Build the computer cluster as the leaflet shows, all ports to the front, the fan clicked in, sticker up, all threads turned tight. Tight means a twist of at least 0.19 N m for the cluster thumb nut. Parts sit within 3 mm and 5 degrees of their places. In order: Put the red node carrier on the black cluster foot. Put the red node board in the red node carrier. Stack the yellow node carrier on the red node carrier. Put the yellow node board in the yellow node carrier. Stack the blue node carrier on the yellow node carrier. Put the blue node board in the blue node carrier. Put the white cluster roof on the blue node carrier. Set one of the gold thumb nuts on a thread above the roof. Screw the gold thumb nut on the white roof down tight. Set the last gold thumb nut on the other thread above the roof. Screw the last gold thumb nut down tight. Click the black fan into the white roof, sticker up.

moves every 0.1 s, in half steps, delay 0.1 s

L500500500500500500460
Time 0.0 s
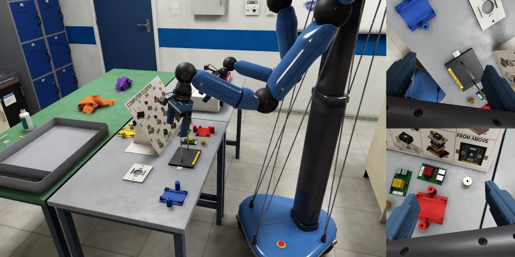C528 R509655627436576493484496599094e624621610 L481637503480598504447486584094e567610506

L504502508502498500460
L511506518504492500460
L519516537510486498500
L530526561516478498500
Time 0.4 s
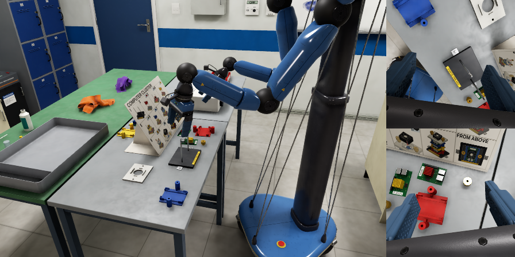C528 R509655627436576493484496599094e623621610 L483639506480598506444484581087e568611507

L538532575518472495460
L541534581520470495472
L541534581520470495500
L541536581520470493500
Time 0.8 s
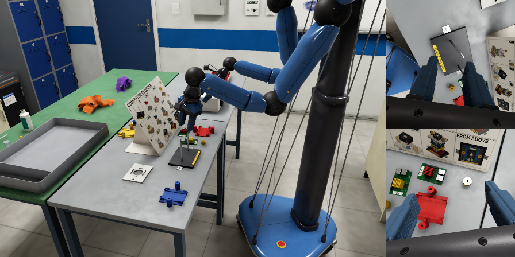C528 R509655627436576493484496599094e623621610 L491646523481597515428476565038e576615511

L541536581520470491500
L541536581520472491500
L541534581520472491500
L541534581520470489500
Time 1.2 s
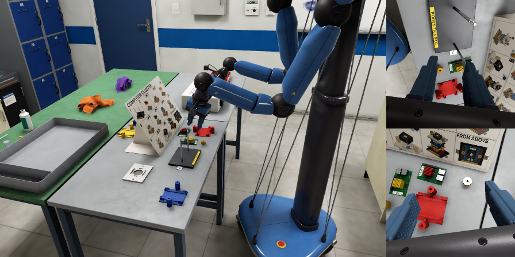C528 R509655627436576493484496599094e623621610 L501655543483595526413473540038e587620514

L541534581520470489500
L543534581522472489500
L543534581522472487500
L541534581520472485500
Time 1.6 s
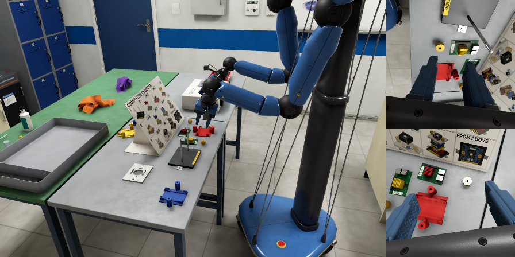C528 R509655627436576493484496599094e623621610 L509662558484592536405476518038e593622516

L541534581520472485500
L541534581520472485500
L541534581520472485500
L541534581520474485500
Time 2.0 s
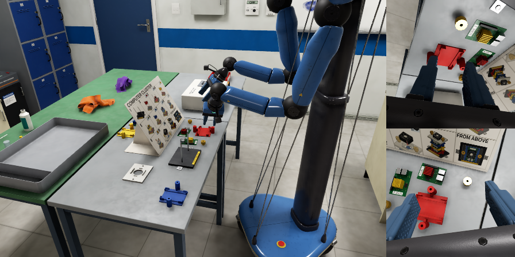C528 R509655627436576493484496599094e623621610 L519670579485587546401487491038e600623517

L534536579518478485500
L526540579514480486500
L512544574510486490500
L500546564506492496500
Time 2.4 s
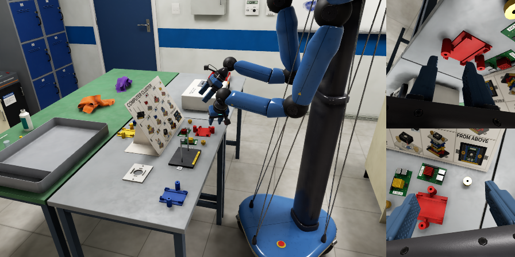C528 R509655627436576493484496599094e623621610 L525679596486584553403499476038e599622521

L493540548
L493526530502500500500
L494512516
hold
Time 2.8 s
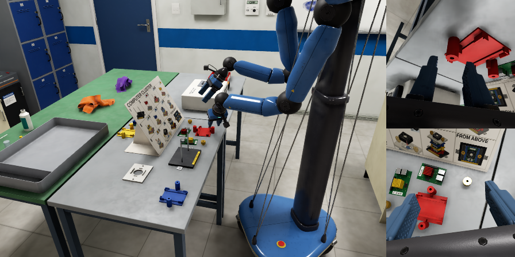C528 R509656627436576493484496599094e623621610 L524686604486583554403500475038e595621525

L498500500
hold
hold
hold
L498508502
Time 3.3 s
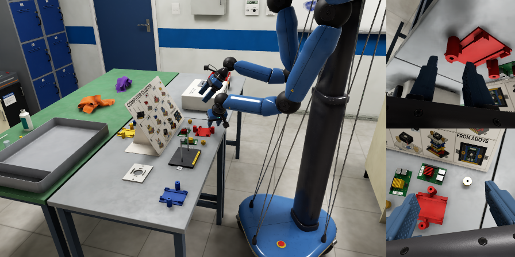C528 R509655627436576493484496599094e623621610 L524686604486583554403500475038e595621525

L498516506
L498524510
L496528514
L496522512
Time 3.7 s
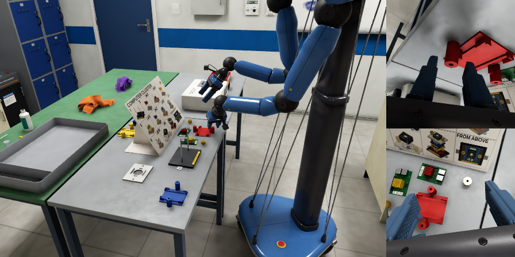C528 R509655627436576493484496599094e623621610 L523690605486583554403500475038e593620527

L498514506
hold
hold
L502498500500500500462
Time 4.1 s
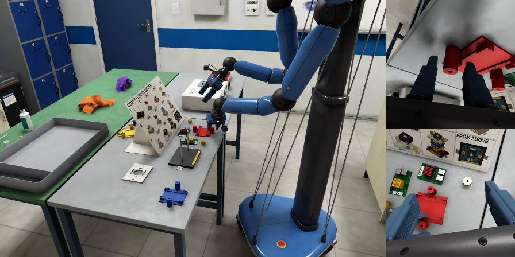C528 R509655627436576493484496599094e623621610 L523693607486583554403500475038e591619529

hold
L500500500
hold
hold
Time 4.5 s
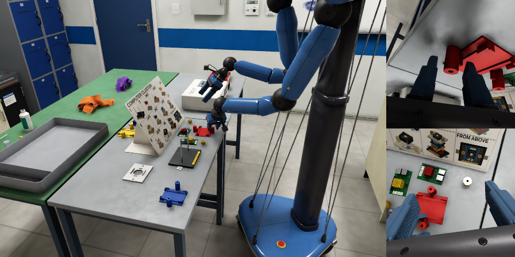C528 R509655627436576493484496599094e623621610 L523693607486583554403500475026e591619529

hold
hold
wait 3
L500486498
L498470496500496500500
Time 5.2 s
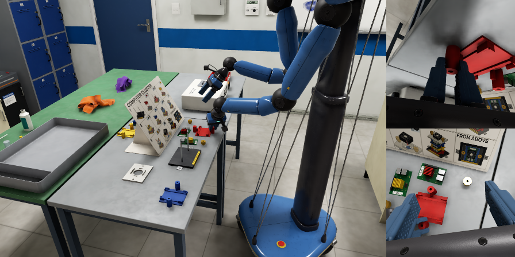C528 R509655627436576493484496599094e623621610 L523693607486583554403500475018e591619528

L488448486500486500500
L479430473500476500500
L469420457500464500500
L458418443500452500500
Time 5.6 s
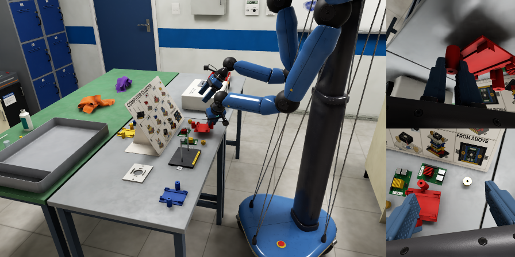C528 R509656627436576493484496599094e623621610 L520682604481583552406500465018e595621525

L452420437500446500500
L452422435500444500500
L452422435500444500500
L454426433500444500500
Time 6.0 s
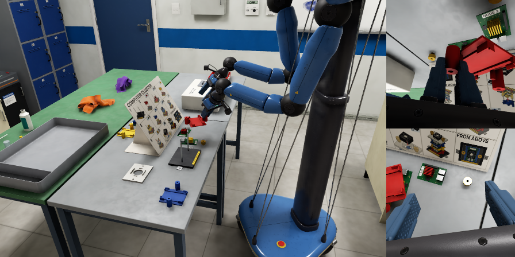C528 R509655627436576493484496599094e623621610 L511664590462583541427501432018e599622521

L454434433498444502500
L454444433498444500500
L454462433500444500500
L454480431500444502500
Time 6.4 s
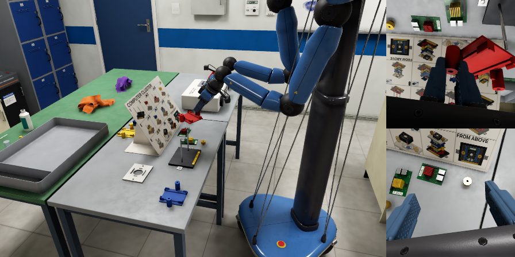C528 R509655627436576493484496599094e623621610 L501650576449583522461500408018e596622522

L458504433498446500500
L462522437498450500500
L470534449500460500500
L481536465500472502500
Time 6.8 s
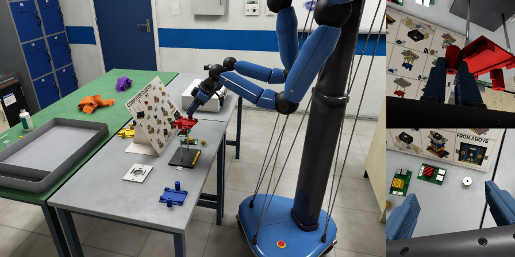C528 R509655627436576493484496599094e623621610 L491651560444583497505500400018e591620523

L489526482500484502500
L498516496
hold
hold
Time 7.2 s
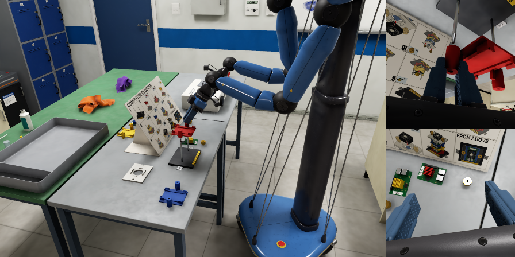C528 R509655627436576493484496599094e623621610 L489656556444583492515501401018e591620523

L500500500
hold
hold
L500502500498500498500
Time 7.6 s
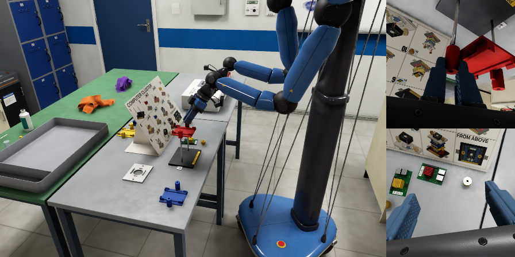C528 R509655627436576493484496599094e623621610 L489656556444583492515500401018e591620523

L500506502
L500510502
L500510500
L500510500
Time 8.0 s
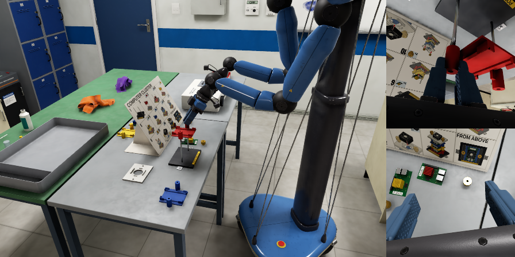C528 R509655627436576493484496599094e623621610 L489658556445583491515499401018e590620524

L500510500
L500512500
L500512500
L500510500
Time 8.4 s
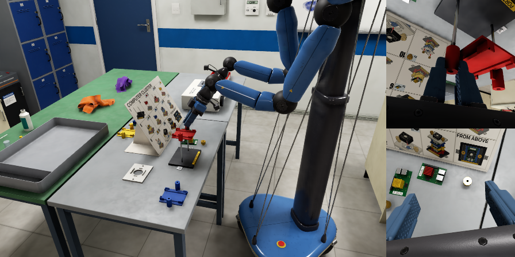C528 R509655627436576493484496599094e623621610 L489661556445583491515500401018e590620523

L500510500
L500510500
L500510500
L500510500
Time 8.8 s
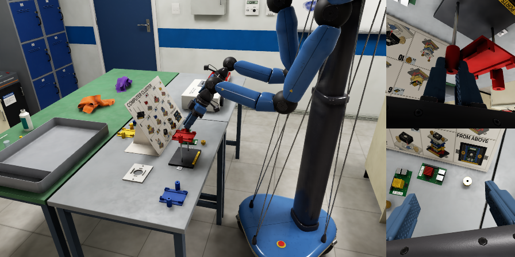C528 R509655627436576493484496599094e623621610 L489663556445583491515499401018e591620523

L500508500
hold
hold
L500508500
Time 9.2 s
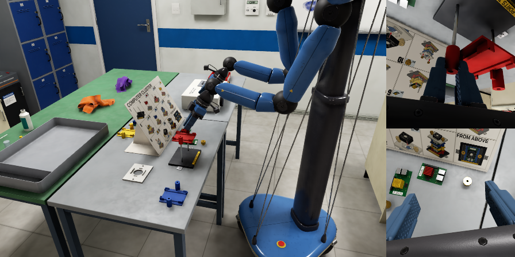C528 R509655627436576493484496599094e623621610 L489664556445583491515500401018e591620523

L500518500
L500534500
L500548500
L500558500
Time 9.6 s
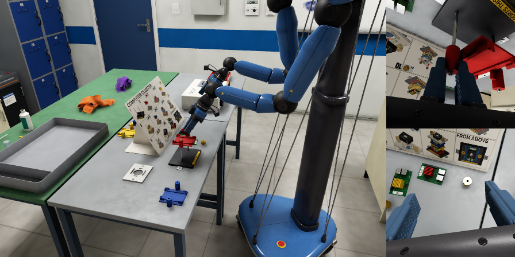C528 R509655627436576493484496599094e623621610 L489670556445583491515499401018e591620523

L500560500
L500558500
L500554500
L500544500
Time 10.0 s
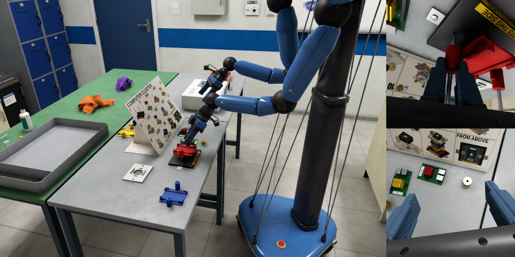C528 R509655627436576493484496599094e623621610 L489683556445583491515499401018e590620524

L500532500
L500520500
L500508500500500500516
hold
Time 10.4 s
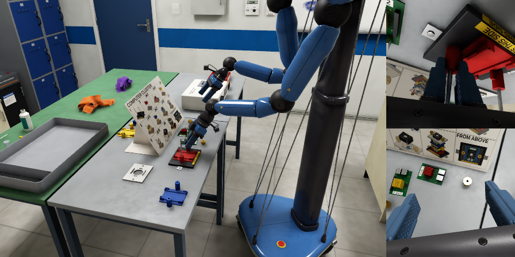C528 R509655627436576493484496599094e623621610 L489690556445583491515500401018e588619525

hold
hold
hold
L500500500
hold
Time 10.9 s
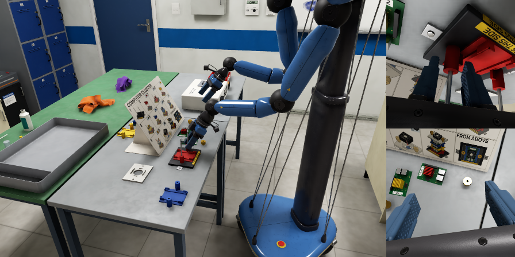C528 R509655627436576493484496599094e623621610 L488690556445583491515500401034e588619525

hold
R488492504 L506492500
R474484511498496502500 L512480500
R453474521498494502500 L522466499
R433464530498492504500 L534456493502498500500
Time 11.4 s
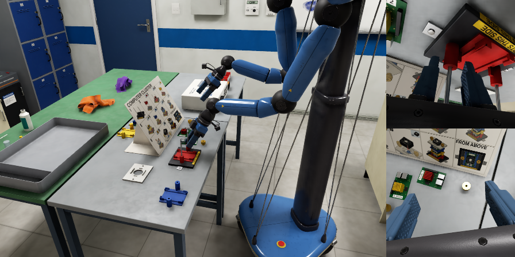C528 R506653628435576491482497598094e620622610 L490687556445583491515500401034e590620524

R421456532496492504500 L547458479504494500500
R419456535496492504500 L559468462506490502500
R417456535498490504500 L566478446508488502500
R417454535498490506500 L566486432510486500500
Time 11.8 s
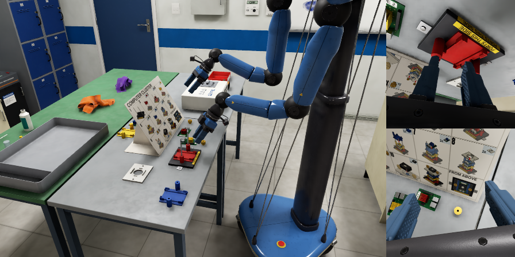C528 R488644636434573485476498597094e601624616 L502679551445583492520503402034e601623518

R419452535496492506500 L560490422512480500500
R419454535496492504500 L547490416514476502500
R417456535498492506500 L533486415516474502500
R417456537498492506500 L519484413516474502500
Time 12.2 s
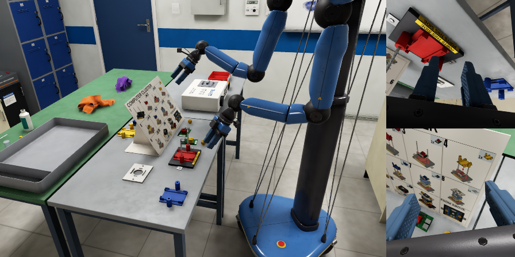C528 R467633644432570478468499595094e575621627 L514675531446584492537515408034e621624508

R419454537496492506500 L507486412518472501500
R419454535496492506500 L499486414518472501500
R421456534498492506500 L493484416516472502500
R427458532498494506500 L491484416516472502500
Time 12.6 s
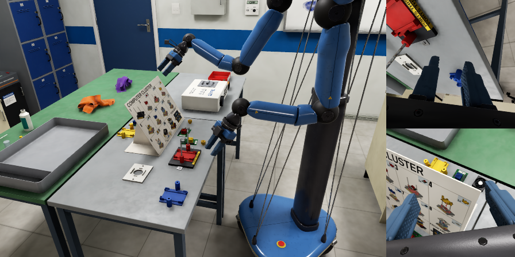C528 R451624651431567472463500593094e562614634 L515672514447584493553526419034e625624508

R447468524498496504500 L489484418516472502500
R468482513500496502500 L490484424516474502500
R486490504500498502500 L492488444512480502500
L497492466506488502500
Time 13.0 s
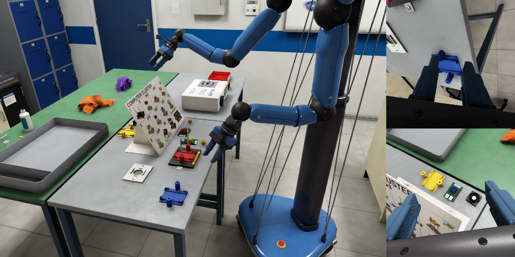C528 R441619656430565469459500591094e550606641 L513669497447585493567536435034e623624510

L500496484502494500500
hold
hold
hold
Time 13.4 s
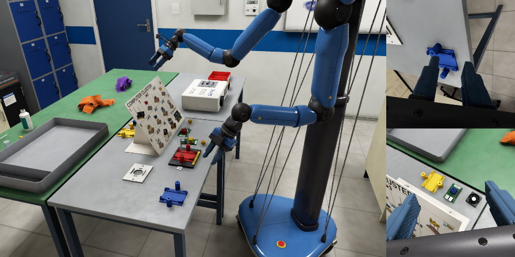C528 R441618656430564469460500591094e550606641 L512668494447585492569538439034e622624511

hold
R504504496508492502460
R510510492518482503460
R519518483530468507460
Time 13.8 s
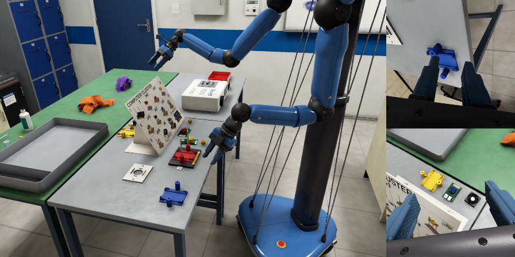C528 R441619655431565469456496590094e550606640 L512669494447585492569537438034e622624511

R525526477540454511460
R529534475546446513464
R531538473548444515500
R531540473546442515500
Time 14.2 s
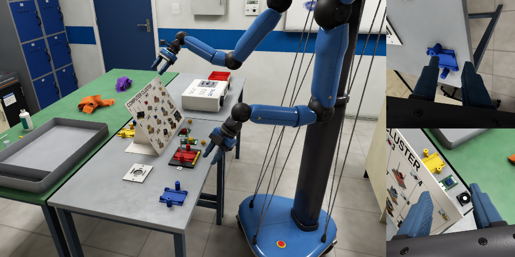C528 R447625650437570467430466563047e553608638 L512669494447585492569537438034e622624511

R531540473544440515500
R531540473544438515500
R531542473543436517500
R531542473541436517500
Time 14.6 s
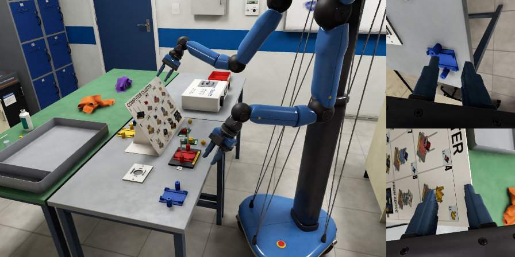C528 R454635644444575464418444511040e557612635 L512669494447585492569537438034e622624511

R531542473539436517500
R533542473539434517500
R533544473537434519500
R531542473533434519500
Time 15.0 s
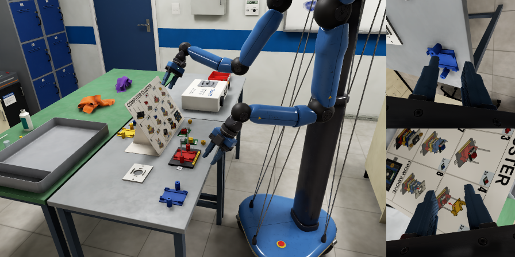C528 R461644638453579461435439455040e561614632 L512669494447585492569537438034e622624511

R531542473533432519500
R531542473531432521500
R531542473529432521500
R531540473527430521500
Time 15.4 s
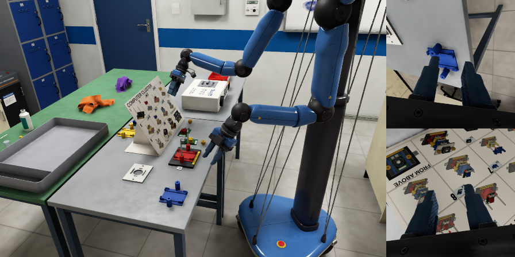C528 R469655632462582458484449415040e565617629 L512669494447585492569537438034e622624511

R533542473527430521500
R531542475525430521500
R531542475521430521500
R531542473519430523500
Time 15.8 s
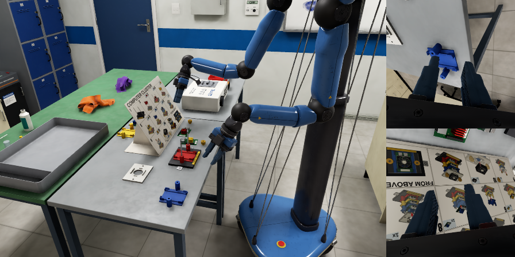C528 R475663627471585456532465412040e567618627 L512669494447585492569537438034e622624511

R531542473519428523500
R531540473517428525500
R531544469513430526500
R525550463511436522500
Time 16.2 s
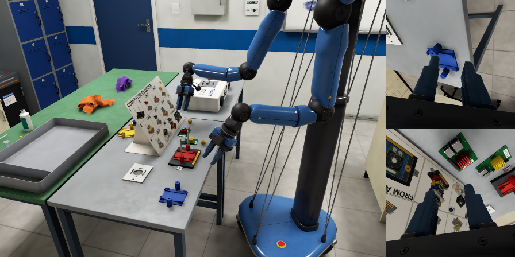C528 R482673620479586453578486439040e570619625 L512669494447585492569537438034e622624511

R517554457509444520500
R507556454506462514500
R499554454504480508500
R495538466
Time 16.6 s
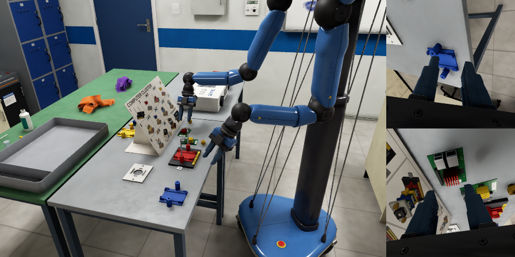C528 R485685611486587452596499470040e570619623 L512669494447585492569537438034e622624511

R495524480500498500500
R498510490
hold
hold
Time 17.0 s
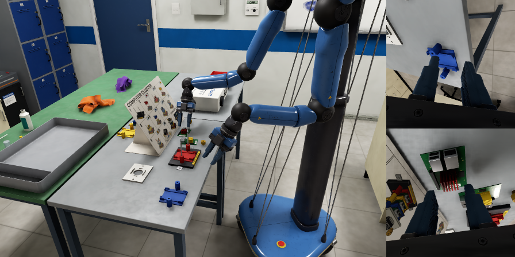C528 R484690607486587452596500472040e568619622 L512669494447585492569537438034e622624511

R500500500
hold
R500500500
R500506498
R500512496
R498520492
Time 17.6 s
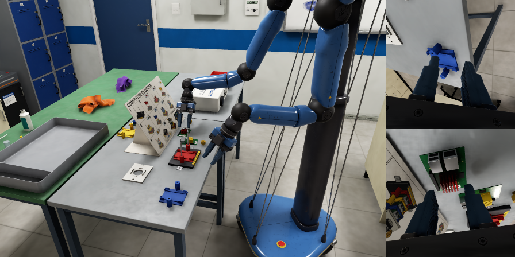C528 R484691606487587452596500472040e568619622 L512669494447585492569537438034e622624511

R498524490
R498518492
R498508496
hold
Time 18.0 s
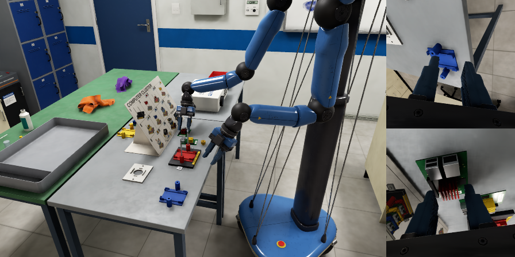C528 R483695604487587452596500472040e566618621 L512669494447585492569537438034e622624511

R500500500
R502500500500500500460
hold
R500500500
hold
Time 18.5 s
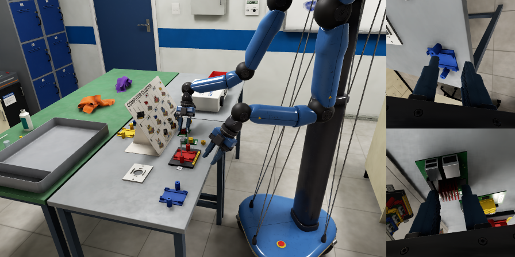C528 R483695604486587452596500472024e566618621 L512669494447585492569537438034e622624511

hold
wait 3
R500486500
R500470498500502500500
R500444492500506500500
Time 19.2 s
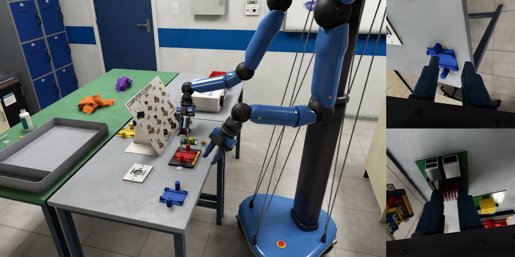C528 R483694604486587452596500472023e566618621 L512669494447585492569537438034e622624511

R500420484500510500500
R501404476500516500500
R501398470500522500500
R499396466498526500500
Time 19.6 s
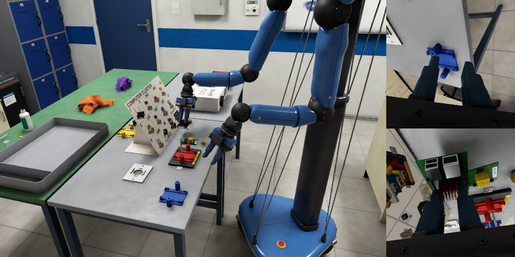C528 R483675601481587454593500462023e574621619 L512669494447585492569537438034e622624511

R499396464498526500500
R499396460498526500500
R499402458500530500500
R498408450500538500500
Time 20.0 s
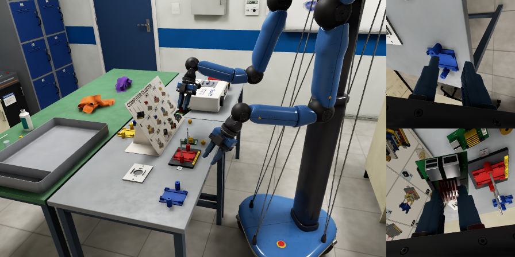C528 R483652592472587459583500444023e577622616 L512669494447585492569537438034e622624511

R498416440498544500500
R498434430498552500500
R500452424500558498500
R500468422500560500500
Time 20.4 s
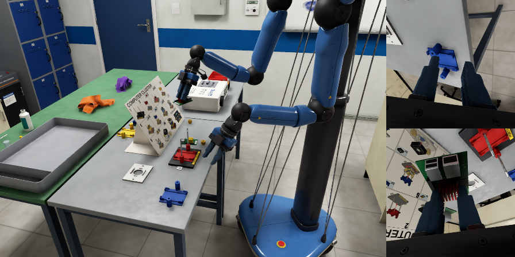C528 R482637581461587469562500422023e576621612 L512669494447585492569537438034e622624511

R500482422498560500500
R502500422498558500500
R504514424498558500500
R504534428498558500500
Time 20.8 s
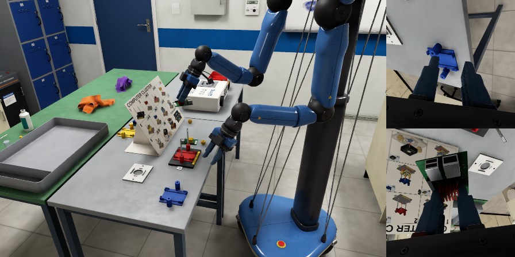C528 R483634561451587492516500401023e573619600 L512669494447585492569537438034e622624511

R504554432500554500500
R504576448500542500500
R503592464498528500500
R503602480498516500500
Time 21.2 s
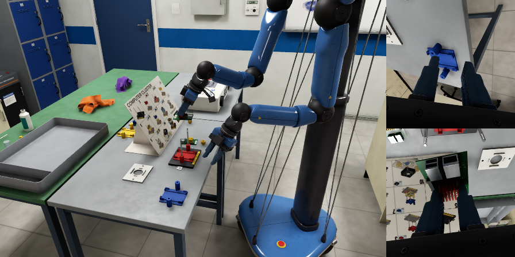C528 R483648548451587510480500402023e571616592 L512669494447585492569537438034e622624511

R502606490498508500500
R502608496498506500500
R502602498
R502586500
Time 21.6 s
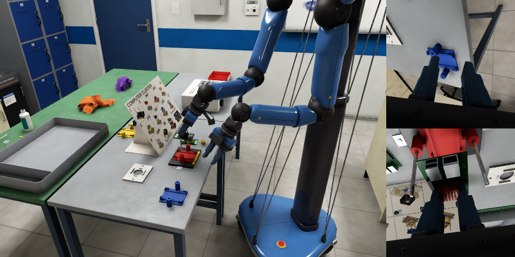C528 R484668546452586513473500404023e571616591 L512669494447585492569537438034e622624511

R500566500
R500540500
R502518502
R502506502500502500500
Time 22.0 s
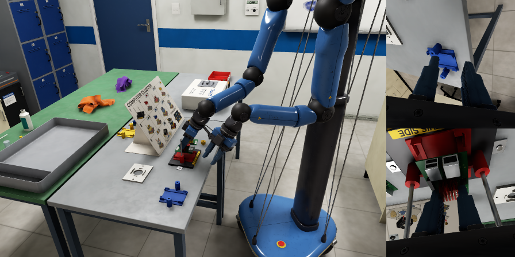C528 R484683545452586513473500404023e570615590 L512669494447585492569537438034e622624511

hold
hold
R500504500
R500510500500500498500
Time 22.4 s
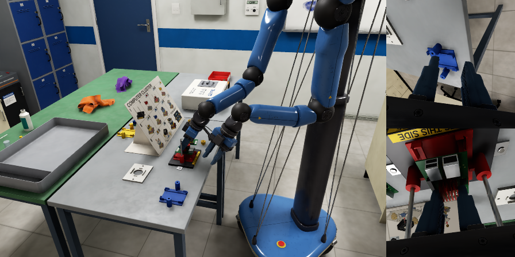C528 R484684545452586514472500404023e570615590 L512669494447585492569537438034e622624511

R498518502
R498522502
R500520502
R500516500
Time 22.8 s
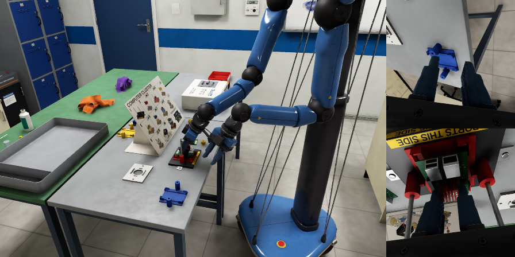C528 R484688546452587514472500404023e569615589 L512669494447585492569537438034e622624511

R500512500
R500506500500500500515
hold
hold
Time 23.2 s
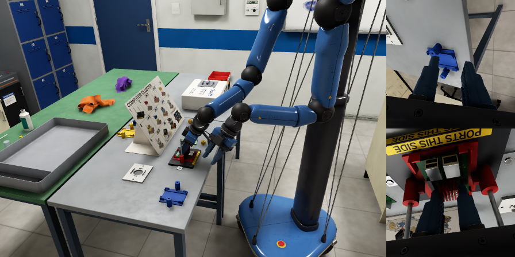C528 R483690546452587514472500404023e568614588 L512669494447585492569537438034e622624511

hold
hold
R500500500
hold
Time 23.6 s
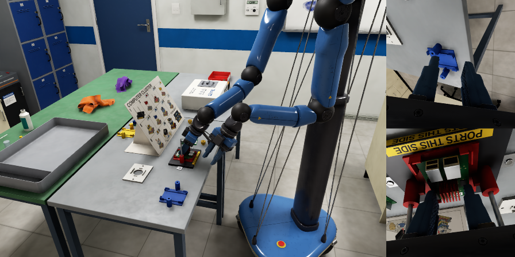C528 R484691546452587514472500404038e568614588 L512669494447585492569537438034e622624511

hold
R506490500 L502500492496504500500
R512478498 L506500484490512498500
R530464499496502500500 L509500470482522497500
R550456500492504500500 L513498458474530495500
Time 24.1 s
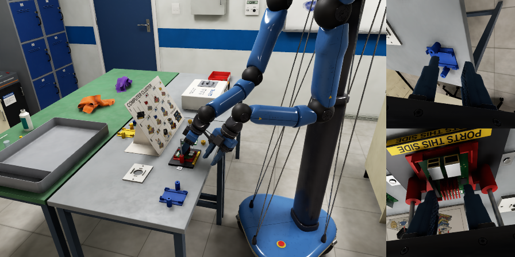C528 R485688546452587514472500404038e570615589 L513669493448585491567535434034e622624511

R574462506488506502500 L517498451470534493500
R592470511484508502500 L516500449468536491500
R603478517480510501500 L516500447468538491500
R603482525478512501500 L514500448470536491500
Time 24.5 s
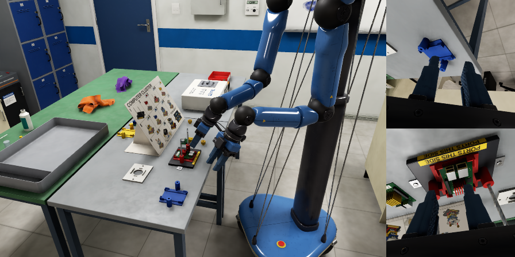C528 R503679547452587507467489406038e588623603 L516669481449585486546512412034e622624512

R597482537476514501500 L514500450470534491500
R590482549476514501500 L513500454472534491500
R578482564476514501500 L511498466478526493500
R564480578476512499500 L507498478486514494500
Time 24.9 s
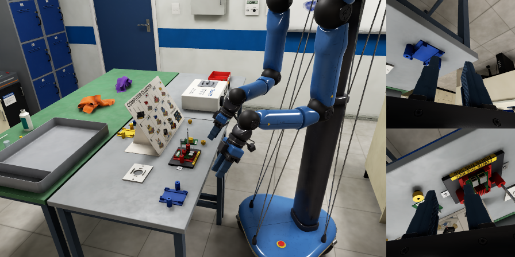C528 R523675556451587496459473413038e605624623 L519669470450585481521490403034e622624512

R549480591476512499500 L504498490494506496500
R535482597478512499500
R527484597480512499500
R523484589482510499500
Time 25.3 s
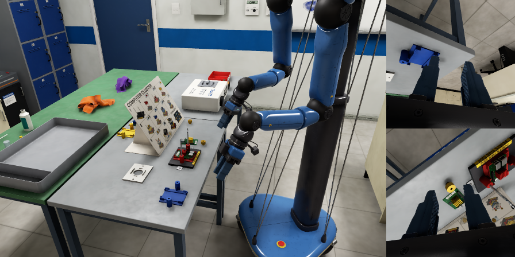C528 R532671573452586486452460422038e620620635 L520669468451585479516486402034e621624512

R516488566486508498500
R509492540492506498500
R505496520496502500500
R500500506
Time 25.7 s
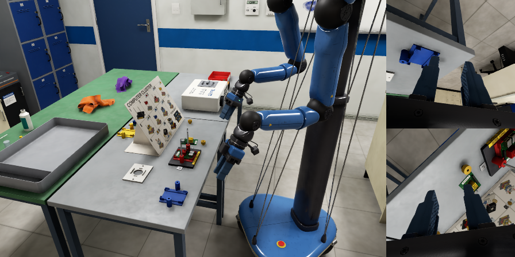C528 R536668589452585479446452431038e638614633 L520668468451585479517486402034e621624512

hold
hold
L500500500
B502503495
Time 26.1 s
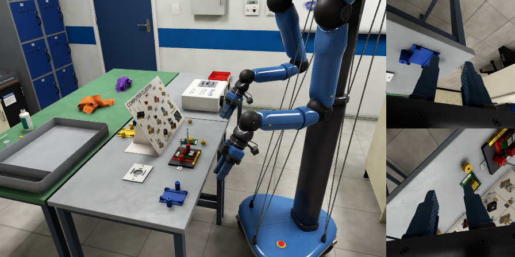C528 R536669589451585479447452431038e638614633 L520669468451585479517486402034e621624512

B504508487
B507514478
L498502496500500500500 B511519469
B514525461
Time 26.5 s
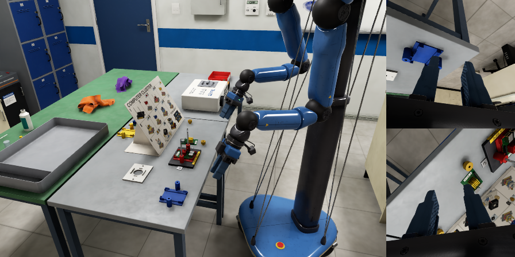C528 R536669589450585481443452433038e640614626 L514668470450585481512485402034e616624507

B517530453
B520533446
B522536439
B524540434
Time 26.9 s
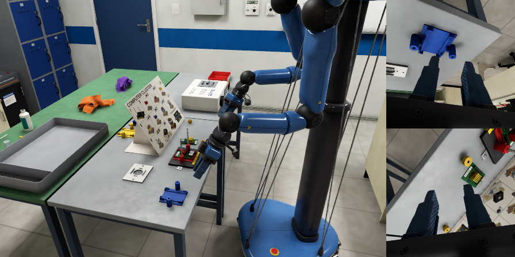C528 R534669588448585489434452443038e643614608 L494668473448585489497486401034e600624494

B526543429
B528545425
B529546422
R498500501 B530548421
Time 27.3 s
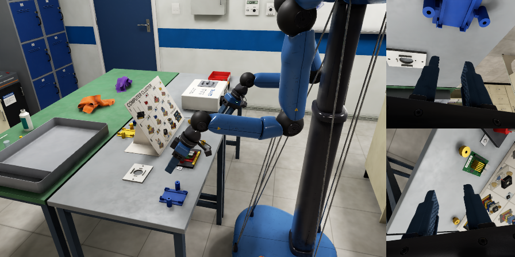C528 R532669588447585499424452456038e643614589 L471668483447585499478485404034e581624484

B530548420
B530548420
B529546422
B528545425
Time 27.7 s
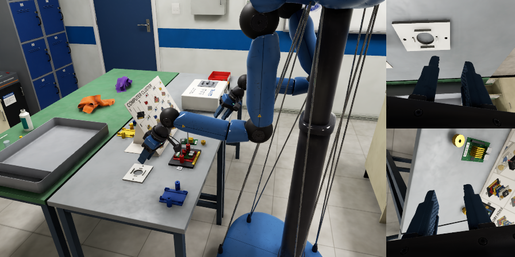C528 R529669588449585514415452479038e635614556 L441669504449585514452486413034e544624475

B526543428
B524541432
B522537438
B520534444
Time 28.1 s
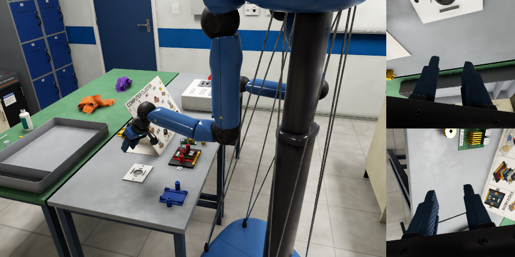C528 R526669589453585524412452498038e624614535 L422669526453585525435486426034e518624475

B518530451
B515525459
B511520467
B508515475
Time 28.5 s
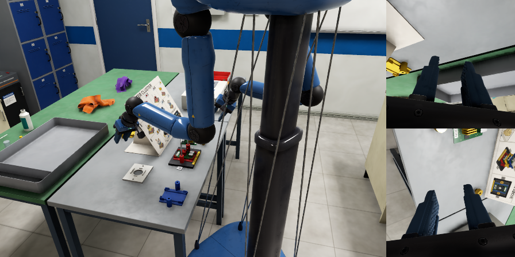C528 R525669590457585531413452510038e614614524 L412669542457585531425486436034e502624478

B505510484
hold
hold
hold
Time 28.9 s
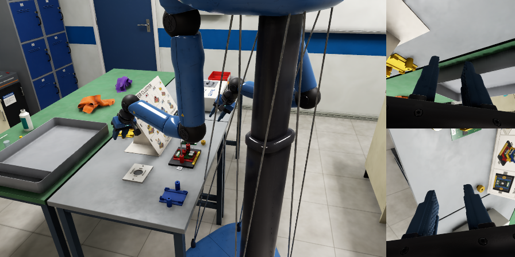C528 R524669590458585533413452514038e612614522 L410669547458585533422486439034e498624479

hold
hold
hold
hold
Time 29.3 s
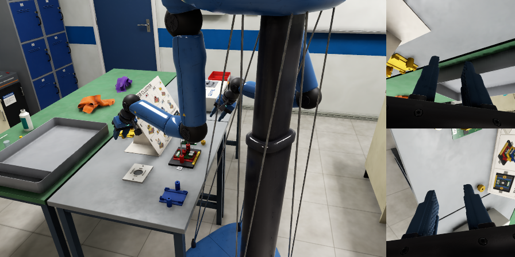C528 R525669590458585532414452514038e612614522 L411668547458585533422485439034e498624479

R500508500e500508500 L500508500e500508500
R502524501e500524500 L502524501e500524500
R502538501e500538500 L502538501e500538500
R500548500e500542500 L500546500e500542500
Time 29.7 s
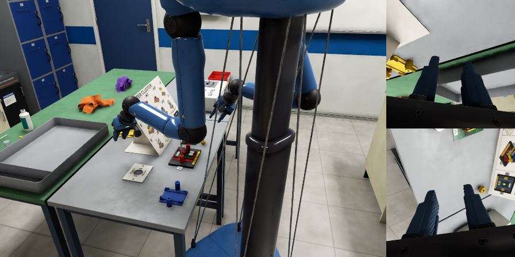C528 R525671590458585533413452514038e612616522 L411671547458585533422486439034e498626479

R498550499e500542500 L498550499e500540500
R498544499e500540500 L500544500e500540500
R500532500e500540500 L500534500e500540500
R500518500e501532498 L501518498e500532500
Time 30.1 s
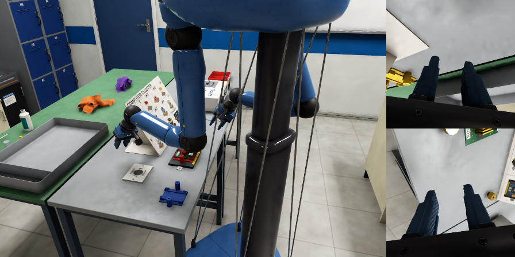C528 R525682590458585532413452514038e612626522 L411682547458585533422486439034e498636479

hold
hold
hold
R500500500
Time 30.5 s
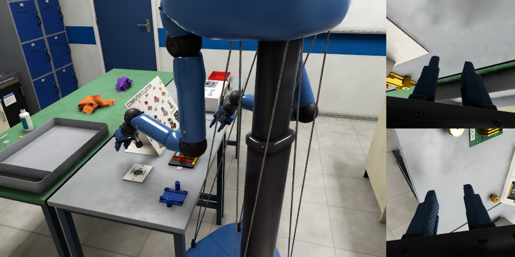C528 R525684590458585532413452514038e612630522 L411684547458585533422485439034e498640479

L499500502500500500504
L498500508501506498500
L494498517500514496500
L485496535499526493500
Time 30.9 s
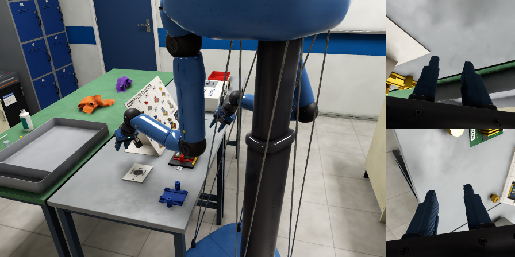C528 R525684590458585533413452514038e612630522 L411684548460585534420486441034e498640479

R500500500 L478494556499542488500
L473492571505554487500
L470492577509558487500
L470490577512560490500
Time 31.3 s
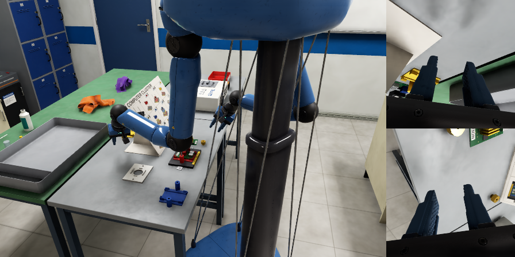C528 R525684590458585533413452514038e612630522 L406683561481587546405495471038e485639488

L472488578517558493500
L476490579519554494500
L480496580520550497500
L490508578519538498500
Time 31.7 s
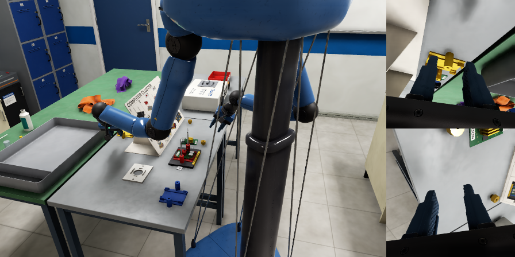C528 R525684590458585533413452514038e612630522 L399681581512579560402501518038e460631504

L501520572512522499500
L509524558506510501500
L509518536
L507510517
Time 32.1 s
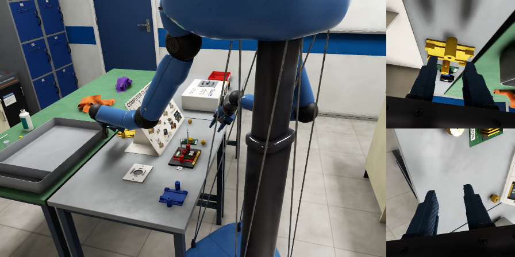C528 R525684590458585532413452514038e612630522 L400685593519575563404500529038e453626510

L504504504
hold
hold
L500502500
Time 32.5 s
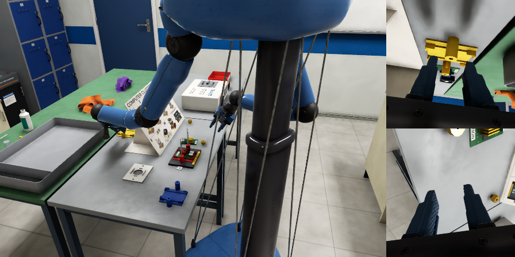C528 R525684590458585533413452514038e612630522 L400686594518575563404500528038e453625512

L501506503
L501514507
L504526513
L505534516
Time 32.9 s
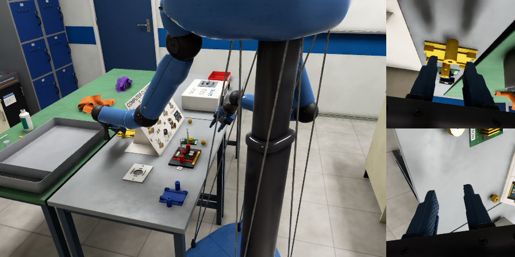C528 R525684590458585533413452514038e612630522 L401689596518575563404500528038e452624513

L505534516
L504528513
L503518508
L502508505
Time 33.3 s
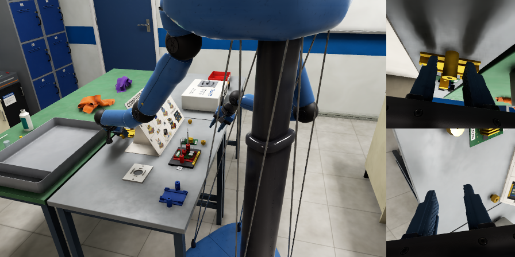C528 R525684590458585532413452514038e612630522 L402695599518575563404500528038e450621516

hold
L500500500
L501500498500500500462
hold
L500500500
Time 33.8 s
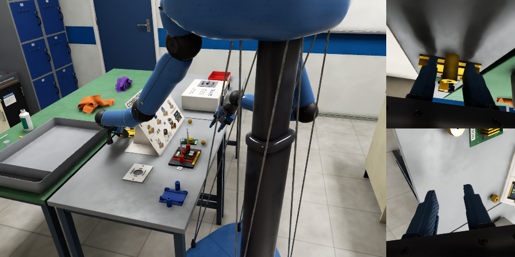C528 R525684590458585532413452514038e612630522 L402696599518575563404500528037e449621517

hold
hold
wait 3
L500488500
L498476499
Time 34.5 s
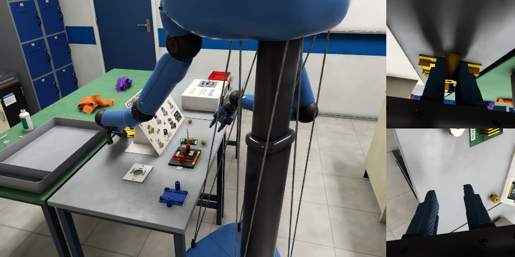C528 R525684590458585532413452514038e612630522 L402696599518575563404500528019e450622516

L492456494
L483440485
L471434474
L459434466
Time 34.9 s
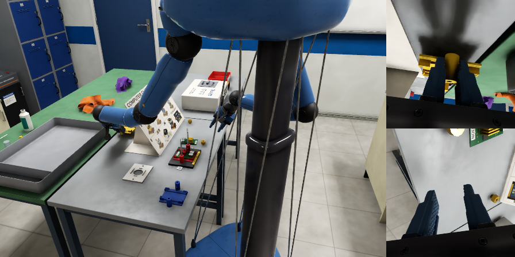C528 R525684590458585532413452514038e612630522 L399685597518576563404499528019e451624513

L455436461
L453436460
L453438460
L457442465
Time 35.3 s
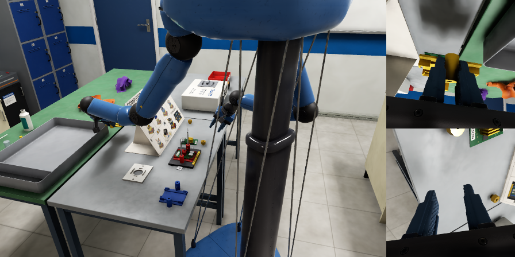C528 R525684590458585532413452514038e612630522 L389671588518576563404500528019e446622510

L468458475
L480474486
L490488493
L497496496
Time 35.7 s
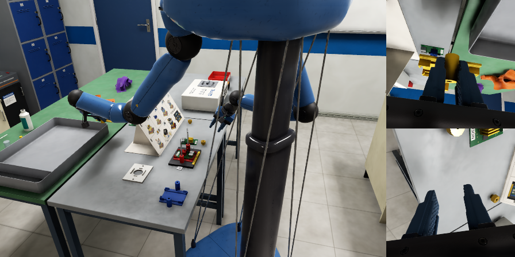C528 R525684590458585533413452514038e612630522 L383663583518576563404500528019e443620509

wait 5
L502498501
hold
hold
hold
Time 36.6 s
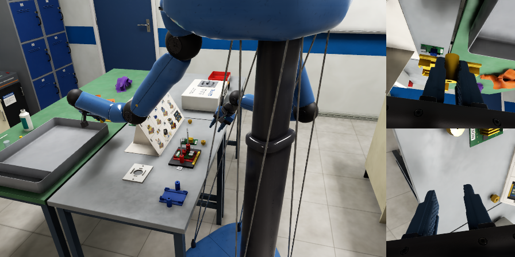C528 R525684590458585532413452514038e612630522 L383663583518576563404500528019e443620509

B499498502
L500500500 B498495506
B497491513
B495486520
B493481527
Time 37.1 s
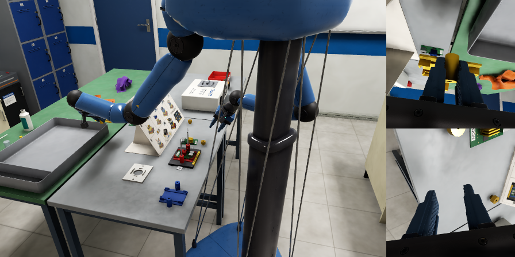C528 R525684590457585531413452511038e615630525 L383663579517575563403500525019e446620506

B491477533
B490473539
B489468544
B488464550
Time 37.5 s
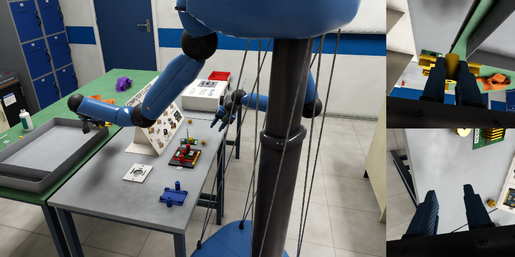C528 R526684591454585527412452502038e624630537 L386663565510575565401500515019e458620498

B488461555
B487458560
B486455564
B484452567
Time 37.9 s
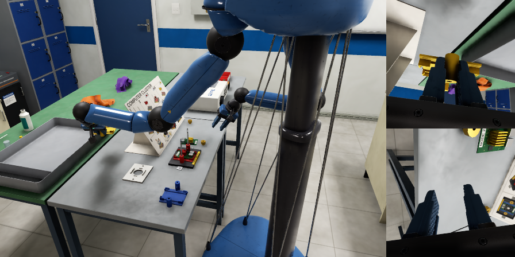C528 R528684592451585519413452489038e631630551 L393663545500575566400500500019e472620491

B484450570
B484449573
B484448575
B483446575
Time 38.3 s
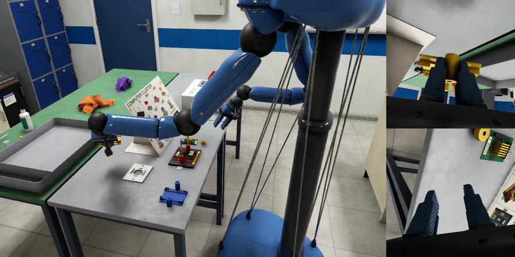C528 R530684594447585508418452470038e639630576 L409663519486575564402500478019e497620484

B483446576
B484446576
B484447575
B484447574
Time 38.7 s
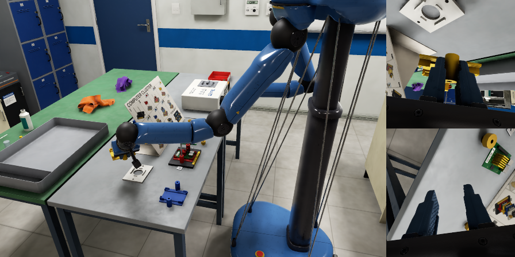C528 R532684597447585494428452450038e642630612 L434663494469575558411500454019e532620482

B484449573
B484451570
B485453566
B486456562
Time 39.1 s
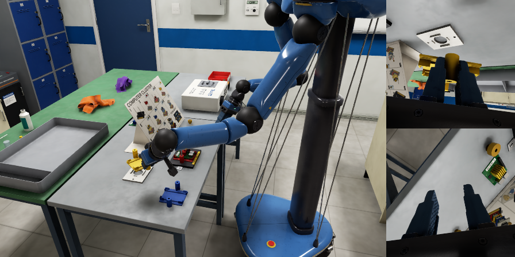C528 R532684600449585484439452437038e638630632 L457663479459575551422500437019e552620486

B487459559
B487462554
B488466549
B489470543
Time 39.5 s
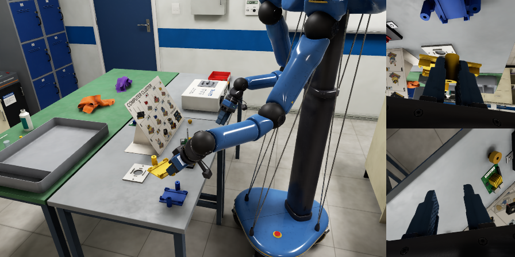C528 R532684602453585474453452426038e629630657 L482663469449576542436500423019e576620496

B491474538
B492478532
B494483525
B495487518
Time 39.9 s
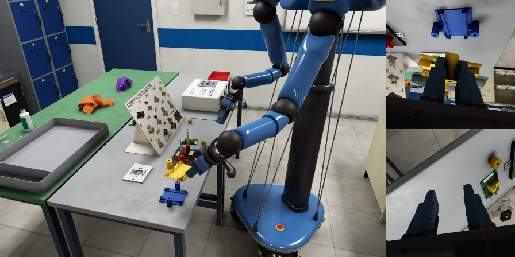C528 R532684604456585470461452422038e624630666 L496663466445576536444499417019e585620501

B497492511
B499497505
hold
hold
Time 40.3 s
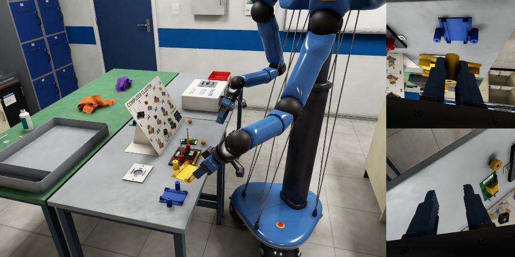C528 R532684604458585468464452420038e621630670 L501663465444576534447499415019e588620504

hold
hold
hold
L499494514500494500500
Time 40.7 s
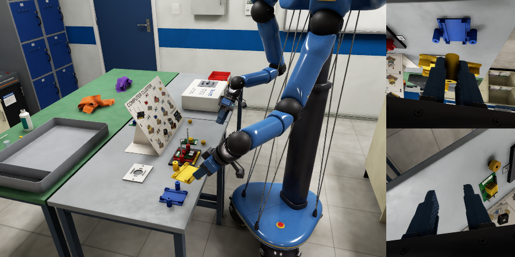C528 R532684604458585468464452420038e621630670 L501663465444576534447500415019e588620503

L494494527500484500500
L490492549500470500500
L488488569500460500500
L486488581500454502500
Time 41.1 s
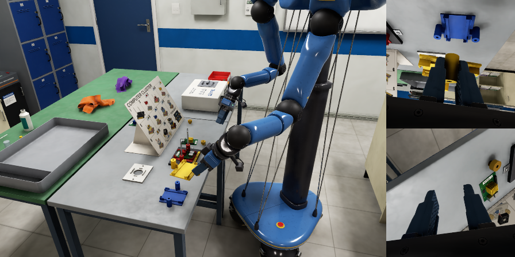C528 R532684604458585468464452420038e621630670 L500662471441576527459500409019e592625511

L485488583500452502500
L487490583502452500500
L487494583502452500500
L485496583502452500500
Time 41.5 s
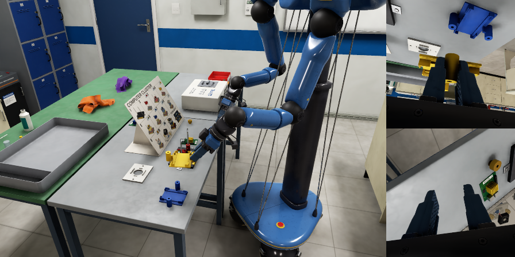C528 R532684604458585468464452420038e621630670 L497659489435576504494499400019e600634528

L487494583500450500500
L490494582500450502500
L490494582502452502500
L491494584502452500500
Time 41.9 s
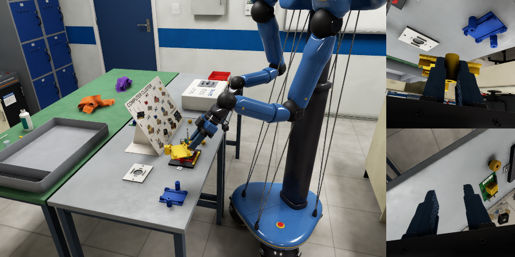C528 R532684604458585468464452420038e621630670 L494658509439575476535499406019e604637541

L491494584500450500500
L492496582500450500500
L492494582502452500500
L493494584502452500500
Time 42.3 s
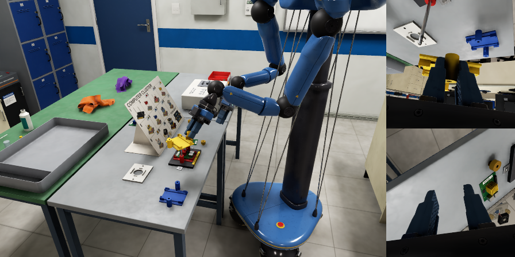C528 R532684604457585468464452420038e621630670 L492657526449575458563499423019e598635546

L495494587500450500500
L495496585500450500500
L495498583500454500500
L497506567502464500500
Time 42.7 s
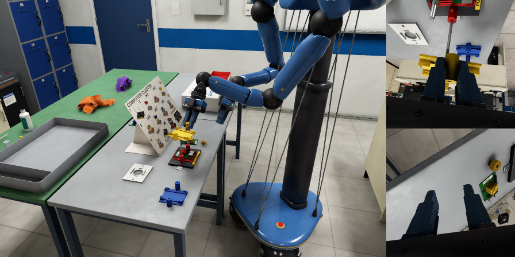C528 R532684604457585468464452420038e621630670 L491656545468575442587500452019e584628557

L497512546502474500500
L499514524502486500500
L500512508500494500500
hold
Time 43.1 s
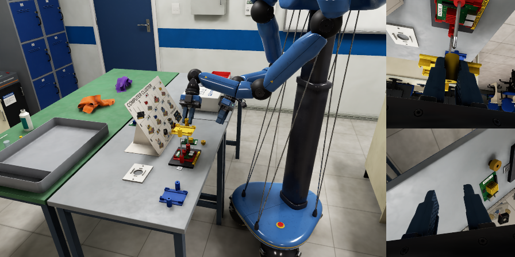C528 R532684604458585468464452420038e621630670 L490659556481575437596500471019e575621565

hold
hold
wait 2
L500500498
hold
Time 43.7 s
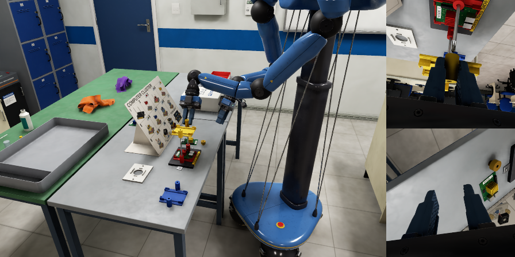C528 R532684604458585468464452420038e621630670 L490659556482575437596500472019e575621565

L500498498
hold
hold
L500500500
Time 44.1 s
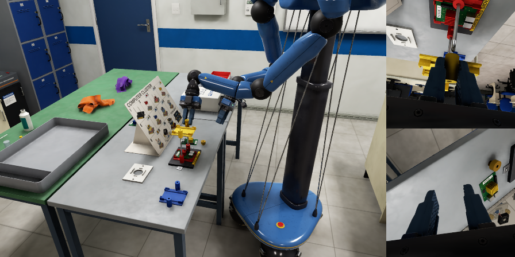C528 R532684604458585468464452420038e621630670 L490659555482575437596500472019e575621564

L500504500
L498506500
L498508500
L500510500
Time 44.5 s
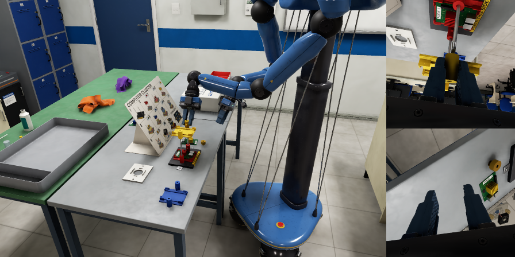C528 R532684604458585468464452420038e621630670 L490660555482575437596499472019e575621564

L502510500
L502512500
L502516500
L498500500500500500500
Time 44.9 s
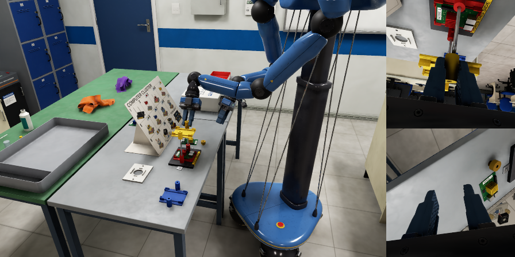C528 R532684604457585468464452420038e621629670 L490661555481574436596500472019e575621565

L500500498502500498500
L498498498
hold
hold
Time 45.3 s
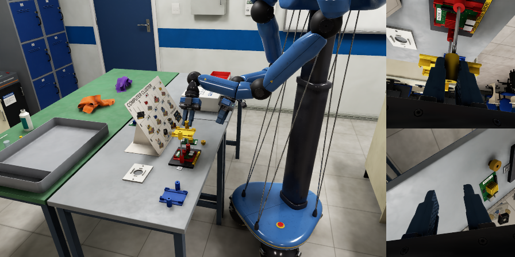C528 R532684604458585468464452420038e621630670 L490661555482575437596500472019e575621564

hold
L503502496500498498500
L503502496500496498500
L501502496500498500500
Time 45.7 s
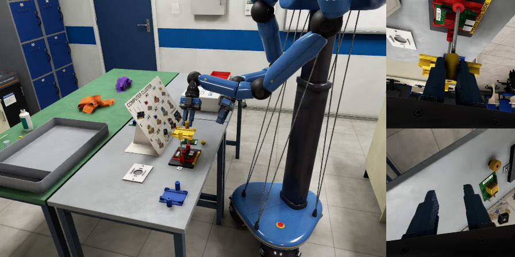C528 R532684604458585468464452420038e621630670 L490661555482575437596500472019e575621564

L499502496500502500500
L496502497500504500500
L496502499500506500500
L496504501
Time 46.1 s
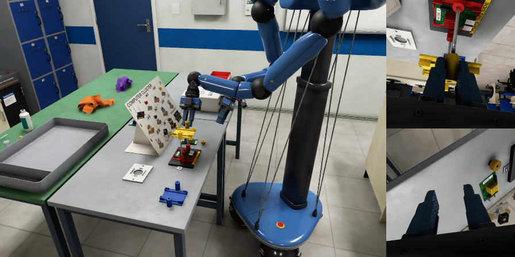C528 R532684604457585468464452420038e621630670 L490661555481575437596500471019e575621564

L497504504500500500500
L502504502500496500500
L504504501502494500500
L504502499502494500500
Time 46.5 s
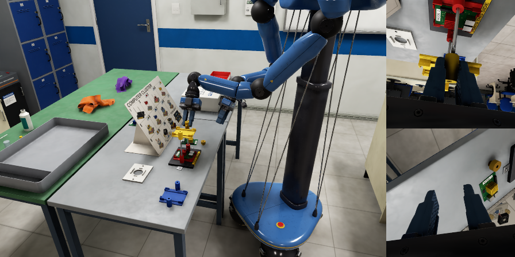C528 R532684604458585468464452420038e621630670 L490662556482575437596500472019e575621565

L503498496
L501500496500500500500
L498500498500502500500
hold
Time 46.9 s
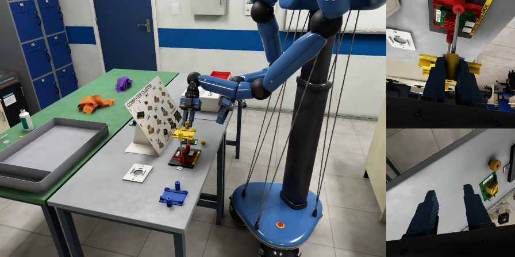C528 R532684604458585468464452420038e621630670 L490662555482576437596500473019e575621564

hold
hold
L500502500
L500506498
L500510498
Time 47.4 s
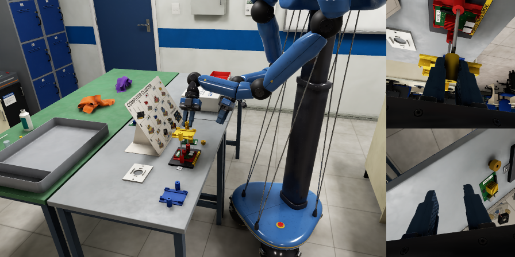C528 R532684604458585468464452420038e621630670 L490663555482576437596500472019e575621564

L500512498
L500512498
L500512500
L500512500
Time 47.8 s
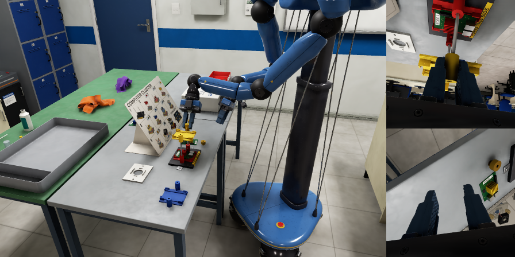C528 R532684604458585468464452420038e621630670 L490665555482576437596500472019e575621564

L500510498
L500512498
hold
L498500500
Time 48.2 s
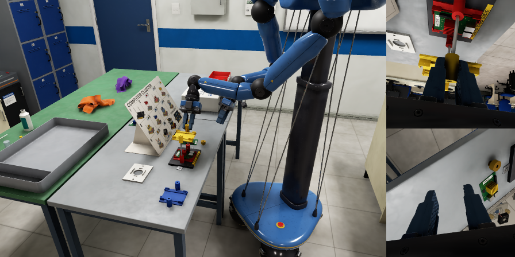C528 R532684604457585468464452420038e621630670 L490666555481575437596500472019e575621564

hold
L498500498
hold
hold
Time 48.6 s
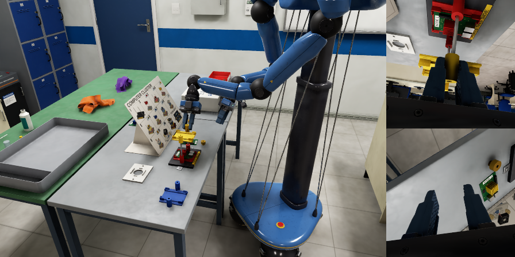C528 R532684604458585468464452420038e621630670 L490666555482576437596500472019e575621564

hold
L501502496498498500500
L503502495498496500500
L501502494500500500500
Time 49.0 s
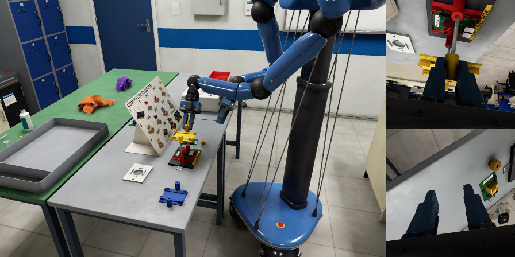C528 R532684604457585468464452420038e621630670 L490666555482575437596500473019e575621564

L497502495500502500500
L495502497500504500500
L494500499500504500500
L496500501
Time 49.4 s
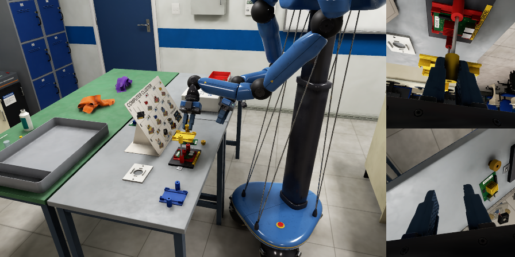C528 R532684604457585468464452420038e621630670 L490666555482576437596499471019e575621564

L498500502
L500502502500500502500
L502500500500496500500
L504500499500496500500
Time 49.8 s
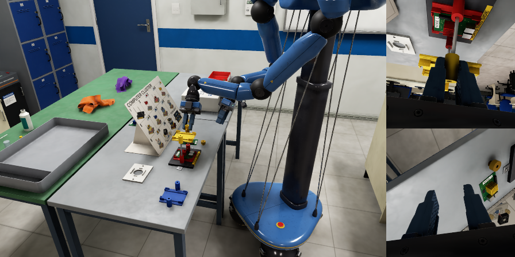C528 R532684604458585468464452420038e621630670 L490667556482576437596499472019e575621564

L503500496500496500500
L503500496498498500500
L500500498500502500500
L498500498500502500500
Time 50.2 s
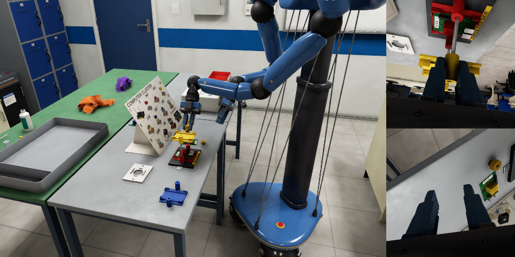C528 R532684604458585468464452420038e621630670 L490667555482575437596500472019e575621564

hold
hold
hold
L500508498
L500518498
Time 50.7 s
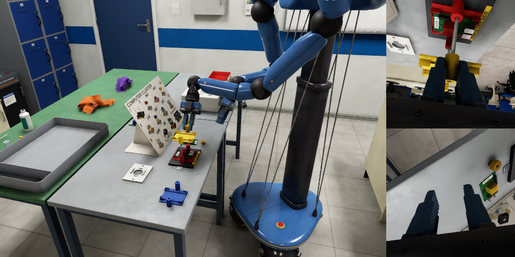C528 R532684604458585468464452420038e621630670 L490667555482576437596500472019e575621564

L500534498
L500546498
L498554498
L498552498
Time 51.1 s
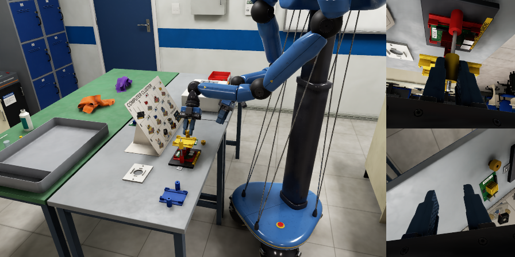C528 R532684604458585468464452420038e621630670 L490675555482575437596500472019e575621564

L500542498
L500532498
L498520498
L498508498500500500515
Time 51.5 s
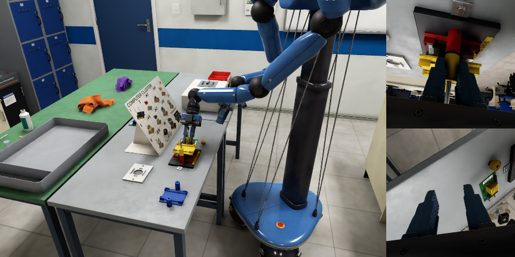C528 R532684604458585468464452420038e621630670 L490684555482575437596500472019e573620565

L498502498
hold
hold
hold
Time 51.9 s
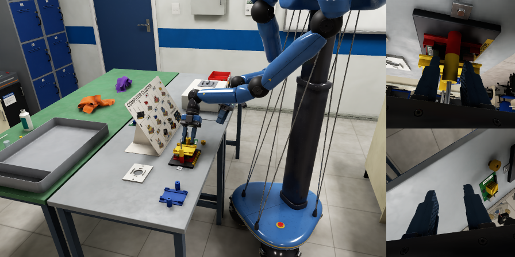C528 R532684604458585468464452420038e621630670 L490684555482575437596500472034e573619565

hold
hold
hold
hold
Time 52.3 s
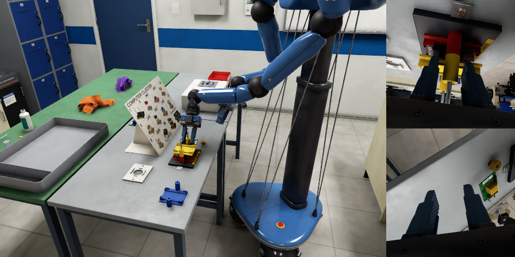C528 R532684604458585468464452420038e621630670 L490684555482575437596500472034e573619565

L503492505
L503480513
L506460522
L509442526
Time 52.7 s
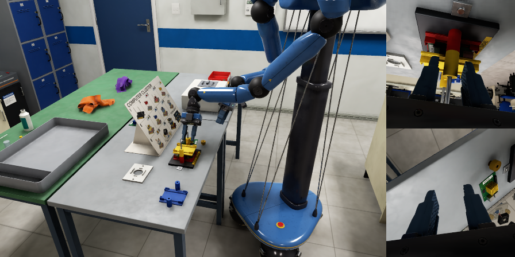C528 R532684604458585468464452420038e621630670 L490679558482576437596500472034e574620566

L509426518500502500500
R498498500500500500503 L506416501500504498500
R489498494505498497500 L503418476503508496500
R475496485509494494500 L502430449505514497500
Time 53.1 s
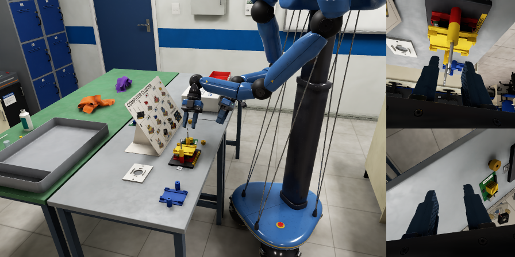C528 R532684604458585468464452420038e621630670 L492664560480576438595499469034e577622566

R453494472515490487500 L499452422505520495500
R434492462522486482500 L499472406505524495500
R423490458525484478500 L500488398505526495500
R421488457525484477500 L500498398505528495500
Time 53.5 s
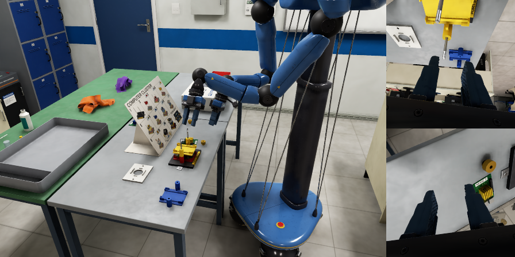C528 R520683597470592477467467412041e606637658 L492655542473580446589498454034e582627557

R419486457525482477500 L500506398505528497500
R421488457523482476500 L502512400504528499500
R424494460521482478500 L501520404502528498500
R432508464518484479500 L501532406502528498500
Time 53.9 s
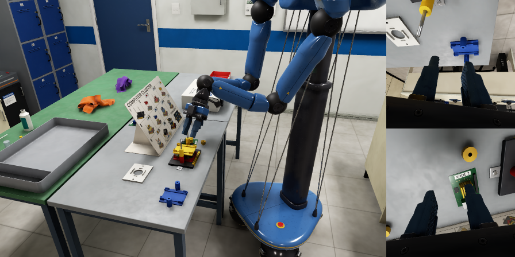C528 R502681588489599491476489404041e577639638 L492657520465582456577498436034e588631546

R450532474513488484500 L501546413502526500500
R471550484508494491500 L502556419502524500500
R489548494503498496500 L503560427500522502500
R498532500 L504562438500518502500
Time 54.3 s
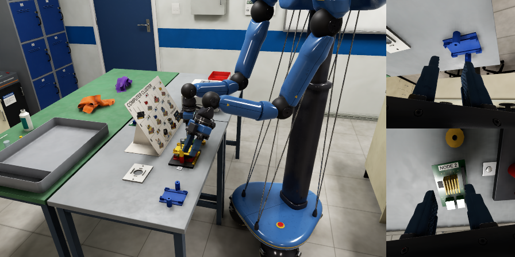C528 R493689583501600500483500402041e559633627 L492669499456583465561499421034e595634537

R502516500 L503548456500512502500
L501528474500508502500
L500512488
hold
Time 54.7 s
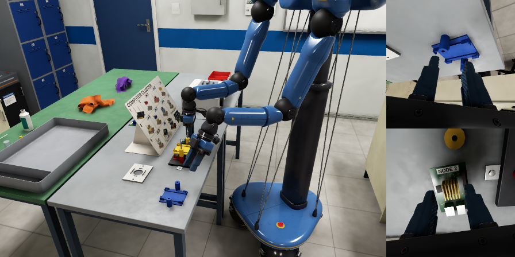C528 R493692583500600500483500402041e559633627 L493677492453583469556500417034e596634535

L500500500
hold
R500500500
R500506500
R500512500
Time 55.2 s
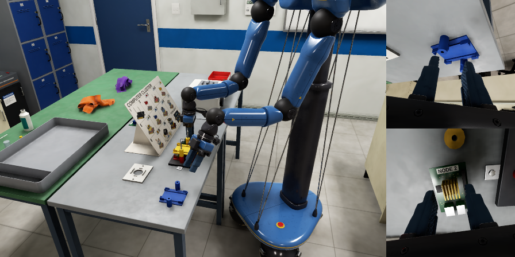C528 R493692583500600500482500402041e559634627 L492677492453583468556500417034e596634535

R502520500
R502524500
R500518500
R500508500
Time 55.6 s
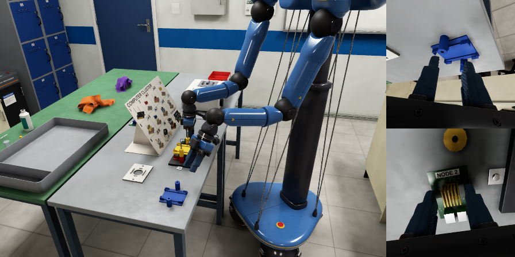C528 R493697583500600500482500402041e559634627 L492677492453583468556500417034e596634535

hold
hold
R500500500500500500460
hold
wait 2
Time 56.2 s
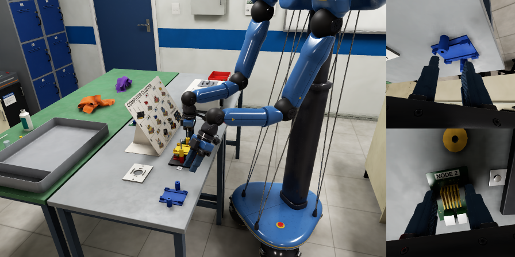C528 R493697583500600500482500402041e559633627 L492677492453583468556500417034e596634535

hold
hold
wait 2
R500486500500498500500
R500470500500496502500
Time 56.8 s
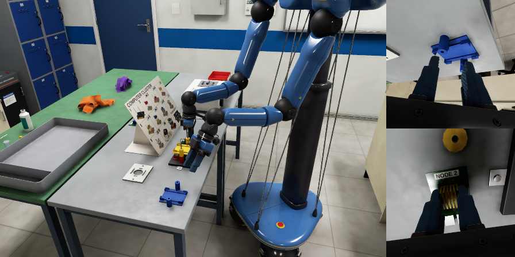C528 R493697583500600500482500402023e559633627 L492677492453583468556500417034e596634535

R497448495501486506500
R496428489502474511500
R493418482503460515500
R492418478502450519500
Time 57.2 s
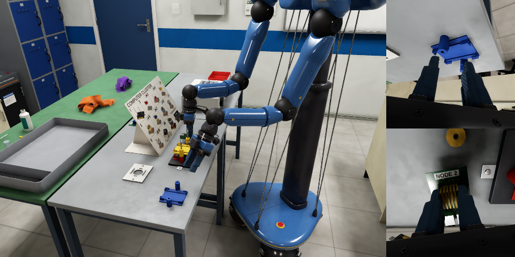C528 R492686581496600500494500400023e560634627 L492677492453583468556500417034e596634535

R489420473500444520500
R491426472498442518500
R491434472497442514500
R491442472498440512500
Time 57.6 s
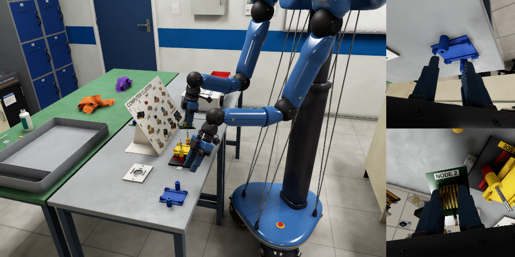C528 R490669576482598495534502406023e562634625 L492677492453583468556500417034e596634535

R494454470500440508500
R496464471503440505500
R495470473505438503500
R495476473507438504500
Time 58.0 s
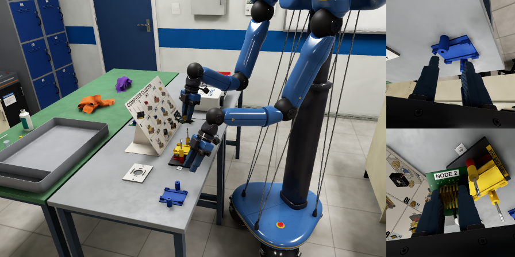C528 R489657569481597486576506435023e557632622 L492677492453583468556500417034e596634535

R497482473509440504500
R497484475511440504500
R495488474511440506500
R495492474511440506500
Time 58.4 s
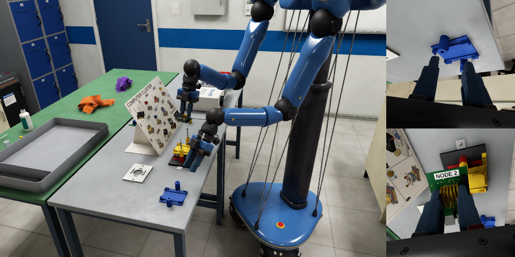C528 R488653563485598485597512477023e553628617 L492677492453583468556500417034e596634535

R497494475513440509500
R495496474512440511500
R495500476512442511500
R495502474512442513500
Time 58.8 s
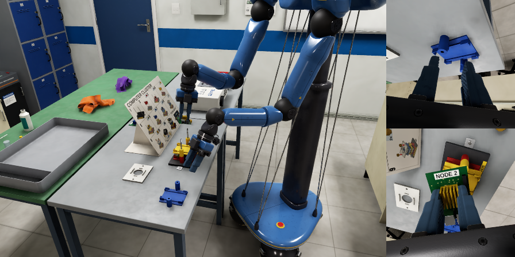C528 R487653558485598487597518518023e551626614 L492677492453583468556500417034e596634535

R493502474510440512500
R493504474508440512500
R495508473506440511500
R495512473506440509500
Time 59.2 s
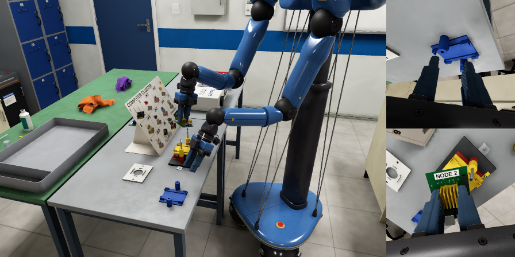C528 R485654551482597487573523564023e550624610 L492677492453583468556500417034e596634535

R497524475507442506500
R498540477511446498500
R501560484518456489500
R502572492522468482500
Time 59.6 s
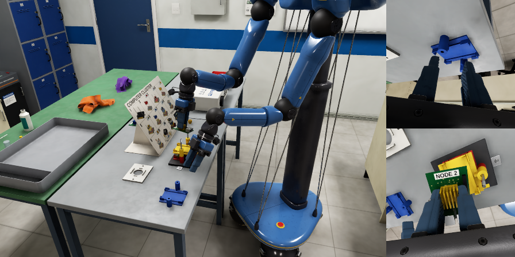C528 R484661546487598487539517590023e547621606 L493677492453583468556500417034e596634535

R502570498520482482500
R504556501515492487500
R504536501507496493500
R502516502
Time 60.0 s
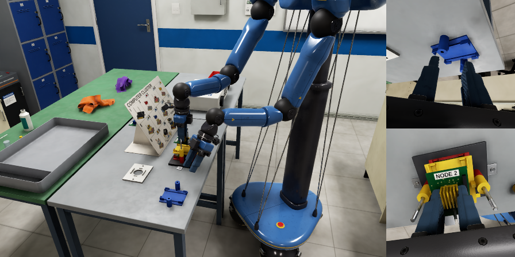C528 R485674545499600499529501596023e543615602 L492677492453583468556500417034e596634535

R502504502
hold
hold
hold
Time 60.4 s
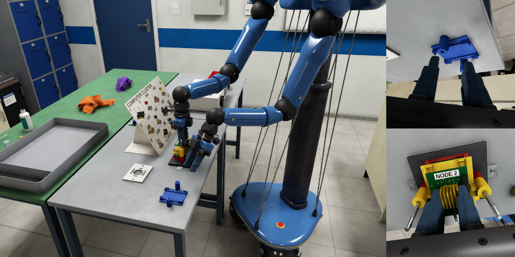C528 R485677546500600500528500596023e542615601 L493677492453583468556500417034e596634535

R500504500
R500510500
R500516500502500500500
R502520500
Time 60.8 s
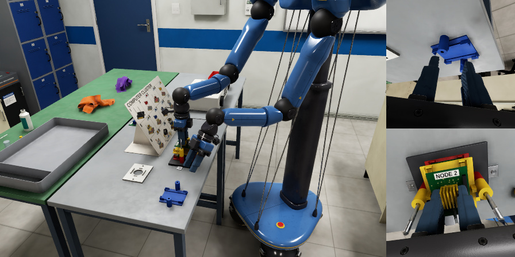C528 R485678545500600500528500596023e542615601 L492677492453583468556500417034e596634535

R502520498
R500516498
R500510500
R500506500500500500515
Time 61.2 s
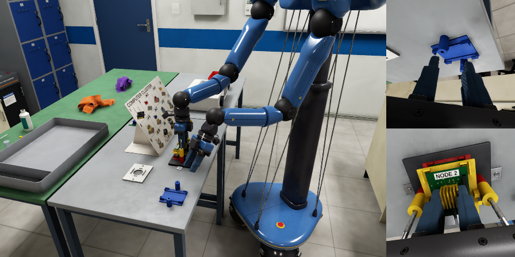C528 R485683545500600501528499596023e542614600 L492677492453583468556500417034e596634535

hold
R500502500
hold
hold
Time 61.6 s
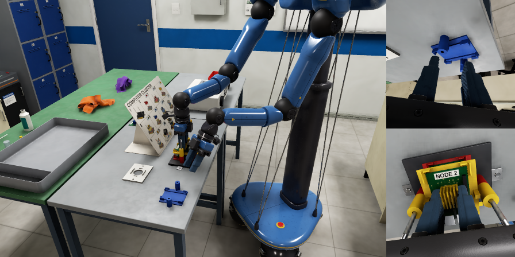C528 R485683545500600501528499596030e542614600 L493677492453583468556500417034e596634535

hold
hold
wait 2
R500488502 L494504499500502500504
R500476502500502500500 L489510496
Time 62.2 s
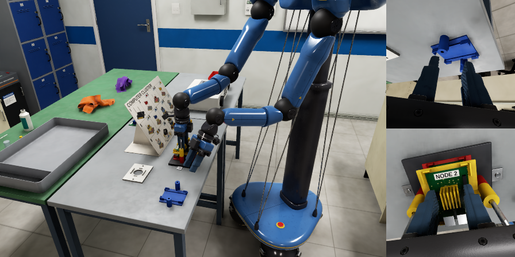C528 R485683545500600501528499596038e542614600 L492677492453583468556500417034e595634535

R496458509497506504500 L479518494500502500500
R490444520494510507500 L469524492500502500500
R483446535492518511500 L467528491500504500500
R474452546489524512500 L467526489
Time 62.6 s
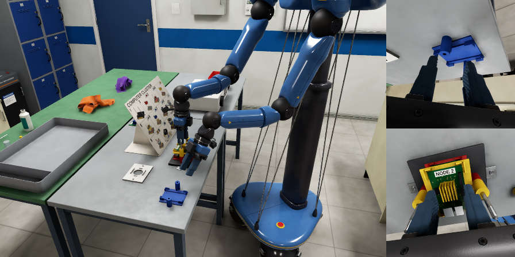C528 R484675547497600499532502595038e544617603 L488681491453583469555500416038e591632533

R473458554487528514500 L475520493500502500500
R470460555485528515500 L484512497
R472464556483528515500
R474464556483530513500
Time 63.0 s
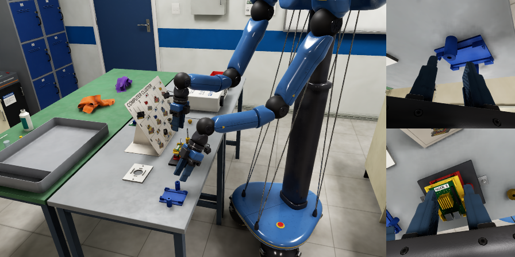C528 R477664560484598489551518584038e549626615 L482686489453583470553500415038e585629531

R476466560483530511500
R475468564482530509500 L500500500
R476470569482530507500
R479472571482530507500
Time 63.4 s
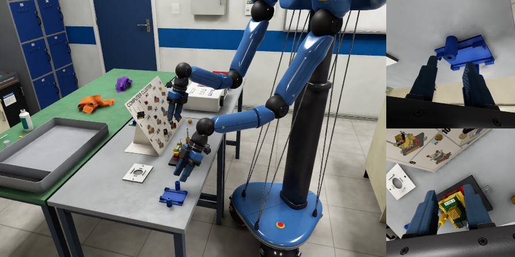C528 R472657571474595482565531569038e551629622 L482686489452583470553500415038e586629531

R483476574483530503500
R486478579484532501500
R487480583482532498500
R489484585482532496500
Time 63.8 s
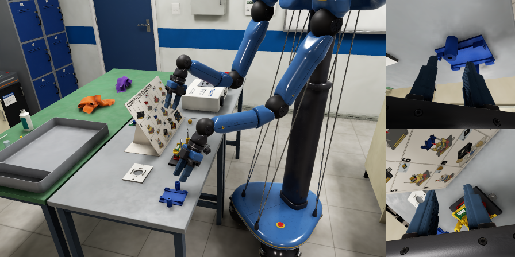C528 R468651588466591476578541547038e554632631 L482686489452583470553500415038e585629531

R491484586485532495500
R492486588485532493500
R492486588483530493500
R492486588483530494500
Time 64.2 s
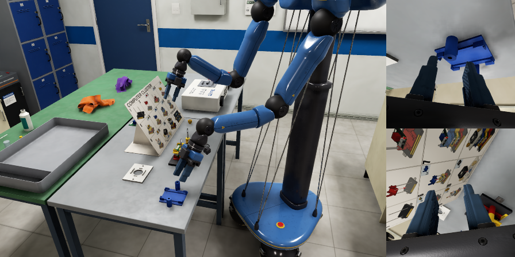C528 R466648607463589473588543521038e556634638 L482686489452583470553500415038e585629531

R492486588483532494500
R492486588483532493500
R492486588483530493500
R492486588483530493500
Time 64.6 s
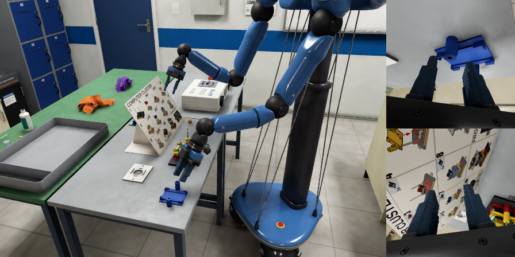C528 R464645627461587470592539493038e556634645 L482686489452583470553500415038e585629531

R492486588484530491500
R492486588484530491500
R492484588483530493500
R492486588483530493500
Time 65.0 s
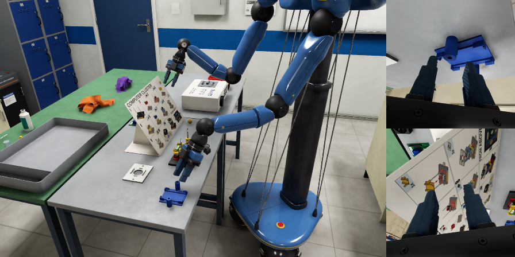C528 R463642646459585468590530467038e553633652 L482686489452583470553500415038e585629531

R492486588482530490500
R492484588482530490500
R492484590481530492500
R492486588481530492500
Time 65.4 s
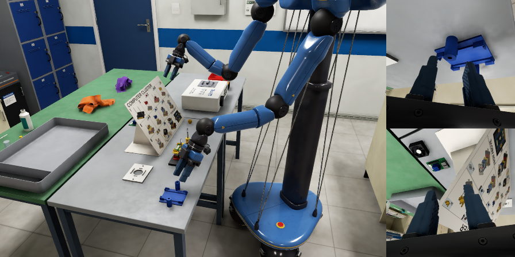C528 R461638669457583465579516442038e549629663 L482686489452583470553500415038e585629531

R493486584484528491500
R494486578484526491500
R496490558487520493500
R497494536493512496500
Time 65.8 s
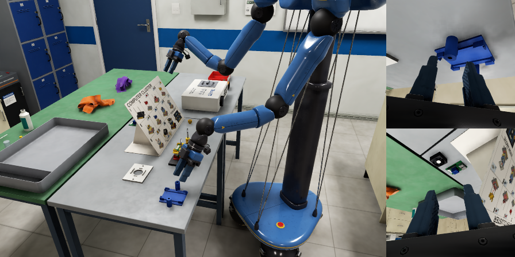C528 R459636685455581463568504427038e546626670 L482686489452583470553500415038e585629531

R499496516
R499498504
hold
hold
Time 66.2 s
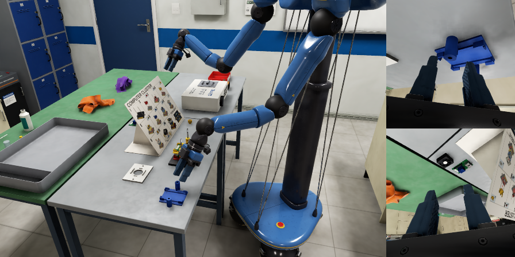C528 R459635690455581462564500423038e545624673 L482686489452583470553500415038e585629531

L498504500
L496512497
L493520496
L491528494
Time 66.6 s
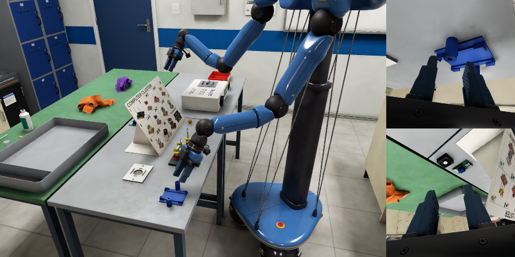C528 R459635690455581463564500423038e545624673 L481687489452583470553500415038e585628531

L491526494
L491520494
L495514497
L498506500
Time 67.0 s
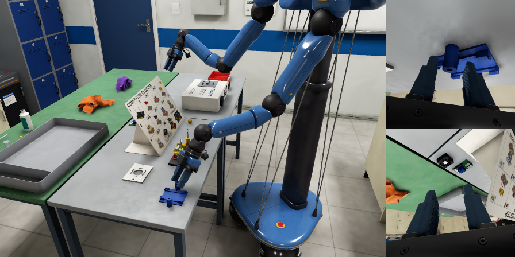C528 R459635690455581463564500423038e545624673 L479693487452583470553500415038e581626530

L500502500
L500500500
hold
L500500500500500500462
hold
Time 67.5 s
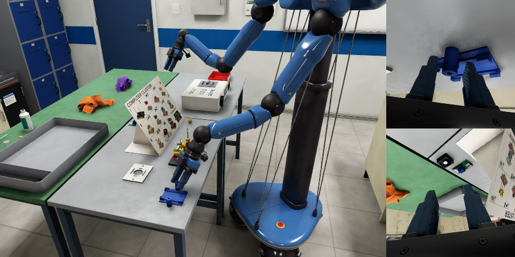C528 R459635690455581463564500423038e545624673 L479694487452583470553500415038e580625529

hold
hold
hold
hold
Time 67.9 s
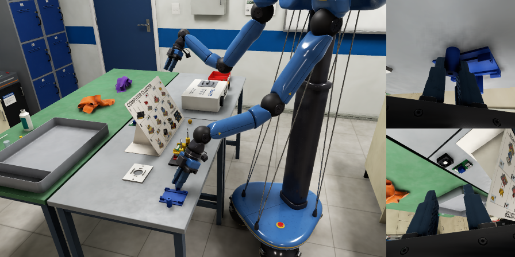C528 R459635690455581463564500423038e545624673 L479694487452583470553500415019e580625529

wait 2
L502486502
L501470504
L503448517
L504430531
L508422551
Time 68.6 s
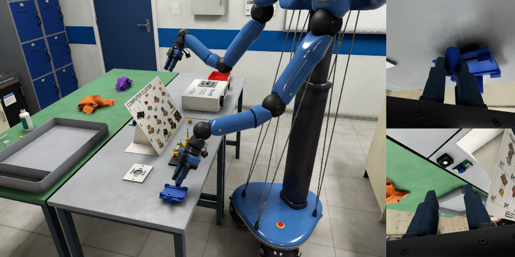C528 R459635690455581463564500423038e545624673 L479686490452583470553500415019e584628532

L509420565
L510424573
L509426577
L510430580
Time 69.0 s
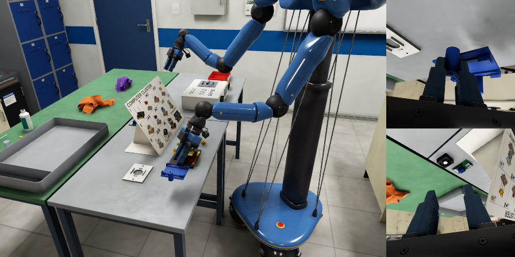C528 R459635690455581463564500423038e545624673 L481670502452583470553500415019e587630536

L512434584
L513444588
L513456597
L514472601
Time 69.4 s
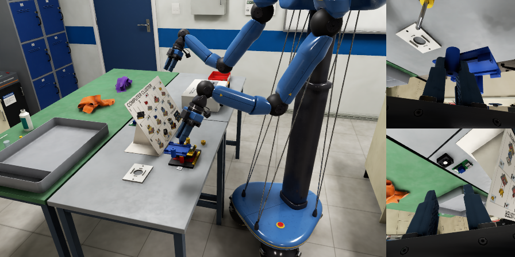C528 R459635690455581463564500423038e545624673 L484656521452583470553500415019e588631543

L514486603498498500500
L514498603
L513506598
L511516578
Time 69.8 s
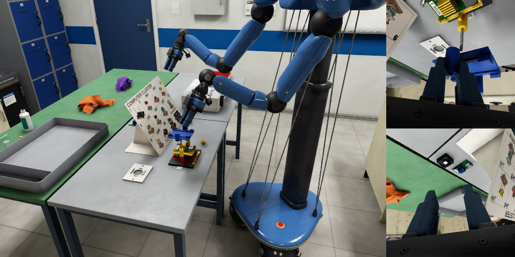C528 R459635690455581463564500423038e545624673 L487653543453582469554499416019e589631551

L508520553
L503518525
L500514508
hold
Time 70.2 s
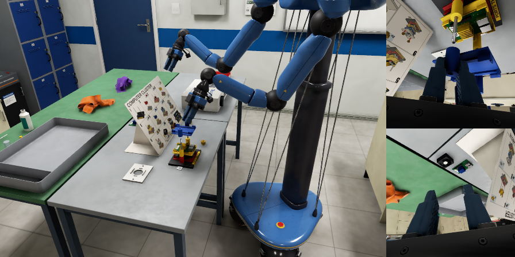C528 R459635690455581463564500423038e545624673 L488656556453582469554499416019e590631555

hold
hold
hold
L502502500
L502506500502500502500
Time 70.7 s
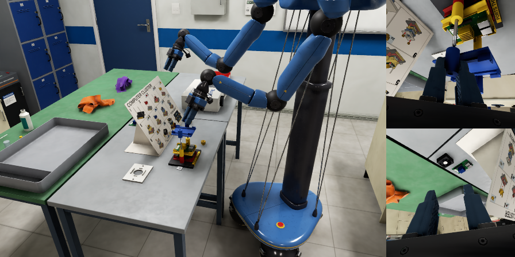C528 R459635690455581463564500423038e545624673 L488657556453582469554499416019e590632555

L502510500
L502510498
L502512498
L500510500
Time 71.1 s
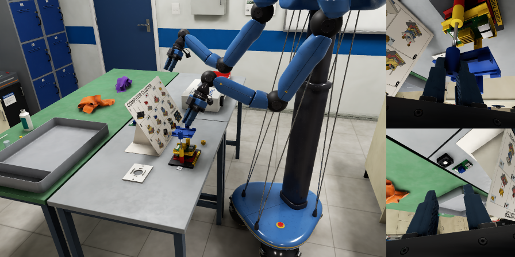C528 R459635690455581463564500423038e545624673 L489659556452582470554500416019e592632554

L500510500
L500510500
L500510500
L500510500
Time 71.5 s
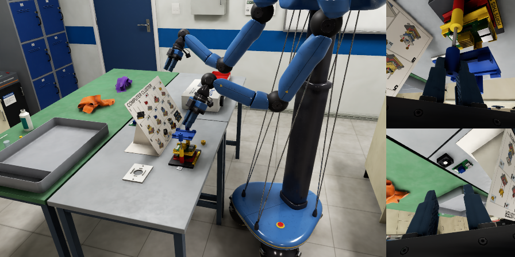C528 R459635690455581463564500423038e545624673 L489662556452582470554500416019e592632554

L502510500
L502510500
L500510500
L500506500
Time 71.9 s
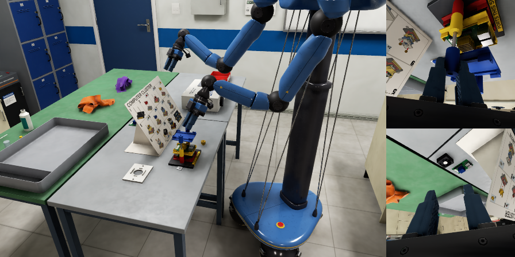C528 R459635690455581463564500423038e545624673 L489665556452582470554500416019e593633554

hold
hold
L500510500
L500522500
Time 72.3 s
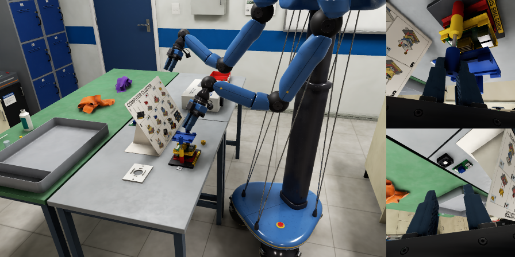C528 R459635690455581463564500423038e545624673 L489665556452582470554500416019e593633554

L500530500
L502534500
L502524500
L500512500500500500515
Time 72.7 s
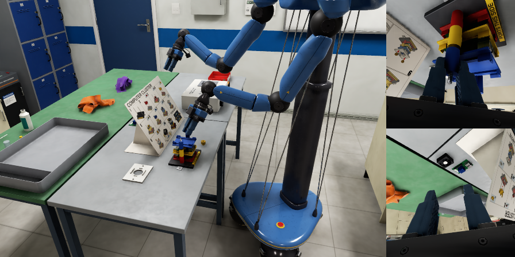C528 R459635690455581463564500423038e545624673 L489672556452582470554500416019e594633554

L500504500
hold
hold
hold
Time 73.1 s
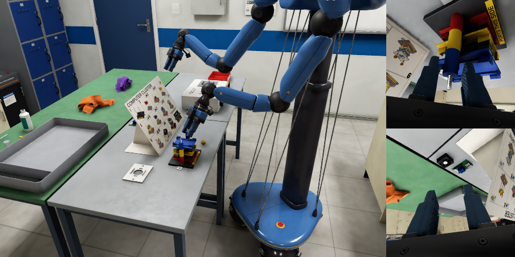C528 R459635690455581463564500423038e545624673 L489673556452582470554500416034e594633554

hold
hold
L506490501
L509480504
L517464506500502498500
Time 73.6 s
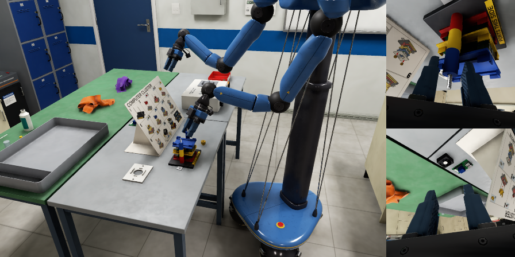C528 R459635690455581463564500423038e545624673 L489672556452582470554500416034e595633554

L527450499502504498500
L531446480504510499500
L531452455505518497500
L530458433505524497500
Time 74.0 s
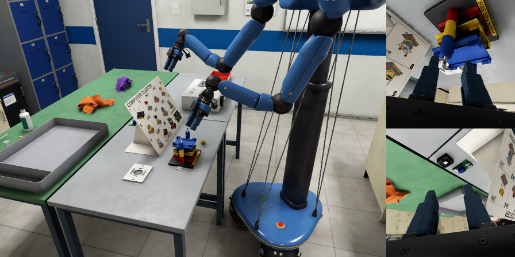C528 R459635690455581462564500423038e545624673 L494663555451583473550501414034e598635552

L530464420507526497500
L528468420506526499500
L525472427506524501500
L519480447504518501500
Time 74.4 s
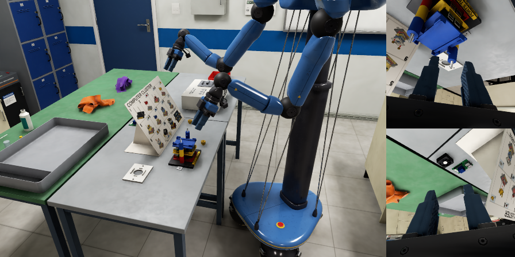C528 R459635690455581462564500423038e545624673 L501655539449585487533505406034e604637545

L511486466502512500500
L505492485
L501498496
L500500500
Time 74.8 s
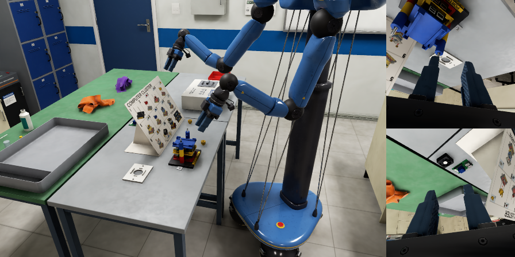C528 R459635690455581463564500423038e545624673 L504651530447585494523507403034e606637542

hold
R502500502
R505504515500504500500
R510510531500506500500
R519522557500510498500
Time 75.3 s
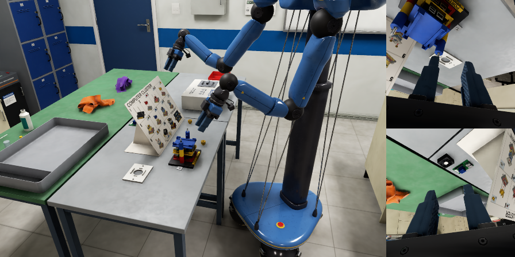C528 R459636692454581463562500422038e546625674 L504651530448585494523507403034e606637542

R528532581500514498500
R532536594500518500500
R533536597500518500500
R535538597500518500500
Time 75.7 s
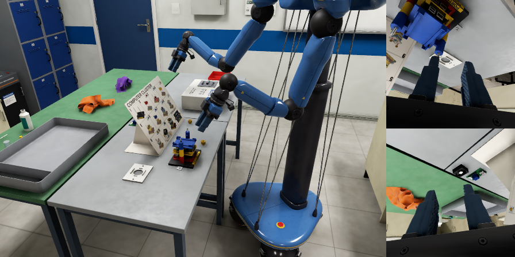C528 R464642707451581468555500416038e549625678 L504651530448585494523507403034e606637542

R533538599502518500500
R532536594502518500500
R529532588500518500500
R521524566500514500500
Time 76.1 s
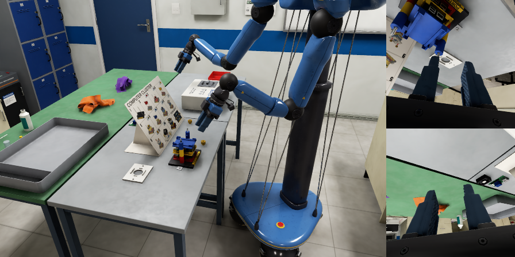C528 R472650728447581474543500410038e553623685 L504651530448585494523507403034e606637542

R514514542502508500500
R509508518
hold
hold
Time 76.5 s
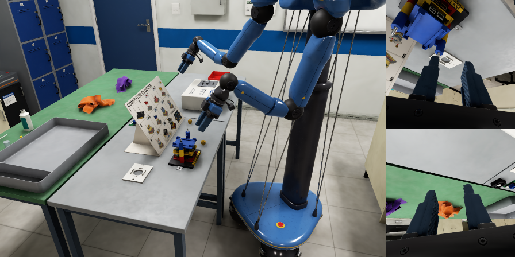C528 R475654739445581478537500407038e554622689 L504651531448585494523507403034e606637542

hold
hold
B496497506
B490492516
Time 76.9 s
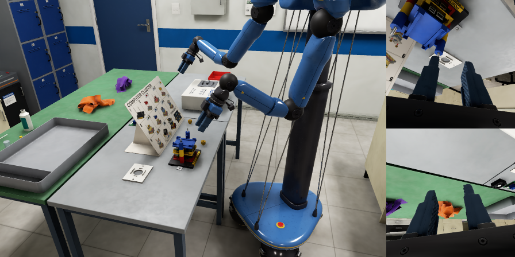C528 R475654739446581478537500407038e554622689 L504651530448585494523507403034e606637543

B483487528
B477482538
B472477546
B468473553
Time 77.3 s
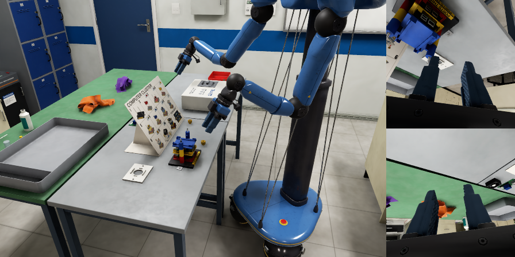C528 R469654733447581474544500410038e552622690 L514652528448585490531507405034e615637548

B466472557
B466471559
B466471558
B468473555
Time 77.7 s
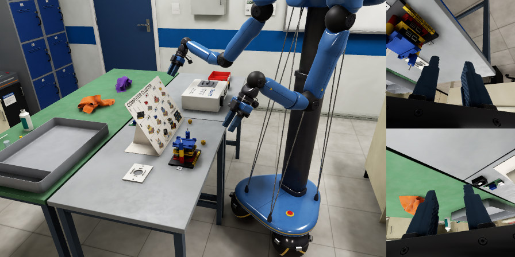C528 R458654722452581466559500419038e547622693 L537651528451585481547507412034e632637564

B471476550
B475479543
B480484534
B486489523
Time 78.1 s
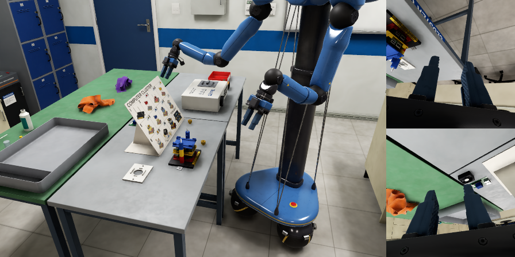C528 R448654710459581458571500430038e540622696 L559651531455585473561507421034e648637584

B493495511
B498498504
B498496505
B494490511
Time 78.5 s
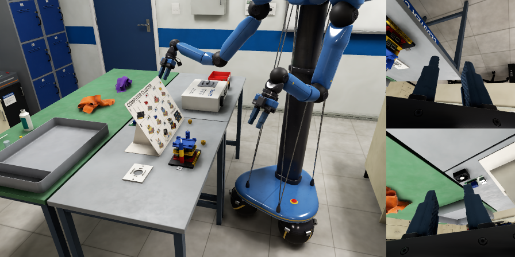C528 R447654707460581457574500432038e540622696 L563651532455585471563507423034e649637587

B490483517
B487478522
R498502509 B485474526
B483471530
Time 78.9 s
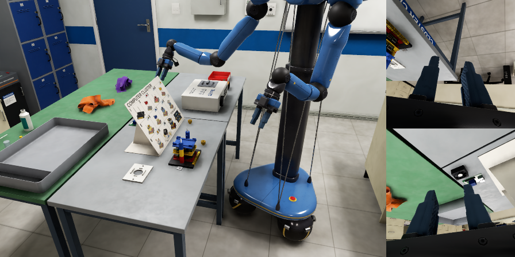C528 R441654703463581455578500437038e533622699 L567651535457585469568507427034e650637597

B482467534
B481465537
B480463539
B479462540
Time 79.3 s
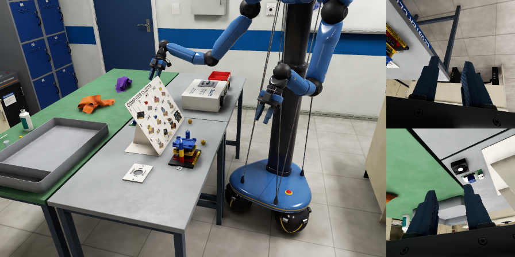C528 R432654698467581451583500444038e525622702 L573651543460585465574507433034e650637611

B479461540
B479461540
B479462539
B480464538
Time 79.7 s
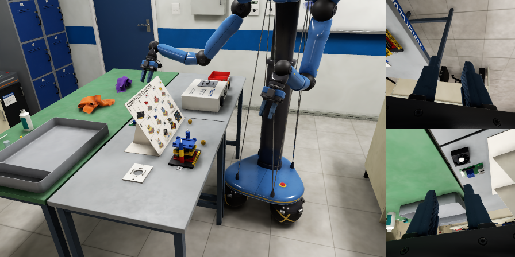C528 R420654691473581448589500455038e513622706 L580651554465585460582507443034e648637630

B481467535
B483470532
B485473528
B488477524
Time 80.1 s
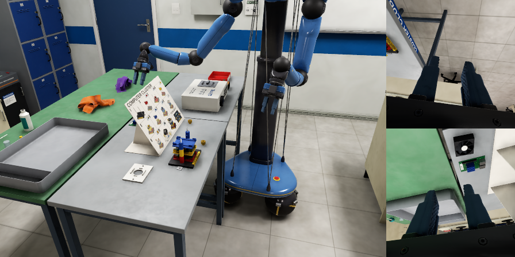C528 R411654683479581445594500465038e502622708 L585651564470585457588507452034e644637647

B490482519
B492487514
B495492508
hold
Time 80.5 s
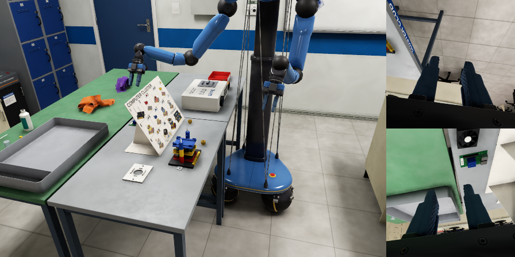C528 R406654678483581444596500471038e495622708 L587651570472585455590507458034e641637657

hold
hold
hold
hold
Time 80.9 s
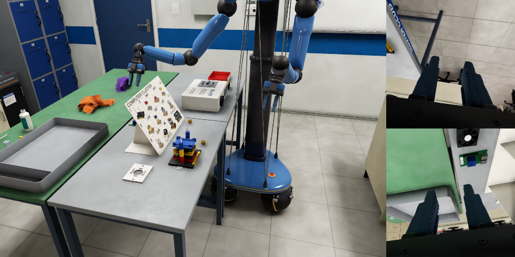C528 R406654677483581444596500471038e495622708 L587651570472585455591507458034e641637657

hold
R503508492500500500497
R508520480
R516538461
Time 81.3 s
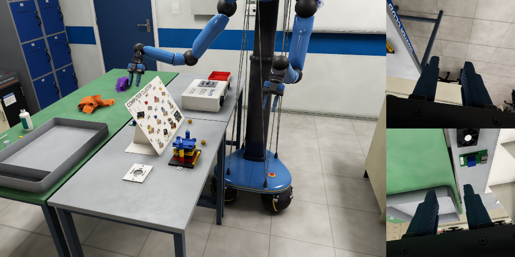C528 R407655676483581444596500471038e496622707 L587651570472585455591507458034e641637657

R519552445
R520558438
R522562437
R520562438
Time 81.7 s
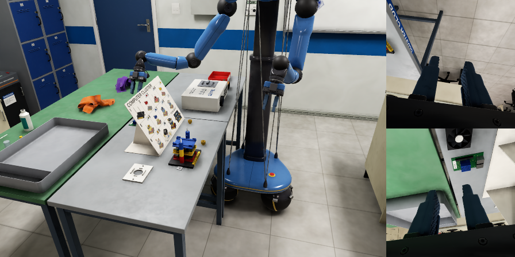C528 R411667664483581444596500471035e501626702 L587651570472585455591507458034e641637657

R517560437500498500500
R509558439
R502554443
R493548447
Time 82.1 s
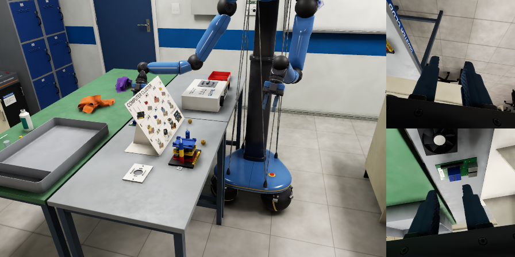C528 R414679652484581444596500472035e502626698 L587651570472585455591507458034e641637657

R490544454
R492532466
R495518480
R498506492
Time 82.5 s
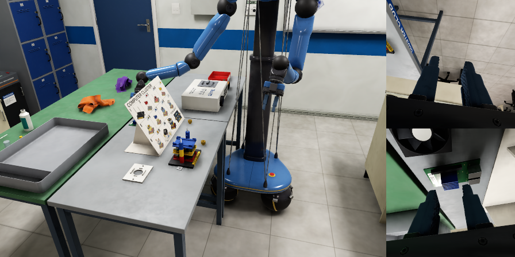C528 R412689641484581444596500472035e496622693 L587651570472585455591507458034e641637657

hold
hold
hold
R498506496
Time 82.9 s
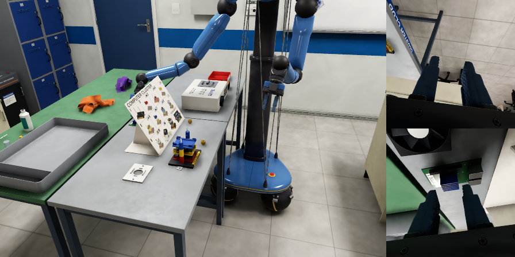C528 R412690640484581444596500472035e496622693 L587651570472585455591507458034e641637657

R496514493
R496520488
R498522487
R499516489
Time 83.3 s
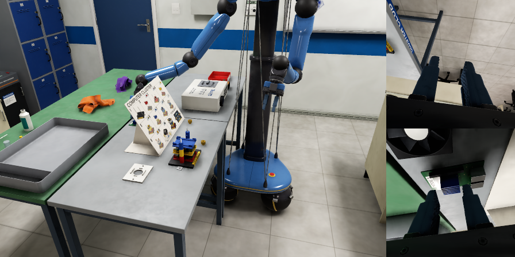C528 R411693639484581444596500472035e494620692 L587651570472585455591507458034e641637657

R497508495
R499504498
hold
hold
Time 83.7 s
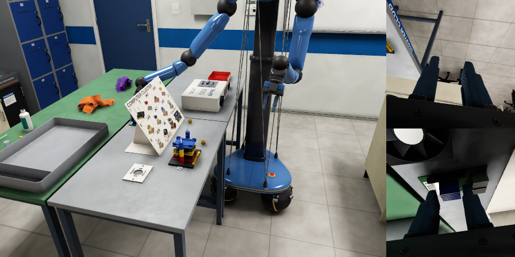C528 R411695638484581444596500472035e492618691 L587651570472585455591507458034e641637657

R500500500500500500465
hold
hold
hold
hold
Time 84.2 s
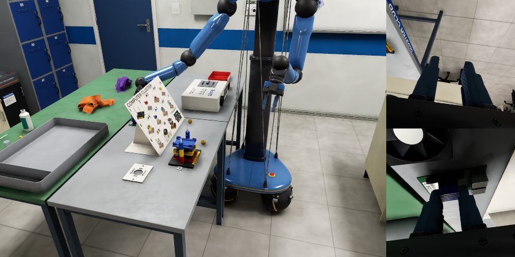C528 R411695637484581444596500472025e492618691 L587651570472585455591507458034e641637657

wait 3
R500486500
R502468499497500499500
R500442496495498498500
R501420493494496496500
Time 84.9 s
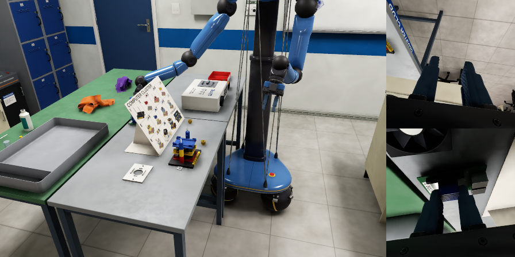C528 R411692637484581443596500472025e493619691 L587651570472585455591507458034e641637657

R502404486490494494500
R502398481487490491500
R501392479484490490500
R500392478484490490500
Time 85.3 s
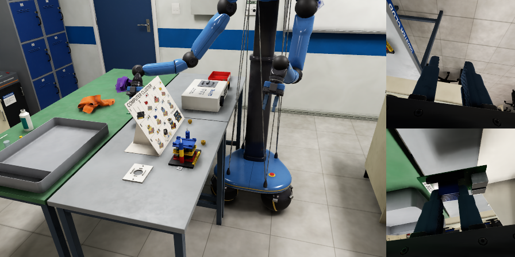C528 R411672634490577437597494477025e494620692 L587651570472585455591507458034e641637657

R500392478484490490500
R501392479484490490500
R505392475486490489500
R510394470487490491500
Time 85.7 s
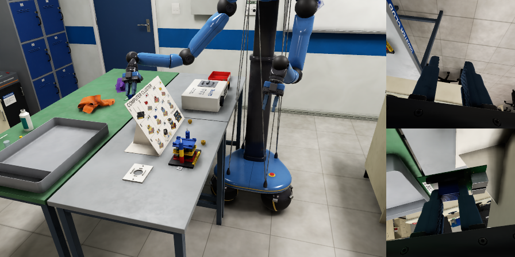C528 R411646629501569427598483486025e487613691 L587651570472585455591507458034e641637657

R518402460488492495500
R527410451491496496500
R537422441
R546436432
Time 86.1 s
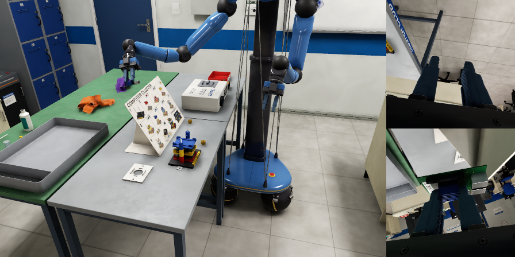C528 R415627621507563423597479492025e485610688 L587651570472585455591507458034e641637657

R553456424501502502500
R556474420505506504500
R558496419507508505500
R557510417508510507500
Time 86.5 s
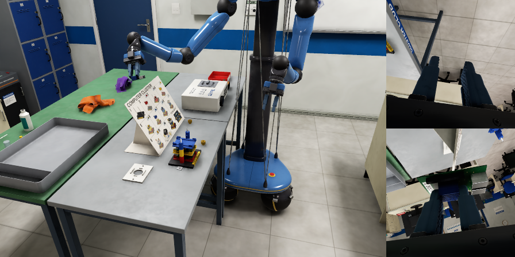C528 R426617605505564424597480489025e489612680 L587651570472585455591507458034e641637657

R558524419508510507500
R556530420510510506500
R557534422510510506500
R558534424510510506500
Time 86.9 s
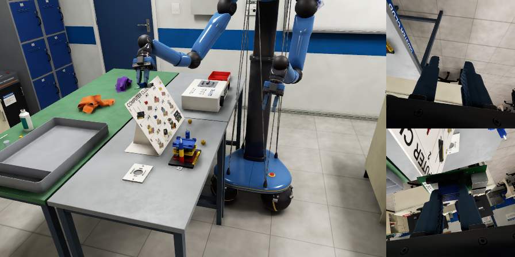C528 R440622585495570429597487480025e501616668 L587651570472585455591507458034e641637657

R559538427510510506500
R561544431509508504500
R564552436507504505500
R567556441506502504500
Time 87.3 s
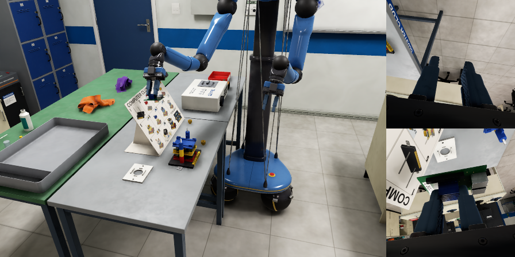C528 R451630570488575435596492473025e509617663 L587651570472585455591507458034e641637657

R568560448506500504500
R567564450506500504500
R568566452508500503500
R566564453507498501500
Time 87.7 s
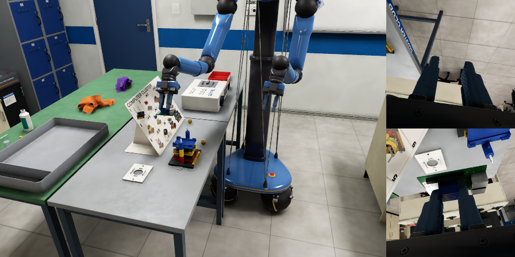C528 R468646557485578439596497472025e519619657 L587651570472585455591507458034e641637657

R564562454505498502500
R561562458505498502500
R549554468504500503500
R530544480503500501500
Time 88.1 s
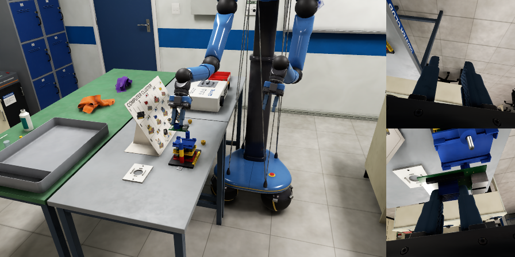C528 R480658548485581443596499473025e524618653 L587651570472585455591507458034e641637657

R515528490
R505514497
R501506502
R499502503
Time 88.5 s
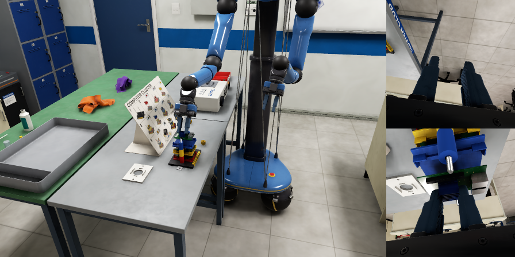C528 R485665544484581444596500473025e525617651 L587651570472585455591507458034e641637657

hold
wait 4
R500498500
hold
hold
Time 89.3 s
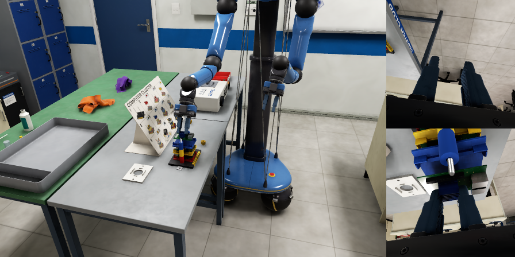C528 R485666545484581444596500473025e525617651 L587651570472585455591507458034e641637657

hold
R502504499
R502510499
R502516499501500502500
R502520499
R503520501
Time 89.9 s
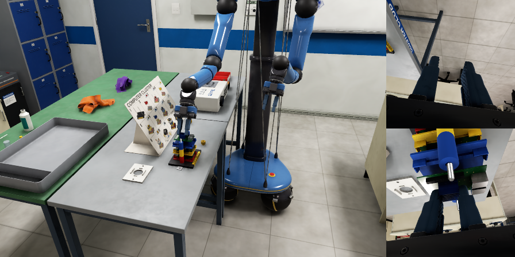C528 R485669544484581444596500473025e525617651 L587651570472585455591507458034e641637657

R503516501
R501512502
R500506500500500500510
R500504500
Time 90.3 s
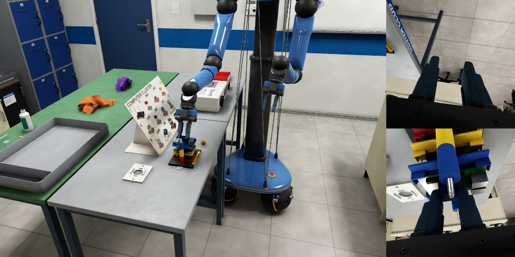C528 R485672544484581444596501473025e526616651 L587651570472585455591507458034e641637657

hold
hold
hold
hold
R501490506
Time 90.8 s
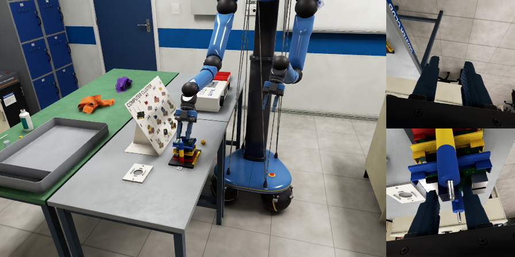C528 R485672544484581444596501473035e525616650 L587651570472585455591507458034e641637657

R505480513
R512472528502494504500
R520464544503486510500
R528474560506476517500
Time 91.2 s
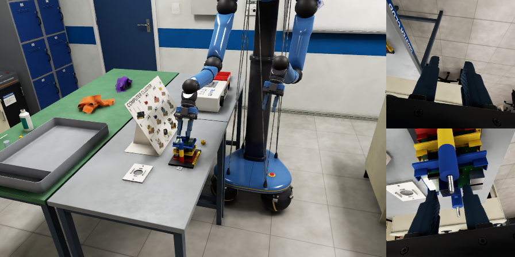C528 R487667549484581444597503476035e528622657 L587651570472585455591507458034e641637657

R536488567509466522500
R540500570510460524500
R540504570509460527500
R540506570509460527500
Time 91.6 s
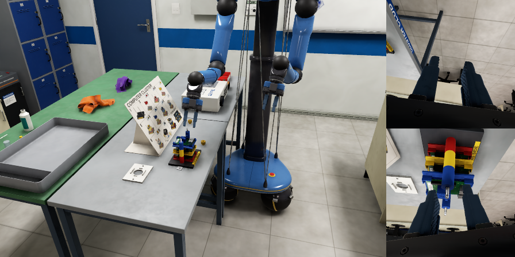C528 R494665563484582445598520502035e535631670 L587651570472585455591507458034e641637657

R540506570511458526500
R540506570511458526500
R540506570511458526500
R539506572511460526500
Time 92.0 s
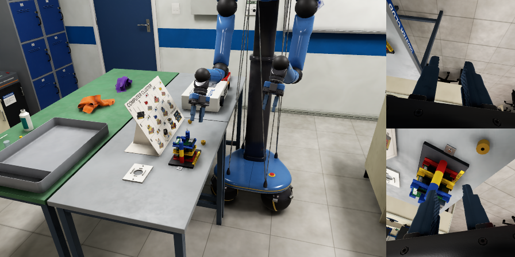C528 R502666577484583446588536530035e539636681 L587651570472585455591507458034e641637657

R538506570511460526500
R540506570510458524500
R540506570510458524500
R538506566510460524500
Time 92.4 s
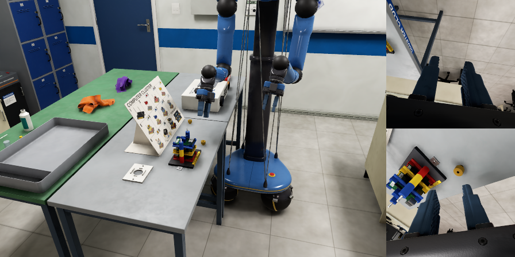C528 R511667593485584448566548558035e545639696 L587651570472585455591507458034e641637657

R534506561509464522500
R526504547505472515500
R517502529503482510500
R506500512503492505500
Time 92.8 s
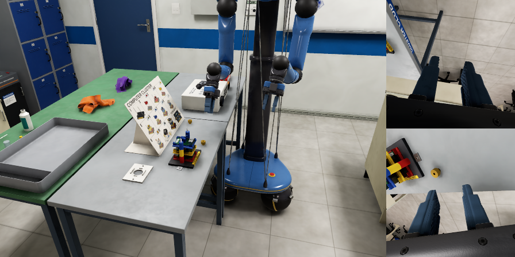C528 R519668607485585449538553576035e550640711 L587651570472585455591507458034e641637657

R501500502
hold
hold
hold
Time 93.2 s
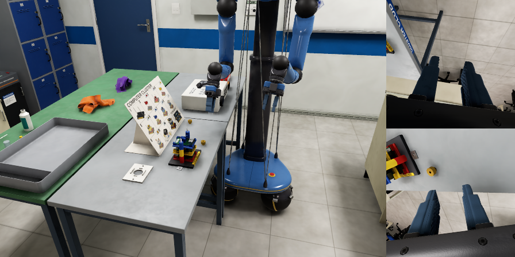C528 R519668607485585449536553577035e550640711 L587651570472585455591507458034e641637657

B502503496
B504507490
B507511482
B510515475
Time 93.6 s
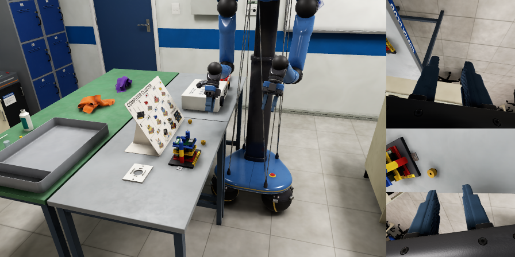C528 R518668608483585450538553576035e553640710 L585651569471585456589507455034e642637654

B513520467
B516524460
R502500499 B518527454
B521531449
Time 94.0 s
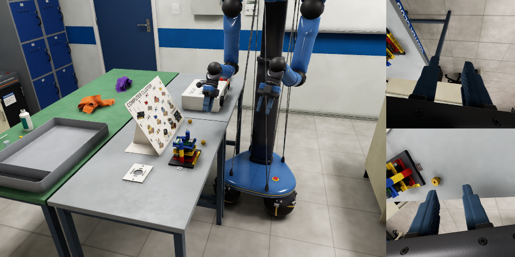C528 R514668610477585452547553571035e560640707 L576651563466585459583507445034e642637641

B523534443
B526537437
B528539433
B530541429
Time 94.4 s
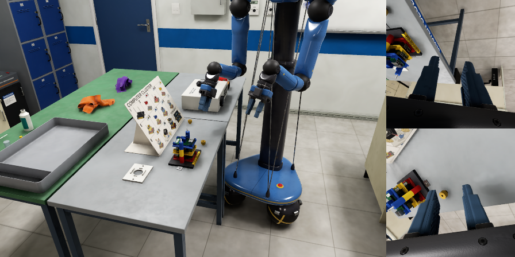C528 R509668613469585457559553561035e572640700 L561651555459585467571507430034e640637619

B531543425
B532545422
B533546420
B534547419
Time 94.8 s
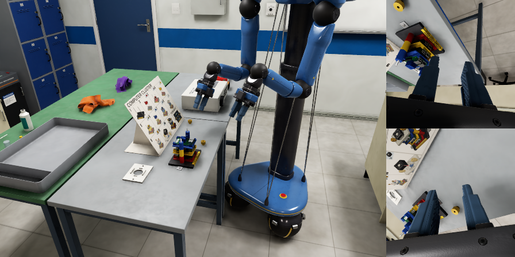C528 R503668618461585465571553547035e582640692 L542651551453585476556507417034e634637601

B535547418
B535547418
B534547419
B533547420
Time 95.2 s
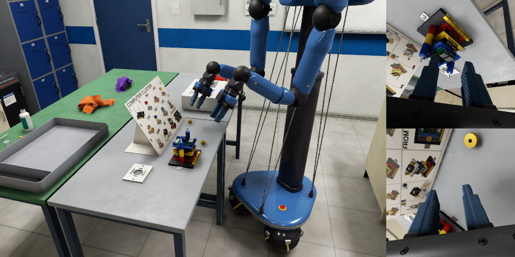C528 R497668627452585477581553526035e595640673 L516651551448585490530507405034e616637570

B532545422
B531544424
B530542427
B529540431
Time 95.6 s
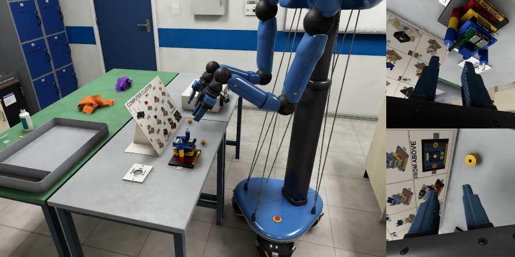C528 R495668634449585488585553508035e599640661 L497651556447585501510507401034e602637556

B527537436
B524535441
B521532446
B519528452
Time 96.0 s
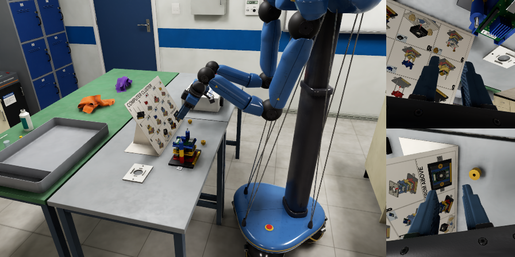C528 R493669641447585499585552490035e602640644 L479652565449585512488507401034e579637541

B516524459
B513521465
B511517472
B508513479
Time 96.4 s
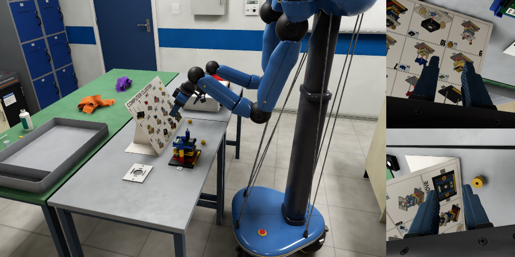C528 R494669645447585504583552481035e602640638 L472651571450585517478507403034e570637537

B505508487
B502504494
hold
hold
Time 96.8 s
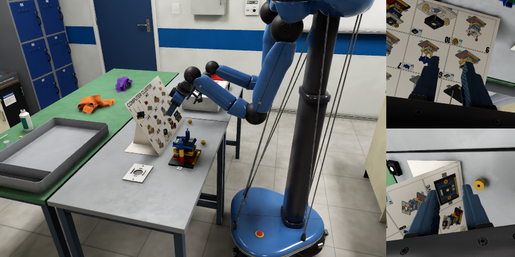C528 R494668646448585506582552479035e601640634 L470651573451585519475507403034e565637536

hold
hold
hold
L494506485500500500538
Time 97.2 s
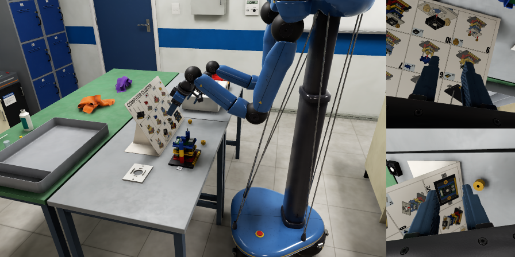C528 R494668647447585506582552479035e601640634 L470651573451585519475507403034e565637536

L487514470
L480524447498500501500
L470534427496502501500
L464540415
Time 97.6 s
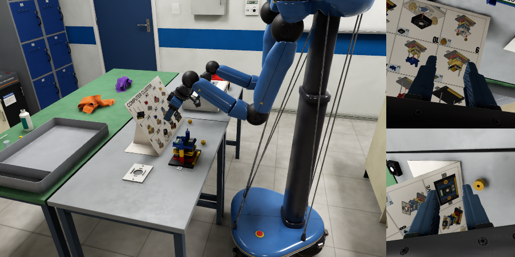C528 R494668647447585506582553479035e601640634 L466655564451585518475506403048e565637534

L463542409498500501500
L463542409496500501500
L463540411496502499500
L463540411496502499500
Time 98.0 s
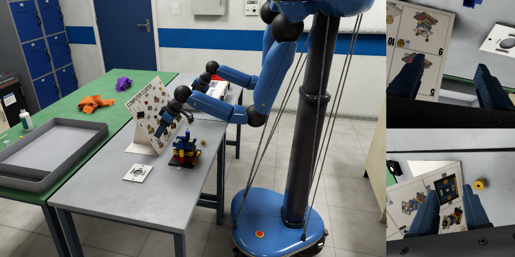C528 R494668646447585506582553479035e601640634 L457666542451585517473504404072e562637529

L463540409496500501500
L463542411496500501500
L460542416496500501500
L456546430496500501500
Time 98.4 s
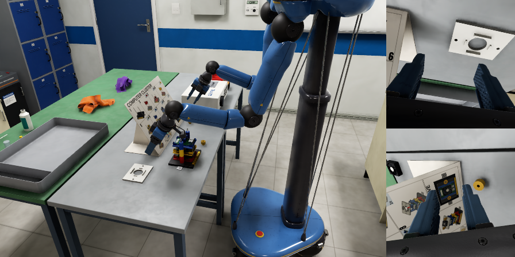C528 R494668646447585506582553479035e601640634 L448676522451586515473502404072e556635524

L453550447
L452554472498500501500
L453552495
L462538507
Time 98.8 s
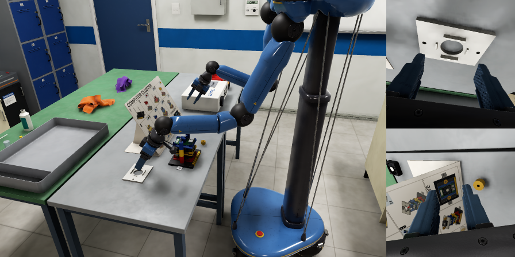C528 R494668646447585506582553479035e601640634 L439686515451586515472501404072e548632521

L478522509
L491510505
hold
hold
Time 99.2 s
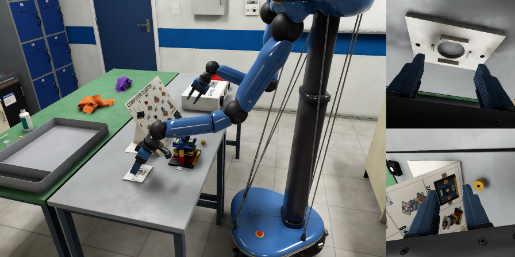C528 R494668646447585506582552479035e601640634 L434691516451586515472500404072e541628520

hold
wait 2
L501500502
hold
hold
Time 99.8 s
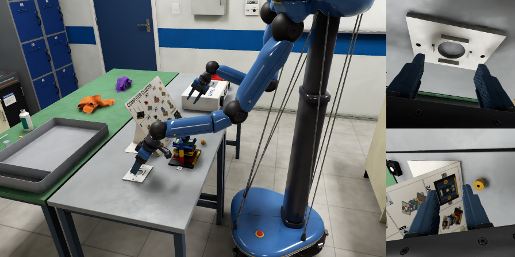C528 R494668646447585506582552479035e601640634 L435691516451586514472500404072e542628520

hold
L497506503
L495512504
L493520504
L491522505
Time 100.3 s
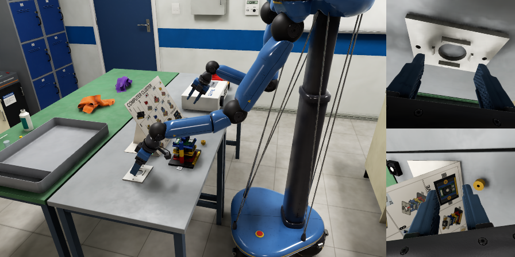C528 R494668646447585506582552479035e601640634 L434693516451586514472500404072e541628520

L493516504
L496508501
L500504500
hold
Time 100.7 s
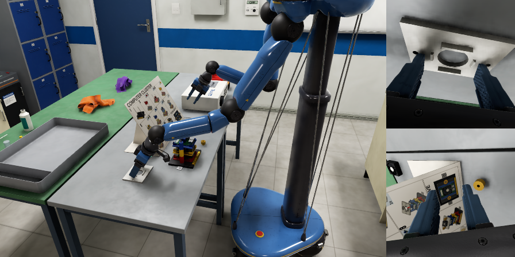C528 R494668646447585506582552479035e601640634 L432696517451586515472500404072e538627520

L500500500500500500460
L500500500500500500460
L500500500500500500460
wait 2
L501500502500500500460
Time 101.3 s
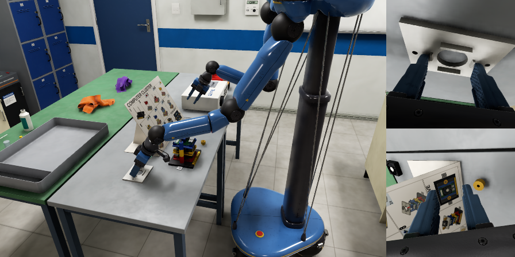C528 R494668646447585506582552479035e601640634 L432696517450586514472500404059e538626520

L500500500500500500490
L502500499500500500490
L502500499500500500490
L500500500
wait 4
L501488502
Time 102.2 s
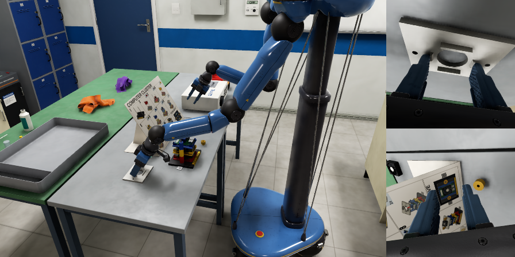C528 R494668646447585506582553479035e601640634 L433696517450586514472500404058e538627520

L505472503
L517448509
L532430518
L550426527
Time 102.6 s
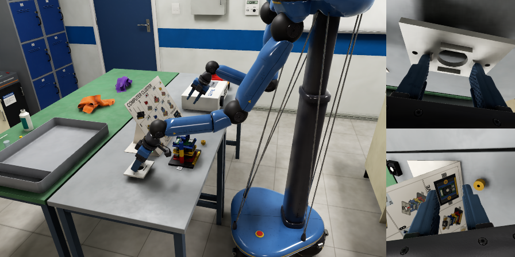C528 R494669646448585506582552479035e601640634 L435688519450586514472500404058e542629521

L565426535
L570428540
L573430541
L573432541
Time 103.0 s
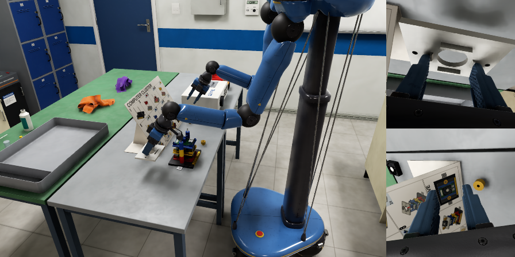C528 R494668646447585506582552479035e601640634 L449672526450586514473500404058e555635525

L575434542
L578442544
L583450546
L585468548
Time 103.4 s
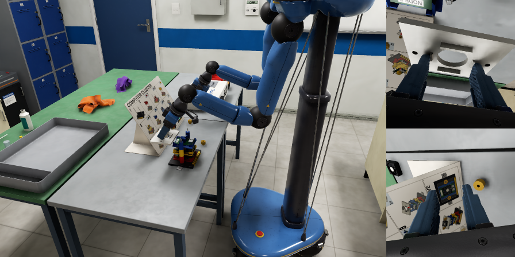C528 R494668646447585506582552479035e601640634 L468657537450586514473500404058e571639528

L585488548
L568508538
L545520526
L523520514
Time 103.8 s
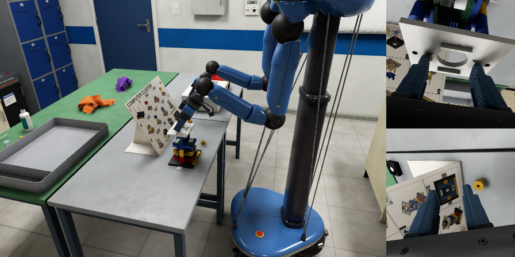C528 R494668646447585506582553479035e601640634 L483657545450586514472500404058e585640528

L507514504
hold
L500502500
hold
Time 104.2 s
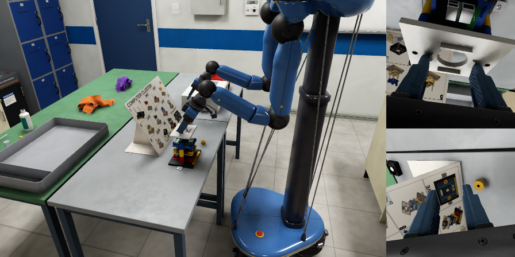C528 R494668646447585506582552479035e601640634 L484659546450586514472500404058e586640528

hold
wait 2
L500502500
L502506499
L502508499
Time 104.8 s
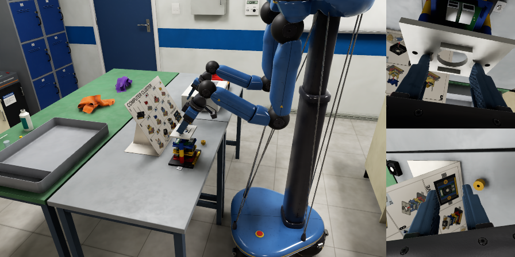C528 R494668646447585506582552479035e601640634 L484660546450586514472500404058e586640527

L502510499
L502510499
L500510500
L500510500
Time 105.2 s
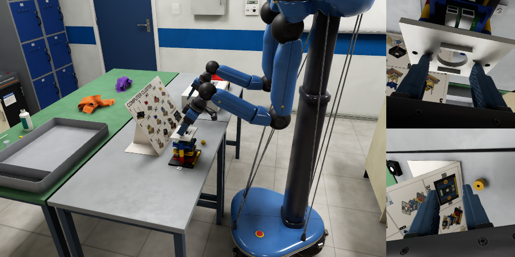C528 R494668646447585506582552479035e601640634 L484662545450586514472500404058e588640527

L500510500
L500510500
L500510500
L500510500
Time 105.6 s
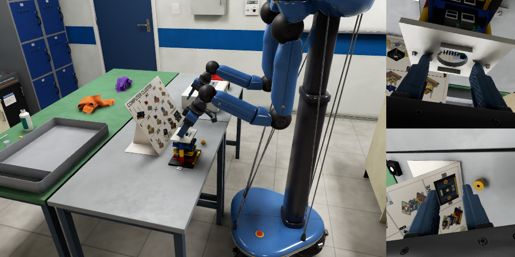C528 R494668646447585506582552479035e601640634 L484665545450586514472500404058e588640527

L500508500
hold
hold
L500504500500498500510
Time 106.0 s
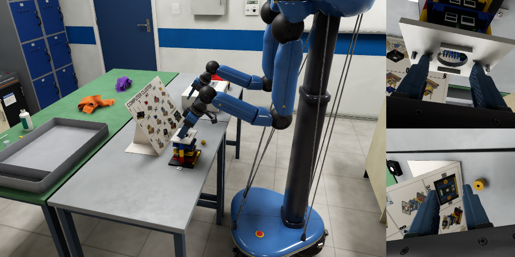C528 R494668646447585506582553479035e601640634 L484666545450585514472500404058e589640527

hold
hold
L500504500
hold
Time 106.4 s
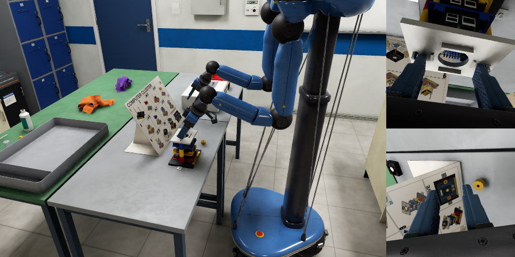C528 R494668647447585506582553479035e601640634 L484666546450585514473500404068e589640527

hold
R499502496506492498509 L504494499
R500504494514480498500 L511482495
R499508490524464497500 L519466480499496498500
R500512485534452494500 L528458462499490498500
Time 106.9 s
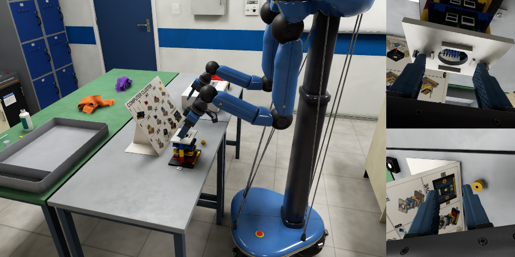C528 R494669646448585506584553487035e601640634 L485664545450585514473500404068e590640527

R501514481538444493500 L535464435498480499500
R501514481539442492500 L537474414497472497500
R499514482539440491500 L536482402495468497500
R499516482539440491500 L534486398495466497500
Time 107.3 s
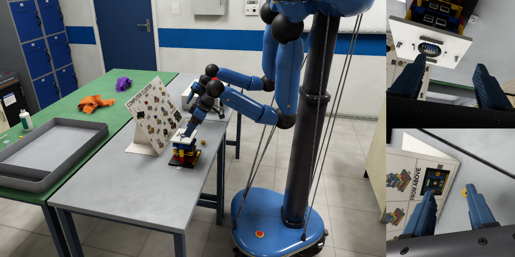C528 R494672642449586509580543542044e601640635 L494656529450587504490499401068e596639528

R499518482539440491500 L536488396496466499500
R499520482541440490500 L536488396494466502500
R495526483538442489500 L534488398495466504500
R493536483535446490500 L533488407495468504500
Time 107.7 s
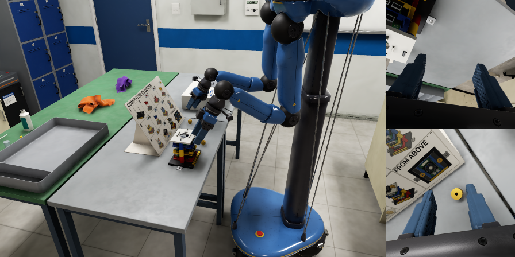C528 R494676638451586512557522579044e601640635 L500653509451586491512496401068e599639531

R491548490525458493500 L525490428494476502500
R488556495517472495500 L515494454496486501500
R489546499508486498500 L506498477
R494528502 L502500493498498501500
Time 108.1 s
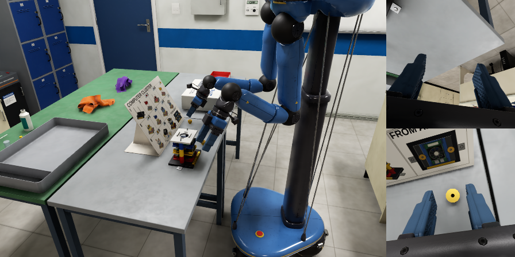C528 R491686636452587514530501596044e599640635 L506651494452585480529494405068e599639534

R499512502 L500500500498498501500
hold
R500500500
hold
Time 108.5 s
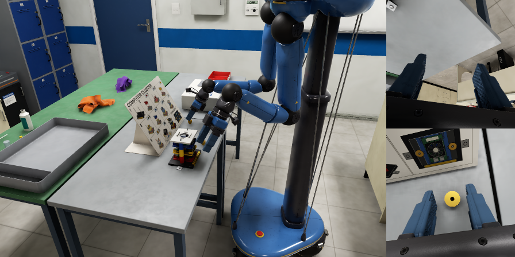C528 R491690636452587514528500596044e598640635 L506651493451585479531493405068e600639534

R500502500
R500506500
R500514500
R498522501
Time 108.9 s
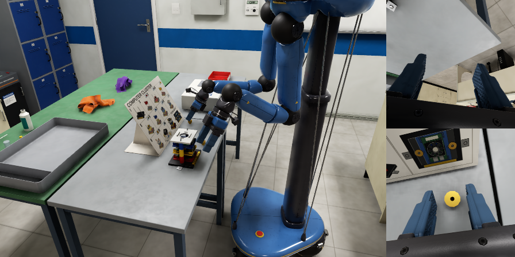C528 R490691636452587514528500596044e598640635 L506652493452585479531493405068e600639534

R496526501
R496522501
R498512501
R500504500
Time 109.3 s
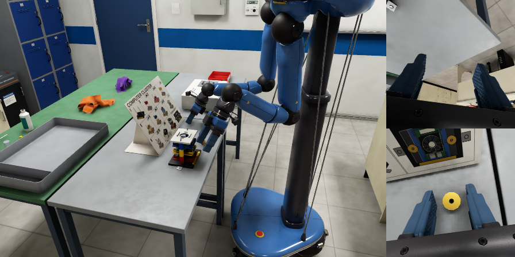C528 R490696636452587514528500596044e598640635 L506652493452585479531493405068e600639534

hold
hold
R500500500500500500460
R500500500500500500460
R500498500500500500460
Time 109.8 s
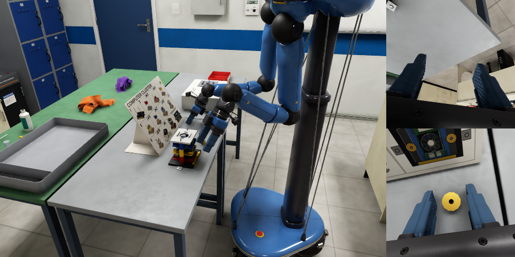C528 R490697636452587514528500596044e597640635 L506651493451585479531493405068e600639534

hold
R500500500500500500469
hold
hold
hold
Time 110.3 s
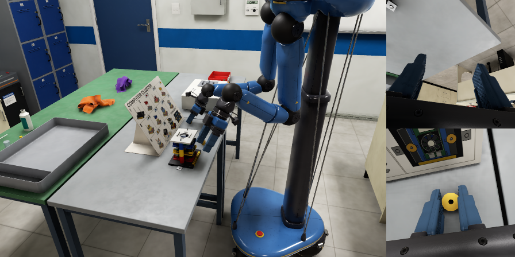C528 R490696636452587514528500596024e597640635 L506651493451585479531493405068e600639534

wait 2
R502488499
R500474494
R498454473500496500500
R498442452500490500500
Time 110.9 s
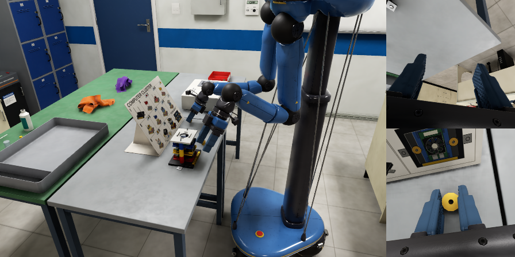C528 R490691633452587513527500596024e598640635 L506652493452585478531493405068e600639534

R499444427500486500500
R497452407500482500500
R497456399500480500500
R496458397499480498500
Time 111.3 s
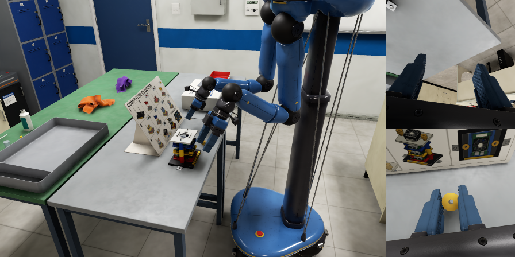C528 R490680615450586508514500599024e594640634 L506651493452585478531493405068e600639534

R496458397499480498500
R498458396498482501500
R498458396498482501500
R499458398500480500500
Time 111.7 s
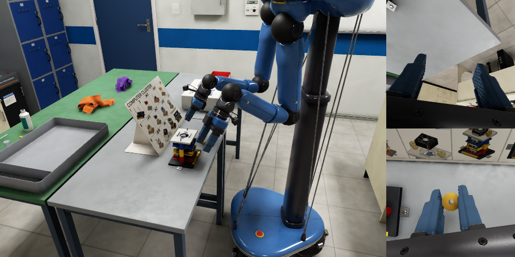C528 R489672595450586501502500600024e589639631 L506652493452585478531493405068e600639534

R498458396500480500500
R496458397498480499500
R497460399498480499500
R499464404500482500500
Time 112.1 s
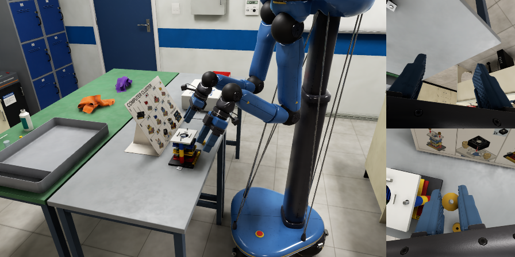C528 R488662569451587493485500599024e577636620 L506652493452585478531493405068e600639534

R499476421500486500500
R500492444500488500500
R502504470
R502508491
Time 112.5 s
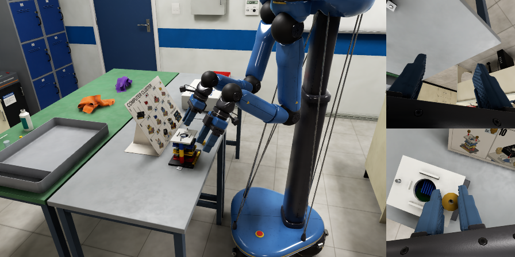C528 R488659556451587489477499597024e573634614 L506652493452585479531493405068e600639534

R500506500
hold
hold
hold
hold
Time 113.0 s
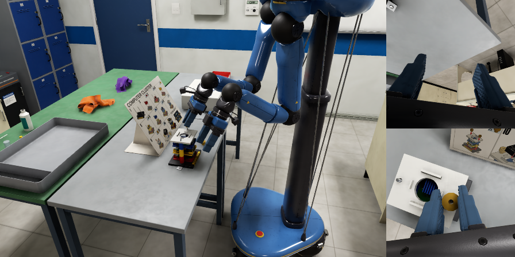C528 R488660556451587489477500597024e573634614 L506652493452585479531493405068e600639534

hold
R501500502
hold
hold
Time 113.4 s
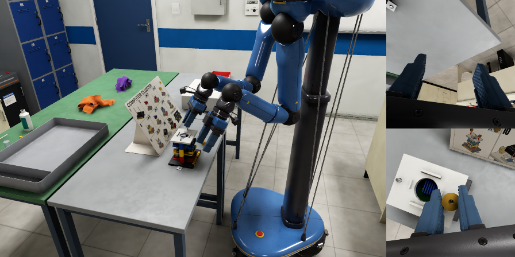C528 R488660556451587489477500597024e573634614 L506652493452585479531493405068e600639534

hold
R502502501
R502504501498500501500
R501508502
R501510502
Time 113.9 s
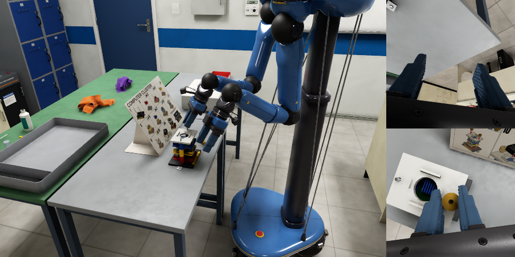C528 R489661556451586488477500597024e574634614 L506652493452585479531493405068e600639534

R500510500
R499510498
R500510500
hold
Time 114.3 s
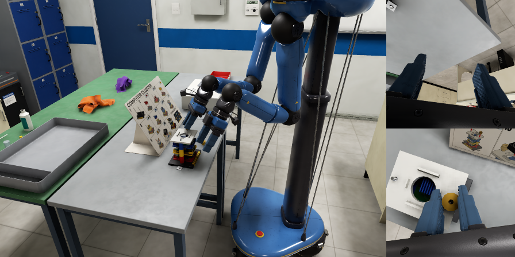C528 R489664556451586488477500597024e575635615 L506652493452585479531493405068e600639534

hold
R500502500500500500512
hold
hold
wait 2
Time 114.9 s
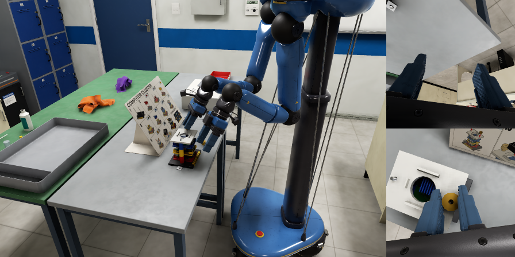C528 R489664556451586488477500597031e574635615 L506652493451585479531493405068e600638534

R500500500
R502500501501500496500
R502500501502500487500
R502502499505500475500
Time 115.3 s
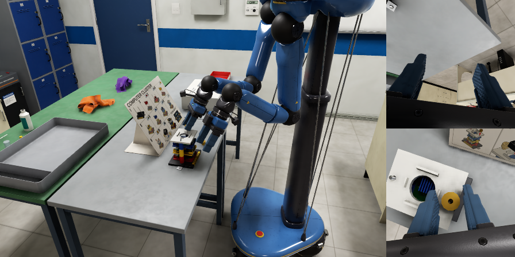C528 R489664557453588489477500597036e574635614 L506651493451585479531493405068e600639534

R502504501508500464500
R504504501510498457500
R506504500512498455500
R506504500510500457500
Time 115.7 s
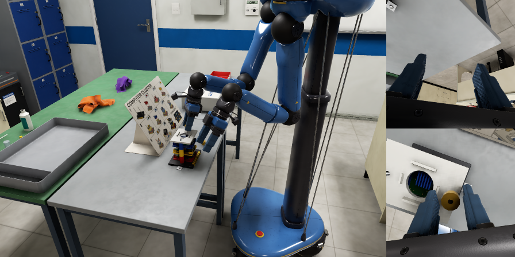C528 R490665557484599496476500597036e561627607 L506652493452585479531493405068e600639534

R505502503507500469500
R503500503504500480464
hold
hold
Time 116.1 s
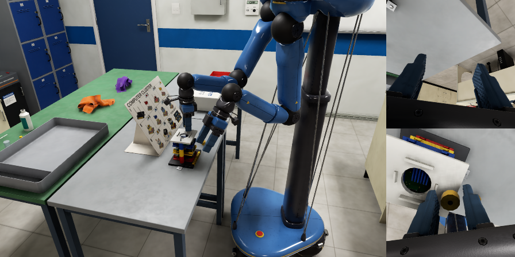C528 R490666557500600499476501597036e554623603 L506652493452585479531493405068e600639534

hold
hold
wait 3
R500500500502548499500
R500500500502598499500
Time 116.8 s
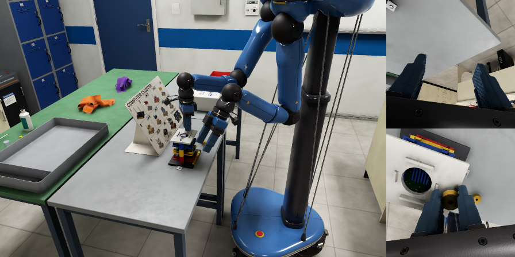C528 R490666557500600499476501597024e554622603 L506652493452585479531493405068e600639534

R500500500500614500500
R500500500502614499500
R500500500502614499500
R500500500500614500500
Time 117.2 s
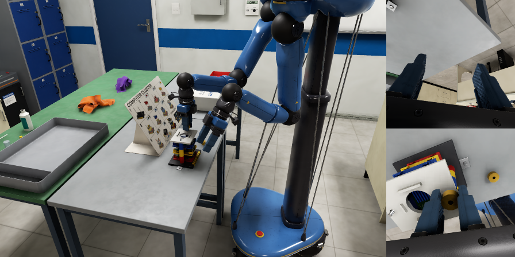C528 R490666557501600500553500585024e554622603 L506651493451585479531493405068e600639534

R500500500502614499500
R500500500502616499500
R500500500500614500500
R500500500500614500500
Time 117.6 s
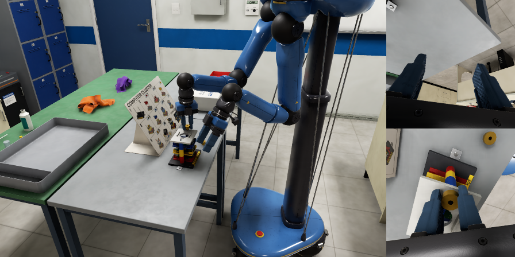C528 R490666557500600500599500514024e554622603 L506651493451585479531493405068e600639534

R500500500500616500500
R500500500500616500500
R500500500500614500500
R500500500499614498500
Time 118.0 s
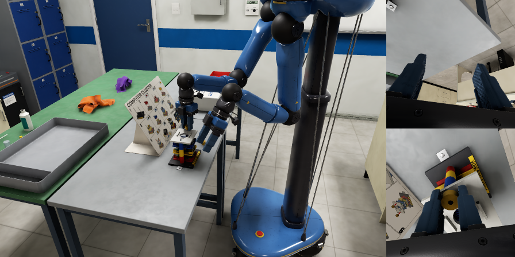C528 R490666557500600500574500433024e554622603 L506652493452585479531493405068e600639534

R500500500499614498500
R500500500500614500500
R500500500500614500500
R500500500500616500500
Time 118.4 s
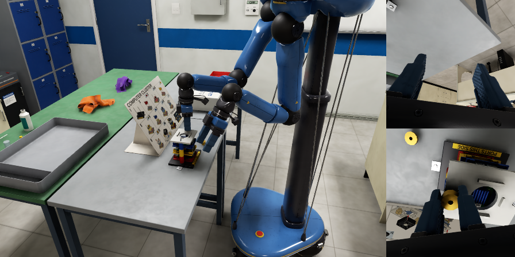C528 R490666557500600500487500401024e554622603 L506652493452585479531493405068e600639534

R500500500500616500500
R500500500500614500500
R500500500500614500500
R500500500500616500500
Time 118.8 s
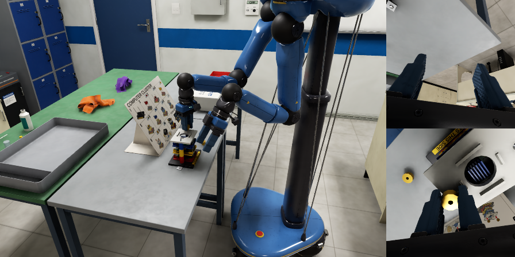C528 R490666557500600500422500438024e554622603 L506652493451585479531493405068e600639534

R500500500500614500500
R500500500500614500500
R500500500500616500500
R500500500500608500510
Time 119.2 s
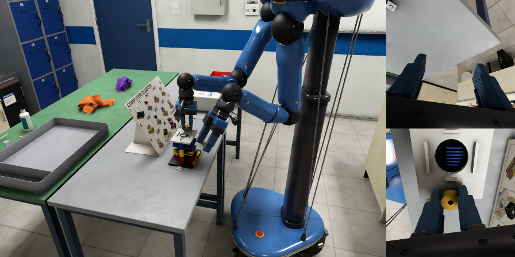C528 R490666557500600500402500520024e554622603 L506652493452585479531493405068e600639534

R500500500500566500508
hold
hold
R500500500500500500500
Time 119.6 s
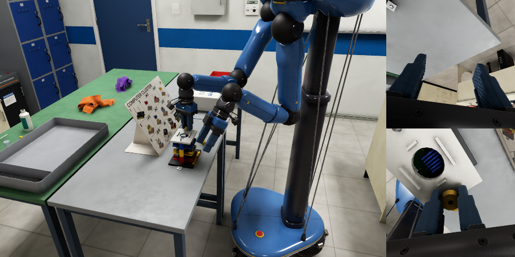C528 R490666557500600500424500565024e554622603 L506652493452585479531493405068e600639534

hold
hold
hold
R502500499500454500500
R500500500500406500500
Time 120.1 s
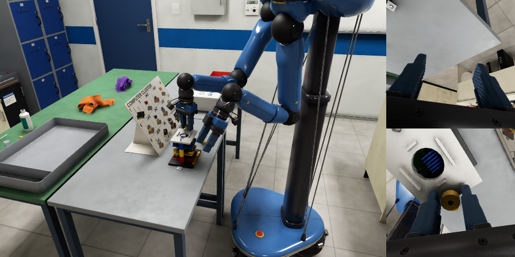C528 R490666557500600500424500566032e554622603 L506652493452585479531493405068e600639534

R500498500500390500500
R500498500500390500500
R500500500500390500500
R501500502500390500500
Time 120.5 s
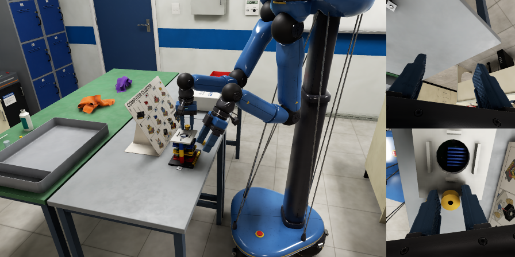C528 R490666557500600500400500495032e554622603 L506652493452585479531493405068e600639534

R501500502499390498500
R500500500499388498500
R500498500500388500500
R502498499500390500500
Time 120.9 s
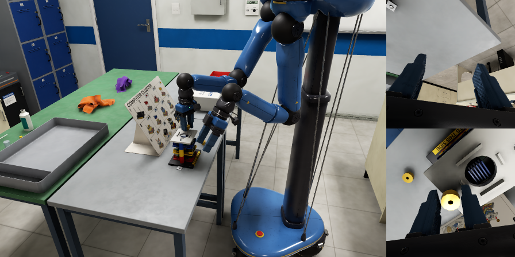C528 R490666557501600500446500416032e554622603 L506652493452585479531493405068e600639534

R502500499500390500500
R500500500498390501500
R500500500498390501500
R500498500500388500500
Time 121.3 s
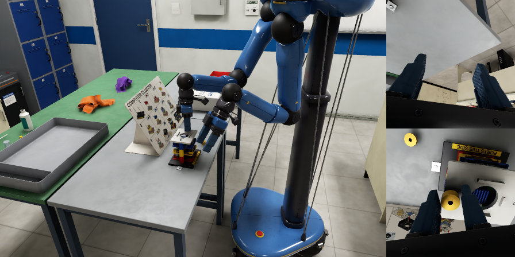C528 R490666557500600500516500401032e554622603 L506652493452585479531493405068e600639534

R500498500500388500500
R500500500500390500500
R500500500500390500500
R500500500500390500500
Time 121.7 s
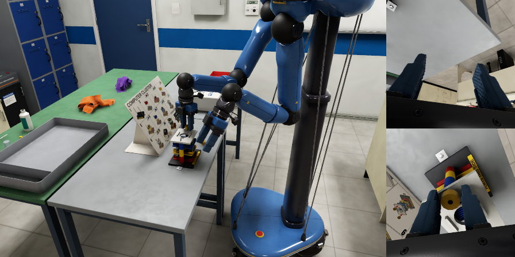C528 R490666557501600500590499456032e553622603 L506652493452585479531493405068e600639534

R500500500500390500500
R501498502500390500500
R500498500498388501500
R500500500498388501500
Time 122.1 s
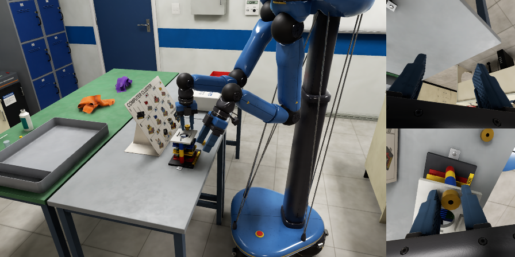C528 R490666557501600500596499527032e553622603 L506652493452585479531493405068e600639534

R500500500501390502500
R500500500501390502500
R502500499500390500500
R502498501500396500468
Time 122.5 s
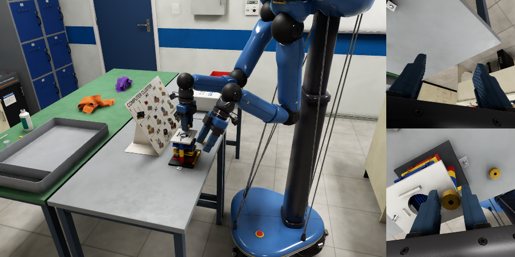C528 R490666557500600500534500594032e554622603 L506652493452585479531493405068e600639534

R500498500500432500500
R500500500500480500500
R500500500500540500500
R500500500500588500500
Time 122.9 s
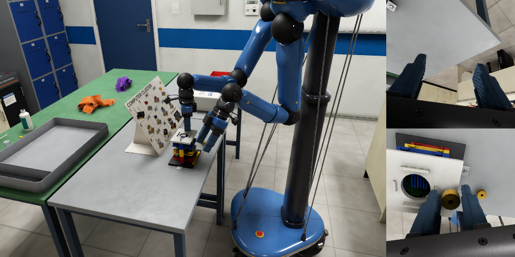C528 R490666557500600500495500600032e554622603 L506652493452585479531493405068e600639534

R500500500500608500500
R500500500500610500500
R500500500500610500500
R500498500500612500500
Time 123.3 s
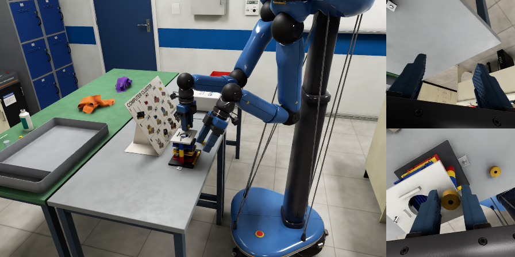C528 R490666557500600500564500577032e554622603 L506652493452585479531493405068e600639534

R500498500500612500500
R500498500500612500500
R500498500500612500500
R500498500500610500500
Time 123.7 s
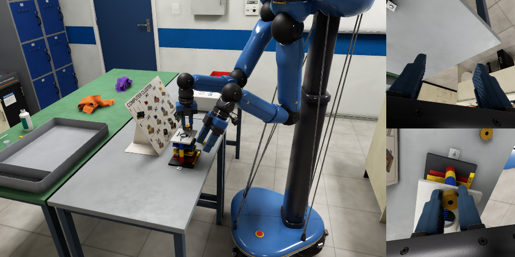C528 R490666557500600500600500492023e554622603 L506652493452585479531493405068e600639534

R500498500500610500500
R500498500500612500500
R500498500500612500500
R500498500500612500500
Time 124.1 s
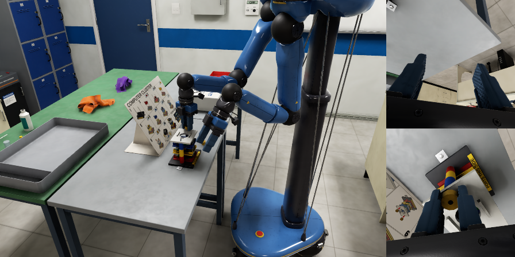C528 R490666557500600500560500420023e554622603 L506652493452585479531493405068e600639534

R500498500500612500500
R500498500500612500500
R500498500500610500500
R500498500500610500500
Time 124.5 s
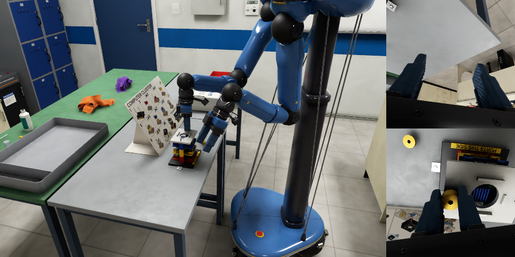C528 R490666557500600500480500402023e554622603 L506652493452585479531493405068e600639534

R500498500500612500500
R500498500500612500500
R500498500500612500500
R500498500500612500500
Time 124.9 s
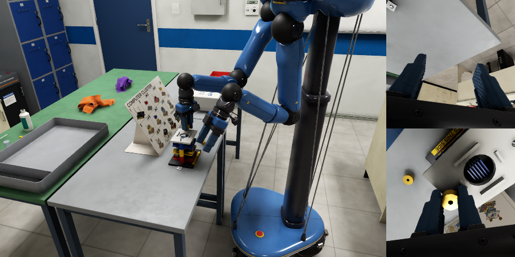C528 R490666557500600500419500441023e554622603 L506652493452585479531493405068e600639534

R500498500500610500500
R500498500500610500500
R500498500500612500500
R500498500500604500510
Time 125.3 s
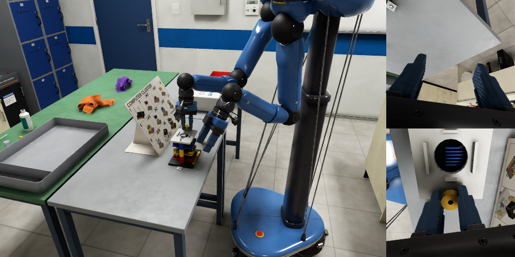C528 R490666557500600500402500521023e554622603 L506652493452585479531493405068e600639534

R500498500500564500508
R500498500500524500500
hold
hold
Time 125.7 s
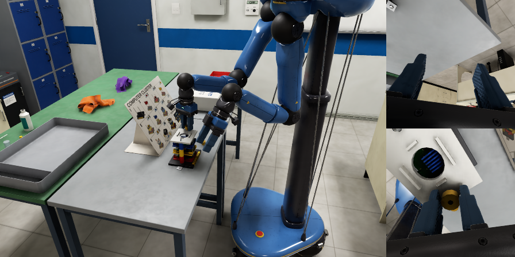C528 R490666557500600500425500566033e554622603 L506651493452585479531493405068e600638534

hold
hold
hold
R502500499500452500500
R502500499500406500500
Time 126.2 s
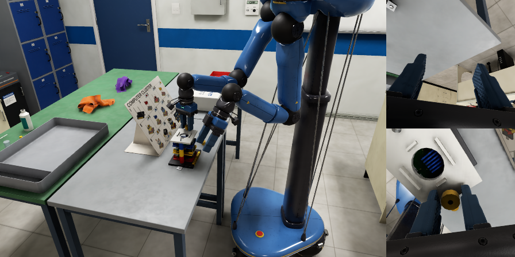C528 R490666557500600500425500566031e554622603 L506652493452585479531493405068e600639534

R500500500500390500500
R500500500500390500500
R500498500500390500500
R501498502500388500500
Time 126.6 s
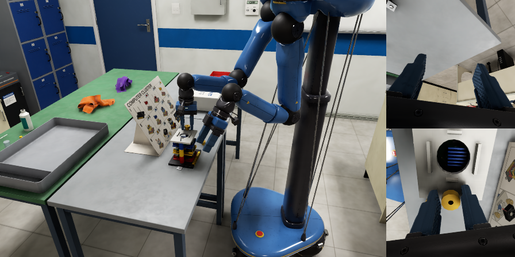C528 R490666557500600500400500495031e554622603 L506652493452585479531493405068e600639534

R501500502500388500500
R500500500499390498500
R500500500499390498500
R500498500500390500500
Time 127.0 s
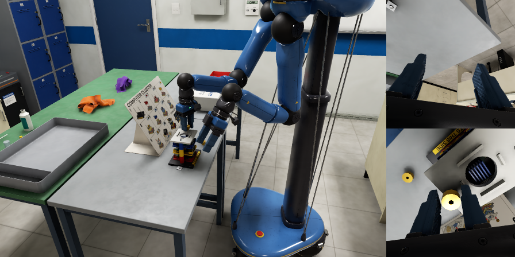C528 R490666557501600500446500416031e553622603 L506652493452585479531493405068e600639534

R500500500500390500500
R500500500500388500500
R500500500498388501500
R500498500498390501500
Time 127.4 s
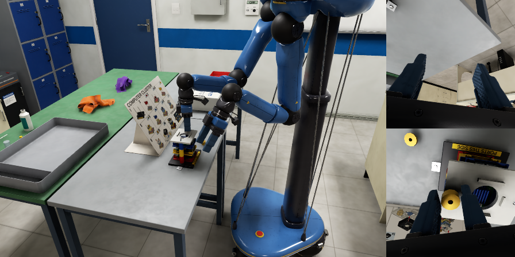C528 R490666557500600500527500404031e554622603 L506652493452585479531493405068e600639534

R500498500500390500500
R500500500500388500500
R502500499500390500500
R501500502501390502500
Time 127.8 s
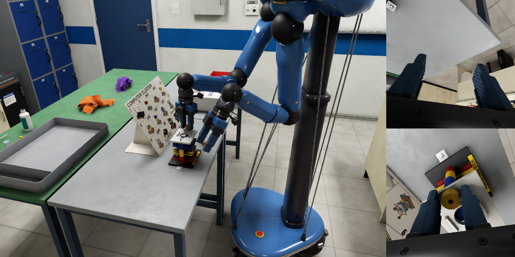C528 R490666557501600500590499456031e553622603 L506652493452585479531493405068e600639534

R500498500501390502500
R500498500500390500500
R500498500500388500500
R500500500500388500500
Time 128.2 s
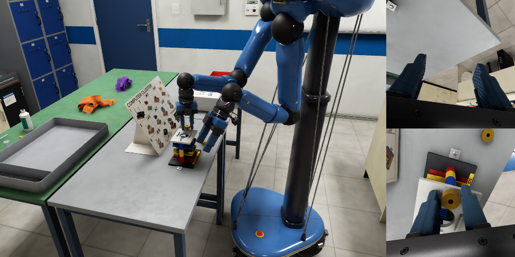C528 R490666557500600500593500538031e554622603 L506652493452585479531493405068e600639534

R500500500500390500500
R500500500500390500500
R502500499500390500500
R502500499500396500469
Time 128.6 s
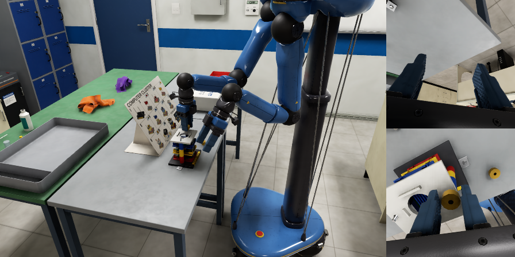C528 R490666557500600500543500590031e554622603 L506652493452585479531493405068e600639534

R500498500500432500500
R500498500500480500500
R500500500500540500500
R500500500498588501500
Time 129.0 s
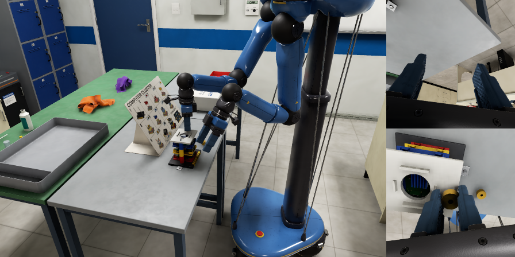C528 R490666557500600500499500600023e554622603 L506652493452585479531493405068e600639534

R500500500500608500500
R500500500500612500500
R500500500500612500500
R500500500500612500500
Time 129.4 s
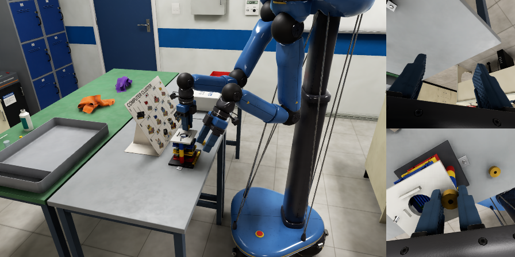C528 R490666557500600500564500577023e554622603 L506652493452585479531493405068e600639534

R500500500500612500500
R500500500500610500500
R500500500500610500500
R500500500500612500500
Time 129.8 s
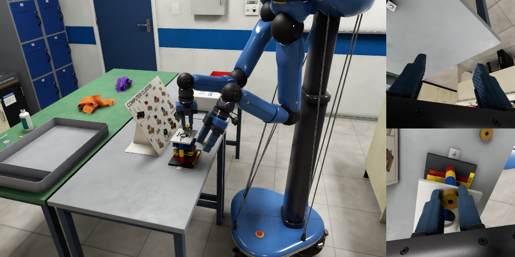C528 R490666557500600500600500504023e554622603 L506652493452585479531493405068e600639534

R500500500500612500500
R500500500500612500500
R500500500500612500500
R500500500500612500500
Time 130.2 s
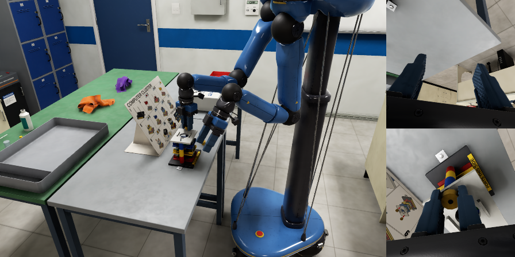C528 R490666557500600500561500420023e554622603 L506652493452585479531493405068e600639534

R500500500500610500500
R500500500500610500500
R500500500500612500500
R500500500500612500500
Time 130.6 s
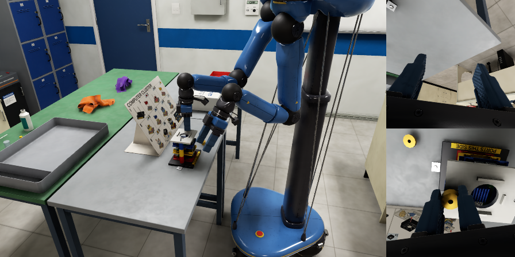C528 R490666557500600500491500400023e554622603 L506652493452585479531493405068e600639534

R500500500500610500500
R500500500500612500500
R500500500500612500500
R500500500500612500500
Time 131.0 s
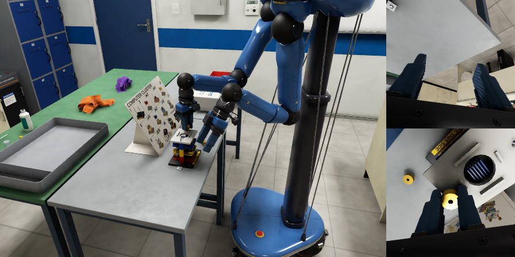C528 R490666557500600500414500449023e554622603 L506652493452585479531493405068e600639534

R500500500500612500500
R500500500500610500500
R500500500500610500500
R500500500500604500510
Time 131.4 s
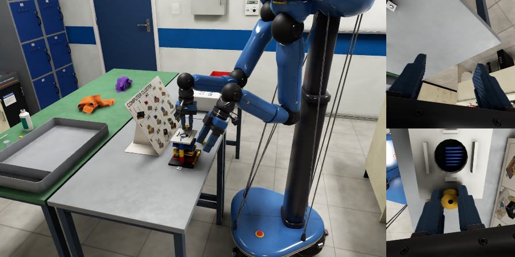C528 R490666557500600500402500521023e554622603 L506652493451585479531493405068e600639534

R500500500500566500508
hold
hold
hold
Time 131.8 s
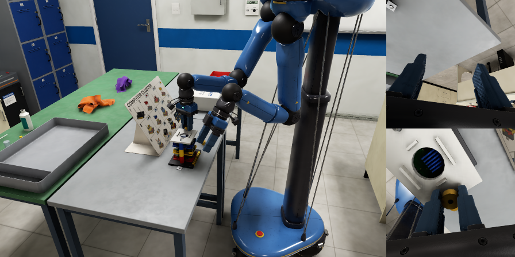C528 R490666557500600500424500565027e554622603 L506652493452585479531493405068e600639534

hold
hold
hold
R500500500500454500500
R500500500500408500500
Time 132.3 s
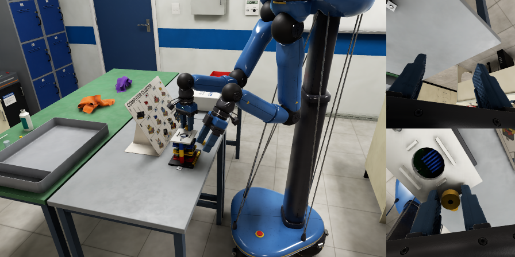C528 R490666557500600500416500554031e554622603 L506652493452585479531493405068e600639534

R500498500500392500500
R502498499500390500500
R502500499500388500500
R501500502499388498500
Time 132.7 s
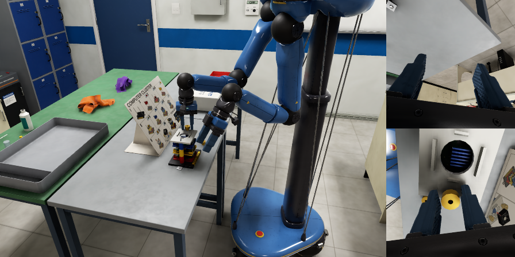C528 R490666557500600500404500473031e554622603 L506652493452585479531493405068e600639534

R501500502499390498500
R500498500500390500500
R500500500500390500500
R500500500500388500500
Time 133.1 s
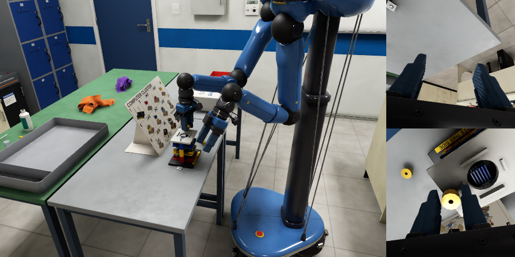C528 R490666557501600500455500411031e554622603 L506652493452585479531493405068e600639534

R500500500498388501500
R500498500498390501500
R500498500500390500500
R500500500500390500500
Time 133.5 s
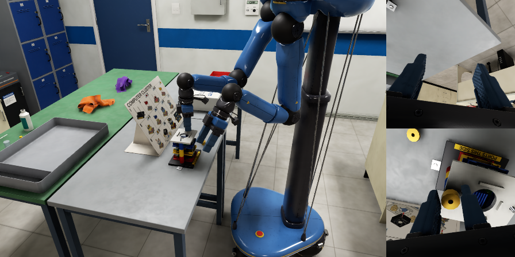C528 R490666557500600499527499404031e554622603 L506652493452585479531493405068e600639534

R500500500500390500500
R500500500500390500500
R500498500500390500500
R500498500500390500500
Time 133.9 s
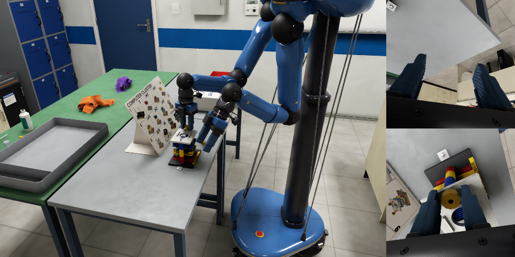C528 R490666557501600500594499465031e553622603 L506652493452585479531493405068e600639534

R500500500500388500500
R502500499498388501500
R502500499498390501500
R501500502501390502500
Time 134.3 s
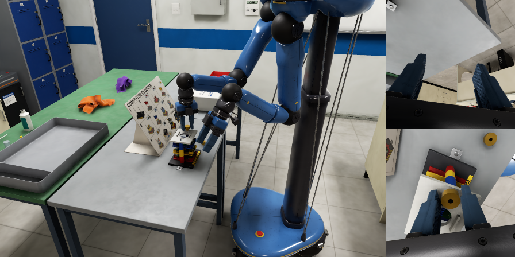C528 R490666557501600500593499538031e553622603 L506652493452585479531493405068e600639534

R501500502501390502500
R500498500500390500500
R500498500500390500500
R500498500500396500469
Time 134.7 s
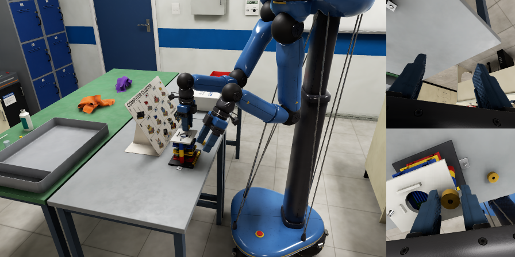C528 R490666557500600500524500597031e554622603 L506652493452585479531493405068e600639534

R500500500500432500500
R500500500500480500500
R500500500500540500500
R500500500500588500500
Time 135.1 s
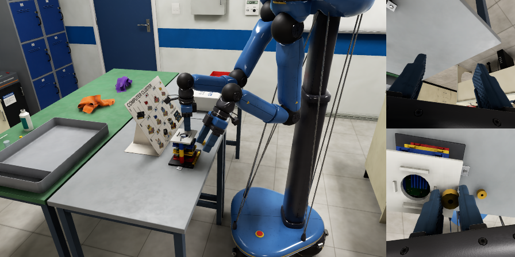C528 R490666557500600500500500600024e554622603 L506652493452585479531493405068e600639534

R500500500500608500500
R500500500500612500500
R500500500500612500500
R500500500500610500500
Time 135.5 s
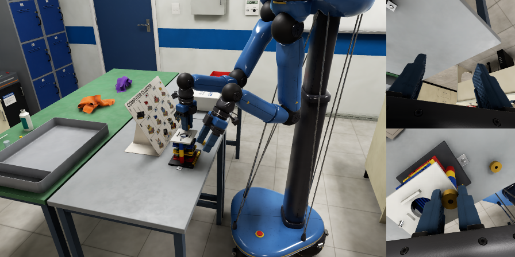C528 R490666557500600500579500561022e554622603 L506652493452585479531493405068e600639534

R500500500500610500500
R500500500500612500500
R500500500500612500500
R500500500500612500500
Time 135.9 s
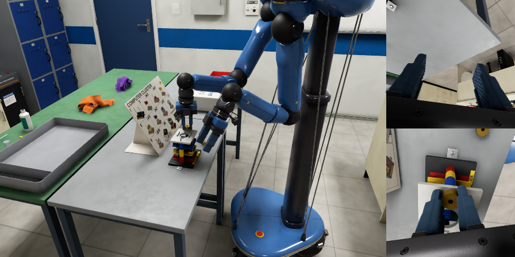C528 R490666557500600500600500492022e554622603 L506652493452585479531493405068e600639534

R500500500500612500500
R500500500500610500500
R500500500500610500500
R500500500500612500500
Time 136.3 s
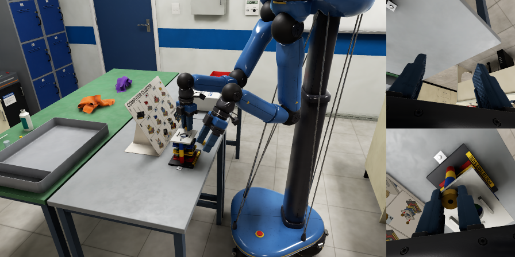C528 R490666557500600500561500420022e554622603 L506652493452585479531493405068e600639534

R500500500500612500500
R500500500500612500500
R500500500500612500500
R500500500499610498500
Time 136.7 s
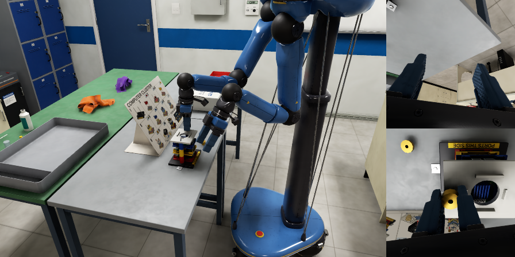C528 R490666557500600500480500402022e554622603 L506652493452585479531493405068e600639534

R500500500499610498500
R500500500500612500500
R500500500500612500500
R500500500500612500500
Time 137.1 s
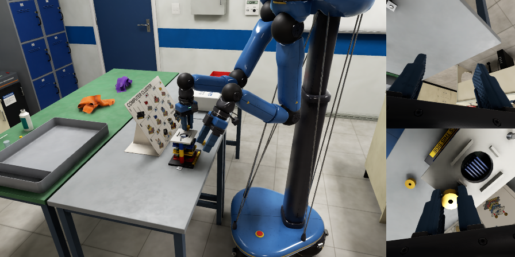C528 R490666557500600500413500450022e554622603 L506652493452585479531493405068e600639534

R500500500500610500500
R500500500499610498500
R500500500499612498500
R500500500499604498510
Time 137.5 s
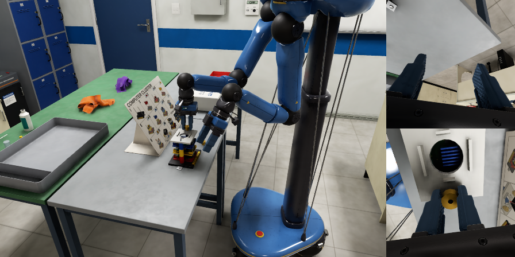C528 R490666557500600500405500531022e554622603 L506651493451585479531493405068e600639534

R500500500499564498509
R500500500500524500500
hold
hold
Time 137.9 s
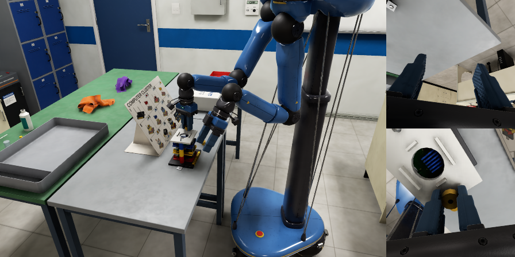C528 R490666557500600500425500566029e554622603 L506652493452585479531493405068e600639534

hold
hold
hold
R500498500500452500500
R500498500500406500500
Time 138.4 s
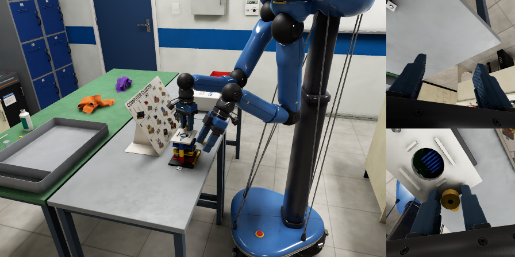C528 R490666557500600500416500554031e554622603 L506652493452585479531493405068e600639534

R502500499500390500500
R502500499500390500500
R500500500500390500500
R501498502500388500500
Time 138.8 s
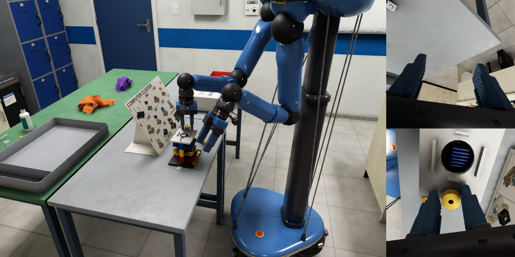C528 R490666557500600500401500484031e554622603 L506652493452585479531493405068e600639534

R501498502500388500500
R500500500500390500500
R500500500500390500500
R500500500500390500500
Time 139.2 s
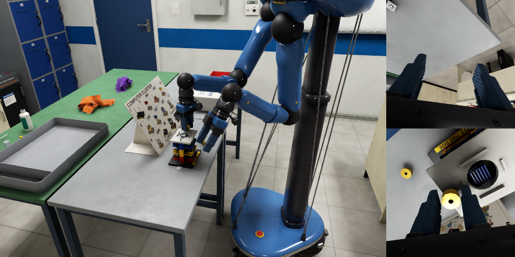C528 R490666557500600500455500411031e554622603 L506652493452585479531493405068e600639534

R500500500500388500500
R500500500500388500500
R500498500500390500500
R500498500500390500500
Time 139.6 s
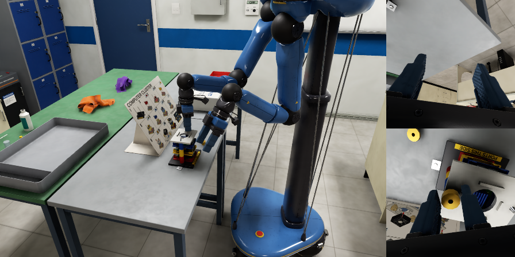C528 R490666557500600500537500407031e554622603 L506652493452585479531493405068e600639534

R500500500500388500500
R500500500500390500500
R500498500500390500500
R500498500500390500500
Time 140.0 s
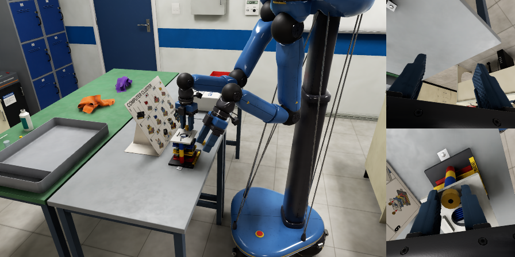C528 R490666557500600500590500456031e554622603 L506652493452585479531493405068e600639534

R502500499500388500500
R502500501500388500500
R501500502500390500500
R500500500500390500500
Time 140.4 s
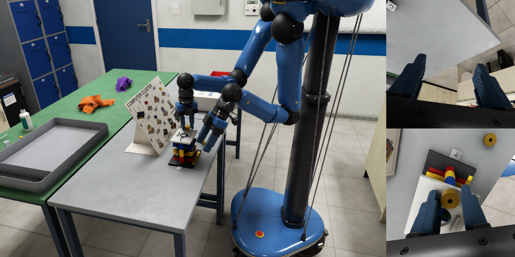C528 R491666557501600500588499547031e554622603 L506652493452585479531493405068e600639534

R500500500498390501500
R500500500498390501500
R500498500500388500500
R500498500500396500469
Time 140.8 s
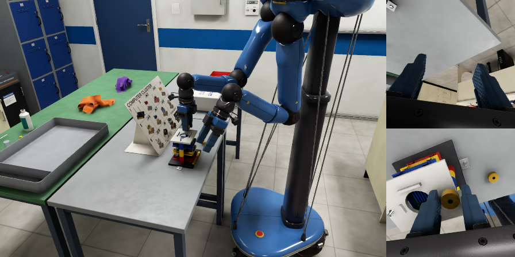C528 R490666557501600500533500594031e554622603 L506652493452585479531493405068e600639534

R500500500500434500500
R500500500500480500500
R500500500500540500500
R500500500500590500500
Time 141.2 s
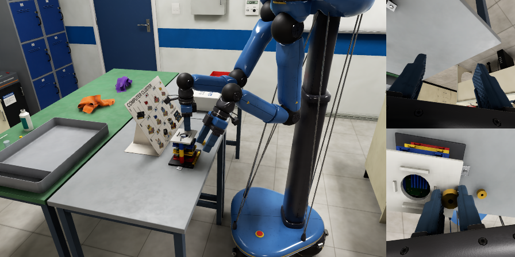C528 R490666557501600500507500600023e553622603 L506652493452585479531493405068e600639534

R500500500500612500500
R500500500500616500500
R500500500500616500500
R500500500500614500500
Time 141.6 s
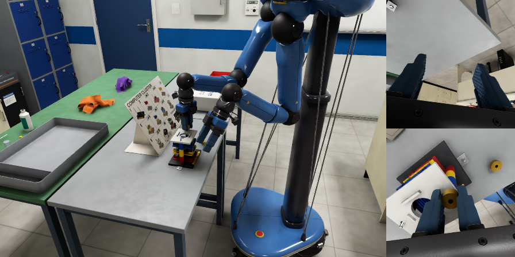C528 R490666557500600499581500559022e554622603 L506652493452585479531493405068e600639534

R500500500502614499500
R500500500502616499500
R500500500502616499500
R500500500502614499500
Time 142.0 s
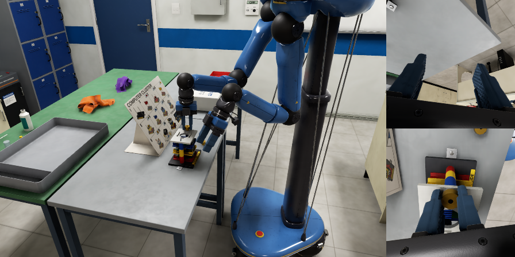C528 R490666557500600500597500476022e554622603 L506651493451585479531493405068e600639534

R500500500500614500500
R500500500500608500500
R500500500500566500500
R500498500500522500500
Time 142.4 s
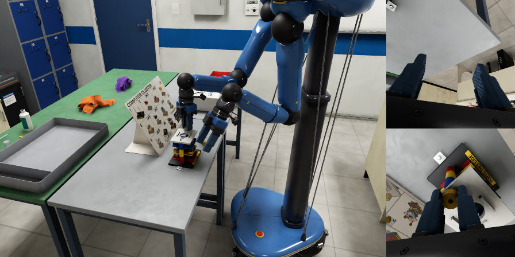C528 R490666557500600500558500419022e554622603 L506652493452585479531493405068e600639534

hold
hold
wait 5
R500498500500524500500
R500498500500546500500
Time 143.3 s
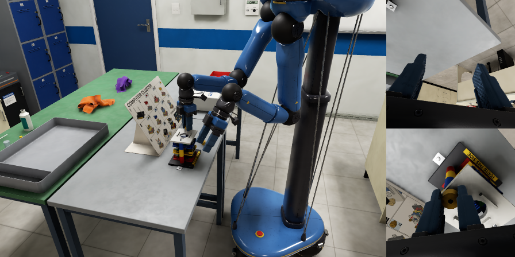C528 R490666557500600500555500416022e554622603 L506652493452585479531493405068e600639534

R500498500500552500500
R500498500499552498500
R500498500499552498500
R500498500500550500500
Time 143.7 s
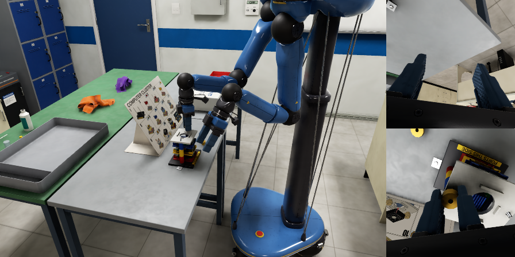C528 R490666557500600500523500403022e554622603 L506652493452585479531493405068e600639534

R500498500500538500500
R500498500500524500500
R500498500500518500500
R500498500500518500500
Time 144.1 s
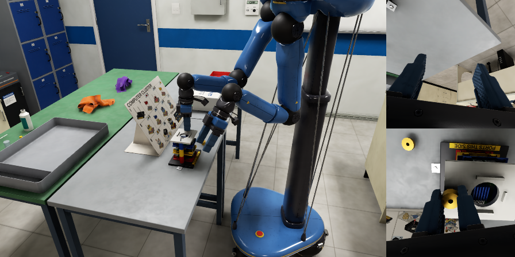C528 R490666557500600500494500400022e554622603 L506652493452585479531493405068e600639534

R500498500500518500500
R500498500500518500500
R500500500500492500500
hold
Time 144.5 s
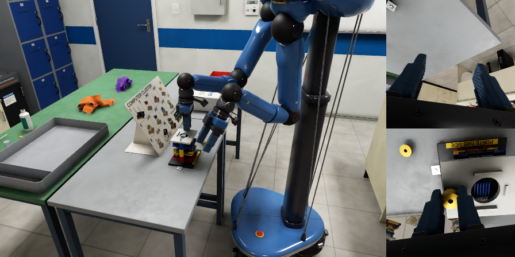C528 R490666557500600500480500402022e554622603 L506652493452585479531493405068e600639534

hold
R500500500500500500500
hold
R500500500500508500500
R500500500500520500500
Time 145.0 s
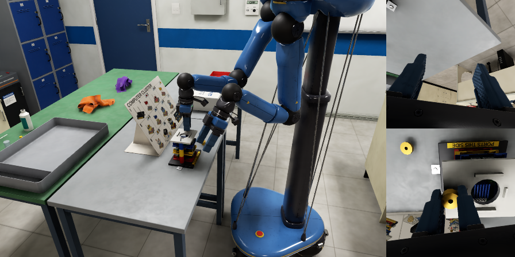C528 R490666557500600500486500401022e554622603 L506652493452585479531493405068e600639534

R500500500500528500500
R500500500500530500500
R500500500500522500500
R500500500500510500500
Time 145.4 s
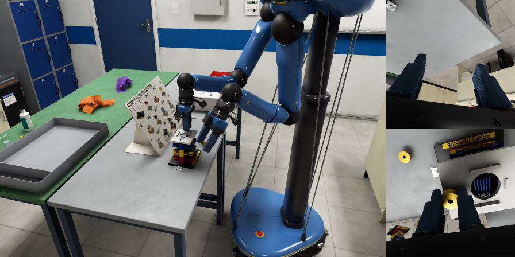C528 R490666557500600500466500406022e554622603 L506652493452585479531493405068e600639534

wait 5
R500502500
hold
hold
R500502500500500500514
hold
hold
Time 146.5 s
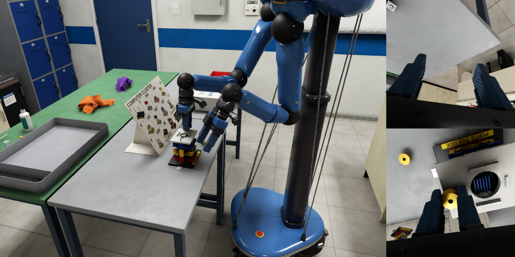C528 R490666557500600500465500406028e554622603 L506652493451585479531493405068e600639534

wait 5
R500498500500500500464
hold
hold
hold
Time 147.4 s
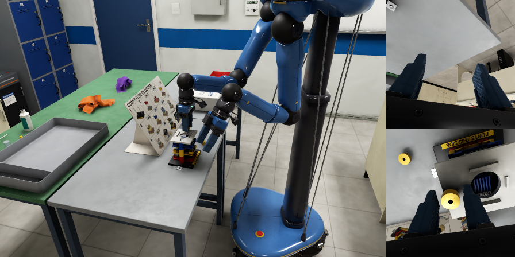C528 R490666557500600500465500406036e554622603 L506652493452585479531493405068e600639534

hold
hold
hold
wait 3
R500500500500524500500
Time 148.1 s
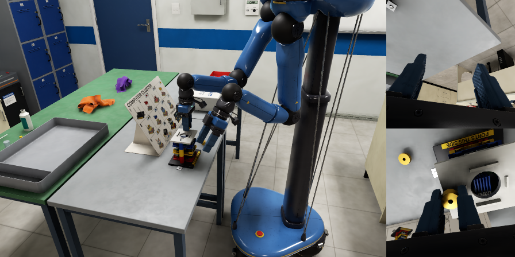C528 R490666557500600500465500406022e554622603 L506652493452585479531493405068e600639534

R500500500500546500500
R500500500500554500500
R500500500500552500500
R500500500500538500500
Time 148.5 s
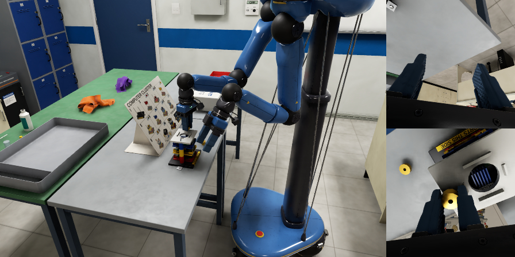C528 R490666557500600500437500423022e554622603 L506651493451585479531493405068e600639534

R500500500500526500500
R500500500500520500500
R500500500500518500500
R500500500500518500500
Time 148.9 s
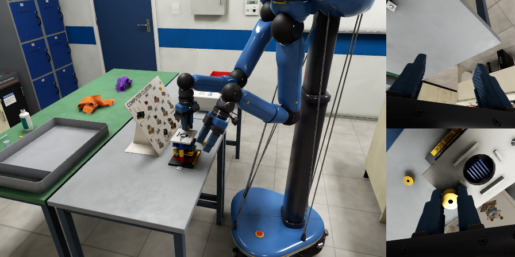C528 R490666557500600500424500435022e554622603 L506651493451585479531493405068e600639534

R500500500500518500500
R500500500500520500500
R500500500500520500500
R500500500500520500500
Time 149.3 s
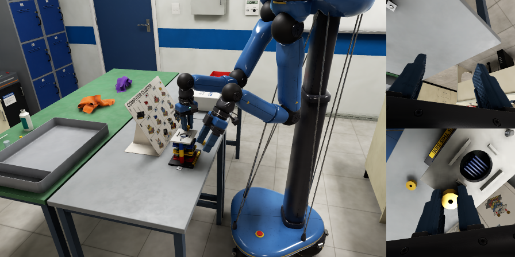C528 R490666557500600500416500446022e554622603 L506652493452585479531493405068e600639534

R500500500500520500500
R500500500500492500500
hold
hold
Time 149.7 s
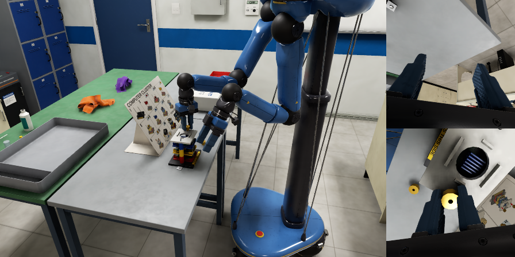C528 R490666557500600500412500452022e554622603 L506652493451585479531493405068e600639534

hold
hold
R500500500500512500500
R500500500500526500500
R500500500500532500500
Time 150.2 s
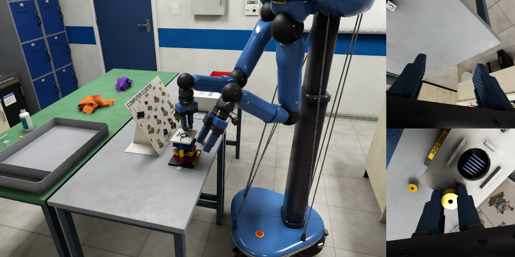C528 R490666557500600500412500452022e554622603 L506652493452585479531493405068e600639534

R500500500500528500500
R500500500500518500500
hold
hold
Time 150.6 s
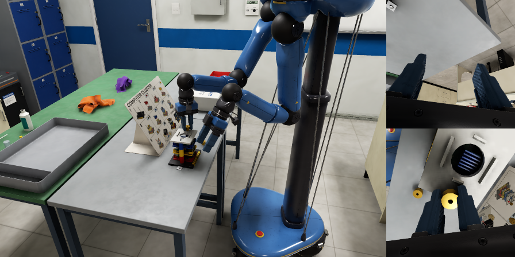C528 R490666557500600500405500469022e554622603 L506652493452585479531493405068e600639534

hold
R500500500500502500514
hold
hold
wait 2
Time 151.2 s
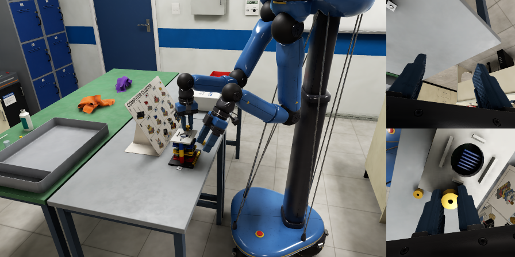C528 R490666557500600500405500469029e554622603 L506652493452585479531493405068e600639534

hold
hold
hold
R500488500
R499476504500498500508
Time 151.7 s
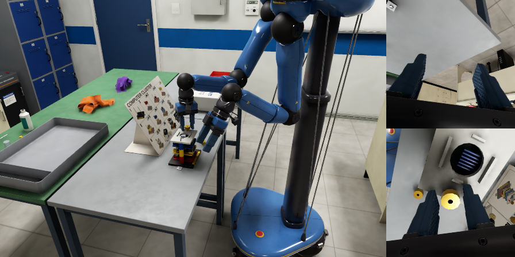C528 R490665557500600500405500470036e554622603 L506652493452585479531493405068e600639534

R496472520500488500500
R492476542500476500500
R486498565500462500500
R486522579500450500500
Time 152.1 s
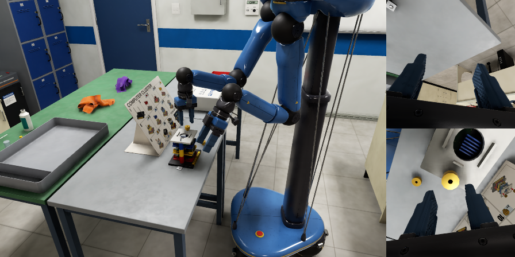C528 R489661563500600500409500457044e553623605 L506652493451585479531493405068e600639534

R499538575500442500500
R520544559500440500500
R545546533500440500500
R567548507502442499500
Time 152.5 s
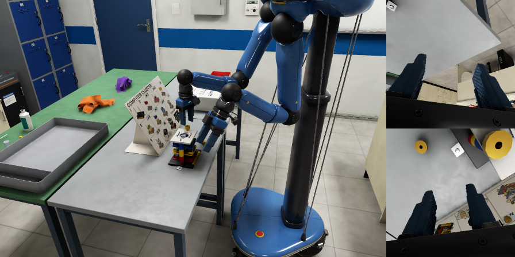C528 R491669578500600499436500423044e558628614 L506652493452585479530493405068e600639534

R576552490502446501500
R575556484500454500500
R554564486500468500500
R533568490500480500500
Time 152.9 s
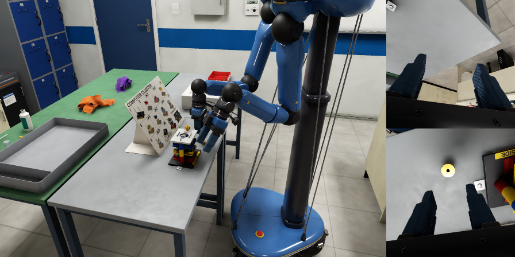C528 R506681576500600500469500405044e571635619 L506651493451585479531493405068e600639534

R515554495
R504534499
R500516500
hold
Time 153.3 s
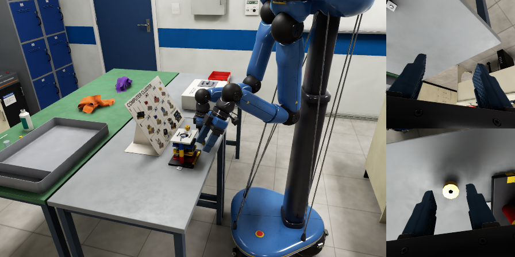C528 R509692575500600500475500403044e575636620 L506652493452585479531493405068e600639534

hold
hold
hold
R500506500
R500516500
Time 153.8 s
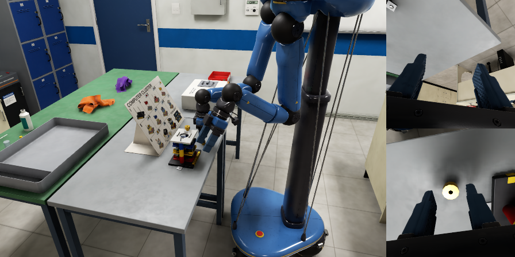C528 R509692575500600500475500403044e575636620 L506651493451585479531493405068e600639534

R500524500
R500526500
R500520500
R500512500
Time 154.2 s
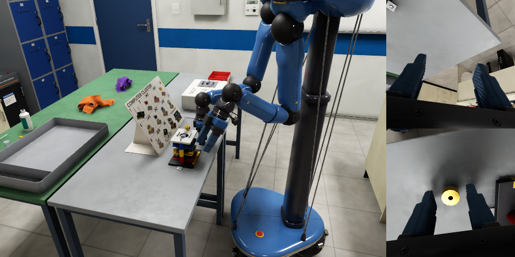C528 R509697575500600500475500403044e575636620 L506652493452585479531493405068e600639534

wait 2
R500498500500500500460
R500498500500500500460
R500500500500500500460
hold
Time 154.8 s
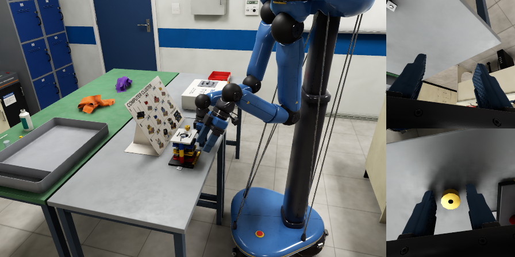C528 R509698575500600500475500403044e575636620 L506652493452585479531493405068e600639534

hold
R500498500500500500468
hold
hold
hold
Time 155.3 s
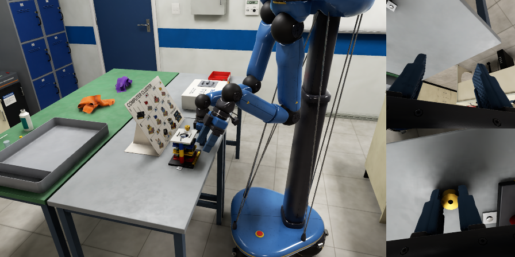C528 R509698575500600500475500403024e575636620 L506652493452585479531493405068e600639534

hold
R500488500
R500472500498498501500
R501450496497496505500
R499430488497494509500
R498416480494488514500
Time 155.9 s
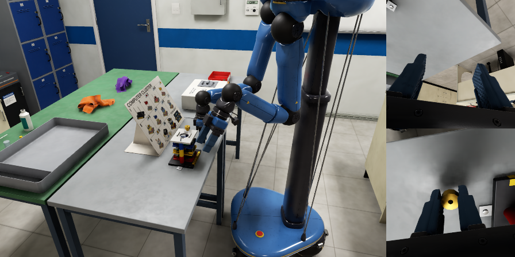C528 R509692575498600499476498403024e576636621 L506652493452585479531493405068e600639534

R496408472489484518500
R494408466487482520500
R491412461489480518500
R479422450491478513500
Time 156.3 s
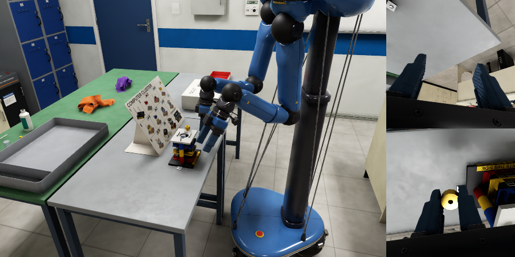C528 R508673569486599491488489401024e578637621 L506652493451585479531493405068e600639534

R468434441495478506500
R459452433502478499500
R451472427507480494500
R447488426511482488500
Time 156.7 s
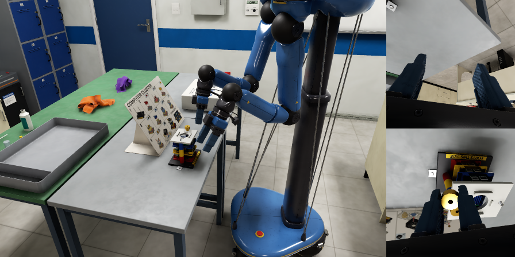C528 R502658557483597485505486401024e569632612 L506651493451585478531493405068e600639534

R445496429514482485500
R447502434515484487500
R451506441513486488500
R461512453512490490500
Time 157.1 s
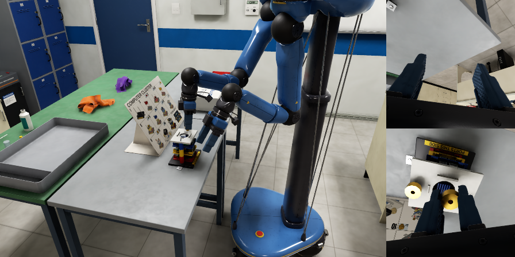C528 R489657539495600495519496402024e548613592 L506652493452585478531493405068e600639534

R471518467508492493500
R484520482
R496516493500498500500
hold
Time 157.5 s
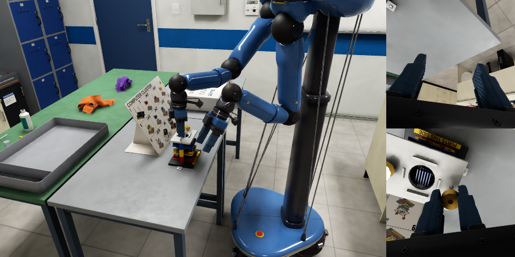C528 R483661533500600500524500403024e543603586 L506652493452585479531493405068e600639534

hold
hold
hold
hold
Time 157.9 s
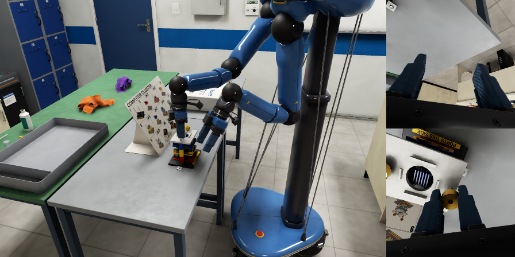C528 R484661533500600500524500403024e543604586 L506651493452585479531493405068e600639534

R500504500
R501506502502502499500
R501508502
R500510500
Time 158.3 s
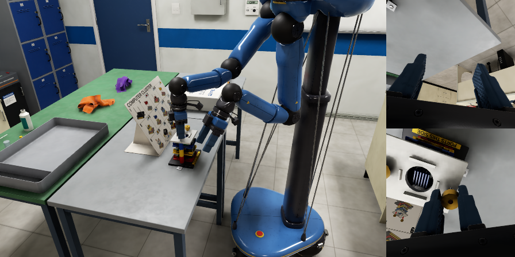C528 R484663533500600501523500403024e543603586 L506652493452585479531493405068e600639534

R500510500
R500510500
R500510500
R500508500
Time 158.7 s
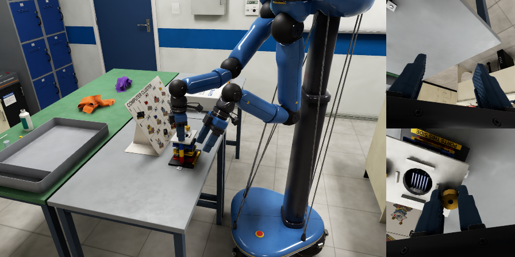C528 R483665533500600501523501403024e543603586 L506652493452585479531493405068e600639534

hold
hold
hold
R500504500500544500500
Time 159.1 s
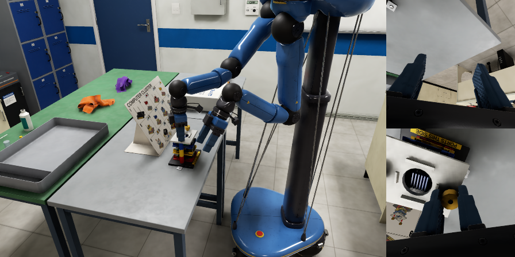C528 R483665533500600501523501403024e542603586 L506651493451585479531493405068e600638534

R500504500501590502500
R500504500501606502500
R500504500501606502500
R500504500500606500500
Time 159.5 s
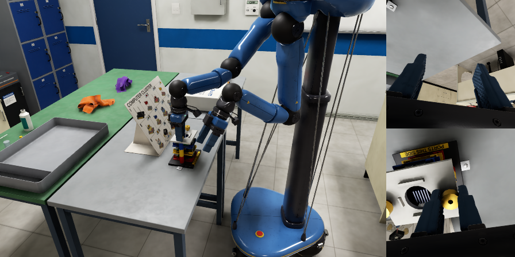C528 R483665533500600501453501412024e543603586 L506651493451585479531493405068e600639534

R500504500500606500500
R500504500501608502500
R500504500501608502500
R500504500501606502500
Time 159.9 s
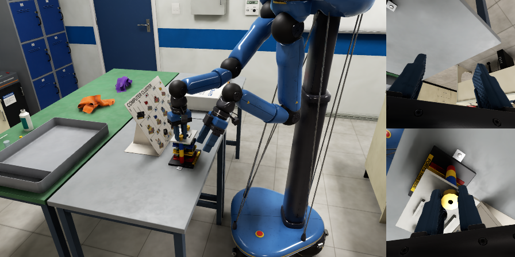C528 R483665533500600501407500464024e543603586 L506651493451585479531493405068e600639534

R500504500501606502500
R500504500501608502500
R500504500501600502510
R500504500501562502508
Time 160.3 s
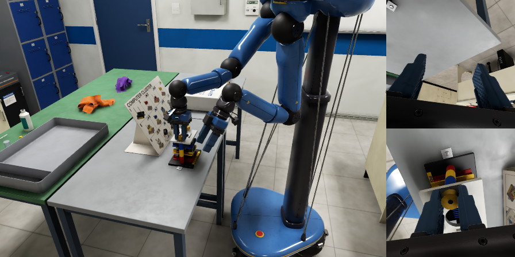C528 R483665533500600500413500549024e543603586 L506651493451585479531493405068e600639534

R500504500501524502500
hold
hold
hold
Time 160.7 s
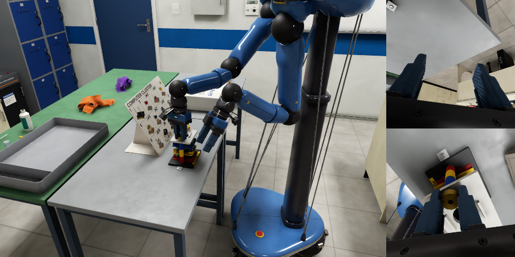C528 R483666533500600500418500557031e543603586 L506651493451585479531493405068e600639534

hold
R500500500500500500500
hold
hold
R500498500500454500500
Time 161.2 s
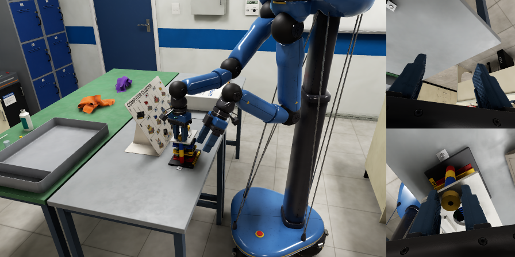C528 R483666533500600501418500557032e543603586 L506652493452585479531493405068e600639534

R500498500500406500500
R500500500500390500500
R500500500500390500500
R500500500499390498500
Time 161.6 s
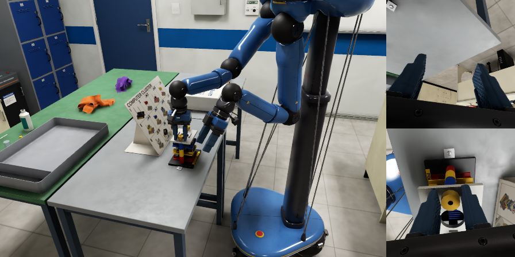C528 R483666533500600501400500495032e543603586 L506652493452585479531493405068e600639534

R502500499499390498500
R500498500500390500500
R500498500500390500500
R500500500500390500500
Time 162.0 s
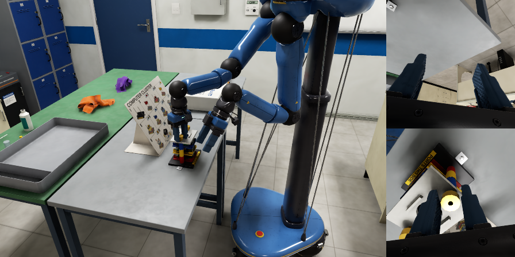C528 R483666533500600500437500422032e543603586 L506652493452585479531493405068e600639534

R500500500500392500500
R501500502502390499500
R501498502502390499500
R502498499499390498500
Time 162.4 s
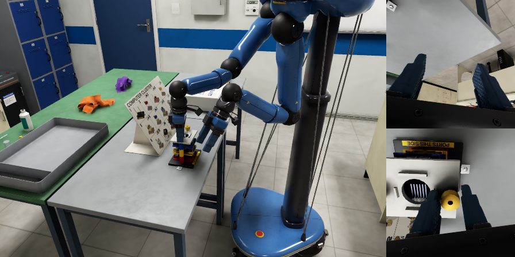C528 R483666533500600501515501401032e543603586 L506652493452585479531493405068e600639534

R502500499499390498500
R500500500500390500500
R500498500500390500500
R500500500500390500500
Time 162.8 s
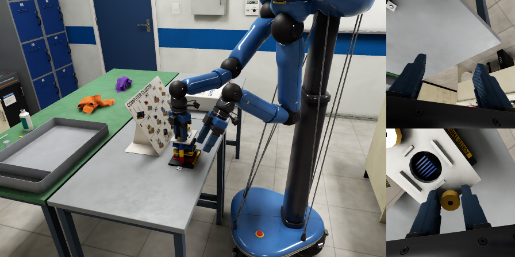C528 R483666533500600500583500445032e543603586 L506652493452585479531493405068e600639534

R500500500500390500500
R500500500500390500500
R500498500500390500500
R500498500500390500500
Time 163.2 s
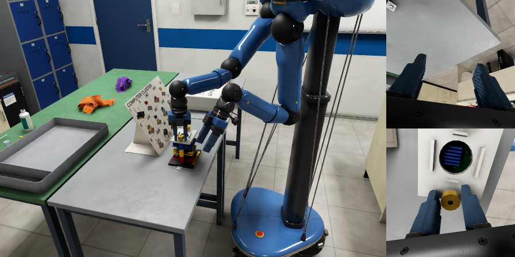C528 R483666533500600500599500515032e543603586 L506652493452585479531493405068e600639534

R500500500502390499500
R500500500502390499500
R500498500499398498468
R501498502499434498500
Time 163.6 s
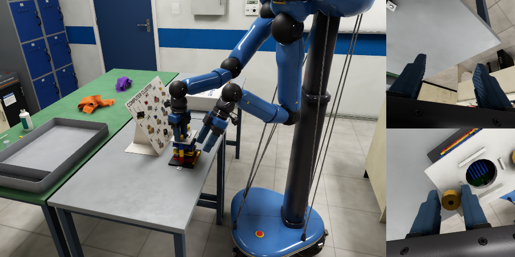C528 R483666533500600501555499583032e543603586 L506652493452585479531493405068e600639534

R501500502500480500500
R502500499501538502500
R502500499501588502500
R502500499500608500500
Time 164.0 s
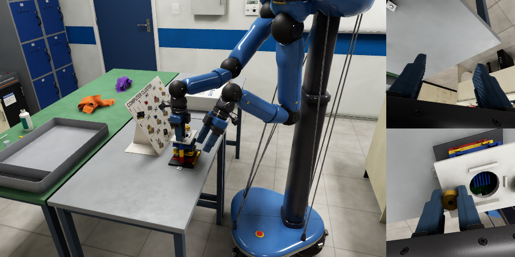C528 R483666533500600501549499587022e543603586 L506652493452585479531493405068e600639534

R500500500500610500500
R500500500501610502500
R500500500501612502500
R500500500501612502500
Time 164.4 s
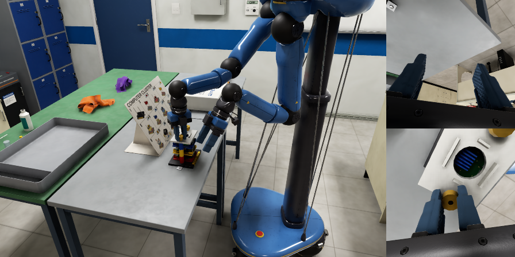C528 R483666533500600501595499532022e543603586 L506651493451585479531493405068e600639534

R500500500501610502500
R500500500501610502500
R500500500501612502500
R500500500501610502500
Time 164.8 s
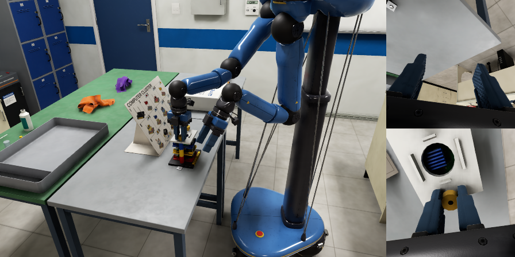C528 R483666533501600500587500450022e543603586 L506652493452585479531493405068e600639534

R500500500501610502500
R500500500501612502500
R500500500502612501500
R500500500502610501500
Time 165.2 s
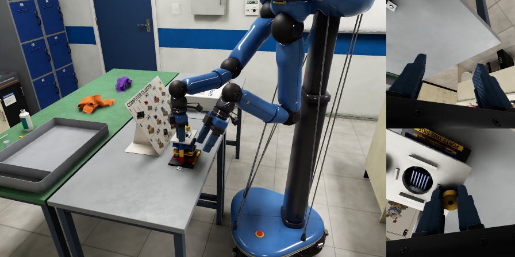C528 R483666533501600500521500402022e543603586 L506652493452585479531493405068e600639534

R500500500502610501500
R500500500502610501500
R500500500501610502500
R500500500501612502500
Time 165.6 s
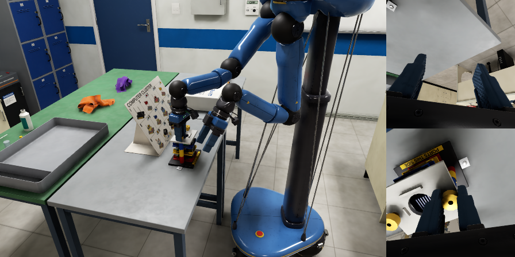C528 R483666533500600500441500419022e543603586 L506651493451585479531493405068e600639534

R500500500502612499500
R500500500501610502500
R500500500501610502500
R500500500500610500500
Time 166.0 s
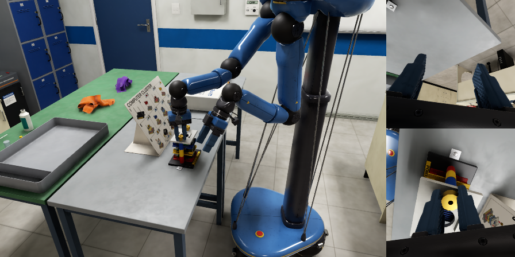C528 R483666533500600500400500501022e543603586 L506652493452585479531493405068e600639534

R500500500500604500510
R500500500500564500509
R500500500500522500500
hold
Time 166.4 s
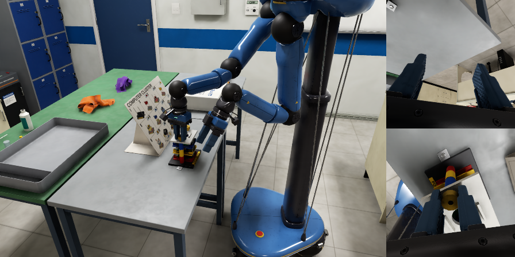C528 R483666533500600500417500556031e543603586 L506652493452585479531493405068e600639534

hold
hold
hold
hold
R501500502500454500500
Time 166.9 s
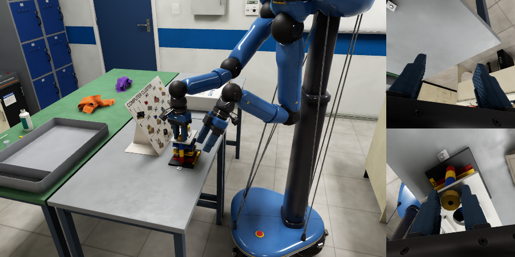C528 R483666533500600500418500557031e543603586 L506652493452585479531493405068e600639534

R501500502500408500500
R500500500500392500500
R502498499500390500500
R502498499500390500500
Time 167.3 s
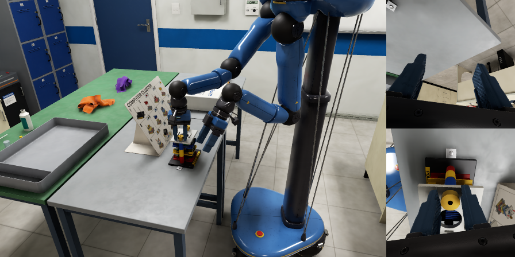C528 R483666533500600500401500485031e543603586 L506652493452585479531493405068e600639534

R500500500500390500500
R500500500500390500500
R500500500500390500500
R500500500502390499500
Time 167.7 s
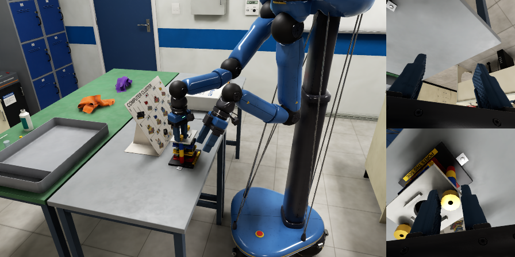C528 R483666533500600500445500416031e543603586 L506652493452585479531493405068e600639534

R500498500502390499500
R500498500499390498500
R500500500499390498500
R500500500500390500500
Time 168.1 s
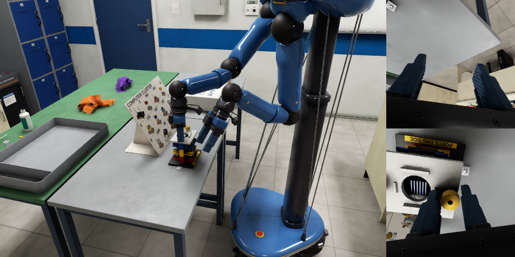C528 R483666533500600501525500403031e543603586 L506652493452585479531493405068e600639534

R500498500500390500500
R502498501500390500500
R501500502500390500500
R500500500500390500500
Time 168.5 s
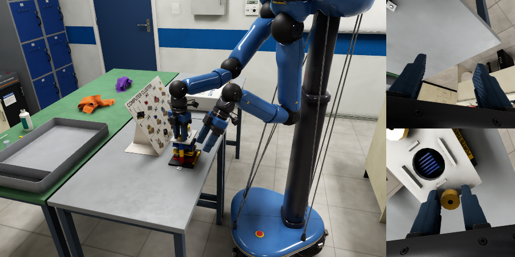C528 R483666533500600500589500454031e543604586 L506652493452585479531493405068e600639534

R500498500500390500500
R500500500502390499500
R500500500502390499500
R500498500499390498500
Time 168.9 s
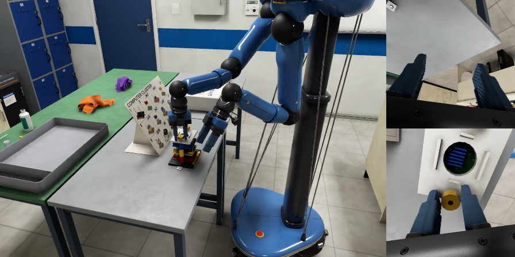C528 R483666533500600501597500525031e543603586 L506652493452585479531493405068e600639534

R500498500499390498500
R500500500500390500500
R502500499500398500469
R502500499500434500500
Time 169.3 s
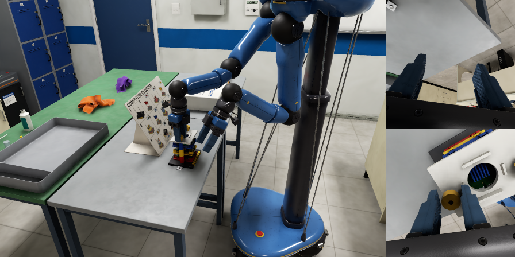C528 R483666533500600501547499588031e543603586 L506652493452585479531493405068e600639534

R500498500500480500500
R500500500500540500500
R500500500500588500500
R500500500500608500500
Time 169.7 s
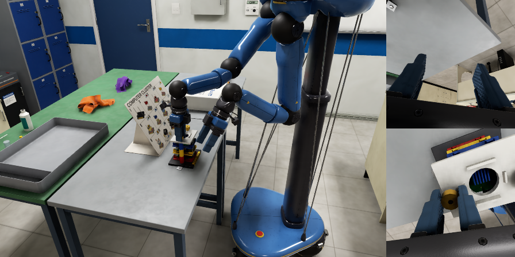C528 R483666533500600501559499581024e543603586 L506651493451585479531493405068e600639534

R500500500501610502500
R500500500501610502500
R500500500500610500500
R500500500500610500500
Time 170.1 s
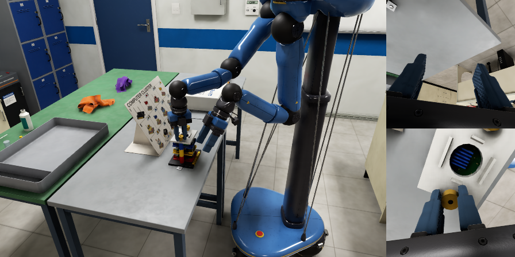C528 R483666533500600501598500521024e543603586 L506652493452585479531493405068e600639534

R500500500501610502500
R500500500501612502500
R500500500501612502500
R500500500501610502500
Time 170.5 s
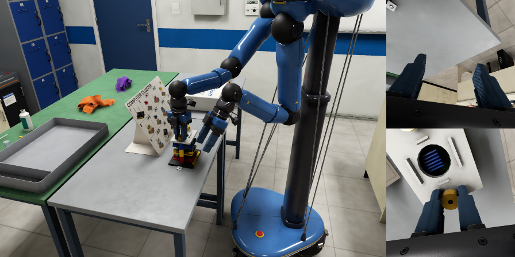C528 R483666533501600501581500441024e542603586 L506652493452585479531493405068e600639534

R500500500501610502500
R500500500501612502500
R500500500501612502500
R500500500501610502500
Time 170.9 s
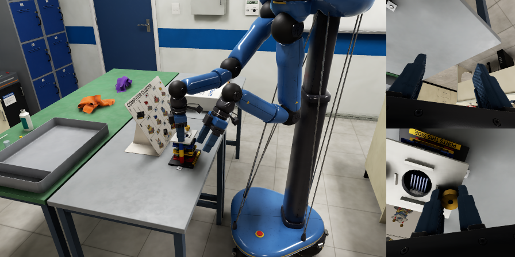C528 R483666533501600500510500400024e542603586 L506652493452585479531493405068e600639534

R500500500501610502500
R500500500501610502500
R500500500501610502500
R500500500500612500500
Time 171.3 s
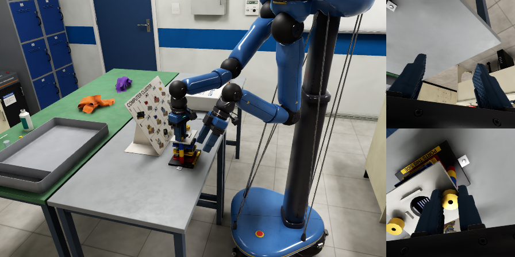C528 R483666533500600500425500434024e543603586 L506651493452585479531493405068e600639534

R500500500500612500500
R500500500500610500500
R500500500500610500500
R500500500500610500500
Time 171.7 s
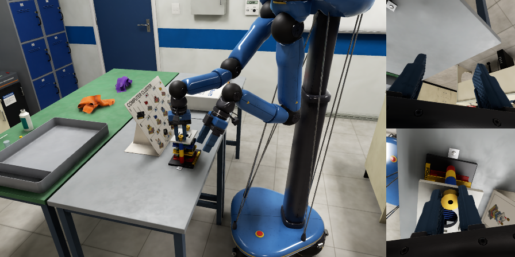C528 R483666533500600500400500501024e543603586 L506651493451585479531493405068e600639534

R500500500501604502510
R500500500501564502508
R500500500500522500500
hold
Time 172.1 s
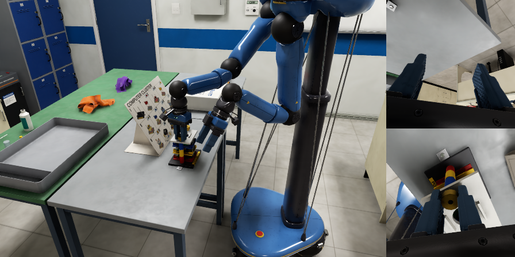C528 R483666533500600500418500557024e543603586 L506652493452585479531493405068e600639534

hold
hold
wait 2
R500500500500454500500
R500498500500408500500
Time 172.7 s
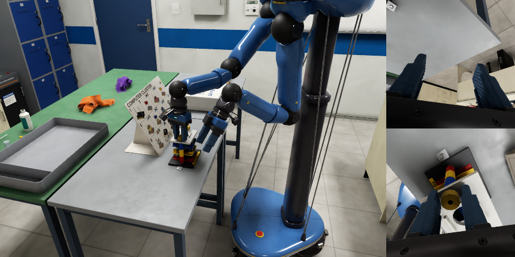C528 R483666533500600500416500554032e543603586 L506652493452585479531493405068e600639534

R500498500500392500500
R502500499500390500500
R502500499500390500500
R500500500500390500500
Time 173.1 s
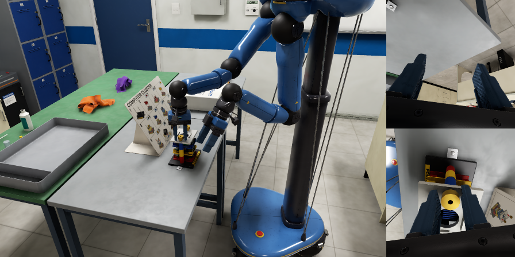C528 R483666533500600500403500475032e543604586 L506652493452585479531493405068e600639534

R500498500501390498500
R500498500501390498500
R500500500500388500500
R501500502500388500500
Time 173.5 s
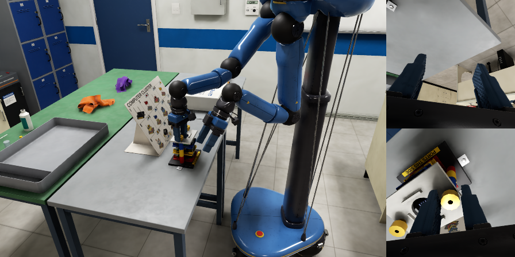C528 R483666533500600501454501411032e543603586 L506652493452585479531493405068e600639534

R500498500500390500500
R500498500499392498500
R500500500499390498500
R500500500500390500500
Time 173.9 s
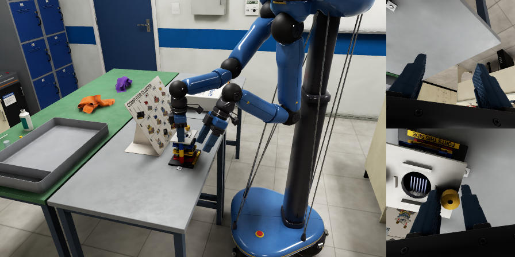C528 R483666533500600501525501403032e543603586 L506651493452585479531493405068e600639534

R500500500500390500500
R502500499500390500500
R500498500500390500500
R501498502500390500500
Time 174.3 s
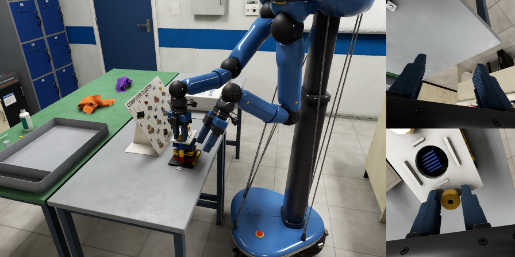C528 R483666533500600500589500454032e543603586 L506652493452585479531493405068e600639534

R501498502500390500500
R500500500502390499500
R500500500502390499500
R500500500500390500500
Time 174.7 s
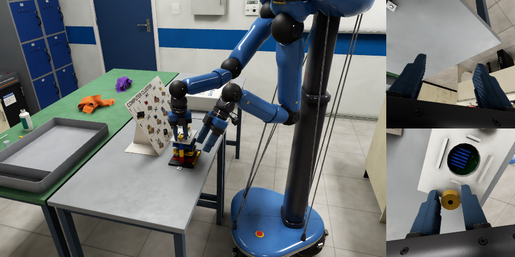C528 R483666533500600501594500535032e543603586 L506652493452585479531493405068e600639534

R500500500499390498500
R500498500499398498468
R500498500500434500500
R502500499500480500500
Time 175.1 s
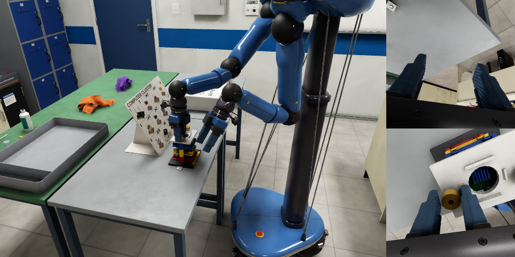C528 R483666533500600501533499594032e543603586 L506652493452585479531493405068e600639534

R502500499500538500500
R502500499500586500500
R502500499501608502500
R500500500501612502500
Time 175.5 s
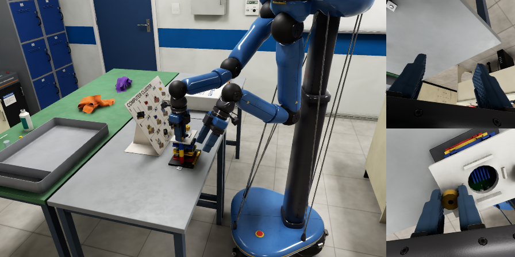C528 R483666533500600501566499575024e543603586 L506652493452585479531493405068e600639534

R500500500500612500500
R500500500500610500500
R500500500501610502500
R500500500501610502500
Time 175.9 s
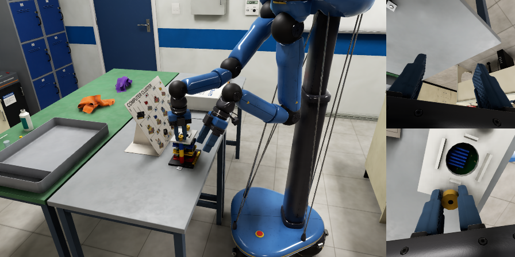C528 R483666533501600501600499501024e542603586 L506651493451585479531493405068e600639534

R500500500501610502500
R500500500501612502500
R500500500501612502500
R500500500501610502500
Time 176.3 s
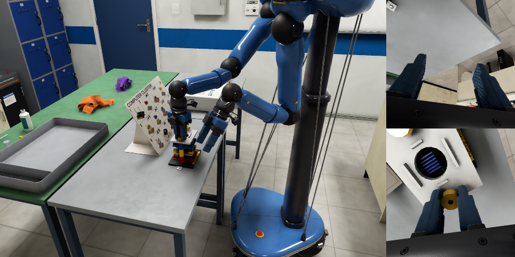C528 R483666533501600501567500426024e543603586 L506652493452585479531493405068e600639534

R500500500501610502500
R500500500501612502500
R500500500501612502500
R500500500501610502500
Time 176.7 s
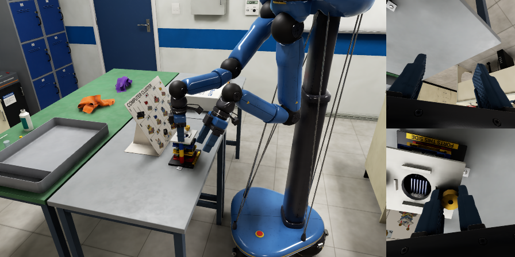C528 R483666533500600500500500400024e543603586 L506652493452585479531493405068e600639534

R500500500500610500500
R500500500500610500500
R500500500500610500500
R500500500500610500500
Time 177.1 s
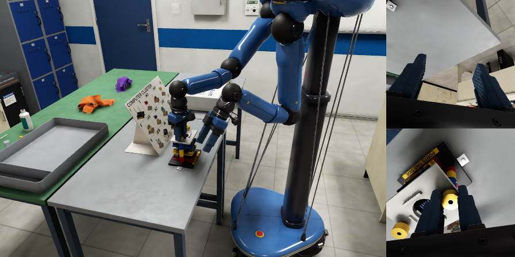C528 R483666533500600500425500434024e543603586 L506652493451585479531493405068e600639534

R500500500501612502500
R500500500501612502500
R500500500500610500500
R500500500501602502510
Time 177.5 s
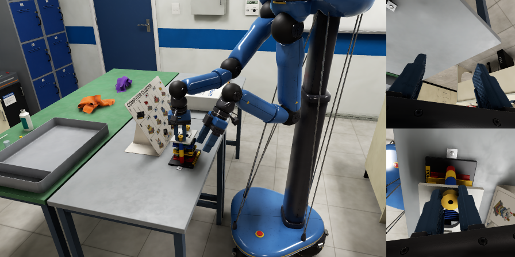C528 R483666533500600500402500522024e543603586 L506652493452585479531493405068e600639534

R500500500501564502508
R500500500500524500500
hold
hold
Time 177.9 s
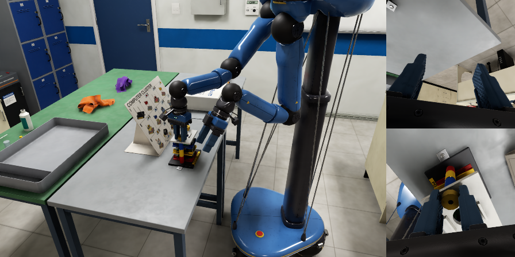C528 R483666533500600500419500558034e543603586 L506652493452585479531493405068e600639534

hold
hold
hold
R501498502500452500500
R501498502500406500500
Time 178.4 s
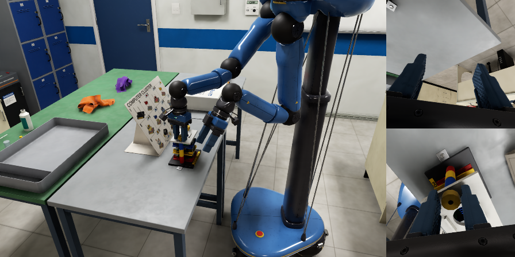C528 R483666533500600500416500554032e543603586 L506652493452585479531493405068e600639534

R500500500500392500500
R502500499500390500500
R502500499500390500500
R500500500502390499500
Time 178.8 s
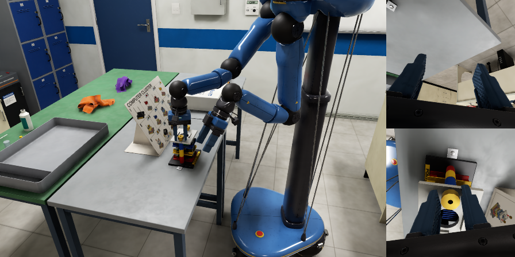C528 R483666533500600500401500485032e543603586 L506652493452585479531493405068e600639534

R500498500501390498500
R500498500499390498500
R500500500500390500500
R500500500500390500500
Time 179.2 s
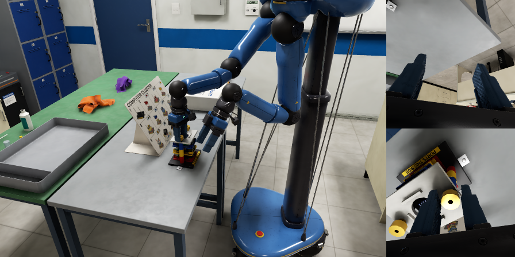C528 R483666533500600501454501411032e543603586 L506652493452585479531493405068e600639534

R500498500499390498500
R501498502499390498500
R500500500500390500500
R500500500500390500500
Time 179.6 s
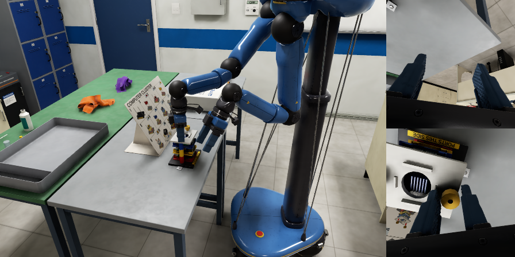C528 R483666533500600500525500403032e543603586 L506652493452585479531493405068e600639534

R500500500500390500500
R500498500500390500500
R500500500500390500500
R500500500500390500500
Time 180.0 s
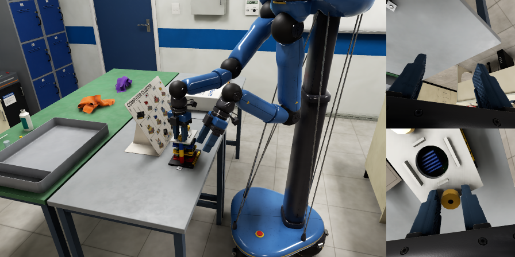C528 R483666533500600500589500454032e543603586 L506652493452585479531493405068e600639534

R502498499502390499500
R502498499502390499500
R500500500500390500500
R501500502499390498500
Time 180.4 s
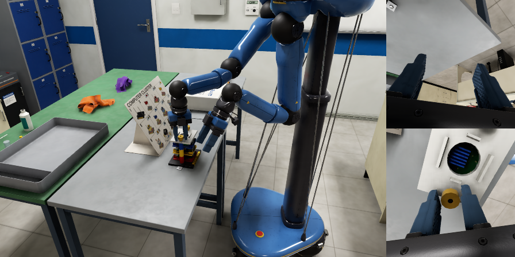C528 R483666533500600501594500535032e543603586 L506652493452585479531493405068e600639534

R501500502499390498500
R500498500500396500469
R500500500500432500500
R500500500500480500500
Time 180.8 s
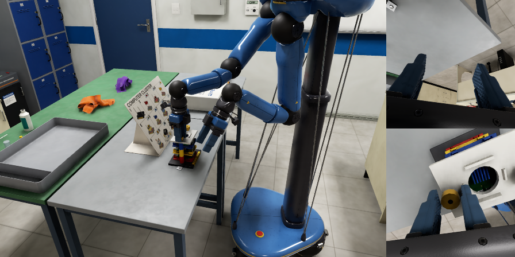C528 R483666533500600501538499592032e543603586 L506652493452585479531493405068e600639534

R500498500500540500500
R500498500500588500500
R500498500501608502500
R500498500501610502500
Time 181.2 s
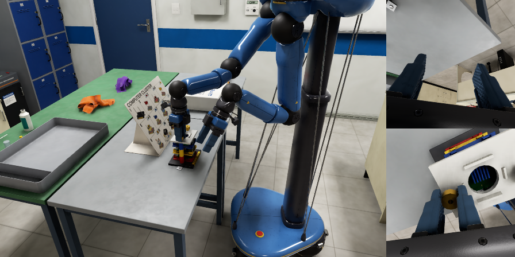C528 R483666533500600501558499582022e543603586 L506652493452585479531493405068e600639534

R500498500500610500500
R500498500501612502500
R500498500501612502500
R500498500501610502500
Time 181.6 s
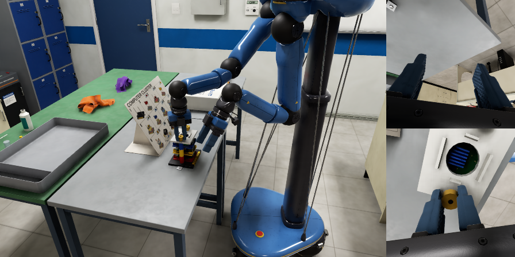C528 R483666533500600501599500511022e543603586 L506652493452585479531493405068e600639534

R500498500501610502500
R500498500501610502500
R500498500501610502500
R500498500501612502500
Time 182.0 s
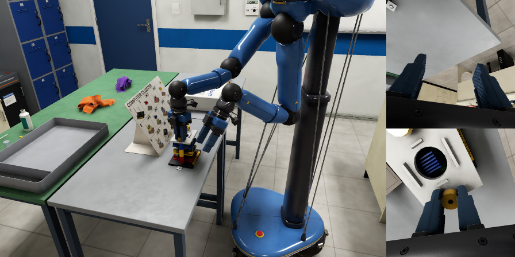C528 R483666533501600500575500434022e543603586 L506652493452585479531493405068e600639534

R500498500501612502500
R500498500501610502500
R500498500502610501500
R500498500502610501500
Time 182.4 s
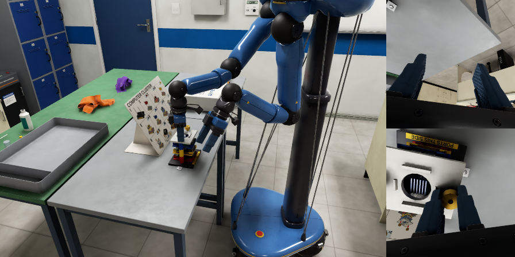C528 R483666533501600500500500400022e543603586 L506652493452585479531493405068e600639534

R500498500502610501500
R500498500502612501500
R500498500501612502500
R500498500501610502500
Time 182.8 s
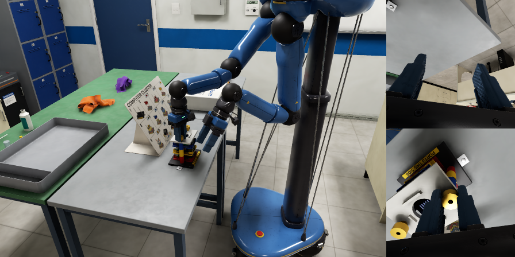C528 R483666533500600500426500433022e543603586 L506652493452585479531493405068e600639534

R500498500501610502500
R500498500501612502500
R500498500501612502500
R500498500502602501510
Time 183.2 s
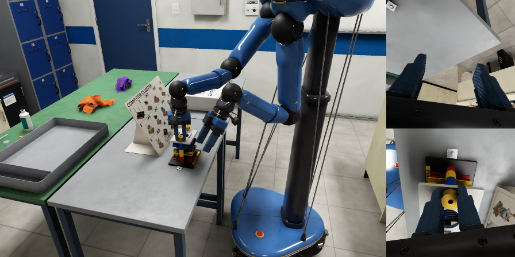C528 R483666533500600500402500522022e543603586 L506652493452585479531493405068e600639534

R500498500502564501509
hold
hold
R500498500500500500500
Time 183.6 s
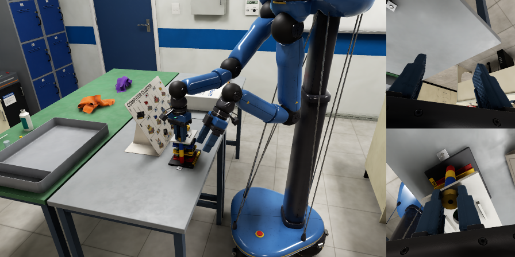C528 R483666533500600500418500557028e543603586 L506652493452585479531493405068e600638534

R502500499500500500500
hold
hold
R501500502
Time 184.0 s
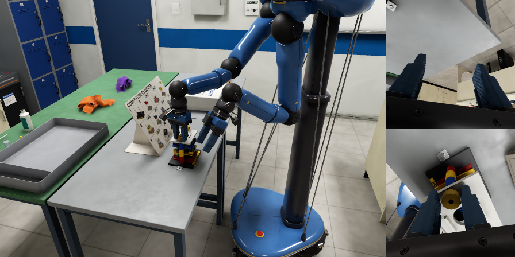C528 R483666533500600500418500557031e543603586 L506652493452585479531493405068e600639534

hold
hold
R500500500500454500500
R500500500500408500500
R500498500500392500500
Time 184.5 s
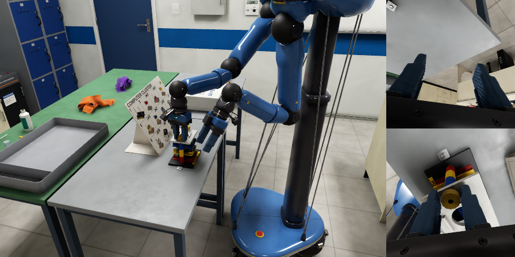C528 R483666533500600501407500536031e543603586 L506652493452585479531493405068e600639534

R500498500500390500500
R500500500500390500500
R500500500499390498500
R500500500501390498500
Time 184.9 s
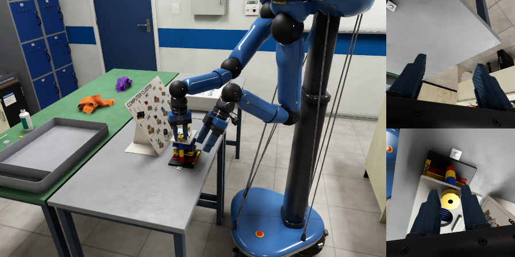C528 R483666533500600500406500465031e543603586 L506652493452585479531493405068e600639534

R500498500500390500500
R502498499500390500500
R502500501500390500500
R500500500500390500500
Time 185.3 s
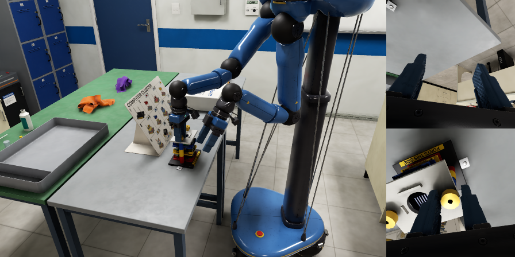C528 R483666533500600501464501407031e543603586 L506652493452585479531493405068e600639534

R500500500499390498500
R500498500501390498500
R500498500500390500500
R500498500500390500500
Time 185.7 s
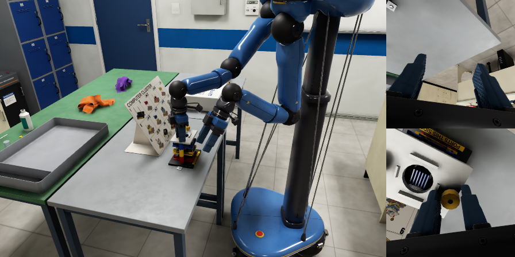C528 R483666533500600501554500416031e543603586 L506652493452585479531493405068e600639534

R501500502500390500500
R500500500500390500500
R500500500500390500500
R500498500500390500500
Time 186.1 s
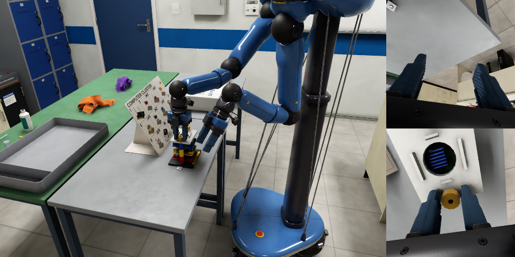C528 R483666533500600500599500484031e543603586 L506652493452585479531493405068e600639534

R500500500500390500500
R500500500502390499500
R502498499502390499500
R502498499499390498500
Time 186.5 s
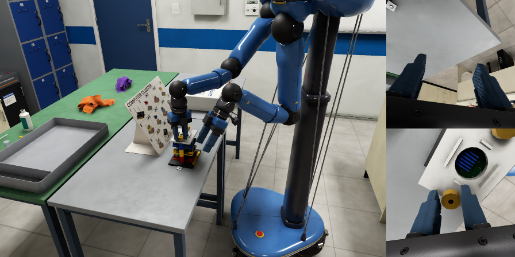C528 R483666533500600501584500554031e543603586 L506652493452585479531493405068e600639534

R500500500499398498469
R498500501500434500500
R500498500500480500500
R502500499500540500500
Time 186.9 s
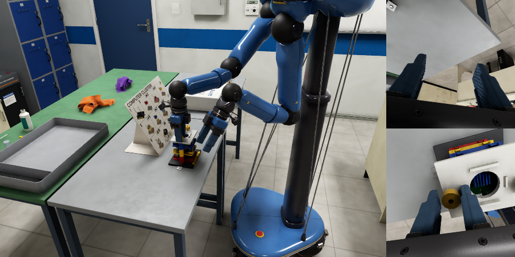C528 R483666533500600501529499596025e542603586 L506652493452585479531493405068e600639534

R502500499499590502500
R500500500499612502500
R500498500500614500500
R500498500500614500500
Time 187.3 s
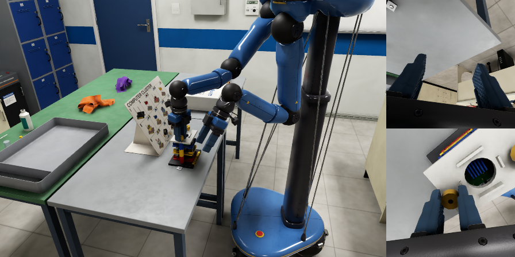C528 R483666533500600501575500566024e543603586 L506652493452585479531493405068e600639534

R500498500500614500500
R500500500500614500500
R500500500501614502500
R500498500501614502500
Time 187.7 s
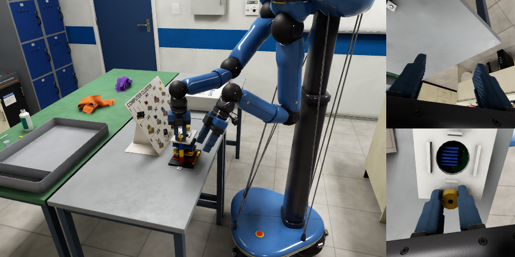C528 R483666533500600501599500486024e543603586 L506652493452585479531493405068e600639534

R500498500501606502500
R500498500501566502500
R500498500501524502500
hold
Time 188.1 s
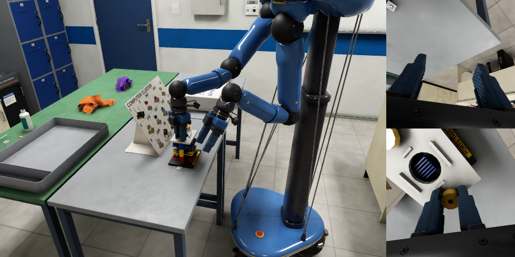C528 R483666533501600501566500425024e543603586 L506652493452585479531493405068e600639534

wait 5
R500496500
hold
hold
R500496500501522502500
R500496500501544502500
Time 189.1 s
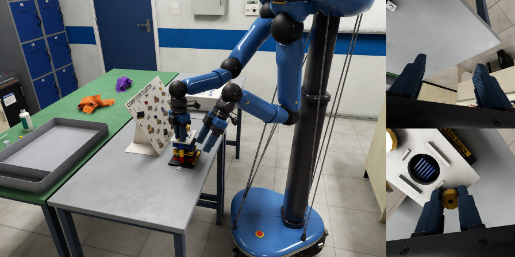C528 R483666533500600501564500423024e543603586 L506652493452585479531493405068e600639534

R500496500501552502500
R500496500501552502500
R500496500501538502500
R500498500500486500500
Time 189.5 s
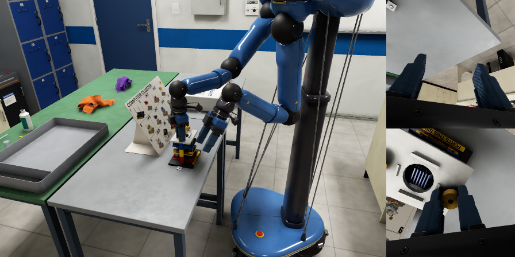C528 R483666533500600500533500406024e543603586 L506652493452585479531493405068e600639534

hold
hold
hold
hold
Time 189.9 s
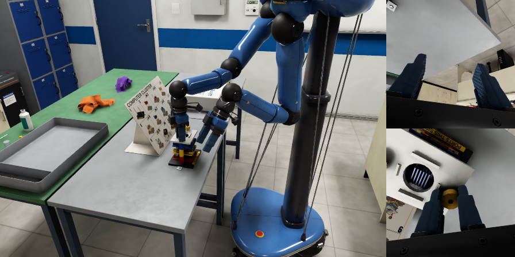C528 R483666533500600500539500408024e543603586 L506652493451585479531493405068e600639534

R500498500500514500500
R500498500500528500500
R500498500500530500500
R500498500500526500500
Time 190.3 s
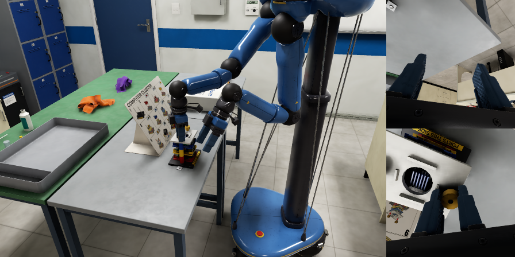C528 R483666533500600500527500404024e543603586 L506652493452585479531493405068e600639534

R500498500500516500500
hold
R500498500500502500500
hold
R500498500500502500512
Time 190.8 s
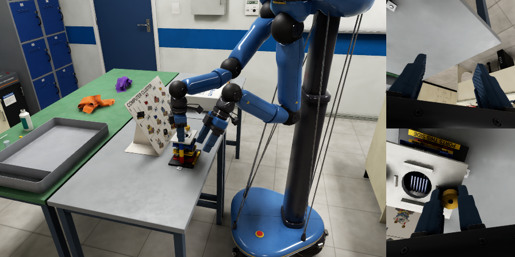C528 R483666533500600500517500401024e543603586 L506652493452585479531493405068e600639534

hold
hold
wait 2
R502500501
hold
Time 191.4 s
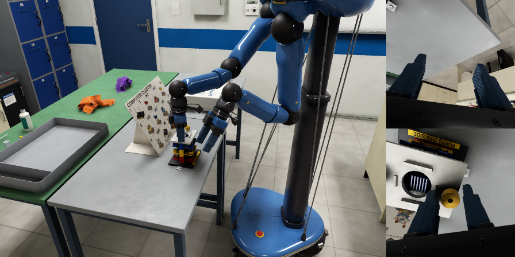C528 R483666533500600500517500401036e543603586 L506652493452585479531493405068e600638534

hold
R500500500
hold
hold
R500500500500500500464
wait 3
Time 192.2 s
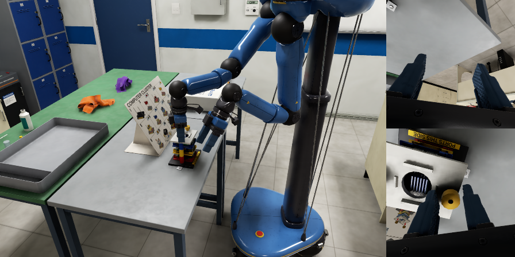C528 R483666533500600500517500401036e543603586 L506652493452585479531493405068e600639534

hold
hold
hold
hold
R500498500500522500500
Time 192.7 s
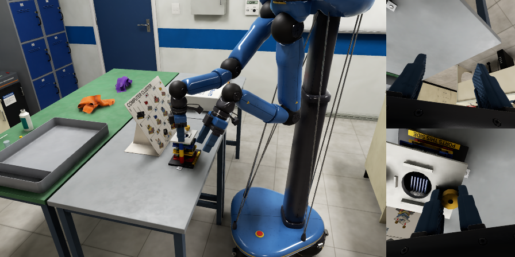C528 R483666533500600500516500401024e543603586 L506652493452585479531493405068e600639534

R500498500500546500500
R500498500500554500500
R500500500500552500500
R501500502500540500500
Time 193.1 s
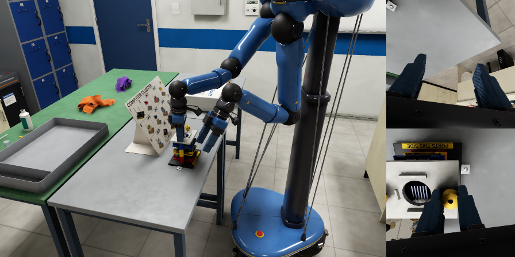C528 R483666533501600500485500401023e543603586 L506652493452585479531493405068e600639534

R502500501500526500500
R502500501500520500500
R500500500500498500500
hold
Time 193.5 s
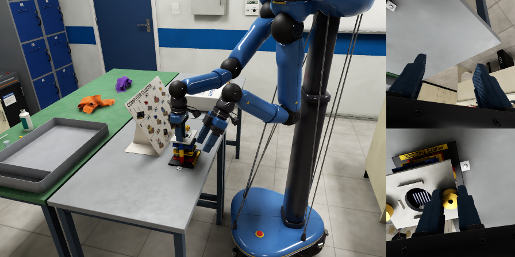C528 R483666533501600500467500405022e543603586 L506652493452585479531493405068e600639534

hold
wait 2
R500500500500512500500
R500500500500526500500
R500500500500530500500
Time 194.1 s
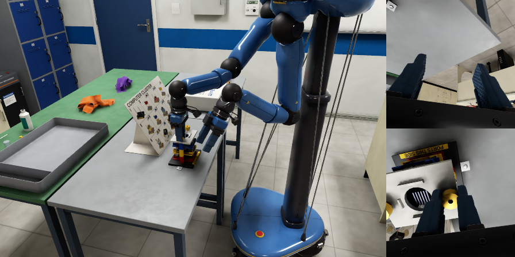C528 R483666533501600500465500406022e543603586 L506652493452585479531493405068e600639534

R500500500500528500500
R500500500500518500500
hold
hold
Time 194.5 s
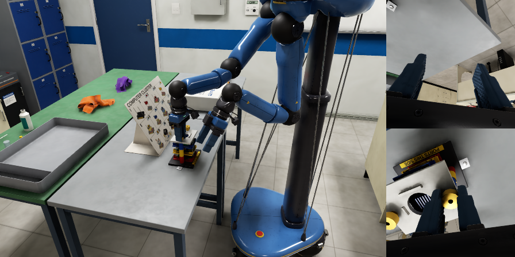C528 R483666533501600500452500412022e543603586 L506652493452585479531493405068e600639534

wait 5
R500502500500502500514
hold
hold
hold
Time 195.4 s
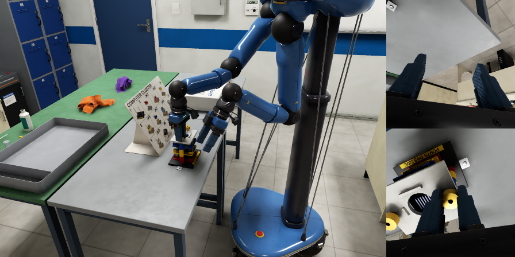C528 R483666533501600500451500413026e543603586 L506651493451585479531493405068e600638534

R500500500
hold
hold
hold
R500498500500500500464
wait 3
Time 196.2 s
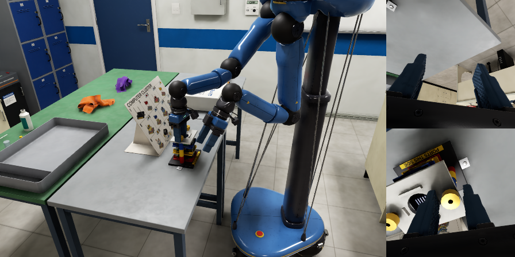C528 R483666533501600500451500413036e543603586 L506652493452585479531493405068e600639534

hold
hold
hold
hold
R500500500500522500500
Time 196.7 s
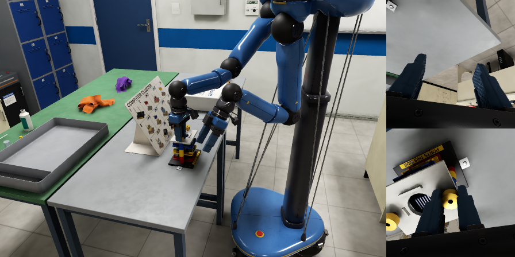C528 R483666533501600500451500413022e542603586 L506652493452585479531493405068e600639534

R500500500500544500500
R500500500500498500500
hold
hold
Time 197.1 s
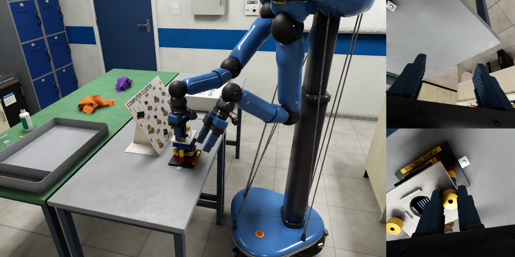C528 R483666533501600500445500416022e542603586 L506651493451585479531493405068e600639534

hold
hold
R500500500500512500500
R500500500500524500500
R500500500500530500500
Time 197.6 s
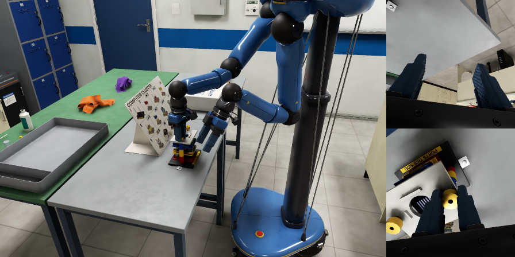C528 R483666533501600500442500419022e542603586 L506652493452585479531493405068e600639534

R500500500500530500500
R500500500500520500500
R500500500500510500500
hold
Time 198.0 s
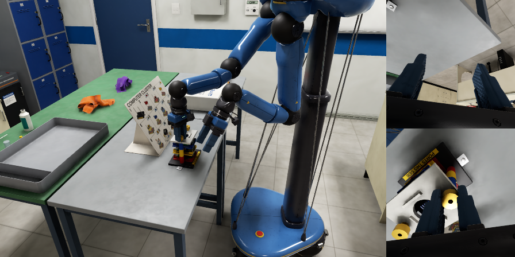C528 R483666533501600500430500428022e543603586 L506652493452585479531493405068e600639534

hold
R500500500500504500514
hold
hold
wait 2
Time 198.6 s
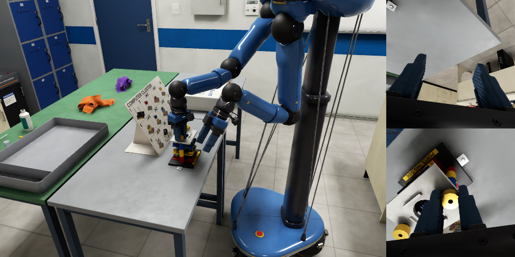C528 R483666533501600500430500429032e543603586 L506652493452585479531493405068e600639534

hold
hold
hold
R500490500
R501478502
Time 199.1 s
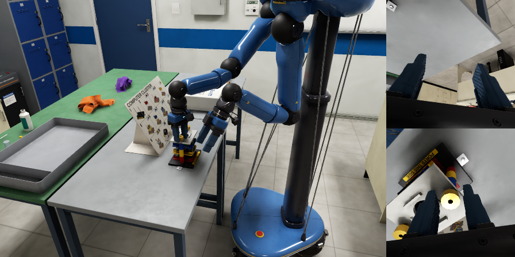C528 R483666533501600500429500430036e543603586 L506652493452585479531493405068e600639534

R501464512499502502500
R500456527498506507500
R498462551494510514500
R501474573489512520500
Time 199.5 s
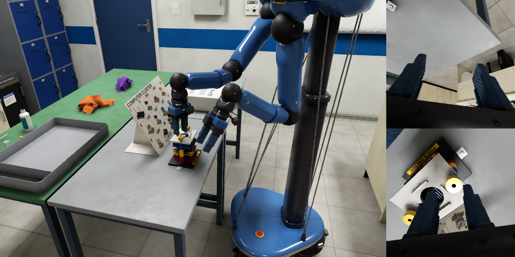C528 R483658537496600498427496432036e544607589 L506652493452585479531493405068e600639534

R501488587488514522500
R500500592488516524500
R500512592487516525500
R500522590486516523500
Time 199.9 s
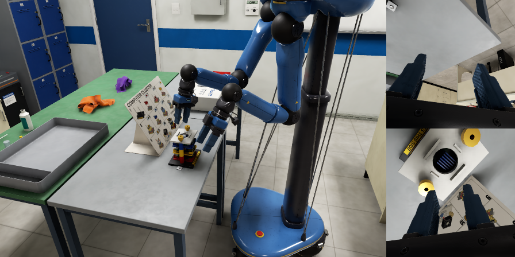C528 R483656558476596488422474443036e559627608 L506651493452585479530493405068e600639534

R499530588485516521500
R500536584485514521500
R501540579485512521500
R500540571487512519500
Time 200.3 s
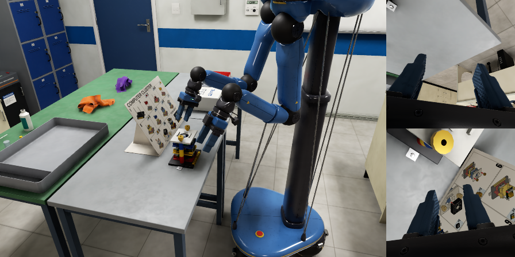C528 R483664577459589481423455455036e574636623 L506652493452585479530493405068e600639534

R499530554489508514500
R500518534494506508500
R500508515497504505500
hold
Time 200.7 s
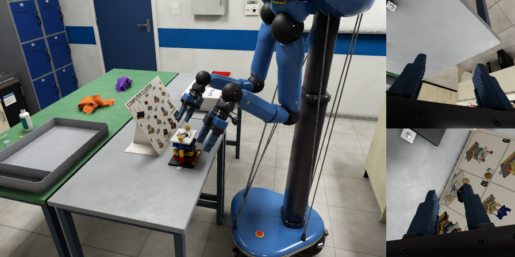C528 R483668585452585478424448462036e582638628 L506651493451585479531493405068e600639534

hold
R500500500
hold
B499498503
B497494509
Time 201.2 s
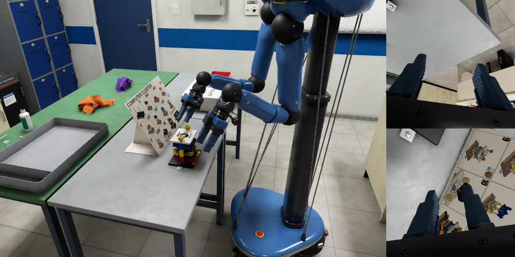C528 R483669585452585478424447462036e583638628 L506652493452585479531493405068e600639534

B494490516
B491486523
B489481529
B487477535
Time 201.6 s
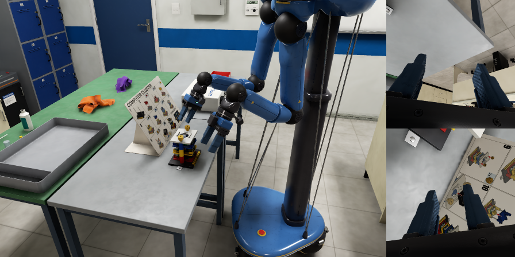C528 R485669582453585476426447459036e583638631 L513652492453585476535493406068e604639537

B486474541
B484471546
B483467551
B481464556
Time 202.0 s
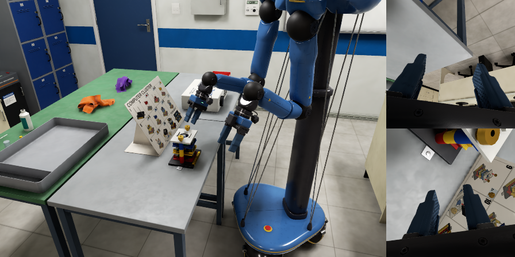C528 R493669578456585471432447450036e584638638 L532652491456585471546493411068e617639547

B480461561
B478459564
B477456567
B477454571
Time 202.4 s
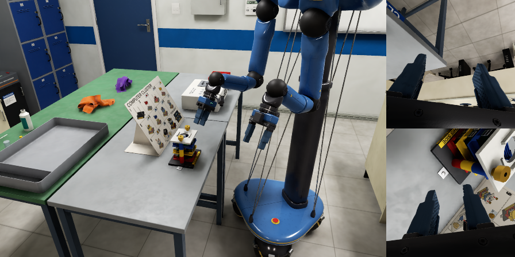C528 R506669573462585463442447438036e584638648 L559652494462585463561494421068e633639565

B476453573
B476452575
B475451576
B475451576
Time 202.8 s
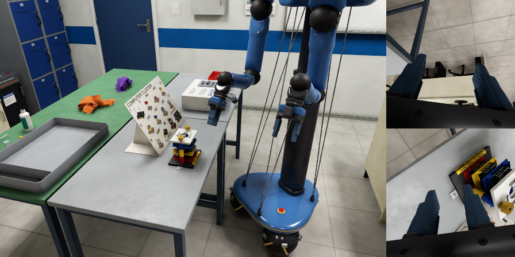C528 R524669569472585455459447426036e580638663 L595652507472585455579494439068e650639597

B475451576
B475451576
B475451575
B476453574
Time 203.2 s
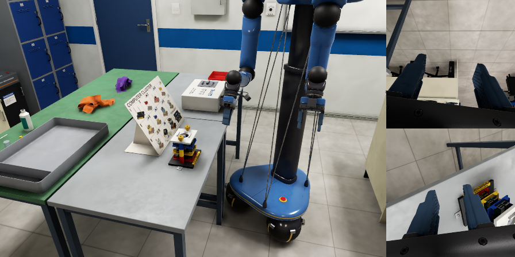C528 R541669570484585450478447418036e574638675 L625651526484585450591494460068e657639627

B477454571
B477456568
B478458565
B479461562
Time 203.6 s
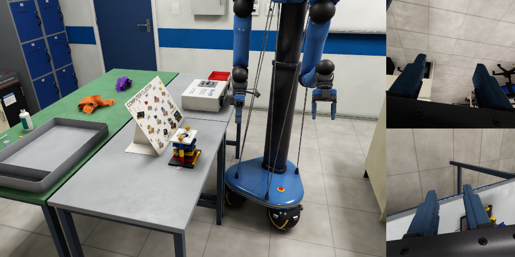C528 R556669575495585447496447415036e566638684 L648651550495585447598493480068e657639655

B481464558
B482467553
B484470547
B485473542
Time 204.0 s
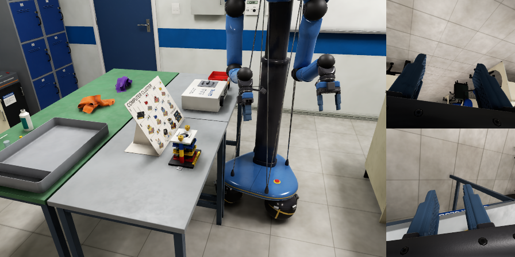C528 R567668581504585447511447416036e558638689 L662651572504585447600493497068e654639676

B487477536
B489481530
B491485524
B494489518
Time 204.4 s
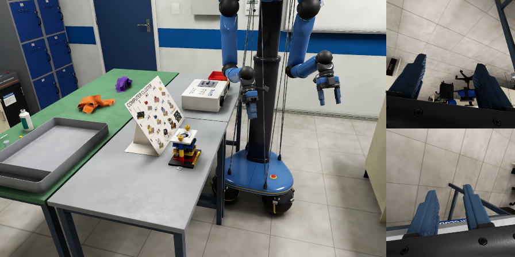C528 R573668585510585448519447418036e554638692 L668651587510585448599493508068e650638688

B496493511
B498497505
hold
hold
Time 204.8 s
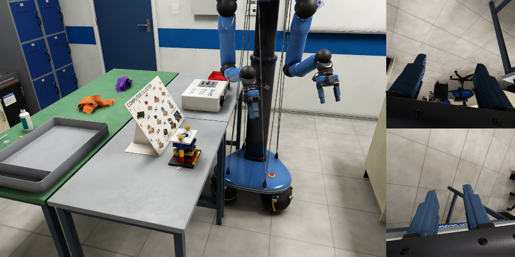C528 R575669586511585448522447418036e553638692 L670651590511585448599493511068e649639690

hold
hold
hold
R488494511499498503532
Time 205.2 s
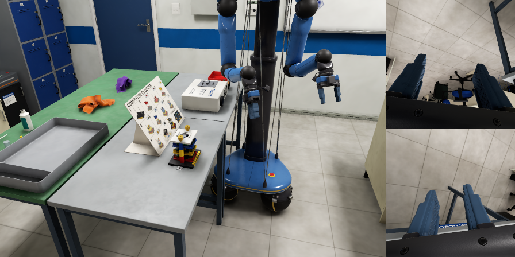C528 R575669586511585448522447418036e553638692 L670652590511585448599493511068e649639690

R477488524
R458480541499494507500
R440472557498492510500
R429468567498490513500
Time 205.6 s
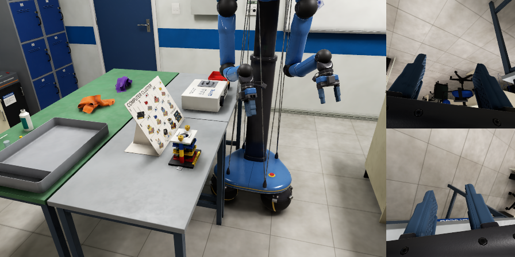C528 R570666591510585448526447419049e551639697 L670652590511585448599493511068e649639690

R427468571498490513500
R427468571499490512500
R426468569499490512500
R425468567499490514500
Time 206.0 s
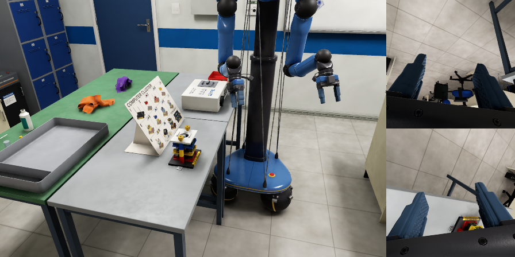C528 R554659606507585447536449422068e549640711 L670651590511585448599493511068e649639690

R423470568499490514500
R420474568500490513500
R417478565500488516500
R413482562500488516500
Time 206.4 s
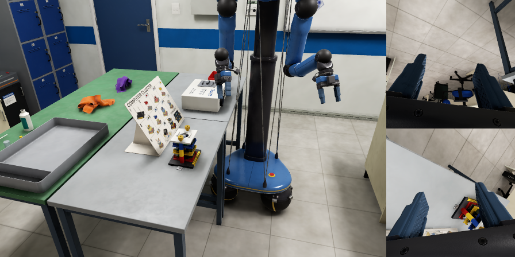C528 R535652623502585447549452427068e555638723 L670651590511585448599493511068e649639690

R411486559500488516500
R408492556500488516500
R404496554500488518500
R403498552500488518500
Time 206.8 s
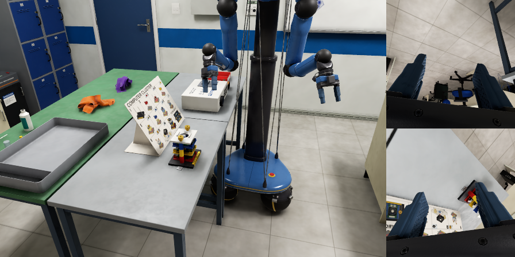C528 R516649636498584446561458433068e562638722 L670652590511585448599493511068e649639690

R402500550500486518500
R401500548500486518500
R402502550502488517500
R400502551503488519500
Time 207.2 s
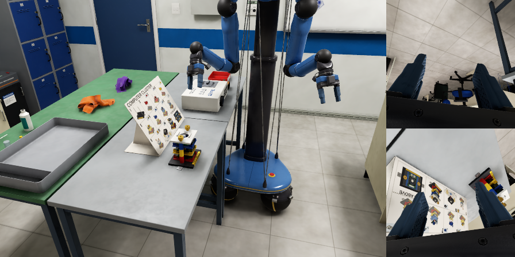C528 R495648647493583445573467440068e559639713 L670652590511585448599493511068e649639690

R400500551501486520500
R402500550500486518500
R402500550502488517500
R402500550502488517500
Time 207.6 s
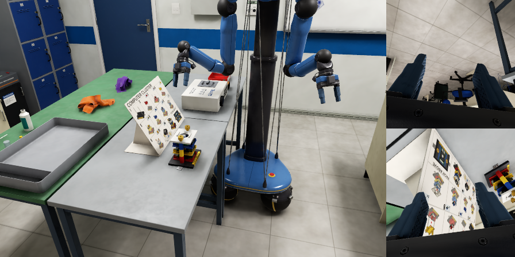C528 R476649657488582444581476447068e550640708 L670652590511585448599493511068e649639690

R402502550503488519500
R401508548503488519500
R404516545502490517500
R407528538503490514500
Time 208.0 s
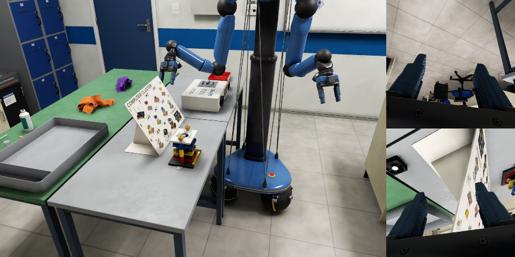C528 R452650669482581444589489456068e532638707 L670652590511585448599493511068e649639690

R410542530502492512500
R418560521503494510500
R427574512502496508500
R435582501501498506500
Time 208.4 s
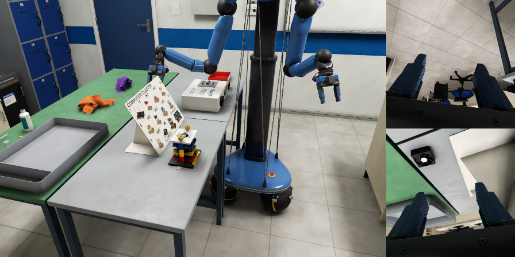C528 R433661675479580444592497462068e521635708 L670651590511585448599493511068e649639690

R442584493
R449582482501500502500
R459578470
R468568458
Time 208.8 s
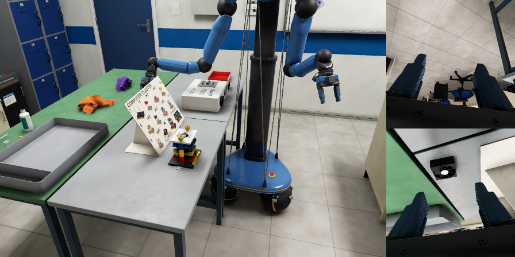C528 R422677674479580443593499463068e515633708 L670651590511585448599493511068e649639690

R475556454
R484538461501500502500
R492522472
R498510488
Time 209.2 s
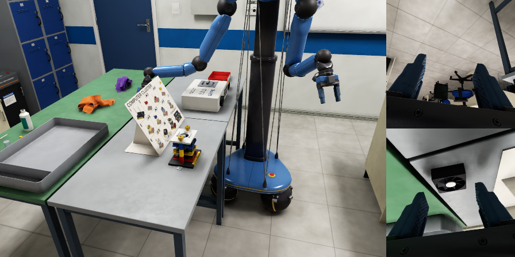C528 R416689664478580444593499463068e507629704 L670652590511585448599493511068e649639690

hold
R500500500
hold
R499500498
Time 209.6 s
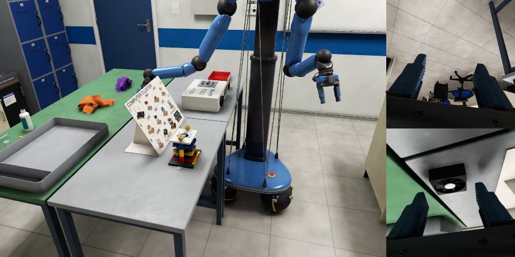C528 R416690664478580444593500463068e507629704 L670651590511585448599493511068e649639690

R500506496
R498512492
R497518490
R494522489
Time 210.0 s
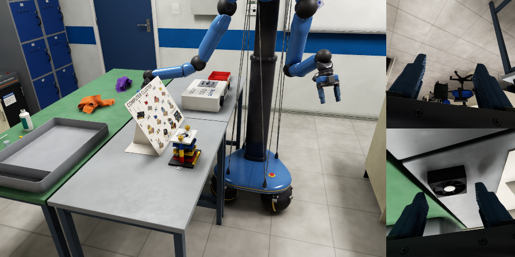C528 R416692662478580444593500463068e507629704 L670652590511585448599493511068e649639690

R495518491
R499510494
hold
R500500500
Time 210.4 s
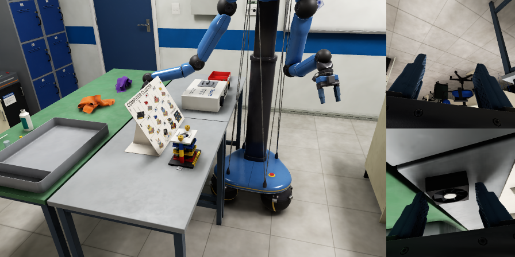C528 R415696660478580444593500463068e504628703 L670651590511585448599493511068e649639690

R500500500500502500460
R500498500500502500460
R500500500500500500460
hold
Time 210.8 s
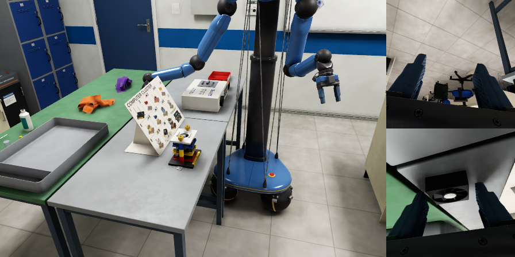C528 R415696660477580444593500462068e505628703 L670651590511585448599493511068e649639690

R501500502500500500460
R501498502500500500460
R500498500500500500490
R500498500500500500490
R500500500500500500490
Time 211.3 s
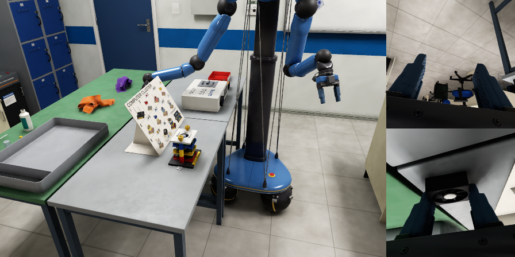C528 R415696661478580444593500462049e505628703 L670651590511585448599493511068e649639690

R500500500
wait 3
R500486500
R502470499
R503444496
R505420493
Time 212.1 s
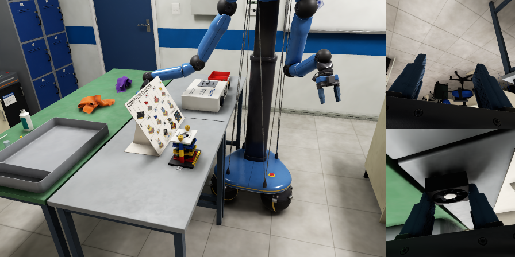C528 R415691660478580444593500462049e507629703 L670651590511585448599493511068e649639690

R509404486
R511398483500498500500
R510396481
R510394481
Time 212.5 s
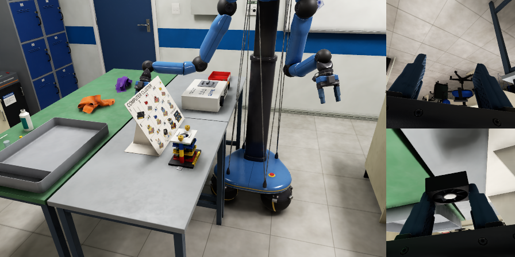C528 R417673658477580444593500463049e509630702 L670651590511585448599493511068e649639690

R510394481
R510394481
R510394481
R512394480
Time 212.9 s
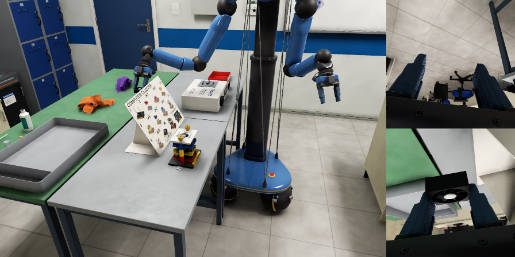C528 R419649654477580444593500463049e507629700 L670651590511585448599493511068e649639690

R513396477
R515400474499498498500
R524410460
R533426444500498500500
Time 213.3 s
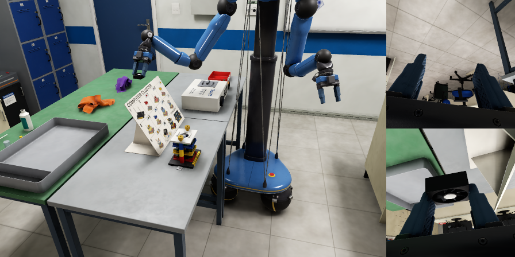C528 R423624648478580444593500463049e498623695 L670651590511585448599493511068e649639690

R543454427500498500500
R550482416
R553510413500498500500
R553528413500496500500
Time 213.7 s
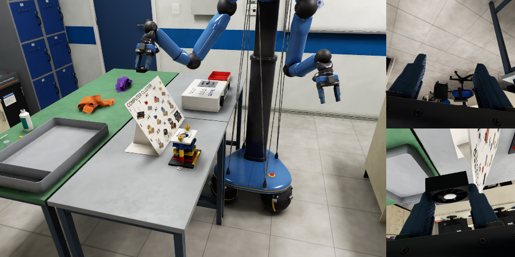C528 R431616634479580444593500464049e499622688 L670651590511585448599493511068e649639690

R552534415
R552538415498498501500
R552538415498498501500
R552538415500498500500
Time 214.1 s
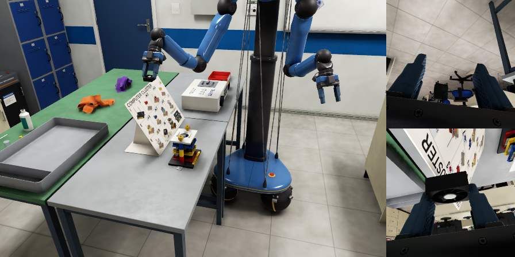C528 R444624612480580443594500466049e510626680 L670651590511585448599493511068e649639690

R552538415500498500500
R552538415
R552538415499496498500
R552538415
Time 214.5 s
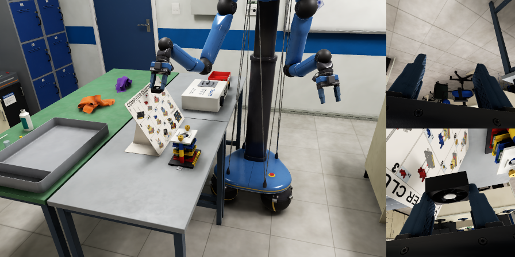C528 R456633593481580443595500468049e516627674 L670652590511585448599493511068e649639690

R552538415
R552538415498498501500
R551536414
R551536414500498500500
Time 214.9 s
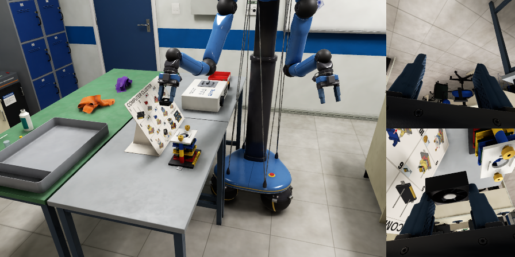C528 R466641577482580443595499469049e520626669 L670651590511585448599493511068e649639690

R552538415500498500500
R552538415498498501500
R550536416498498501500
R547536423500498500500
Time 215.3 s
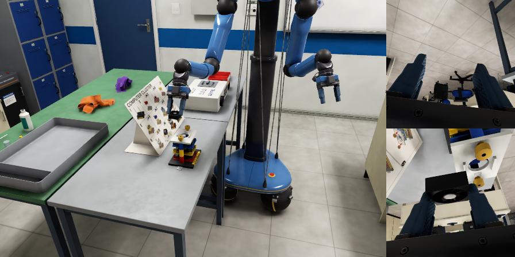C528 R477650558482580442596500470049e524622660 L670652590511585448599493511068e649639690

R536536440500498500500
R524534460
R512524480
R502514495
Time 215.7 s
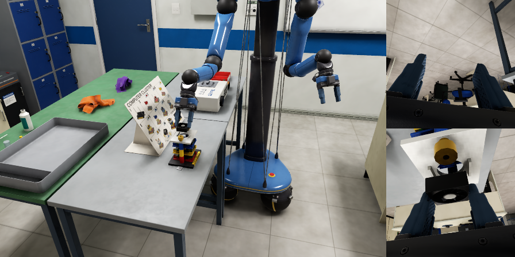C528 R486658544483580442596500472049e526616652 L670652590511585448599493511068e649639690

hold
hold
hold
hold
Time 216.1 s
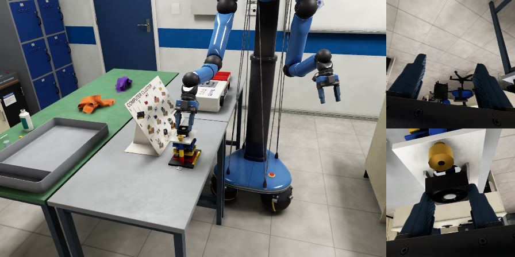C528 R486660543483580442596500472049e526616651 L670652590511585448599493511068e649639690

R501502502
R501506502
R500510500
R502510499499498498500
R502510499
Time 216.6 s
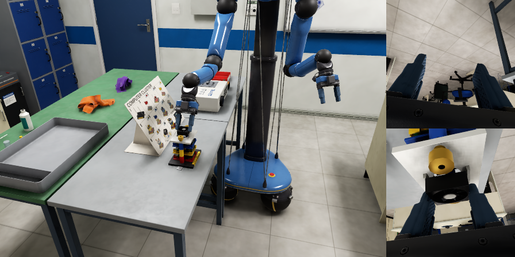C528 R486662543483580442596500472049e526616651 L670652590511585448599493511068e649639690

R501510502500500500500
R501510502
R500510500
R501512502
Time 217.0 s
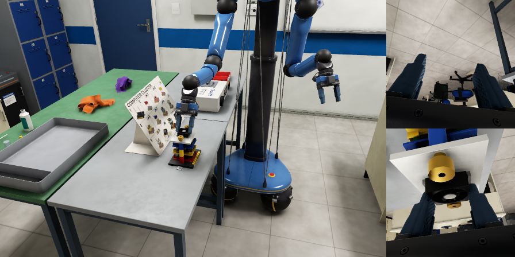C528 R486664543484580442596499472049e526616651 L670652590511585448599493511068e649639690

R501516502
R501520502
R501526502
R501530502
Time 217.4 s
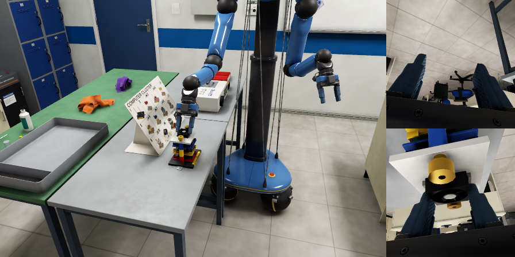C528 R486664543483579441596500472049e526616651 L670651591511585448599494511068e649638690

R501536502
R501540502
R501542502
R501542502
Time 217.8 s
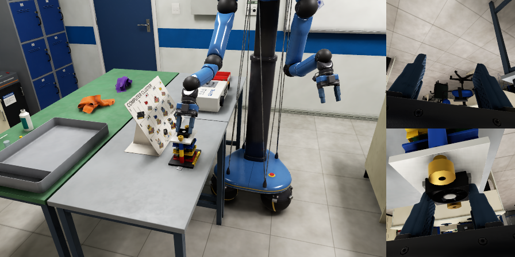C528 R486664543483578440596500472049e526616651 L671651591511585448599494511068e649638690

hold
hold
R501522502
R501504502
R501498502
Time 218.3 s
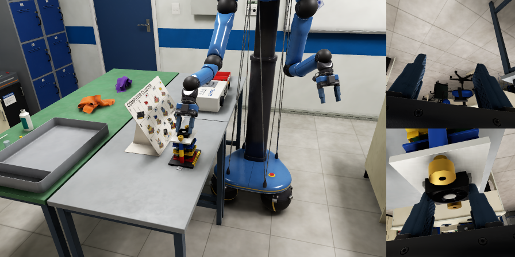C528 R486664543483579441596500472049e526617652 L670652590511585448599493511068e649639690

R503496501
hold
hold
R501496502
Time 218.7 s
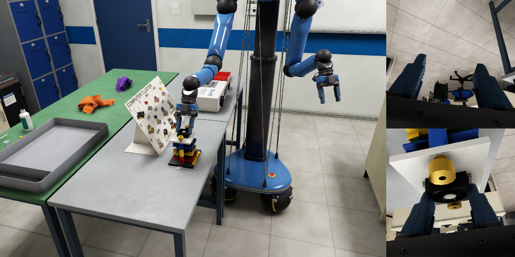C528 R486664543483579441596500472049e526617652 L670651590511585448599493511068e649639690

hold
R501496502504500498515
hold
hold
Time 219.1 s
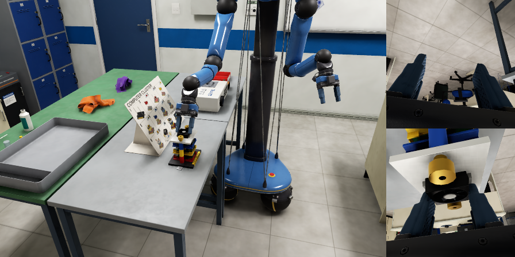C528 R486664543483579441596500472049e526617652 L670651590511585448599493511068e649639690

hold
hold
hold
hold
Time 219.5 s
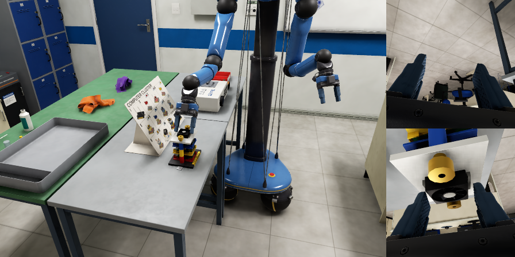C528 R486663543484580442596499472064e526616651 L670651590511585448599493511068e649638690

hold
R501490506
R503478514500500500530
R500468534500502500500
R493462554503504501500
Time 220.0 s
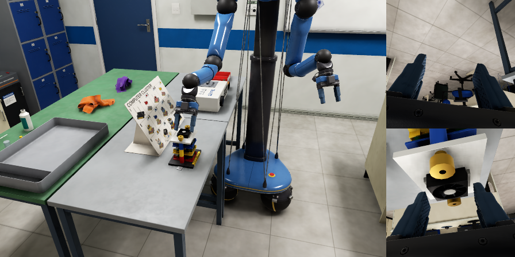C528 R487661544484580442596499472064e526617652 L670652590511585448599493511068e649639690

R479466575507508501500
R467474590507512501500
R460482599510514502500
R457488602510514502500
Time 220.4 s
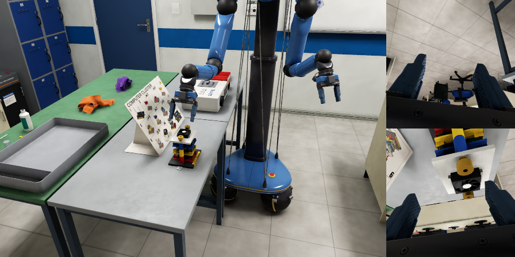C528 R481653563479582447594501465094e527626664 L670652590511585448599493511068e649639690

R458488600510514502500
R460490591508512502500
R471492568506510503500
R481496544505506502500
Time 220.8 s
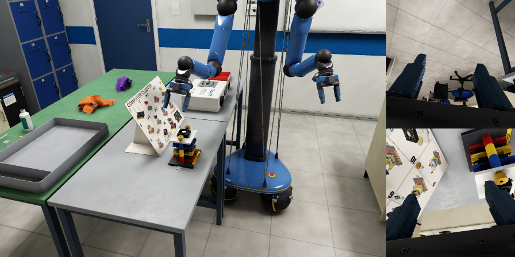C528 R473651583473585454590505457094e528630674 L670651590511585448599493511068e649639690

R491498521503504501500
R498500505
hold
hold
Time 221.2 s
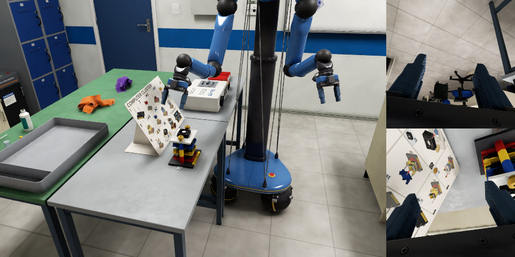C528 R471650587472585456589507455094e528631675 L670651590511585448599493511068e649639690

hold
hold
hold
hold
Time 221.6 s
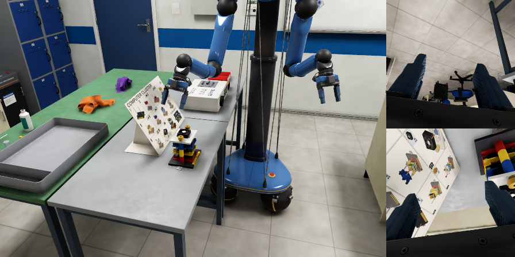C528 R471650587471585456589507455094e528631675 L670651590511585448599493511068e649639690

hold
hold
hold
hold
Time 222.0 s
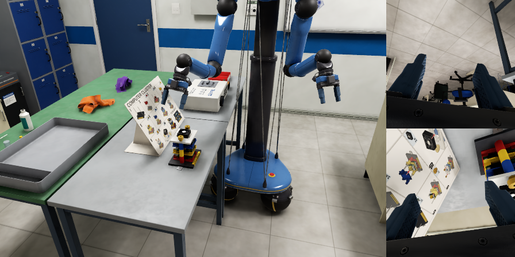C528 R471650587472585456589507455094e528631675 L670652590511585448599493511068e649639690

done
